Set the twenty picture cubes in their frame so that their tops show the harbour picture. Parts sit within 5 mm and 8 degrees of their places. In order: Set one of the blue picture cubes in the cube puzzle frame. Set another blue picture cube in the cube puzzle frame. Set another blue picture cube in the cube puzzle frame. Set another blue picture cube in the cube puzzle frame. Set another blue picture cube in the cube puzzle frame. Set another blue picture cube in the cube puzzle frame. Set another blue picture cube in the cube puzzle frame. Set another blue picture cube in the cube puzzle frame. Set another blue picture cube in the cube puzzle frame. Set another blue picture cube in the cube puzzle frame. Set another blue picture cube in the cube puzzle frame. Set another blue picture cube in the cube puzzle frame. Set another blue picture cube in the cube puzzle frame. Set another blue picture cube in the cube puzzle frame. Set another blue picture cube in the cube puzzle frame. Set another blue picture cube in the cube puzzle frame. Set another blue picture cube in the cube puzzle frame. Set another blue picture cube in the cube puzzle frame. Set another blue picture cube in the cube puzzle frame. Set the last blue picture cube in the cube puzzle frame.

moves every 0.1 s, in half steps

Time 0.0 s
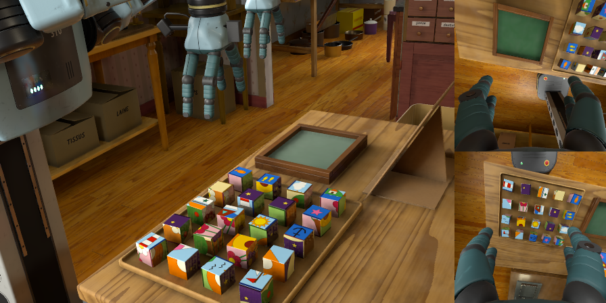C525 R490568448500600500540500592112t519434631i519566631m481566631r481434631e423526413 L516570537500600500460500408111t519566631i519434631m481434631r481566631e467527595

R497500499 L497498499
B501502500
B503508499
R497498499 B506517498
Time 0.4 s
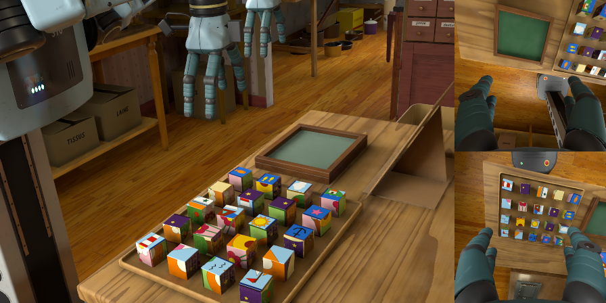C525 R491568449500600500540500592112t519434631i519566631m481566631r481434631e424526414 L517569537500600500460500408111t519566631i519434631m481434631r481566631e468527595

B508526497
B511534496
B514541495
B516547494
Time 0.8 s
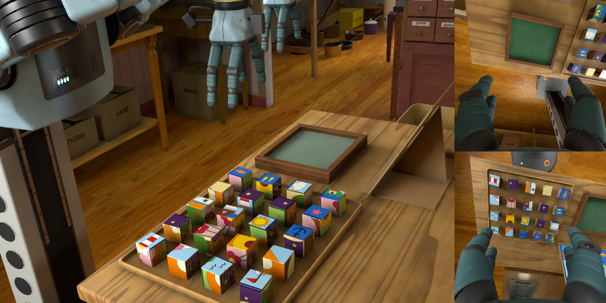C525 R501568460500600500541500591112t519434631i519566631m481566631r481434631e432526424 L528570548500600500459500409111t519566631i519434631m481434631r481566631e479527605

B518553494
R498500501 B519557494
B520561493
B521563493
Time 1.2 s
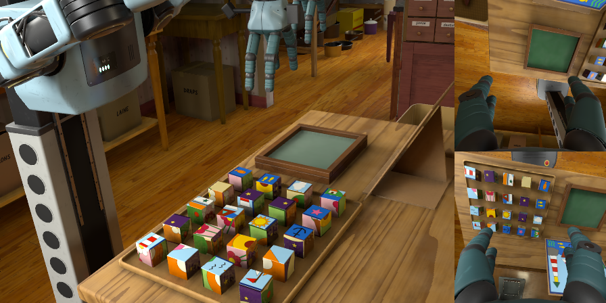C525 R518568477500600500543500590112t519434631i519566631m481566631r481434631e448526442 L547570564500600500457500410111t519566631i519434631m481434631r481566631e497527622

B522564492
B521563493
B521562493
B520560493
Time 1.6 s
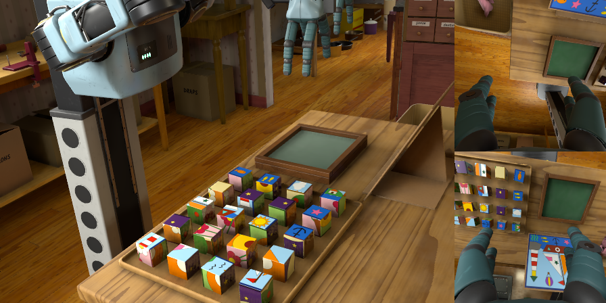C525 R536568496500600500545500589112t519434631i519566631m481566631r481434631e465526461 L567570582500600500455500411111t519566631i519434631m481434631r481566631e519527640

B519556493
B517551494
B515545495
B513539495
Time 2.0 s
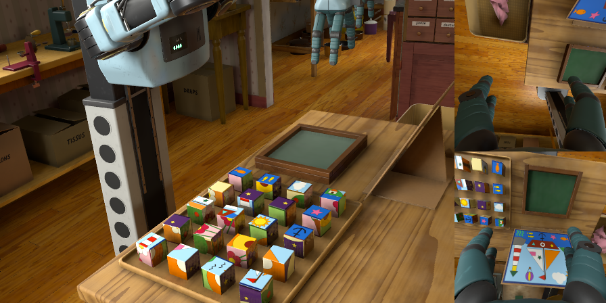C525 R551568509500600500546500589112t519434631i519566631m481566631r481434631e480526477 L584570595500600500454500411111t519566631i519434631m481434631r481566631e537526655

B511531496
B508523497
B505515499
hold
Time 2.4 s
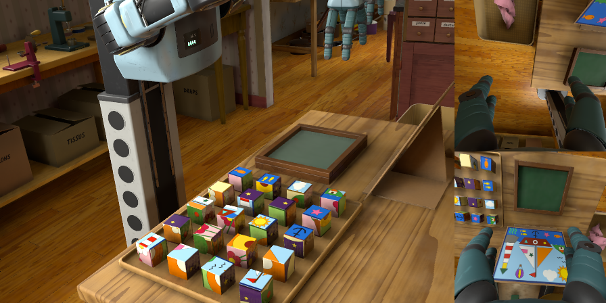C525 R558568515500600500547500588112t519434631i519566631m481566631r481434631e487526484 L591570601500600500453500412111t519566631i519434631m481434631r481566631e546526662

hold
hold
hold
hold
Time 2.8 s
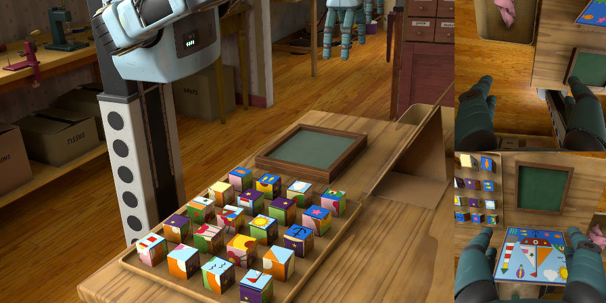C525 R557568514500600500547500588112t519434631i519566631m481566631r481434631e488526484 L590570600500600500453500412111t519566631i519434631m481434631r481566631e546527662

hold
hold
hold
hold
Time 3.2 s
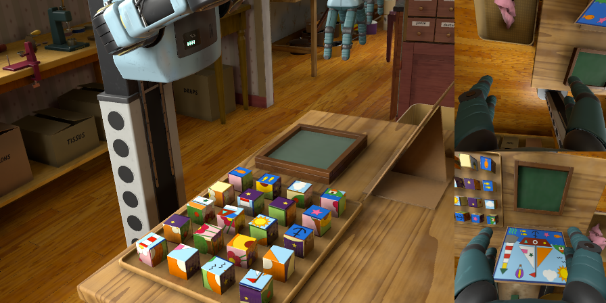C525 R557568515500600500547500588112t519434631i519566631m481566631r481434631e488526484 L590570601500600500453500412111t519566631i519434631m481434631r481566631e546527662

L496500498
L496504491496500501500
L492512474488498503500
L487522453478494507500
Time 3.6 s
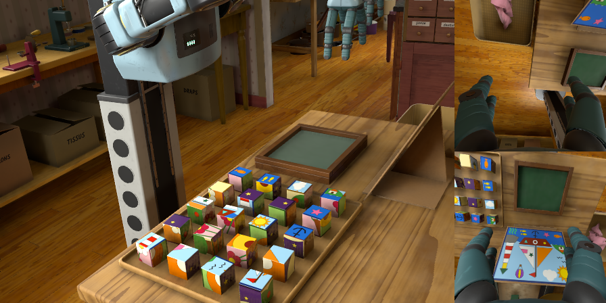C525 R557568515500600500547500588112t519434631i519566631m481566631r481434631e488526485 L590571598499600496454496412111t519566631i519434631m481434631r481566631e546527662

L479532430467490512500
L473538407455486519500
L464540387444478524500
L460536370432470532500
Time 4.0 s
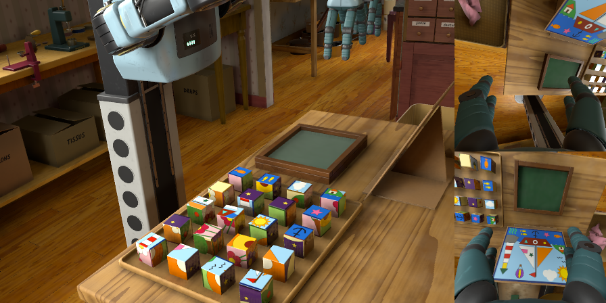C525 R557568515500600500547500588112t519434631i519566631m481566631r481434631e488526485 L585578582489595471464469412111t519566631i519434631m481434631r481566631e548531662

L456524361426458541500
L461510357421446551500
L472496359417432563500
L496484372418420575500
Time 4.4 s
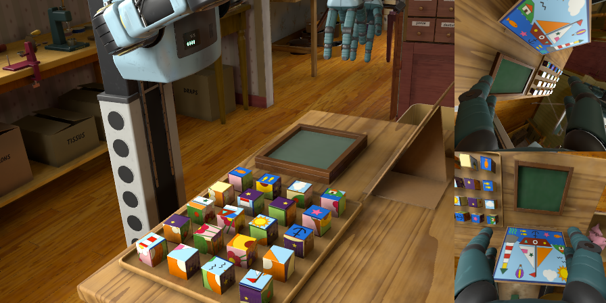C525 R557568515500600500547500588112t519434631i519566631m481566631r481434631e488526484 L578579557479567429506428431111t519566631i519434631m481434631r481566631e550539662

L523482395420406586500
L557490427427394595500
L585512464434382605500
L602546501443374611500
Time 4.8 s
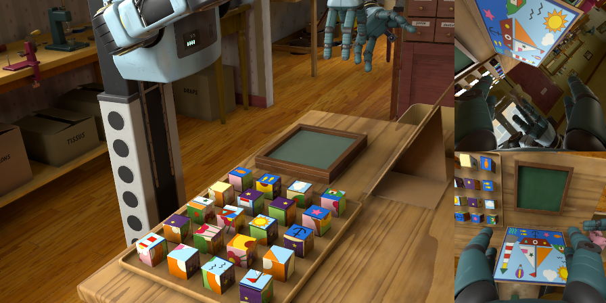C525 R557568515500600500547500588112t519434631i519566631m481566631r481434631e488526484 L586577544500530405568430478111t519566631i519434631m481434631r481566631e551548664

L600586526453372619500
L574620534461374623500e498574497
L537636530469380625500e504582478
L514628534482386619500e506582469
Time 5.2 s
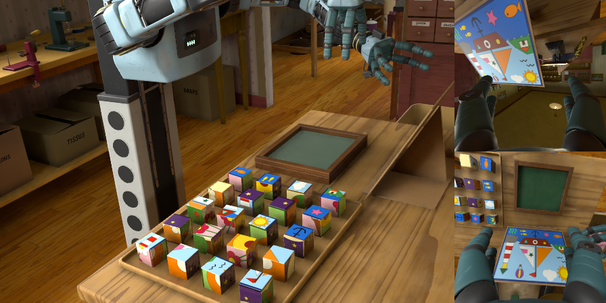C525 R557568515500600500547500588112t519434631i519566631m481566631r481434631e488526484 L601593548549527417587494549111t519566631i519434631m481434631r481566631e550560664

L507600553504398601500e509554467
L502568578530418584500e510522476
L489538594552446569500e512492482
L467516597562470562500e512476489
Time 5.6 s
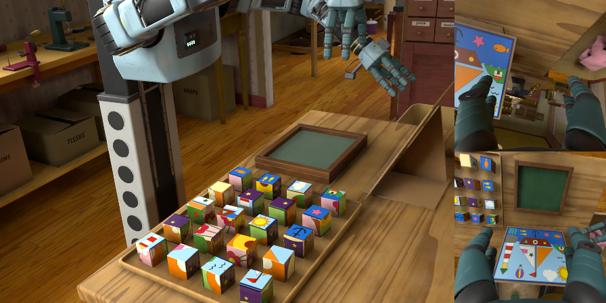C525 R557568515500600500547500588112t519434631i519566631m481566631r481434631e488526485 L603608562559568456543520588111t519566631i519434631m481434631r481566631e551566660

L442498593563490561500e514462488
L424484583559504562500
L411472572553516561500
L409466562544522557500
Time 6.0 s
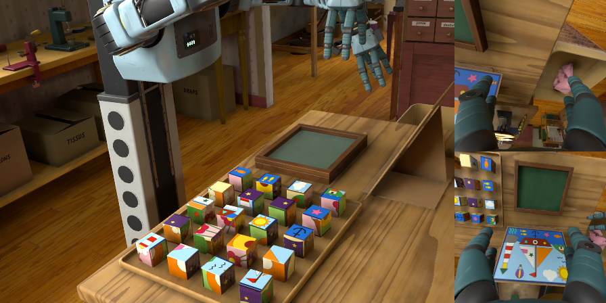C525 R557568515500600500547500588112t519434631i519566631m481566631r481434631e488526485 L591607577531593483541503591111t519566631i519434631m481434631r481566631e552560660

L413460554538524552500
L424458544530524545500
L435462537523524538500e505478494
L450468526515520529500
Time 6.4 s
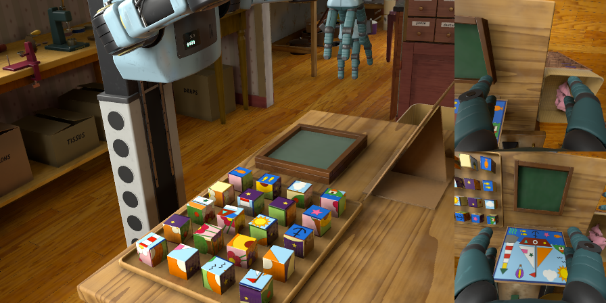C525 R557568515500600500547500588112t519434631i519566631m481566631r481434631e488526485 L578601585506600497553499585111t519566631i519434631m481434631r481566631e553556660

L466478518511512519500
hold
hold
L497496499501502502500
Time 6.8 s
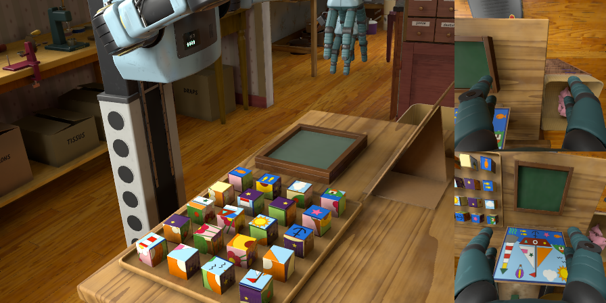C525 R557568515500600500547500588112t519434631i519566631m481566631r481434631e488526485 L575599587500600500556500583111t519566631i519434631m481434631r481566631e553555659

L497498499
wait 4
L496498498
L494496499
hold
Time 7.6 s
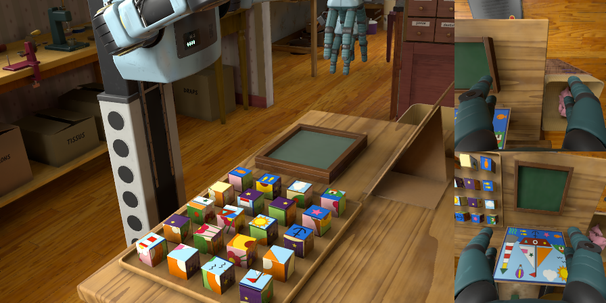C525 R557568515500600500547500588112t519434631i519566631m481566631r481434631e488526485 L575599587500600500557500582111t519566631i519434631m481434631r481566631e553555659

hold
hold
R489506498500496500500t500504500i500496500m500496500r500504500
R482514495500490500500t500512500i500488500m500488500r500512500
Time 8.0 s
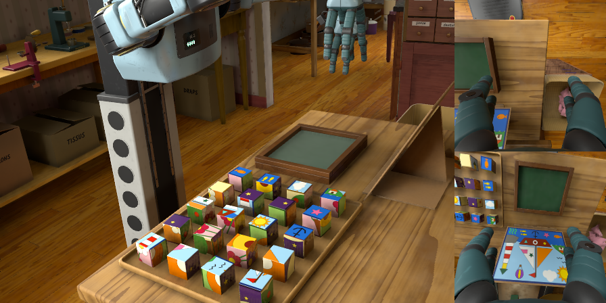C525 R557569515500600500546500589110t519437631i519563631m481563631r481437631e488526484 L575598587500600500557500582111t519566631i519434631m481434631r481566631e553555659

R471526493502480499500t500512500
R460536491502474499500t500511500i500489500m500489500r500511500
R452546489502466499500t500511500i500490500m500490500r500510500
R443552488502462499500t500511500i500489500m500489500r500511500
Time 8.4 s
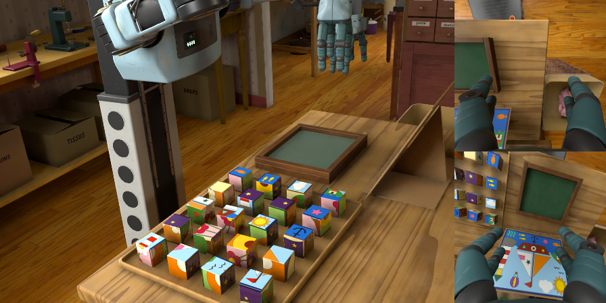C525 R550575513501600500531499595081t519453632i519549632m481549632r481451632e484529478 L575598587500600500557500582111t519566631i519434631m481434631r481566631e553555659

R441556487503460498500t500511500i500489500m500489500r500511500
R438556487503458498500t500511500i500490500m500490500r500510500e456528450
R438556487502458499500t500511500i500489500m500489500r500511500e455524455
R438556487502458499500t500505500i500490500m500490500r500510500 L497500499
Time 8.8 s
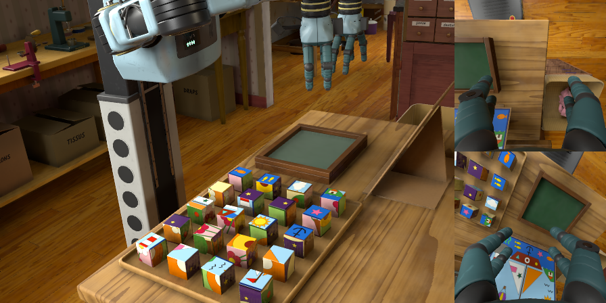C525 R540585512502600502507498600054t519466632i519537632m481537632r481463632e476534470 L575598587500600500557500582111t519566631i519434631m481434631r481566631e553555659

R438556487502458499500t500504499i500496499m500496499r500504499
R436556488502458499500t500501499
R435558486501458497500t500506499i500494499m500494499r500506499
R435558486501458497500t500500501i500499500m500499500r500501500
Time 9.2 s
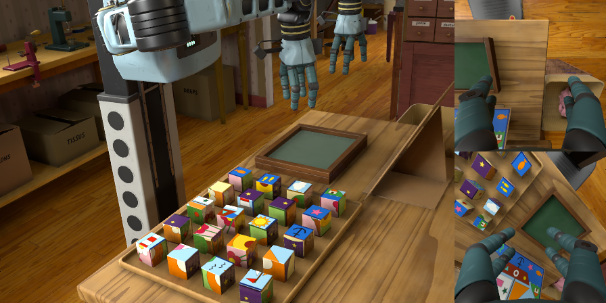C525 R531593510503600503485498599048t519469631i519533631m481533631r481467631e468539463 L575598587500600500557500582111t519566631i519434631m481434631r481566631e553555659

R436558488501458497500t500504500i500493500m500493500r500507500
R436556488502458499500t500498500i500500501m500500501r500500501
R436556488501460497500i500501500m500501500r500499500
R433556487501460497500e445522479
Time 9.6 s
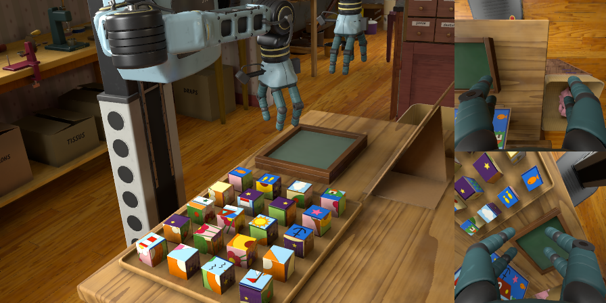C525 R519605508504600504459498591046t519469631i519531631m481531631r481469631e458544458 L575598587500600500557500582111t519566631i519434631m481434631r481566631e553555659

R433556487501458497500
R433556487501458497500
R433556487501458497500
R435556486501460497500
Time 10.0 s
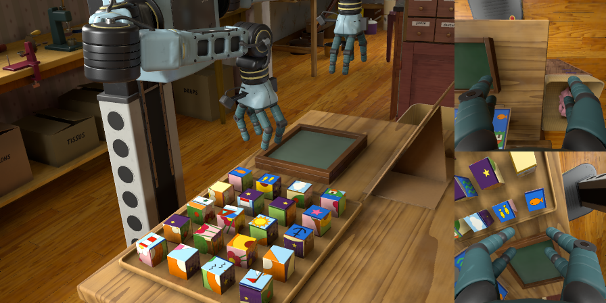C525 R508614506505600506438499578047t519469631i519532631m481532631r481468631e448548455 L575598587500600500557500582111t519566631i519434631m481434631r481566631e553555659

R441550487501464497500
R450542490501470497500
R462530494499476498500
R473520496499484498500
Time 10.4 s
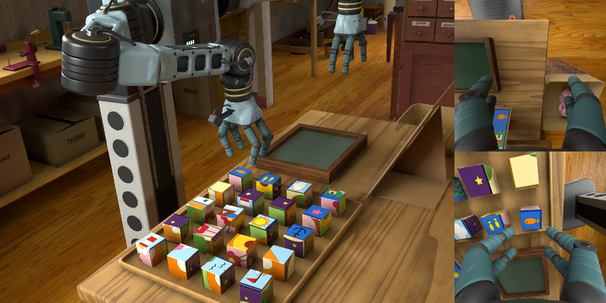C525 R501621504506600507426500567047t519469631i519532631m481532631r481468631e438552454 L575598587500600500557500582111t519566631i519434631m481434631r481566631e553555659

R484512498
hold
hold
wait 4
R497498499 L499498503
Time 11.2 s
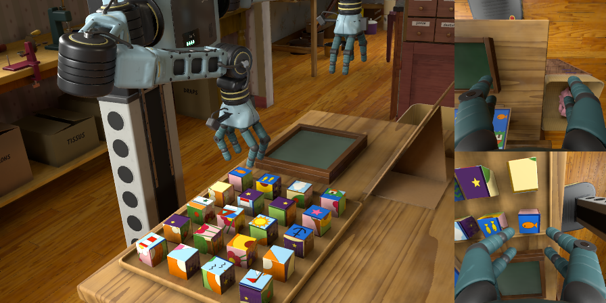C525 R499623504506600507424500565047t519469631i519532631m481532631r481468631e437552454 L575598587500600500557500582111t519566631i519434631m481434631r481566631e553555659

hold
hold
hold
R499514503
R501530502500498500500
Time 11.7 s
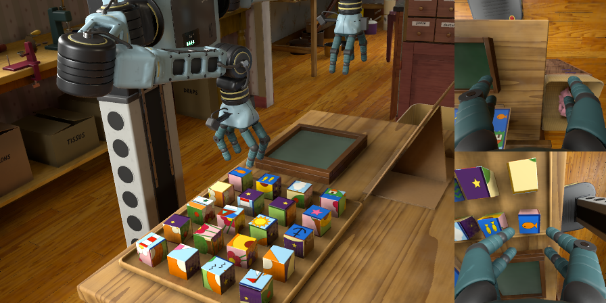C525 R499623504506600507424500565047t519469631i519532631m481532631r481468631e437552454 L575598587500600500557500582111t519566631i519434631m481434631r481566631e553555659

R501542502
R500544500
R497538499
R498530501t500506500i500494500m500494500r500506500
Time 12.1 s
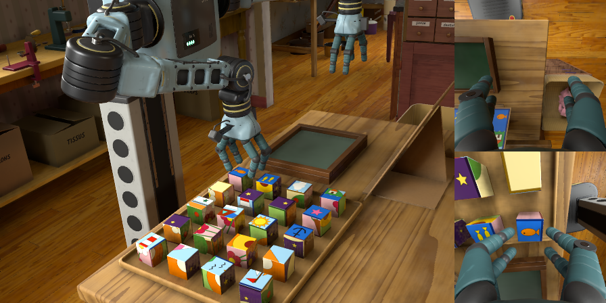C525 R500630504505600507423500564047t519469631i519532631m481532631r481468631e439555455 L575598587500600500557500582111t519566631i519434631m481434631r481566631e553555659

R498520501t500512500i500488500m500488500r500512500
Rt500503500i500497500m500497500r500503500
Rt500503499i500493498m500493498r500507498
Rt500508497i500485495m500488496r500512496
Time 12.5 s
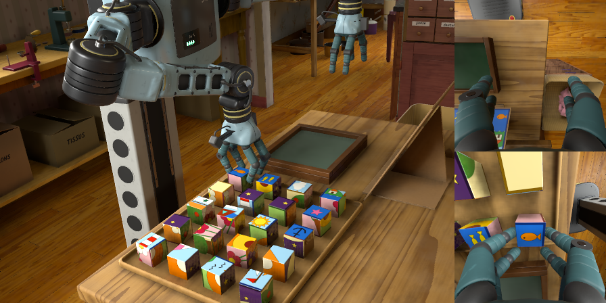C525 R500632504505600507423500564038t519474631i519528631m481525631r481475631e439556455 L575598587500600500557500582111t519566631i519434631m481434631r481566631e553555659

R497500499t500513496i500480494m500483494r500517494
hold
Rt500514496i500479494m500490497r500510497
Rm500495499r500505499
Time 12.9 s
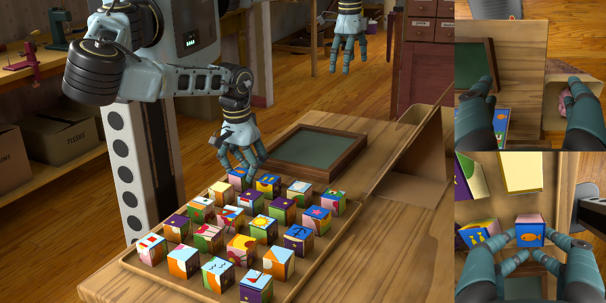C525 R499633504506600507423500564034t519475630i519526631m481508625r481492625e439556455 L575598587500600500557500582111t519566631i519434631m481434631r481566631e553555659

Rm500498500r500502500
hold
R498496501
R498486501
R498470501
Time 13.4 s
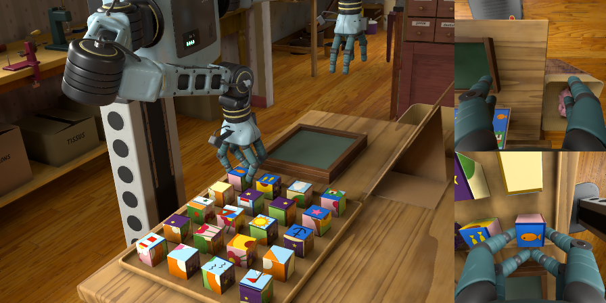C525 R499632504506600507423500564034t519475630i519526631m481507626r481493626e439556455 L575598587500600500557500582111t519566631i519434631m481434631r481566631e553555659

R498448501e494478499
R506432508500506500500
R515424522498514501500
R533432541498530501500
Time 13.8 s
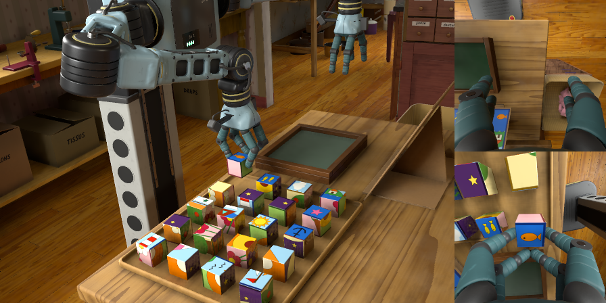C525 R500622505506600506425500566034t519475630i519526631m481507626r481493626e439552454 L575598587500600500557500582111t519566631i519434631m481434631r481566631e553555659

R549450561499544503500
R566470579499558503500
R577484595499570503500e646486544
R585492607500578500500e650490560
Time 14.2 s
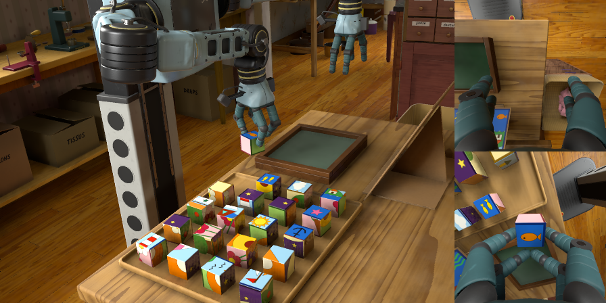C525 R511616516505600504449500586034t519475630i519526631m481507626r481493626e458549458 L575598587500600500557500582111t519566631i519434631m481434631r481566631e553555659

R587496610500584500500e647494577
R585496611499584498500e633500586 Le502502499
R584496610501584497500e620500598
R582498611499584496500e605508601
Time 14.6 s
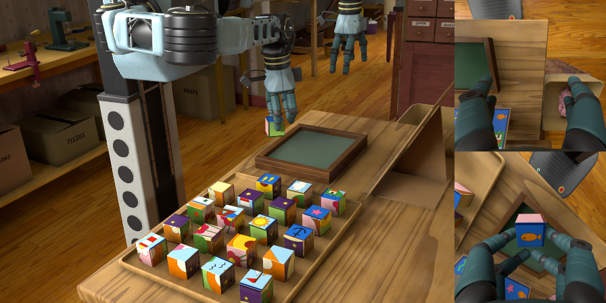C525 R526615534506600499495501600034t519475630i519526631m481507626r481493626e482548471 L575599587500600500557500582111t519566631i519434631m481434631r481566631e553555659

R581496609501584494500e592508607
R574498602501578494500e579506609
R563498590501570494500
R550498570501556494500
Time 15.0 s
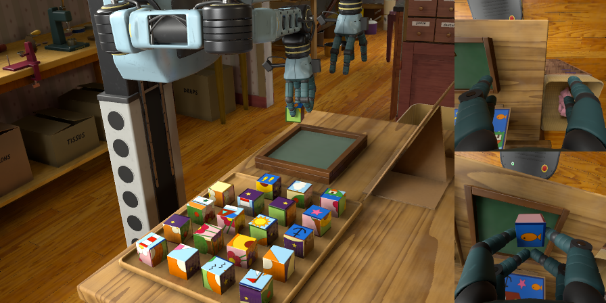C525 R540615552506600496540501592034t519475630i519526631m481507626r481493626e497549489 L575598587500600500557500582111t519566631i519434631m481434631r481566631e553555659

R534498550501540494500
R520500530502524496500
hold
hold
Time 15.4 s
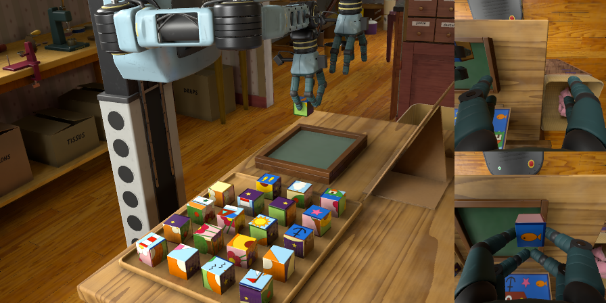C525 R544614558507600495556500583034t519475630i519526631m481507626r481493626e500550497 L575598587500600500557500582111t519566631i519434631m481434631r481566631e553555659

hold
R499498498
hold
R499502498
R498520497499500498500
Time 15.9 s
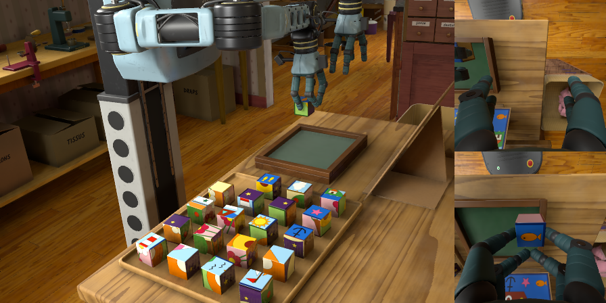C525 R545615558507600496556500583034t519475630i519526631m481507626r481493626e500550497 L575598587500600500557500582111t519566631i519434631m481434631r481566631e553555659

R499540496498502497500
R498554497
R499558498
R497552502
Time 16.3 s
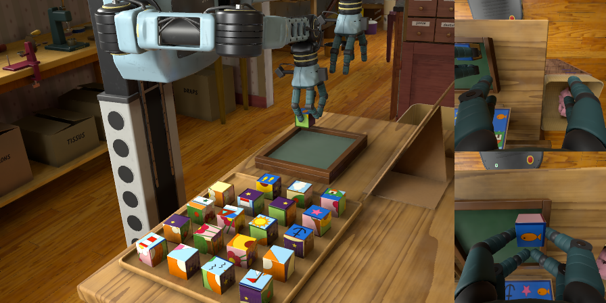C525 R545624558508599494557500582034t519475630i519526631m481507626r481493626e501553497 L575598587500600500557500582111t519566631i519434631m481434631r481566631e553555659

R496542505
R496530505
R497520502t500510498i500483495
R496510501t500503500i500494499
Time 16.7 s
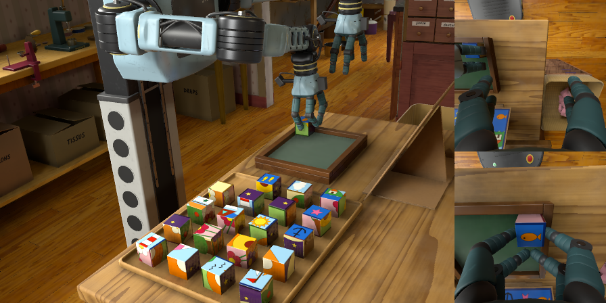C525 R545629559508599494557500582035t519475630i519526631m481507626r481493626e501557498 L575598587500600500557500582111t519566631i519434631m481434631r481566631e553555659

Rt500499500i500501500m500501500r500499500
Rt500497500i500503500m500503501r500497501
R497500499t500496500i500505500m500505501r500495501
Rt500492500i500508500m500517504r500483504
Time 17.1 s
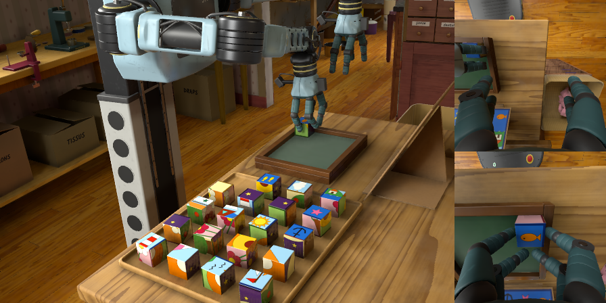C525 R545629559508599494557500582043t519471631i519530631m481511627r481489627e501557498 L575598587500600500557500582111t519566631i519434631m481434631r481566631e553555659

Rt500496500i500504500m500518504r500481504
Rt500499500i500501500m500516503r500484503
Ri500498500m500510502r500490502
Rm500506501
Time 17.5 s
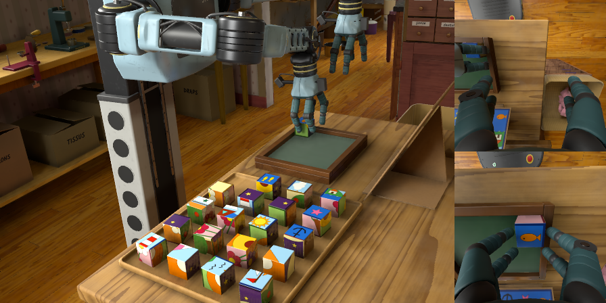C525 R545629559508599494557500582048t519468631i519532631m481529631r481471631e501557498 L575598587500600500557500582111t519566631i519434631m481434631r481566631e553555659

Ri500499500r500497501
hold
hold
Rm500501500r500499500
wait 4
L496498498
hold
hold
hold
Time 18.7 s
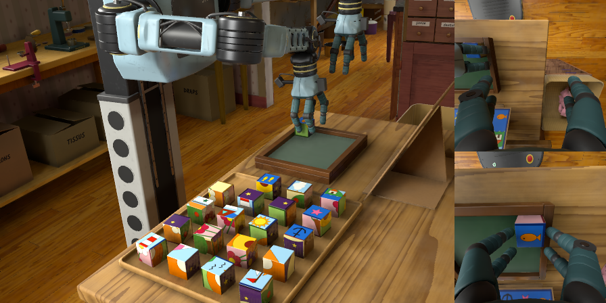C525 R545629559508599494557500582047t519468631i519532631m481531631r481469631e501557498 L575598587500600500557500582111t519566631i519434631m481434631r481566631e553555659

R496484498
R496470498
R497448499e499472496
R498436497500498500500e500464493
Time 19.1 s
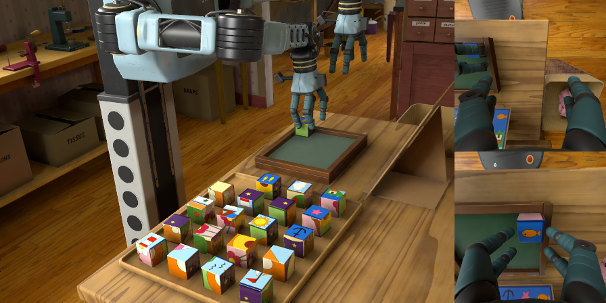C525 R545625559509599494557500582047t519468631i519532631m481531631r481469631e501555498 L575598587500600500557500582111t519566631i519434631m481434631r481566631e553555659

R500446483500490500500
R501468463500480500500 L497500499
R504486435499466503500
R505498407499452503500
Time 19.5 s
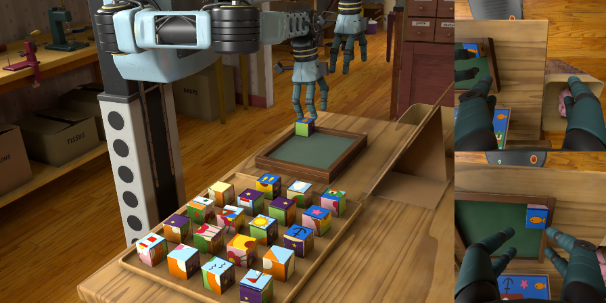C525 R545618554509599495548500587047t519468631i519532631m481531631r481469631e499551493 L575598587500600500557500582111t519566631i519434631m481434631r481566631e553555659

R505504383501440504500
R505506368501430504500
R504506360499424503500e438500416
R504506357498422501500e439498425
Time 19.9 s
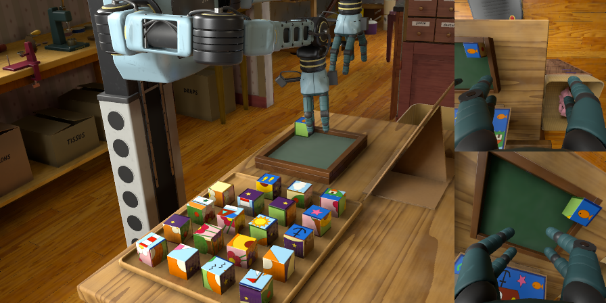C525 R546619533508600499512500599047t519468631i519532631m481531631r481469631e489552479 L575598587500600500557500582111t519566631i519434631m481434631r481566631e553555659

R503506355498422501500e438500433
R502506356498422501500e438502441
R500506355498422501500e439504449
R498506354500422500500e444502456
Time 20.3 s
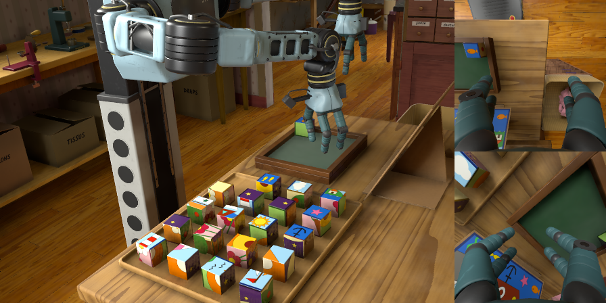C525 R546621509507600503467500595047t519468631i519532631m481531631r481469631e478552468 L575598587500600500557500582111t519566631i519434631m481434631r481566631e553555659

R498506354500422500500
R495506358499424498500
R494506371499430498500
R494504391501440497500
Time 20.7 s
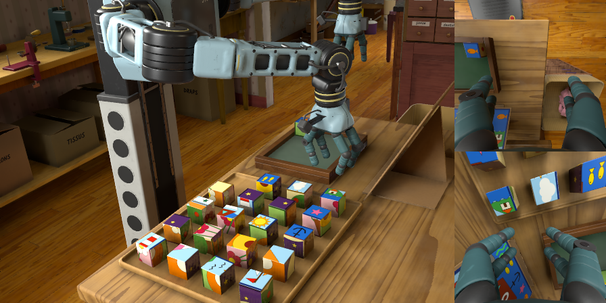C525 R545622485505600506430499572047t519468631i519532631m481531631r481469631e469553463 L575598587500600500557500582111t519566631i519434631m481434631r481566631e553555659

R495502418501456497500
R496500445499470498500
R497500471499484498500
hold
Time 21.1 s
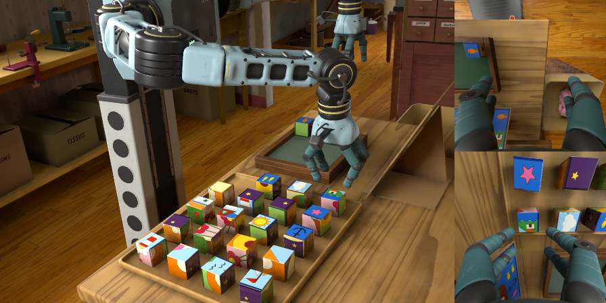C525 R545622473505600508417500555047t519468631i519532631m481531631r481469631e467554461 L575598587500600500557500582111t519566631i519434631m481434631r481566631e553555659

hold
hold
R498500501
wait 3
R499498503
hold
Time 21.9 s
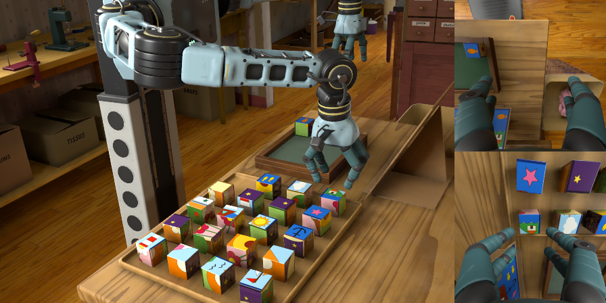C525 R545622473505600507416500555047t519468631i519532631m481531631r481469631e467554461 L575598587500600500557500582111t519566631i519434631m481434631r481566631e553555659

hold
L498500501
hold
hold
R497514499
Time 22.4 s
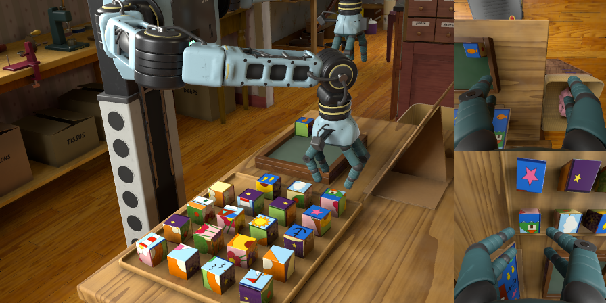C525 R545622473505600507416500555047t519468631i519532631m481531631r481469631e467554461 L575598587500600500557500582111t519566631i519434631m481434631r481566631e553555659

R497530499 L498498501
R497544499
R498546501500498500500
R498540501
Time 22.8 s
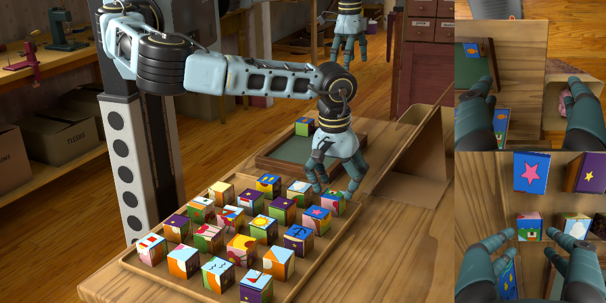C525 R545629473504600508416500554047t519468631i519532631m481531631r481469631e467557462 L575598587500600500557500582111t519566631i519434631m481434631r481566631e553555659

R498530501t500505500i500494500m500494500r500506500
R498518501t500512500i500488500m500489500r500512500
R497510499t500501500i500498500m500498500r500502500e507498503
Rt500504499i500492498m500493498r500508498
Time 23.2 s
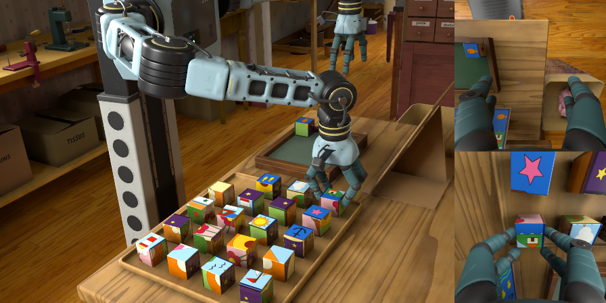C525 R545633473504600507416500554038t519473631i519527631m481525631r481475631e468558462 L575598587500600500557500582111t519566631i519434631m481434631r481566631e553555659

Rt500509497i500485495m500487496r500513495
Rt500513497i500480494m500482495r500518494
Rt500512497m500487496
Rt500514496i500479494m500491497r500509497
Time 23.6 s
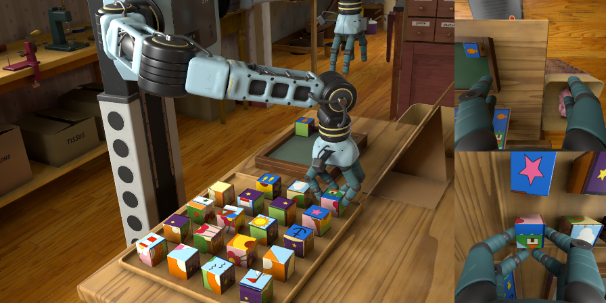C525 R545633473505600507416500554035t519475630i519525631m481509626r481492626e468558462 L575598587500600500557500582111t519566631i519434631m481434631r481566631e553555659

hold
R498498501r500502500
hold
R498494501
R498486501
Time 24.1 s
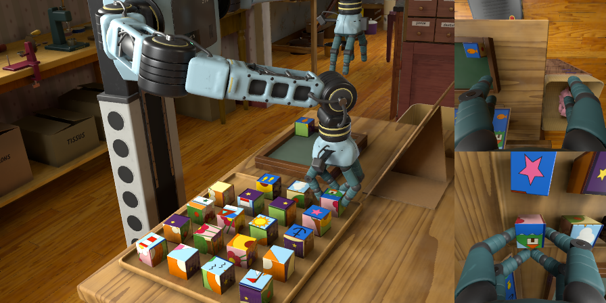C525 R545633473505600507416500554034t519475630i519525631m481507626r481493626e468558462 L575598587500600500557500582111t519566631i519434631m481434631r481566631e553555659

R498468501
R498446501
R500430510498506501500
R501424526498514501500
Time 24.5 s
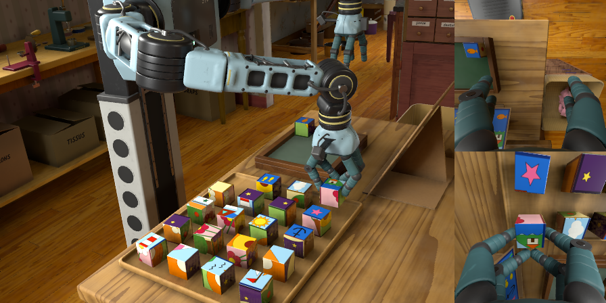C525 R545625473505600507416500555034t519475630i519526631m481507626r481493626e467555462 L575598587500600500557500582111t519566631i519434631m481434631r481566631e553555659

R505432550498528501500
R507450575498542501500
R511470599499554503500e536478521
R512484617499566503500
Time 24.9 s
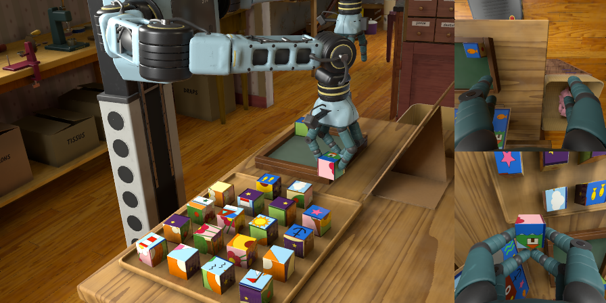C525 R547616484505600505430500571034t519475630i519526631m481507626r481493626e470551463 L575598587500600500557500582111t519566631i519434631m481434631r481566631e553555659

R513492629499572503500
R512496635498576501500
R512498635500578500500
R509498634500578500500
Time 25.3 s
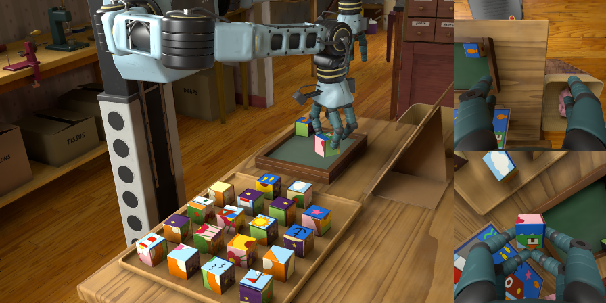C525 R550615506506600501466501594034t519475630i519526631m481507626r481493626e480549469 L575598587500600500557500582111t519566631i519434631m481434631r481566631e553555659

R509498634502578499500e565492564
R506496634501578497500
R505496632501578497500
R503496633501578497500
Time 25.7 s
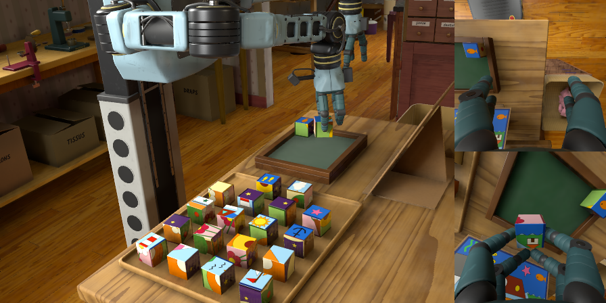C525 R552615528506600498511501599034t519475630i519526631m481507626r481493626e491548480 L575598587500600500557500582111t519566631i519434631m481434631r481566631e553555659

R502498624501574497500
R500498611502566496500
R498498586502552496500
R497498560501536497500
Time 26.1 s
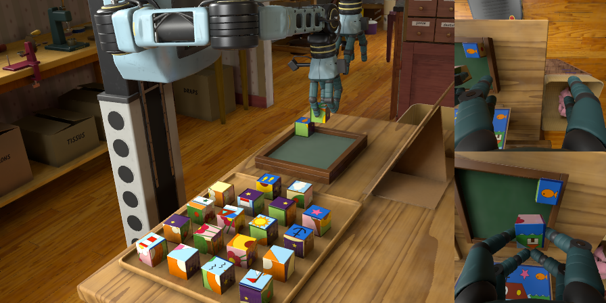C525 R553615548506600495548501588034t519475630i519526631m481507626r481493626e499549494 L575598587500600500557500582111t519566631i519434631m481434631r481566631e553555659

R496498537501522497500
R498498518e507496517
Re503494508
hold
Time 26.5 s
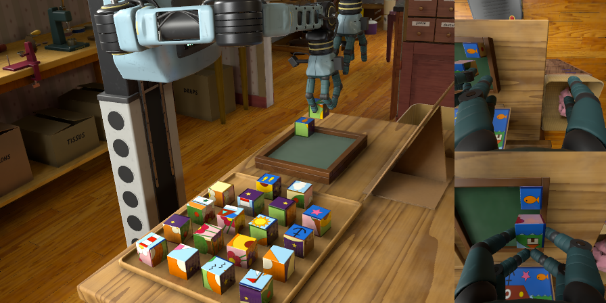C525 R553615553507600495556500583034t519475630i519526631m481507626r481493626e501548497 L575598587500600500557500582111t519566631i519434631m481434631r481566631e553555659

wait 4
R496498498
hold
hold
R496498498
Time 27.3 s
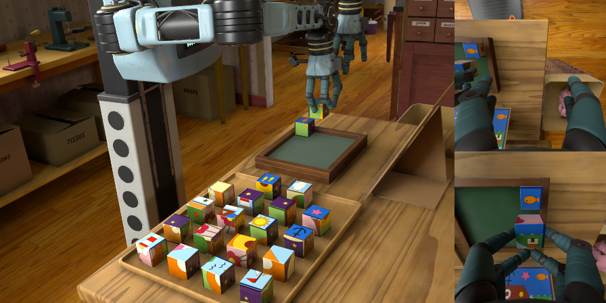C525 R553615552507600495556500583034t519475630i519526631m481507626r481493626e500548497 L575598587500600500557500582111t519566631i519434631m481434631r481566631e553555659

hold
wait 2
R497520499
R497540499501500497500
R497558499499500496500
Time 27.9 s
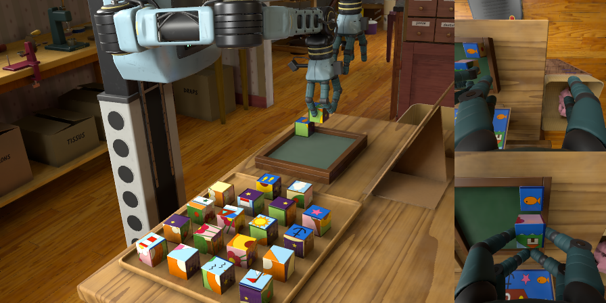C525 R553619552508600495556500583034t519475630i519526631m481507626r481493626e500549497 L575598587500600500557500582111t519566631i519434631m481434631r481566631e553555659

R498560501
R497554502
R496542508
R496530505
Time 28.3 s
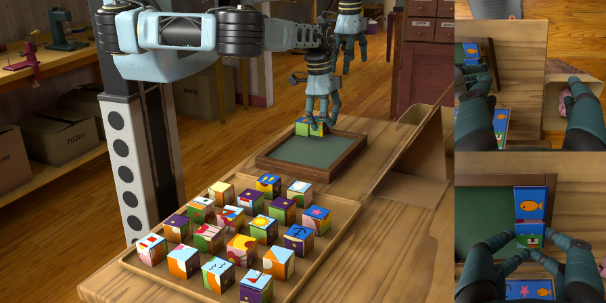C525 R553628553509599494556500583034t519475630i519526631m481507626r481493626e501554498 L575598587500600500557500582111t519566631i519434631m481434631r481566631e553555659

R496520505t500510498i500483495m500499500
Rt500503500i500494499r500501500
R497504499t500499500i500501500m500501500r500499500
Rt500497500i500503500m500503500r500497500
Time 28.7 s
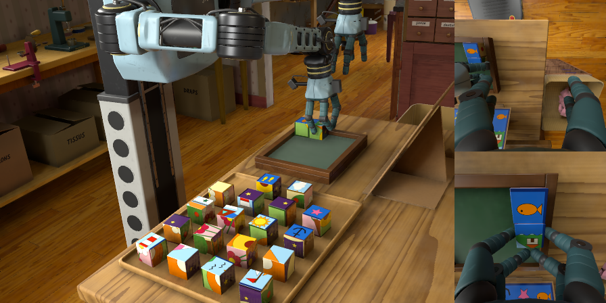C525 R553630554509599495556499583037t519474631i519526631m481508626r481493626e501555499 L575598587500600500557500582111t519566631i519434631m481434631r481566631e553555659

Rt500496500i500505500m500505501r500495501
Rt500492500i500508500m500517503r500482503
Rt500496500i500504500m500518504r500481504
Rt500499500i500501500m500516503r500484503
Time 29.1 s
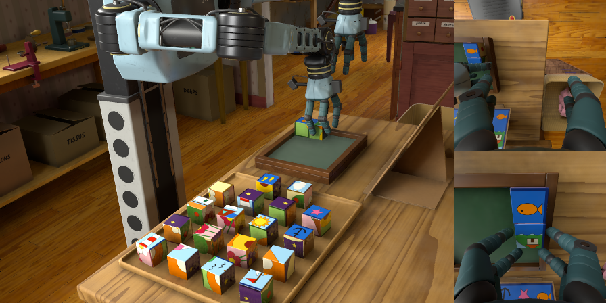C525 R553630553509599495556499583050t519467631i519533631m481523629r481477629e501555499 L575598587500600500557500582111t519566631i519434631m481434631r481566631e553555659

Rm500510502r500490502
hold
Rm500503501r500497501
hold
Rr500499500
Rm500501500r500499500
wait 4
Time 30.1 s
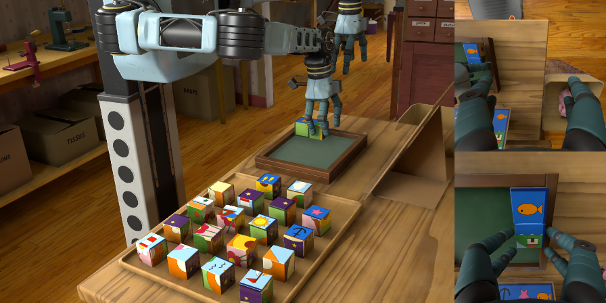C525 R553630553509599495556499583048t519468631i519532631m481531631r481469631e501555499 L575598587500600500557500582111t519566631i519434631m481434631r481566631e553555659

L496498498
hold
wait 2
R497486499
R497470499
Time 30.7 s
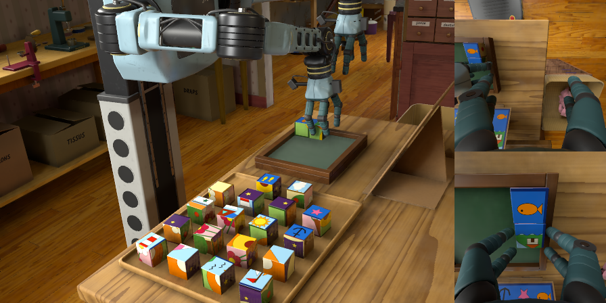C525 R553630553509599495556499583048t519468631i519532631m481531631r481469631e501555499 L575598587500600500557500582111t519566631i519434631m481434631r481566631e553555659

R497446499e501472497
R497434495e497464492 Le500496500
R489446481e493470478
R481468462e484478462 Le502502496
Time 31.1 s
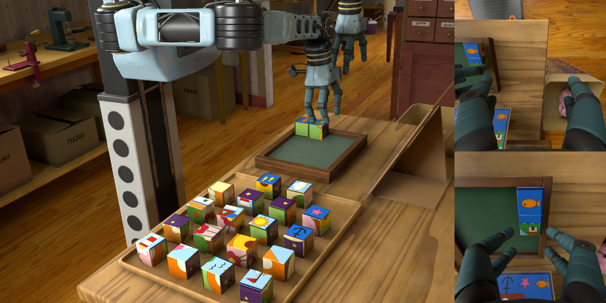C525 R553621553509599495556499583048t519468631i519532631m481531631r481469631e500550497 L575598587500600500557500582111t519566631i519434631m481434631r481566631e553554659

R468486432501502502500
R456494407
R445496380
R437502364e418488389
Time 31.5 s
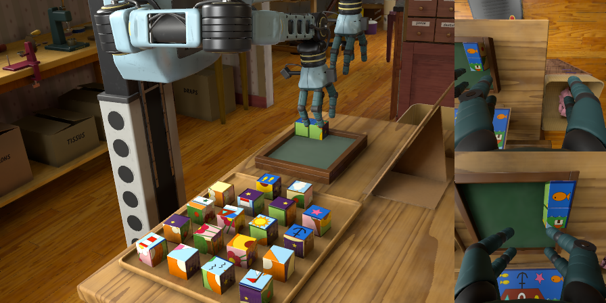C525 R548618542509599495557499582048t519468631i519532631m481532631r481469631e493548484 L575598587500600500557500582111t519566631i519434631m481434631r481566631e553555659

R432504353498502501500
R432504350
R431504349499504503500
R431506349
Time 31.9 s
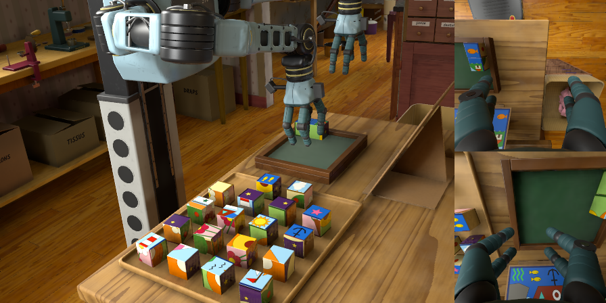C525 R535619515509599495558499582048t519468631i519532631m481532631r481469631e475547466 L575598587500600500557500582111t519566631i519434631m481434631r481566631e553555659

R431506349e372498432
R431504349
R431504349498502501500
R431504349
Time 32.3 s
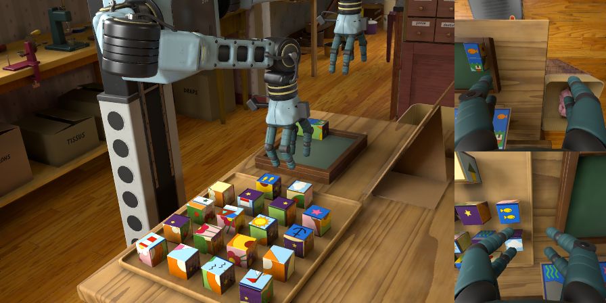C525 R523620489509600496559499581048t519468631i519532631m481532631r481469631e453548456 L575598587500600500557500582111t519566631i519434631m481434631r481566631e553555659

R431506349498502501500
R431506349499502503500e392510491
R431506349e405510499
R431504349497504502500e416508504
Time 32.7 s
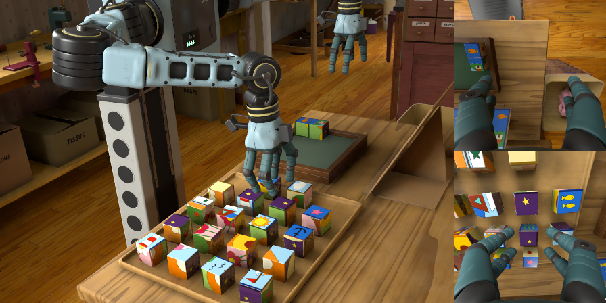C525 R511621464508600496559498580048t519468631i519532631m481532631r481469631e433550455 L575598587500600500557500582111t519566631i519434631m481434631r481566631e553554659

R431504349e428508508
R431504349498504501500
R429504350
R431506351498502501500
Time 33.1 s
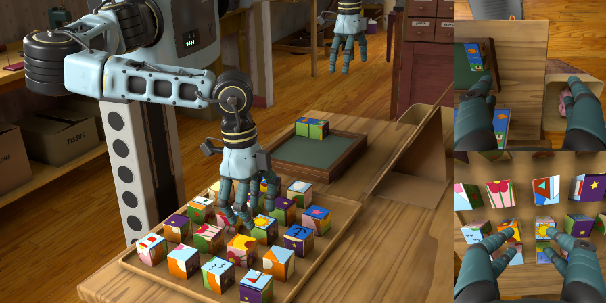C525 R500622439508600496561499579048t519468631i519532631m481532631r481469631e422551456 L575598587500600500557500582111t519566631i519434631m481434631r481566631e553554659

R438504366
R447502386
R460502416
R472500441498502501500
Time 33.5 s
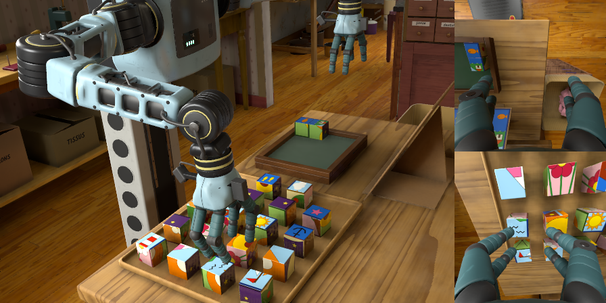C525 R490622420507600496561499579048t519468631i519532631m481532631r481469631e419552457 L574598586500600500557500582111t519566631i519434631m481434631r481566631e553554659

R485500467
hold
hold
hold
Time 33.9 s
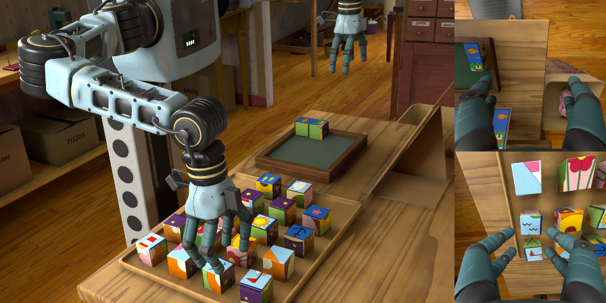C525 R488623415507600496562499579048t519468631i519532631m481532631r481469631e420552457 L575598586500600500557500582111t519566631i519434631m481434631r481566631e553554659

hold
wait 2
R499498506 L501500504
hold
hold
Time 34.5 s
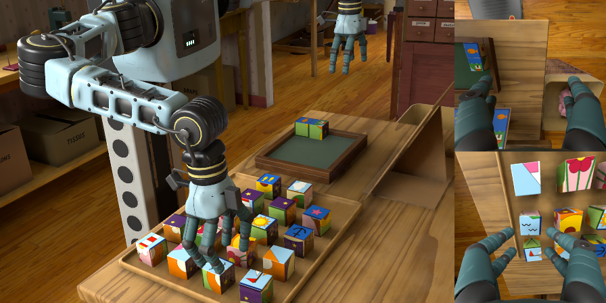C525 R488623416507600495562499579048t519468631i519532631m481532631r481469631e420552457 L575598587500600500557500582111t519566631i519434631m481434631r481566631e553554659

hold
hold
R502512499
R506526498497500499500
R504538499
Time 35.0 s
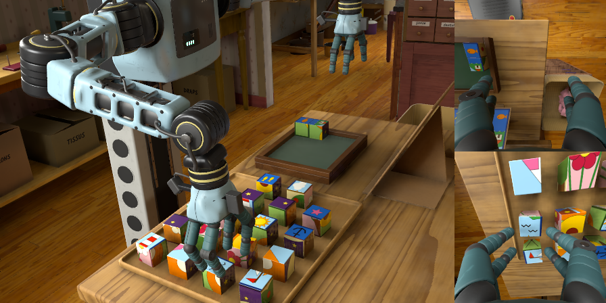C525 R489625415507600495562500579048t519468631i519532631m481532631r481469631e421552456 L575598587500600500557500582111t519566631i519434631m481434631r481566631e553554659

R503542501
R498538501
R498530501500500500500t500506500i500494500m500494500r500506500
R498518501t500512500i500488500m500488500r500512500
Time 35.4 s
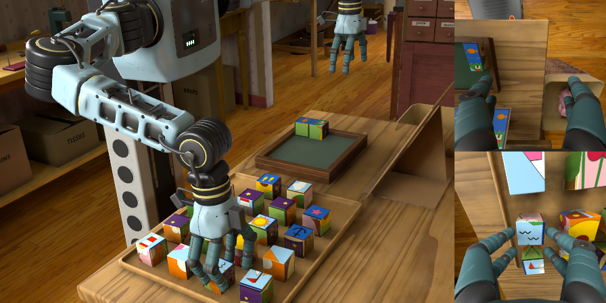C525 R489632415507600495562500579042t519471631i519529631m481529631r481471631e422553456 L575598587500600500557500582111t519566631i519434631m481434631r481566631e553554659

R499510503t500508500i500491500m500492500r500508500
Rt500503500i500494499m500494499r500506499
Rt500507498i500487496m500490497r500510497
Rt500512496i500480493m500484494r500516494
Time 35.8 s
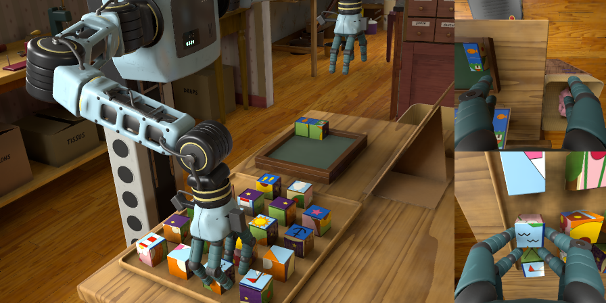C525 R489633415507600495562500579035t519474631i519526631m481518629r481483630e423554456 L575598587500600500557500582111t519566631i519434631m481434631r481566631e553554659

hold
R498498501t500515496i500478493m500489496r500511496
hold
Rm500497499r500503499
hold
R499494503
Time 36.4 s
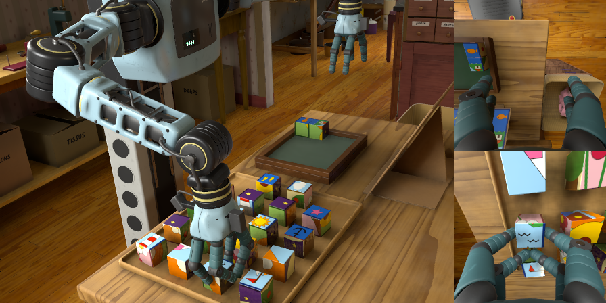C525 R489633415507600495562500579034t519475631i519525631m481507626r481493626e423554456 L575598587500600500557500582111t519566631i519434631m481434631r481566631e553554659

R499486503
R498468501
R498446501
R502430511
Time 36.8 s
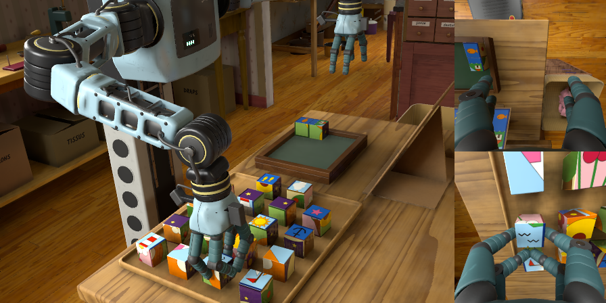C525 R489628415507600495562500579034t519475631i519526631m481507626r481493626e422553456 L575598587500600500557500582111t519566631i519434631m481434631r481566631e553554659

R514422527
R526430552
R540448580500498500500
R552470605e515488497 Le503500501
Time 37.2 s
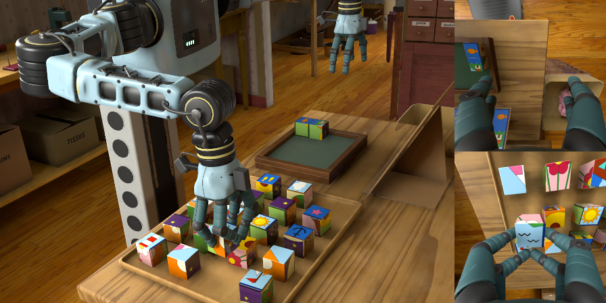C525 R493617422507600494562500579034t519475631i519526631m481507626r481493626e420551457 L575598587500600500557500582111t519566631i519434631m481434631r481566631e553554659

R563484624e530488494
R569492637501498502500e543486492
R573498644e559486491
R573500646503498501500e572486492
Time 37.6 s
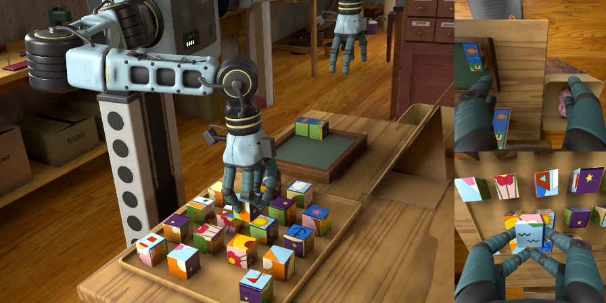C525 R505615443506600494561501579034t519475631i519526631m481507626r481493626e426549455 L575598587500600500557500582111t519566631i519434631m481434631r481566631e553555659

R573498646502498499500e582484495
R573498646
R573498646502496499500
R574500648
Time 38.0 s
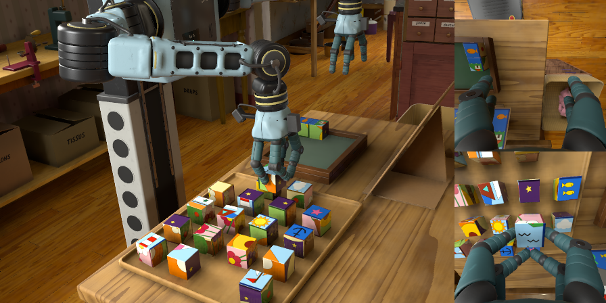C525 R518615467506600494560501580034t519475631i519526631m481507626r481493626e440547455 L575598587500600500557500582111t519566631i519434631m481434631r481566631e553555659

R574500648e619488523
R574500648e625488534
R574498648502498499500e628492546
R574498648e626494557
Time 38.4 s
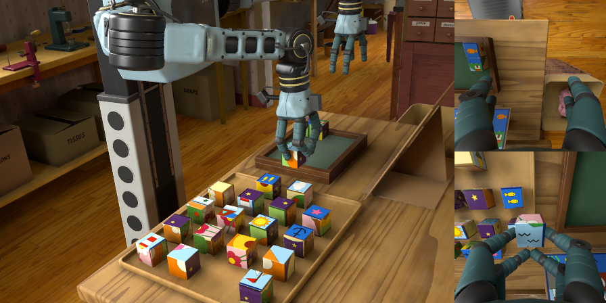C525 R529615488506600494559501581034t519475631i519526631m481507626r481493626e461545459 L575598587500600500557500582111t519566631i519434631m481434631r481566631e553554659

R574500648e626498572
R573500646503498498500e617500580
R573500646503496498500e611502592
R573498646
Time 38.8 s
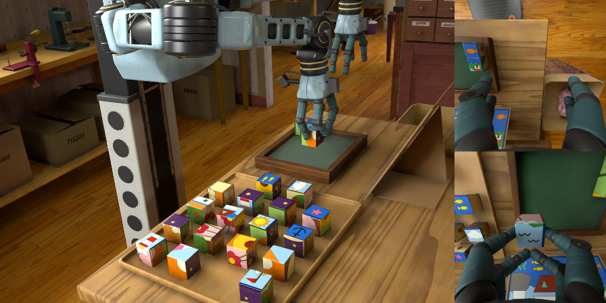C525 R543615512506600494558501581034t519475631i519526631m481507626r481493626e482544471 L575598587500600500557500582111t519566631i519434631m481434631r481566631e553555659

R572498649
R568498640
R559500622502498499500
R546500597
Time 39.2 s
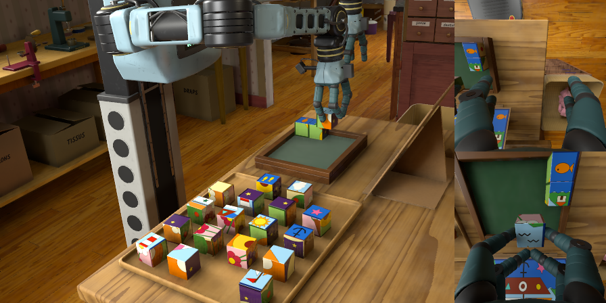C525 R557614538506600494557501582034t519475631i519526631m481507626r481493626e497547490 L575598587500600500557500582111t519566631i519434631m481434631r481566631e553555659

R532500568
R519498543
hold
hold
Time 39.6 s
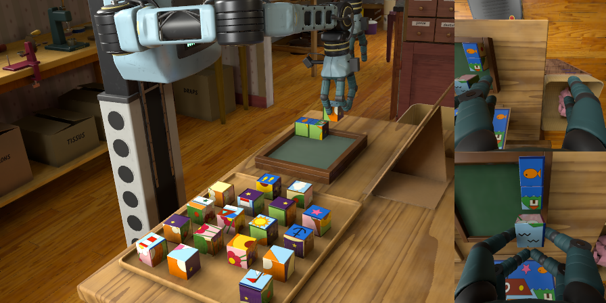C525 R561614547506600495557501582034t519475631i519526631m481507626r481493626e501548499 L575598587500600500557500582111t519566631i519434631m481434631r481566631e553555659

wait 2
R497500499
hold
R496500498
L496498498
R496500498
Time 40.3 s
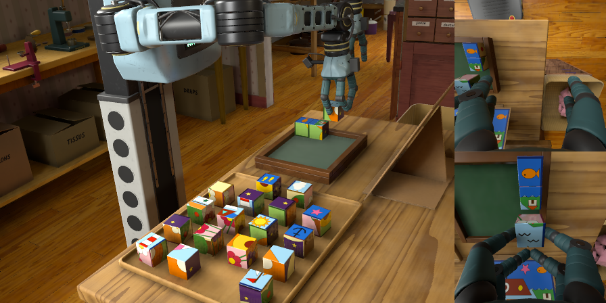C525 R562615547507600495557500582034t519475631i519526631m481507626r481493626e501548499 L575598587500600500557500582111t519566631i519434631m481434631r481566631e553555659

hold
hold
hold
R496518498499500498500e502504503
R496540498e502514503
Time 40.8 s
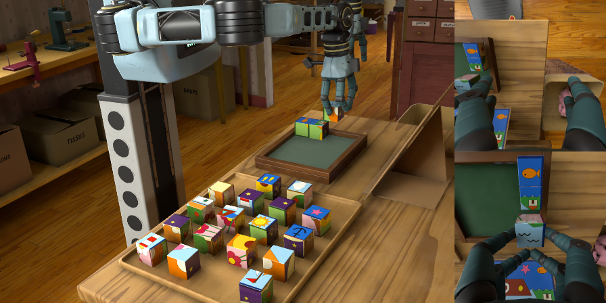C525 R562615547507600495557500582034t519475631i519526631m481507626r481493626e501549499 L575598587500600500557500582111t519566631i519434631m481434631r481566631e553555659

R496556498499500496500e503522508 Le500502500
R497560499
R497552502
R496540505500500500500
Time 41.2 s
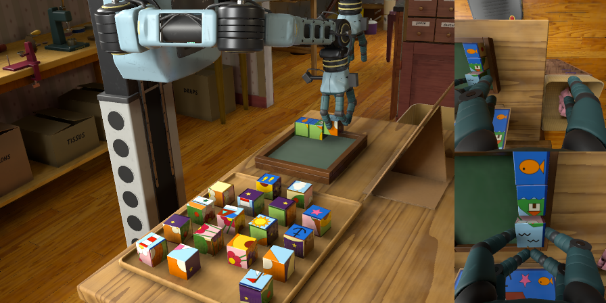C525 R561625547508600495557500582034t519475631i519526631m481507626r481493626e501552499 L575599587500600500557500582111t519566631i519434631m481434631r481566631e553555659

R496528505
R495520503t500511497i500483495
R497510502t500504499i500494499m500499500r500501500
R497504499t500499500i500501500m500501500r500499500
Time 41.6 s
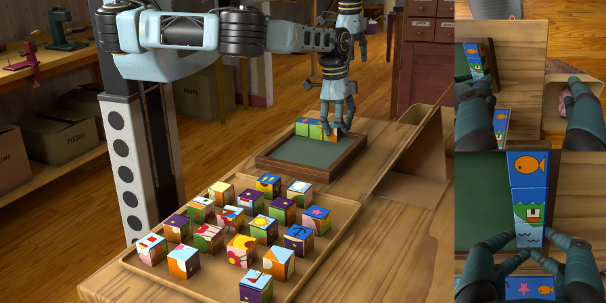C525 R561629548508600494557500582035t519475631i519526631m481507626r481493626e502555501 L575598587500600500557500582111t519566631i519434631m481434631r481566631e553555659

Rt500497500i500503500m500503500r500497500
Rt500495500i500505500m500505500r500495500
Rt500492500i500508499m500517503r500483503
Rt500495500i500504499m500519504r500481504
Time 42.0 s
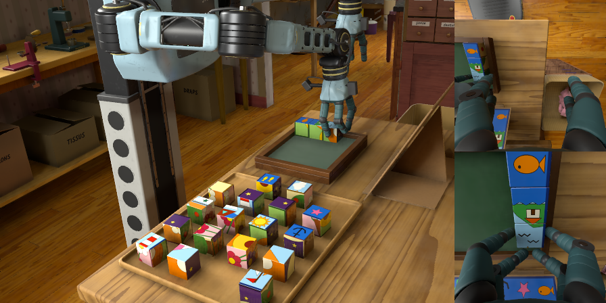C525 R561630548508600495557500582046t519469631i519531631m481513627r481487627e502555501 L575598587500600500557500582111t519566631i519434631m481434631r481566631e553555659

Rt500499500i500501500m500516504r500483504
Ri500498500m500510502
Rm500506501r500494501
Rr500497501
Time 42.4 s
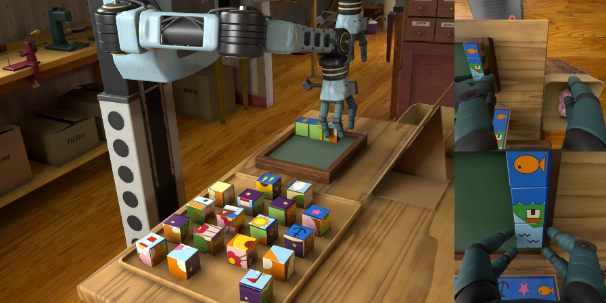C525 R561629548508600495557500582048t519468631i519532631m481529630r481471630e502555501 L575598587500600500557500582111t519566631i519434631m481434631r481566631e553555659

hold
hold
R497486499
R497470499m500501501
R497448499
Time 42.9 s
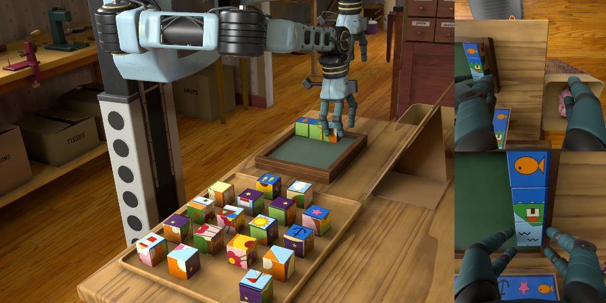C525 R561628548508600495557500582047t519468631i519532631m481531631r481469631e502554500 L575598587500600500557500582111t519566631i519434631m481434631r481566631e553555659

R495436496
R489446483
R481466465e486474466
R470486438
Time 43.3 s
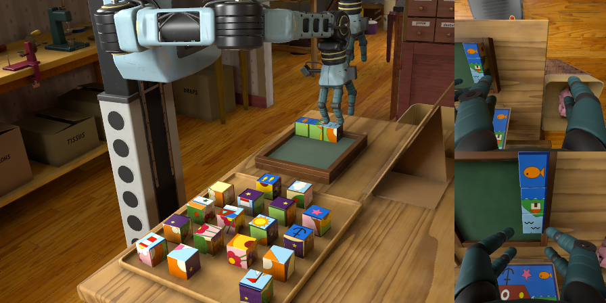C525 R560619545508600495557500582047t519468631i519532631m481532631r481469631e500550497 L575598587500600500557500582111t519566631i519434631m481434631r481566631e553555659

R459494414
R446500392
R438502377
R435504368e423492400
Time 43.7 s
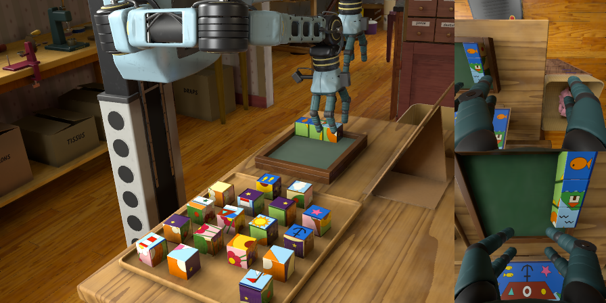C525 R552619529509599495557499582047t519468631i519532631m481532631r481469631e492548482 L575598587500600500557500582111t519566631i519434631m481434631r481566631e553555659

R432506365e410492404
R432506365e404492413
R432508365e402496424
R434506364499500503500
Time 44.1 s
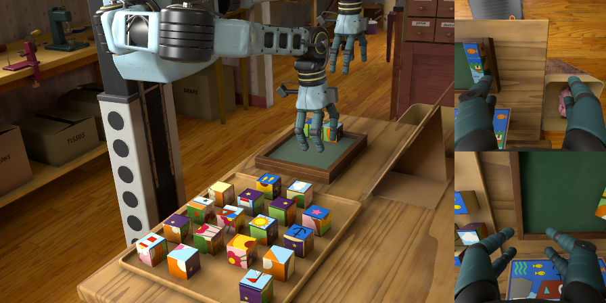C525 R541620507509599495557499582047t519468631i519532631m481532631r481469631e475546466 L575598587500600500557500582111t519566631i519434631m481434631r481566631e553555659

R434506364
R433506362
R431506363
R432506365e394506468
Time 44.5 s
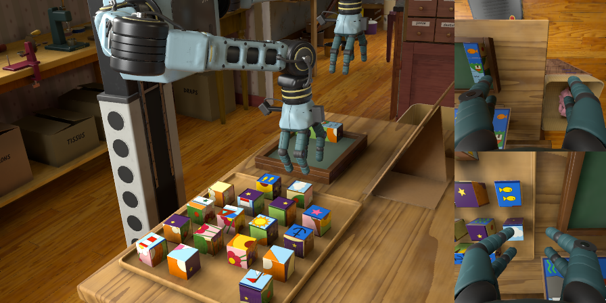C525 R529621484508600495556499583047t519468631i519532631m481532631r481469631e456547457 L575598587500600500557500582111t519566631i519434631m481434631r481566631e553555659

R432506365e403502479
R435504365
R435504368
R442504382
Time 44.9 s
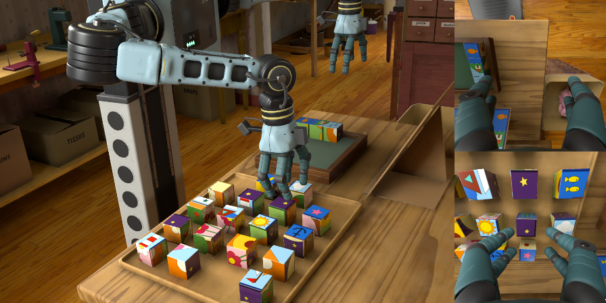C525 R518622462508600495556499583047t519468631i519532631m481532631r481469631e440548455 L575598587500600500557500582111t519566631i519434631m481434631r481566631e553555659

R449504399
R464502425
R475502449 L498500501
R486500473
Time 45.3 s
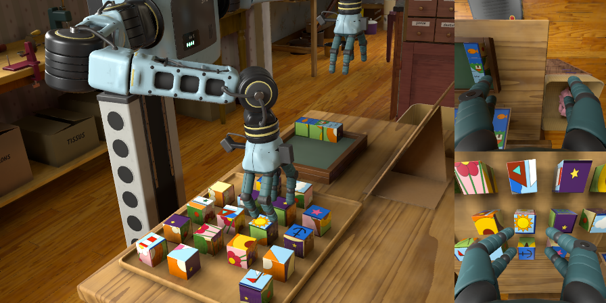C525 R511622447508600495557499582047t519468631i519532631m481532631r481469631e432550455 L575598587500600500557500582111t519566631i519434631m481434631r481566631e553555659

hold
hold
hold
R498500501501500502500
hold
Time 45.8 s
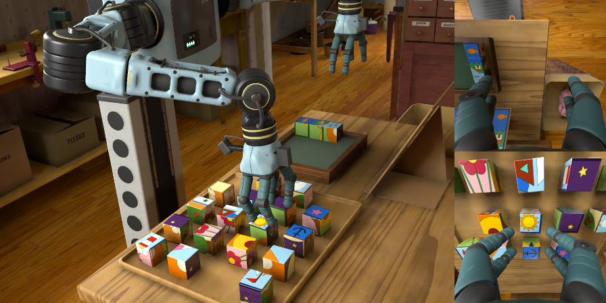C525 R510622446507600495557500582047t519468631i519532631m481532631r481469631e431550455 L575598587500600500557500582111t519566631i519434631m481434631r481566631e553555659

hold
R498498501
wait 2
R499496503 L499500503
hold
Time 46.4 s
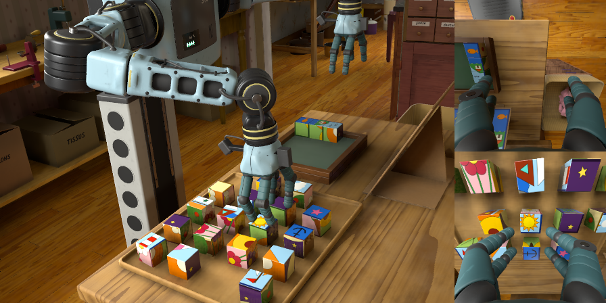C525 R510622446507600496557500582047t519468631i519532631m481532631r481469631e431550455 L575598587500600500557500582111t519566631i519434631m481434631r481566631e553555659

hold
R499498503
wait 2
R498514501499502498500
R498530501
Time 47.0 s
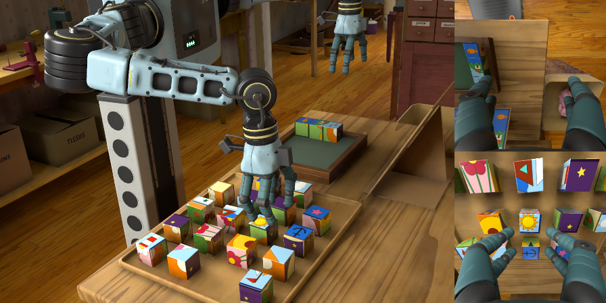C525 R510623446507600495557500582047t519468631i519532631m481532631r481469631e432550455 L575598587500600500557500582111t519566631i519434631m481434631r481566631e553555659

R498544501
R498546501500502500500
R499538503
R498528501t500506500i500494500m500494500r500506500
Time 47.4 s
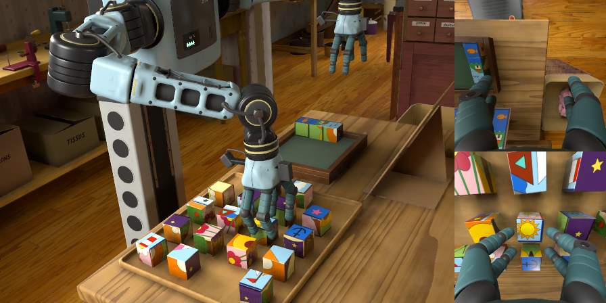C525 R510630446507600495558500582047t519468631i519532631m481532631r481469631e433552455 L575598587500600500557500582111t519566631i519434631m481434631r481566631e553555659

R498518501t500512500i500488500m500488500r500512500
R498510501t500506501i500495501m500494500r500505500
Rt500503499i500493499m500493498r500507498
Rt500507497i500486496m500489496r500511496
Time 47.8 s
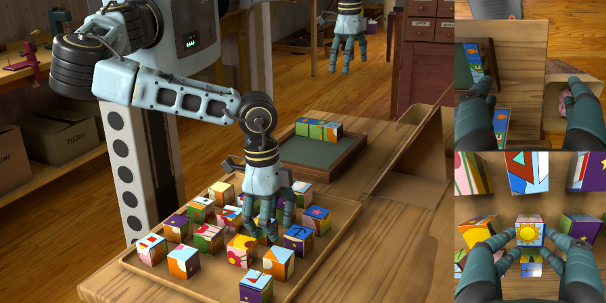C525 R510632446507600495558500582037t519474632i519527632m481524631r481477631e434553455 L575598587500600500557500582111t519566631i519434631m481434631r481566631e553555659

Rt500512496i500479493m500483494r500517494
Ri500481493
Rt500514496i500478493m500490496r500510496
Ri500479493m500495498r500505498
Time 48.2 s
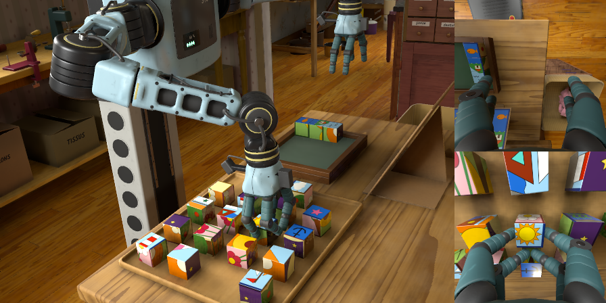C525 R510633446507600495558500582034t519475630i519525631m481508626r481493625e434553455 L575599587500600500557500582111t519566631i519434631m481434631r481566631e553555659

hold
hold
R498490501
R498478501
R498456501e494486502
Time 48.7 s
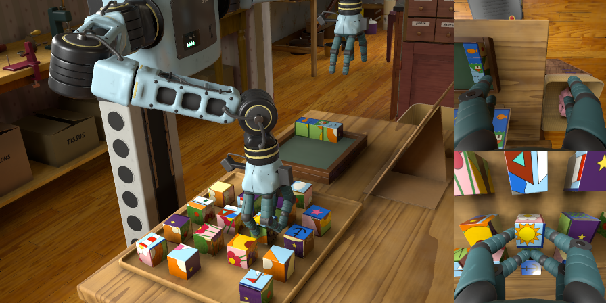C525 R510631446507600495558500582034t519475630i519525631m481507625r481493625e433552455 L575598587500600500557500582111t519566631i519434631m481434631r481566631e553555659

R499438503e491480501
R507426517
R516426535
R532440558
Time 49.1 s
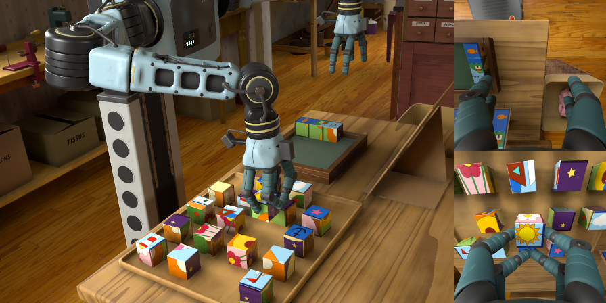C525 R512619449507600495558500582034t519475630i519525631m481507625r481493625e432549455 L575598587500600500557500582111t519566631i519434631m481434631r481566631e553555659

R547458579
R559476600
R567488616e588484508
R571494626e599484515
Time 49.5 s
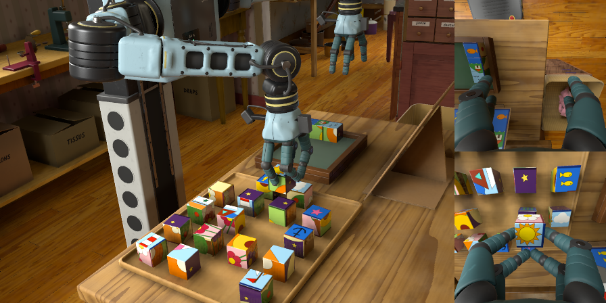C525 R521615463507600495558500582034t519475630i519525631m481507625r481493625e442547455 L575598587500600500557500582111t519566631i519434631m481434631r481566631e553555659

R573496629e608484523
R573498629502498499500e612486533
R573498629
R574498626 L498498501
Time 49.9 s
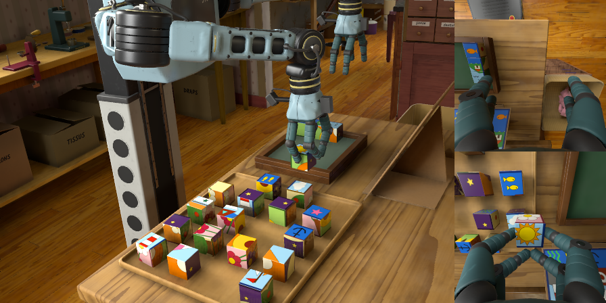C525 R536615487507600495557501582034t519475630i519525631m481507625r481493625e461544459 L575599587500600500557500582111t519566631i519434631m481434631r481566631e553555659

R573498629
R574498626
R575498628e604502579
R574498626501498497500e598500588
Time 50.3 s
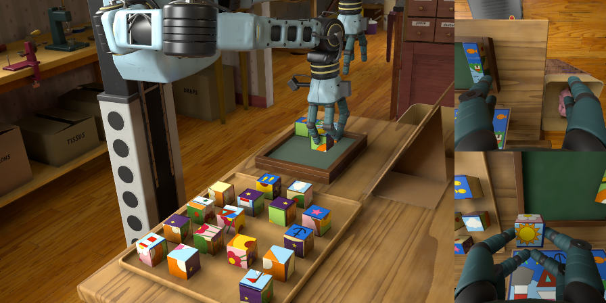C525 R547615505506600495557500582034t519475630i519525631m481507625r481493625e479545469 L575598587500600500557500582111t519566631i519434631m481434631r481566631e553555659

R575496628
R572496628
R573496625
R564498612
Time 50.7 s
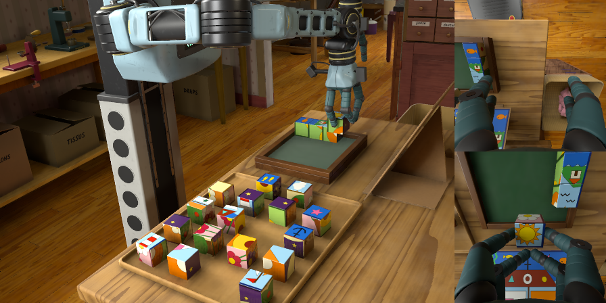C525 R562614529507600495557501582034t519475630i519525631m481507625r481493625e495546486 L575599587500600500557500582111t519566631i519434631m481434631r481566631e553555659

R554498594
R539498568
R527498547
R514498524
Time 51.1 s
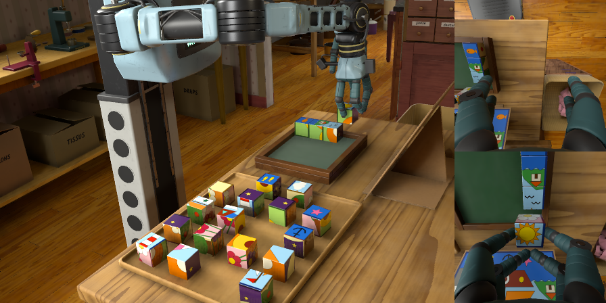C525 R569614541507600495557500582034t519475630i519525631m481507625r481493625e502549501 L575599587500600500557500582111t519566631i519434631m481434631r481566631e553555659

hold
hold
hold
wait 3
R497500495e502494503 L496498498
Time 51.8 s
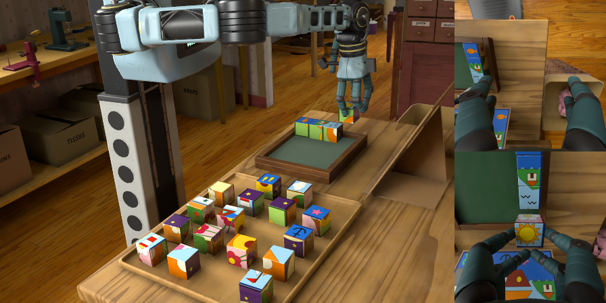C525 R570614542508600495557500582034t519475630i519525631m481507625r481493625e502549502 L575599587500600500557500582111t519566631i519434631m481434631r481566631e553555659

hold
hold
hold
hold
R497516499500496500500
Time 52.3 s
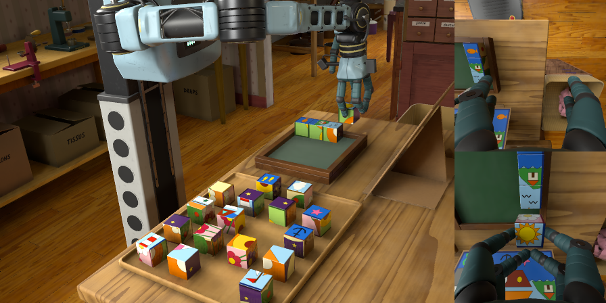C525 R570614541508600495557500582034t519475630i519525631m481507625r481493625e502548502 L575598587500600500557500582111t519566631i519434631m481434631r481566631e553555659

R498532501500494500500
R496544501
R496546501
R494542502
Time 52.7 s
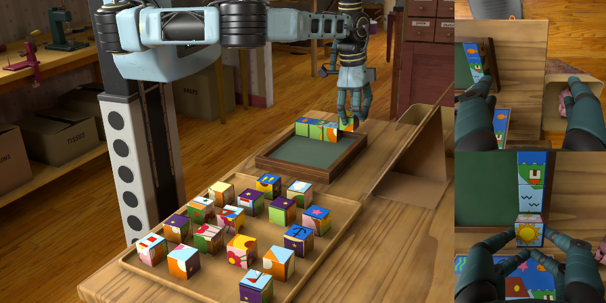C525 R570621541507600495554500584034t519475630i519525631m481507625r481493625e503551503 L575598587500600500557500582111t519566631i519434631m481434631r481566631e553555659

R494538502
R495532503500500500500
R497530502
R499522503
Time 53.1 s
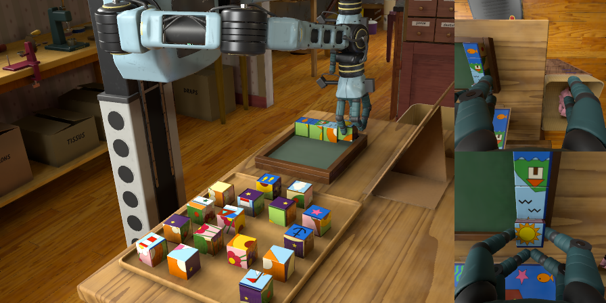C525 R570626542507600495554500584034t519475630i519525631m481507625r481493625e503555504 L575598587500600500557500582111t519566631i519434631m481434631r481566631e553555659

R499518503t500510498i500484495m500499500r500501500
Rt500504499i500494499
Rt500499500i500501500m500501500r500499500
Rt500497500i500503500m500503500r500497500
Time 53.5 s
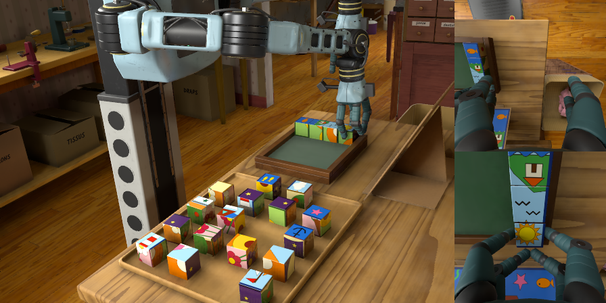C525 R570629542507600495554500584036t519474631i519526631m481507626r481493626e503556505 L575598587500600500557500582111t519566631i519434631m481434631r481566631e553555659

Rt500495500i500505500m500505500r500495500
Rt500492500i500507500m500517504r500483504
Rt500496500i500504500m500518504r500481504
Rt500500501i500501500m500516504r500484504
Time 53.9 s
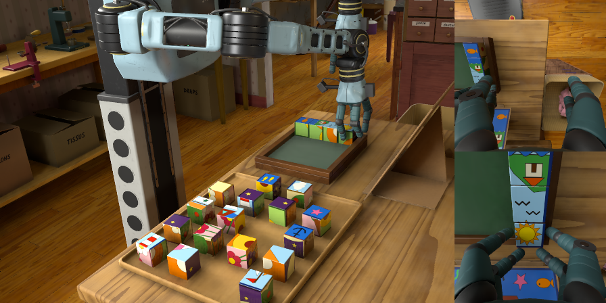C525 R570629542507600495554500584049t519467631i519532631m481521629r481480629e503556505 L575598587500600500557500582111t519566631i519434631m481434631r481566631e553555659

Rm500510502r500490502
Rr500494501
Rm500503501
Rr500498501
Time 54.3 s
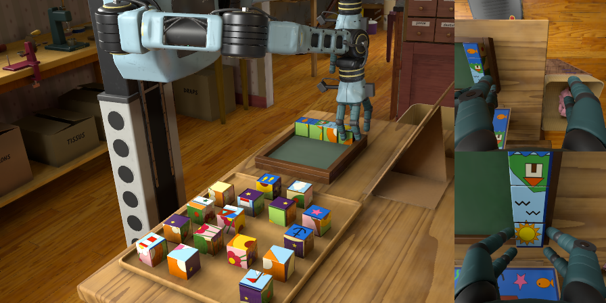C525 R570629542507600495554500584047t519468631i519532631m481530631r481470630e503556505 L575598587500600500557500582111t519566631i519434631m481434631r481566631e553555659

hold
Rm500501500
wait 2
R497486499
R497470499
R497446499
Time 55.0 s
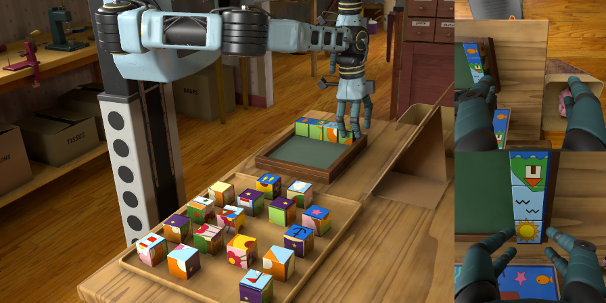C525 R570628542507600495554500584047t519469632i519532631m481532631r481469631e503555504 L575598587500600500557500582111t519566631i519434631m481434631r481566631e553555659

R495436496e500464493 Le502500496
R489446481
R482466459
R473486429500502500500
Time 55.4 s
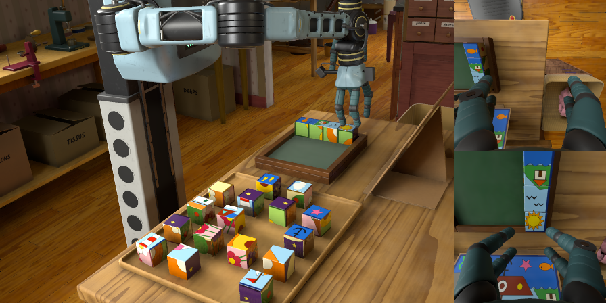C525 R568619538508600495554500584047t519469632i519532631m481532631r481469631e502550500 L575598587500600500557500582111t519566631i519434631m481434631r481566631e553555659

R464496401500504500500
R455502373500506500500e454490403
R448504356501506502500e440488398
R444506350501506502500
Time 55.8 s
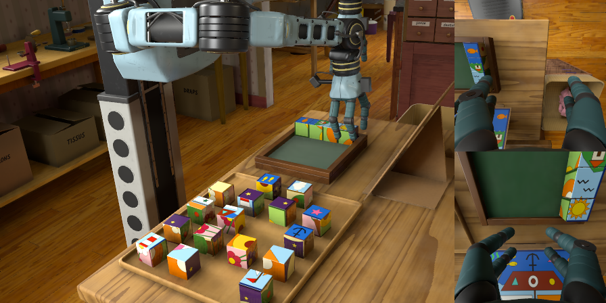C525 R562619521508600495557500582047t519469632i519532631m481532631r481469631e494548484 L575598587500600500557500582111t519566631i519434631m481434631r481566631e553554659

R443508345499506503500
R442506344498506501500
R444506342498506501500
R442506344500506500500e417498435
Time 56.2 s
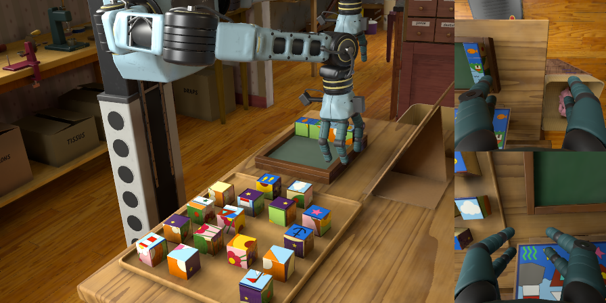C525 R551620492507600495560500580047t519469632i519532631m481532631r481469631e479548469 L575598587500600500557500582111t519566631i519434631m481434631r481566631e553554659

R442508344501506502500
R442506344498506501500
R444506347498506501500
R450506362498506501500
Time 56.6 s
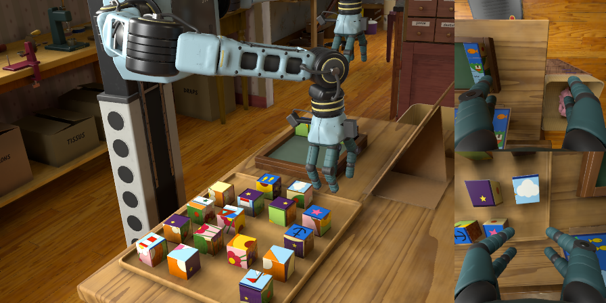C525 R541621465507600495562499578047t519469632i519532631m481532631r481469631e465548460 L575598587500600500557500582111t519566631i519434631m481434631r481566631e553555659

R457506384498506501500
R467504416e473504489
R478502442e487498495
R489498469
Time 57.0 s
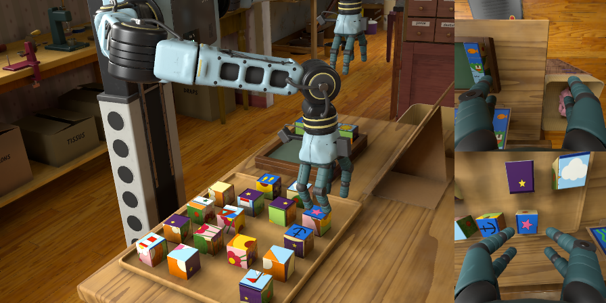C525 R536622451506600495564500577047t519469632i519532631m481532631r481469631e458549458 L575598587500600500557500582111t519566631i519434631m481434631r481566631e553554659

R494498487
hold
hold
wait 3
R498500504
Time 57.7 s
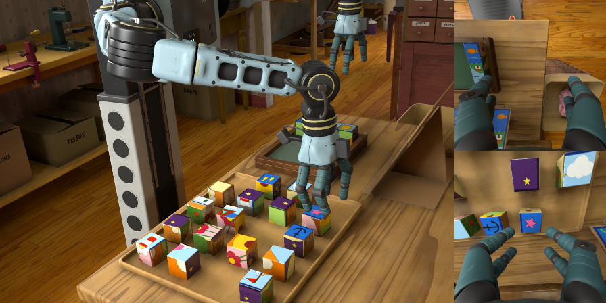C525 R536622450506600494564500577047t519469632i519532631m481532631r481469631e457549458 L575598587500600500557500582111t519566631i519434631m481434631r481566631e553554659

R499500506
hold
R499498503
hold
hold
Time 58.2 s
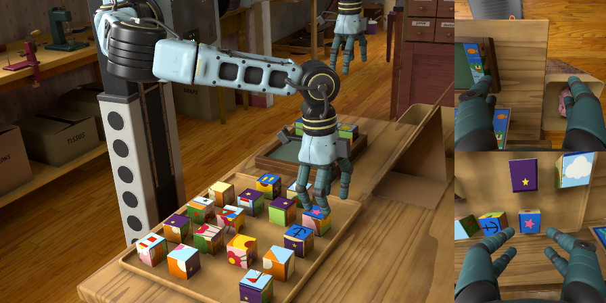C525 R536622451506600494564500577047t519469632i519532631m481532631r481469631e458549458 L575598587500600500557500582111t519566631i519434631m481434631r481566631e553554659

R497514499
R497530499
R496544501
R496546501
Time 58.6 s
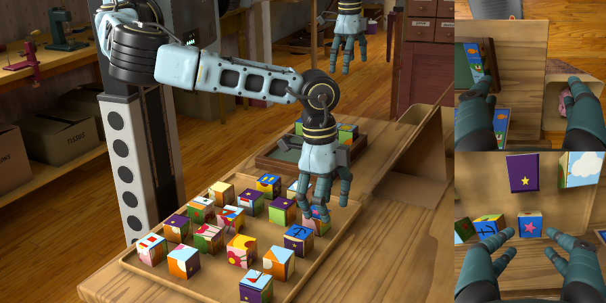C525 R536627451506600494564500577047t519469632i519532631m481532631r481469631e458551458 L575598587500600500557500582111t519566631i519434631m481434631r481566631e553554659

R498538501
R498530501t500507500i500494500m500494500r500506500
R498518501t500502500i500498500m500498500r500503500
R498510501t500506498i500491498m500490498r500510498
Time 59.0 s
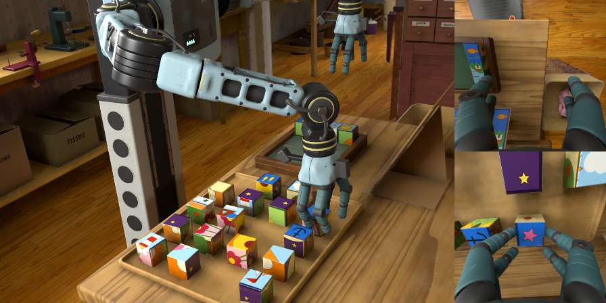C525 R536632451506600494564500577040t519472632i519529631m481529631r481472631e459553458 L575598587500600500557500582111t519566631i519434631m481434631r481566631e553554659

Rt500506500i500495500m500495500r500506500
Rt500505500i500499500m500495500r500505500
Rt500499500i500501500m500497500r500504500
Rt500502499i500499500m500498500r500501500
Rt500507498i500490498m500493498r500507498
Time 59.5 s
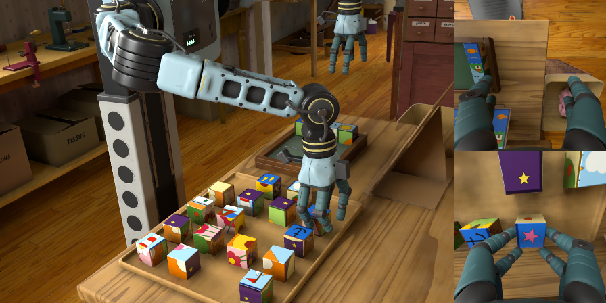C525 R536633451506600494564500577038t519474631i519528631m481522631r481479631e459553458 L575598587500600500557500582111t519566631i519434631m481434631r481566631e553554659

Rt500512497i500483496m500486496r500514495
Rt500514496i500478494m500483494r500518493
Rr500513495
R498494501t500514496i500478493
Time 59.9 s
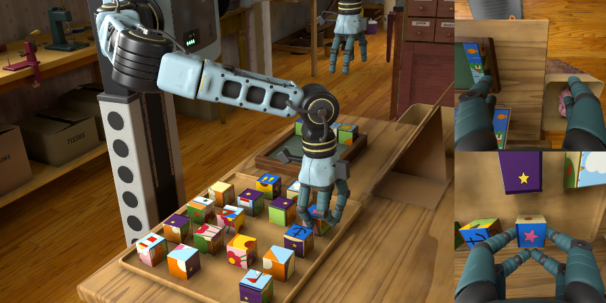C525 R536633451506600494564500577034t519476631i519527631m481507626r481494625e459553458 L575598587500600500557500582111t519566631i519434631m481434631r481566631e553554659

R498486501r500503499
R498468501m500497499
R498446501
R497430509502504499500
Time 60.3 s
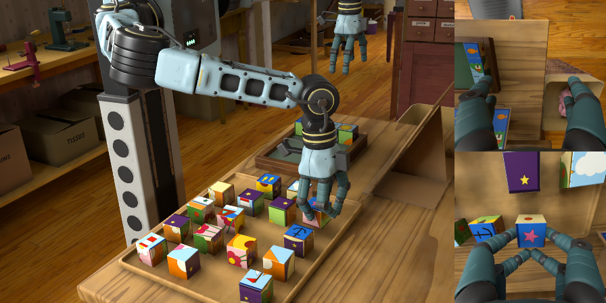C525 R536627451507600494564500577034t519476631i519527631m481507626r481494626e458552458 L575598587500600500557500582111t519566631i519434631m481434631r481566631e553554659

R495422525503512501500e494464499
R497432548503522501500e498466501
R496448575501532502500
R495468600501544502500
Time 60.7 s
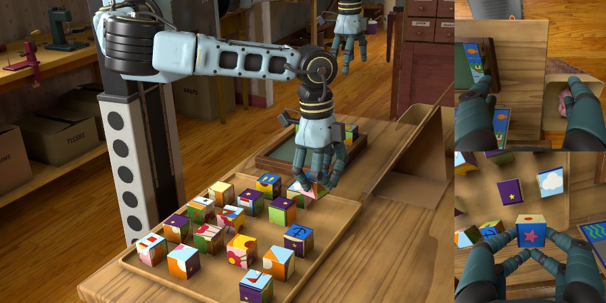C525 R535617457506600495572499570034t519476631i519527631m481507626r481494626e457547458 L575598587500600500557500582111t519566631i519434631m481434631r481566631e553555659

R494484620501554502500
R493494635503560501500
R492496641504562502500
R491498644504562502500e553488525
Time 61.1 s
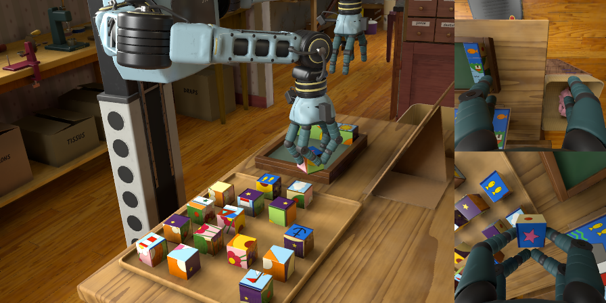C525 R535615482503600494592500539034t519476631i519527631m481507626r481494626e461545459 L575598587500600500557500582111t519566631i519434631m481434631r481566631e553555659

R490498645503562501500
R490498645501562502500
R488498646501562502500
R489498648501562502500
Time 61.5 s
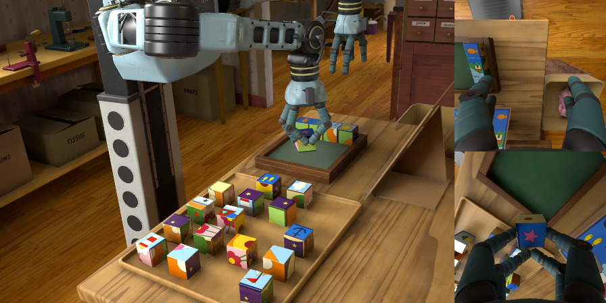C525 R534615506500600493600500503034t519476631i519527631m481507626r481494626e472543465 L575598587500600500557500582111t519566631i519434631m481434631r481566631e553555659

R489498648500564500500e576492559
R490498649500564500500e580492571
R490498649500564500500
R489498640500558500500
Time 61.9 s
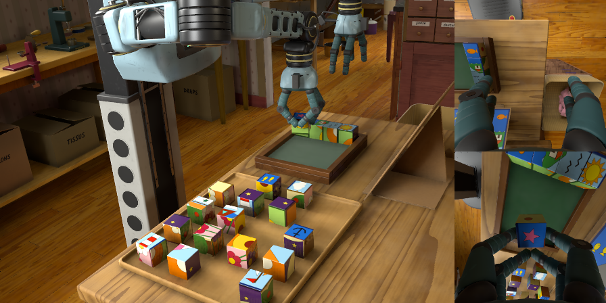C525 R533615531497600493594500467034t519476631i519527631m481507626r481494626e486542476 L575598587500600500557500582111t519566631i519434631m481434631r481566631e553555659

R491496625500552500500
R491498598500542500500
R494498569500530500500
R495498542502518499500
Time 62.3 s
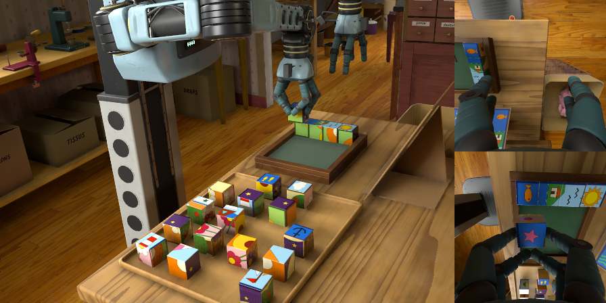C525 R533614547495600493584500446034t519476631i519527631m481507626r481494626e495543487 L575598587500600500557500582111t519566631i519434631m481434631r481566631e553555659

hold
hold
R498500501
hold
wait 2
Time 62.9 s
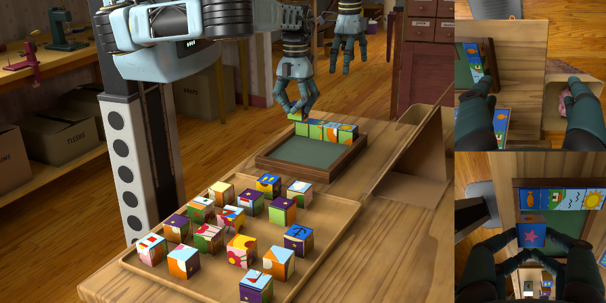C525 R533614549495600493583500444034t519476631i519527631m481507626r481494626e496543489 L575598587500600500557500582111t519566631i519434631m481434631r481566631e553555659

hold
R498498497
R497498495
hold
hold
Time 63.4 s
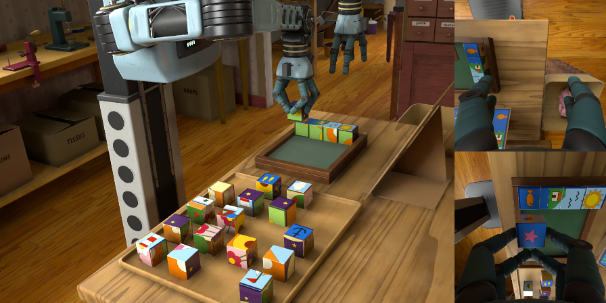C525 R533614549495600494583500444034t519476631i519527631m481507626r481494626e496543489 L575598587500600500557500582111t519566631i519434631m481434631r481566631e553555659

hold
R497520499
R497542499e505518504
R497560499e507526507
R497562499e508524512
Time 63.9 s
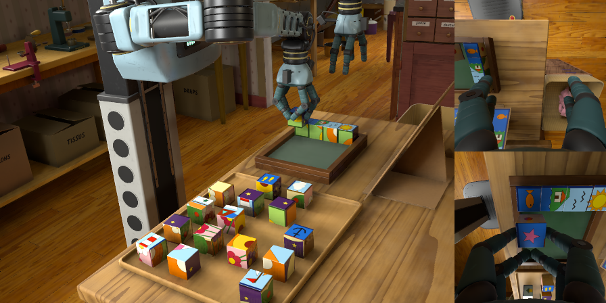C525 R533620548495600493583501444034t519476631i519527631m481507626r481494626e496545489 L575598587500600500557500582111t519566631i519434631m481434631r481566631e553554659

R495554503e508524512
R495542506
R496528508
R498520504t500510498i500483495r500502499
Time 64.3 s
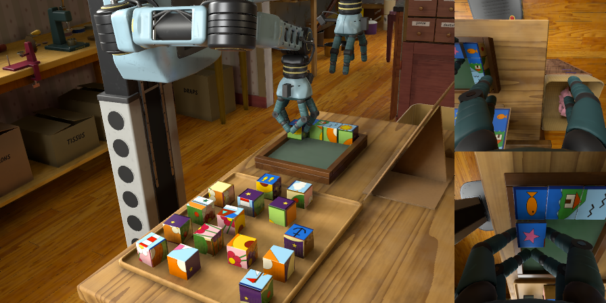C525 R532628549495600493583501444034t519476631i519527631m481507626r481494626e498549491 L575598587500600500557500582111t519566631i519434631m481434631r481566631e553554659

R498510501t500503500i500494499m500499500r500501500
Rt500499500i500501500m500501500r500499500
Rt500497499i500503500m500503500r500497500
Rt500496499i500505499m500505500r500495500
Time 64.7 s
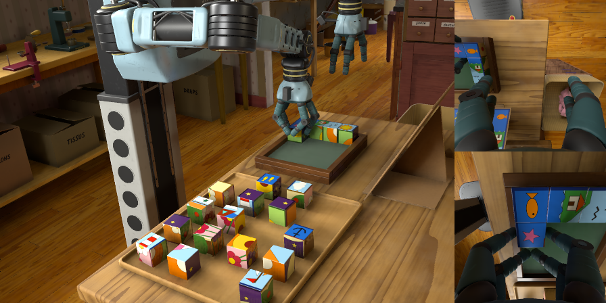C525 R533629550495600493583500444038t519474631i519528631m481508627r481493626e498550491 L575598587500600500557500582111t519566631i519434631m481434631r481566631e553554659

Rt500491500i500509500m500517503r500482504
Rt500495500i500506500m500518504r500480504
Rt500498501i500500501m500516504r500483504
Ri500497500m500510502r500490502
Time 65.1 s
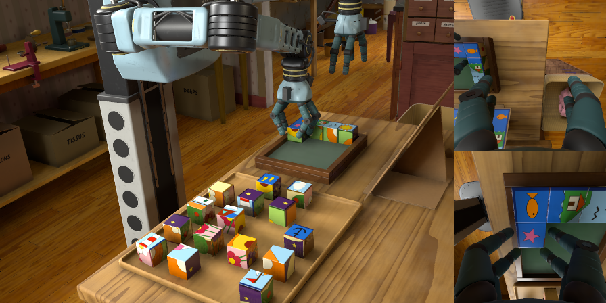C525 R533629550495600494583500444051t519468631i519535631m481525630r481475630e498550491 L575598587500600500557500582111t519566631i519434631m481434631r481566631e553554659

Rt500501500r500494501
hold
Rm500502500
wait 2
R497486499
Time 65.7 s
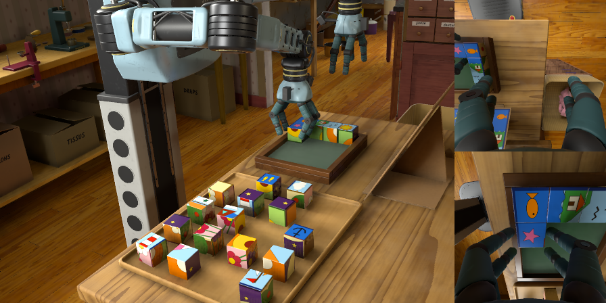C525 R533629550495600494583500444048t519469631i519532631m481531631r481469631e498550491 L575598587500600500557500582111t519566631i519434631m481434631r481566631e553554659

R497470499
R497448499
R498436497
R495446482500494500500
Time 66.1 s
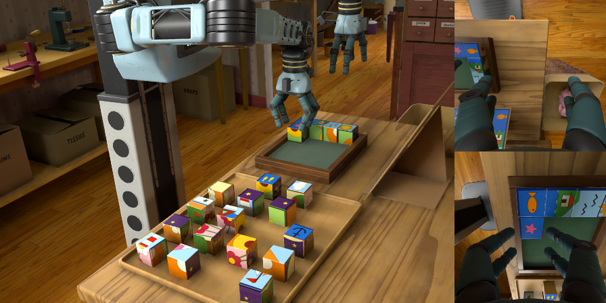C525 R533622550495600494583500444048t519469631i519532631m481531631r481469631e497546490 L575598587500600500557500582111t519566631i519434631m481434631r481566631e553554659

R489468462501486502500
R481486433501476502500
R476496408501466502500e449488428
R471502382504458502500e433494415
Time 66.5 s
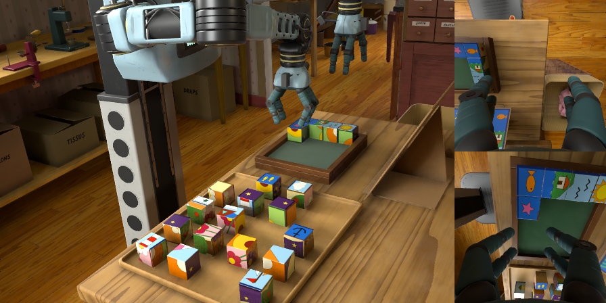C525 R531618543496600494588501452048t519469631i519532631m481531631r481469631e491544482 L575599587500600500557500582111t519566631i519434631m481434631r481566631e553555659

R467504365504450502500e417496409
R464504358504446502500e401500408
R463504353503446501500e392500416
R463504356503446501500
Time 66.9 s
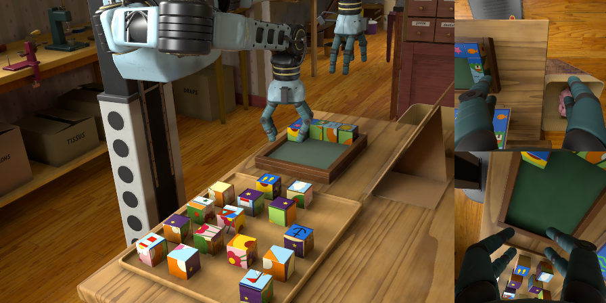C525 R524619517497600496598502483048t519469631i519532631m481531631r481469631e475543467 L575599587500600500557500582111t519566631i519434631m481434631r481566631e553554659

R463504356501446502500
R463506356501444502500
R464506355502444503500
R464504355501444502500e398508470
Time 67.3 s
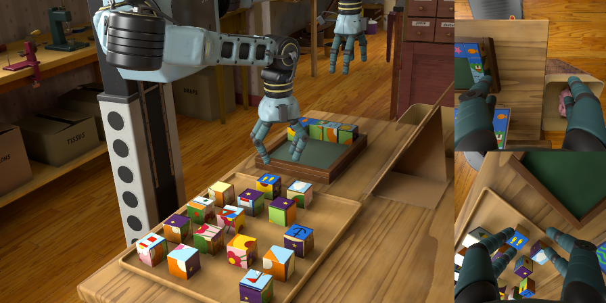C525 R518620493498600497599502515048t519469631i519532631m481531631r481469631e455545457 L575598587500600500557500582111t519566631i519434631m481434631r481566631e553554659

R464504358501444502500e409508480
R464504358501444502500e416506487
R464504358501446502500
R464504358500446500500
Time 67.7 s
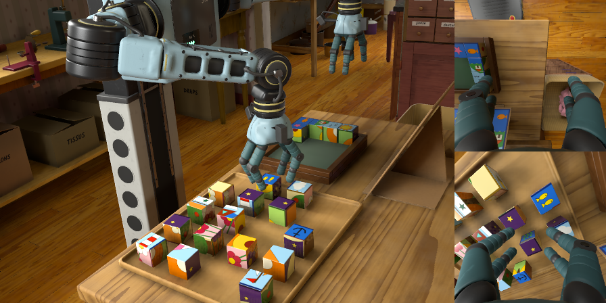C525 R512621470498600498589502546047t519469631i519532631m481531631r481469631e440547455 L575598587500600500557500582111t519566631i519434631m481434631r481566631e553555659

R463504361502446499500
R462504362502444499500
R461504364500446500500
R466504378500450500500e486504500
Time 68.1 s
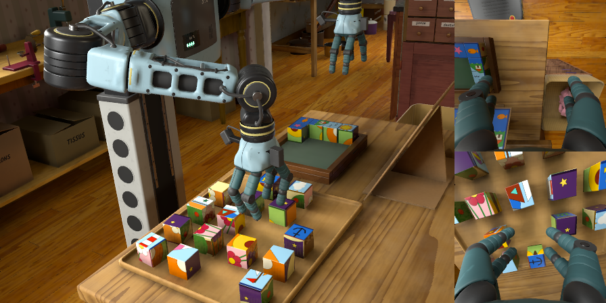C525 R505622447500600500570500572047t519469631i519532631m481531631r481469631e431549455 L575598587500600500557500582111t519566631i519434631m481434631r481566631e553555659

R471502397499458498500e493500500
R479502423499470498500e500498500
R484500448497480499500
R491498472497488499500
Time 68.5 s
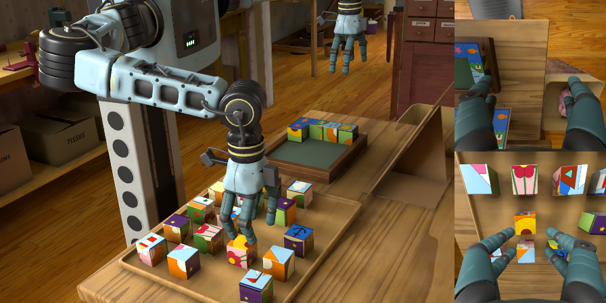C525 R501622433500600501555499584047t519469631i519532631m481531631r481469631e430549455 L575598586500600500557500582111t519566631i519434631m481434631r481566631e553555659

hold
hold
R500498500
hold
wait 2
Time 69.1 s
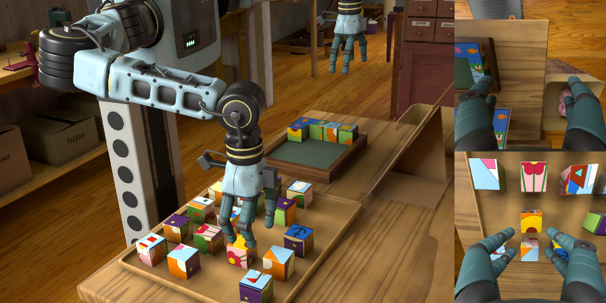C525 R500622430500600500552500586047t519469631i519532631m481531631r481469631e429549455 L575598587500600500557500582111t519566631i519434631m481434631r481566631e553555659

hold
R501498504 L499500503
hold
hold
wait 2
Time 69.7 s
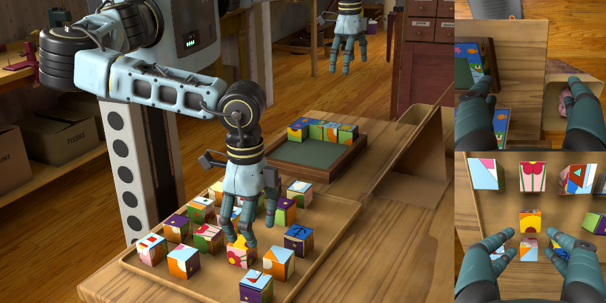C525 R501622430500600500552500586047t519469631i519532631m481531631r481469631e430549455 L575598587500600500557500582111t519566631i519434631m481434631r481566631e553555659

R499514503
R499532503501500502500
R499544503
R498546501
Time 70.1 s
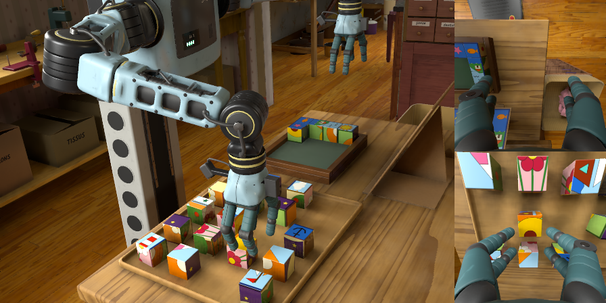C525 R501627431499600500552500586047t519469631i519532631m481531631r481469631e431550455 L575598587500600500557500582111t519566631i519434631m481434631r481566631e553555659

R498540501
R498530501t500506500i500494500m500494500r500506500
R498518501t500512500i500488500m500488500r500511500
R498510501t500508500i500491500m500492500r500508500
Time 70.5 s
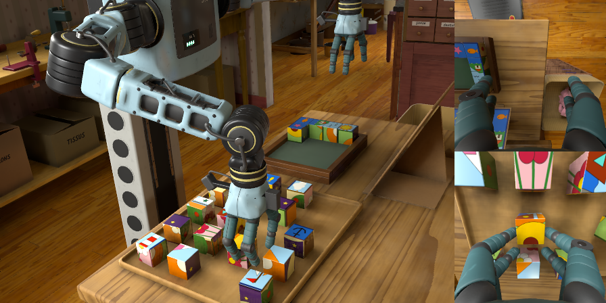C525 R501632430499600500552500586036t519475631i519527631m481524631r481476631e433552455 L575598587500600500557500582111t519566631i519434631m481434631r481566631e553555659

Rt500502499i500495499m500495499r500505499
R499502503t500506498i500487496m500491497r500509497
Rt500512496i500480493m500485494r500516494
Ri500481494
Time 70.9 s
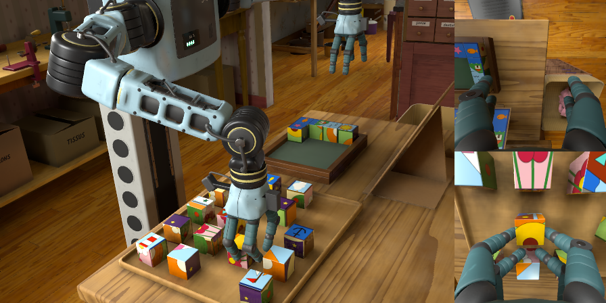C525 R501633431499600500552500586035t519475630i519526631m481513627r481488627e433552455 L575599587500600500557500582111t519566631i519434631m481434631r481566631e553555659

Rt500515496i500479493m500489496r500511496
R498498501m500494499r500505499
Rm500497500
hold
R498494501 L496498498497500499500t500488500i500512500m500512500r500488500
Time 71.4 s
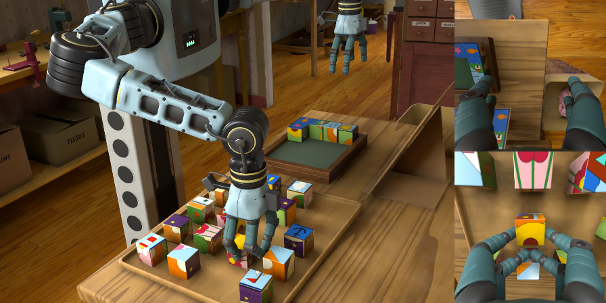C525 R501633431499600500552500586034t519475630i519526631m481507626r481493626e433552455 L575598587500600500557500582111t519566631i519434631m481434631r481566631e553555659

R498486501 L490498490496500501500
R498468501 L481500476491498501500t500489500i500511500m500511500r500489500
R498446501 L474500462488498503500t500489499i500510499m500510499r500490499
R500430507502504499500 L467500448482498505500t500489500i500511500m500511500r500489500
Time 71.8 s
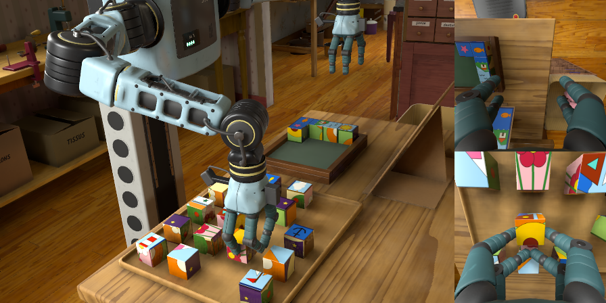C525 R501629430500600500552500586034t519475630i519526631m481507626r481493626e431551455 L572599583499600496556504583087t519551631i519448631m481448631r481552631e554555659

R502422518505510497500 L460500438477498506500t500489500i500511500m500511500r500489500
R505430533508520494500 L456502431475496505500t500488500i500512500m500512500r500488500
R509446549514532493500 L453502428475496505500t500488500i500511500m500511500r500489500
R512464564520544491500 L452502426475496505500t500495500i500511500m500511500r500489500
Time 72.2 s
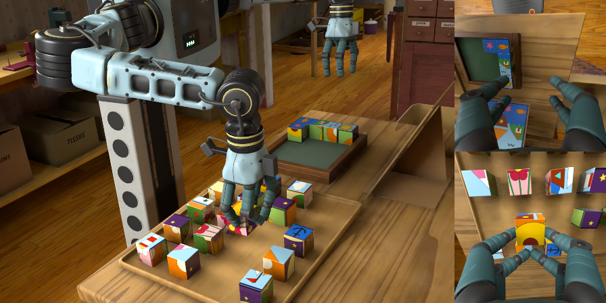C525 R502617435503600504560495580034t519475630i519526631m481507626r481493626e428549455 L565599572496599483554516583058t519536631i519461631m481461631r481539631e555557655

R516478576525552490500e483494504 L452500426476498507500t500496500i500505500m500505500r500495500
R516488584528558491500 L452502426474498508500t500499500i500501500m500501500r500499500
R516492591532560493500 L452502426473498506500t500494499i500506499m500506499r500494499
R515496594533560495500 L452502426473496506500t500499500i500501500m500501500r500499500
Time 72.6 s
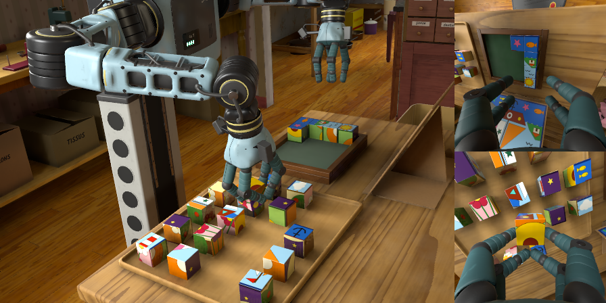C525 R505614448512598516581481555034t519475630i519526631m481507626r481493626e424549456 L557599558492595470552530580048t519532631i519467631m481467631r481533631e557560651

R514496595537560497500 L453502428473496506500t500495499i500508499m500508499r500492499
R514496595538560499500 L452502426474496508500t500501500i500499500m500499500r500501500e508516466
R515496596539558500500 L453502428476498507500i500499500m500499500r500501500
R516498598541558504500 L455502427476498507500
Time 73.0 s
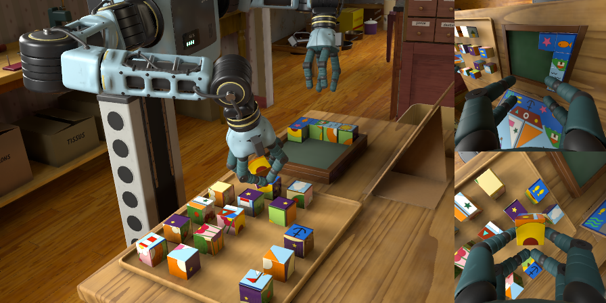C525 R508614464521593530594472520034t519475630i519526631m481507626r481493626e421550456 L549600545489589456548543576044t519530631i519470631m481470631r481530631e558563645

R517498600542556505500 L455502427473498506500
R515498601542556508500 L454504425473496506500
R516498602543554510500 L452504426473496506500
R515498604546552510500 L452504426474498508500
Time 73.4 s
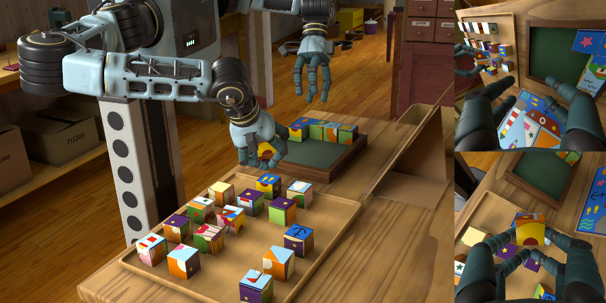C525 R512613481530585542595475482034t519475630i519526631m481507626r481493626e420551457 L541600532486582444545556570046t519531631i519469631m481469631r481531631e558567638

R515498604547550512500 L453502428474498508500
R516498598545546513500 L457504433476498507500
R514498588541540514500 L461502439479498505500
R511498570532532512500e513498498 L470502453483498504500e498516472
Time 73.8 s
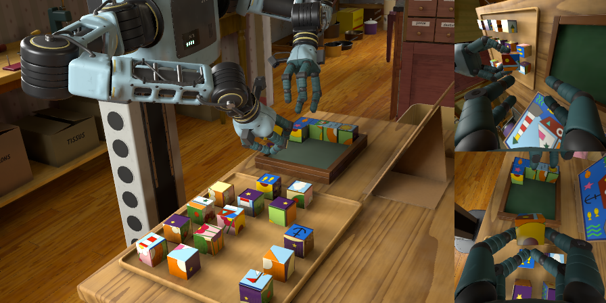C525 R515613497538576554587490452034t519475630i519526631m481507626r481493626e421552456 L533601520483573433542566562046t519531631i519469631m481469631r481531631e558572631

R507498553524522508500e512496497 L478502467488498503500
R505498533515514504500 L487500480
R501500519 L493500493496500501500
hold
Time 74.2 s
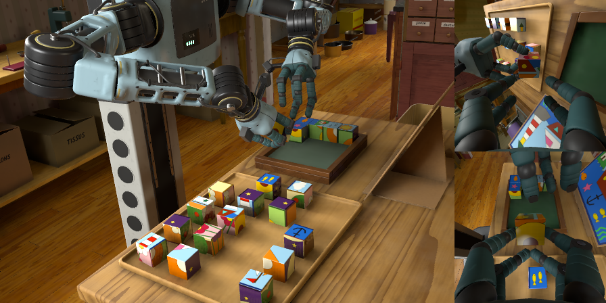C525 R517613504541571558582499443034t519475630i519526631m481507626r481493626e422552456 L530601515483569430540570559046t519531631i519469631m481469631r481531631e557573628

hold
hold
L493510493497500499500
L485520486496498498500
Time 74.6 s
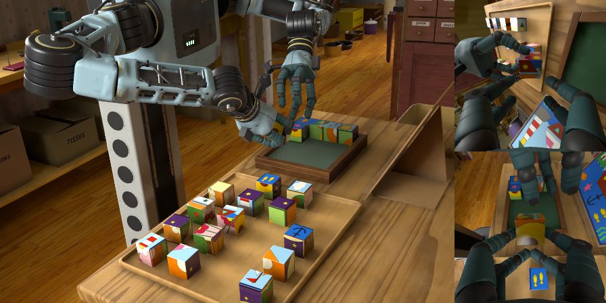C525 R517613504541571558582500443034t519475630i519526631m481507626r481493626e422552456 L530602515483568429540571558046t519531631i519469631m481469631r481531631e557574628

L480530477
L480532475
L483528478
L487522485t500495500i500506500m500506500r500494500
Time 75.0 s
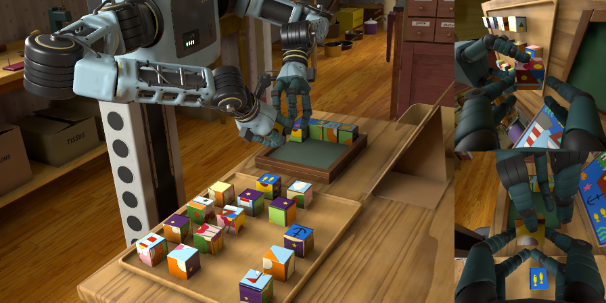C525 R517613504541571558582500443034t519475630i519526631m481507626r481493626e422552456 L526607510484568428540571558045t519531631i519469631m481469631r481531631e556577624

L492512491t500499500i500502500m500502500r500498500
L495506496t500495499i500509498m500509498r500491498
Lt500495500i500505500m500505500r500495500
Li500501500
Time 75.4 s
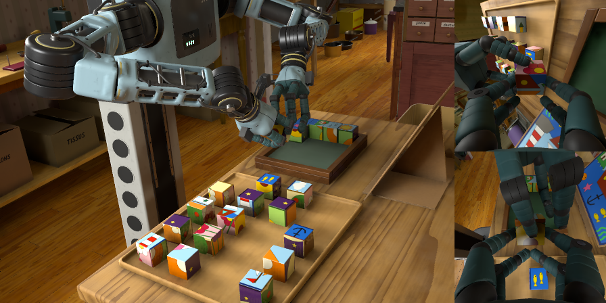C525 R517613504541571558582499443034t519475630i519526631m481507626r481493626e422552456 L526608509484568428540571558037t519527630i519474631m481475630r481525630e555578622

Lt500502501i500499501m500503501r500497501
Lt500502500i500499500m500504500r500496500
Lt500496499i500507499m500505499r500495499
Rt500510497i500484495m500499499 Lt500489497i500515496m500511496r500489496
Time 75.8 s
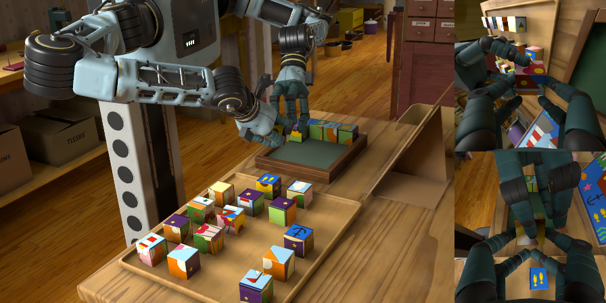C525 R517613504541571558582499443034t519475630i519526631m481507626r481493626e422552456 L526608509484568428540571558036t519526631i519474631m481480630r481520630e555578622

Rt500504499i500494499m500499500r500501500 Lt500485496i500521493m500517493r500483493
Rt500499500i500501500m500501500r500499500 L499498503
Rt500497500i500503500m500503500r500497500 Lt500486497i500521494m500509497r500491497
Rt500495500i500505500m500505500r500495500 Lt500486496
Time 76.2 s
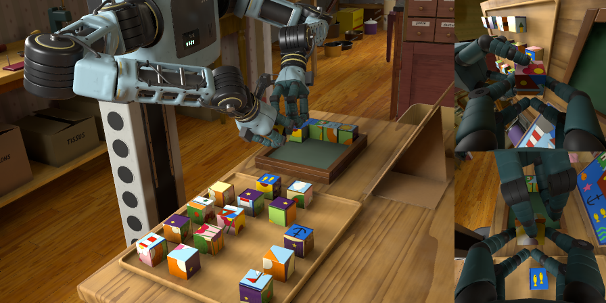C525 R517613504541571558582499443040t519473631i519528631m481509626r481491626e422552456 L526608509484568428540571558034t519525631i519474631m481493626r481507625e555578622

Rt500492500i500508500m500517503r500482503
Rt500495500i500504500m500519504r500481504
Rt500499501i500501500m500516504r500484504
Ri500498500m500510502r500490502 Li500522493
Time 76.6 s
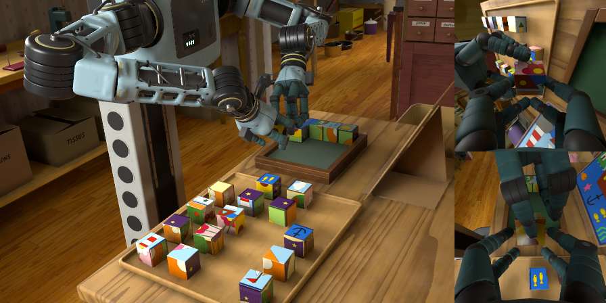C525 R517613504541571558582499443049t519468631i519533631m481527630r481473630e422552456 L526608509484568428540571558034t519524630i519474631m481493626r481507626e555578622

hold
Rm500503501
hold
Rr500499500
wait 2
R496498498 L503498508
R492498491 L506498513
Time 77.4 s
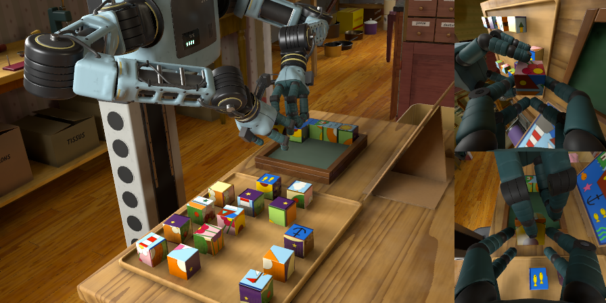C525 R517613504541571558582499443047t519468631i519532631m481531631r481469631e422552456 L526608509484568428540571558034t519524630i519474631m481493626r481507626e555578622

R485498481 L514498524
R480500470 L519500535502500499500
R477502452492494496500 L525500544505500497500
R478504433483486492500 L528502549512500492500
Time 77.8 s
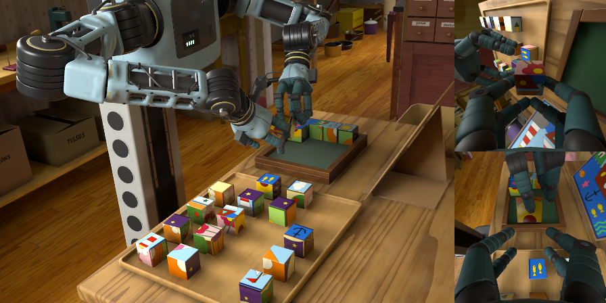C525 R514613499541571557582499443047t519468631i519532631m481531631r481469631e418553457 L529608514484568429541570558034t519524630i519474631m481493626r481507626e556577627

R485504414471474489500 L530502552520500487500
R492506396461464485500 L529504553528500481500
R501510384450452483500 L528506551536500478500
R506512377444444482500 L526508550542500474500
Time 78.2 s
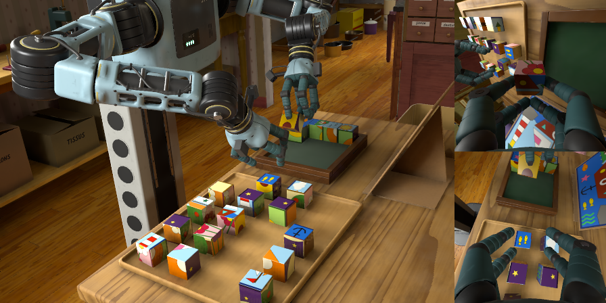C525 R511614482537578550590482461047t519468631i519532631m481531631r481469631e417552458 L534609523491578439547557567034t519524630i519474631m481493626r481507626e558573630

R509512375441436484500 L524510549546500471500
R511510374441434487500 L523510548546500471500
R512510376442430489500e554484490 L523510548546498471500e508476473
R513510377444430492500 L523510548546498471500e508460458
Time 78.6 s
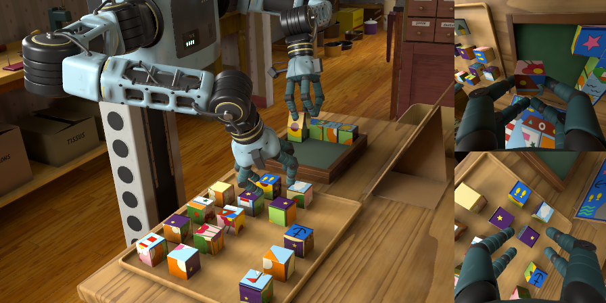C525 R512617461528590534595469505047t519468631i519532631m481531631r481469631e423551456 L539611531506592460554531578034t519524630i519474631m481493626r481507626e559567626

R513510380444428497500 L522510543542498474500
R513512380447426500500e563486496 L518510536539500479500
R512512383447424504500e565486497 L514506527529500485500
R512514386450424508500 L509504520519500489500
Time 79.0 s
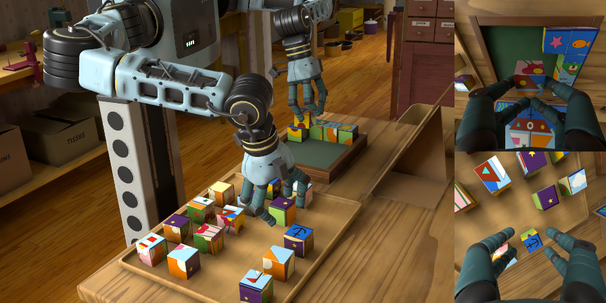C525 R514619439518597516582476552047t519468631i519532631m481531631r481469631e433549455 L543613537519596481557505582034t519524630i519474631m481493626r481507626e560562620

R510512401456432510500
R509512417463442510500 L500500507505500497500
R507508439474458508500
R504506459480470506500
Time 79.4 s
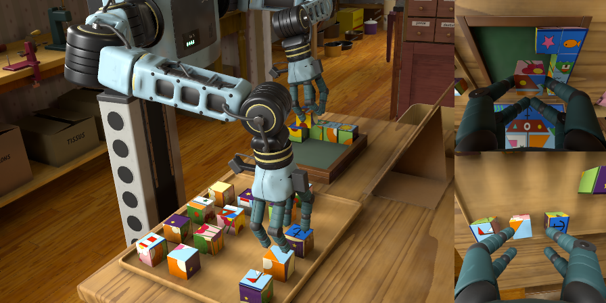C525 R515622424509600500559495581047t519468631i519532631m481531631r481469631e441549455 L544613539521597485557500582034t519524630i519474631m481493626r481507626e560561618

R501502477
R502500492494492502500
hold
hold
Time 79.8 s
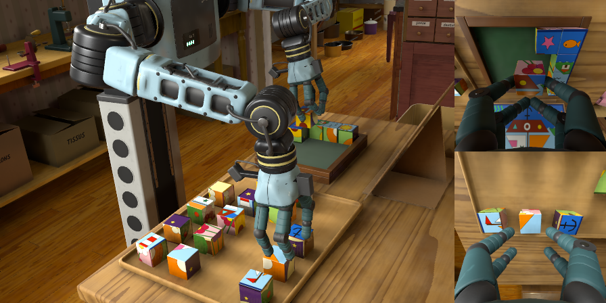C525 R515622421507600496552499585047t519468631i519532631m481531631r481469631e443549455 L543613539521597486557500582034t519524630i519474631m481493626r481507626e560561618

hold
R499512503 L499522503498500501500
R499528503 L501546502
R499542503 L502562503497500502500
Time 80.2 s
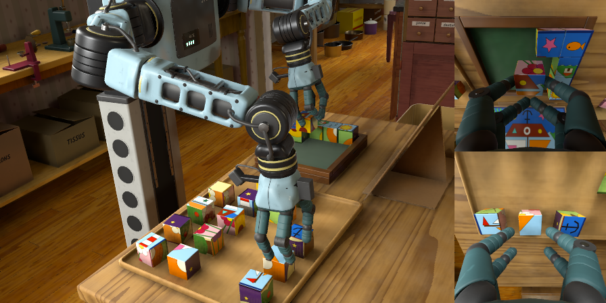C525 R515625421507600496552500585047t519468631i519532631m481531631r481469631e444550455 L544618539521597485557500582034t519524630i519474631m481493626r481507626e560562618

R499544503 L501562502
R499538503 L498554504
R498528504t500507500i500494500m500494500r500505501 L495542506
R498518504t500502499i500498500m500497499r500502500 L495530506
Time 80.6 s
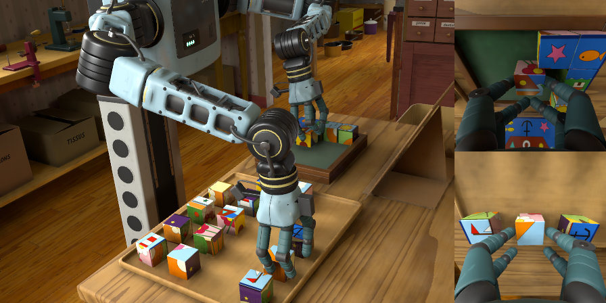C525 R515631421507600496552500585044t519470632i519530631m481530631r481470631e445552455 L544626539520597484557502582034t519524630i519474631m481493626r481507626e559567619

R498508501t500506499i500491499m500490498r500509499 L496520505t500491498i500517495m500502499r500498499
R498502501t500505500i500495500m500495500r500505500 Lt500497500i500506499m500501500r500499500
Ri500495500m500496500r500504500 Lt500501500i500499500m500499500r500501500
Rt500499500i500501500m500497501r500504501 Lt500503500i500497500m500497500r500503500
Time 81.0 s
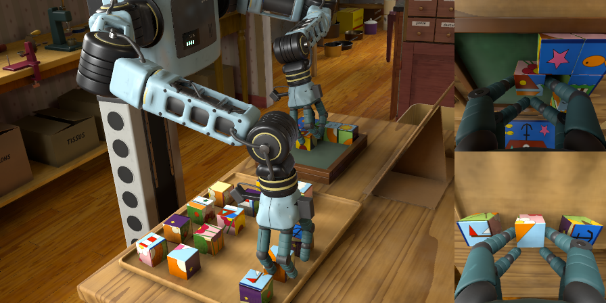C525 R515633420507600496552500585037t519474632i519527631m481523631r481477631e446553455 L543629539520597484557502582037t519526631i519472631m481493626r481508626e559568619

Rt500502499i500497499m500499500r500501500 Lt500505500i500495500m500495501r500505501
Rt500508498i500489498m500492498r500508498 Lt500509500i500492500m500482503r500518503
Rt500513497i500482495m500485495r500515495 Lt500505500i500496500m500481504r500519504
Rt500514496i500479494m500483494r500517494 Lt500501500i500499500m500484503r500516503
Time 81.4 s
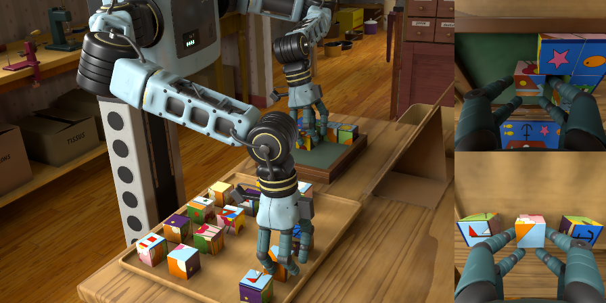C525 R515633420507600496553500585035t519475631i519526631m481513628r481487628e446553455 L543629539520597484557502582050t519533631i519467631m481477630r481523630e559568619

Ri500479493 Li500502500m500490502r500510502
Rt500515496i500477493m500493497r500507497
Rt500514496m500497499r500503499 Lm500497501
Lm500498500r500502500
hold
Lm500499500
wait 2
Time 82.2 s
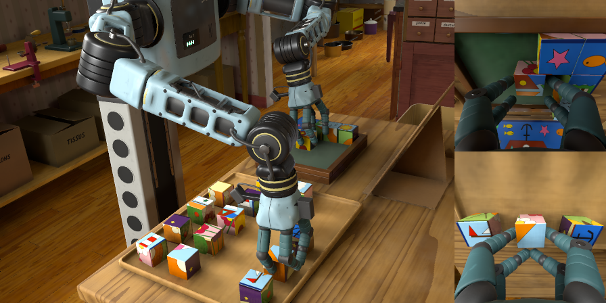C525 R515633420507600496553500585034t519476631i519526631m481506626r481493626e446553455 L543629539520597484557502582047t519532631i519468631m481469631r481531631e559568619

L497492499515500490500
L495486496530500480500
L494482495541500472500
L494482499543498471500
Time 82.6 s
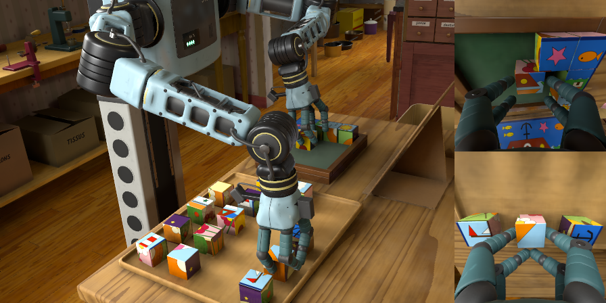C525 R515633420507600496553500585034t519476631i519526631m481506626r481493626e446553455 L543628539529596497556486581047t519532631i519468631m481469631r481531631e557566610

L502486511536498475500
L509490520526500482500
L516496530517500489500
L518500534510500493500
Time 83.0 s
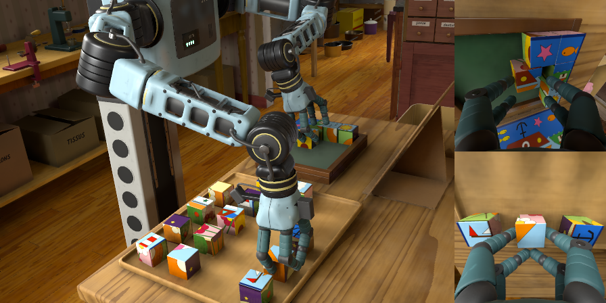C525 R515633420507600496553500585034t519476631i519526631m481506626r481493626e446553455 L544626541540591513553465577047t519532631i519468631m481469631r481531631e555564602

L517500529
L513500523
L507500514
hold
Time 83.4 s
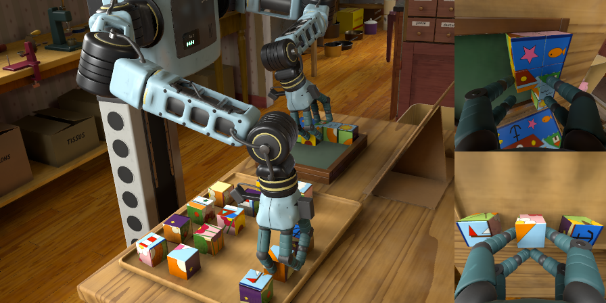C525 R515633420507600496553500585034t519476631i519526631m481506626r481493626e446553455 L547626545542590515552463577047t519532631i519468631m481469631r481531631e556564605

hold
hold
R499488503 L497494499
R499478503 L495488496e498484487
R499456503 L493472493e501468487
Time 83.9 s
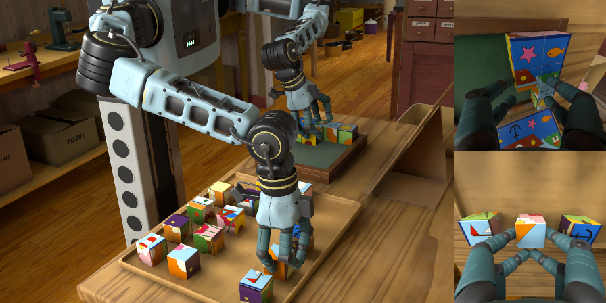C525 R515631420507600496553500585034t519476631i519526631m481506626r481493626e445552455 L547625545542590515552463577047t519532631i519468631m481469631r481531631e556563605

R500438507 L495458496e502456489
R505424521 L504450509498500504500e509458513
R511422541 L516452530497500509500e514468539
R518438570e494472502 L534458557494500516500e521476580
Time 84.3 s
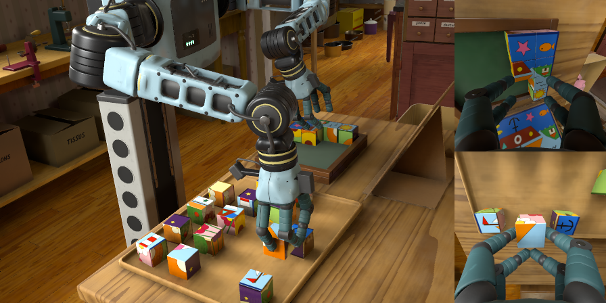C525 R516621423508600496553499585034t519476631i519526631m481506626r481493626e442549455 L547618545540591514553464577047t519532631i519468631m481469631r481531631e558556606

R526456596 L549466580491500523500e523480620
R534476622 L566470600489500529500
R540488637500502500500 L573474615488500532500
R542494648 L579474623488498535500
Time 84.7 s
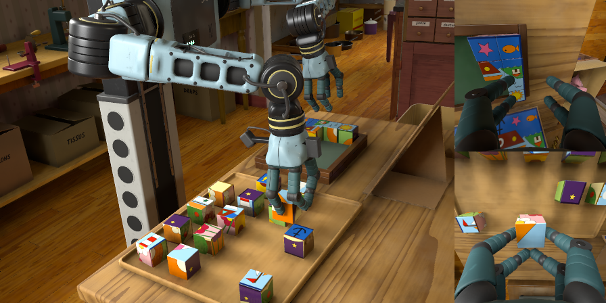C525 R522615441507600495553500585034t519476631i519526631m481506626r481493626e443545455 L557613560525596509558477578047t519532631i519468631m481469631r481531631e561553630

R543498649e550486510 L577476624488498535500
R543498652 L569480613488498532500
R545498651501502502500 L558484596489500527500
R543498652 L543486570494500519500
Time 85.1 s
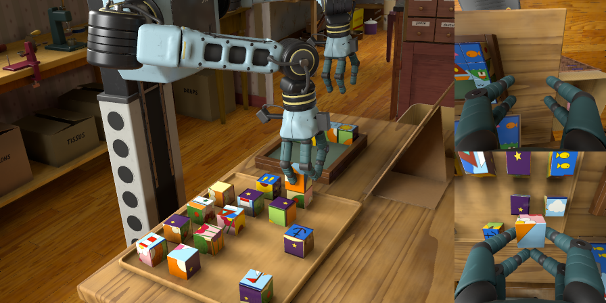C525 R530615466507600494554501584034t519476631i519526631m481506626r481493626e452543457 L569609579506600502560495580047t519532631i519468631m481469631r481531631e556553654

R543500649503502501500e586490531 L530490547496500512500
R542500651e588490537 L515494526
R543498649502502499500e595492547 L505498511499500503500
R542498651e596492556 L499498503
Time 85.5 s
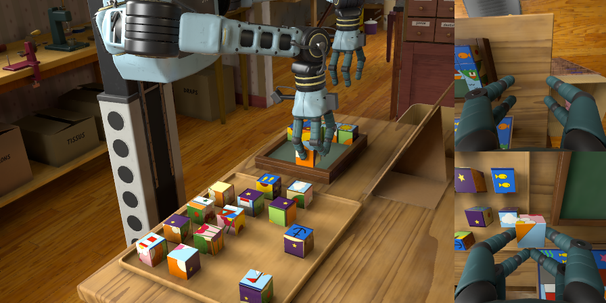C525 R538615491507600495555501584034t519476631i519526631m481506626r481493626e467541462 L573608585500600500561500580047t519532631i519468631m481469631r481531631e553553659

R543498649502502499500e598496566
R543498649e594496574
R542498648
R537498632502502499500
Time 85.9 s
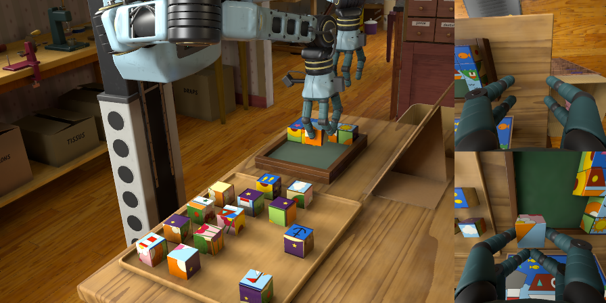C525 R546615515506600494556501583034t519476631i519526631m481506626r481493626e483540474 L573608585500600500561500580047t519532631i519468631m481469631r481531631e553553659

R531498614
R525498582
R515498555
R507498529
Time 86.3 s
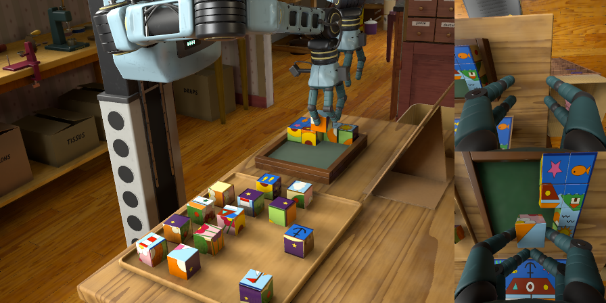C525 R552614532506600494556501583034t519476631i519526631m481506626r481493626e493542484 L574608585500600500561500580047t519532631i519468631m481469631r481531631e554553659

hold
hold
hold
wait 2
R496500498
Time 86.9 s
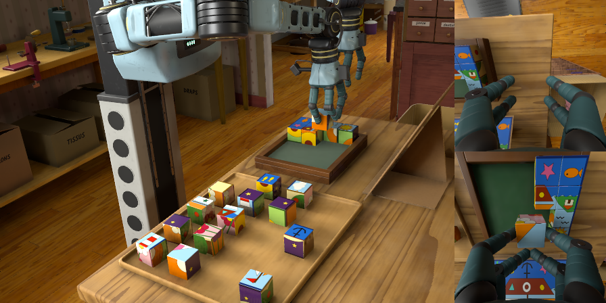C525 R552614533507600495556500583034t519476631i519526631m481506626r481493626e493542485 L573608585500600500561500580047t519532631i519468631m481469631r481531631e553553659

R495500496
L498498497
hold
hold
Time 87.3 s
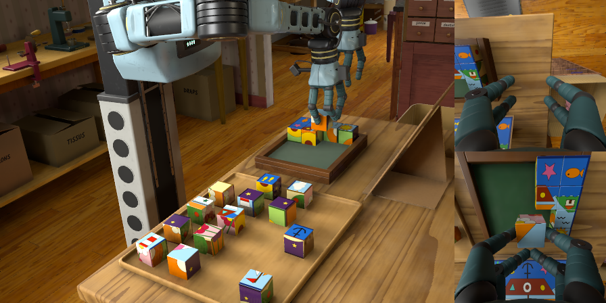C525 R552615533507600495556500583034t519476631i519526631m481506626r481493626e493542485 L573608585500600500561500580047t519532631i519468631m481469631r481531631e554553659

hold
R499518498502500499500
R501540497
R499558496502502499500e504524502
R497562499
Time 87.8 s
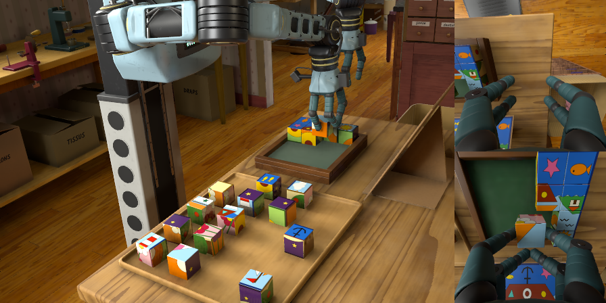C525 R552620533507600496556500583034t519476631i519526631m481506626r481493626e494545485 L573608585500600500561500580047t519532631i519468631m481469631r481531631e554553659

R494552502
R491542504
R492528503
R494520502t500510498i500482495r500502499
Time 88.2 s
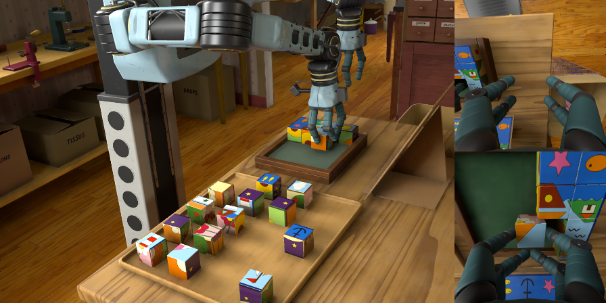C525 R552628533507600496557499582034t519476631i519526631m481506626r481493626e495548486 L573608585500600500561500580047t519532631i519468631m481469631r481531631e554553659

Rt500503500i500494499m500499500r500501500
R497504499t500499500i500501500m500501500r500499500
Rt500497500i500503500m500503500r500497500
Rt500496499i500505499m500505500r500495500
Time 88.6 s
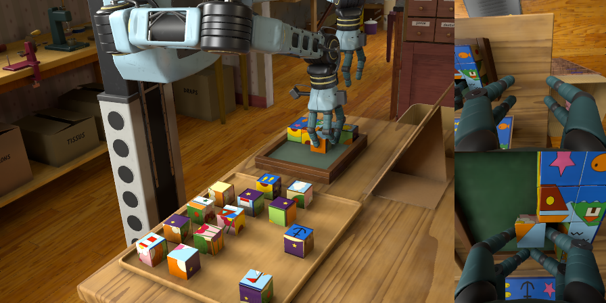C525 R551629533507600496557499582039t519473631i519528631m481508626r481492626e495549486 L573608585500600500561500580047t519532631i519468631m481469631r481531631e554553659

Rt500491500i500509500m500518503r500482503
Rt500495500i500505500m500519504r500481504
Rt500499500i500500501m500517503r500484503
Ri500498500m500510502r500490502
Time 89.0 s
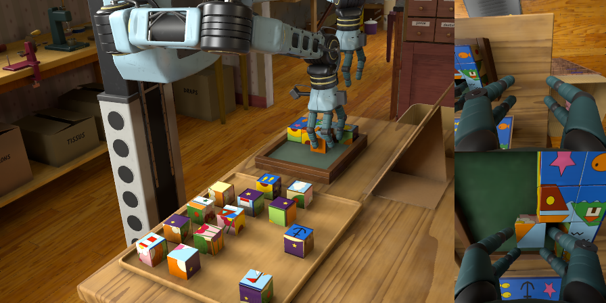C525 R551630533507600496557499582051t519467631i519534631m481525630r481474630e495549486 L574608585500600500561500580047t519532631i519468631m481469631r481531631e554553659

Ri500498500
Rm500503501
hold
Rr500499500
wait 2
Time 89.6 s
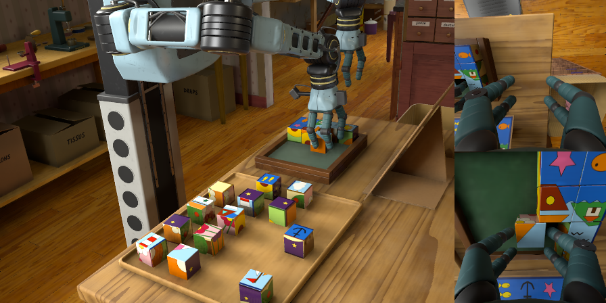C525 R551629533507600496557499582048t519468631i519532631m481531631r481469631e495549486 L573608585500600500561500580047t519532631i519468631m481469631r481531631e554553659

R496492498515500490500
R494488495528498481500
R494484495540498473500
R495484496542498474500
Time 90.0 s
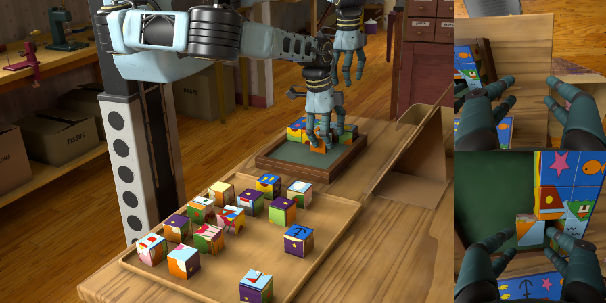C525 R551628533518598511555481581048t519468631i519532631m481531631r481469631e489550479 L573608585500600500561500580047t519532631i519468631m481469631r481531631e554553659

R502486506536500478500e459516453
R510490518526500485500
R515496529515500490500
R518500534510500493500
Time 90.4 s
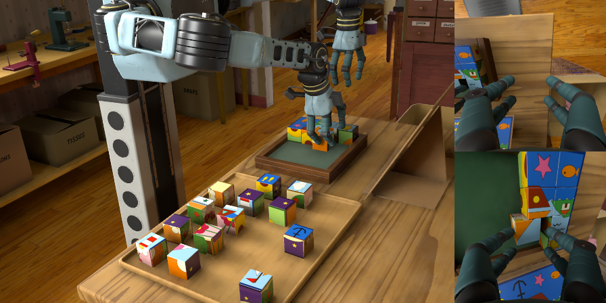C525 R553626535527593524553465577048t519468631i519532631m481531631r481469631e484552473 L573608584500600500561500580047t519532631i519468631m481469631r481531631e554553659

R515502529
R512500521
hold
hold
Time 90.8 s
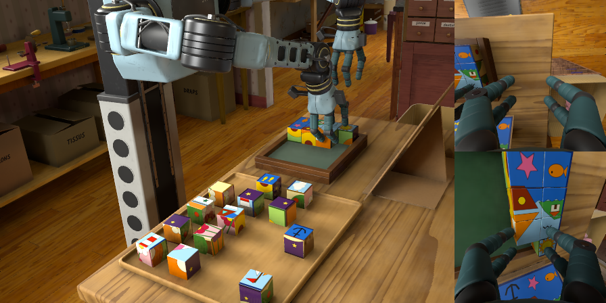C525 R556626540528592526552462577048t519468631i519532631m481531631r481469631e486553475 L573608585500600500561500580047t519532631i519468631m481469631r481531631e554553659

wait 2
R496494498
R494488495
R492472491
R489460488
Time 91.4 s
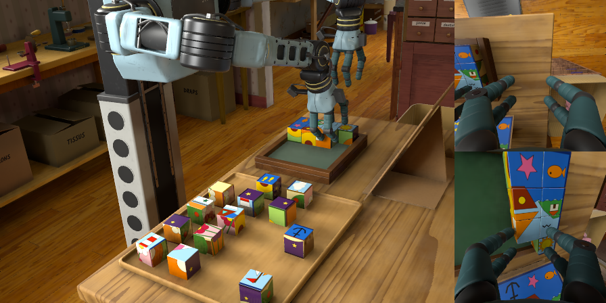C525 R555625539528592526552462576048t519468631i519532631m481531631r481469631e486552475 L574608585500600500561500580047t519532631i519468631m481469631r481531631e554553659

R488456482502510503500
R488462475504522509500
R481474462508540516500e482482484
R476486451510554522500e477484480
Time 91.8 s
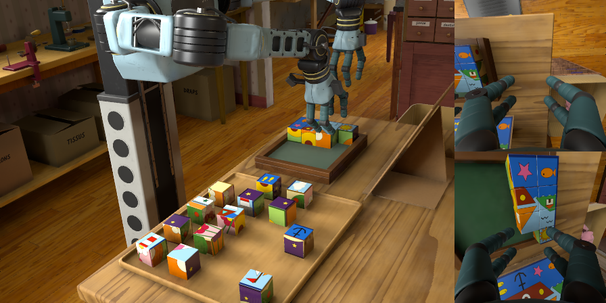C525 R553618535527593525562463570048t519468631i519532631m481531631r481469631e482549472 L573608585500600500561500580047t519532631i519468631m481469631r481531631e554553659

R470498441514570527500e472492476
R465504434514582531500e468498474
R462508429514588534500e465496473
R462508429512590533500e463492474
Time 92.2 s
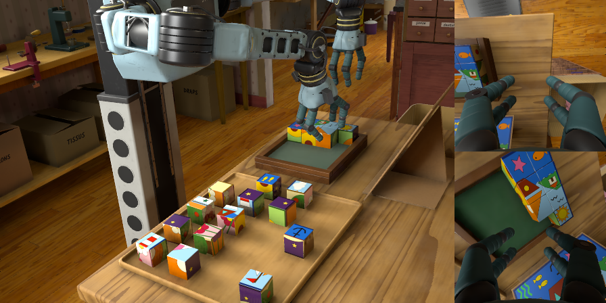C525 R548619525522595522590472532048t519468631i519532631m481531631r481469631e476548467 L573608585500600500561500580047t519532631i519468631m481469631r481531631e554553659

R460508430511592531500
R459508433509592530500
R459506436509594530500
R458506439506594530500
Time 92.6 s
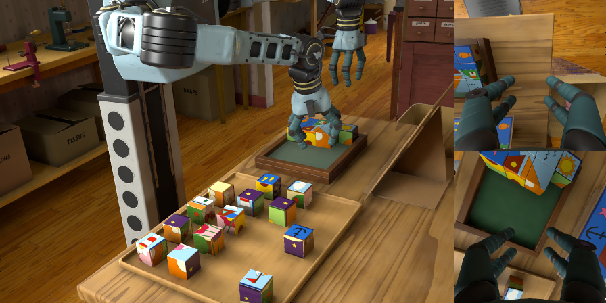C525 R541620513516597519597488478048t519468631i519532631m481531631r481469631e470547463 L573608584500600500561500580047t519532631i519468631m481469631r481531631e554553659

R460504440505594528500e470494484
R462502444504594527500e471492486
R465502444501594526500e476486490
R466502446500594524500
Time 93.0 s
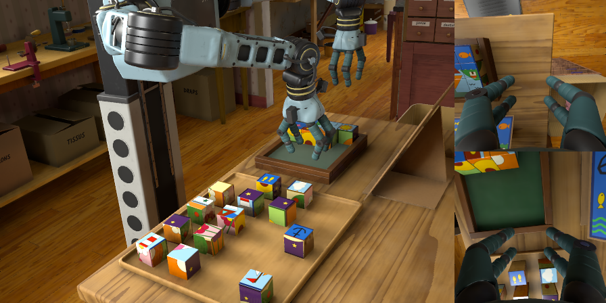C525 R535621505510598515576502435048t519468631i519532631m481531631r481469631e464546460 L573608584500600500561500580047t519532631i519468631m481469631r481531631e554553659

R467502448499594523500
R468502449497594524500
R471502450496596522500
R474502450493596522500e488492496
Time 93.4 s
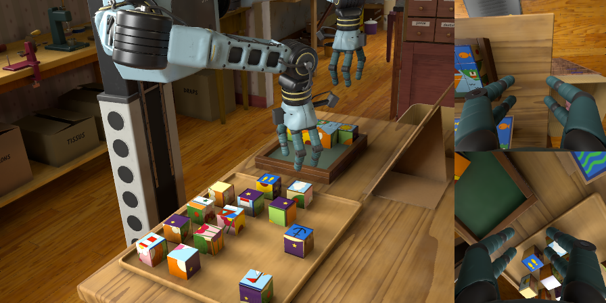C525 R529621494503599511523510403048t519468631i519532631m481531631r481469631e460545459 L573608584500600500561500580047t519532631i519468631m481469631r481531631e554553659

R476502451492596520500e492488498
R477502452491594518500
R482502456491584516500
R484502462492572513500
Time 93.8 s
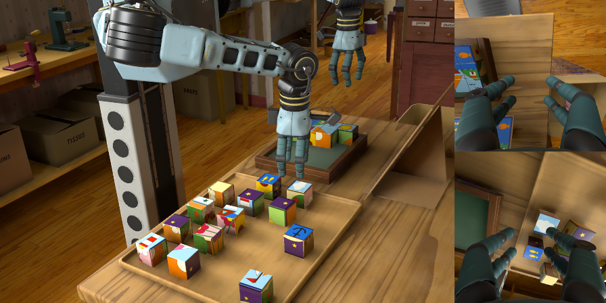C525 R525622486496600507468505405048t519468631i519532631m481531631r481469631e458543458 L573608584500600500561500580047t519532631i519468631m481469631r481531631e554553658

R488502472492552510500
R492500481495536506500
hold
R497498495498510501500
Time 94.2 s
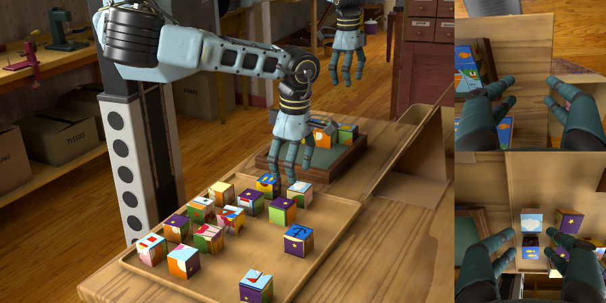C525 R523622482493600505445501416048t519468631i519532631m481531631r481469631e457543458 L573608584500600500561500580047t519532631i519468631m481469631r481531631e554553658

hold
hold
R498500501
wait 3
R499500503
hold
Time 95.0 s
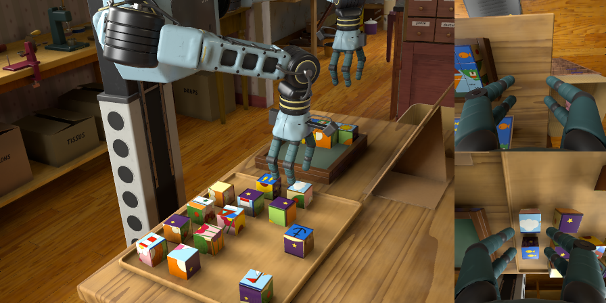C525 R523622482493600505444500417048t519468631i519532631m481531631r481469631e457543458 L573608584500600500561500580047t519532631i519468631m481469631r481531631e554553658

hold
hold
hold
R498514501500498500500
R497528499
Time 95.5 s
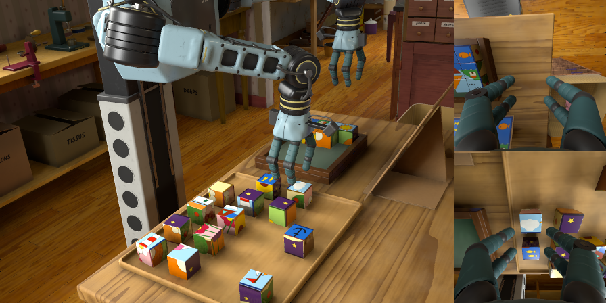C525 R523623482493600505444500417048t519468631i519532631m481531631r481469631e458544458 L573608584500600500561500580047t519532631i519468631m481469631r481531631e554553658

R497542499498498501500
R497544499 L498500501
R498538501
R498530501t500506500i500494500m500494500r500506500
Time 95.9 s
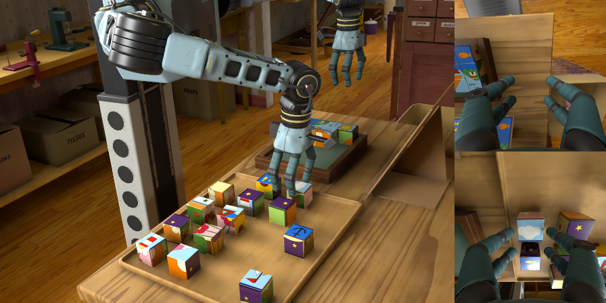C525 R523630482492600504445499417048t519468631i519532631m481531631r481469631e459547458 L573608584500600500561500580047t519532631i519468631m481469631r481531631e554553659

R498518501t500512500i500488500m500489500r500511500
R498512501t500501500i500497500m500497500r500503500
Rt500504499i500491498m500491498r500508498
R497502499t500509497i500483495m500486495r500513496
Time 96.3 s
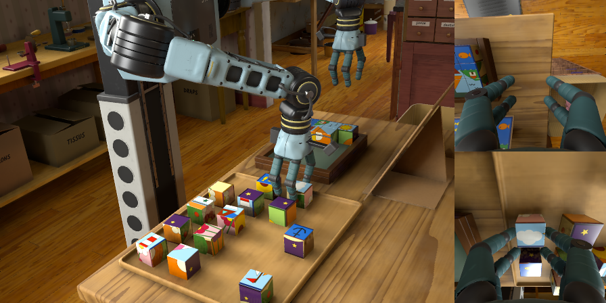C525 R523633482492600504445499417037t519473631i519527631m481524631r481476631e460548459 L573608585500600500561500580047t519532631i519468631m481469631r481531631e554553659

Rt500513496i500480493m500482493r500518494
Ri500481494m500488496r500513496
R498498501t500515496i500479493m500492497r500509497
Rm500496499r500504499
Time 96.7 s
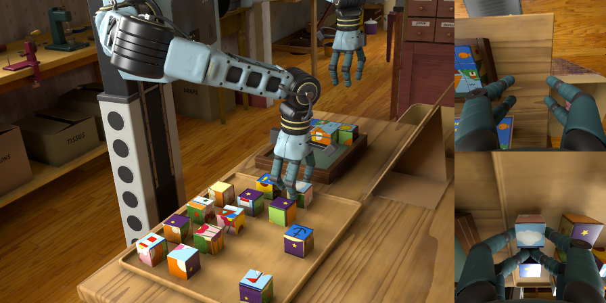C525 R523633482493600504445499417034t519475630i519525631m481507625r481492626e460548459 L573608584500600500561500580047t519532631i519468631m481469631r481531631e554553659

hold
hold
R498490501e504490502
R498478501
R498456501
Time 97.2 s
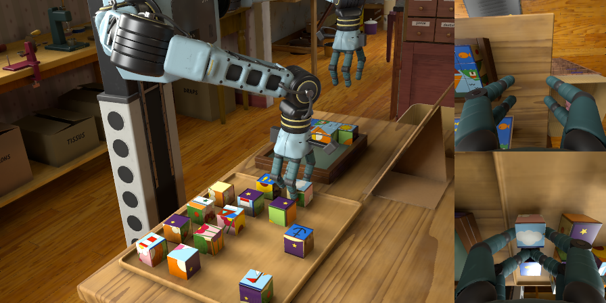C525 R523632482493600504445499417034t519475630i519525631m481507625r481493626e460546459 L573608584500600500561500580047t519532631i519468631m481469631r481531631e554553659

R498438501500498500500
R502426506502488499500
R503426512502474499500
R509440520502452496500
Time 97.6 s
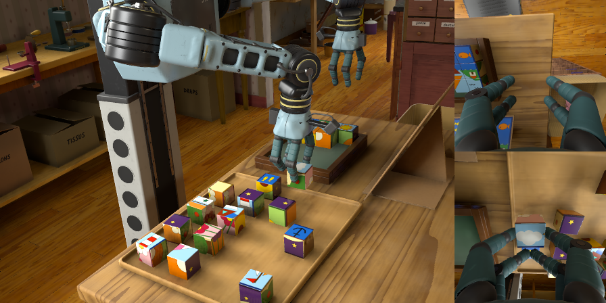C525 R524620483493600504450500413034t519475630i519525631m481507625r481493626e458543458 L573608584500600500561500580047t519532631i519468631m481469631r481531631e554553659

R515460529501434494500e518484509
R522480536503416493500e528488513
R525490541503404493500
R531496542503398493500
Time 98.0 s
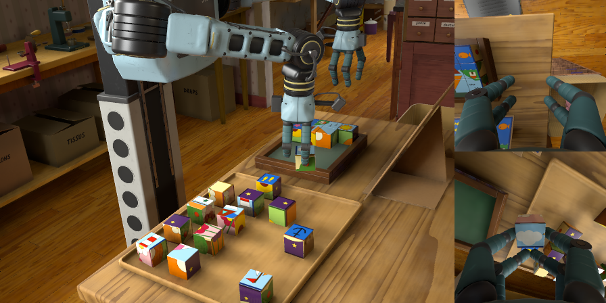C525 R527615487495600503485502401034t519475630i519525631m481507625r481493626e461540460 L573608584500600500561500580047t519532631i519468631m481469631r481531631e554553659

R532498544502394492500
R536500546502394492500
R539500546500394493500e545502523
R541498547498394494500e547502526
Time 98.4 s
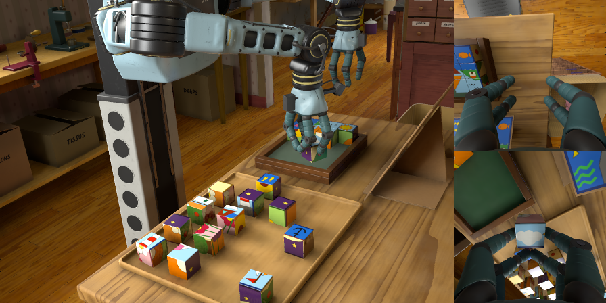C525 R534615495498600501552502414034t519475630i519525631m481507625r481493626e468542463 L573608585500600500561500580047t519532631i519468631m481469631r481531631e554553659

R543498548498394494500e549502530
R544498550499392496500e547506531
R546498553498392497500e551506536
R547498555497392495500e550506538
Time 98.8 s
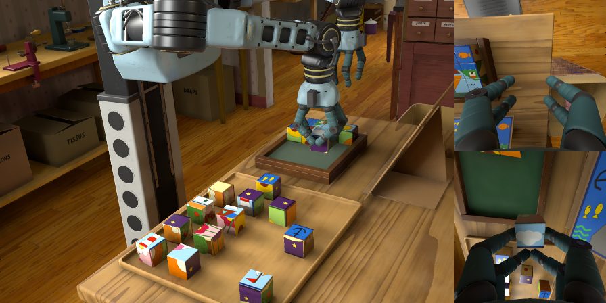C525 R542615503500600499592500461034t519475630i519525631m481507625r481493626e477542468 L573608585500600500561500580047t519532631i519468631m481469631r481531631e554553659

R547496558497394495500e550506541
R546496561495394496500e550506546
R547496562493394497500e551508550
R548496567493394497500e553510556
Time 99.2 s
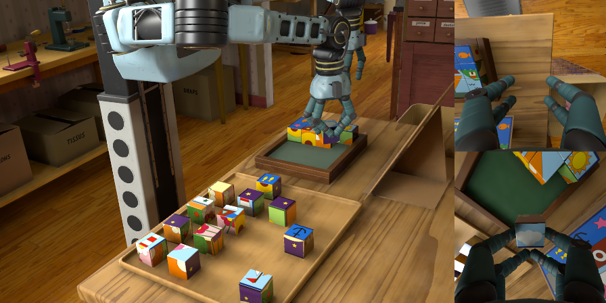C525 R551615513503600497597498522034t519475630i519525631m481507625r481493626e485543475 L573608585500600500561500580047t519532631i519468631m481469631r481531631e554553659

R545496566493396497500e547510555
R539498561493406497500e539508551
R532498554493420497500
R523498540496440498500
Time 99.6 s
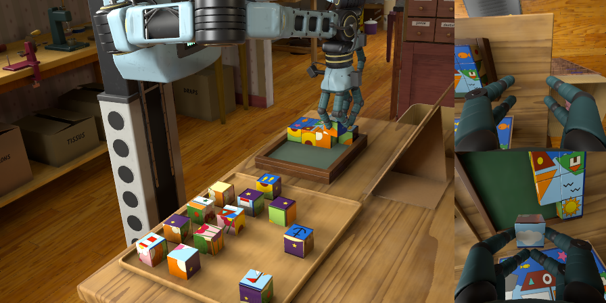C525 R558615524506600495571499571034t519475630i519525631m481507625r481493626e493544484 L574608585500600500561500580047t519532631i519468631m481469631r481531631e554553659

R514498527497458499500
R506498513
R499498506499490498500
R498498501
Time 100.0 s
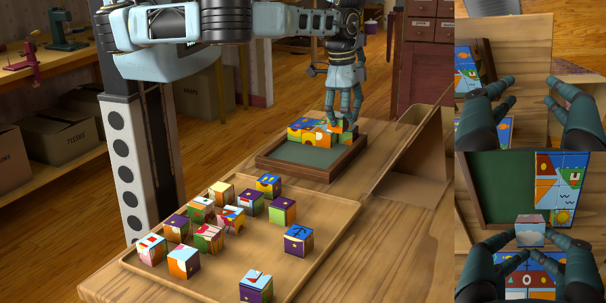C525 R561615527506600495556500583034t519475630i519525631m481507625r481493626e495545487 L574608585500600500561500580047t519532631i519468631m481469631r481531631e554553659

hold
hold
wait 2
R495498496
hold
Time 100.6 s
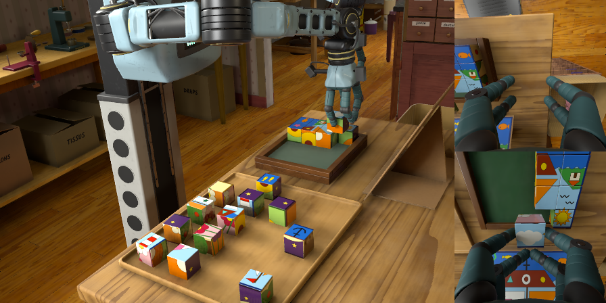C525 R560614527507600495556500583034t519475630i519525631m481507625r481493626e495545487 L574608585500600500561500580047t519532631i519468631m481469631r481531631e554553659

hold
hold
hold
R499516498
R500534500
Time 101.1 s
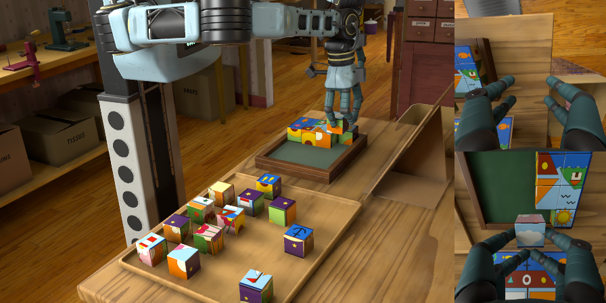C525 R560615527507600495556500583034t519475630i519525631m481507625r481493626e495545487 L573608585500600500561500580047t519532631i519468631m481469631r481531631e554553659

R497546499
R496546501
R494542502
R494538502
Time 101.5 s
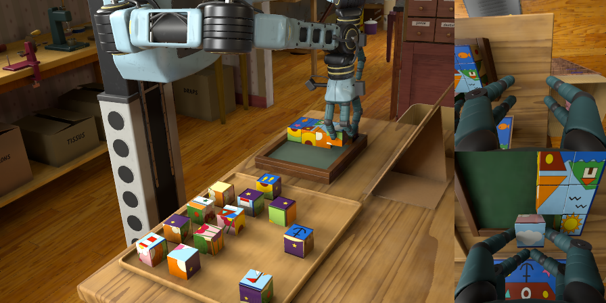C525 R560624527507600495556500583034t519475630i519525631m481507625r481493626e495549487 L574608585500600500561500580047t519532631i519468631m481469631r481531631e554553659

R494534502e504514507
R496530501e503512505
R497522499e502508503
R497516499t500510498i500484496m500499500
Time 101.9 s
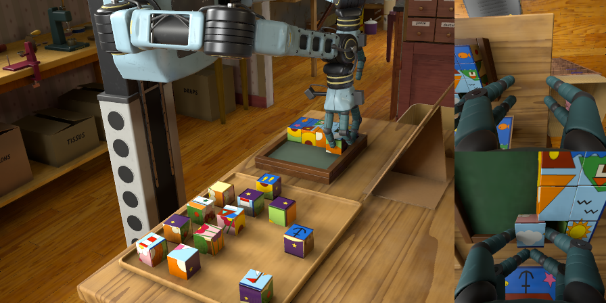C525 R560629527507600495556500583034t519475630i519525631m481507625r481493626e496551488 L573608585500600500561500580047t519532631i519468631m481469631r481531631e554553659

R497510499t500503499i500494499r500501500
R497504499t500499500i500501500m500501500r500499500
Rt500497500i500503500m500503500r500497500
Rt500496500i500505500m500505501r500495501
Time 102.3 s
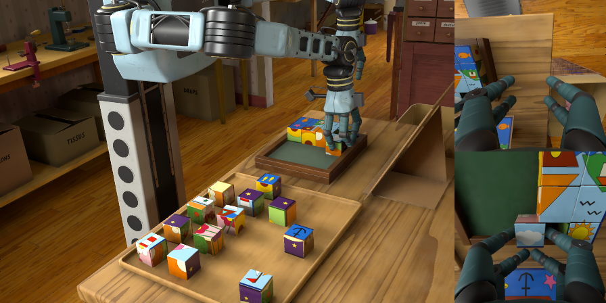C525 R560630527507600495556500583039t519473630i519527631m481508626r481492626e496552488 L573608585500600500561500580047t519532631i519468631m481469631r481531631e554553659

Rt500492500i500508499m500517503r500483503
Rt500495500i500504500m500519504r500482504
Rt500499501i500501500m500516504r500484504
Rm500510502r500490502
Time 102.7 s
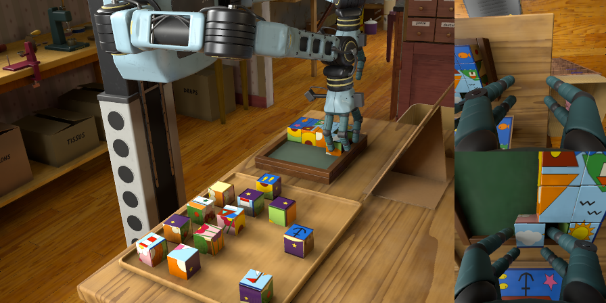C525 R560630527507600495556500583049t519467631i519533631m481527630r481473630e496552488 L573608585500600500561500580047t519532631i519468631m481469631r481531631e554553659

Rm500506501r500494501
Ri500499500
hold
hold
R495492496515500490500r500499500
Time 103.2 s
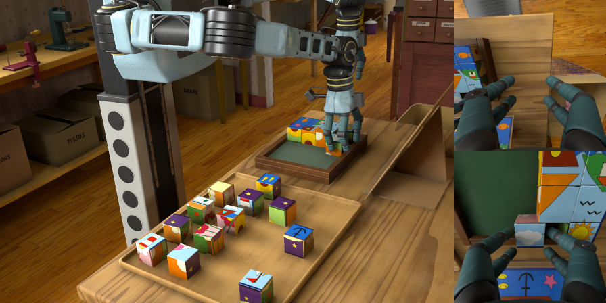C525 R560630527507600495556500583047t519468631i519532631m481531631r481469631e496552488 L573608585500600500561500580047t519532631i519468631m481469631r481531631e554553659

R494486495530500480500
R494482495540500473500
R495482496541500472500
R502486506536500478500
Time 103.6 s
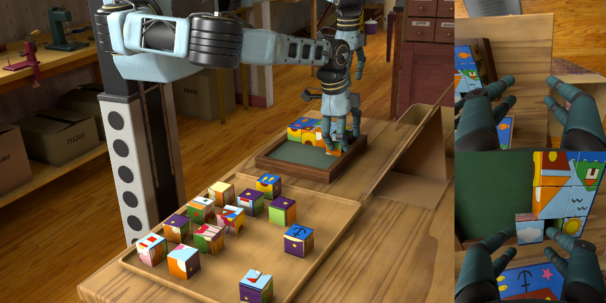C525 R560627527520597513554478581047t519468631i519532631m481531631r481469631e488553477 L573608585500600500561500580047t519532631i519468631m481469631r481531631e554553659

R510492518528500484500
R516498528518500490500e501510502
R519500531510500493500e511506512
R516500528
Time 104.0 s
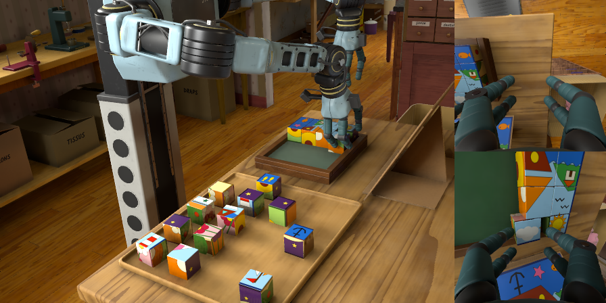C525 R563626531527593525552464577047t519468631i519532631m481531631r481469631e486555475 L573608585500600500561500580047t519532631i519468631m481469631r481531631e554553659

R511500519
R505500511
hold
hold
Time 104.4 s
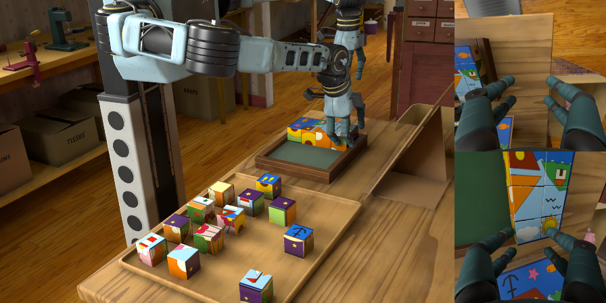C525 R564627534528592526552463577047t519468631i519532631m481531631r481469631e488556477 L573608585500600500561500580047t519532631i519468631m481469631r481531631e554553659

hold
R496494498
R494486495t500500499
R492472491
R489458488500502500500
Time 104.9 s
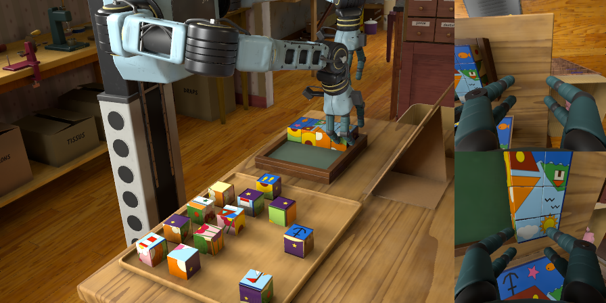C525 R564625533528592526552463577047t519468631i519532631m481531631r481469631e487555476 L574608585500600500561500580047t519532631i519468631m481469631r481531631e554553659

R487456477502512503500
R482462466506522508500
R475476445510540518500
R468486428513556523500e464488464
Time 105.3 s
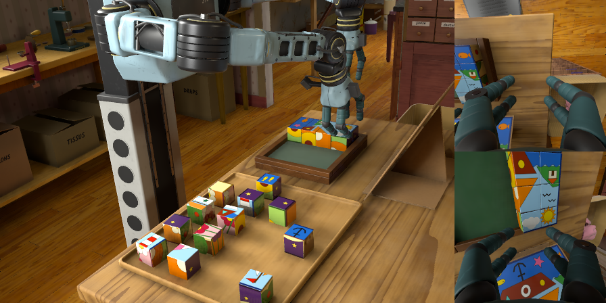C525 R561618528527593525562463570047t519468631i519532631m481531631r481469631e483552472 L573608585500600500561500580047t519532631i519468631m481469631r481531631e554553659

R460496409514572527500e453490459
R452504397514582531500e448490458 Le502496499
R447508393514588531500e443494459
R444508393512592533500e444494463 Le501510497
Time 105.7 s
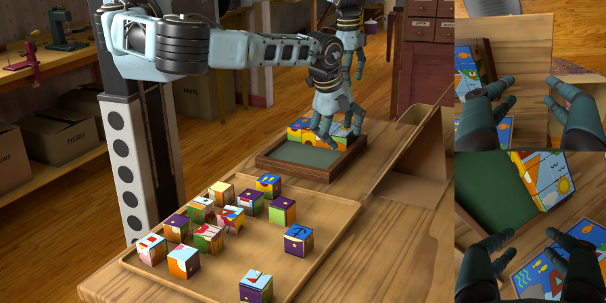C525 R555618514523595523588470538047t519468631i519532631m481531631r481469631e474551466 L573608585500600500561500580047t519532631i519468631m481469631r481531631e554553659

R445508395512592533500e447494468
R445508397510594532500
R446506399509594530500
R445506402507594529500
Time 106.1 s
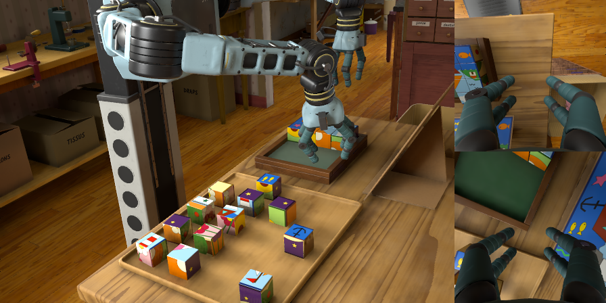C525 R544620494516597519597489477047t519468631i519532631m481531631r481469631e464550460 L573608585500600500561500580047t519532631i519468631m481469631r481531631e554554659

R446504403505594528500
R448502405504594527500e458494485
R449502407502596528500e463488489
R450502408501596526500
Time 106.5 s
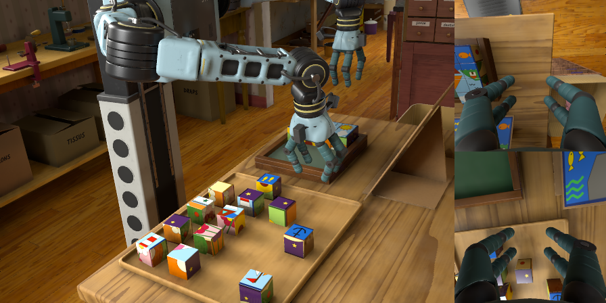C525 R535621478510598515570504429047t519468631i519532631m481531631r481469631e456549457 L573608584500600500561500580047t519532631i519468631m481469631r481531631e554554659

R454502411500596524500
R455502412497596524500
R458502413496596522500
R458502413493596522500
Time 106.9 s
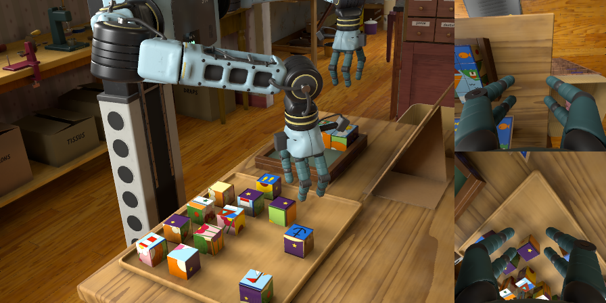C525 R527621463503599511520511403047t519468631i519532631m481531631r481469631e451548456 L573608584500600500561500580047t519532631i519468631m481469631r481531631e554554659

R460500413492596520500e489494498
R464502415491594518500e497492499
R470502424490584517500
R475502435490572514500
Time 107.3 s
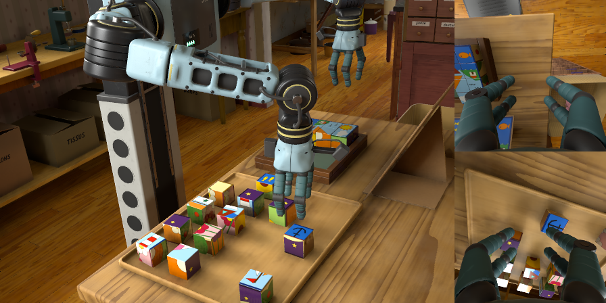C525 R520622448497600508465506406047t519468631i519532631m481531631r481469631e449547456 L573608584500600500561500580047t519532631i519468631m481469631r481531631e554554659

R482502452492552510500
R488500467495536506500
R492500484496520505500
hold
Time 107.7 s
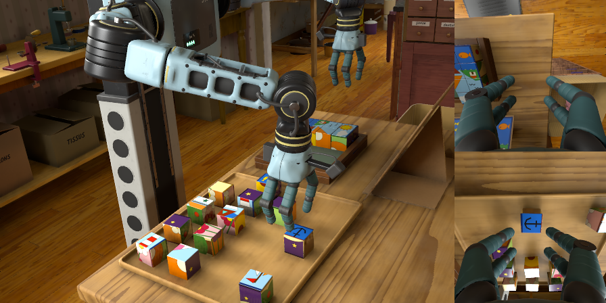C525 R518622441493600506442501418047t519468631i519532631m481531631r481469631e449548456 L573608584500600500561500580047t519532631i519468631m481469631r481531631e554554659

R498498501498502501500
hold
hold
hold
hold
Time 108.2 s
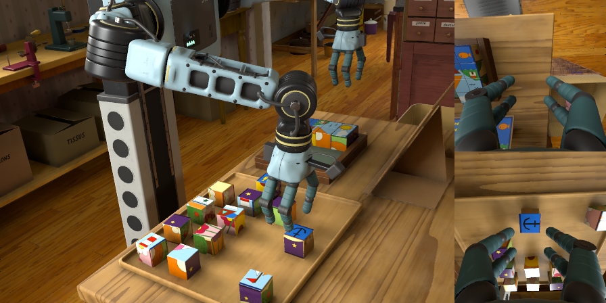C525 R518622441493600505441500419047t519468631i519532631m481531631r481469631e449548456 L573608584500600500561500580047t519532631i519468631m481469631r481531631e554554659

R499498503
L498498504
hold
hold
L498500501
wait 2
R498514501
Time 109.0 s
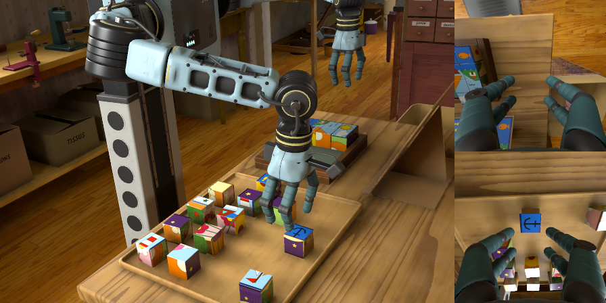C525 R518622441493600505441500419047t519468631i519532631m481531631r481469631e449548456 L573608585500600500561500580047t519532631i519468631m481469631r481531631e553554659

R498530501
R498544501
R500546500
R498540501
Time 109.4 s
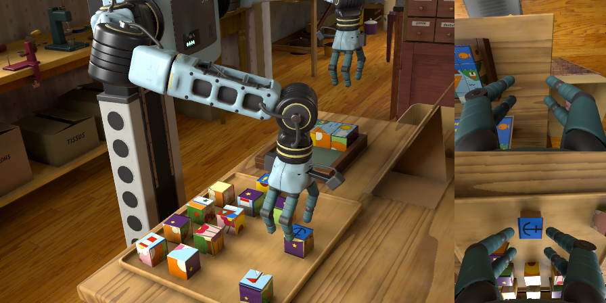C525 R518628441493600505441500419047t519468631i519532631m481531631r481469631e451550456 L573608585500600500561500580047t519532631i519468631m481469631r481531631e553554659

R499530503t500505500i500494500m500495500r500506500
R498518501t500512500i500488500m500489500r500512500
R498510501
Rt500502500i500495499m500496499r500504499
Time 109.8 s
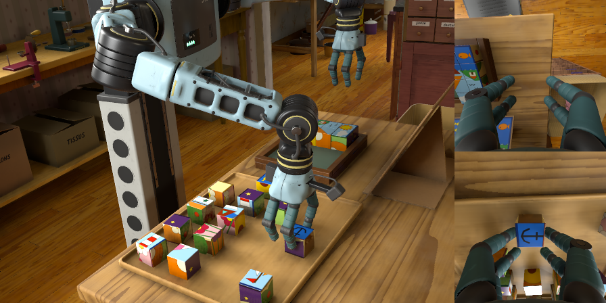C525 R518632441493600505441500419036t519475631i519527632m481523631r481478631e452552456 L573608585500600500561500580047t519532631i519468631m481469631r481531631e553554659

R498502501t500505498i500488496m500492497r500507497
Rt500510497i500480493m500486495r500513495
Rt500511496r500513495
Rt500514496i500478493m500488496r500512496
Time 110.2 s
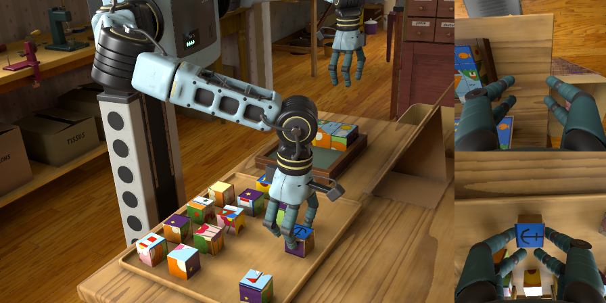C525 R518633441493600505441500419035t519474630i519525631m481511627r481489627e452552456 L573608585500600500561500580047t519532631i519468631m481469631r481531631e554554659

Rm500494498r500507498
Rr500503499
Rr500501500
R498494501
R498486501
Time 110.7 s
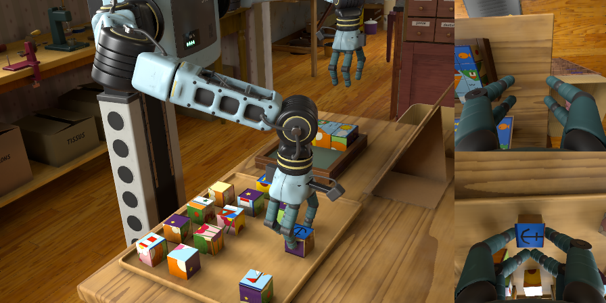C525 R518632441493600505441500419034t519475630i519525631m481507626r481493626e452552456 L573608585500600500561500580047t519532631i519468631m481469631r481531631e553554659

R498468501
R498446501e493474500
R498430511500496500500
R499422527500488500500
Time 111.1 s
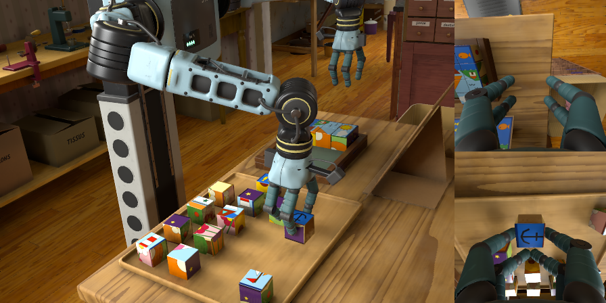C525 R518624442493600505442500418034t519475630i519525631m481507626r481493626e450548456 L573608585500600500561500580047t519532631i519468631m481469631r481531631e553554659

R500432553500478500500
R501448579501464497500
R500470607501452497500
R502484627501442497500
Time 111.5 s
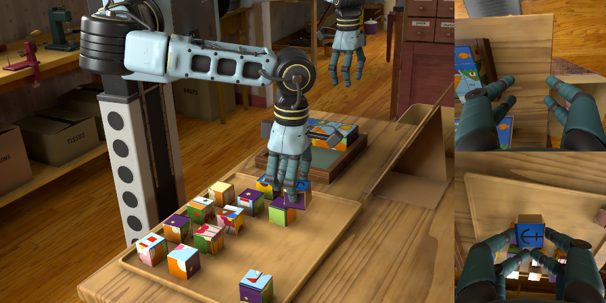C525 R519616455494600503461500408034t519475630i519525631m481507626r481493626e447545456 L573608585500600500561500580047t519532631i519468631m481469631r481531631e553554659

R503494640501436497500e521488505
R505496646499432498500
R505498649500432500500
R505498649500432500500
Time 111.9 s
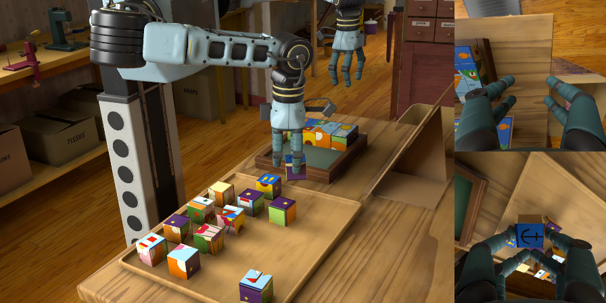C525 R520615476494600499494499400034t519475630i519525631m481507626r481493626e451543457 L573608585500600500561500580047t519532631i519468631m481469631r481531631e554554659

R506500648503432501500
R509498649503430501500e579488531
R509498649501430502500e591488542
R510498650500430500500e594488550
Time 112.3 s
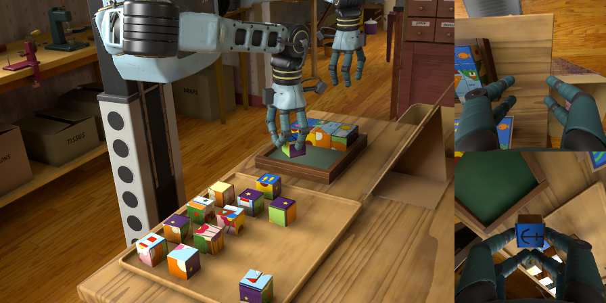C525 R523615504494600496538499408034t519475630i519525631m481507626r481493626e464541461 L573608585500600500561500580047t519532631i519468631m481469631r481531631e554554659

R511498652501432502500e599492561
R513498651501432502500
R513498644501436502500
R512500627501444502500
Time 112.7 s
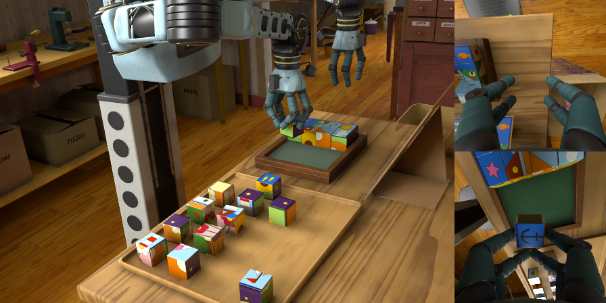C525 R526614528495600493570499429034t519475630i519525631m481507626r481493626e481540472 L573608585500600500561500580047t519532631i519468631m481469631r481531631e554554659

R508500601501454502500
R505500572501468502500
R501498545503480501500
R499498523502490499500
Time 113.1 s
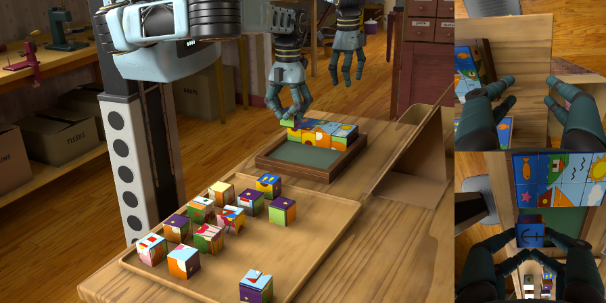C525 R527614540495600493582500443034t519475630i519525631m481507626r481493626e490541481 L573608585500600500561500580047t519532631i519468631m481469631r481531631e554554659

hold
R498500501
hold
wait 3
R498500497 L496498498
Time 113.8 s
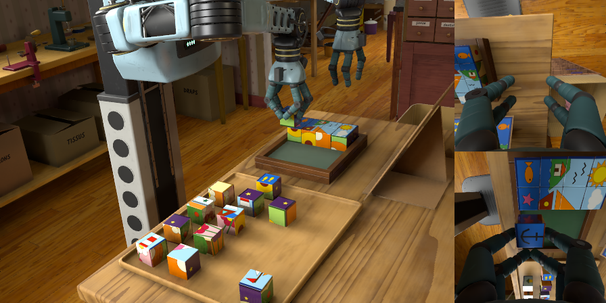C525 R528614541495600493583500444034t519475630i519525631m481507626r481493626e491541482 L573608585500600500561500580047t519532631i519468631m481469631r481531631e553554659

hold
hold
hold
hold
R496520498
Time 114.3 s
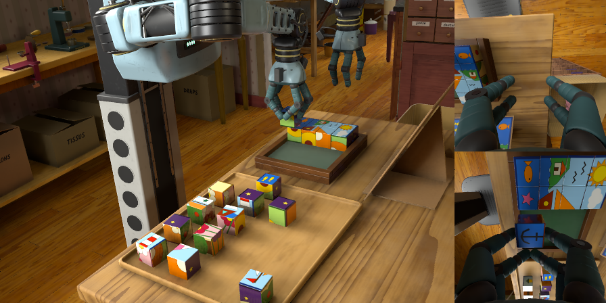C525 R528615540495600493583500444034t519475630i519525631m481507626r481493626e490541481 L573608585500600500561500580047t519532631i519468631m481469631r481531631e554554659

R496540498501498502500e505514504
R496558498
R497560499 L499498498
R495554503
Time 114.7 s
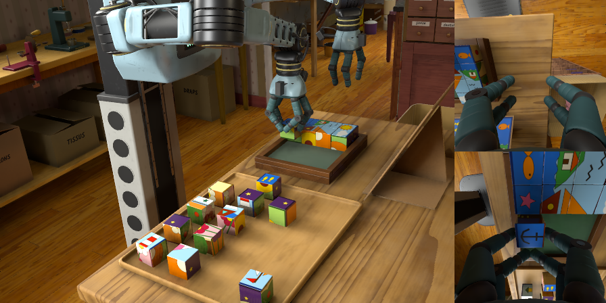C525 R527624540494600493583501444034t519475630i519525631m481507626r481493626e492544482 L573608585500600500561500580047t519532631i519468631m481469631r481531631e554554659

R495542506
R495530506501500497500
R498520504t500510498i500484496m500499500
Rt500504499i500494499r500501500
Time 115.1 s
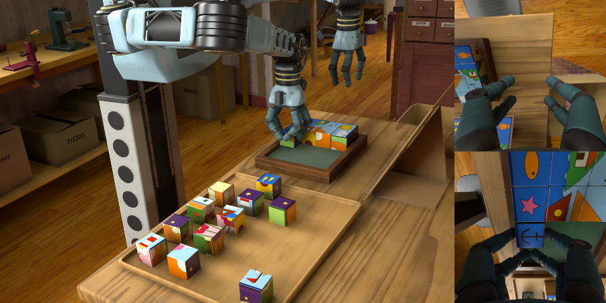C525 R527629541495600493583500444035t519475630i519526631m481507626r481493626e493548483 L573608585500600500561500580047t519532631i519468631m481469631r481531631e554554659

R497504499t500499500i500501500m500501500r500499500
Rt500497500i500503500m500503500r500497500
Rt500495500i500505500m500505501r500495501
Rt500492500i500507499m500517503r500483503
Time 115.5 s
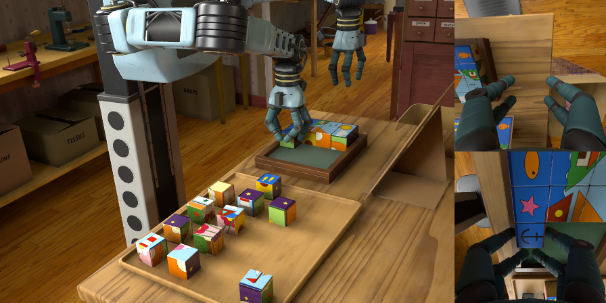C525 R527630541495600493583500444043t519470630i519529631m481511626r481489626e493548483 L573608585500600500561500580047t519532631i519468631m481469631r481531631e554554659

Rt500495500i500504500m500518504r500481504
Rt500500501i500501500m500516503r500484503
Rm500510502r500490502
Rr500494501
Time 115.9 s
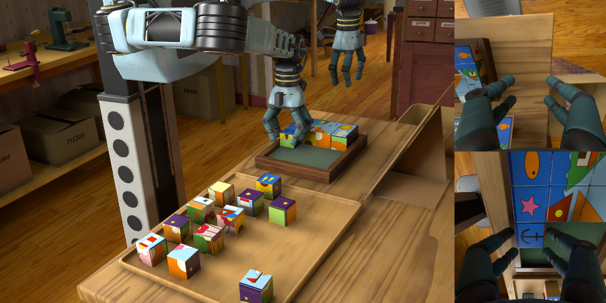C525 R527630541495600493583500444048t519468631i519532631m481528630r481472630e493548483 L573608585500600500561500580047t519532631i519468631m481469631r481531631e554554659

Rm500503501
Rm500502501
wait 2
R497486499
R497470499
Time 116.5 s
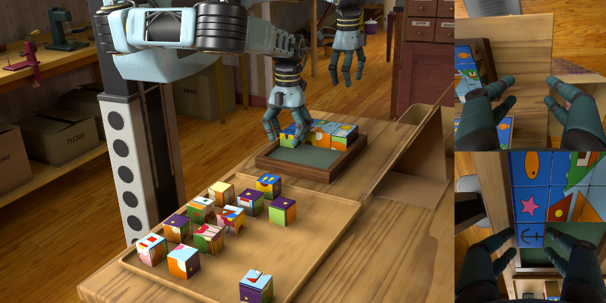C525 R527629541495600493583500444047t519469631i519532631m481531631r481469631e493548483 L573608585500600500561500580047t519532631i519468631m481469631r481531631e554554659

R497448499
R498436497
R493446483501492502500
R485468464501484502500e474482469
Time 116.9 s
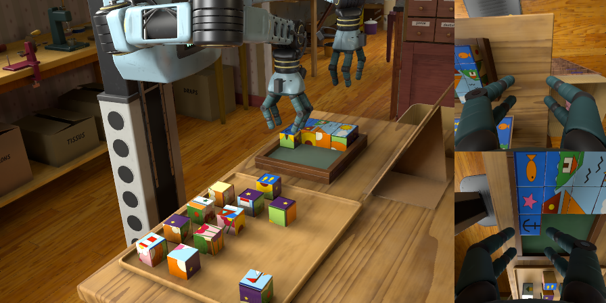C525 R527621541496600493583500444047t519469631i519532631m481531631r481469631e491544481 L573608585500600500561500580047t519532631i519468631m481469631r481531631e554554659

R473486436501474502500e456486450
R464496411503464501500e435488433
R456500389504452502500
R451504374504446502500
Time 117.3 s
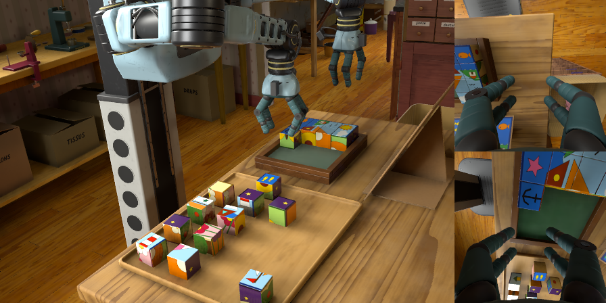C525 R522619528496600495593501462047t519469631i519532631m481531631r481469631e481542471 L573608585500600500561500580047t519532631i519468631m481469631r481531631e554554659

R448506366504440502500
R446506363504440502500
R446506363504440502500e370506443
R446506363502440503500
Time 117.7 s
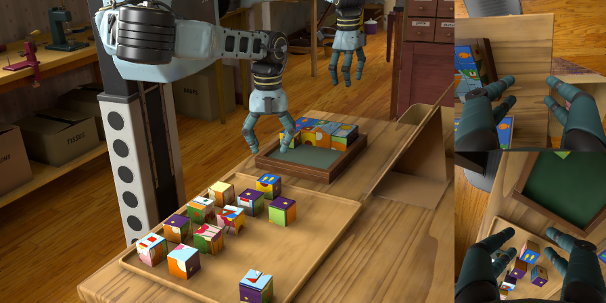C525 R513620505497600497600502496047t519469631i519532631m481531631r481469631e459543459 L573608584500600500561500580047t519532631i519468631m481469631r481531631e554554659

R447506365501438502500
R448504366501438502500
R446506367503438501500
R446506367501440502500
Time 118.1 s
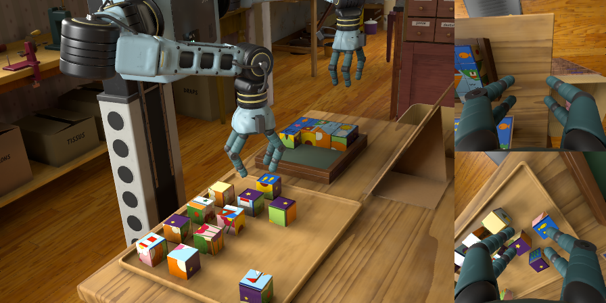C525 R504620483498600498595502532047t519469631i519532631m481531631r481469631e436546455 L573608584500600500561500580047t519532631i519468631m481469631r481531631e554554659

R446506367500440500500
R446506367500440500500
R445506368500438500500
R444506371500440500500
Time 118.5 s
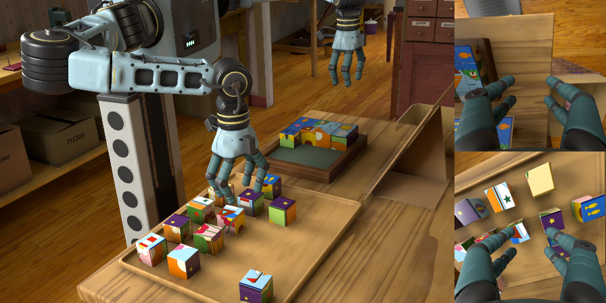C525 R495622461500600499578501562047t519469631i519532631m481531631r481469631e420551457 L573608584500600500561500580047t519532631i519468631m481469631r481531631e554554659

R449504385500446500500
R456502404500454500500
R466502429500466500500
R476502451500478500500
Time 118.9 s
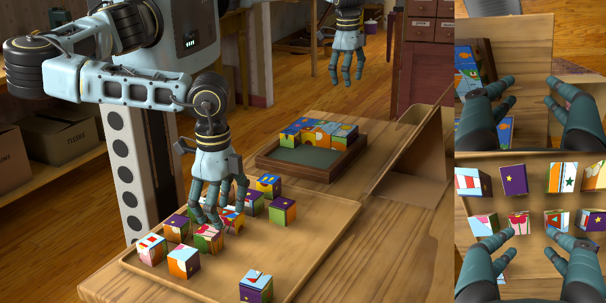C525 R487622444500600501557499582047t519469631i519532631m481531631r481469631e413553459 L573608584500600500561500580047t519532631i519468631m481469631r481531631e554554658

R486500473498488501500
hold
hold
hold
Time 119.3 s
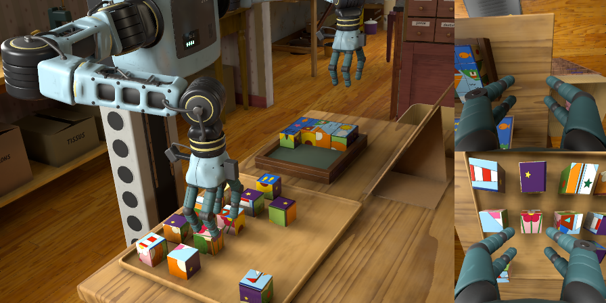C525 R485623440500600500553500585047t519469631i519532631m481531631r481469631e412553459 L573608584500600500561500580047t519532631i519468631m481469631r481531631e554554658

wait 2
R501498502
R501498504 L499500503
R501498504 L501500504
hold
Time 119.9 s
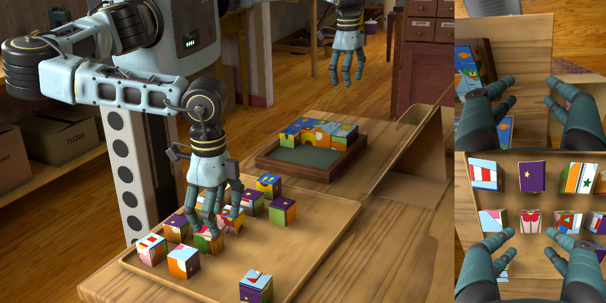C525 R485622441500600500553500585047t519469631i519532631m481531631r481469631e412553459 L573608585500600500561500580047t519532631i519468631m481469631r481531631e554554659

R499498503
hold
hold
R501514502
R501530502
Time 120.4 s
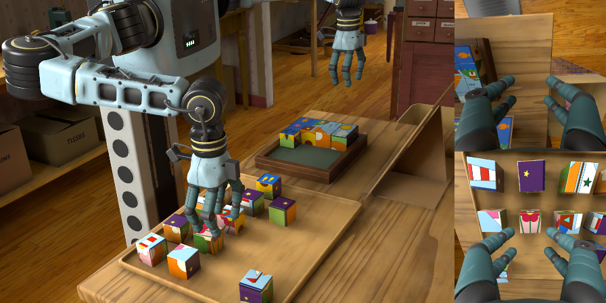C525 R486624441500600500553500585047t519469631i519532631m481531631r481469631e413553459 L573608585500600500561500580047t519532631i519468631m481469631r481531631e554554659

R501542502
R498544501499498498500
R498538501
R498530501t500506500i500494501m500494500r500505501
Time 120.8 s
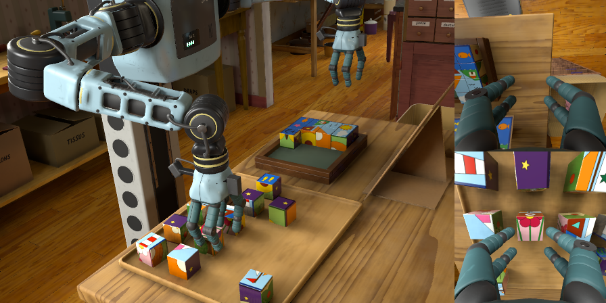C525 R486631441500600500552500585046t519469631i519532631m481531631r481469631e414553458 L574608585500600500561500580047t519532631i519468631m481469631r481531631e554554659

R498518501t500512500i500488501m500488500r500511501
R498510501500500500500t500502500i500498500m500497500r500502500
Rt500505498i500492498m500492498r500508498
Rt500510496i500484494m500487495r500513495
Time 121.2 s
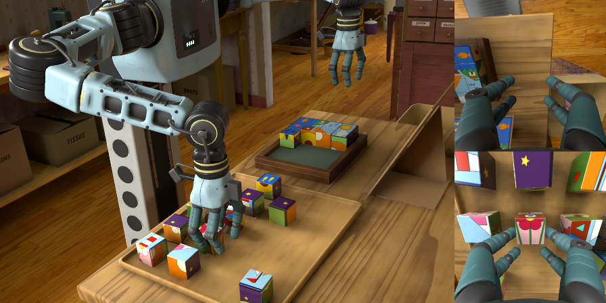C525 R486633441500600500552500585036t519475631i519527631m481522630r481477630e415553458 L574608585500600500561500580047t519532631i519468631m481469631r481531631e554554659

Rt500513496i500479493m500482494r500518494
Rm500487495
Rt500514496i500478493m500491497r500509497
Rm500496499r500504499
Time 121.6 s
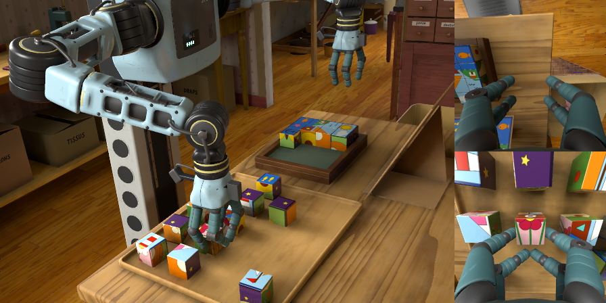C525 R486633441500600500552500585034t519476630i519526631m481507626r481493626e415553458 L573608585500600500561500580047t519532631i519468631m481469631r481531631e554554659

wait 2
R499490503 L493498493497492502500
R499478503 L485496481493484504500
R499456503 L475496464488472508500
R499438503502502499500 L469496451486462512500
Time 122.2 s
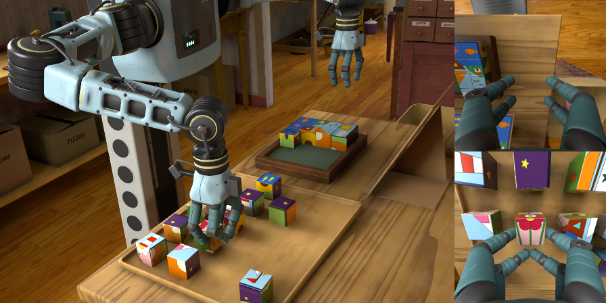C525 R486631441500600500552500585034t519476630i519526631m481507626r481493626e414553458 L572608583498600498556502583047t519532631i519468631m481469631r481531631e554554658

R503426512505510497500 L460496438482452517500
R512424525509520496500 L454494429480446521500e513504469
R521436546515534494500 L450494423480442523500e513502472
R530454562522548493500 L449494421481440525500
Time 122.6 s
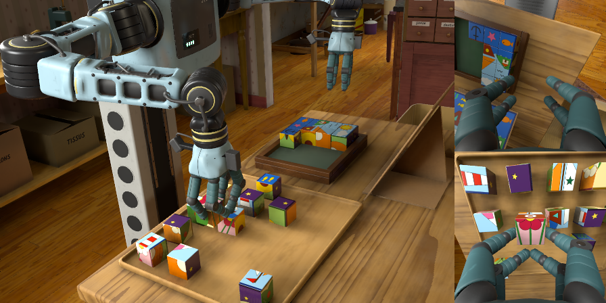C525 R487619443502600503558496581034t519476630i519526631m481507626r481493626e412552459 L565607572491599487530515594047t519532631i519468631m481469631r481531631e556555653

R538472578529562490500 L446496421483440528500
R543484589537570490500 L444496422483442531500
R546492599540574492500 L443498420485442535500
R545496602544576497500e509494496 L443498420486442536500
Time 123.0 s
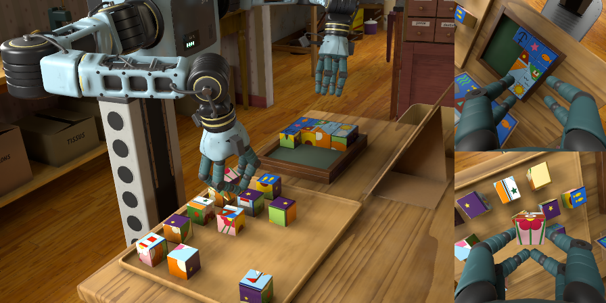C525 R495614458513597519585479549034t519476630i519526631m481507626r481493626e413553459 L555607556480594472489526596047t519532631i519468631m481469631r481531631e558558648

R546496607546576500500e514494495 L443498420487444538500
R547496608550574502500e515494494 L442498418488444539500
R546498611552572506500e518498495 L439500418489446541500
R546498611554570509500 L439500418490448543500
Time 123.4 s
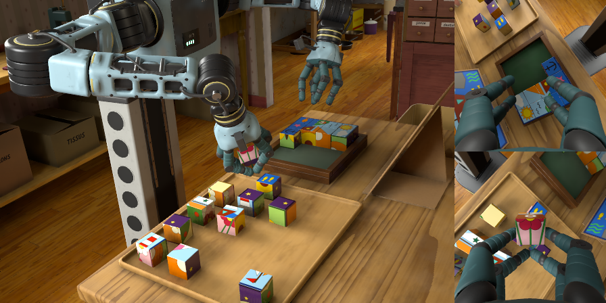C525 R504614476524590536596473503034t519476630i519526631m481507626r481493626e415552458 L544606542471587459453524585047t519532631i519468631m481469631r481531631e559560641

R548498613555568513500 L438500416492450544500
R546500614556564515500 L439498418493452546500
R542498604552556516500 L445498426495456542500
R535498587546548515500e533492492 L453498438496464537500e501520473
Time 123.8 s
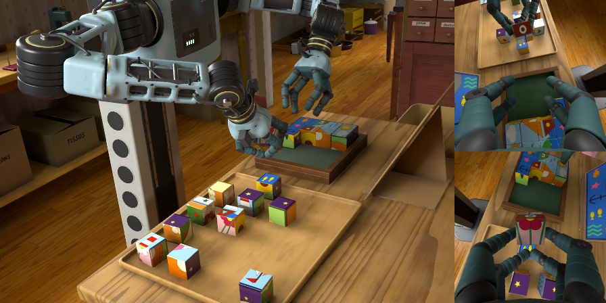C525 R513613494534578552591486460034t519476630i519526631m481507626r481493626e420552457 L534606528463577448426510567047t519532631i519468631m481469631r481531631e559565633

R526498567536534510500 L464498454496474527500e500516471
R517498546524524508500 L474500469496482519500
R508500526 L484500484498490511500
R505498514507506503500
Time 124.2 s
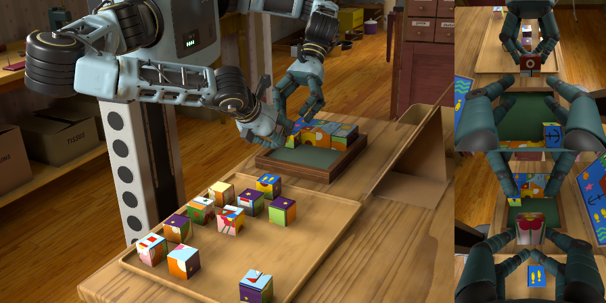C525 R517613503539571558583499444034t519476630i519526631m481507626r481493626e423551456 L529606521460571442418500557047t519532631i519468631m481469631r481531631e559567629

L497498499
R499498503
hold
hold
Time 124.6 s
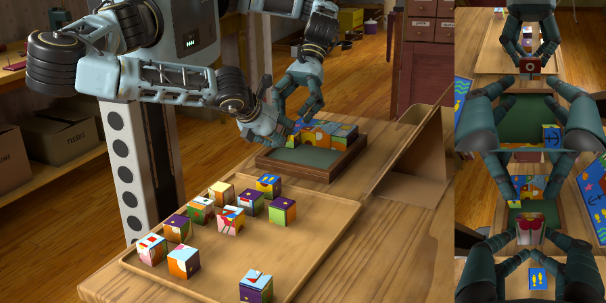C525 R517613504540571559583500444034t519476630i519526631m481507626r481493626e424551456 L529606521460571442417500556047t519532631i519468631m481469631r481531631e559568629

L493510493
L487520485498498501500
L481530476
L480532475
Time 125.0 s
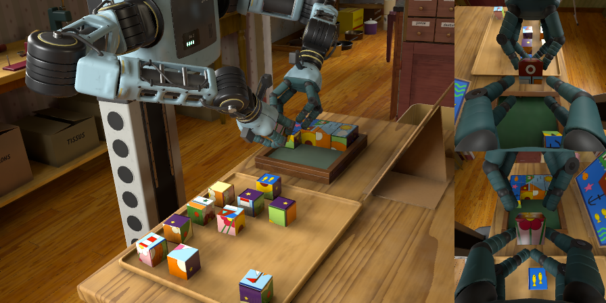C525 R517613504540571559583500444034t519476630i519526631m481507626r481493626e424551456 L527609518460570441417500556047t519532631i519468631m481469631r481531631e559569627

L483528478
L487522485t500494500i500506500m500506500r500494500
L492512491499500498500t500488500i500512500m500512500r500488500
L495506496t500494500i500505500m500505500r500495500
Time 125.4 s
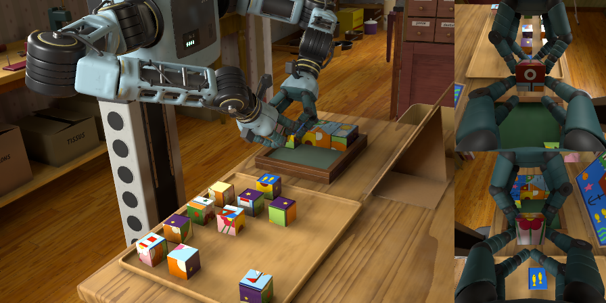C525 R517613504540571559583500444034t518476630i519526631m481507626r481493626e424551456 L525613515460570441417500556036t519526631i519473632m481476631r481525631e558571623

Lt500497499i500507498m500506499r500495499
Lt500493498i500514496m500510497r500490497
Lt500488496i500521493m500517494r500483494
Lr500486495
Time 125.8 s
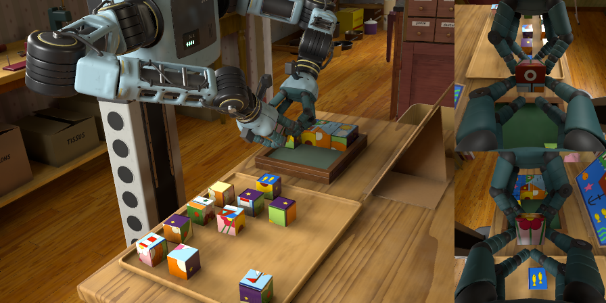C525 R517613504540571559583500444034t518476630i519526631m481507626r481493626e424551456 L524613515461570441417500556034t519525630i519475631m481488627r481513627e558571623

Lt500485496i500522493m500511496r500489496
Rt500510498i500483496m500499500r500501500 Lr500495499
Rt500503499i500494499 Lm500502500
Rt500499500i500501500m500501500r500499500
Rt500497500i500503500m500503500r500497500
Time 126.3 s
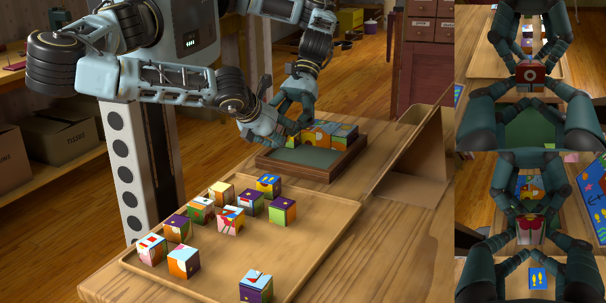C525 R517613504540571559583500444038t518474631i519528631m481507626r481492626e424551456 L524613515461570441417500556034t519525630i519475631m481493626r481507626e558571623

Rt500495500i500505500m500505500r500495500
Rt500492500i500508499m500518503r500483503
Rt500495500i500505500m500519504r500482504
Rt500499500i500499500m500516504r500484504
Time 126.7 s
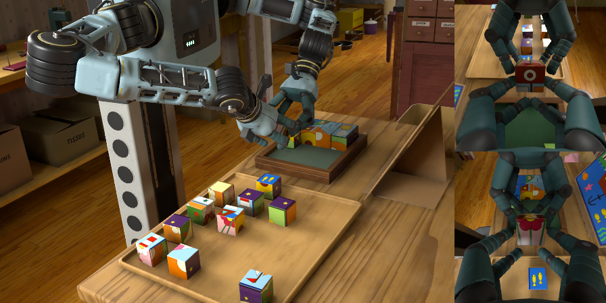C525 R517613504540571559583500444051t518467631i519534631m481523629r481477629e424551456 L524613515461570441417500556034t519525630i519474631m481493626r481507626e558571623

Ri500498500m500510502r500490502
hold
Rm500503501r500497501
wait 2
R496500498m500501500 L503498508
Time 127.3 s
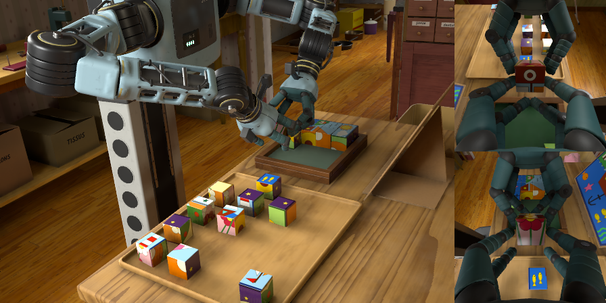C525 R517613504540571559583500444048t518468631i519532631m481531631r481469631e424551456 L524613515461570441417500556034t519525630i519474631m481493626r481507626e558571623

R492500491 L507498514
R485500481 L512498525
R476498472 L518500534
R468500464500506507500 L524500539500506493500
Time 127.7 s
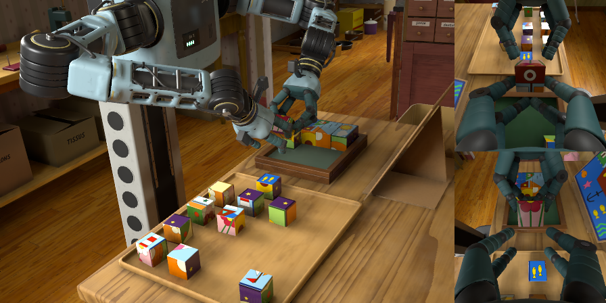C525 R514613500540571559583500444048t518468631i519532631m481532631r481469631e421552456 L527613518461570441417501556034t519525630i519474631m481493626r481507626e558571626

R458502456500514517500 L528500541502514484500
R450506454499526530500 L527498537503526472500
R440508454496536541500 L526498531505536461500
R435510457496546551500 L523498523505548451500
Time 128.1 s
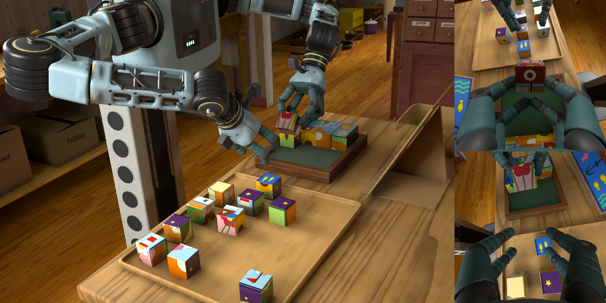C525 R505614492536577553572514432048t518468631i519532631m481532631r481469631e412553459 L532613524465577447428513568034t519525630i519474631m481493626r481507626e559569630

R431510460493556558500 L521498517507556447500e510458469
R431510462493562561500 L519496514509562446500e508458456
R432510464490566560500 L518496512512566446500e506460452
R435510464488568557500 L517498510514568449500e503464452
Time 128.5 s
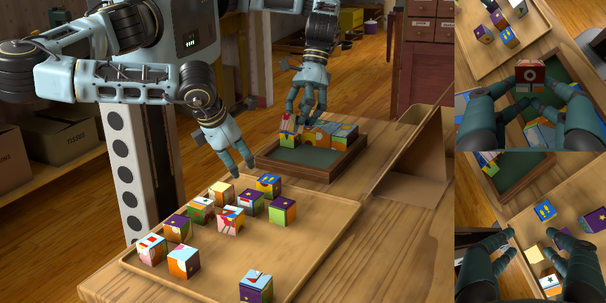C525 R495616486525587541541529414048t518468631i519532631m481532631r481469631e405555462 L535613526473588460458527587034t519525630i519474631m481493626r481507626e560563624

R435512464484570554500 L514498510516570453500
R438512465480572550500 L513498508518570456500
R439514467479574548500e487506509 L510498508521572459500
R441514467476576543500e488508508 L509500506521574464500
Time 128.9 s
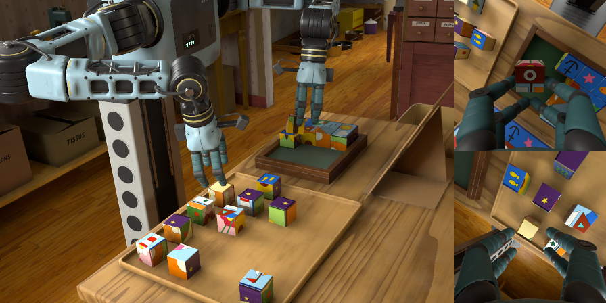C525 R482619479510597524488525404048t518468631i519532631m481532631r481469631e401555464 L538614528487597480510521597034t519525630i519474631m481493626r481507626e560557615

R444514468474574540500 L507502507525574469500
R449514472475568534500 L507502507524566474500
R460512476477558527500 L504504507521556478500
R470510484482542520500 L502502506516542484500
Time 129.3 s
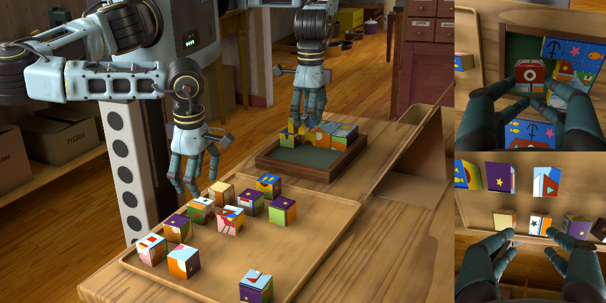C525 R474621474497600510449507414048t518468631i519532631m481532631r481469631e400556466 L540614529497600496548505588034t519525630i519474631m481493626r481507626e558553607

R480506489485528513500 L501502504510530490500
R488502496490516507500 L499500503507516496500
R494500499
hold
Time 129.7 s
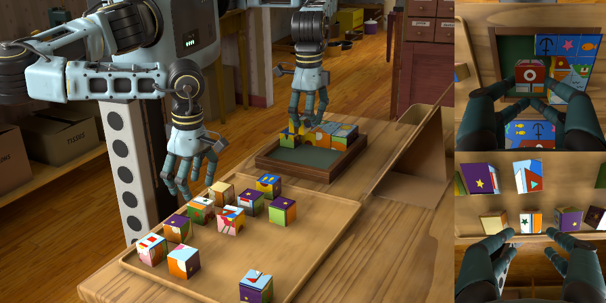C525 R472622473494600505441500419048t518468631i519532631m481532631r481469631e400556465 L540615529500600500556500583034t519525630i519474631m481493626r481507626e557553604

hold
hold
R499514503 L498518504496500498500
R499530503 L498540504493500497500
R499542503 L498556504
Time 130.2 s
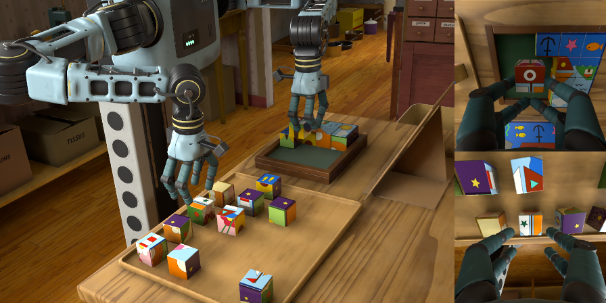C525 R472625472493600505441500419048t518468631i519532631m481532631r481469631e401556465 L540619529501600498557501582034t519525630i519474631m481493626r481507626e557554604

R499544503 L498560504e498524497
R498538501500498500500 L495552503e498516497
R498530501t500506500i500494500m500494500r500506500 L493542504e498514497
R498518501500500500500t500512500i500488500m500488500r500512500 L495530506
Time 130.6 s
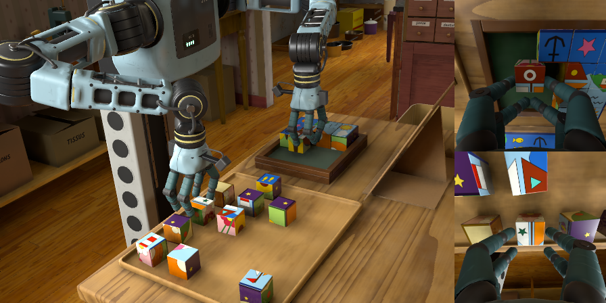C525 R472632472493600505442500419042t518472631i519529631m481529631r481472631e402556464 L539627530501600498556501583034t519525630i519474631m481493626r481507626e557557604

R499510503t500508500i500492500m500492500r500508500 L496520505t500490498i500517495
Rt500502500i500495499m500495499r500506499 Lt500497500i500506499m500501500r500499500
Rt500506498i500487496m500491497r500510496 L499504503t500501500i500499500m500499500r500501500
Rt500511496i500479493m500484494r500516493 Lt500503500i500497500m500497500r500503500
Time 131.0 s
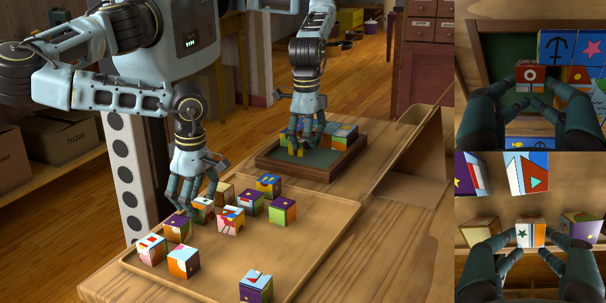C525 R472633472493600505441500419035t518475631i519526631m481519630r481483629e403556464 L539629530501600497557501582037t519527631i519473631m481492626r481508626e557559604

Ri500480494r500514495 Lt500505500i500495500m500495501r500505501
Rt500514496i500478493m500489496r500511496 Lt500508500i500492500m500482503r500517503
R499498503 Lt500504500i500496500m500481504r500519504
Rr500503499 Lt500501500i500499500m500484503r500516503
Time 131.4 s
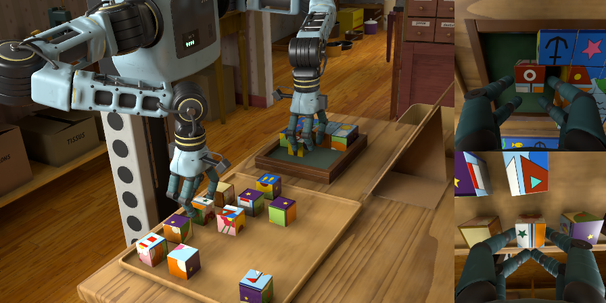C525 R472633472493600505441500419034t518475630i519526631m481507626r481494625e403556464 L539630530501600497556501583049t519533631i519467631m481476630r481523629e557559604

Lt500498500m500490502r500510502
Lt500499500r500506501
hold
hold
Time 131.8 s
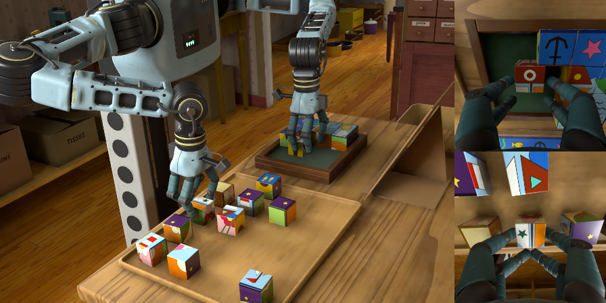C525 R472633472493600505441500419034t518475630i519526631m481507626r481494625e403556464 L539630530501600497556501583048t519532631i519468631m481470631r481531631e557559604

L496494501515500490500m500499500
L493488500530500480500
L490484500541500472500
L489482502543500471500
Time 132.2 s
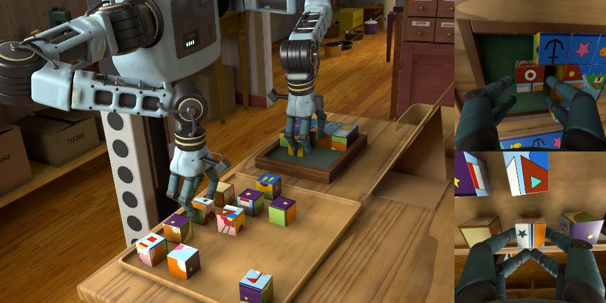C525 R472633472493600505441500419034t518475630i519526631m481507626r481494625e403556464 L538628530512598514556482581048t519532631i519468631m481469631r481531631e553557596

L497486514536500475500
L507490524526500482500
L517496532517500489500
L519500535510500493500
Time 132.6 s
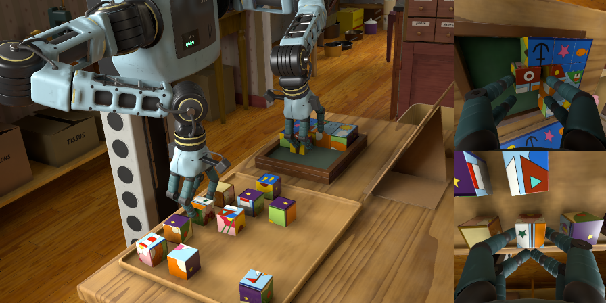C525 R472633472493600505441500419034t518475630i519526631m481507626r481494625e403556464 L540626534522593528553464577048t519532631i519468631m481469631r481531631e549555589

L517502529
L510502522
L506500513
hold
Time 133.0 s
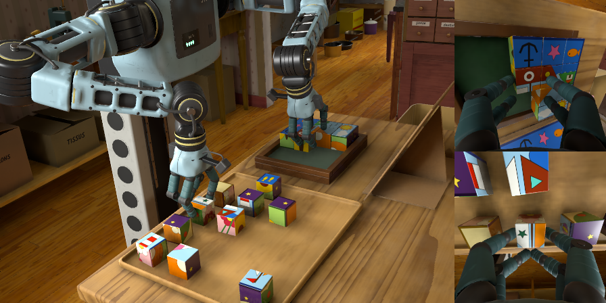C525 R472633472493600505441500419034t518475630i519526631m481507626r481494625e403556464 L542627537523593530552463577048t519532631i519468631m481469631r481531631e551555591

hold
hold
R499490503 L497494499i500501499
R499478503 L495488496
R499456503 L493472493
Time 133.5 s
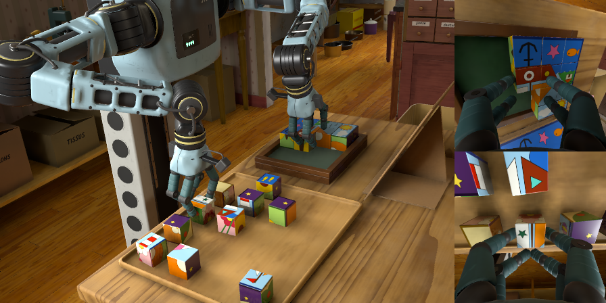C525 R472631472493600505441500419034t518475630i519526631m481507626r481494625e402556464 L542626537523593530552462576047t519532631i519468631m481469631r481531631e551554591

R499438503500498500500 L495458496e499476496
R506426508500486500500e492498503 L502450511497500502500e508470516
R516426516502472499500e508500494 L516452530493500504500e524472542
R531440527502452496500 L534458557488500508500e538474581
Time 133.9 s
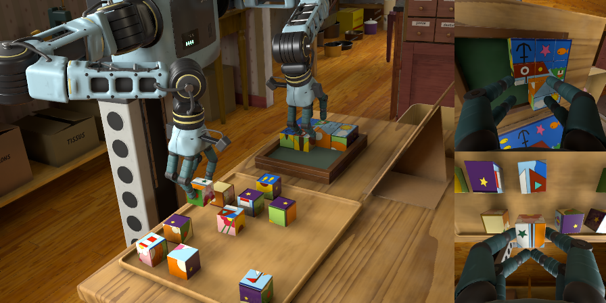C525 R473622473494600505444500417034t518475630i519526631m481507626r481494625e401556465 L541620537523593529553463577047t519532631i519469630m481469631r481531631e552550593

R545460537501434494500 L549464580485500513500e545478617
R558478546503416493500 L564468602480500516500e544482647
R565490550503404493500 L570472614476500519500
R573496554502396492500 L574472624475500520500
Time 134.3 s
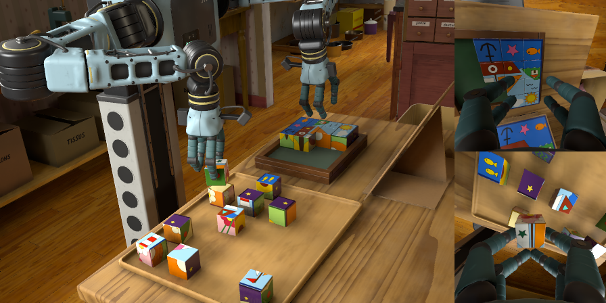C525 R482615479495600503488503401034t518475630i519526631m481507626r481494625e411553460 L552613552514597517556478580047t519532631i519469630m481469631r481531631e560547616

R576498555502392492500 L575476625476500519500
R580498557500392493500 L568478614478500517500
R581498556500392493500 L556482597483500514500
R584498559500392493500 L541486571488500511500
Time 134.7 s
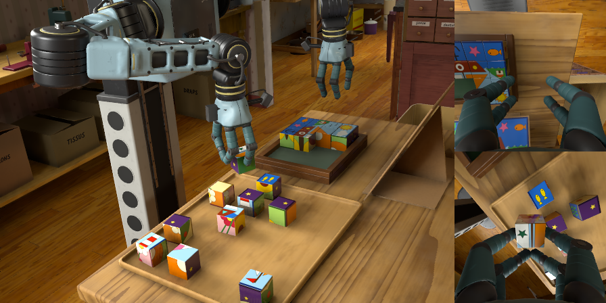C525 R496615488497600501549502413034t518475630i519526631m481507626r481494625e429548455 L564610570503600504557495582047t519532631i519469630m481469631r481531631e559548644

R585500558500392493500e613476503 L528490549492500506500
R589498560498392494500e618476514 L515494526495500503500e491496530
R590498562497392492500e616478521 L506496513
R593496565496394493500e618484531
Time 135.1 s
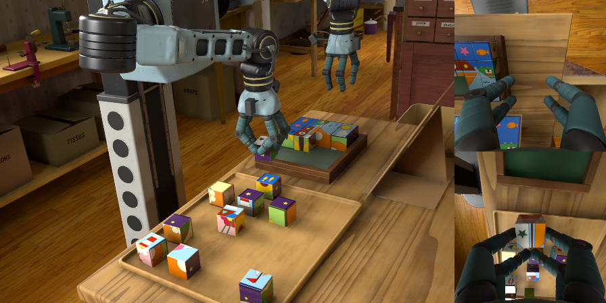C525 R511615498500600499591500460034t518475630i519526631m481507626r481494625e449544456 L568608576500600500557500582047t519532631i519469630m481469631r481531631e556548652

R592496568497394495500e612490537
R592498571495392496500e612494547
R591496574495392496500e603498551
R592496575492392496500e602500561
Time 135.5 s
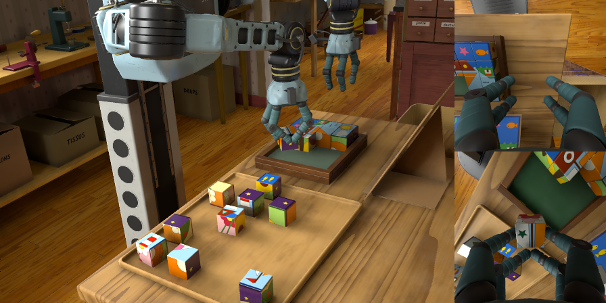C525 R527615509503600497598498521034t518475630i519526631m481507626r481494625e469542463 L568608576500600500557500582047t519532631i519469630m481469631r481531631e556547652

R589496575492394496500e592502564
R579496570493406497500e579502563
R566498562493420497500
R548498545496440498500
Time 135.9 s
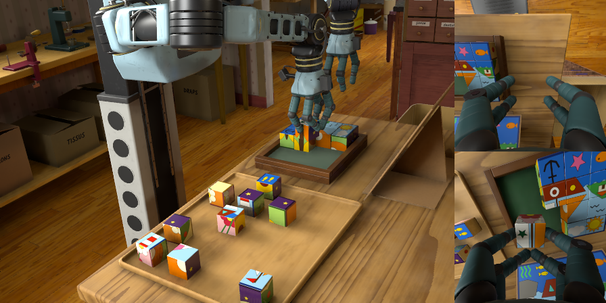C525 R542615521505600495571499571034t518475630i519526631m481507626r481494625e483543473 L568608577500600500557500582047t519532631i519469630m481469631r481531631e556548652

R532498529496458498500
R516498516499478498500
hold
hold
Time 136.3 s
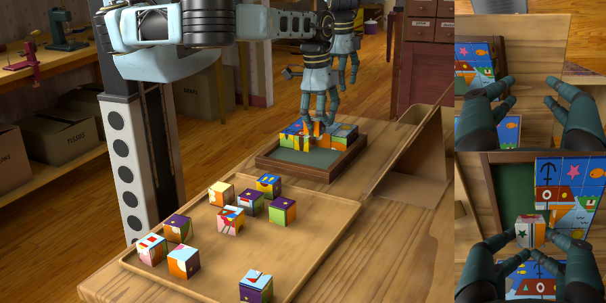C525 R546614525507600495556500583034t518475630i519526631m481507626r481494625e487543477 L568608577500600500557500582047t519532631i519469630m481469631r481531631e556548652

hold
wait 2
R496498498
R495498496 L498498497
hold
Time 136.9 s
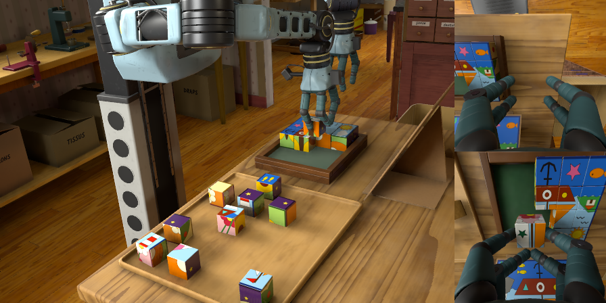C525 R546614525507600495556500583034t518475630i519526631m481507626r481494625e487543477 L568608576500600500557500582047t519532631i519469630m481469631r481531631e556548652

hold
hold
hold
R500522500499498498500
R500544500
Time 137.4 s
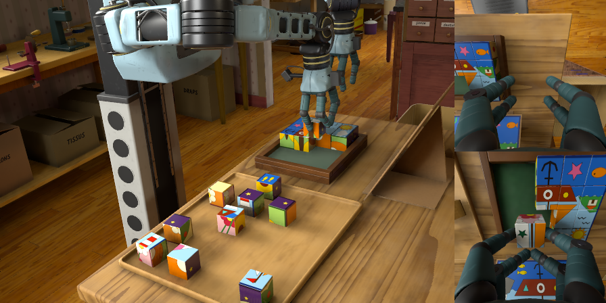C525 R546615524507600495556500583034t518475630i519526631m481507626r481494625e487544477 L568608576500600500557500582047t519532631i519469630m481469631r481531631e556548652

R500560500
R498560501
R496552501
R492542503
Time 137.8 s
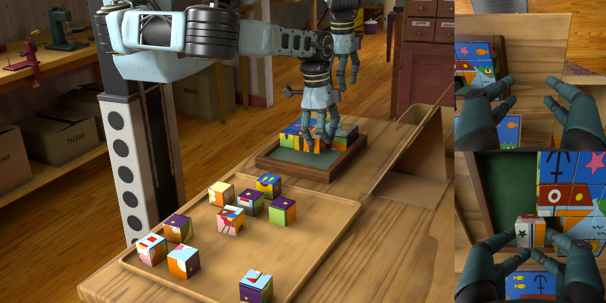C525 R546626525507600495556500583034t518475630i519526631m481507626r481494625e488549477 L568608576500600500557500582047t519532631i519469630m481469631r481531631e557548652

R494530502e501508502
R494520502t500510498i500483496m500499500r500501500
R497510499t500503499i500494499
Rt500499500i500501500m500501500r500499500
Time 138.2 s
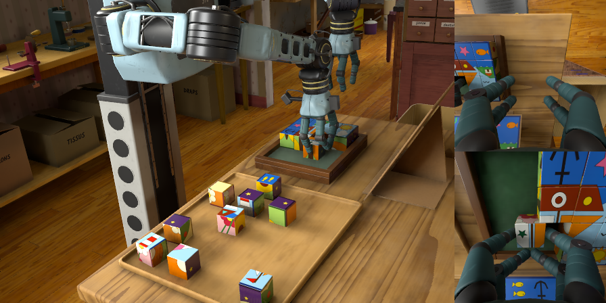C525 R546629525508600495556500583036t518474630i519526631m481508626r481493626e489550478 L568608576500600500557500582047t519532631i519469630m481469631r481531631e556548652

Rt500497500i500503500m500503500r500497500
Rt500496500i500505500m500505500r500495500
Rt500492500i500508500m500517503r500483503
Rt500495500i500505500m500518504r500481504
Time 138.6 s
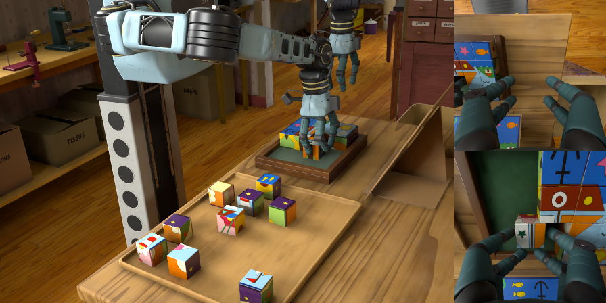C525 R546630525508600495556500583048t518468631i519532631m481518628r481483628e489550478 L568608576500600500557500582047t519532631i519469630m481469631r481531631e556548652

Rt500499501i500501500m500516504r500483504
Ri500498500m500510502
Rr500494501
Rm500503501
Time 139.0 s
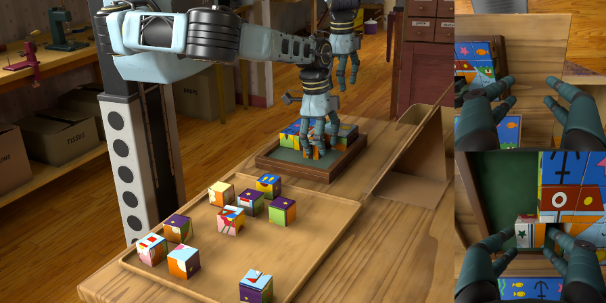C525 R546630525508600495556500583047t518469631i519532631m481530631r481470630e489550478 L568608576500600500557500582047t519532631i519469630m481469631r481531631e556548652

Rr500498501
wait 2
R496494498515500490500
R495488496528500481500
R494482495541500475500
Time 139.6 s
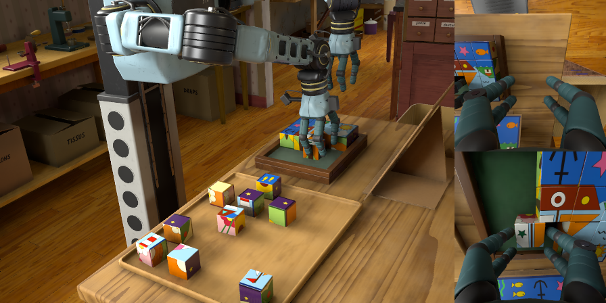C525 R546629525510599499556496583047t518469631i519532631m481531631r481469631e485551475 L568608576500600500557500582047t519532631i519469630m481469631r481531631e556548652

R493482497542500474500
R501486504538500477500
R510492518526500482500
R516496528517500489500 L498500501
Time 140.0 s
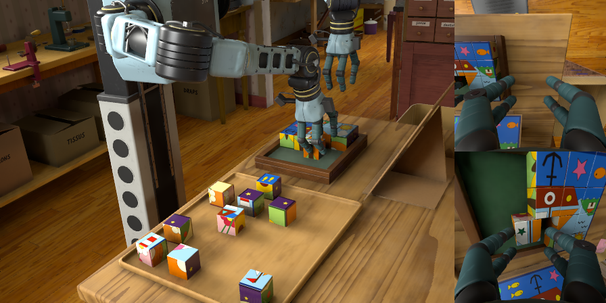C525 R546626526526594522553467578047t518469631i519532631m481531631r481469631e476554466 L568608576500600500557500582047t519532631i519469630m481469631r481531631e556548652

R518500534510500493500
R515500529
R510500522
R505500511
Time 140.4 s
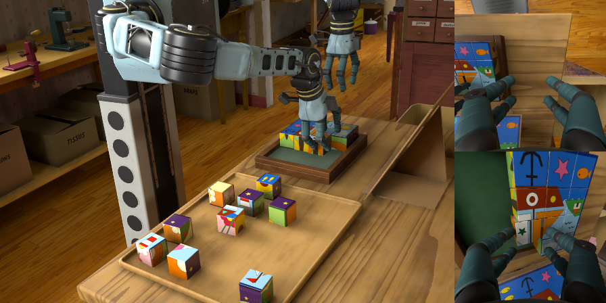C525 R549626531528592526552462577047t518469631i519532631m481531631r481469631e478556468 L568608576500600500557500582047t519532631i519469630m481469631r481531631e556548652

hold
hold
hold
R496494498
R494488495e494488495
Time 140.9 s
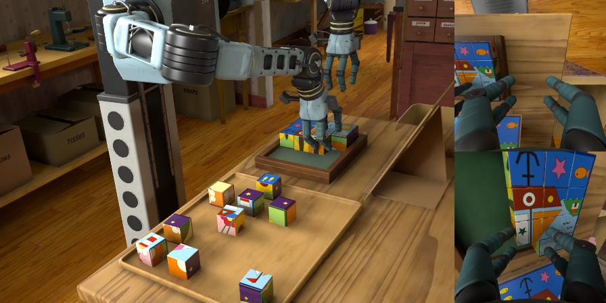C525 R550626531529592526552462577047t518469631i519532631m481531631r481469631e478556468 L568608576500600500557500582047t519532631i519469630m481469631r481531631e556548652

R492472491
R491460487500502500500
R486456473499506503500
R481462457500512507500
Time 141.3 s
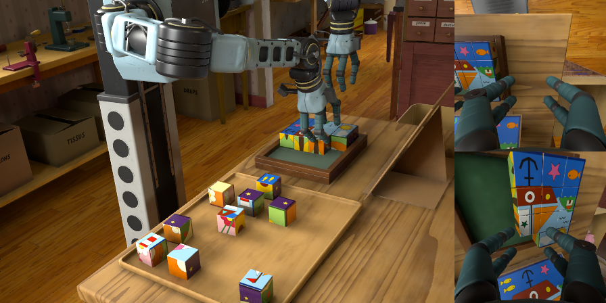C525 R548620528529592525553463576047t518469631i519532631m481531631r481469631e476552467 L568608576500600500557500582047t519532631i519469630m481469631r481531631e556548652

R473472429501522512500
R465484403501530516500
R456496378501538519500e428490462
R450504362501542519500e419490463
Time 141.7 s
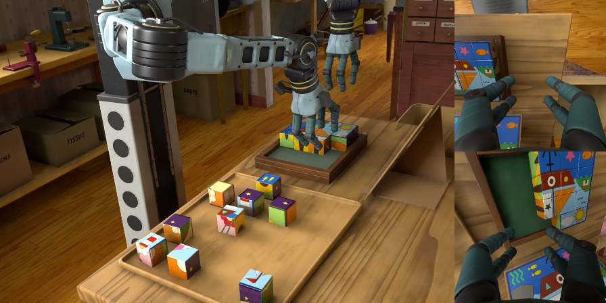C525 R542618511524595522569467565047t518469631i519532631m481531631r481469631e466551461 L568608576500600500557500582047t519532631i519469630m481469631r481531631e557547652

R446506353499546520500
R444508350499548520500
R443508348497550521500 L498498501
R443508348497550521500
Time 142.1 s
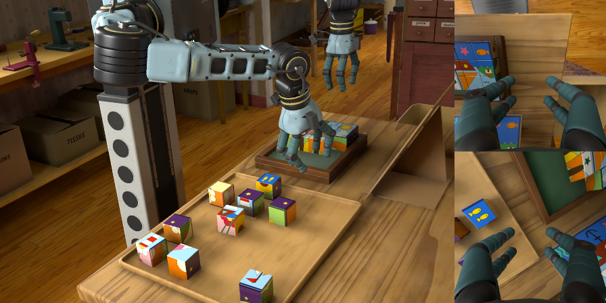C525 R532619486519597516587476543047t518469631i519532631m481531631r481469631e452550456 L568608576500600500557500582047t519532631i519469630m481469631r481531631e556547652

R441508349495550521500e440496490
R441508349494552519500e447496493
R442506351492552517500e458498495
R442506351492552517500e464498498
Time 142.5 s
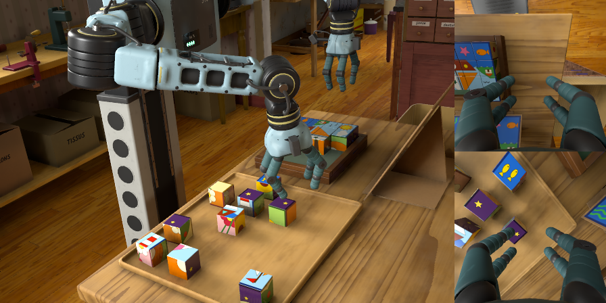C525 R522620461512599509598487515047t518469631i519532631m481531631r481469631e441550455 L568608576500600500557500582047t519532631i519469630m481469631r481531631e556548652

R442504351491552516500
R442504351491552516500
R442504353490552514500
R442504353488552515500
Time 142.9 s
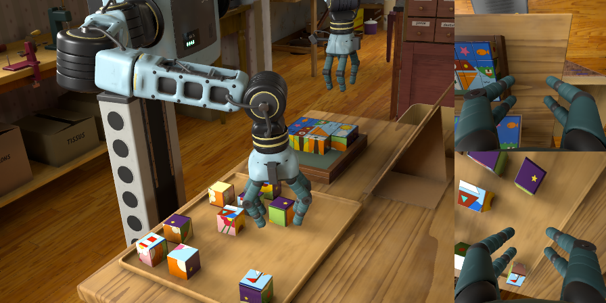C525 R512621436505600503599495486047t518469631i519532631m481531631r481469631e437550454 L568608576500600500557500582047t519532631i519469630m481469631r481531631e556547652

R442504353487552513500
R442504358486550512500
R448504373487544509500e524502500
R456502392487538506500e529502500
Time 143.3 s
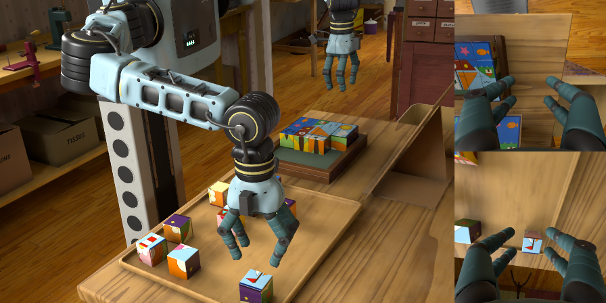C525 R502622413499600497591500459047t518469631i519532631m481531631r481469631e438551454 L568608576500600500557500582047t519532631i519469630m481469631r481531631e556547652

R468500420489528505500e529502500
R478500447491520504500e524504500
R488500472e517502500
hold
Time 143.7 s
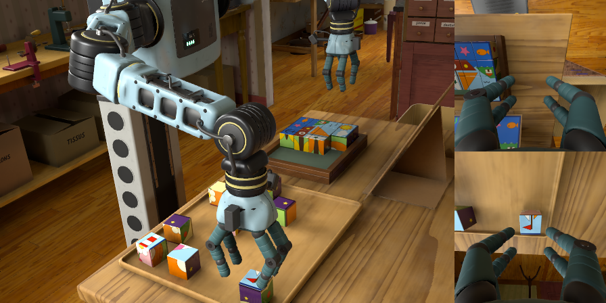C525 R498623404496600493586500449047t518469631i519532631m481531631r481469631e442551455 L568608576500600500557500582047t519532631i519469630m481469631r481531631e556547652

R498498497498502501500
hold
hold
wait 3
R501496504 L499500506
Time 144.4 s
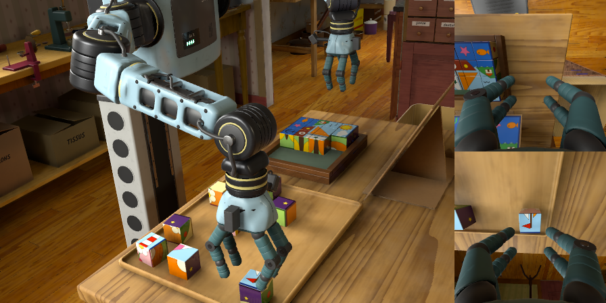C525 R498623404496600493586500449047t518469631i519532631m481531631r481469631e442551455 L568608576500600500557500582047t519532631i519469630m481469631r481531631e557547652

hold
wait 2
R498498504
hold
hold
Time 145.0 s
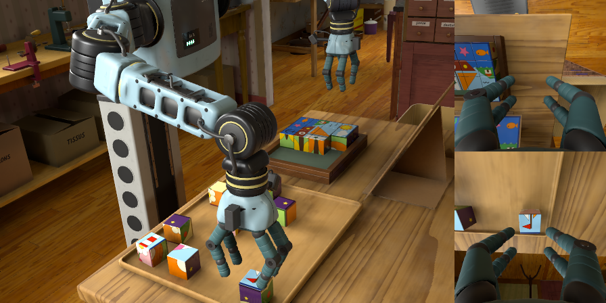C525 R499622404496600493586500449047t518469631i519532631m481531631r481469631e442551455 L568608576500600500557500582047t519532631i519469630m481469631r481531631e556547652

R498512504
R498528504
R498542504
R498544501
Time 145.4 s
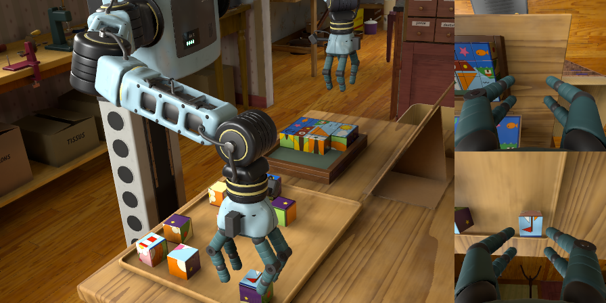C525 R498626404495600493586500449047t518469631i519532631m481531631r481469631e443553455 L568608576500600500557500582047t519532631i519469630m481469631r481531631e556547652

R498538501
R498528501t500507500i500494500m500494500r500506500
R499518503t500502500i500498500m500498500r500503500
Rt500506498i500491498m500490498r500510498
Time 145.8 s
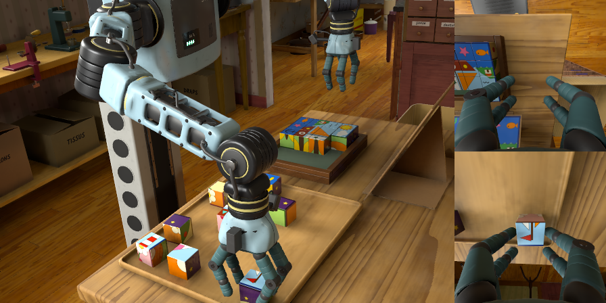C525 R498632404495600493586500449040t518472632i519529631m481528631r481472631e444555455 L568608576500600500557500582047t519532631i519469630m481469631r481531631e556547652

Rt500506500i500495500m500494500r500506500
Rt500502500i500499500r500505500
Rt500499500i500501500m500496500r500504500
Rt500504499i500494499m500495499r500505499
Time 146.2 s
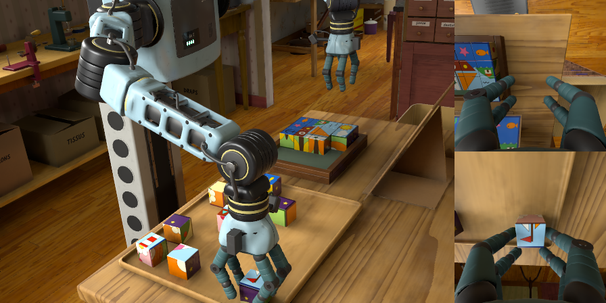C525 R498633404496600493586500449038t518474631i519528631m481523631r481478631e444555455 L568608576500600500557500582047t519532631i519469630m481469631r481531631e556547652

Rt500510497i500485496m500488496r500511496
Rt500514496i500479494m500483494r500517494
hold
Rt500514496i500478493m500491496r500510496
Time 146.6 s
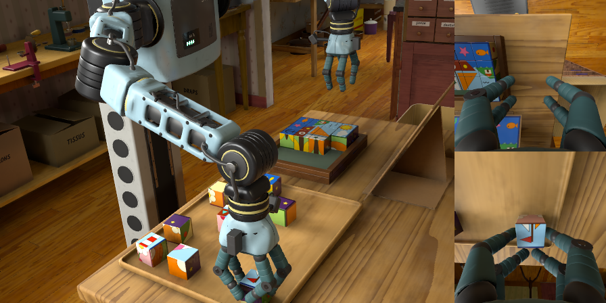C525 R499633404496600493586500449035t518475630i519526631m481507626r481493626e444555455 L568608576500600500557500582047t519532631i519469630m481469631r481531631e556547652

R497494502m500496498r500504498
R497486502m500497499
R498468501
R499446503
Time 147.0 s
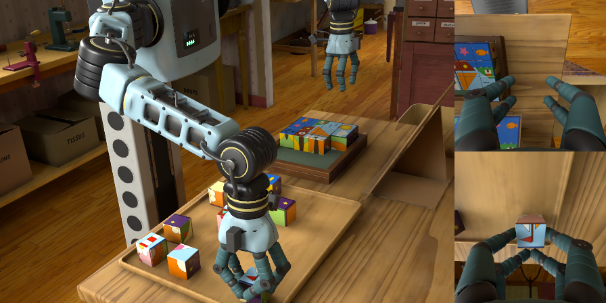C525 R498631404496600493586500449034t518476630i519526631m481507626r481494626e444554455 L568608576500600500557500582047t519532631i519469630m481469631r481531631e556547652

R503430512500496500500
R510422529500490500500
R523430555500480500500e481470501
R536448582502470499500
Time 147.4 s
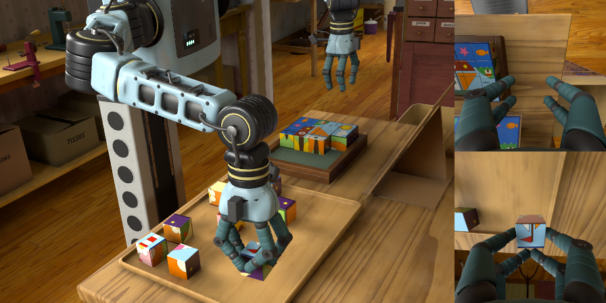C525 R500619408496600493588500453034t518476630i519526631m481507626r481494626e440550455 L568608576500600500557500582047t519532631i519469630m481469631r481531631e556547652

R549468607503460501500
R560484628503452501500
R566492644503446501500
R571496650503444501500e531492503
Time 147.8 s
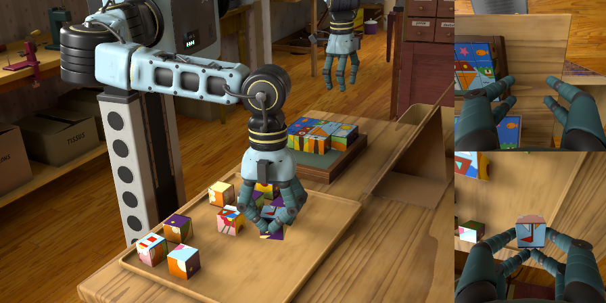C525 R510615427498600492597500477034t518476630i519526631m481507626r481494626e439548455 L568608576500600500557500582047t519532631i519469630m481469631r481531631e556548652

R570498653504442499500e547490505
R571500655504442499500e556488508
R570500656503442498500
R570498656502442499500
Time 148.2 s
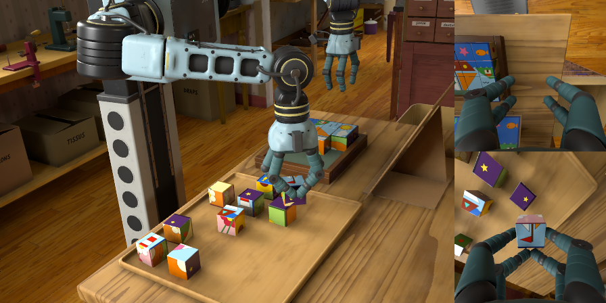C525 R521615448500600493600500506034t518476630i519526631m481507626r481494626e447546455 L568608576500600500557500582047t519532631i519469630m481469631r481531631e556548652

R571498657502442499500
R569498659502442499500e592494529
R569498659502442499500e602492540
R569498659502442499500e603492548
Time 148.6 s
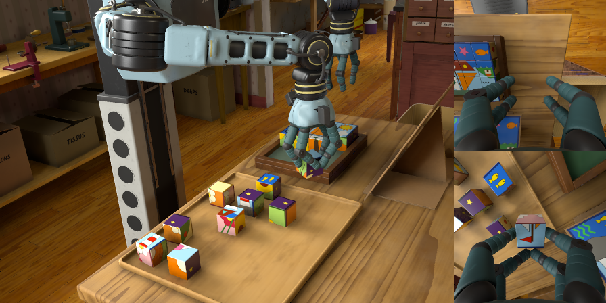C525 R536615477503600493590500543034t518476630i519526631m481507626r481494626e462545459 L568608576500600500557500582047t519532631i519469630m481469631r481531631e556548652

R567498660501442497500e604498557
R567500660501442497500e604500567
R562498651499446498500
R554498633499454498500
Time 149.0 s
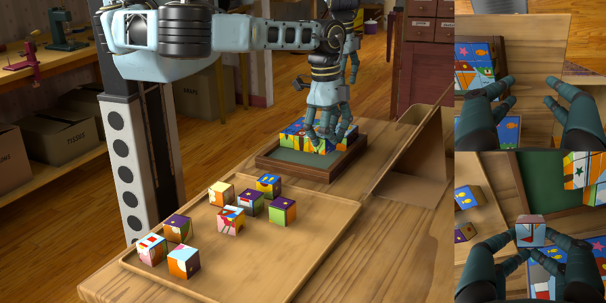C525 R548614503505600494571500570034t518476630i519526631m481507626r481494626e479545470 L568608576500600500557500582047t519532631i519469630m481469631r481531631e556547652

R542498604501464497500
R529500575501474497500
R517498546501482497500
R509498523
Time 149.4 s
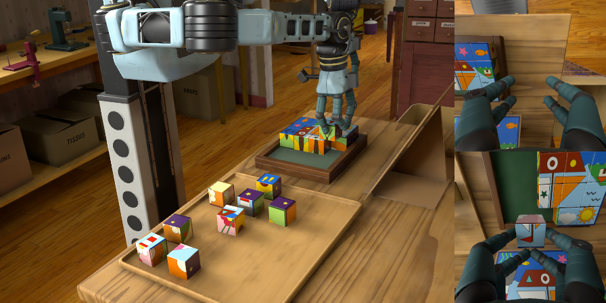C525 R554614518507600495558501582034t518476630i519526631m481507626r481494626e488546478 L568608577500600500557500582047t519532631i519469630m481469631r481531631e556547652

hold
R498500501
hold
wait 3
R496500498 L498498497
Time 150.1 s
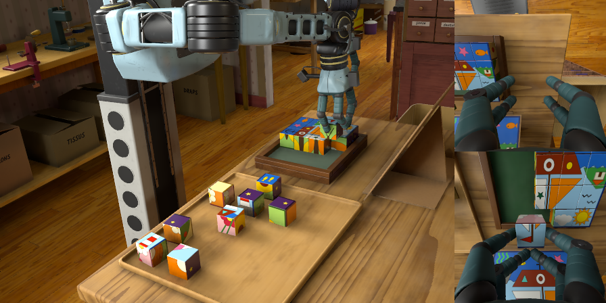C525 R555614519507600495556500583034t518476630i519526631m481507626r481494626e489546479 L568608577500600500557500582047t519532631i519469630m481469631r481531631e556547652

hold
hold
hold
hold
R496516498
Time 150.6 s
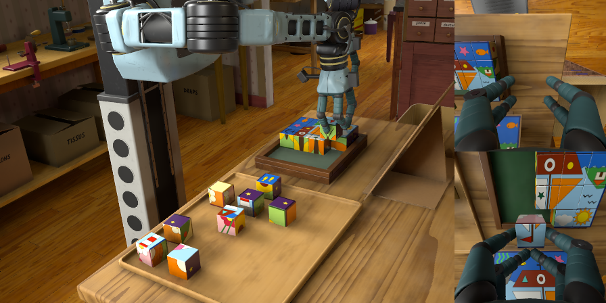C525 R555615519507600495556500583034t518476630i519526631m481507626r481494626e489546478 L568608576500600500557500582047t519532631i519469630m481469631r481531631e556547652

R496532498
R496544498
R494546499
R494542502502500499500e501514502
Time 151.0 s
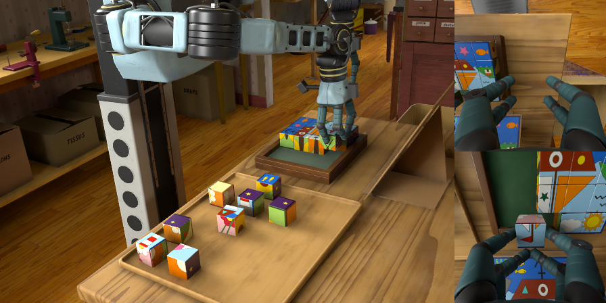C525 R554622519507600495556500583034t518476630i519526631m481507626r481494626e489549478 L568608576500600500557500582047t519532631i519469630m481469631r481531631e556547652

R494538502
R494532502
R496528501
R497524499
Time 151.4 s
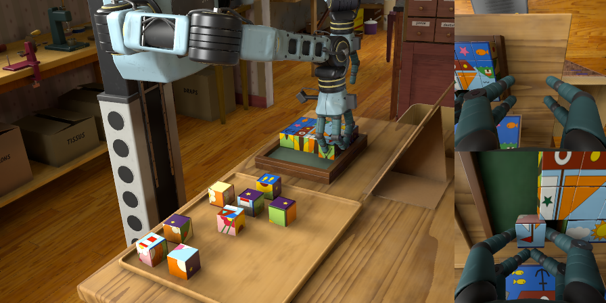C525 R554628519508600495556499583034t518476630i519526631m481507626r481494626e489551479 L568608576500600500557500582047t519532631i519469630m481469631r481531631e556547652

R497518499t500510498i500483495r500502499
Rt500503500i500494499m500499500r500501500
Rt500499500i500501500m500501500r500499500
R498500501t500497500i500503500m500503500r500497500
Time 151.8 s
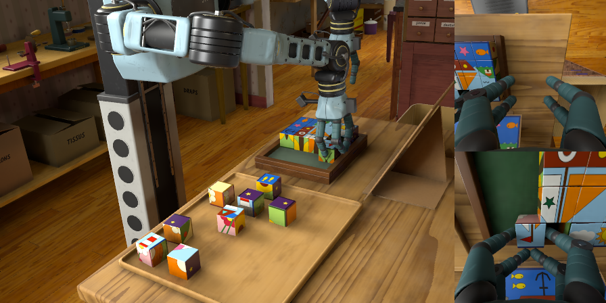C525 R554629519508600495556499583038t518474631i519528631m481508627r481493626e490552479 L568608576500600500557500582047t519532631i519469630m481469631r481531631e556547652

Rt500495499i500505499m500505500r500495500
Rt500492500i500508500m500518503r500482503
Rt500495500i500505500m500519504r500481504
Rt500499501i500500501m500516504r500484504
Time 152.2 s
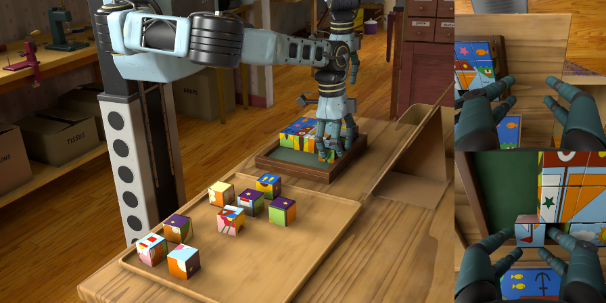C525 R554630519508600496556499583050t518467631i519534631m481521629r481479629e490553479 L568608576500600500557500582047t519532631i519469630m481469631r481531631e556547652

Rt500501500m500510502r500490502
Ri500498500
hold
Rm500502500r500498500
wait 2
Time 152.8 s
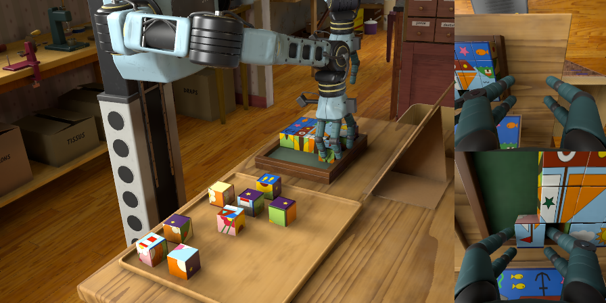C525 R554630519508600496556499583047t518468631i519532631m481531631r481469631e490553479 L568608576500600500557500582047t519532631i519469630m481469631r481531631e556547652

R495492496513500491500
R494486495528500481500
R496482493539500476500
R497482495542500474500
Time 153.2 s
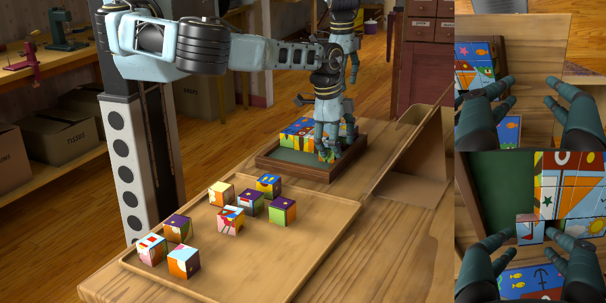C525 R554628519518598510555481581047t518468631i519532631m481531631r481469631e484554473 L568608576500600500557500582047t519532631i519469630m481469631r481531631e556547652

R502486506536500478500
R510492518526500482500
R516498528517500489500
R520500533510500493500
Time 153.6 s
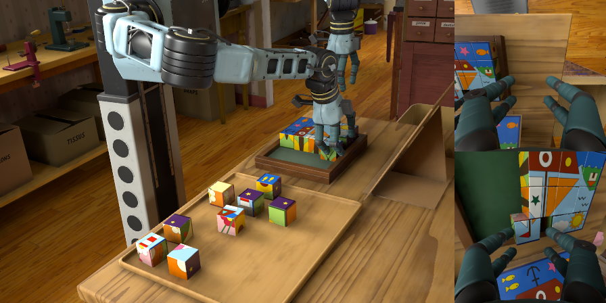C525 R556626522527593525553464577047t518468631i519532631m481531631r481469631e478557468 L568608576500600500557500582047t519532631i519469630m481469631r481531631e556547652

R517500529
R510500522
R503500512
hold
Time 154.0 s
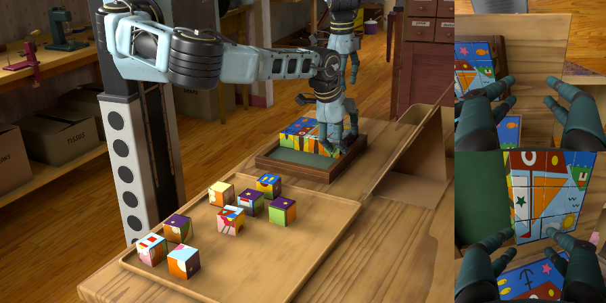C525 R558626525528592526552463577047t518468631i519532631m481531631r481469631e480558470 L568608576500600500557500582047t519532631i519469630m481469631r481531631e556547652

hold
hold
R498494497
R496486493e498490497
R493472490e492480491
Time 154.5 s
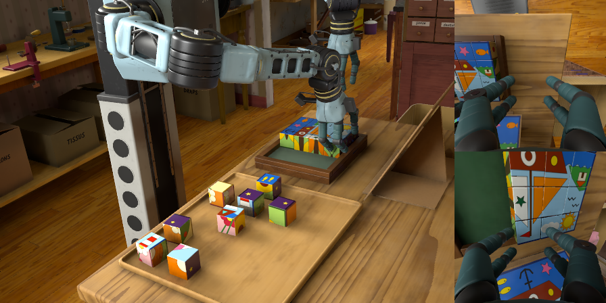C525 R558626525528592526552463577047t518468631i519532631m481531631r481469631e480558470 L568608576500600500557500582047t519532631i519469630m481469631r481531631e556548652

R489460488
R482456484501510504500
R473462475502520511500
R457476462502536518500
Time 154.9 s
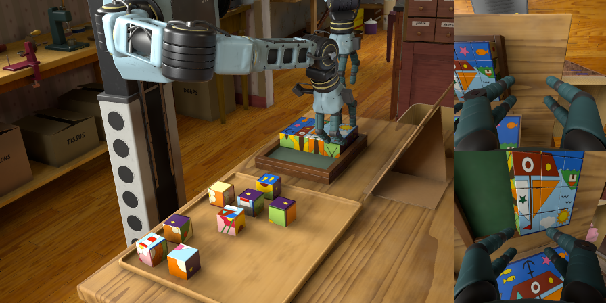C525 R556619522527593525557463574047t518468631i519532631m481531631r481469631e477554468 L568608576500600500557500582047t519532631i519469630m481469631r481531631e556548652

R442488447501550523500
R427500436500566529500
R415506428498576533500e448484470
R409510424496584534500e443482469
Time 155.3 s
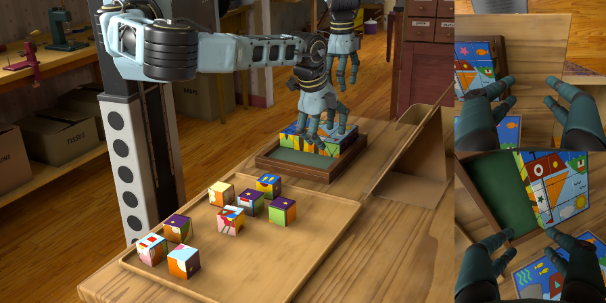C525 R545618512521596518583473549047t518468631i519532631m481531631r481469631e469551463 L568608576500600500557500582047t519532631i519469630m481469631r481531631e556548652

R407512423494586533500e446484474
R405512424491586530500e442490474
R403510425489588527500e438490477
R405508427487588523500
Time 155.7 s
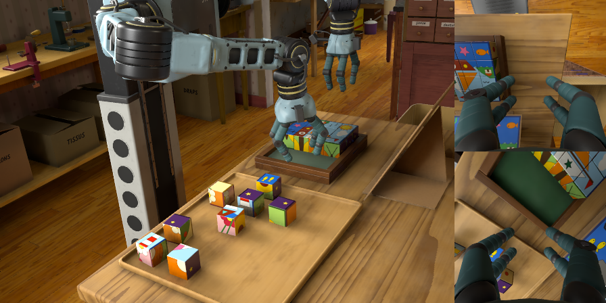C525 R529620500510599507599490503047t518468631i519532631m481531631r481469631e459549458 L568608576500600500557500582047t519532631i519469630m481469631r481531631e556548652

R407508430486586522500
R416506441484578518500
R427506450484566516500
R446504464488550511500
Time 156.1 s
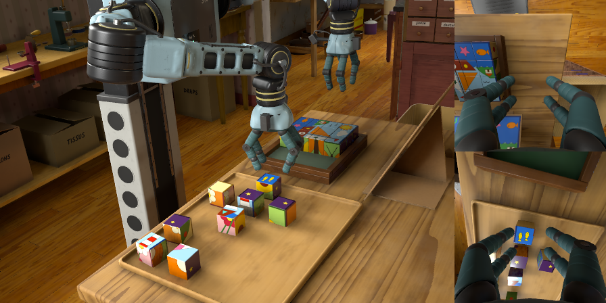C525 R514622489500600497591499459047t518468631i519532631m481531631r481469631e449549456 L568608576500600500557500582047t519532631i519469630m481469631r481531631e556548652

R464502476490534507500
R479502487495520503500
hold
hold
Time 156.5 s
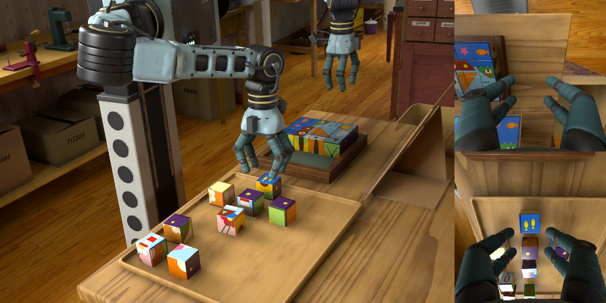C525 R509622486496600493583500445047t518468631i519532631m481531631r481469631e445549455 L568608576500600500557500582047t519532631i519469630m481469631r481531631e556548652

hold
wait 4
R499498503
hold
hold
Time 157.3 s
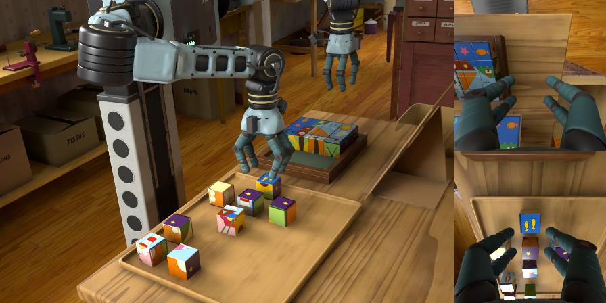C525 R509622486496600493583500445047t518468631i519532631m481531631r481469631e446549455 L568608576500600500557500582047t519532631i519469630m481469631r481531631e556548652

hold
R497514499
R497530499498500501500
R497544499
R498546501
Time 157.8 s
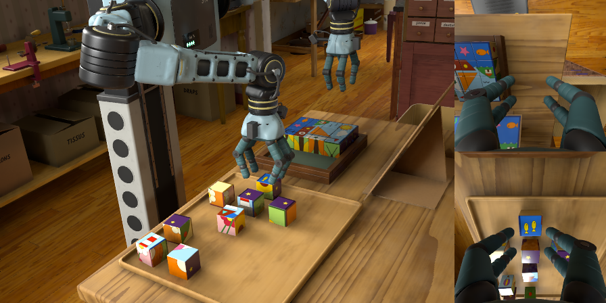C525 R509625486495600493583500445047t518468631i519532631m481531631r481469631e447550455 L568608576500600500557500582047t519532631i519469630m481469631r481531631e556548652

R498538501
R498530501t500506500i500494500m500494500r500505500e510504500
R498518501t500512500i500488500m500488500r500511500
R498510501t500506500i500495500m500495500r500505500
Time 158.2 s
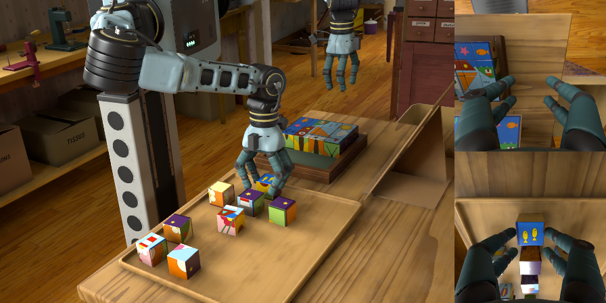C525 R509632486495600492583500445038t518473631i519527631m481526631r481473631e448552455 L568608576500600500557500582047t519532631i519469630m481469631r481531631e556548652

R498504501t500503499i500494499m500494499r500506499
Rt500507498i500486496m500489497r500511497
Rt500512496i500479493m500483494r500517494
Ri500481494
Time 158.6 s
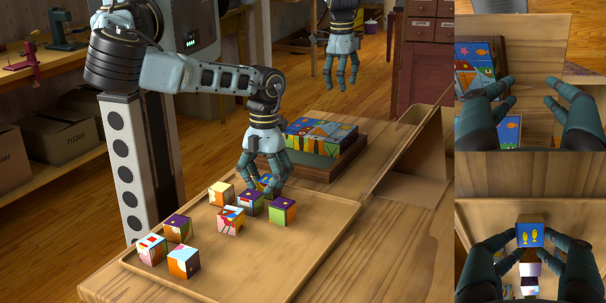C525 R509632486495600493583500445035t518475630i519526631m481515628r481485628e448552455 L568608576500600500557500582047t519532631i519469630m481469631r481531631e557548652

Rt500514496i500478493m500490496r500511496
Rr500505499
Rm500498500
hold
R498494501
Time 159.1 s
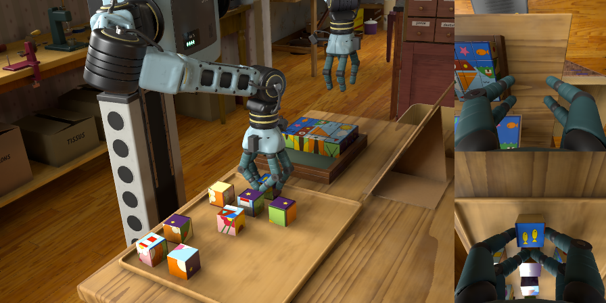C525 R509632486495600493583500445034t518475630i519526631m481507626r481493626e448552455 L568608576500600500557500582047t519532631i519469630m481469631r481531631e557548652

R498486501
R498468501
R498448501
R501432509
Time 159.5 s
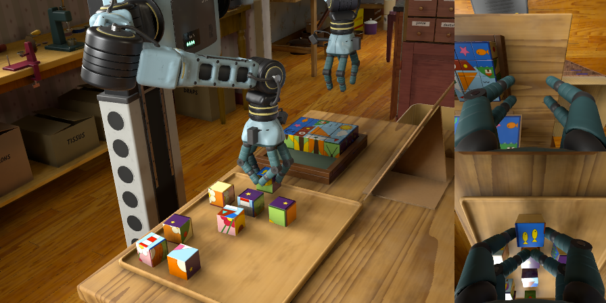C525 R509627486495600493583500445034t518475630i519526631m481507626r481493626e447551455 L568608576500600500557500582047t519532631i519469630m481469631r481531631e556548652

R505424525
R511430548
R516448574
R523468598e578476522
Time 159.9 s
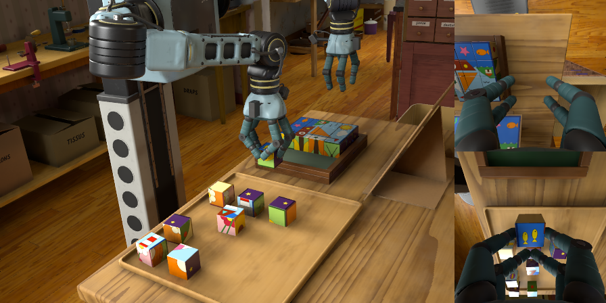C525 R511616494495600492583500445034t518475630i519526631m481507626r481493626e450547456 L568608576500600500557500582047t519532631i519469630m481469631r481531631e556548652

R528484619
R530492630
R532494636
R527496629503502501500
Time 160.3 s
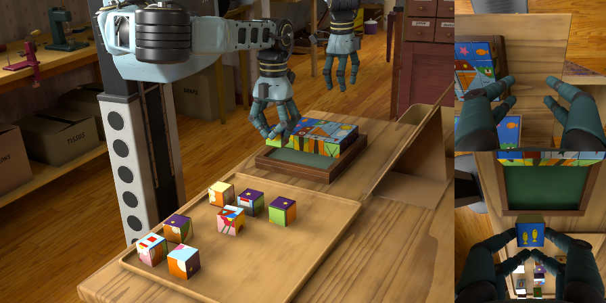C525 R517614516495600492583500445034t518475630i519526631m481507626r481493626e468544462 L568608576500600500557500582047t519532631i519469630m481469631r481531631e557548652

R524498614
R519498591
R512498564e547496541
R505500540e528494527
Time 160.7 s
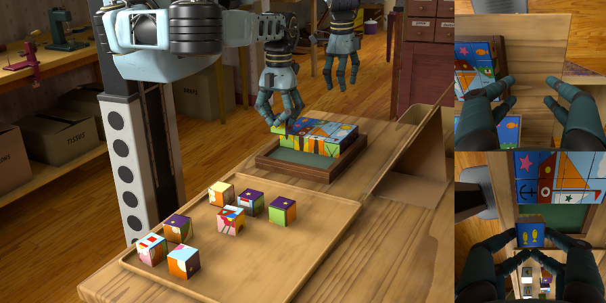C525 R521614531494600493583501444034t518475630i519526631m481507626r481493626e482545472 L568608576500600500557500582047t519532631i519469630m481469631r481531631e557548652

R503500519e513498513
hold
hold
hold
hold
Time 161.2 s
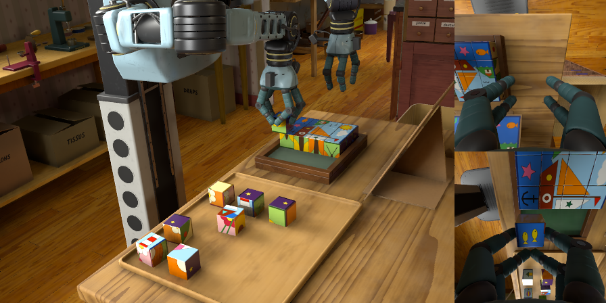C525 R522614532495600493583501444034t518475630i519526631m481507626r481493626e484544473 L568608576500600500557500582047t519532631i519469630m481469631r481531631e556548652

hold
R496520498
R498542497501500497500
R498558497
R499560498
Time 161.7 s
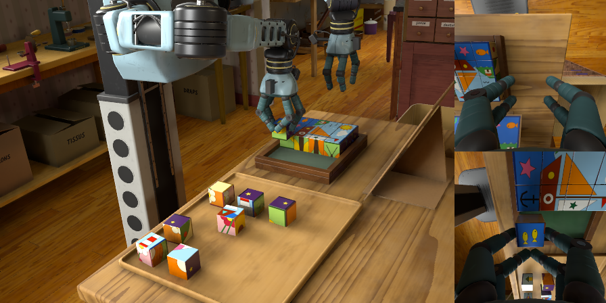C525 R522620532495600493583500444034t518475630i519526631m481507626r481493626e484547473 L568608576500600500557500582047t519532631i519469630m481469631r481531631e556548652

R497552502
R496542508
R496530508
R496520505t500510498i500483496
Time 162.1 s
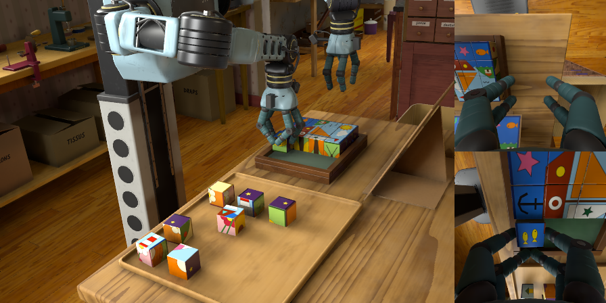C525 R522627532495600493583500444034t518475630i519526631m481507626r481493626e485551474 L568608576500600500557500582047t519532631i519469630m481469631r481531631e556548652

R497510502t500503500i500494499m500499500r500501500
Rt500499500i500501500m500501500r500499500
Rt500497499i500503499m500503500r500497500
Rt500495500i500505500m500505501r500495501
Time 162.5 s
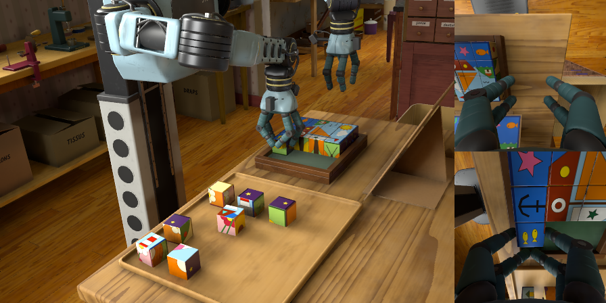C525 R521629533496600493583500444039t518473630i519528631m481508626r481492626e485552474 L568608576500600500557500582047t519532631i519469630m481469631r481531631e556548652

Rt500492500i500507500m500517503r500483503
Rt500496501i500504500m500519504r500481504
Rt500500501i500501500m500516503r500484503
Rm500510502r500490502
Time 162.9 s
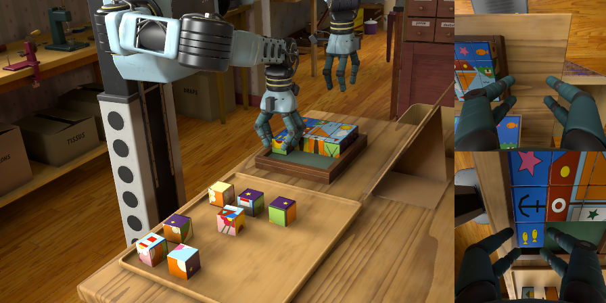C525 R521629533496600493583500444050t518467631i519533631m481523630r481477629e485552474 L568608576500600500557500582047t519532631i519469630m481469631r481531631e556548652

Rt500501500r500494501
Rm500503501
hold
hold
R497486499m500501500
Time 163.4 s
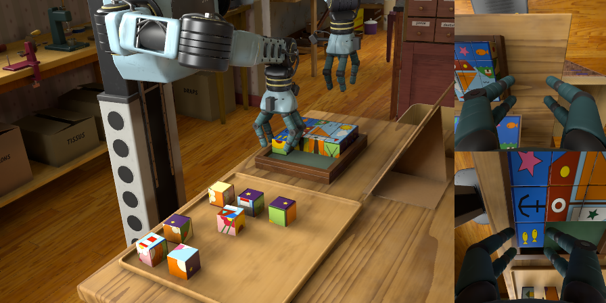C525 R521629533496600493583500444047t518469631i519532631m481531631r481469631e485552474 L568608576500600500557500582047t519532631i519469630m481469631r481531631e556548652

R498470501
R498448501e496470498
R498436497500498500500
R493448483500490500500
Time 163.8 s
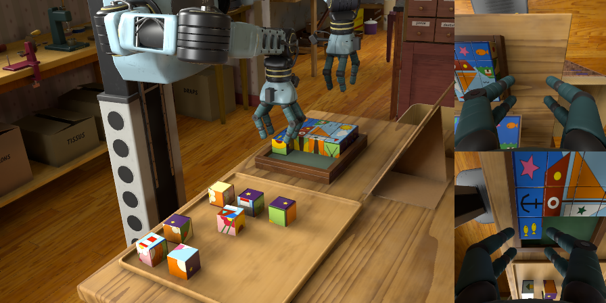C525 R521624533496600493583500444047t518469631i519532631m481531631r481469631e484548474 L568608576500600500557500582047t519532631i519469630m481469631r481531631e556548652

R488468465500480500500
R477488438501464502500
R472498413503450501500
R465504391503438501500e406496436
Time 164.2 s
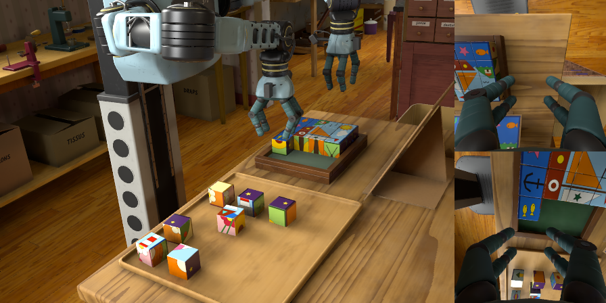C525 R519618526497600493590500456047t518469631i519532631m481532631r481469631e476546467 L568608576500600500557500582047t519532631i519469630m481469631r481531631e556548652

R460506377502428499500
R456506371500424500500
R456506368500422500500
R457506369500420500500
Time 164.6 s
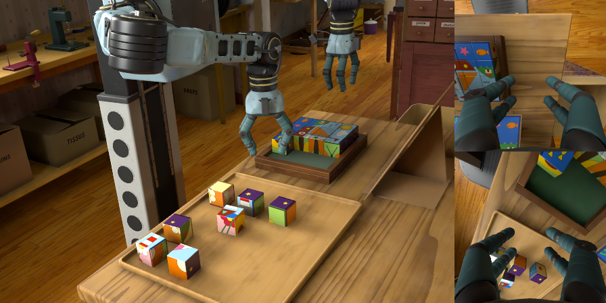C525 R512620503500600495600500501047t518469631i519532631m481532631r481469631e455547457 L568608576500600500557500582047t519532631i519469630m481469631r481531631e556547652

R458506371497420499500
R457508372497420499500
R455506373497420499500
R455506373497420499500
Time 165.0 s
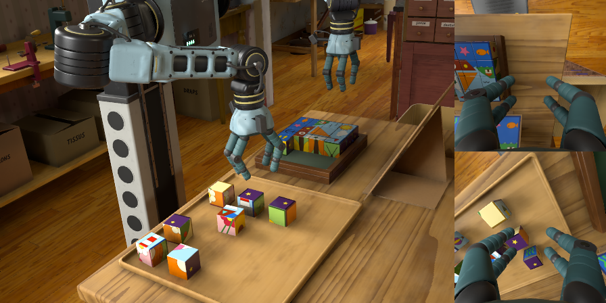C525 R504621482504600496588499547047t518469631i519532631m481532631r481469631e433549455 L568608576500600500557500582047t519532631i519469630m481469631r481531631e556547652

R456506378494422499500
R459506390494430499500
R464504408494442499500
R474502433496456501500
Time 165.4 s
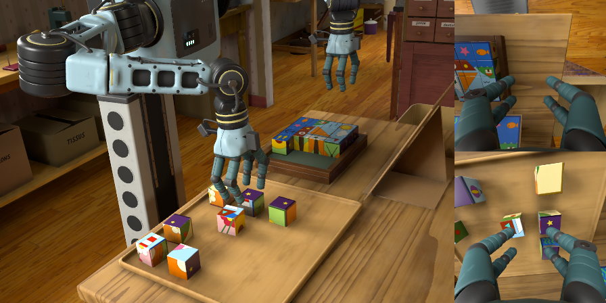C525 R498622464506600496565499576047t518469631i519532631m481532631r481469631e419552457 L568608576500600500557500582047t519532631i519469630m481469631r481531631e557547652

R481502455497470499500
R490500475497484499500
hold
hold
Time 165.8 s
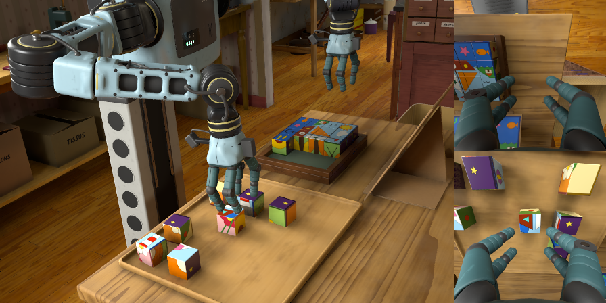C525 R495622457508600496551500586047t518469631i519532631m481532631r481469631e415552458 L568608576500600500557500582047t519532631i519469630m481469631r481531631e557547652

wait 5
L499500503
hold
hold
R499514503500498500500
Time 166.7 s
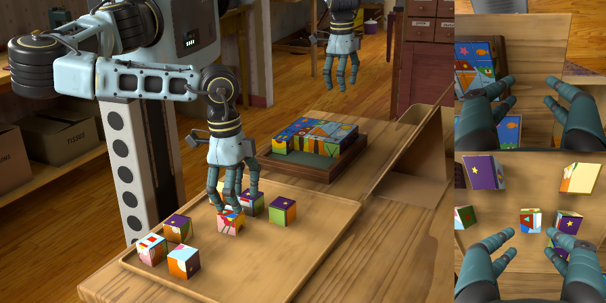C525 R495622457507600496551500586047t518469631i519532631m481532631r481469631e416552458 L568608576500600500557500582047t519532631i519469630m481469631r481531631e556547652

R498530504
R498544504
R498546501
R498538501
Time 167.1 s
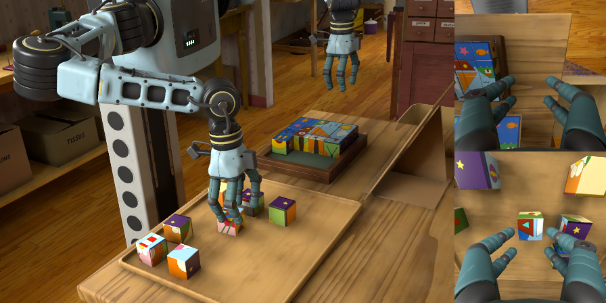C525 R495629457507600496550500587047t518469631i519532631m481532631r481469631e417553457 L568608576500600500557500582047t519532631i519469630m481469631r481531631e556547652

R498530501t500506500i500494500m500494500r500505500
R498518501t500512500i500488500m500488500r500511500
R498510501t500508500i500491500m500492500r500508500
Rt500503499i500494499m500494498r500506499
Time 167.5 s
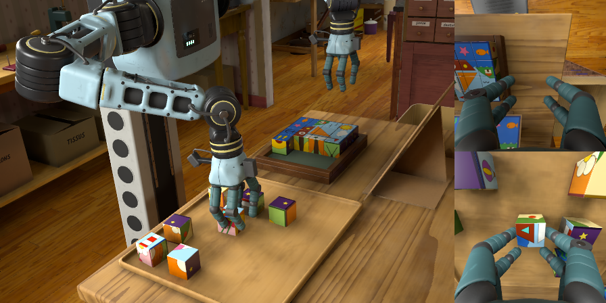C525 R495632457507600496550500587036t518475632i519527632m481523631r481477631e418553457 L568608576500600500557500582047t519532631i519469630m481469631r481531631e556547652

Rt500507497i500486496m500490496r500510497
Rt500512496i500480494m500484494r500516495
Rr500513495
Rt500515496i500478493m500490496r500510496
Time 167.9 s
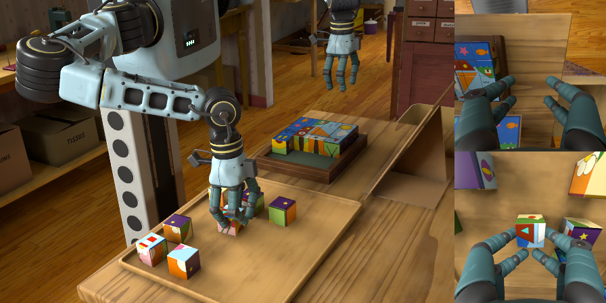C525 R495633457507600496550500587035t518475631i519526631m481509626r481491626e418553457 L568608576500600500557500582047t519532631i519469630m481469631r481531631e556547652

Rm500495498r500505498
Rt500514496m500498500r500502500
hold
R499494503
R499486503
R498468501
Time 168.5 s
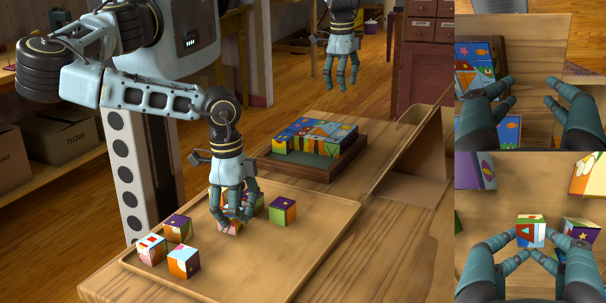C525 R495632457507600496550500587034t518476631i519526631m481507626r481493626e418553457 L568608576500600500557500582047t519532631i519469630m481469631r481531631e556547652

R498448501
R504432509500506500500
R514424524501516502500
R528432544501532502500
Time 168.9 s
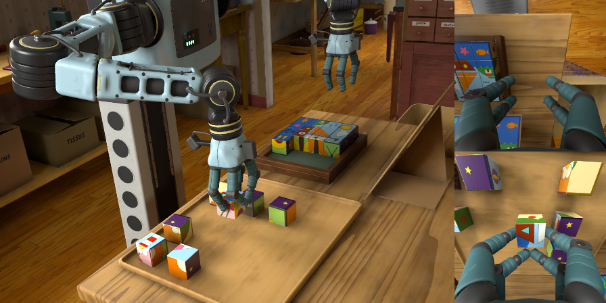C525 R496622458507600496553500585034t518476631i519526631m481507626r481493626e416552458 L568608576500600500557500582047t519532631i519469630m481469631r481531631e556547652

R543448567502548503500e561476487 Le501500497
R558468589502566503500e589468485
R566484608502578503500
R571494619501588502500
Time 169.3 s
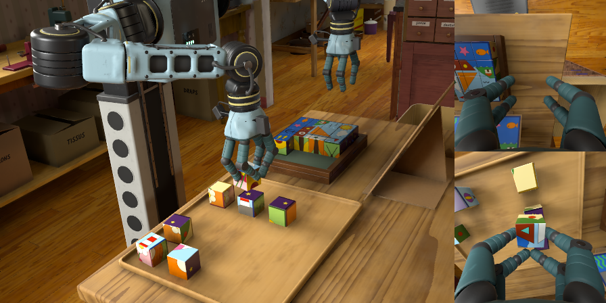C525 R505615471504600495578500562034t518476631i519526631m481507626r481493626e429548455 L568609576500600500557500582047t519532631i519469630m481469631r481531631e557548652

R574496626503592501500
R575498632502594499500
R575498635500594500500e649482534
R574498638500594500500e651484552
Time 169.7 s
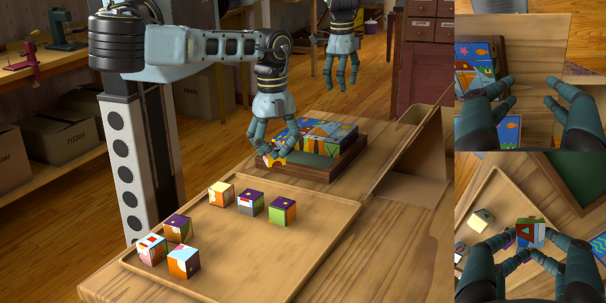C525 R518615492500600493599501513034t518476631i519526631m481507626r481493626e454544457 L568608576500600500557500582047t519532631i519469630m481469631r481531631e556548652

R574498638499594498500
R568498633499588498500
R561498618499578498500 L497498502
R548498596499562498500
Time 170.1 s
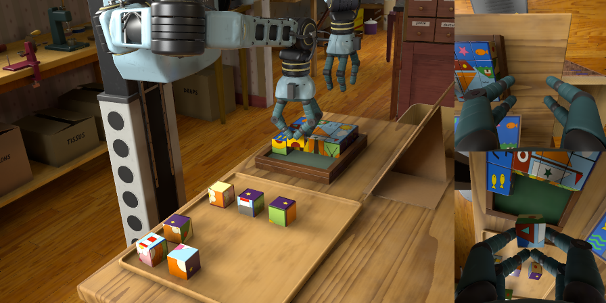C525 R530615513496600492593501462034t518476631i519526631m481507626r481493626e477543468 L568608576500600500557500582047t519532631i519469630m481469631r481531631e556548652

R534498568499544498500
R519498543501526497500
R509500520501514497500
hold
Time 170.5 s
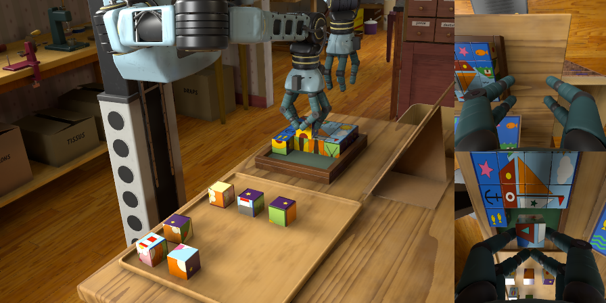C525 R535614522494600493583501445034t518476631i519526631m481507626r481493626e484544474 L568608577500600500557500582047t519532631i519469630m481469631r481531631e556548652

hold
hold
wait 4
L496498498
hold
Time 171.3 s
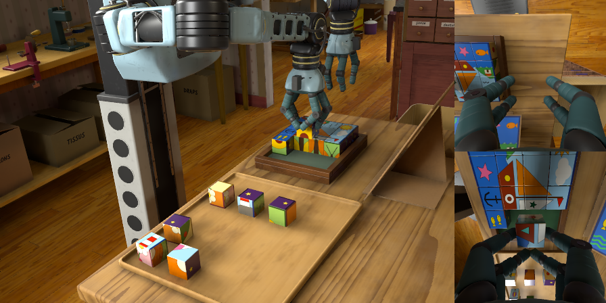C525 R536615523495600493583500444034t518476631i519526631m481507626r481493626e485544474 L568608576500600500557500582047t519532631i519469630m481469631r481531631e556548652

hold
hold
hold
R497518499500498500500e505504504
R497540499e504512502
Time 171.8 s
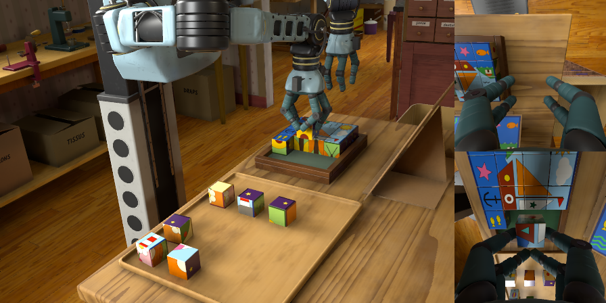C525 R536615523495600493583500444034t518476631i519526631m481507626r481493626e485544474 L568608576500600500557500582047t519532631i519469630m481469631r481531631e556548652

R496556498e509524506
R497560499e509530506 L500500500
R498554501e510528508
R501544504e506522505
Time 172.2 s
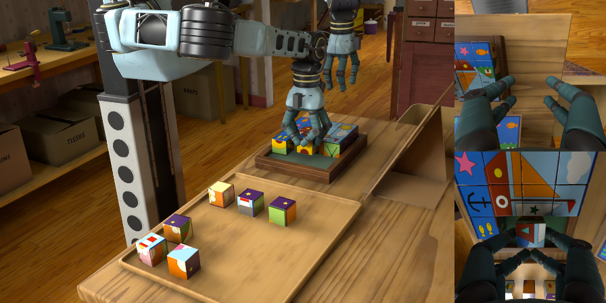C525 R536626523495600493583500444034t518476631i519526631m481507626r481493626e486548475 L568608576500600500557500582047t519532631i519469630m481469631r481531631e557547652

R499530503e507516507
R499520503t500510498i500483495e505512504
Rt500503500i500494499m500499500r500501500e502506503
Rt500499500i500501500m500501500r500499500
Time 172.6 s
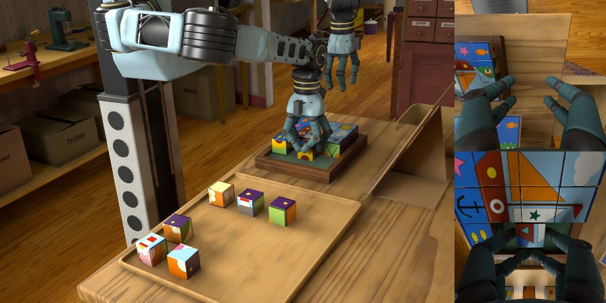C525 R536629523495600493583500444036t518474631i519526631m481507626r481493626e487550476 L568608576500600500557500582047t519532631i519469630m481469631r481531631e557547652

Rt500497499i500503500m500503500r500497500
R497500499t500496500i500505500m500505501r500495501
Rt500492500i500508500m500517503r500483503 L497498499
Rt500495500i500504500m500519504r500482504
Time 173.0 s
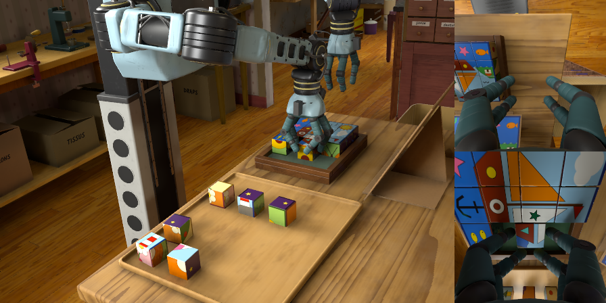C525 R536629523495600493583500444045t518470631i519531631m481513627r481486627e487550476 L568608576500600500557500582047t519532631i519469630m481469631r481531631e557547652

Rt500499500i500501500m500516503r500484503
Ri500498500m500510502r500490502
Rm500506501r500494501
Ri500499500
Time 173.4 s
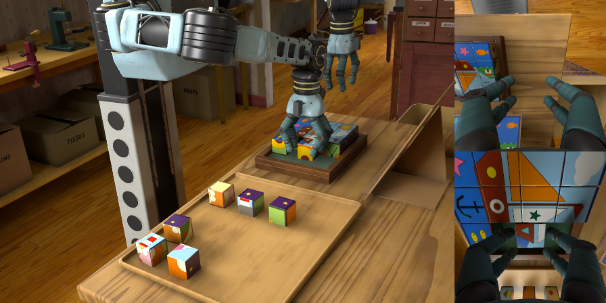C525 R536629523495600493583500444047t518469631i519532631m481530631r481470631e487550476 L568608576500600500557500582047t519532631i519469630m481469631r481531631e557547652

hold
hold
R502492499509500513500
R502488496519500528500
R502484496527500540500
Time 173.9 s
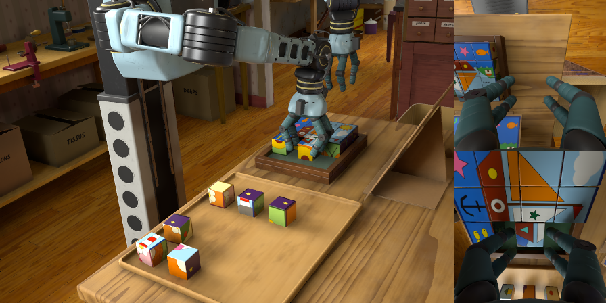C525 R536628523489599497583508444047t518469631i519532631m481531631r481469631e487551476 L568608576500600500557500582047t519532631i519469630m481469631r481531631e557547652

R499484498528500541500
R490486507524500535500
R480490513517500525500
R471496517510502515500
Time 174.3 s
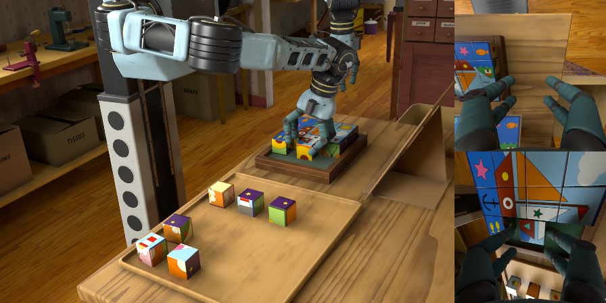C525 R535626524468594511578533447047t518469631i519532631m481531631r481469631e489555479 L568608576500600500557500582047t519532631i519469630m481469631r481531631e557547652

R467500520504502509500
R471502517502500506500
R477502513
hold
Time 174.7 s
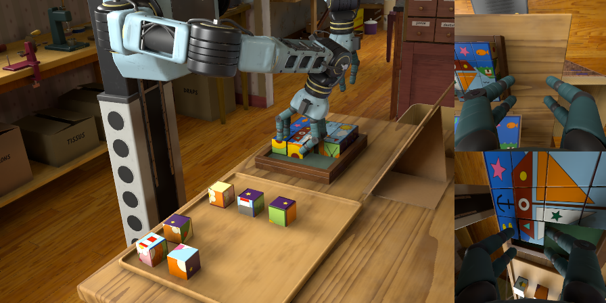C525 R530626527464592513577537448047t518469631i519532631m481531631r481469631e489556478 L568608576500600500557500582047t519532631i519469630m481469631r481531631e556547652

hold
hold
hold
R501494497
R502488496
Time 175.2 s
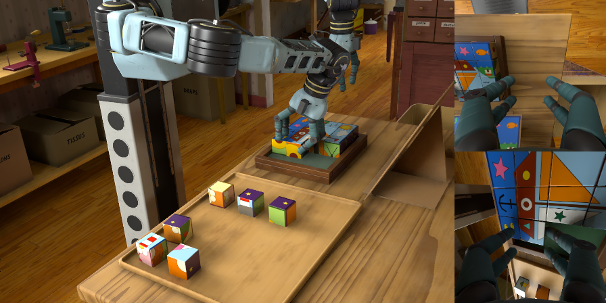C525 R530626527464592514577538448047t518469631i519532631m481531631r481469631e488556478 L568608576500600500557500582047t519532631i519469630m481469631r481531631e557547652

R505472494
R506460491502500499500e497476495
R497456478502494496500
R484460462504486492500
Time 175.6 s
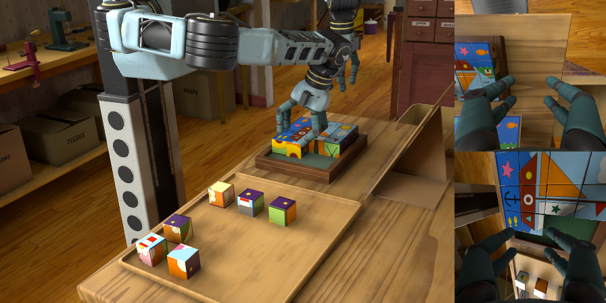C525 R531620525465593514578537450047t518469631i519532631m481531631r481469631e488553477 L568608576500600500557500582047t519532631i519469630m481469631r481531631e557547652

R466474436505476489500
R452486412507466486500
R439496389510456483500
R432504375511448480500e388494424
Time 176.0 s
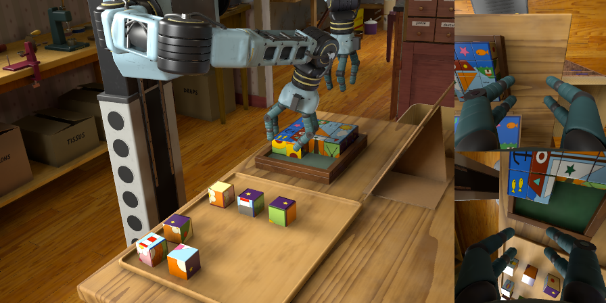C525 R523618510471595512590531468047t518469631i519532631m481531631r481469631e476551467 L568608576500600500557500582047t519532631i519469630m481469631r481531631e556547652

R426508366508444480500e376494432
R425508365507442478500e369496442
R425508365505442479500e369496456
R425508365504442481500
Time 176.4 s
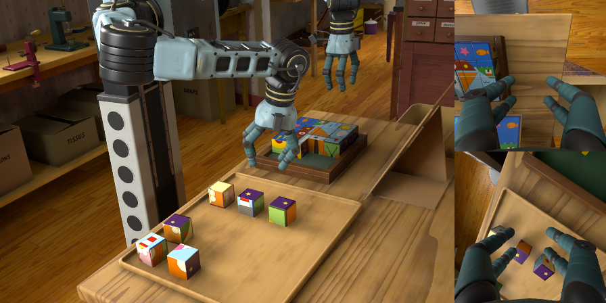C525 R512619490480598508598521497047t518469631i519532631m481531631r481469631e454550457 L568608576500600500557500582047t519532631i519469630m481469631r481531631e556547652

R423508366502440482500
R423508366500440483500
R423506369500440483500
R423506369498440482500
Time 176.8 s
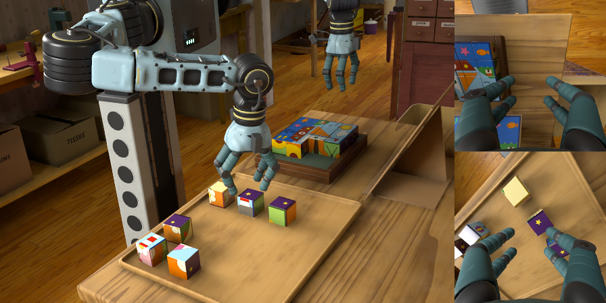C525 R499620468489599504595509531047t518469631i519532631m481531631r481469631e431551455 L568608576500600500557500582047t519532631i519469630m481469631r481531631e556547652

R424506370496440483500
R423506369494440485500
R424506370493440486500
R423504373492442484500
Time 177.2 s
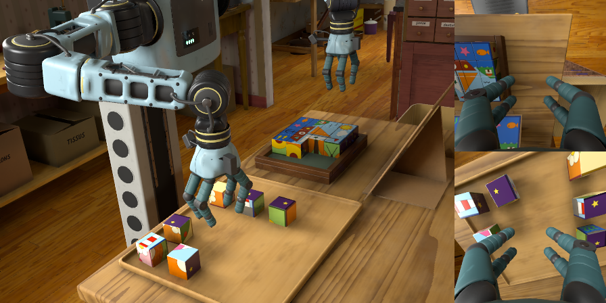C525 R485622444499600500576500565047t518469631i519532631m481531631r481469631e413552459 L568608576500600500557500582047t519532631i519469630m481469631r481531631e557547652

R430504386491448487500
R439502403490456490500
R454502429493466493500
R470502453494476495500
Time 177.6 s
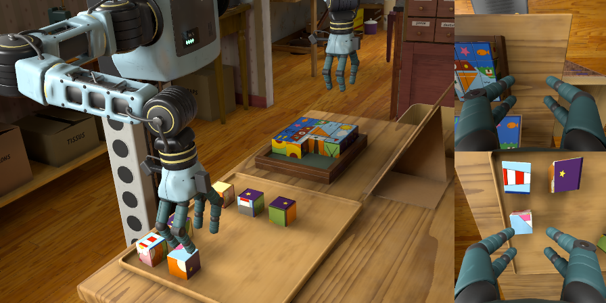C525 R476622429506600497559499581047t518469631i519532631m481531631r481469631e405552463 L568608576500600500557500582047t519532631i519469630m481469631r481531631e557547652

R483500475
hold
hold
hold
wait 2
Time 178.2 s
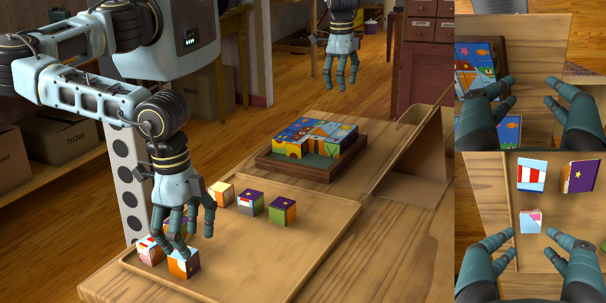C525 R474622426507600496555500584047t518469631i519532631m481531631r481469631e403552463 L568608576500600500557500582047t519532631i519469630m481469631r481531631e557547652

hold
L501500504
R501498504
hold
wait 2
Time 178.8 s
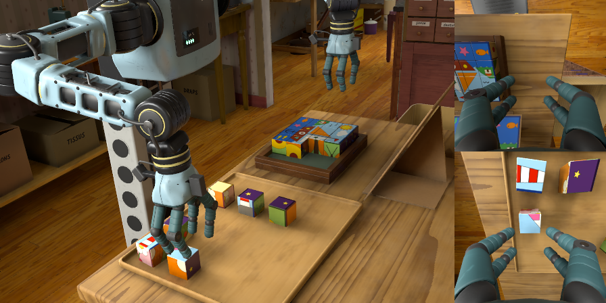C525 R474622426507600496555500584047t518469631i519532631m481531631r481469631e403552463 L568608576500600500557500582047t519532631i519469630m481469631r481531631e556547652

R498512501
R498528501
R498542501
R498544501
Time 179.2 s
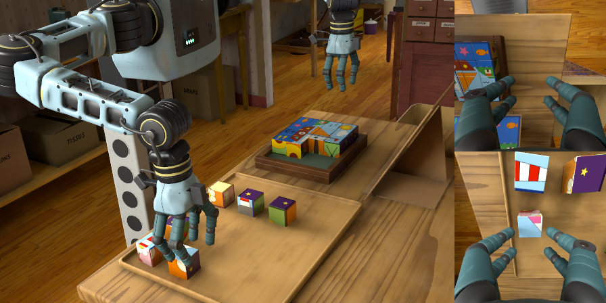C525 R474627426507600496555500584047t518469631i519532631m481531631r481469631e404552463 L568608576500600500557500582047t519532631i519469630m481469631r481531631e556547652

R498538501
R498528501t500506500i500494500m500495500r500506500
R499518503t500504500i500497500m500497500r500503500
R499510503t500504499i500492498m500493499r500507499
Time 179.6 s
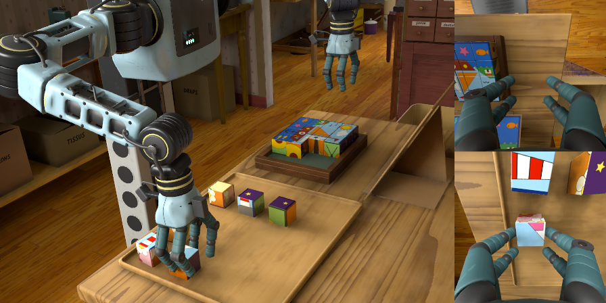C525 R474632426507600496555500584040t518473631i519529631m481528631r481472631e406552462 L568608576500600500557500582047t519532631i519469630m481469631r481531631e556547652

Rt500504500i500495500m500496500r500504500
Ri500499500m500496500r500504500
R498498501t500499501i500501501m500497501r500504501
Ri500501500m500496501r500504501
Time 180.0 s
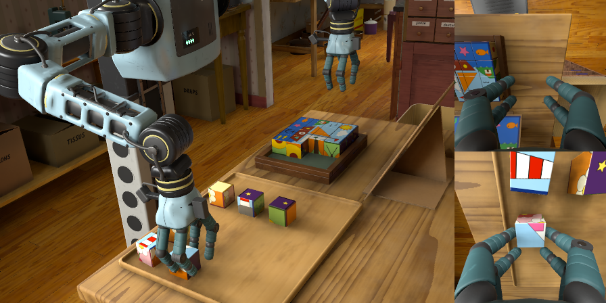C525 R474633426507600496555500584038t518474631i519528631m481524631r481477631e406552462 L568608576500600500557500582047t519532631i519469630m481469631r481531631e556547652

Rm500496500
Rt500506498i500492498m500495498r500505498
Rt500512497i500484496m500488496r500513495
Rt500515495i500478493m500483493r500518492
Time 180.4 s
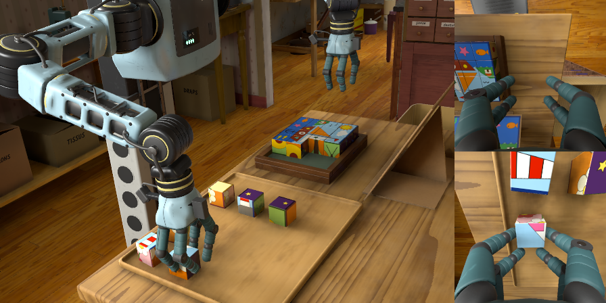C525 R474633426507600496555500584035t518475631i519527631m481515629r481486629e406552462 L568608576500600500557500582047t519532631i519469630m481469631r481531631e556547652

R499494503t500513496r500514494
R499484503t500514497i500478493m500491497r500508497
R499468503t500513497i500477493m500496499
R498446501
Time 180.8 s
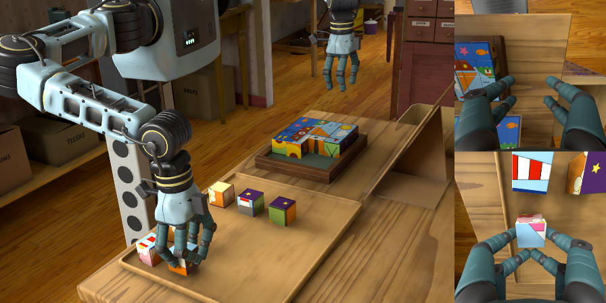C525 R474630426507600496555500584034t518476631i519526631m481507626r481494626e405552462 L568608576500600500557500582047t519532631i519469630m481469631r481531631e556547652

R504430509
R514422524
R529430546
R545448566
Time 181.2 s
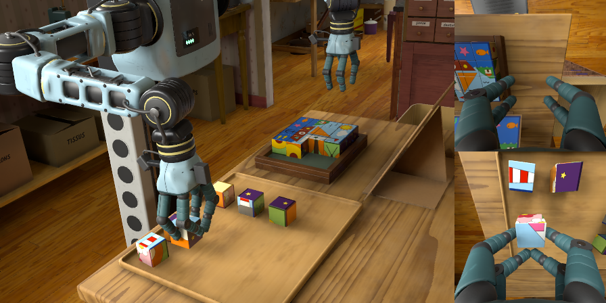C525 R477618430508600495555500584034t518476631i519526631m481507626r481494626e403552463 L568608576500600500557500582047t519532631i519469630m481469631r481531631e556547652

R560470588
R572484603
R579494616
R582496621
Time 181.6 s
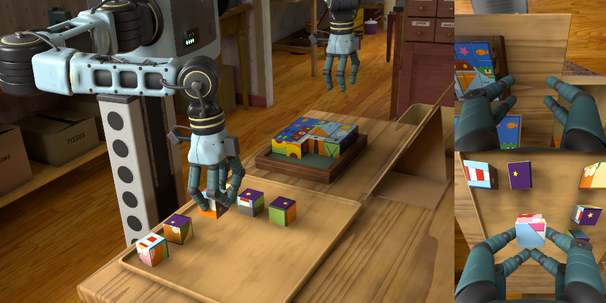C525 R490615447507600495555500584034t518476631i519526631m481507626r481494626e409551460 L568608576500600500557500582047t519532631i519469630m481469631r481531631e556547652

R583498622
R583498622500502500500
R581498624
R581498624
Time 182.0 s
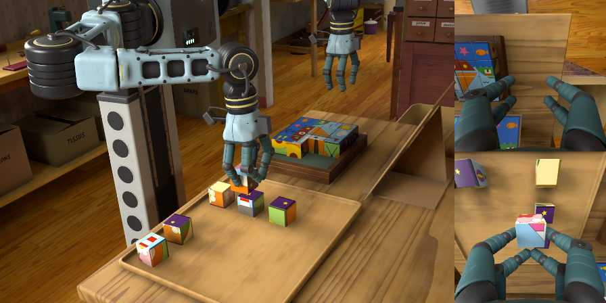C525 R503615464506600495556501583034t518476631i519526631m481507626r481494626e424552456 L568608576500600500557500582047t519532631i519469630m481469631r481531631e556547652

R583496622
R583498622
R583498622
R583498622
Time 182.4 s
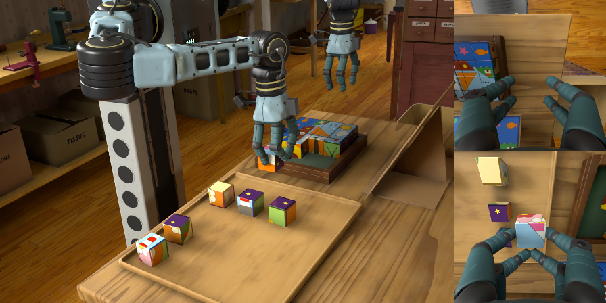C525 R519615487506600495556501583034t518476631i519526631m481507626r481494626e445554455 L568608576500600500557500582047t519532631i519469630m481469631r481531631e556547652

R583496622
R583496622
R578498614
R569498601
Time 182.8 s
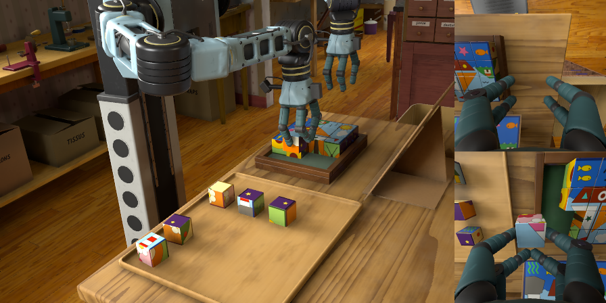C525 R534615507506600495556501583034t518476631i519526631m481507626r481494626e467557462 L568608576500600500557500582047t519532631i519469630m481469631r481531631e556547652

R552498581501502497500
R537498557
R521498534
R510498515
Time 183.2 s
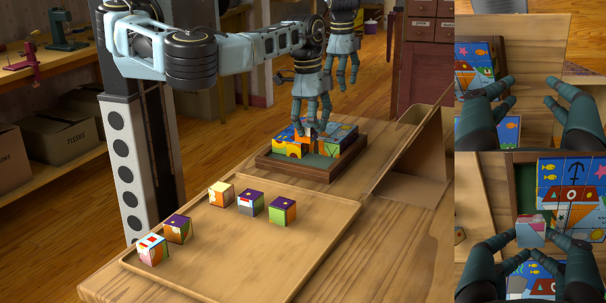C525 R540614516507600494557501582034t518476631i519526631m481507626r481494626e478558469 L568608577500600500557500582047t519532631i519469630m481469631r481531631e556547652

hold
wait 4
R497500499 L497498499
R496500498 L496498498
hold
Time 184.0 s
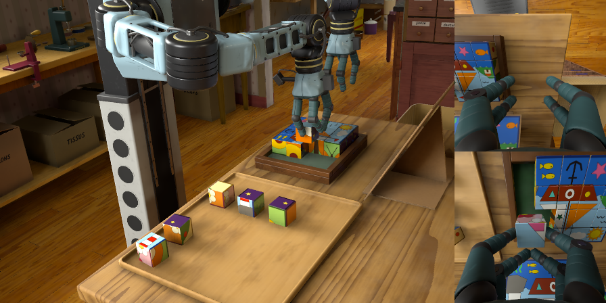C525 R541614516507600495556500583034t518476631i519526631m481507626r481494626e479558469 L568608576500600500557500582047t519532631i519469630m481469631r481531631e556547652

hold
hold
hold
R499520498503500501500
R501542497504500499500
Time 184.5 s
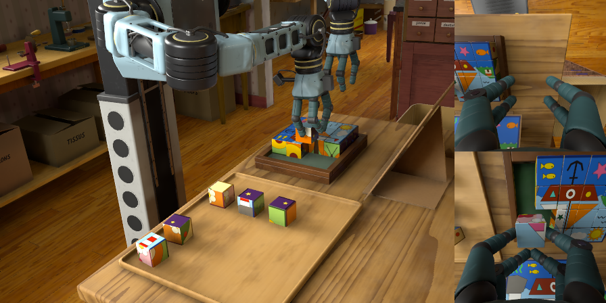C525 R541615516507600495556500583034t518476631i519526631m481507626r481494626e478558469 L568608576500600500557500582047t519532631i519469630m481469631r481531631e557547652

R501560497
R499562498
R496554501
R492542503
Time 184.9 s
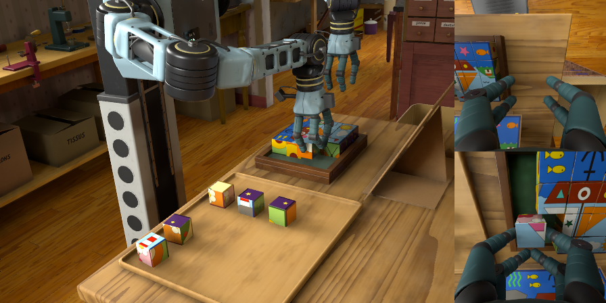C525 R541625516507600497557499582034t518476631i519526631m481507626r481494626e478563469 L568608576500600500557500582047t519532631i519469630m481469631r481531631e557547652

R492528503
R495520503t500510497i500483495m500497499r500502499
Rt500503500i500494499m500499500r500501500
Rt500499500i500501500m500501500r500499500
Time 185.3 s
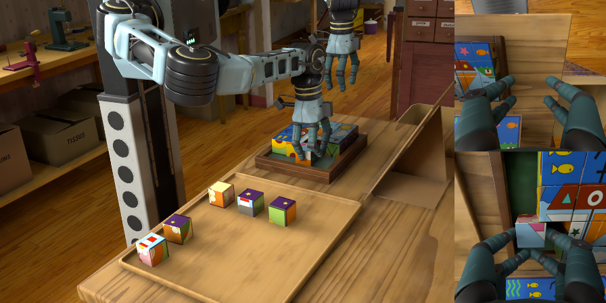C525 R540629516507600497556499583035t518476631i519526631m481507626r481494626e478565470 L568608576500600500557500582047t519532631i519469630m481469631r481531631e557547652

Rt500497500i500503500m500503500r500497500
Rt500495500i500505500m500505500r500495500
Rt500491500i500509500m500518503r500482503
Rt500495500i500505500m500519504r500480504
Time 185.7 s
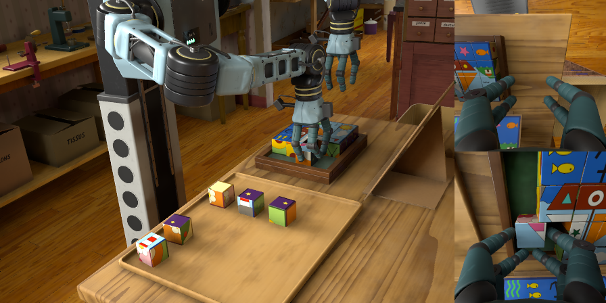C525 R540630516507600497556499583046t518469631i519532631m481514627r481487627e478565470 L568608576500600500557500582047t519532631i519469630m481469631r481531631e557547652

Rt500499500i500499500m500516503r500483504
Ri500497500m500509502r500490502
Rm500505501
Ri500499500r500497501
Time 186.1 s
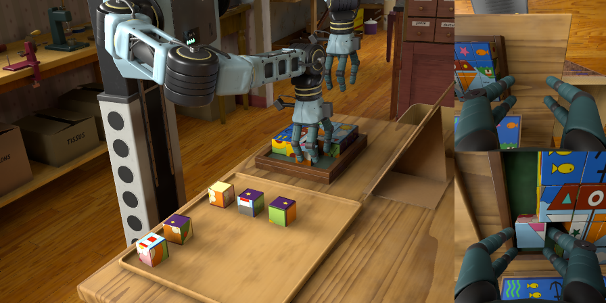C525 R540630516507600497556499583048t518468631i519532631m481529631r481471631e478565470 L568608576500600500557500582047t519532631i519469630m481469631r481531631e557547652

Rm500502500
hold
hold
R496492498513500491500
R494486495529500483500
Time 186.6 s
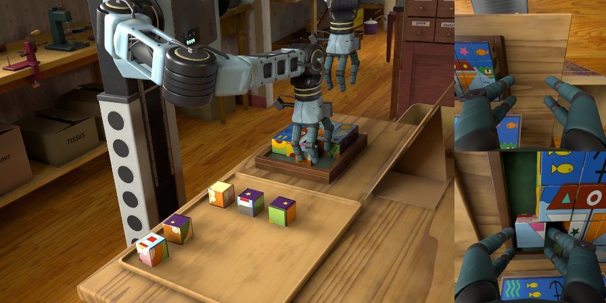C525 R540629516509600500556494582047t518468631i519532631m481531631r481469631e477565469 L568608576500600500557500582047t519532631i519469630m481469631r481531631e557547652

R494482495539500476500
R495482496542500474500
R503488508535500476500
R508492519525500483500
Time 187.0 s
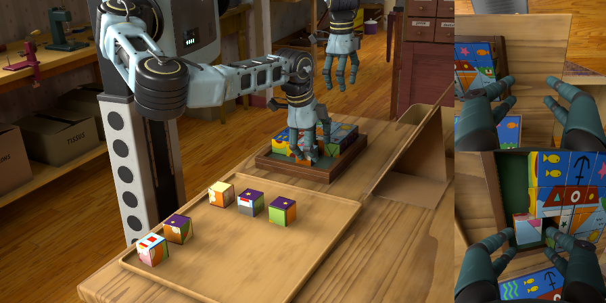C525 R540627517524595522554469578047t518468631i519532631m481531631r481469631e465567463 L568608576500600500557500582047t519532631i519469630m481469631r481531631e556547652

R516498530515500490500e501506502
R518498534510500493500
R517500529
R512500521
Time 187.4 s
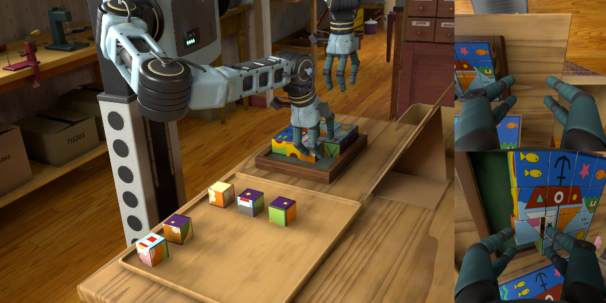C525 R544626522527592527552462576047t518468631i519532631m481531631r481469631e466568463 L568608576500600500557500582047t519532631i519469630m481469631r481531631e557547652

hold
hold
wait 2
R496494498
R494488495
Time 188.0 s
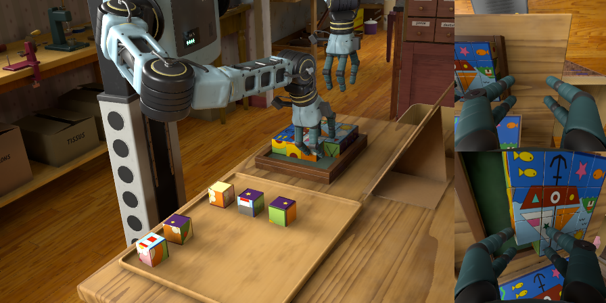C525 R544626523527592527552462576047t518468631i519532631m481531631r481469631e467568464 L568608576500600500557500582047t519532631i519469630m481469631r481531631e557547652

R492472491
R489460488
R481456479501506504500
R466462468500514507500
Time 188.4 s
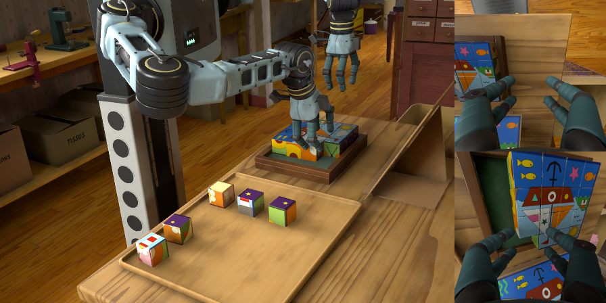C525 R543621521527592527553462576047t518468631i519532631m481531631r481469631e465566462 L568608576500600500557500582047t519532631i519469630m481469631r481531631e557547652

R447474447502528513500
R427486429502538518500
R408498410503550522500
R393506399502558525500e388472470
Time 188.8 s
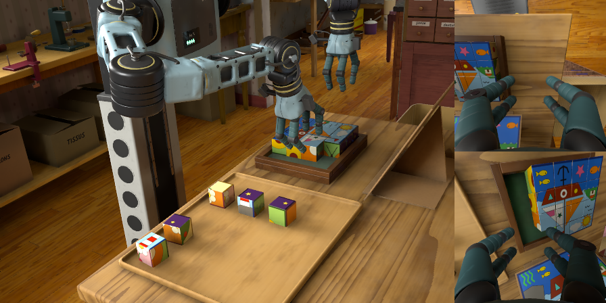C525 R532618510524594523570467563047t518468631i519532631m481531631r481469631e453563458 L568608576500600500557500582047t519532631i519469630m481469631r481531631e556547652

R385510392502562525500
R381510390502564525500
R380510391501564526500
R380508391498566526500
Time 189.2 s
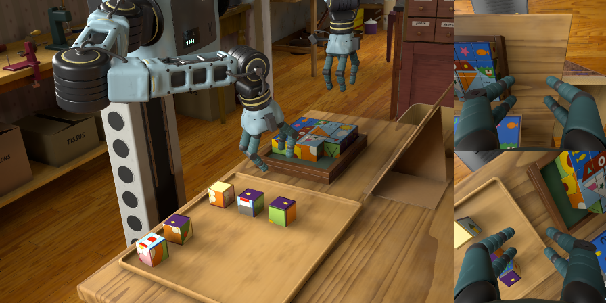C525 R512620492518597517592477533047t518468631i519532631m481531631r481469631e431558455 L568608576500600500557500582047t519532631i519469630m481469631r481531631e557547652

R378508392497566524500
R379508393496566522500
R379508393496566522500
R380508395495566521500
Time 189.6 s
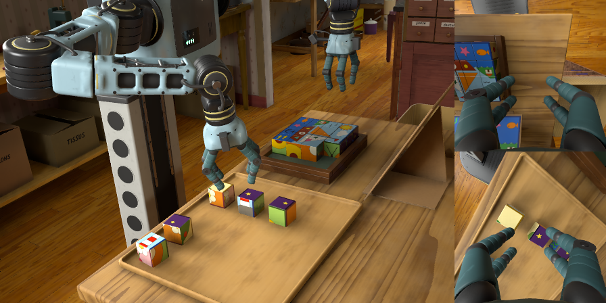C525 R492621474511599510599489496047t518468631i519532631m481531631r481469631e411552460 L568608576500600500557500582047t519532631i519469630m481469631r481531631e557547652

R379506396494566519500
R381506399492566517500
R392504409491560516500e436478541
R409504424492550513500
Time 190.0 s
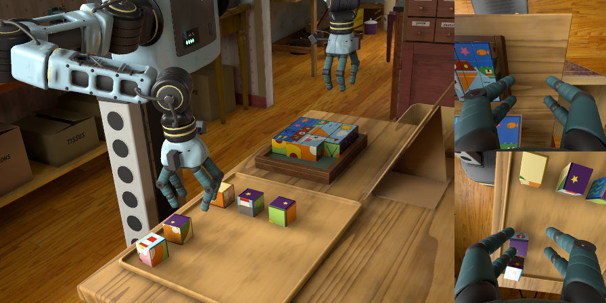C525 R472622457504600504591498460047t518468631i519532631m481531631r481469631e397546468 L568608576500600500557500582047t519532631i519469630m481469631r481531631e557547652

R433502444491538508500
R455502463495526506500
R475500481
R487500492
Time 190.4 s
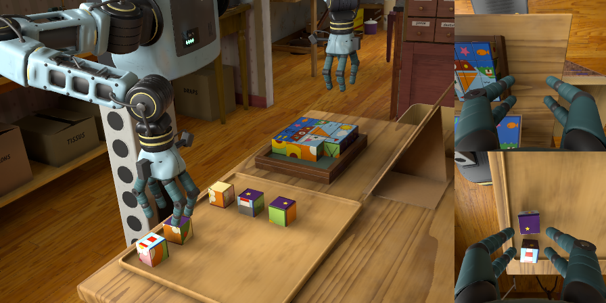C525 R462623449501600501583500444047t518468631i519532631m481531631r481469631e392545471 L568608576500600500557500582047t519532631i519469630m481469631r481531631e557547652

R494500499498502501500
hold
hold
hold
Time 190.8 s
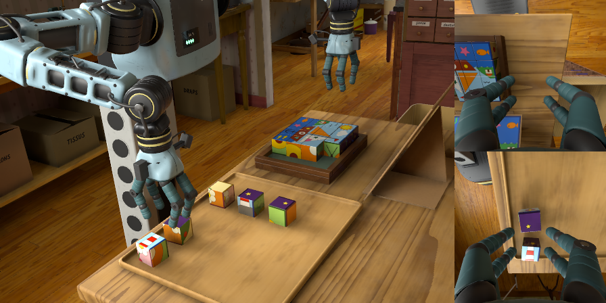C525 R462623449500600500582500443047t518468631i519532631m481531631r481469631e392544471 L568608576500600500557500582047t519532631i519469630m481469631r481531631e557547652

hold
R501498502
R502498503 L501500504
hold
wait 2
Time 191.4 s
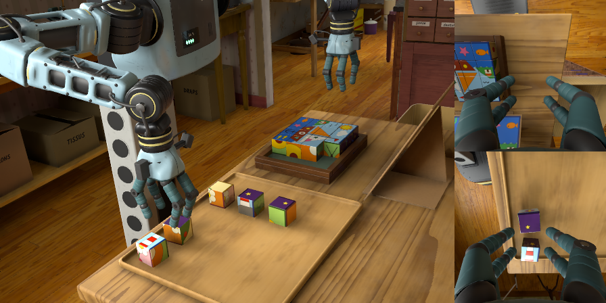C525 R462623449500600500582500443047t518468631i519532631m481531631r481469631e392545471 L568608576500600500557500582047t519532631i519469630m481469631r481531631e556547652

hold
R498512504
R496528505
R498542504
R497544502
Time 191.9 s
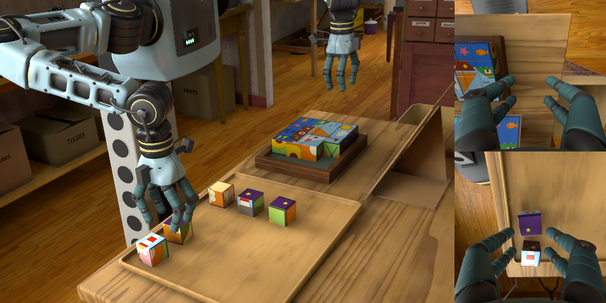C525 R462625450500600500582500443047t518468631i519532631m481531631r481469631e393545470 L568608576500600500557500582047t519532631i519469630m481469631r481531631e556547652

R498538501
R498528501t500506500i500494500m500494500r500506500
R498518501t500502500i500498500m500498500r500503500
R499510503t500506499i500491499m500491499r500510498
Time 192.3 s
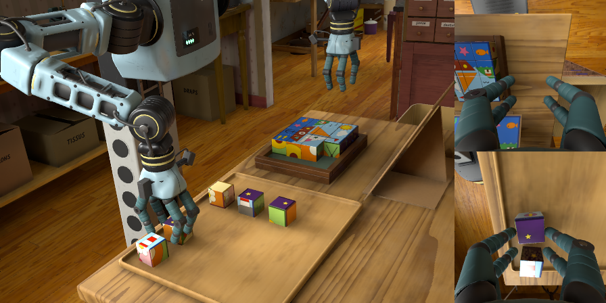C525 R462632449500600500582500443041t518472631i519529631m481529631r481472631e395545469 L568608576500600500557500582047t519532631i519469630m481469631r481531631e556547652

R499504503t500505500i500495500m500495500r500506500
Ri500495500r500505500
Rt500499500i500501500m500496500r500504500
Rm500496500r500503500
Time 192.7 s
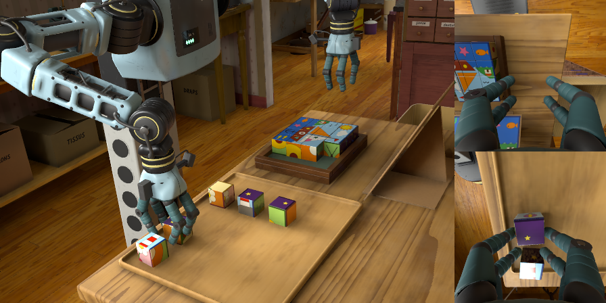C525 R462633450500600500582500443037t518474631i519527631m481524631r481478631e395546469 L568608576500600500557500582047t519532631i519469630m481469631r481531631e556547652

Rt500506499i500491498m500494499r500507498
Rt500512497i500483495m500488496r500513495
Rt500515496i500478493m500484494r500517493
Rr500513495
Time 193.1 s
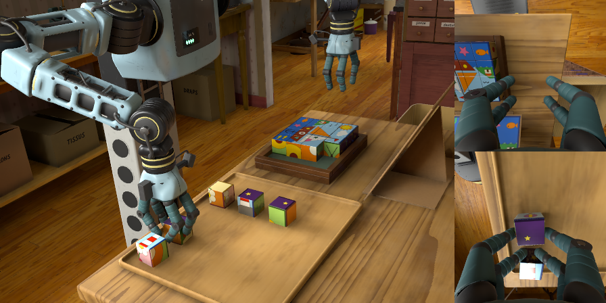C525 R462633450500600500582500443035t518475631i519526631m481515629r481487628e395546469 L568608576500600500557500582047t519532631i519469630m481469631r481531631e556547652

R499494503t500514496i500478493m500492497 L495498496497504502500
R498484501 L489498483493510504500
R498468501 L479496469486522507500
R498446501 L468494449478534510500
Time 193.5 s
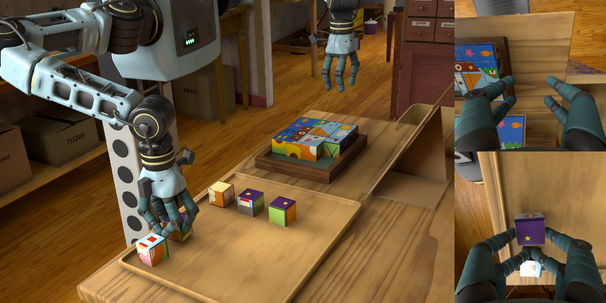C525 R462631450500600500582500443034t518475631i519526631m481507626r481494626e394545469 L566608574498600497561504579047t519532631i519469630m481469631r481531631e557548651

R506432508502500499500 L458490434470546513500
R518424519505500497500 L449488421463556513500
R536432539512502492500 L444488414457562512500
R554448558520502487500 L441486410453564510500e509516477
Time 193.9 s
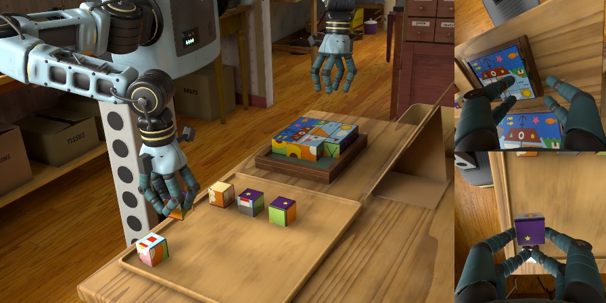C525 R465619452502600503582500443034t518475631i519526631m481507626r481494626e392544471 L558607561487597481581522555047t519532631i519469630m481469631r481531631e558550648

R572466577528502484500 L441486410450564505500
R586480591533502480500 L441484410446562503500
R597490601536502478500 L440484412444560499500
R602494607539504476500 L440484415442556496500
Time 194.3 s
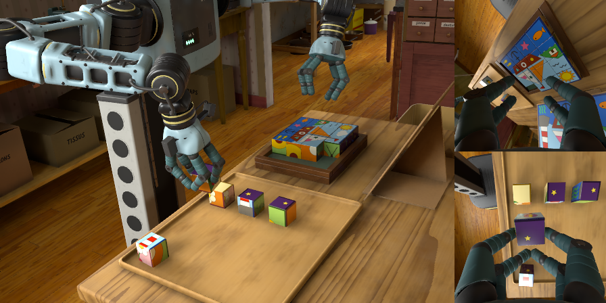C525 R479615466513597519581501442034t518475631i519526631m481507626r481494626e397547467 L548604545473588461593535514047t519532631i519469630m481469631r481531631e559554643

R604496611539504476500 L441484417439554493500
R602496612541504475500 L439484418438552491500
R602496612539502476500 L439484418438550487500e500544471
R602496612539502476500 L441486420436546483500
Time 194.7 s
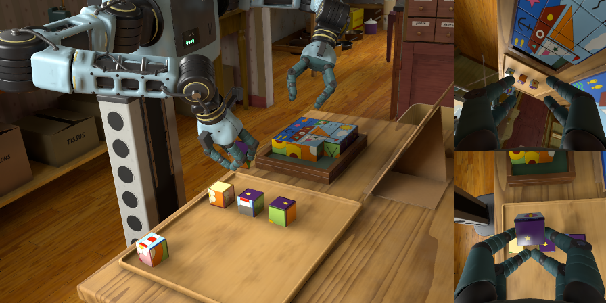C525 R497614484526588539581503441034t518475631i519526631m481507626r481494626e407551461 L537601531461573443592528473047t519532631i519469630m481469631r481531631e559562638

R598496605538504477500 L444486424437540482500
R587496593534504479500 L452490436444534485500
R568498575528502484500 L462492451455526487500
R549498554518502488500e544514490 L470494467466516489500
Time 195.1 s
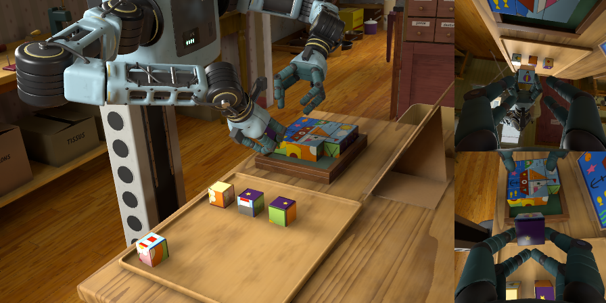C525 R513613500536576555580505440034t518475631i519526631m481507626r481494626e419556457 L528599519453556432585508448047t519532631i519469630m481469631r481531631e558570633

R529498536512502492500 L481496479478510493500
hold
L496498498494502499500
R501500502501500497500
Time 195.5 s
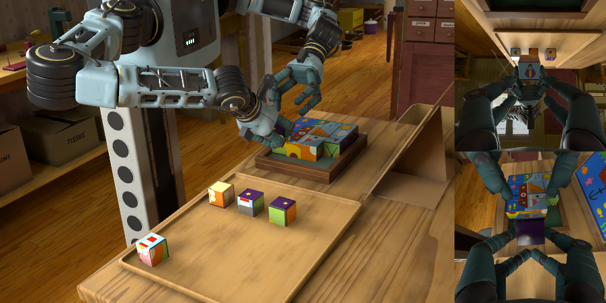C525 R517613504539571558580505440034t518475631i519526631m481507626r481494626e422557456 L526599516451551429583500444047t519532631i519469630m481469631r481531631e557573632

hold
hold
hold
L491512494
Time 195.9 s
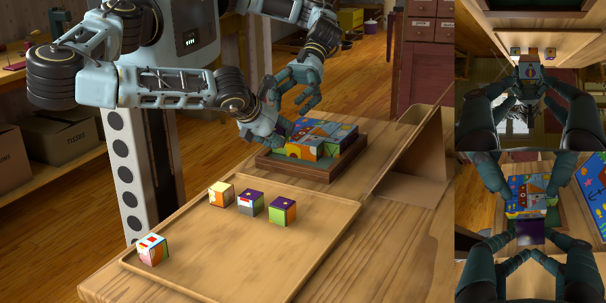C525 R517613504540571558580504440034t518475631i519526631m481507626r481494626e422557456 L526599516451550428583500444047t519532631i519469630m481469631r481531631e557573632

L484524484
L481534476498498501500
L480534475e496512473
L484528480
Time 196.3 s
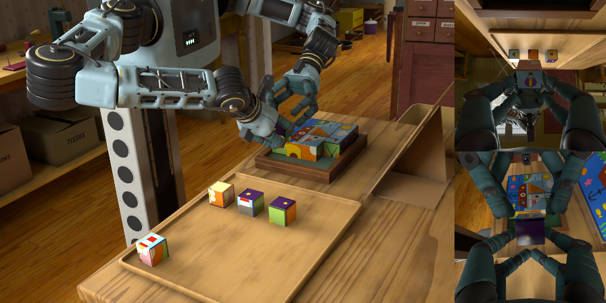C525 R517613504540571558580504440034t518475631i519526631m481507626r481494626e422557456 L523604512452549428583500444047t519532631i519469630m481469631r481531631e557575628

L487520485t500494500i500505500m500506500r500494500
L492512491t500488500i500511500m500512500r500489500
L495508496t500494500i500505500m500505500r500495500
Lt500498499i500505499m500505499r500495499
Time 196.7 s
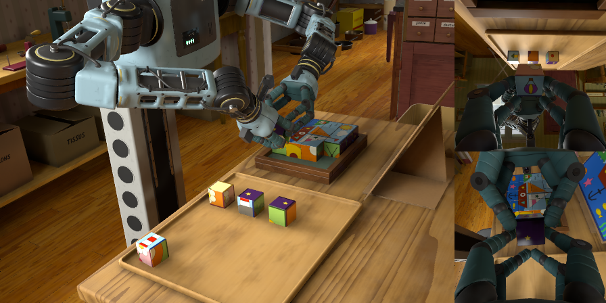C525 R517613504540571558580504440034t518475631i519526631m481507626r481494626e422557456 L522606510452549428583500444037t519525631i519472631m481476631r481524631e556576626

Lt500495498i500513497m500509497r500491497
Lt500489496i500520494m500516494r500484494
L498498501t500492498i500516496m500511497r500489497
Lt500494498i500514496m500503499r500497499
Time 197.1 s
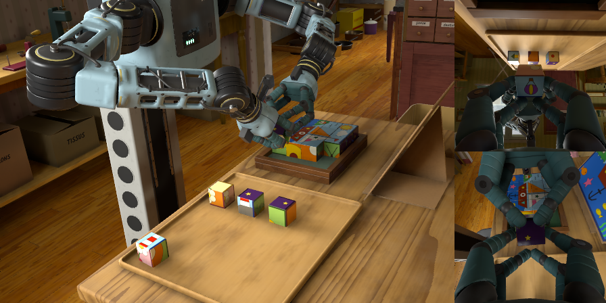C525 R517613504539571558580504440034t518476630i519526631m481507626r481494626e422557456 L522606510452550428583500444035t519525630i519473631m481489627r481511627e556576626

Rt500510497i500483495m500498499r500502499 Lt500498500i500507499m500492503r500508503
Rt500503500i500494499m500499500r500501500 Li500508498m500493502r500507502
Rt500499500i500501500m500501500r500499500 Lt500495499i500510498m500497501r500503501
Rt500497500i500503500m500503500r500497500 Lt500493498i500512497m500502499r500498499
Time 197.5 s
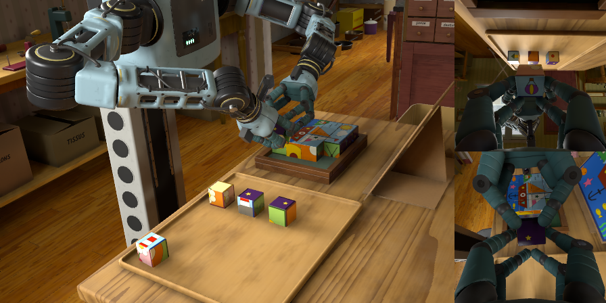C525 R517613504540571558580504440037t518475630i519528631m481508627r481494626e422557456 L522606510452550428583500444036t519526630i519473631m481483629r481517629e556576626

Rt500494500i500504500m500505500r500495500 Lt500492498i500515496m500505498r500495498
Rt500490501i500507500m500517503r500482504 Lt500491498i500517496m500506498r500494498
Rt500488501i500505500m500518504r500480505 Lt500490498i500519495m500507498r500493498
Rt501487501i500501500m500516504r500483504 Li500520494
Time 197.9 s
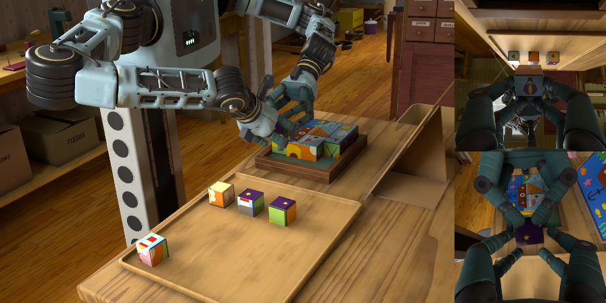C525 R517613503540571558580504440046t518471630i519534631m481524630r481477630e422557456 L521606510451550428583500444035t519523630i519472631m481490627r481510627e556576626

Rt501487501i500498500r500489502 L500498500499500498500t500492498m500503499r500497499
Rt501487501m500505501
Rt500491501m500503500 Lt500488497i500526492m500505498r500495499
Rt500505500r500498500 Lt500488497i500521494m500502500r500498500
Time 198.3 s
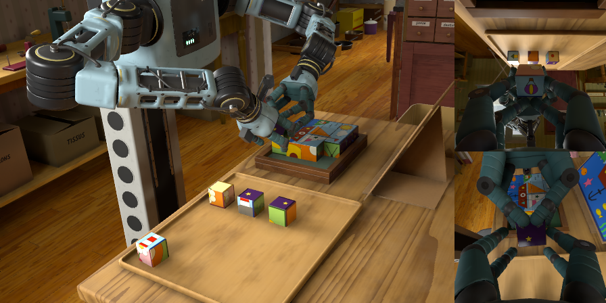C525 R517613504540571558580505440057t519459631i519532631m481530631r481470631e422557456 L522606510452550428583499444034t519525630i519474631m481492626r481508626e556576626

Rt500509500 Lt500487497m500502500r500498500
Li500521494
R499498503
Lt500486497i500522493m500502499r500498499
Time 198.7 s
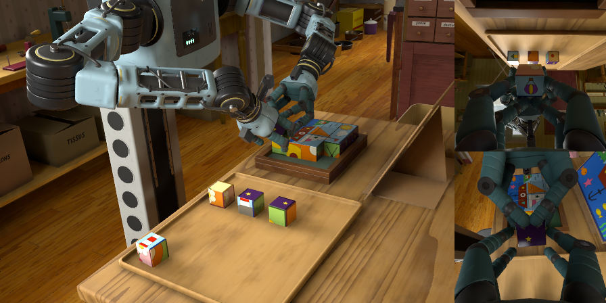C525 R517613504540571558580504440048t519468631i519532631m481531631r481469631e422557456 L522606510452550428583499444034t519524631i519474631m481493626r481507626e556576626

Li500523493r500497499
Lm500503499
Lt500486496
R497500499 L501498504
R494500495 L504498509
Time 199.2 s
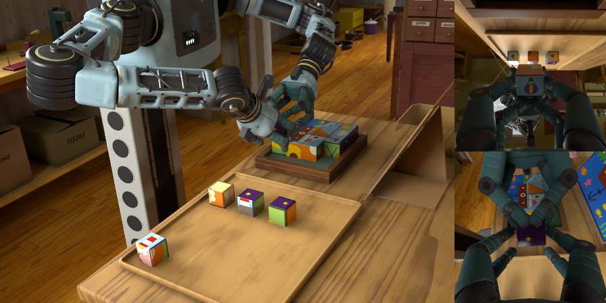C525 R517613504540571558580504440048t519468631i519532631m481531631r481469631e422557456 L522606510452550428583499444034t519524631i519474631m481493626r481507626e556576626

R488498486 L508500519
R481498476 L515500529
R474498469498500501500 L522500536504498502500
R468502464495500503500 L528498534511492502500
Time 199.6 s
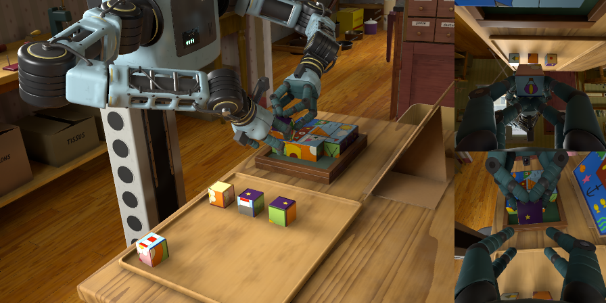C525 R513613499540571558580504440048t519468631i519532631m481531631r481469631e419556457 L525607514452550428583501445034t519524631i519474631m481493626r481507626e556576630

R464504461490500507500 L531500527521486505500
R461506464485498510500 L530502516532478507500
R459508468479498512500 L529506504544468511500
R459508475476498514500 L528506495551460511500
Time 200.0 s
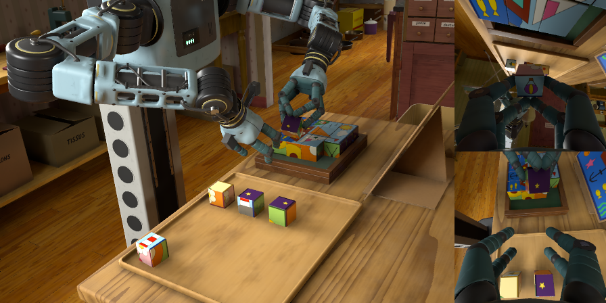C525 R507614493535578552580504440048t519468631i519532631m481531631r481469631e414554459 L530608516459562433590514458034t519524631i519474631m481493626r481507626e558571630

R458510478472498516500 L528506488553452510500e516438446
R459510479471498517500 L527508486553448510500e513436441
R459510479471498517500 L527508486551444507500e507444439
R459510479471498517500 L527508489549442505500e501452434
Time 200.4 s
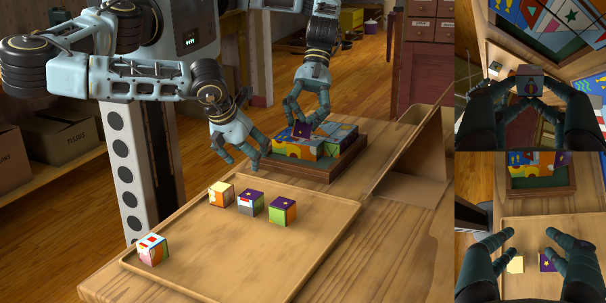C525 R500617489526589538581502441048t519468631i519532631m481531631r481469631e411552460 L535610514474579445596526493034t519524631i519474631m481493626r481507626e560561621

R459510482471498517500 L528508491546438503500e497456435
R459512482471498517500 L528508491543436500500e493458432
R459512482471498517500 L527508494538434496500e489458435
R460512481471498517500 L527508494536432492500
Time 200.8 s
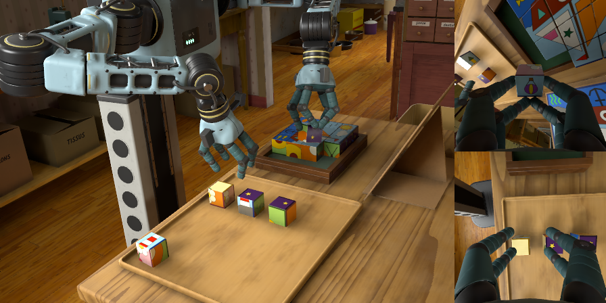C525 R492619485516596523581500441048t519468631i519532631m481531631r481469631e409552460 L540612512493591460591522535034t519524631i519474631m481493626r481507626e559554611

R460510481472496519500 L528506495532432490500i500524492
R460510481472496519500 L527506496528430488500
R463510484474498518500 L525504498524434486500
R468510488477498516500 L521504498520442487500
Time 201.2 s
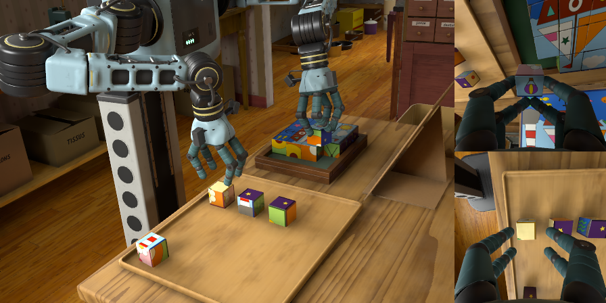C525 R486621482507599510582500443048t519468631i519532631m481531631r481469631e409552460 L545613512510596475574510566034t519524631i519474631m481493626r481507626e555549600

R473508492482498512500 L514502500514454488500
R481506494487498509500 L510502500508468490500
R489502498492500506500 L506500501504480492500
R493500500495500503500
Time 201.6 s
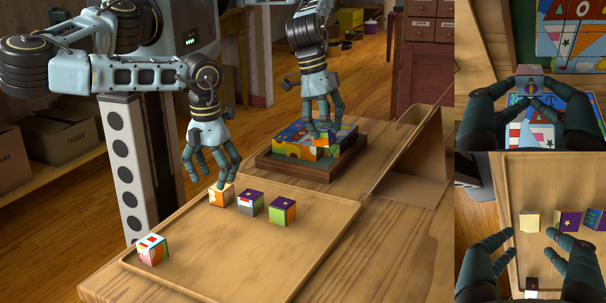C525 R483622480500600501582500443048t519468631i519532631m481531631r481469631e410552460 L548613511521597485557500582034t519524631i519474631m481493626r481507626e552548594

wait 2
R499498503
hold
R499502503 L498502504
R501514502 L498514504
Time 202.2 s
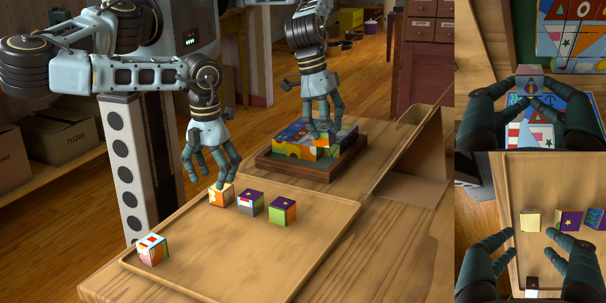C525 R482623480500600500582500443048t519468631i519532631m481531631r481469631e410552460 L548614511521597485557500582034t519524631i519474631m481493626r481507626e552548594

R502530503 L497530507
R502540503 L497540507e498514494
R501544502 L496544505
R499538503 L495542506
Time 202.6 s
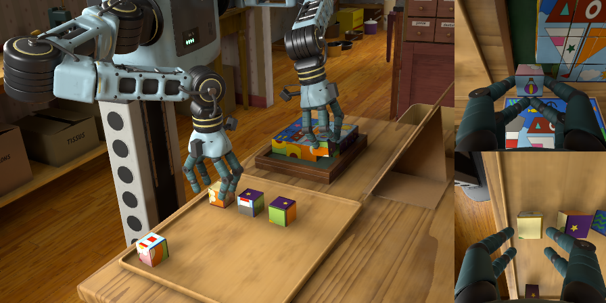C525 R483629480499600500582501443048t519468631i519532631m481531631r481469631e412553459 L547620512521597486556500583034t519524631i519474631m481493626r481507626e552550593

R499530503499498498500t500506500i500494500m500494500r500506500 L493538504
R499518503t500502500i500498500m500498500r500502500 L496532505
R498510501t500506498i500491498m500491498r500509498 L498528504
Rt500506500i500494500m500495500r500505500 L499522503
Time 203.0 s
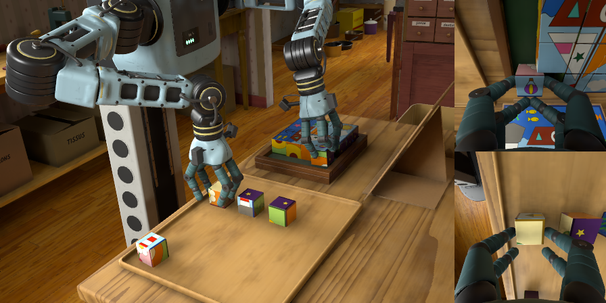C525 R483633480500600500583500444038t519473631i519527631m481526630r481474630e413554459 L547626512521597485557500582034t519524631i519474631m481493626r481507626e552553593

Rt500505500 L499518503t500489497i500518494m500502499r500498499
Rt500499500i500501500m500497501r500503501 Lt500496500i500506499m500501500r500499500
Rm500496501r500504501 Lt500501500i500499500m500499500r500501500
Rt500505499i500492498m500495499r500505499 Lt500503500i500497500m500497500r500503500
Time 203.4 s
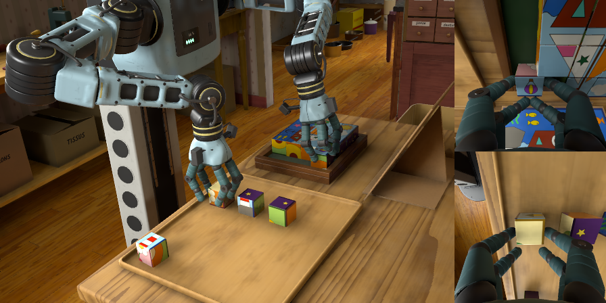C525 R483633480500600500583500444039t519473631i519527631m481521631r481479631e413554459 L547628512521597485557500582037t518526631i519472631m481493627r481508627e551554593

Rt500511498i500484496m500489496r500511496 Lt500505499i500495499m500495500r500505500
R499498503t500515496i500478493m500483493r500517493 Lt500509500i500491500m500482503r500518503
Lt500505500i500495500m500481504r500519504
Rt500515496i500477493 Lt500501500i500500501m500483503r500516503
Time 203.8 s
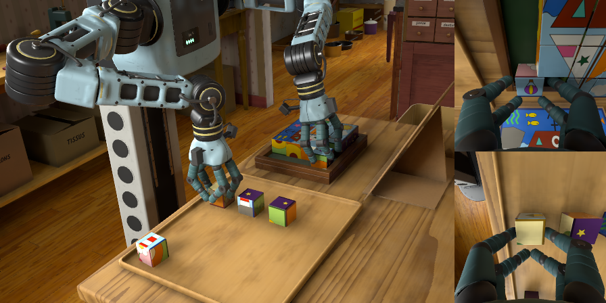C525 R483633480500600500583500444034t519475631i519526631m481507626r481493626e413554459 L547628512521597485557500582051t518533631i519466631m481477630r481524630e551554593

Rm500497499r500503499 Li500503500m500490502r500510502
hold
Lm500497501
Lm500498500r500502500
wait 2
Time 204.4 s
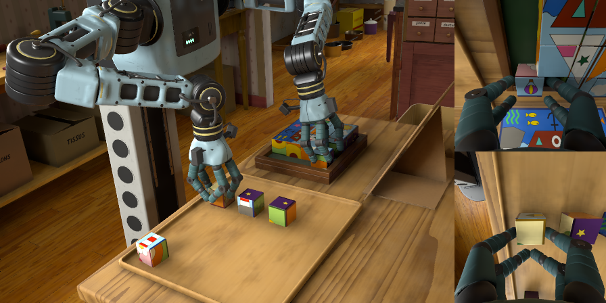C525 R483633480500600500583500444034t519476631i519526631m481507626r481493626e413554459 L547628512521597485557500582047t518532631i519468631m481469631r481531631e551554593

L499494498515500490500
L498490494528500481500
L499486491540500473500
L501486494541500472500
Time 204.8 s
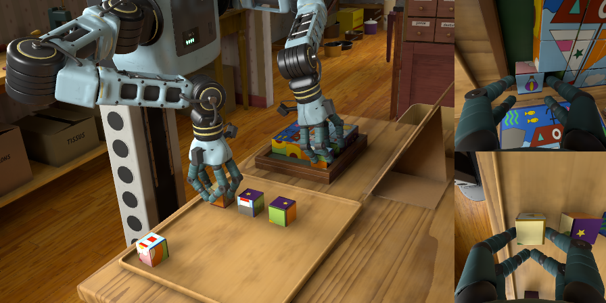C525 R483633480500600500583500444034t519476631i519526631m481507626r481493626e413554459 L547627511531595501556481581047t518532631i519468631m481468631r481532631e546553585

L509488506535500476500
L514492517526500482500
L522496529517500489500
L522500533
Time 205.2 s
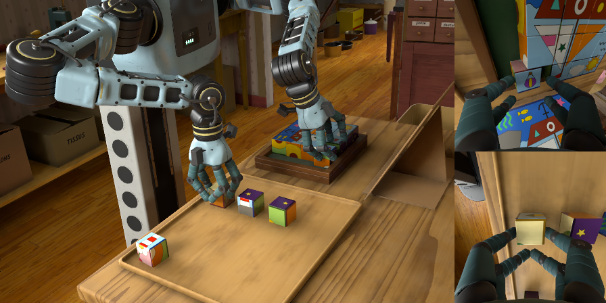C525 R483633480500600500583500444034t519476631i519526631m481507626r481493626e413554459 L550626514541590514553464577047t518532631i519468631m481468631r481532631e540553578

L517500529505500497500e512492514
L513502523e508494509
Le502494503
hold
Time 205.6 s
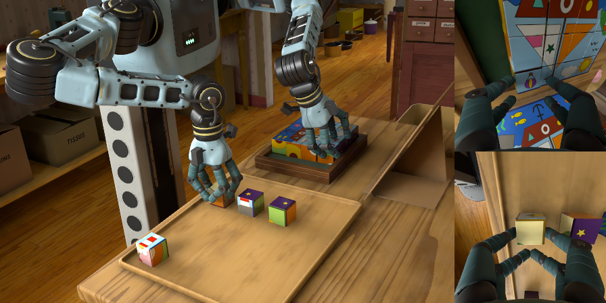C525 R483633480500600500583500444034t519476631i519526631m481507626r481493626e413555459 L552626517542589516553462576047t518532631i519468631m481468631r481532631e542552580

L501498504
hold
hold
hold
R499490503 L497494499
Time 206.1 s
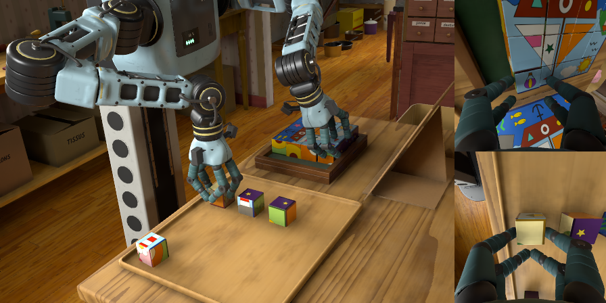C525 R483633480500600500583500444034t519476631i519526631m481507626r481493626e413555459 L552626517542589516552462576047t518532631i519468631m481468631r481532631e542552580

R499478503 L495488496
R499456503 L493472493
R499438503 L493458493497498499500
R504426507503500498500 L492450496492494503500
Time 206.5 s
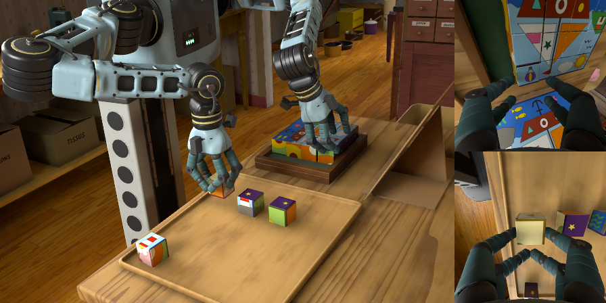C525 R483625480500600500583500444034t519476631i519526631m481507626r481493626e412553459 L551621516542590515552463577047t518532631i519468631m481468631r481532631e542550580

R508426509505500497500 L491452501485486506500
R518440516510500493500 L489458505476476511500
R526458521516500492500 L487466509468466517500
R533476524521500488500 L483472511460458523500
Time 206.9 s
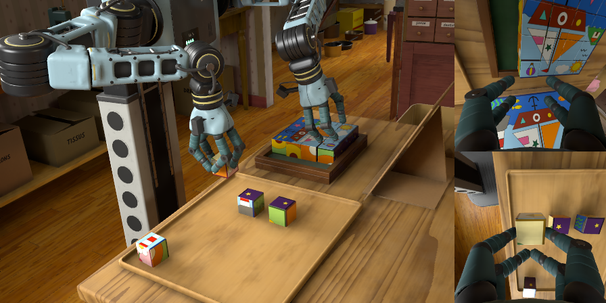C525 R486616483504600507583500444034t519476631i519526631m481507626r481493626e410552460 L549614516533594508542478588047t518532631i519468631m481468631r481532631e546547584

R538488527523500487500 L482478512456450528500e542498561
R540494531523500484500 L478480515456446532500
R541496532525500483500 L477482516456444535500
R541496532525500483500 L476484514460444537500
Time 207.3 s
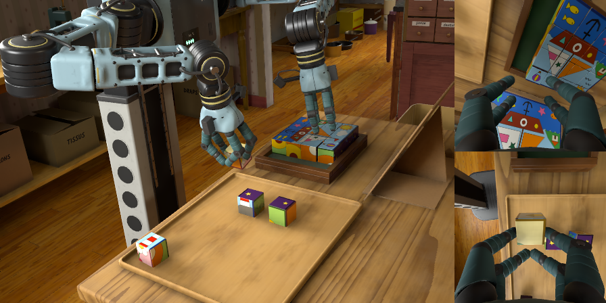C525 R494615487513597520583500444034t519476631i519526631m481507626r481493626e412552459 L546611518516598490514507599047t518532631i519468631m481468631r481532631e553547596

R542496530525500483500 L474488515462444540500
R543496531525500483500 L475488512465444545500
R541496532525500483500 L473490514467444547500
R541496532525500483500 L472490512470446549500
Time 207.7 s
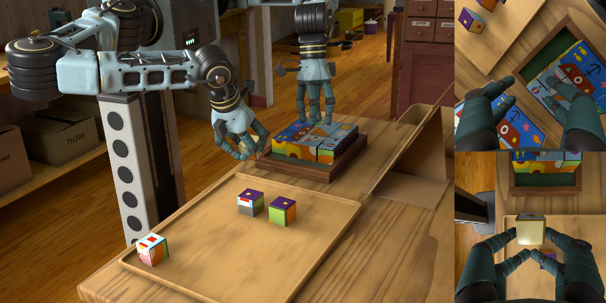C525 R500614492521592532583500444034t519476631i519526631m481507626r481493626e414553458 L541610519499597475482524595047t518532631i519468631m481468631r481532631e558552608

R541496532525500483500 L469490511473446552500e511536563
R541496532525500483500 L468490510477448555500e507536560
R541496532525500483500 L468492510478450556500e503538558
R542496534525500483500 L467492508482452558500
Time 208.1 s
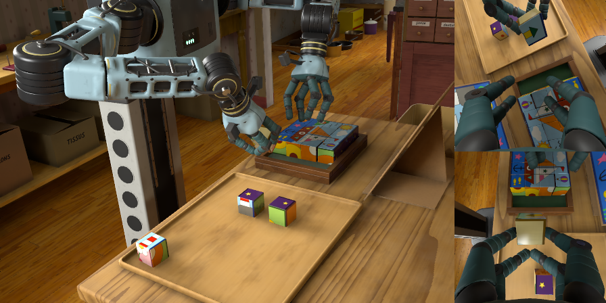C525 R509614498531583547583500444034t519476631i519526631m481507626r481493626e417555457 L535608520478587456442524578047t518532631i519468631m481468631r481532631e560558619

R541496532525500483500 L467492508483454560500
R537496530522500485500 L470492506488460557500
R531496525518502488500 L473494506489466548500
R523496520513502491500e517502496 L479494505493476536500
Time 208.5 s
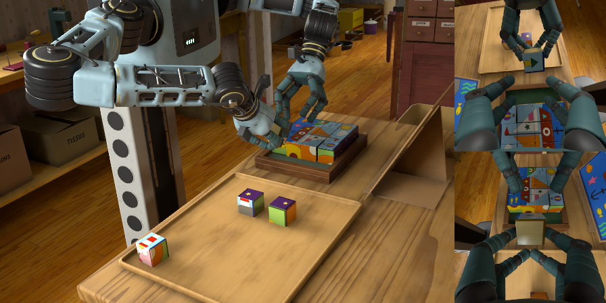C525 R515613503537574556583501444034t519476631i519526631m481507626r481493626e421557457 L530606521464575444420506560047t518532631i519468631m481468631r481532631e560565627

R516498513510500493500 L485496503495484525500
R508498509 L491496501497492514500
hold
hold
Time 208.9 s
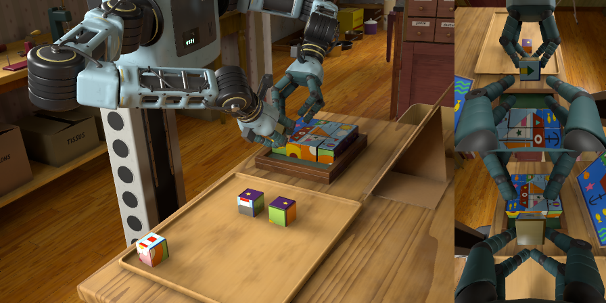C525 R517613504539571559583501444034t519476631i519526631m481507626r481493626e423557456 L528606521460571441417500556047t518532631i519468631m481468631r481532631e559568629

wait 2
L494512495499498503500
L487524485
L481532476
L480534475
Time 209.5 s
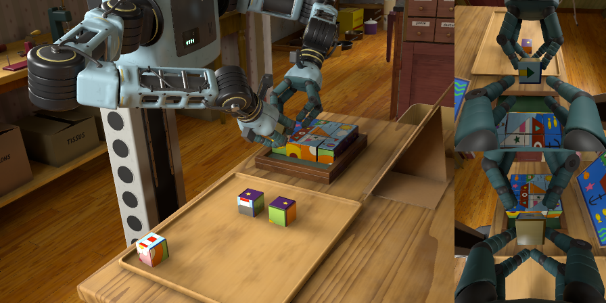C525 R517613504539571559583501444034t519476631i519526631m481507626r481493626e423557456 L527609518460570441417499555047t518532631i519468631m481468631r481532631e558569627

L483528478
L487520485t500494500i500506500m500506500r500494500
L490512492t500496500i500503500m500503500r500497500
L495506496t500495499i500508499m500507499r500493499
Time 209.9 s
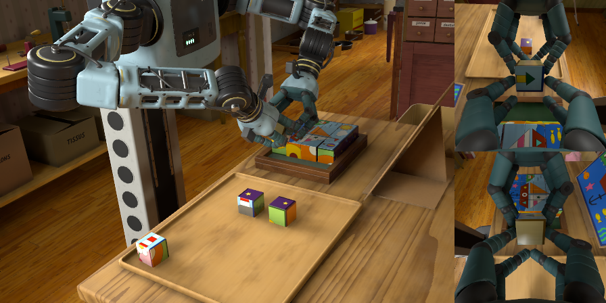C525 R517613504539571559583501444034t519476631i519526631m481507626r481493626e423557456 L524613515460570441417499555040t518528631i519471631m481471631r481529631e558571623

Lt500491498i500515497m500515497r500485497
L498500501t500487496i500521493m500520494r500480494
hold
Lt500486496i500522493m500512496r500488496
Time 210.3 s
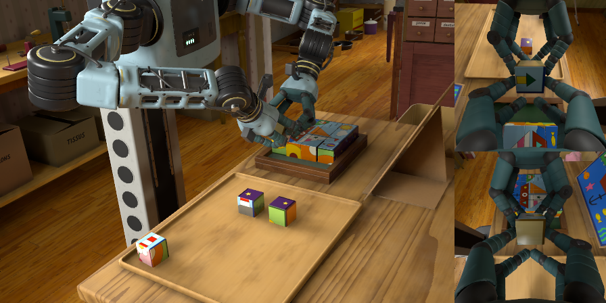C525 R517613504539571559583501444034t519476631i519526631m481507626r481493626e423557456 L524614515460570441417499555034t519525630i519474631m481486627r481514627e558572623

Lm500506499r500494499
Rt500510498i500482495 Lt500487497m500502500r500498500
Rt500503500i500494499m500499500r500501500 Lm500501500
Rt500499500i500501500m500501500r500499500
Rt500497500i500503500m500503500r500497500
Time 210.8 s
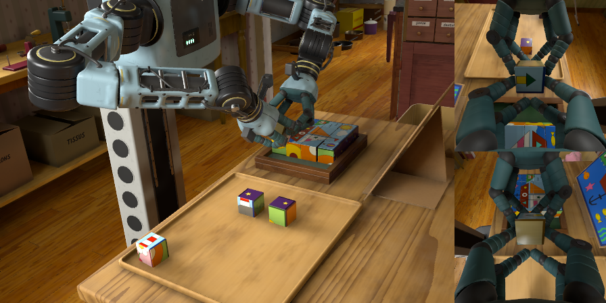C525 R517613504539571559583501444037t519474631i519527631m481507626r481493626e423557456 L524614515460570441417499555034t518525630i519474631m481493626r481507626e558572623

Rt500496500i500505500m500505501r500495501
Rt500492500i500508500m500517504r500483504
Rt500495500i500504500m500519504r500481504
Rt500499500i500501500m500517503r500484503
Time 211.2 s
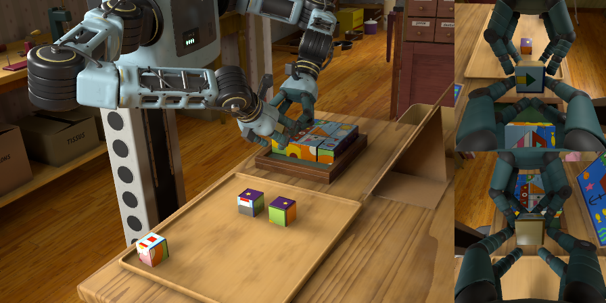C525 R517613504539571559583501444050t519467631i519533631m481523630r481477630e423557456 L524614515460570441417499555034t518525630i519474631m481493626r481507626e558572623

Rm500510502r500490502
Rm500506501r500494501
Ri500499500
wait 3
R496498498 L503498508
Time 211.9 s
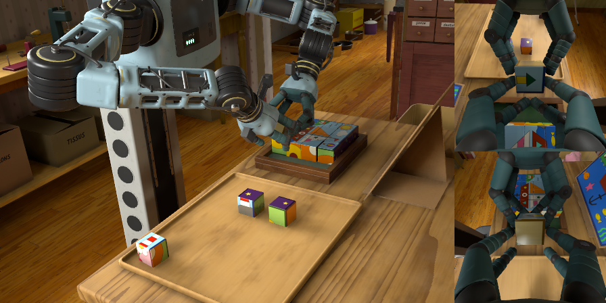C525 R517613504539571559583501444048t519468631i519532631m481531631r481469631e423557456 L524614515460570441417499555034t518525630i519474631m481493626r481507626e558572623

R492498491 L506498513
R485498481 L514498524
R478500471499500498500 L520500533499500498500
R469500458495498496500 L525500536497508492500e502490532
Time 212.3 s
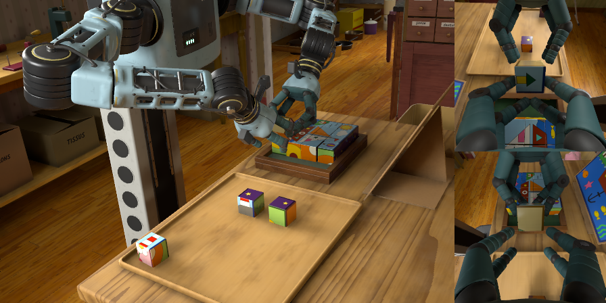C525 R515613501539571559583500444048t519468631i519532631m481531631r481469631e420556457 L526614517460570441417500555034t518525630i519475631m481493626r481507626e558572626

R461502449489492495500 L527500533496518483500
R455502444481486494500 L529498521493532468500
R450504440474480491500 L531498510492544457500
R447506437467474486500 L527496496490558446500
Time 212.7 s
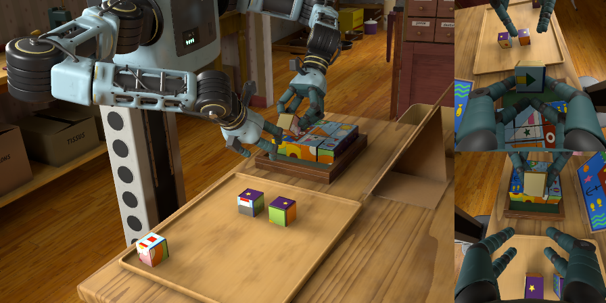C525 R509613493538574555586494449048t519468631i519532631m481531631r481469631e413553459 L531614521462573443424511564034t518525630i519475631m481493626r481507626e558569629

R443508434464470486500 L525496488488568440500
R443508434459468486500 L523494480487574439500
R445506436459466486500 L521494478490578439500
R443506437459466489500 L518494476491580441500e501472441
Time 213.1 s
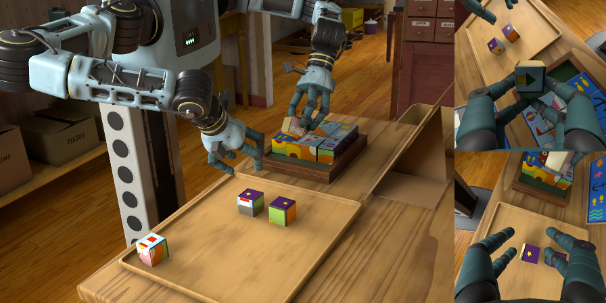C525 R498615480536583543592476470048t519468631i519532631m481531631r481469631e405550463 L536613518468582453469538587034t518525630i519475631m481493626r481507626e559566621

R443506437460464491500 L516494477492582442500e498472441
R444506439458464492500 L513494477495586446500e496470440
R444504439459462494500 L510494476496586447500
R443504442461462495500 L509494477496588452500
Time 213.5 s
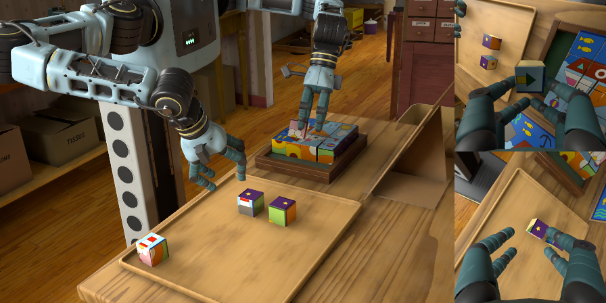C525 R488616469533590530594467497048t519468631i519532631m481531631r481469631e398546467 L538613514475590463527543586034t518525630i519475631m481493626r481507626e558562611

R443504442462462497500 L506494477499590455500
R443506442462462497500 L504496478500592457500
R443506442461460500500e472492524 L501498477504592459500
R445508443462460501500 L501500480505592461500e477474438
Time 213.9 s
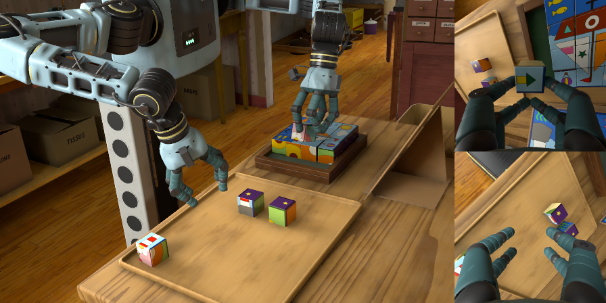C525 R479618458529594516591468526048t519468631i519532631m481531631r481469631e393544471 L539612510482595474576530557034t518525630i519475631m481493626r481507626e555559601

R445506443462460501500 L498500482507594464500
R445506443463460503500 L496500483507596468500
R443508444463460506500 L495504486510596472500
R442508447462460509500 L497504488511596473500
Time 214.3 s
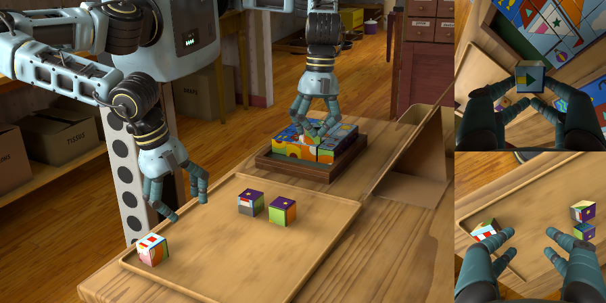C525 R469619448525597502582478553048t519468631i519532631m481531631r481469631e388542476 L539613507490599486599511508034t518525630i519475631m481493626r481507626e551555591

R444510449465460509500 L498506489513594477500
R450508454468464510500 L497506492512586482500e469488458
R457506462474470508500e488492515 L497504495512574485500
R468504471480478506500e492496510 L497502499508554490500
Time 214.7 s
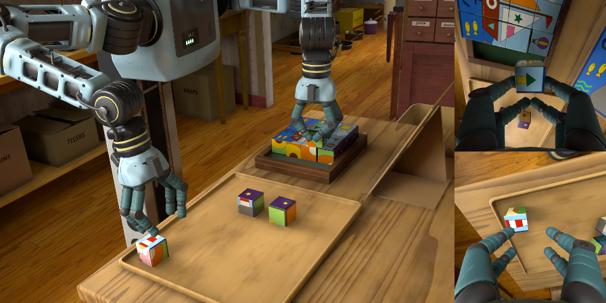C525 R460621440521597489569494572048t519468631i519532631m481531631r481469631e386539479 L539614505497600497591501458034t518525630i519475631m481493626r481507626e545554584

R478502481486486505500e493502507 L498502501507536493500
R489500491492492503500 L499500503505520497500
hold
hold
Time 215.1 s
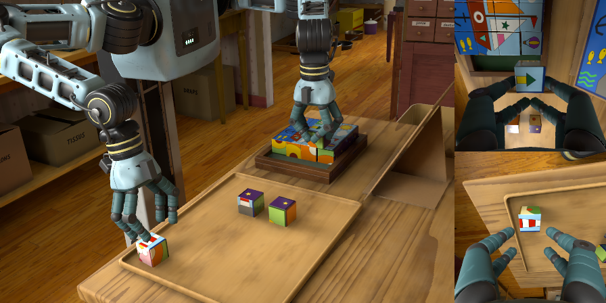C525 R457621437519597485564499577048t519468631i519532631m481531631r481469631e385539480 L539615505500600500583500444034t518525630i519475631m481493626r481507626e544553582

hold
hold
R499514503 L499516503497500499500
R498528501 L501534504496502501500
R498542501 L501546504
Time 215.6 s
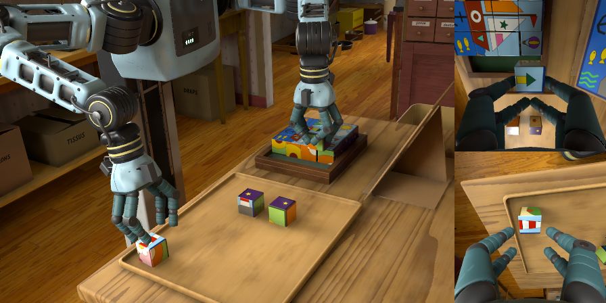C525 R457624437519597485564500577048t519468631i519532631m481531631r481469631e385539479 L539617505500600500583500444034t518525630i519475631m481493626r481507626e544554582

R499544503 L502546506497502502500
R498538504 L502542506
R498528504t500506500i500494500m500494500r500506500 L502538506
R499518503t500502500i500497500m500498500r500502500 L501532504
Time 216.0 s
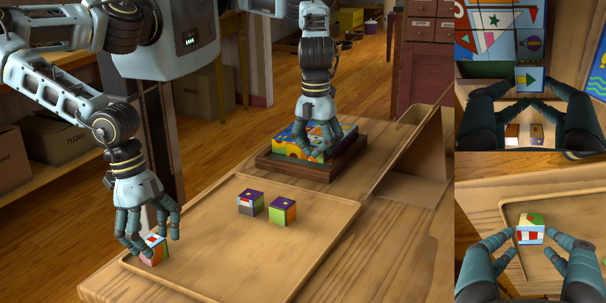C525 R457631437519597485564499577045t519470631i519531631m481530631r481470631e387540477 L540625506499600498582500443034t518525630i519475631m481493626r481507626e544558583

R499510503t500506499i500490498m500491499r500509499 L502528503
Rt500505500i500494500m500495500r500505500 L503524501
Ri500495500r500505500 L503518501t500490498i500516496
Rt500499500i500501500m500496500r500504500 Lt500497499i500506499m500501500
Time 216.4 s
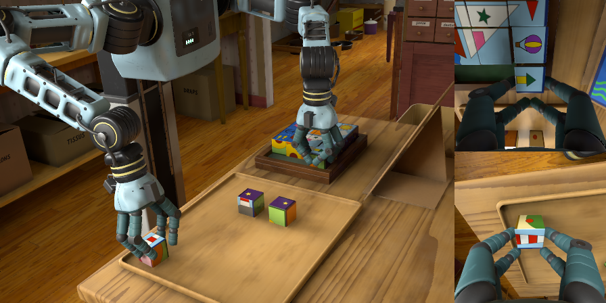C525 R457632437519597485564500577037t519474631i519527631m481524631r481477631e388540476 L540629506499600498582500443034t518525630i519474631m481493626r481507626e543561582

Rt500503499i500496499m500498500r500502500 Lt500501500i500499500m500499500r500501500
Rt500508498i500488497m500491498r500509498 Lt500503500i500497500m500497501r500503501
Rt500513497i500480495m500485495r500515495 Lt500505500i500495500m500495501r500505501
Rt500514496i500478493m500483494r500516494 Lt500508500i500493499m500483503r500517503
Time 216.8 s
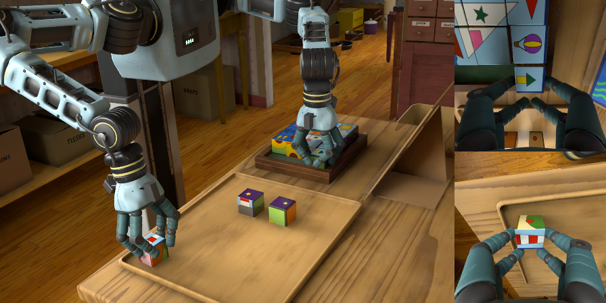C525 R457632437519597485564500577035t519474631i519526631m481518630r481482630e388540476 L540630506499600498582500443039t518528631i519472631m481491626r481509626e543561582

Rt500515496i500477493r500512495 Lt500504500i500496500m500481504r500519504
Lt500500501i500499500m500484503r500516503
Rm500497499r500503499 Lm500490502r500510502
Lt500499500
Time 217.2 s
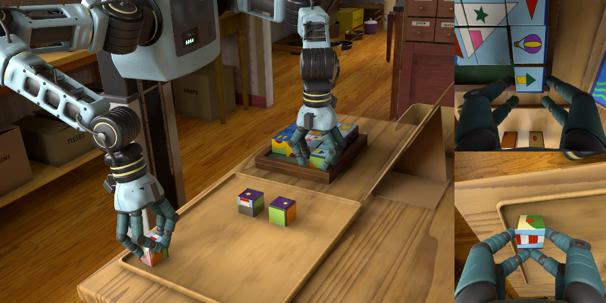C525 R457632437519597485564499577034t519475631i519525631m481507626r481493626e388540476 L540630506499600498582500443048t518532631i519468631m481472630r481528630e543561582

Lm500497501r500503501
hold
hold
R499490503 L499486503m500499500r500501500
R499478503 L499470503
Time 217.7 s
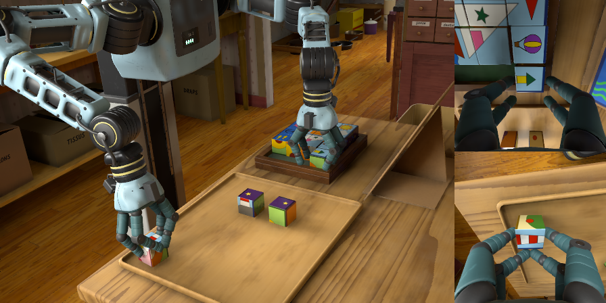C525 R457632437519597485564500577034t519475631i519525631m481507626r481493626e388540476 L540629506499600498582500443047t518531631i519468631m481469631r481531631e543561582

R499456503 L499446503
R502436506498502501500 L499434506
R511424517500508500500e484496518 L502442521e519466514
R526424531501516502500 L507460539
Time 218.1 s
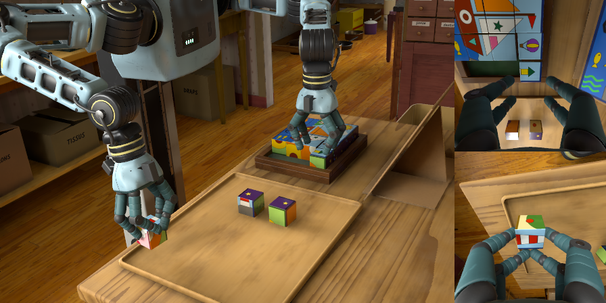C525 R458623438519597484565500576034t519475631i519525631m481507626r481493626e385538479 L540620506499600498582500443047t518531631i519468631m481469631r481532631e545556584

R546440553504528502500 L514472568
R565460574504538502500 L520478590502500499500
R581480595507548503500 L525478616
R592490607507556503500 L528476631
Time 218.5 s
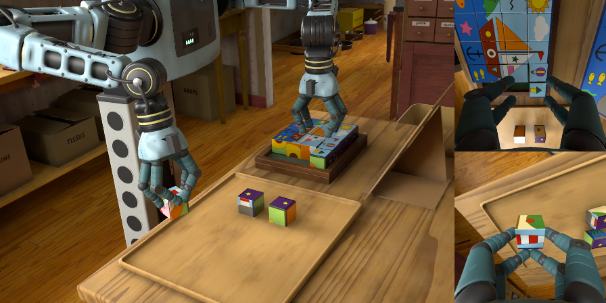C525 R469615450513598483581499558034t519475631i519525631m481507626r481493626e388540476 L544615522500600498582499443047t518531631i519468631m481469631r481532631e554553596

R596496616506560501500 L528476641503500501500e544480629
R598498620504562502500 L528476645e532480633
R599498621501564502500 L528476645e520482636
R600498623501564502500 L529478642e508486633
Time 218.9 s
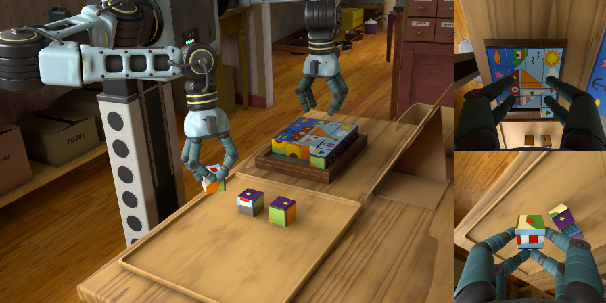C525 R486615469505598482597500525034t519475631i519525631m481507626r481493626e407550461 L550611546500600498582499443047t518531631i519468631m481469631r481532631e561550619

R600496623500564500500 L527480629
R600496626500562500500e699570483 L524482610503500501500
R598496627498562501500e704558509 L516486581
R599498628496562501500e702538530 L509492557
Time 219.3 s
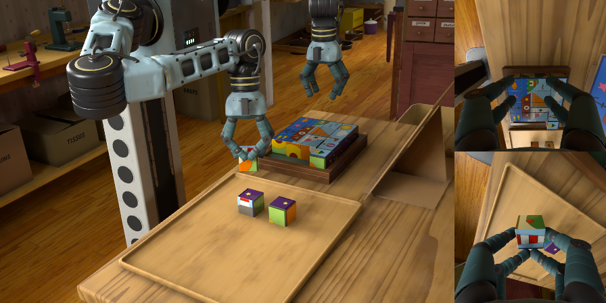C525 R504614490496598481599501489034t519475631i519526631m481507626r481493626e439562455 L554609563500600499582499443047t518531631i519468631m481469631r481532631e560549638

R600496630496562501500e695504549 L505496533503500501500
R596496628494562499500e682472565
R586496616494556499500e655452571
R572496596494546499500e619458569
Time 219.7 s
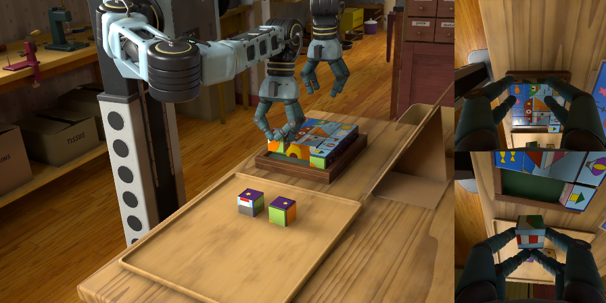C525 R519614508489597479591502459034t519475631i519526631m481507626r481493626e471560464 L555608566500600500582500443047t518531631i519468631m481469631r481532631e560548642

R553498571496534498500e584474559
R535498549498524497500e552482542
R519500528e528488524
R508498512501506497500
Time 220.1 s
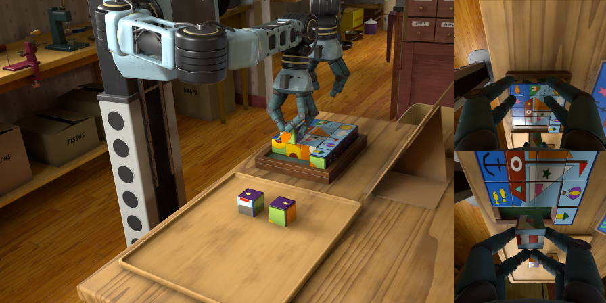C525 R527614518486597479583500444034t519475631i519526631m481507626r481493626e483556472 L555608566500600500582500443047t518531631i519468631m481469631r481532631e560548642

hold
L497498499
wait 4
R497500499
hold
L497498499
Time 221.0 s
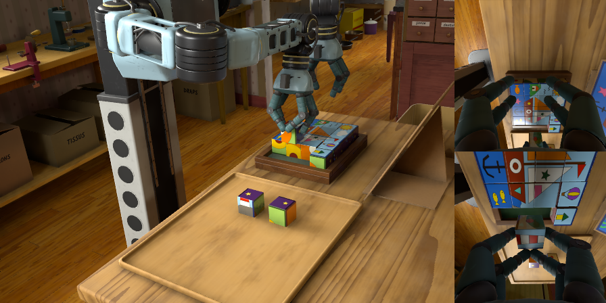C525 R527614518486597479583500444034t519475631i519526631m481507626r481493626e483556472 L555608566500600500582500443047t518531631i519468631m481469631r481532631e560548642

hold
hold
R497516499498500501500
R498532501497500502500
R499544503
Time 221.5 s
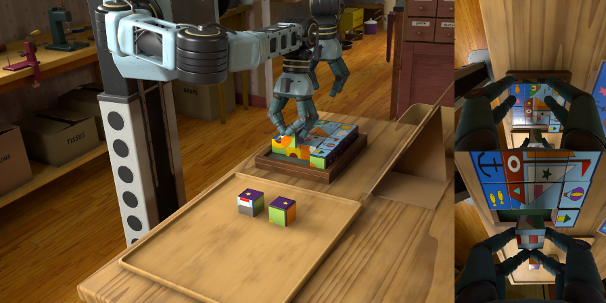C525 R527617517485596478583500444034t519475631i519526631m481507626r481493626e483557473 L555608565500600500582500443047t518531631i519468631m481469631r481532631e560548642

R501544504498500501500
R499542503
R499538503
R499534503
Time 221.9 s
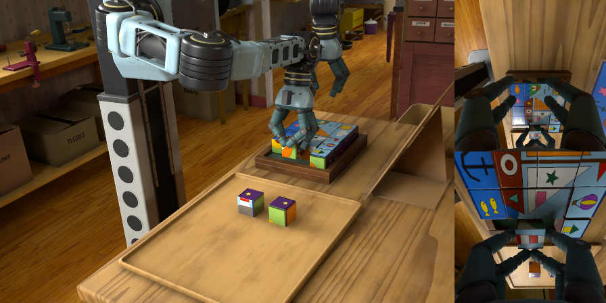C525 R527624518485596478583500444034t519475631i519526631m481507626r481493626e484560474 L555608565500600500582500443047t518531631i519468631m481469631r481532631e560548642

R498530501
R498524501
R498516501t500511497i500482494m500498499
R498508501t500504500i500494499m500499500r500501500
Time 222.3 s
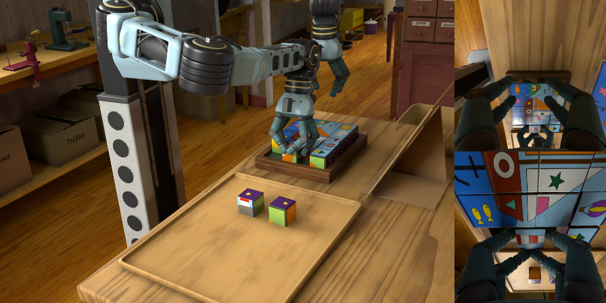C525 R527628518485596478583500444035t519475631i519526631m481507626r481493626e484563475 L555608565500600500582500443047t518531631i519468631m481469631r481532631e560548642

Rt500499500i500501500m500501500r500499500
Rt500497500i500503500m500503500r500497500
Rt500495499i500505499m500505500r500495500
Rt500491499i500508499m500518503r500482503
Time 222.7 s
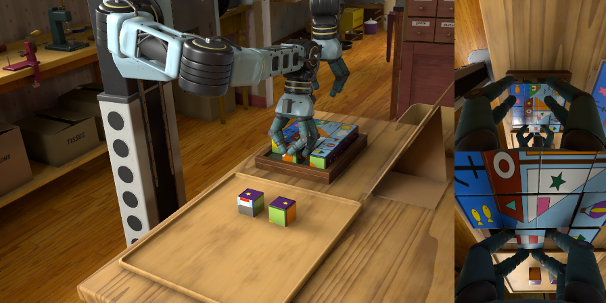C525 R527629518485596478583500444043t519470631i519530631m481511627r481489626e484563475 L555608565500600500582500443047t518531631i519468631m481469631r481532631e560548642

Rt500495500i500504500m500519504r500481504
Rt500500501i500501500m500516503r500484503
Rm500510502r500490502
hold
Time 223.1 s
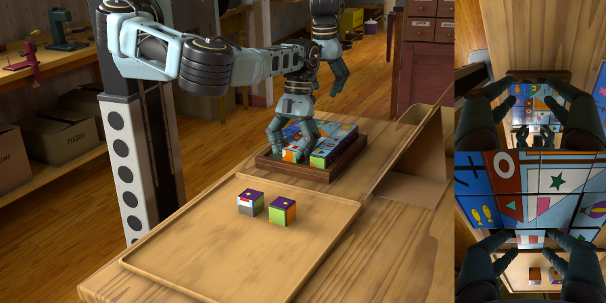C525 R527629518485596478583500444048t519468631i519533631m481529630r481471630e484563475 L555608565500600500582500443047t518531631i519468631m481469631r481532631e560548642

Ri500499500m500503501r500497501
hold
Rm500501500
Rm500501500r500499500
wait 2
R493494500491500487500
R491488501481500472500
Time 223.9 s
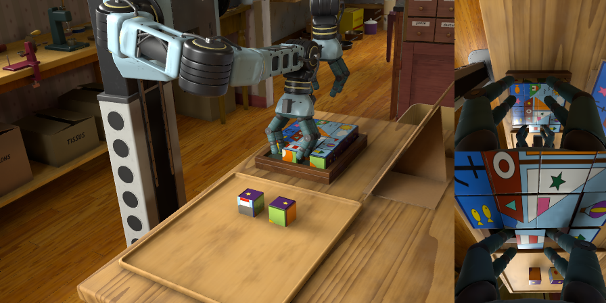C525 R527628518486596477583498444047t519469632i519532631m481531631r481469631e484563475 L555608565500600500582500443047t518531631i519468631m481469631r481532631e560548642

R490484500473500460500
R492482498474500458500e502482499
R503486493478500464500e504480499
R514492485484500472500e504488502
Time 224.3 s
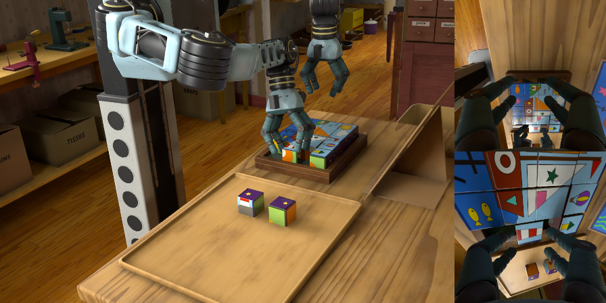C525 R526626518505593464580474446047t519469632i519532631m481531631r481468631e484560474 L555608566500600500582500443047t518531631i519468631m481469631r481532631e560548642

R525498480489500483500e504492502
R529500478
R524502481
R518500488499500498500
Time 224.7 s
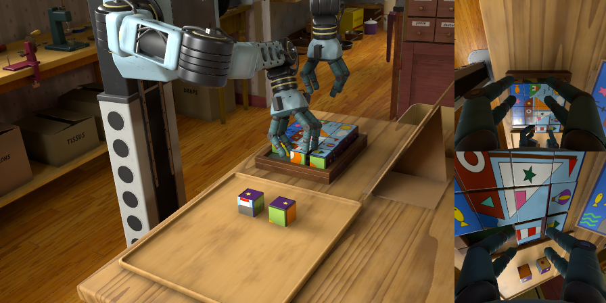C525 R531626514514590458577463448047t519469632i519532631m481531631r481468631e484559474 L555608565500600500582500443047t518531631i519468631m481469631r481532631e560548642

hold
hold
R499500498
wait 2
R494494502
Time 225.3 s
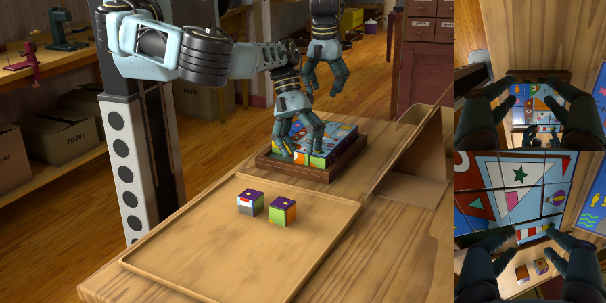C525 R533626513514589457577463448047t519469632i519532631m481531631r481468631e484559474 L555608565500600500582500443047t518531631i519468631m481469631r481532631e560548642

R491486504
R490472507
R489460505500498500500
R489456498499490506500
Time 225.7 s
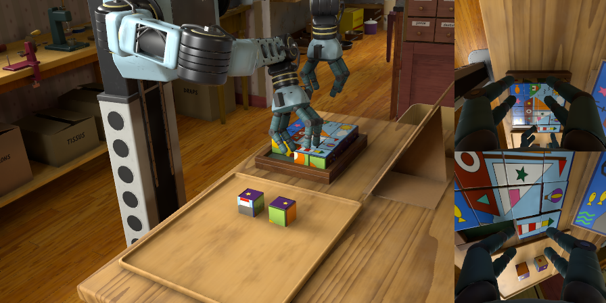C525 R532623514515589457577463448047t519469632i519532631m481531631r481468631e484557474 L555608565500600500582500443047t518531631i519468631m481469631r481532631e560548642

R488458489498478511500
R487470477499462520500
R485480467499446527500
R484490458499430534500
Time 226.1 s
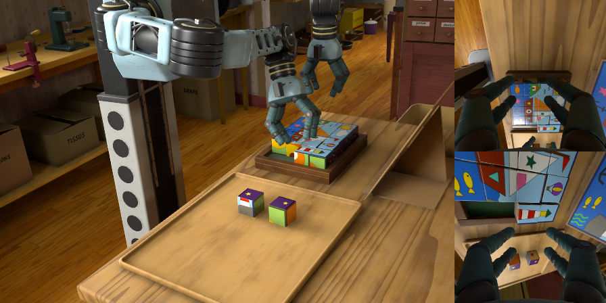C525 R529617511514591460588470464047t519469632i519532631m481531631r481468631e481553470 L555608566500600500582500443047t518531631i519468631m481469631r481532631e560548642

R483498454500418539500e454474464 Le501502497
R482502452500412539500
R482504452501410538500
R481504455502408535500
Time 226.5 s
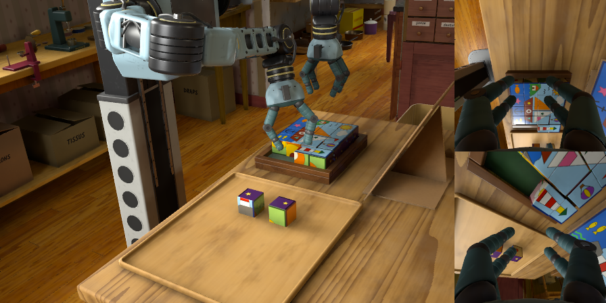C525 R527616504512593466599489505047t519469632i519532631m481531631r481468631e472550464 L555608565500600500582500443047t518531631i519468631m481469631r481532631e560549642

R481506457502406535500
R480506460502406532500
R480508463502406532500
R478508464503406529500e456490482
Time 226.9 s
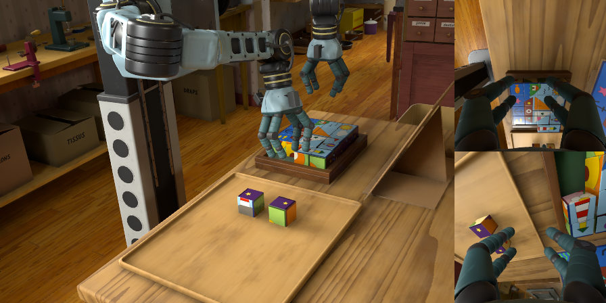C525 R523618496509596475579509561047t519469632i519532631m481531631r481468631e463549460 L555608565500600500582500443047t518531631i519468631m481469631r481532631e560549642

R476508465505404528500e458490485
R475508466505404525500e455492484
R471508469506404523500
R469508468507402522500
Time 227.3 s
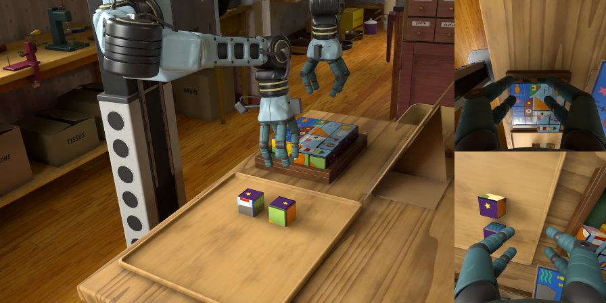C525 R519620491506598482532515594047t519469632i519532631m481531631r481468631e455547457 L555608565500600500582500443047t518531631i519468631m481469631r481532631e560549642

R467508469508402519500
R464508469508402519500
R463508470508402516500
R461506468509402513500
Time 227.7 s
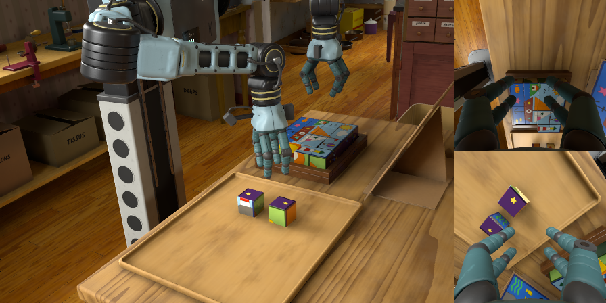C525 R513621486503600491475510596047t519469632i519532631m481531631r481468631e446548455 L555608565500600500582500443047t518531631i519468631m481469631r481532631e560549642

R460506469510404510500e448500494
R464504471510412508500
R467502476509426506500
R475502481505444504500
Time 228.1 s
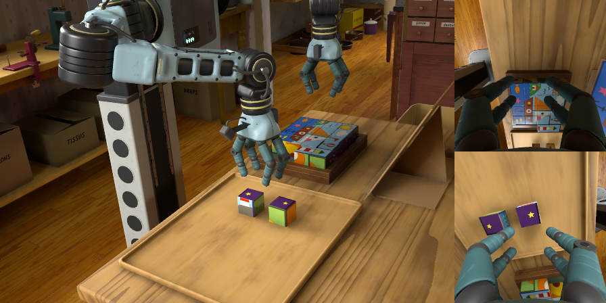C525 R507622481501600498430502571047t519469632i519532631m481531631r481468631e437548454 L555608565500600500582500443047t518531631i519468631m481469631r481532631e560548642

R482500488504462502500
R489500495501478502500
hold
hold
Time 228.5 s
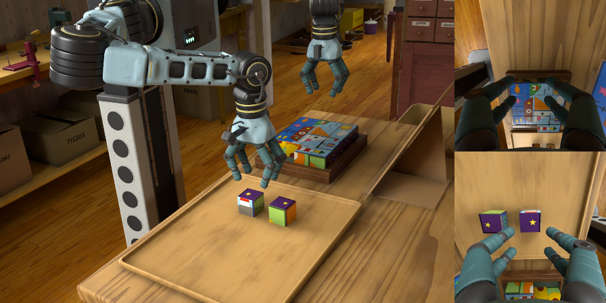C525 R505622479500600500419500558047t519469632i519532631m481531631r481468631e434549454 L555608565500600500582500443047t518531631i519468631m481469631r481532631e560548642

hold
hold
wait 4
R499514503e506518498 Le499508496
R499530503e507520500
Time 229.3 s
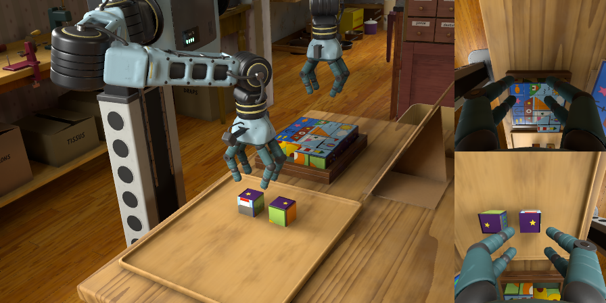C525 R505624479500600500419500558047t519469632i519532631m481531631r481468631e435549454 L555608565500600500582500443047t518531631i519468631m481469631r481532631e560548642

R498542501
R498544501 L500498500
R498538501
R498530501t500507499i500494500m500494500r500506500
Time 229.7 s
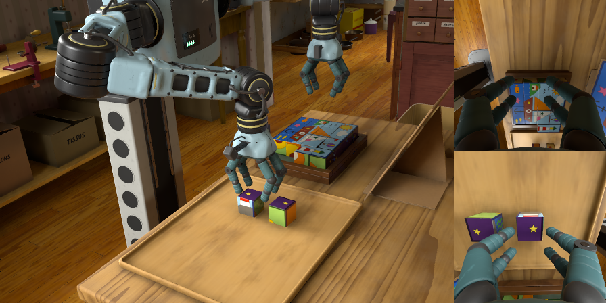C525 R505631479500600500419500558047t519469632i519532631m481531631r481469631e436552454 L555608565500600500582500443047t518531631i519468631m481469631r481532631e560549642

R499520503t500512499i500488500m500488500r500512500
Rt500503500i500497500m500498500r500502500
R498504501t500504499i500493498m500494498r500506498
Rt500508497i500485495m500489496r500511496
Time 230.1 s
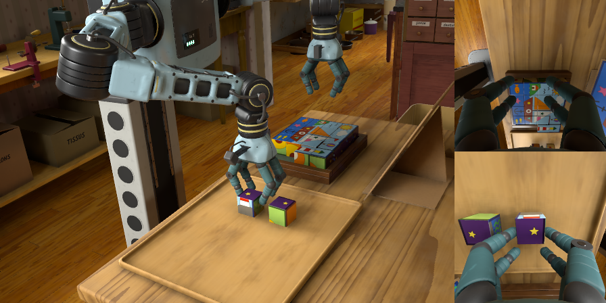C525 R505633479500600500418500558036t519475631i519527631m481523630r481476630e437553454 L555608565500600500582500443047t518531631i519468631m481469631r481532631e560549642

Rt500513496i500480494m500482494r500518494
Rm500486496r500514496
Rt500514496i500479494m500490497r500510497
Rm500496499r500504499
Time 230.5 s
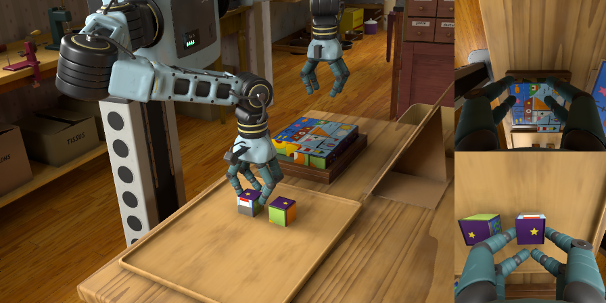C525 R505633479500600500419500558034t519476630i519526631m481507626r481492626e437553454 L555608565500600500582500443047t518531631i519468631m481469631r481532631e560549642

hold
hold
R499490503 L493498497498504501500
R499478503 L489496491494508502500
R498456501 L480494482489514502500
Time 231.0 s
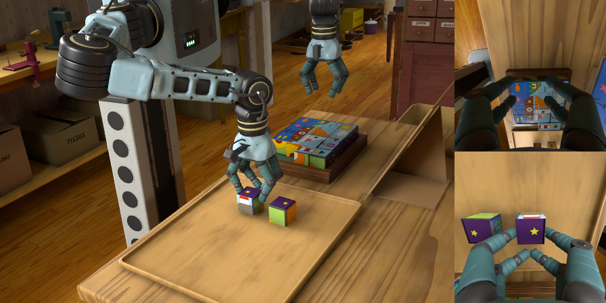C525 R505631479500600500419500558034t519476630i519526631m481507626r481493626e436553454 L554608564499600498581500441047t518531631i519468631m481469631r481532631e560549642

R498438501500502500500 L475492474485518503500
R503426505503510501500 L469490465482524505500
R507424507508522502500 L466490460479528505500
R515436512511538502500 L462490458478530503500
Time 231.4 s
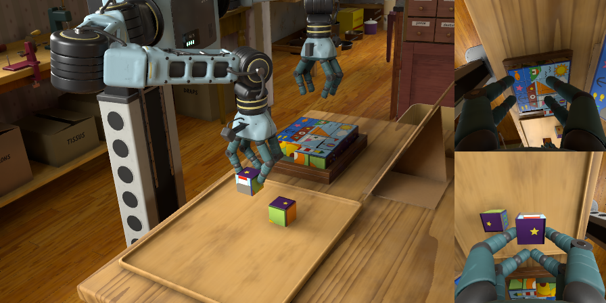C525 R506619480500600502423499564034t519476630i519526631m481507626r481493626e434550455 L549606558496599488572495430047t518531631i519468631m481469631r481532631e560550641

R520454515517552503500 L461490457476530504500
R523472520519566506500e523486501 L461490457475530502500
R525484522524576510500 L462490458475528502500
R525490522523582513500 L462490458476528500500
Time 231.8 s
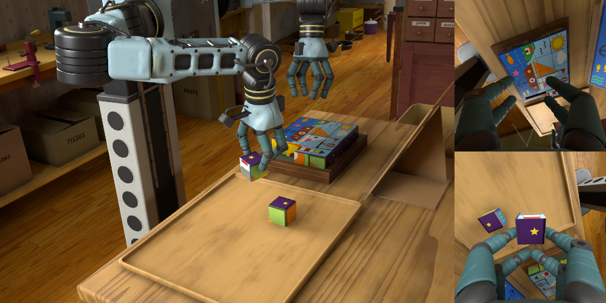C525 R510614483499599514453487588034t519476630i519526631m481507626r481493626e437548455 L542605550491597476559486420047t518531631i519468631m481469631r481532631e560552639

R525492522526584516500 L462490458476528500500
R522494521525584519500 L462492458474528498500
R520494523525584522500 L462492458473528499500e500510490
R520496523524584525500 L465492459472528497500e500506490
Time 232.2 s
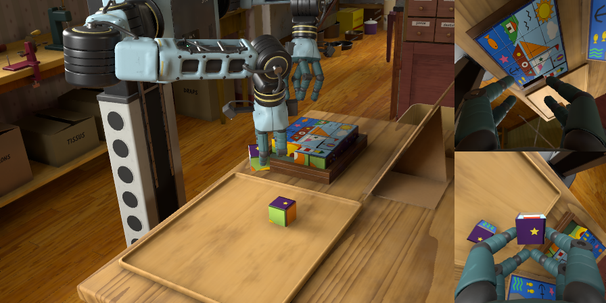C525 R514613487499596529502471596034t519476630i519526631m481507626r481493626e440549455 L535603542487592464545473415047t518531631i519468631m481469631r481532631e560554637

R519496524524582528500 L463492460473528496500e502510492
R517500525524580532500 L463494460472528495500
R514498524525578534500 L462492458472526495500
R512500525525578536500 L464492457471526493500
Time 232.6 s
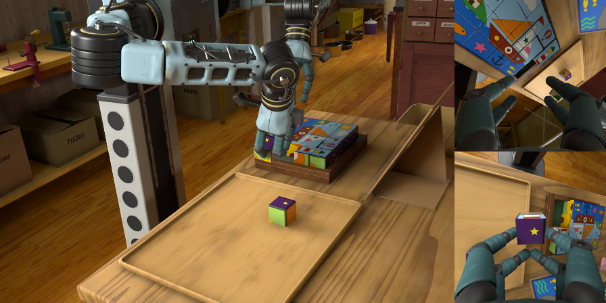C525 R517613490499591541545463581034t519476630i519526631m481507626r481493626e443550455 L530602536483587454532461414047t518531631i519468631m481469631r481532631e561556635

R511500527524576539500 L464494457473526492500
R510500529525574544500e515500504 L463494460473526492500
R509498530524574546500 L465494459472524490500
R508498533524572549500 L465494459470524491500
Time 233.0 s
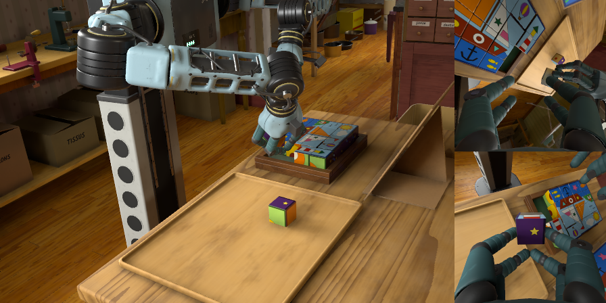C525 R519613496499582557586472542034t519476630i519526631m481507626r481493626e445550455 L523601527478579442515444418047t518531631i519468631m481469631r481532631e561559632

R506498534522568550500 L465496459472522490500
R505498533521560546500 L468498464474520491500
R504498527518550541500 L473498470477516491500
R502498521514536531500 L480496477483512492500
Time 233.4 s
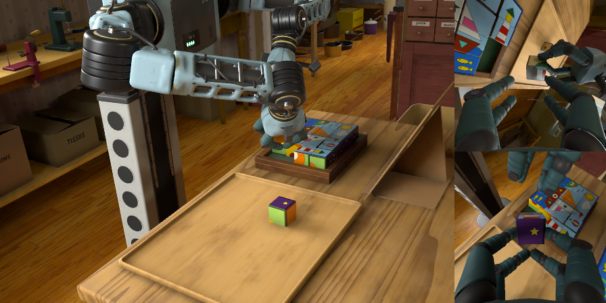C525 R520613501500574567600494508034t519476630i519526631m481507626r481493626e447551455 L518601521475571434503432426047t518531631i519468631m481469631r481532631e560563628

R501498516510524522500 L485498486488508496500
L493498493493504497500
hold
hold
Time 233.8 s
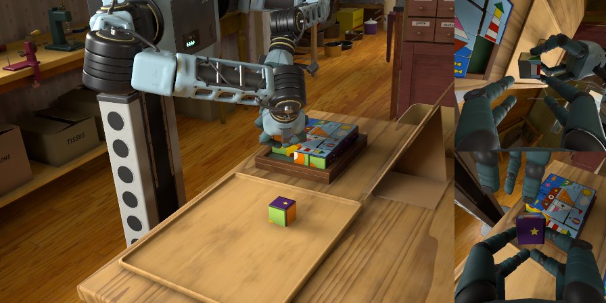C525 R520613502500572569600501500034t519476630i519526631m481507626r481493626e447552455 L517601519474569432500430429047t518531631i519468631m481469631r481532631e560564627

R499500503500500500500
hold
hold
R498498501
hold
L498498504
hold
hold
L499500503
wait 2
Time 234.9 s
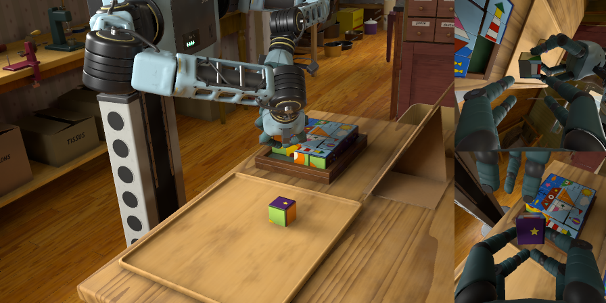C525 R520613502499572569600501500034t519476630i519526631m481507626r481493626e447552455 L517601519474569432500430429047t518531631i519468631m481469631r481532631e560564628

L499510491497498499500
L499522481496498501500
L500532471
L499534470
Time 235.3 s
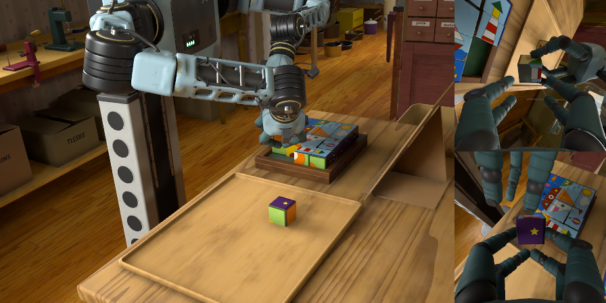C525 R520613502499572569600501500034t519476630i519526631m481507626r481493626e447552455 L517603517475568431501429430047t518531631i519468631m481469631r481532631e560566626

L499528474
L498520479t500494500i500506500m500506500r500494500
L499512488t500488500i500512500m500512500r500488500
L498506494t500494500i500505500m500505500r500495500
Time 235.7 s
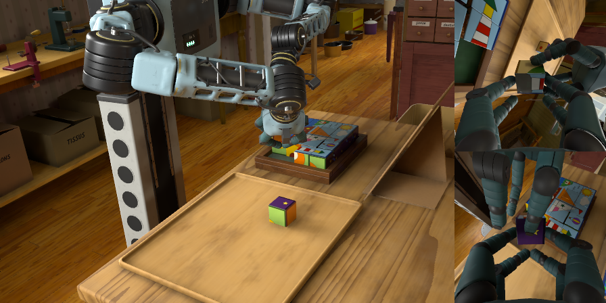C525 R520613502499572569600501500034t519476630i519526631m481507626r481493626e447552455 L517608512474567431501428430037t518526631i519472631m481473631r481527631e559568622

Lt500497499i500507498m500506498r500494498
Lt500493497i500515495m500511496r500489496
L499500503t500488496i500521493m500517494r500483494
Li500519495
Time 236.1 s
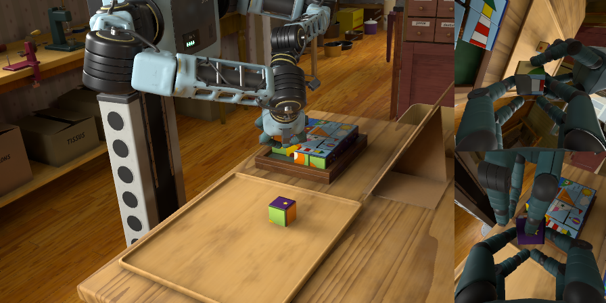C525 R520613502499572569600501500034t519476630i519526631m481507626r481493626e447552455 L517608512475567431501428430035t518525630i519474630m481482629r481518629e559568621

Lt500486497i500521494m500510497r500490497
Rt500510498i500483496 Lm500504499r500496499
Rt500503499i500494499
Rt500499500i500501500m500501500r500499500
Rt500497500i500503500m500503501r500497501
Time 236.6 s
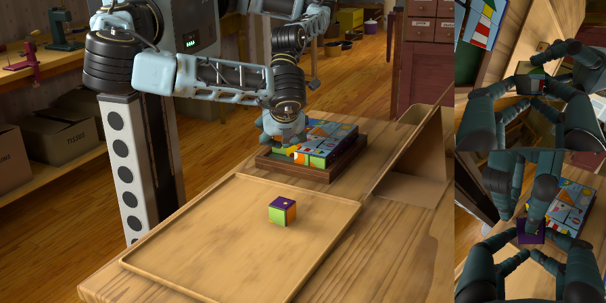C525 R520613502499572569600501500038t519474631i519528631m481508626r481492626e447552455 L517608512475567431501428430034t518524631i519474631m481493626r481507626e559568621

Rt500495500i500505500m500505501r500495501
Rt500492500i500507499m500517503r500483503
Rt500496500i500504500m500519504r500482504
Ri500499500m500516503r500484503
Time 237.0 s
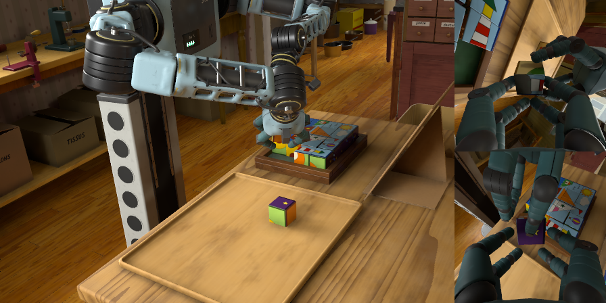C525 R520613502499572569600501500050t519468631i519534631m481523629r481477629e447552455 L517608512475567431501428430034t518524631i519474631m481493626r481507626e559568621

Ri500498500m500510502r500490502
hold
Rm500503501r500497501
Rm500502501
hold
Rr500499500
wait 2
R499498496 L498498508
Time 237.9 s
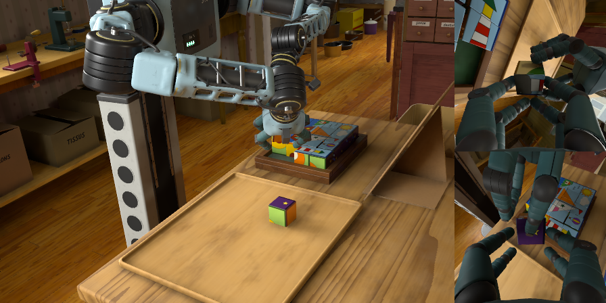C525 R520613502499572569600501500048t519468631i519532631m481531631r481469631e447552455 L517608512475567431501428430034t518524631i519474631m481493626r481507626e559568621

R499498488 L498498516
R499498477 L497500528
R499500467 L497500538500498500500
R500502454495496496500 L498500543506494505500
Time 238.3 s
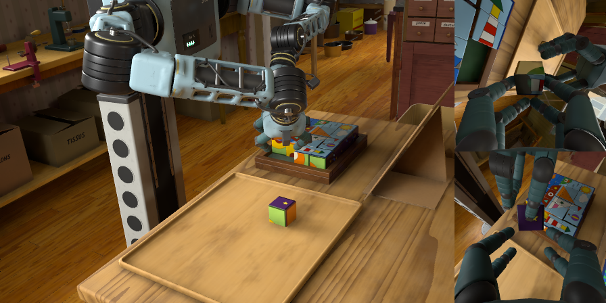C525 R520613500499572569600501500048t519468631i519532631m481531631r481469631e447552455 L517608515475567430501428430034t518524631i519474631m481493626r481507626e559568625

R502504446489490491500 L498500543514488510500
R502506438480482485500e504490499 L498500536524478518500
R503510437471474479500e504486502 L498502526533468524500
R502512438466466475500e504482502 L499504513544458528500
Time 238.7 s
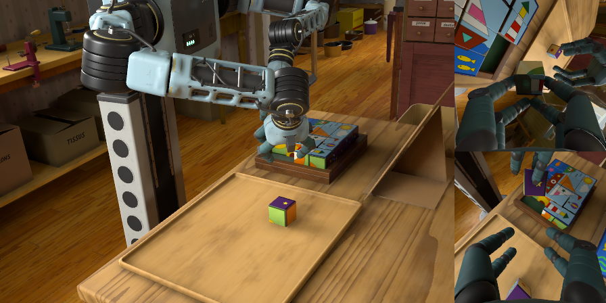C525 R521614490499577564600495506048t519468631i519532631m481531631r481469631e447551455 L517608521476572435512435425034t518524631i519474631m481493626r481507626e559567628

R503514440461460471500 L501506504550450531500e503480444
R503514440458456473500 L500506500552444530500
R503514440456454474500 L501508497552442527500
R502514443457452479500 L502510499552438523500
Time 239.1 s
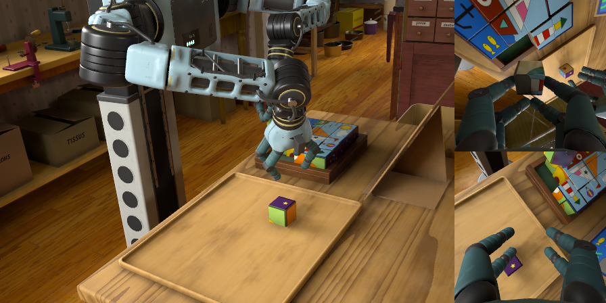C525 R521617477500591542592484535047t519468631i519532631m481531631r481469631e447549455 L517610522480586453548467419034t518524631i519474631m481493626r481507626e559564618

R502514446456450482500 L503512498551438518500
R501516448455448484500 L503512501546442515500
R501516448458450488500 L503510501538450510500
R501514456460454491500 L503508501526464506500
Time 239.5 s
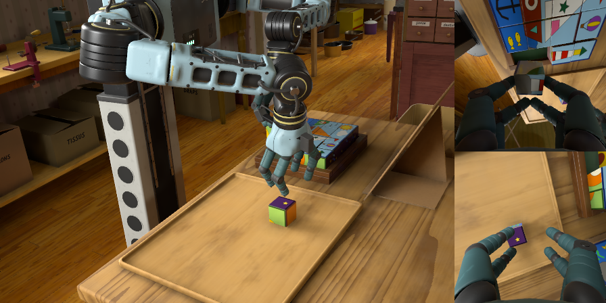C525 R521620467500598518576488564047t519468631i519532631m481531631r481469631e447548455 L518613522484595473576494435034t518524631i519474631m481493626r481507626e557562607

R501512463467460494500 L501506502517476503500
R500508476474470498500 L499504503510486500500
R499506484483480500500 L499500503
R499502491490490500500
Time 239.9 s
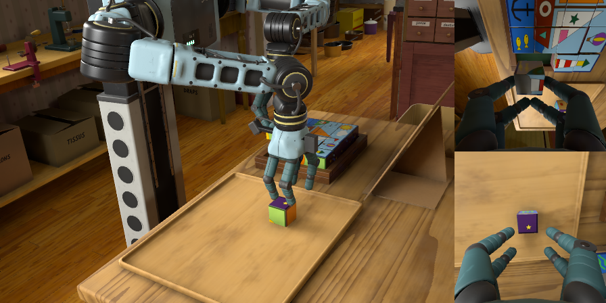C525 R521622461500600502561499579047t519468631i519532631m481531631r481469631e447548455 L518614522486597479583500444034t518524631i519474631m481493626r481507626e556561604

hold
hold
hold
hold
R498514504 L499516503502500503500
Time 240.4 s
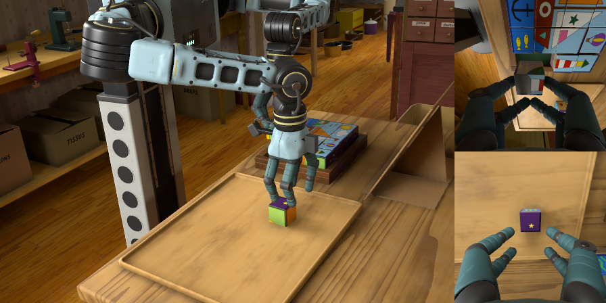C525 R521622460500600500560500580047t519468631i519532631m481531631r481469631e447548455 L518613522486597479583500444034t518524631i519474631m481493626r481507626e556561604

R498530504e511502502 L499534503503500505500
R498544504 L501546504
R499546503 L502546506
R499538503 L502542506
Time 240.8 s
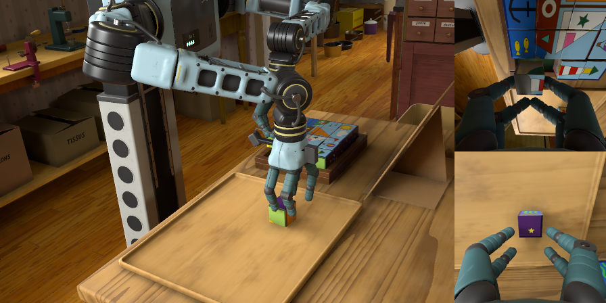C525 R521628460500600500560500580047t519468631i519532631m481531631r481469631e449549456 L518619522484597481583503444034t518524631i519474631m481493626r481507626e556565604

R499528503t500506500i500494500m500494499r500506500 L502538506500500500500
R499518503t500512500i500488500m500488499r500512500 L501532504
Rt500506500i500495500m500495500r500505500 L499530503e498508501
Ri500494499m500494499r500505499 L499524503
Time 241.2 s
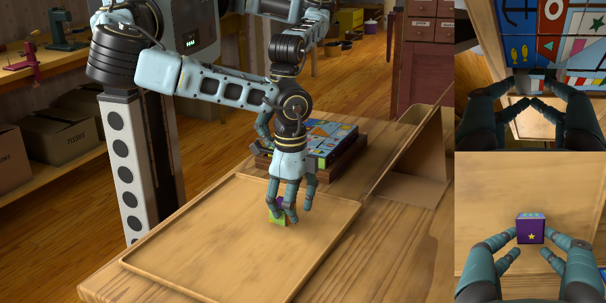C525 R521633460500600500560500580037t519475631i519527631m481524631r481476631e450550456 L518626523483597481583503444034t518524631i519474631m481493626r481507626e555567605

Rt500506498i500487496m500490497r500510497 L499516503t500490498i500517496
Rt500512496i500480493m500483494r500517494 L499508503t500497499i500506499m500501500r500499500
Ri500481494r500514495 Lt500501500i500499500m500499500r500501500
Rt500514496i500479493m500489496r500511496 Lt500503500i500497500m500497501r500503501
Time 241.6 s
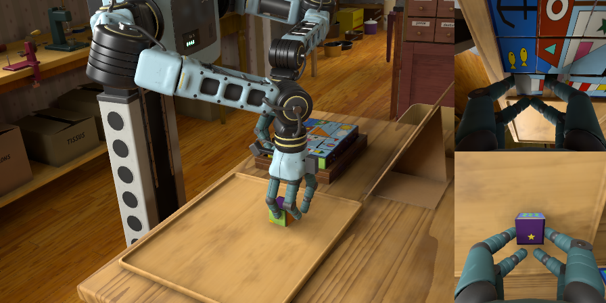C525 R521633461500600500560500580035t519475630i519526631m481512627r481487627e450550456 L518628523483597481583503444036t518525631i519473631m481493626r481507626e555568605

Ri500479494m500494499 Lt500505500i500495500m500495501r500505501
Rm500497500r500503500 Lt500508500i500492500m500483504r500517504
Lt500505500i500495500m500481504r500518504
Lt500501500i500500499m500484503r500516503
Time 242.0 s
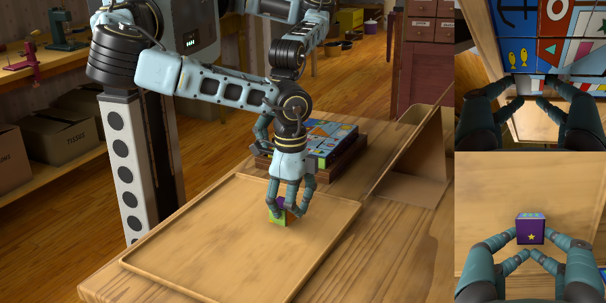C525 R521633461500600500560500580034t519475630i519526631m481507626r481493626e450550456 L518628523483597481583503444048t518532631i519467631m481483628r481517628e555568605

Li500502500m500490502r500510502
Lr500506501
Lm500497500
Lm500498500
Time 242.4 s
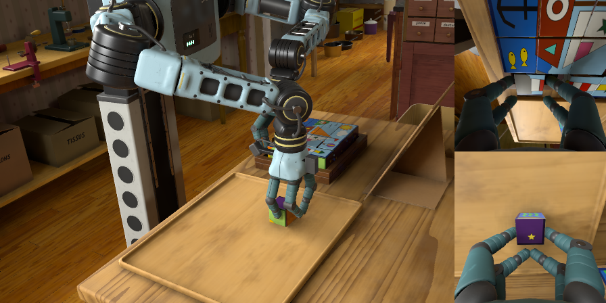C525 R521633461500600500560500580034t519475630i519526631m481507626r481493626e450550456 L518628523483597481583503444047t518532631i519468631m481469631r481531631e555568605

hold
Lr500501500
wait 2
L495494503490500485500
L493488504481500469500
L492484506472500456500
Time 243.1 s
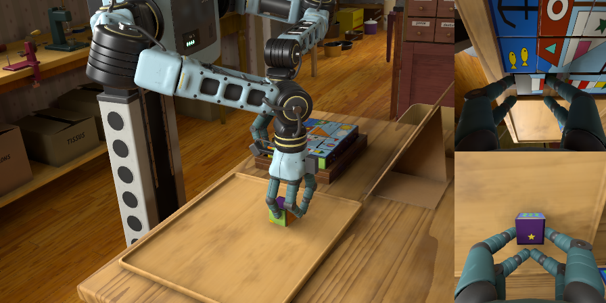C525 R521633461500600500560500580034t519475630i519526631m481507626r481493626e450550456 L518628523490597477583495444047t518532631i519468631m481469631r481531631e556567605

L493484504470500455500
L503488498474500462500
L515492490481500472500
L526496485489500483500
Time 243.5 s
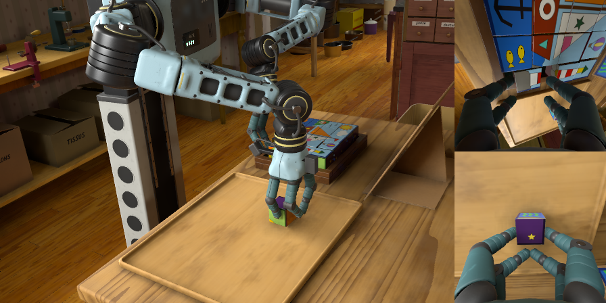C525 R521633461500600500560500580034t519475630i519526631m481507626r481493626e450550456 L519626523510592463579470446047t518532631i519468631m481469631r481531631e556564605

L529498483493500490500
L527500486
L520502491
L511500495
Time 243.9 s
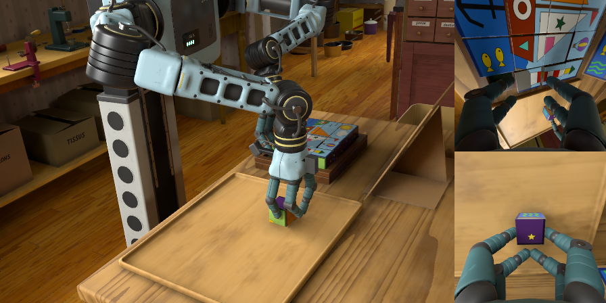C525 R521633461500600500560500580034t519475630i519526631m481507626r481493626e450550456 L524626519516590459577463448047t518532631i519468631m481469631r481531631e556564605

hold
hold
hold
R499490503 L496494505
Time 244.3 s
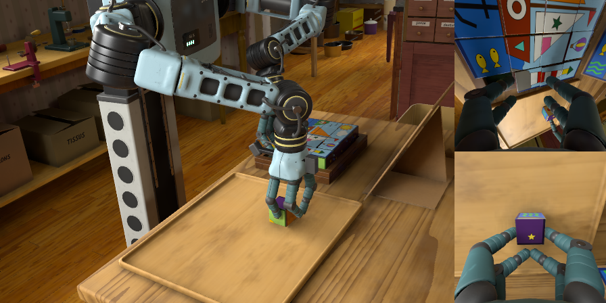C525 R521633461500600500560500580034t519475630i519526631m481507626r481493626e450550456 L524626519516590459577463448047t518532631i519468631m481469631r481531631e556564605

R499480503 L493488507
R499458503 L491472508
R498438504 L488458508
R498424511506506501500 L490450507497508499500
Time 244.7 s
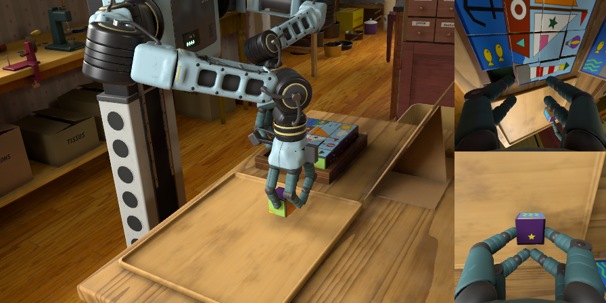C525 R521626461500600500560500580034t519475630i519526631m481507626r481493626e448548455 L523621520516590459577463448047t518532631i519468631m481469631r481531631e557562605

R497422521511512502500 L490452507497516499500
R498438536519524504500 L491454504494528499500
R499454549527532504500 L489460502492536498500
R498474562533542506500 L489462502489546498500
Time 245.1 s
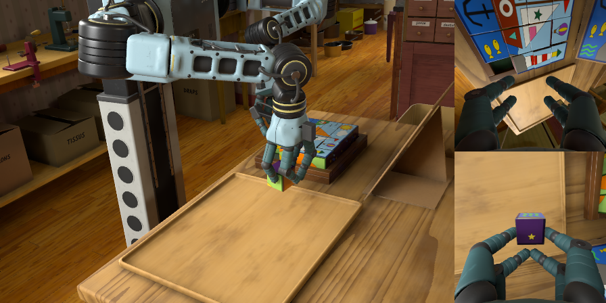C525 R521616467500599512571492570034t519475630i519526631m481507626r481493626e446546455 L521614520509588454567460437047t518532631i519468631m481469631r481531631e558558608

R497484570538546510500e503502501 L489466502485552496500
R496492575541550514500e503502501 L488468503482556495500
R496492580543550517500 L488468503480556492500
R496494583544550518500 L488468503477554491500
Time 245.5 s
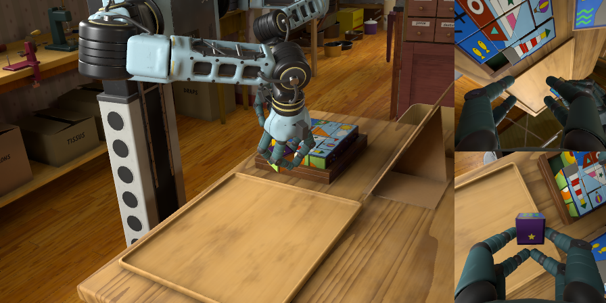C525 R521614480499594535588484544034t519475630i519526631m481507626r481493626e446547455 L519608520496583444543451424047t518532631i519468631m481469631r481531631e560557615

R496496583545548523500 L489468502476554490500
R494496584544546526500 L491470504473552489500
R494496584544544528500 L491470504472550487500
R496496575538540527500 L493474504473544489500
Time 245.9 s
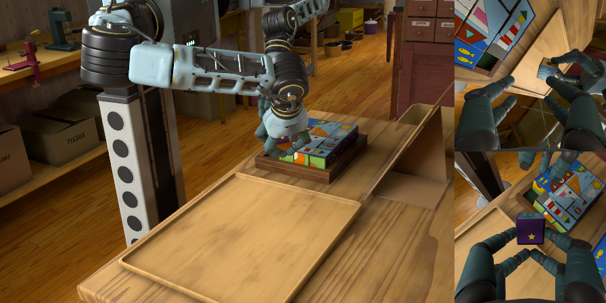C525 R521613494499582557598490515034t519475630i519526631m481507626r481493626e447550455 L517603520482575436516438423047t518532631i519468631m481469631r481531631e561556623

R496496565533532524500 L495478503476538490500
R498498550525524519500 L495484503483528492500
R498498536516516513500 L497490502487518495500
R496498519510508508500
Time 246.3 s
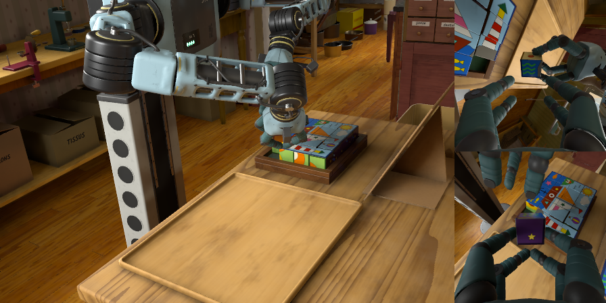C525 R521613502499573568600500501034t519475630i519526631m481507626r481493626e447552455 L517600520475569432501430429047t518532631i519468631m481469631r481531631e561556627

R497498509 L498498501496504498500
hold
hold
hold
L497510492498500501500
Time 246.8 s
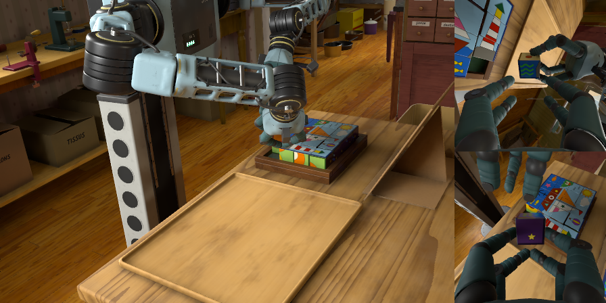C525 R520613503499572569600501500034t519475630i519526631m481507626r481493626e447552455 L517600520475568431500429429047t518532631i519468631m481469631r481531631e561556627

L498522482497498502500
L498532472
L499534470
L499528474
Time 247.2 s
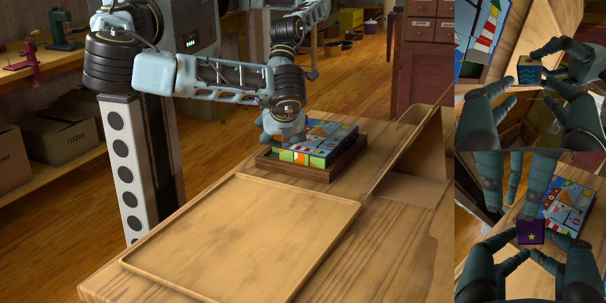C525 R520613503499572569600501500034t519475630i519526631m481507626r481493626e447552455 L516605516474567431501428430047t518532631i519468631m481469631r481531631e561559624

L499520481t500494500i500506500m500506500r500494500
L499512488t500496500i500503500m500503500r500497500
L498506494t500495499i500508499m500507499r500493499
Ri500478493 Lt500496500i500505500m500504500r500496500
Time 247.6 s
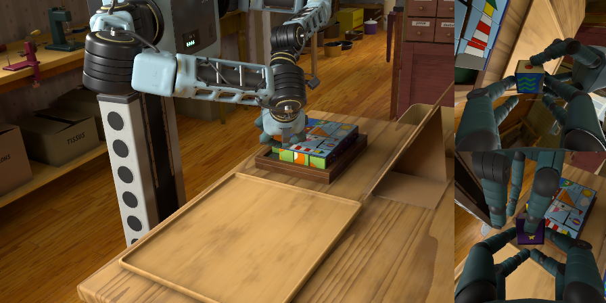C525 R520613503499572569600500500034t519475630i519526631m481507626r481493626e447552455 L516607513474567430501428430040t518528631i519471631m481472631r481528631e560561621

Lt500496500i500501500m500504500r500496500
Lt500501501i500499500m500504501r500496501
Lt500502500m500504500r500496500
Lt500498500i500503500m500501500r500499500
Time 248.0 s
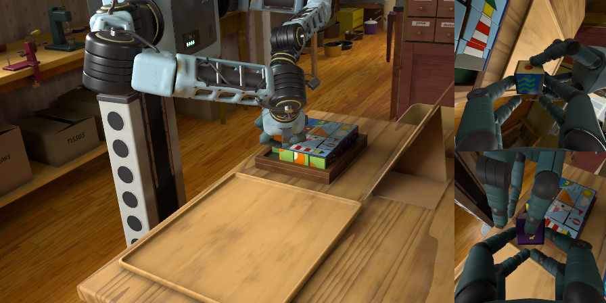C525 R520613503499572569600501500034t519475630i519526631m481507626r481493626e447552455 L516608512475567430501428430039t518527631i519471631m481478631r481522631e560561621

Rt500510498i500483495m500499499r500501499 Lt500492498i500511497m500508497r500492497
Rt500503500i500494499 Lt500487497i500519495m500515495r500485495
Rt500499500i500501500m500501500r500499500 Lt500486496i500521494m500517494r500483494
Rt500497500i500503500m500503501r500497501 Lt500487496i500521494m500511496r500489496
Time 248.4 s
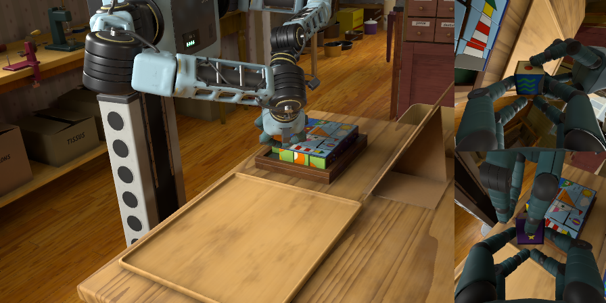C525 R520613503499572569600501500037t519474631i519527631m481507626r481492626e447552455 L516608512475567430501428430034t518524631i519473631m481490627r481510627e560561621

R499500503t500495500i500505500m500505501r500495501 Lt500486496i500523493m500507497r500493497
Rt500492500i500508500m500518503r500482503 Lm500504499r500496499
Rt500495500i500505500m500519504r500481504
Rt500499500i500501500m500517503r500484503
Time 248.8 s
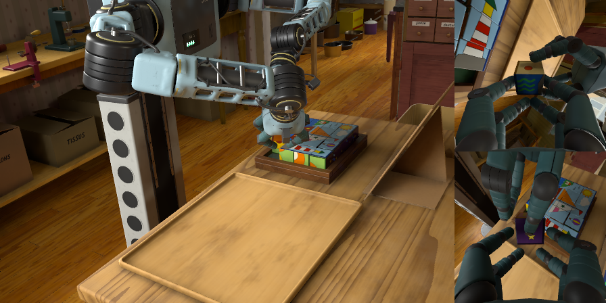C525 R521613503499572569600500500050t519467631i519533631m481521629r481479629e447552455 L516608512475567430501428430034t518524631i519473631m481494626r481507626e560561621

Ri500498500m500510502r500490502
hold
Rm500503501
hold
Rr500499500
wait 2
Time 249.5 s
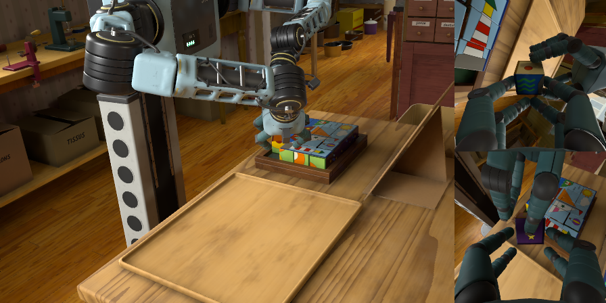C525 R521613503499572569600500500048t519468631i519532631m481531631r481469631e447552455 L516608512475567430501428430034t518524631i519473631m481494626r481507626e560561621

R499498496 L498498508
R499498488 L498498516
R499498477 L499498530
R499498467e499494498 L498500540
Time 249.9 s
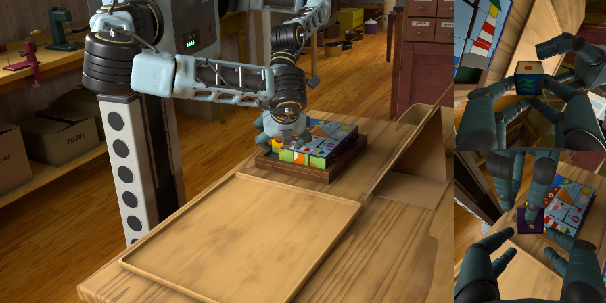C525 R521613500499572569600500500048t519468631i519532631m481531631r481469631e447552455 L516607515475567430501428430034t518524631i519473631m481494626r481507626e560561623

R494498458493500500500 L495500547504494502500
R487496453486500500500 L491502547508486504500
R477492452476500500500 L486504541517474508500
R468490456467500498500 L482506534521464510500
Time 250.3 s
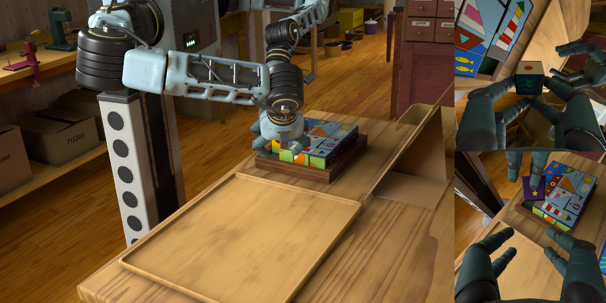C525 R518612492499578563600501500048t519468631i519532631m481531631r481469631e445551455 L516608523479571432510433427034t518524631i519473631m481494626r481507626e560561628

R458488463457500498500 L479506522527452511500
R451488468453500498500 L477508516528444513500
R449486472448500499500 L479508512527438511500
R450486473448500499500 L479510512524436510500
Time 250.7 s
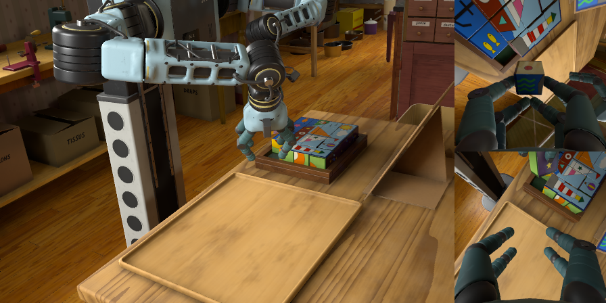C525 R510611485500592539600500500048t519468631i519532631m481531631r481469631e436548455 L512610525495580440538446425034t518524631i519473631m481494626r481507626e560563622

R449486474448500499500 L479510512522434507500
R450488476450500500500 L480512513519434506500
R455488480454500500500 L483510511514440503500
R463490484461500500500 L487508509508448502500
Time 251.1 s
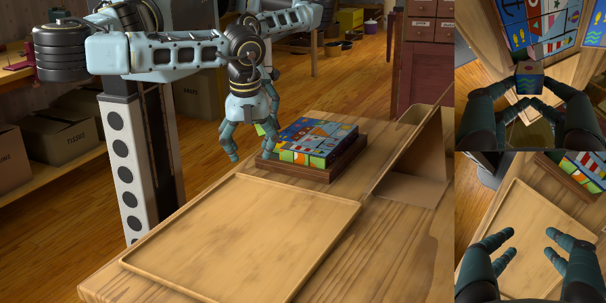C525 R502609481500599512600500500048t519468631i519532631m481531631r481469631e429547455 L510612527513586450565455439034t518524631i519473631m481494626r481507626e557565610

R473492489471500500500 L491506508506460501500
R481494494478500500500 L493506507504472499500
R489496498
hold
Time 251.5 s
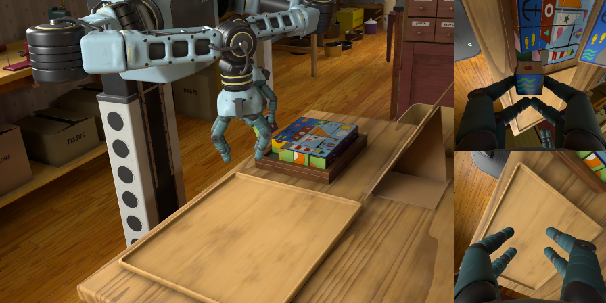C525 R499608479500600500600500500048t519468631i519532631m481531631r481469631e426547455 L509613528520587455574456449034t518524631i519473631m481494626r481507626e555567604

hold
hold
L504514502501498502500
L509528499
L513538498503498501500
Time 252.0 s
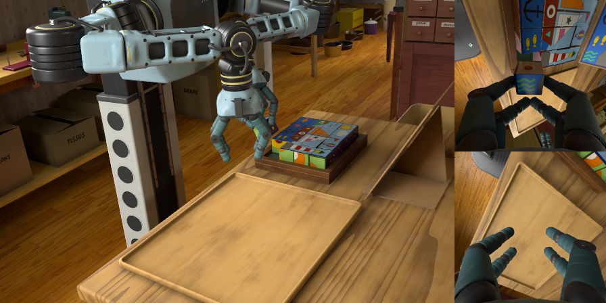C525 R499608479500600500600500500048t519468631i519532631m481531631r481469631e426547456 L510615528520587456575457450034t518524631i519473631m481494626r481507626e555568604

L515538497
L513536498
L512534499
L509530499
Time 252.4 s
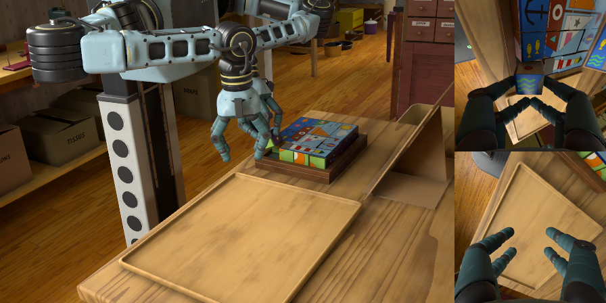C525 R499608479500600500600500500048t519468631i519532631m481531631r481469631e426547455 L512622527521588457575457450034t518524631i519473631m481494626r481507626e555570605

L506526501
L503518501
L501514502t500490498i500517496m500503499r500498499
Lt500496499i500506499m500501500r500499500
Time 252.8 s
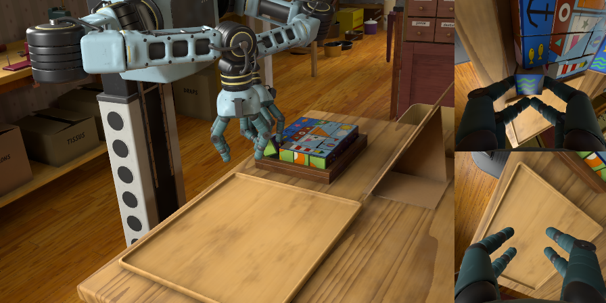C525 R499608479500600500600500500048t519468631i519532631m481531631r481469631e426547455 L513625527521588457575457450034t518524631i519473631m481494627r481507626e554572606

Lt500501500i500499500m500499500r500501500
Lt500503500i500497500m500497500r500503500
Lt500505500i500495500m500495500r500505500
Lt500513500i500488500m500479503r500521503
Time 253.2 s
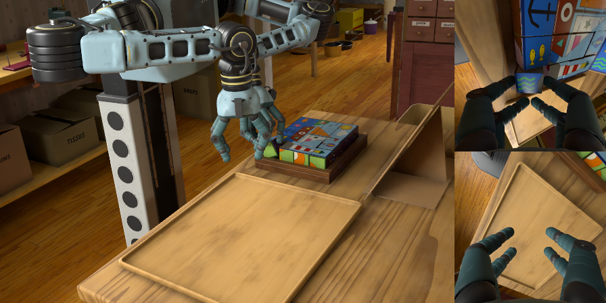C525 R499608479500600500600500500048t519468631i519532631m481531631r481469631e426547455 L513626527521588457575457450041t518527631i519470631m481491627r481509627e554572606

Lt500510500i500492500m500477504r500522504
Lt500505500i500498500m500481503r500519503
Lt500499500m500489502r500511502
Lr500506501
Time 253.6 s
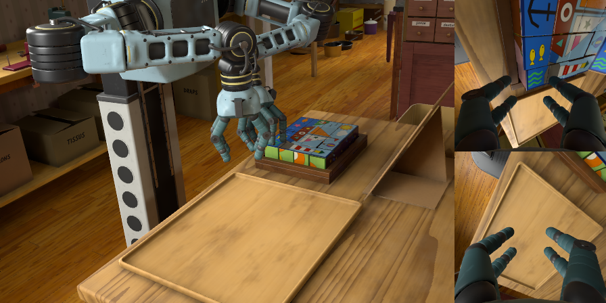C525 R499608479500600500600500500048t519468631i519532631m481531631r481469631e426547455 L513626527521588456575457450056t518536631i519464631m481469631r481531631e554572606

Lm500497500
Lm500498500r500502500
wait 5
L498498501
L498496501
L499492503
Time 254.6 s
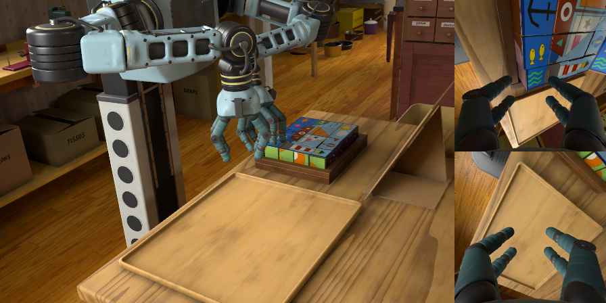C525 R499608479500600500600500500048t519468631i519532631m481531631r481469631e426547455 L513626527521588456575457450054t518535631i519464631m481466631r481535631e554572606

L499490503
hold
hold
hold
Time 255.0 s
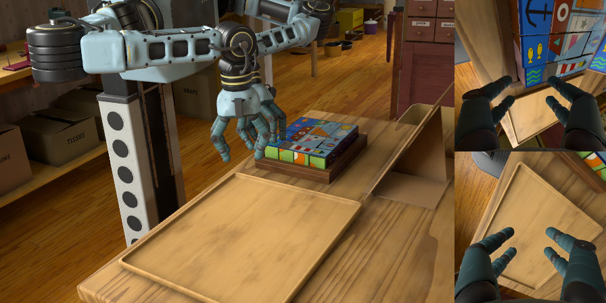C525 R499608479500600500600500500048t519468631i519532631m481531631r481469631e426547455 L513625527521588456575457450054t518535631i519464631m481466631r481535631e554571606

R498498501t499494500i500506500m500507500r500493500 L499484503
R497496502t499482500i500518500m500518500r500482500 L499470503
R497492502t500472500i500529500m500529500r500471500 L499450503
R496490505t500473500i500528500m500528500r500472500 L501436504t500506500i500495500m500493500r500506500
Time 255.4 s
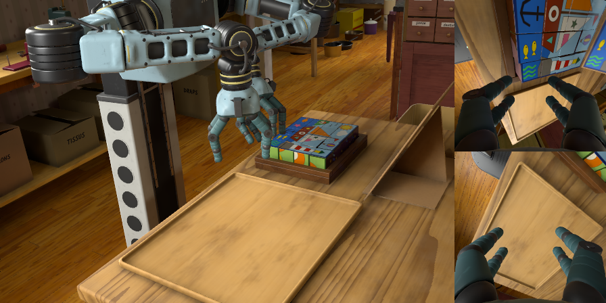C525 R498608479500600500600500500091t518445632i519552632m481552632r481448632e426547456 L513619527521588456575457450054t518535631i519464631m481466631r481535631e555569605

R496488505i500519499m500519499 L506432513501500502500t500518500i500483500m500482500r500518500
R496486505 L516436523504500502500t500528500i500472500m500471500r500529500
R496486505 L531446539508500504500t500521500i500475499m500475499r500525499
R496486505 L543458553512500507500t500514499i500484499m500484499r500516499
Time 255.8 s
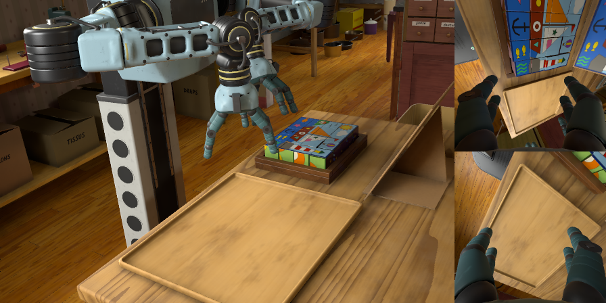C525 R498606479500600500600500500112t519434631i519566631m481565631r481435631e425546456 L515610530520589458575459449103t518561632i519441632m481441632r481559632e557564608

R496486505 L555468567516500509500
R496486505 L563474575518500509500
R496486505 L568478582518500509500
R496486505 L570480585520500508500
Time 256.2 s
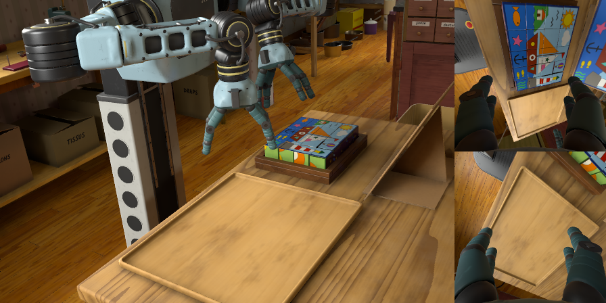C525 R497603480500600500600500500112t519434631i519566631m481565631r481434631e425546456 L527605543514594468577469445111t518566631i519434631m481434631r481566631e560560623

R496484505 L568482587520498508500
R495484503 L570480585520498508500
R495486503 L570482585521500510500e489478587
R495486503 L570480585521500510500e486476582
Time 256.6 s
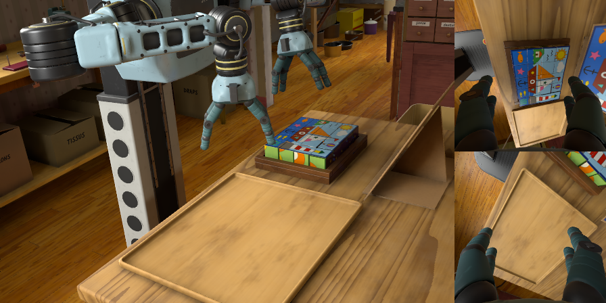C525 R497601480500600500600500500112t519434631i519566631m481565631r481434631e424546456 L539601557510597479579480442111t518566631i519434631m481434631r481566631e560557638

R496486505e501488502 L570482585520500511500
R496486505e501488502 L569482584518500509500
R495486503e501492502 L570482585520500508500
R495486503 L569482584520500508500
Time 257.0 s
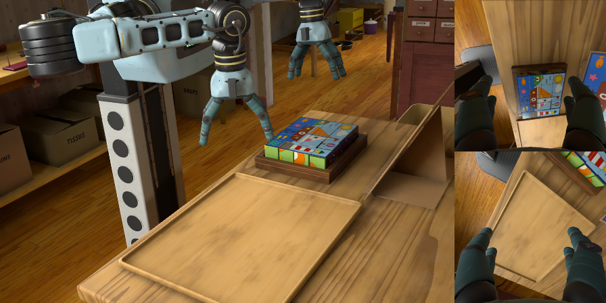C525 R496599481500600500600500500112t519434631i519566631m481565631r481434631e424544456 L551598571504599490579490440111t518566631i519434631m481434631r481566631e557554651

R495486503 L561482575520498508500
R495486503 L550486563516498506500
R495486503 L537490547512500504500
R497488502 L525494534509500503500
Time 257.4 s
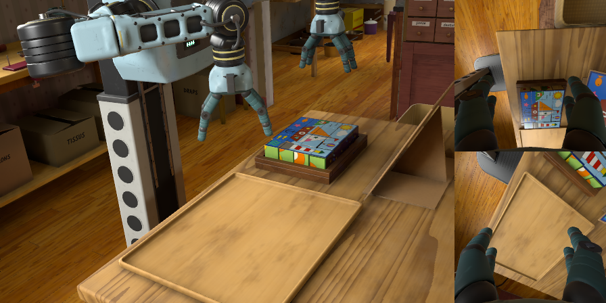C525 R496597481500600500600500500112t519434631i519566631m481565631r481434631e423544456 L560596581500600498580499440111t518566631i519434631m481434631r481566631e554553657

R497492502 L515496519
R497494502
hold
hold
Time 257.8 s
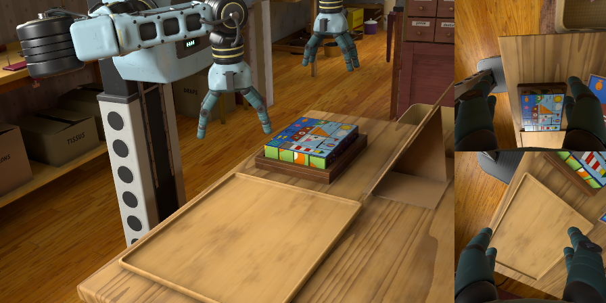C525 R496596481500600500600500500112t519434631i519566631m481565631r481434631e423544456 L561596583500600500580500440111t518566631i519434631m481434631r481566631e554553658

hold
hold
hold
hold
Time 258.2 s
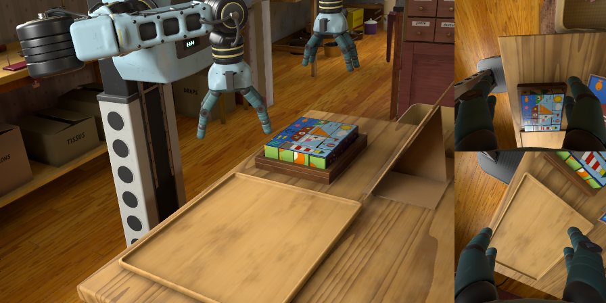C525 R496596481500600500600500500112t519434631i519566631m481565631r481434631e423544456 L561596583500600500580500440111t518566631i519434631m481434631r481566631e554553658

hold
hold
hold
hold
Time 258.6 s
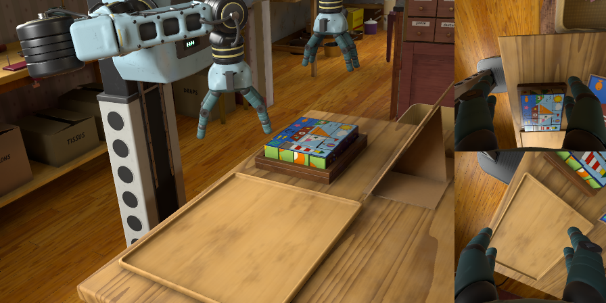C525 R496596481500600500600500500112t519434631i519566631m481565631r481434631e423544456 L561596583500600500580500440111t518566631i519434631m481434631r481566631e554553658

done
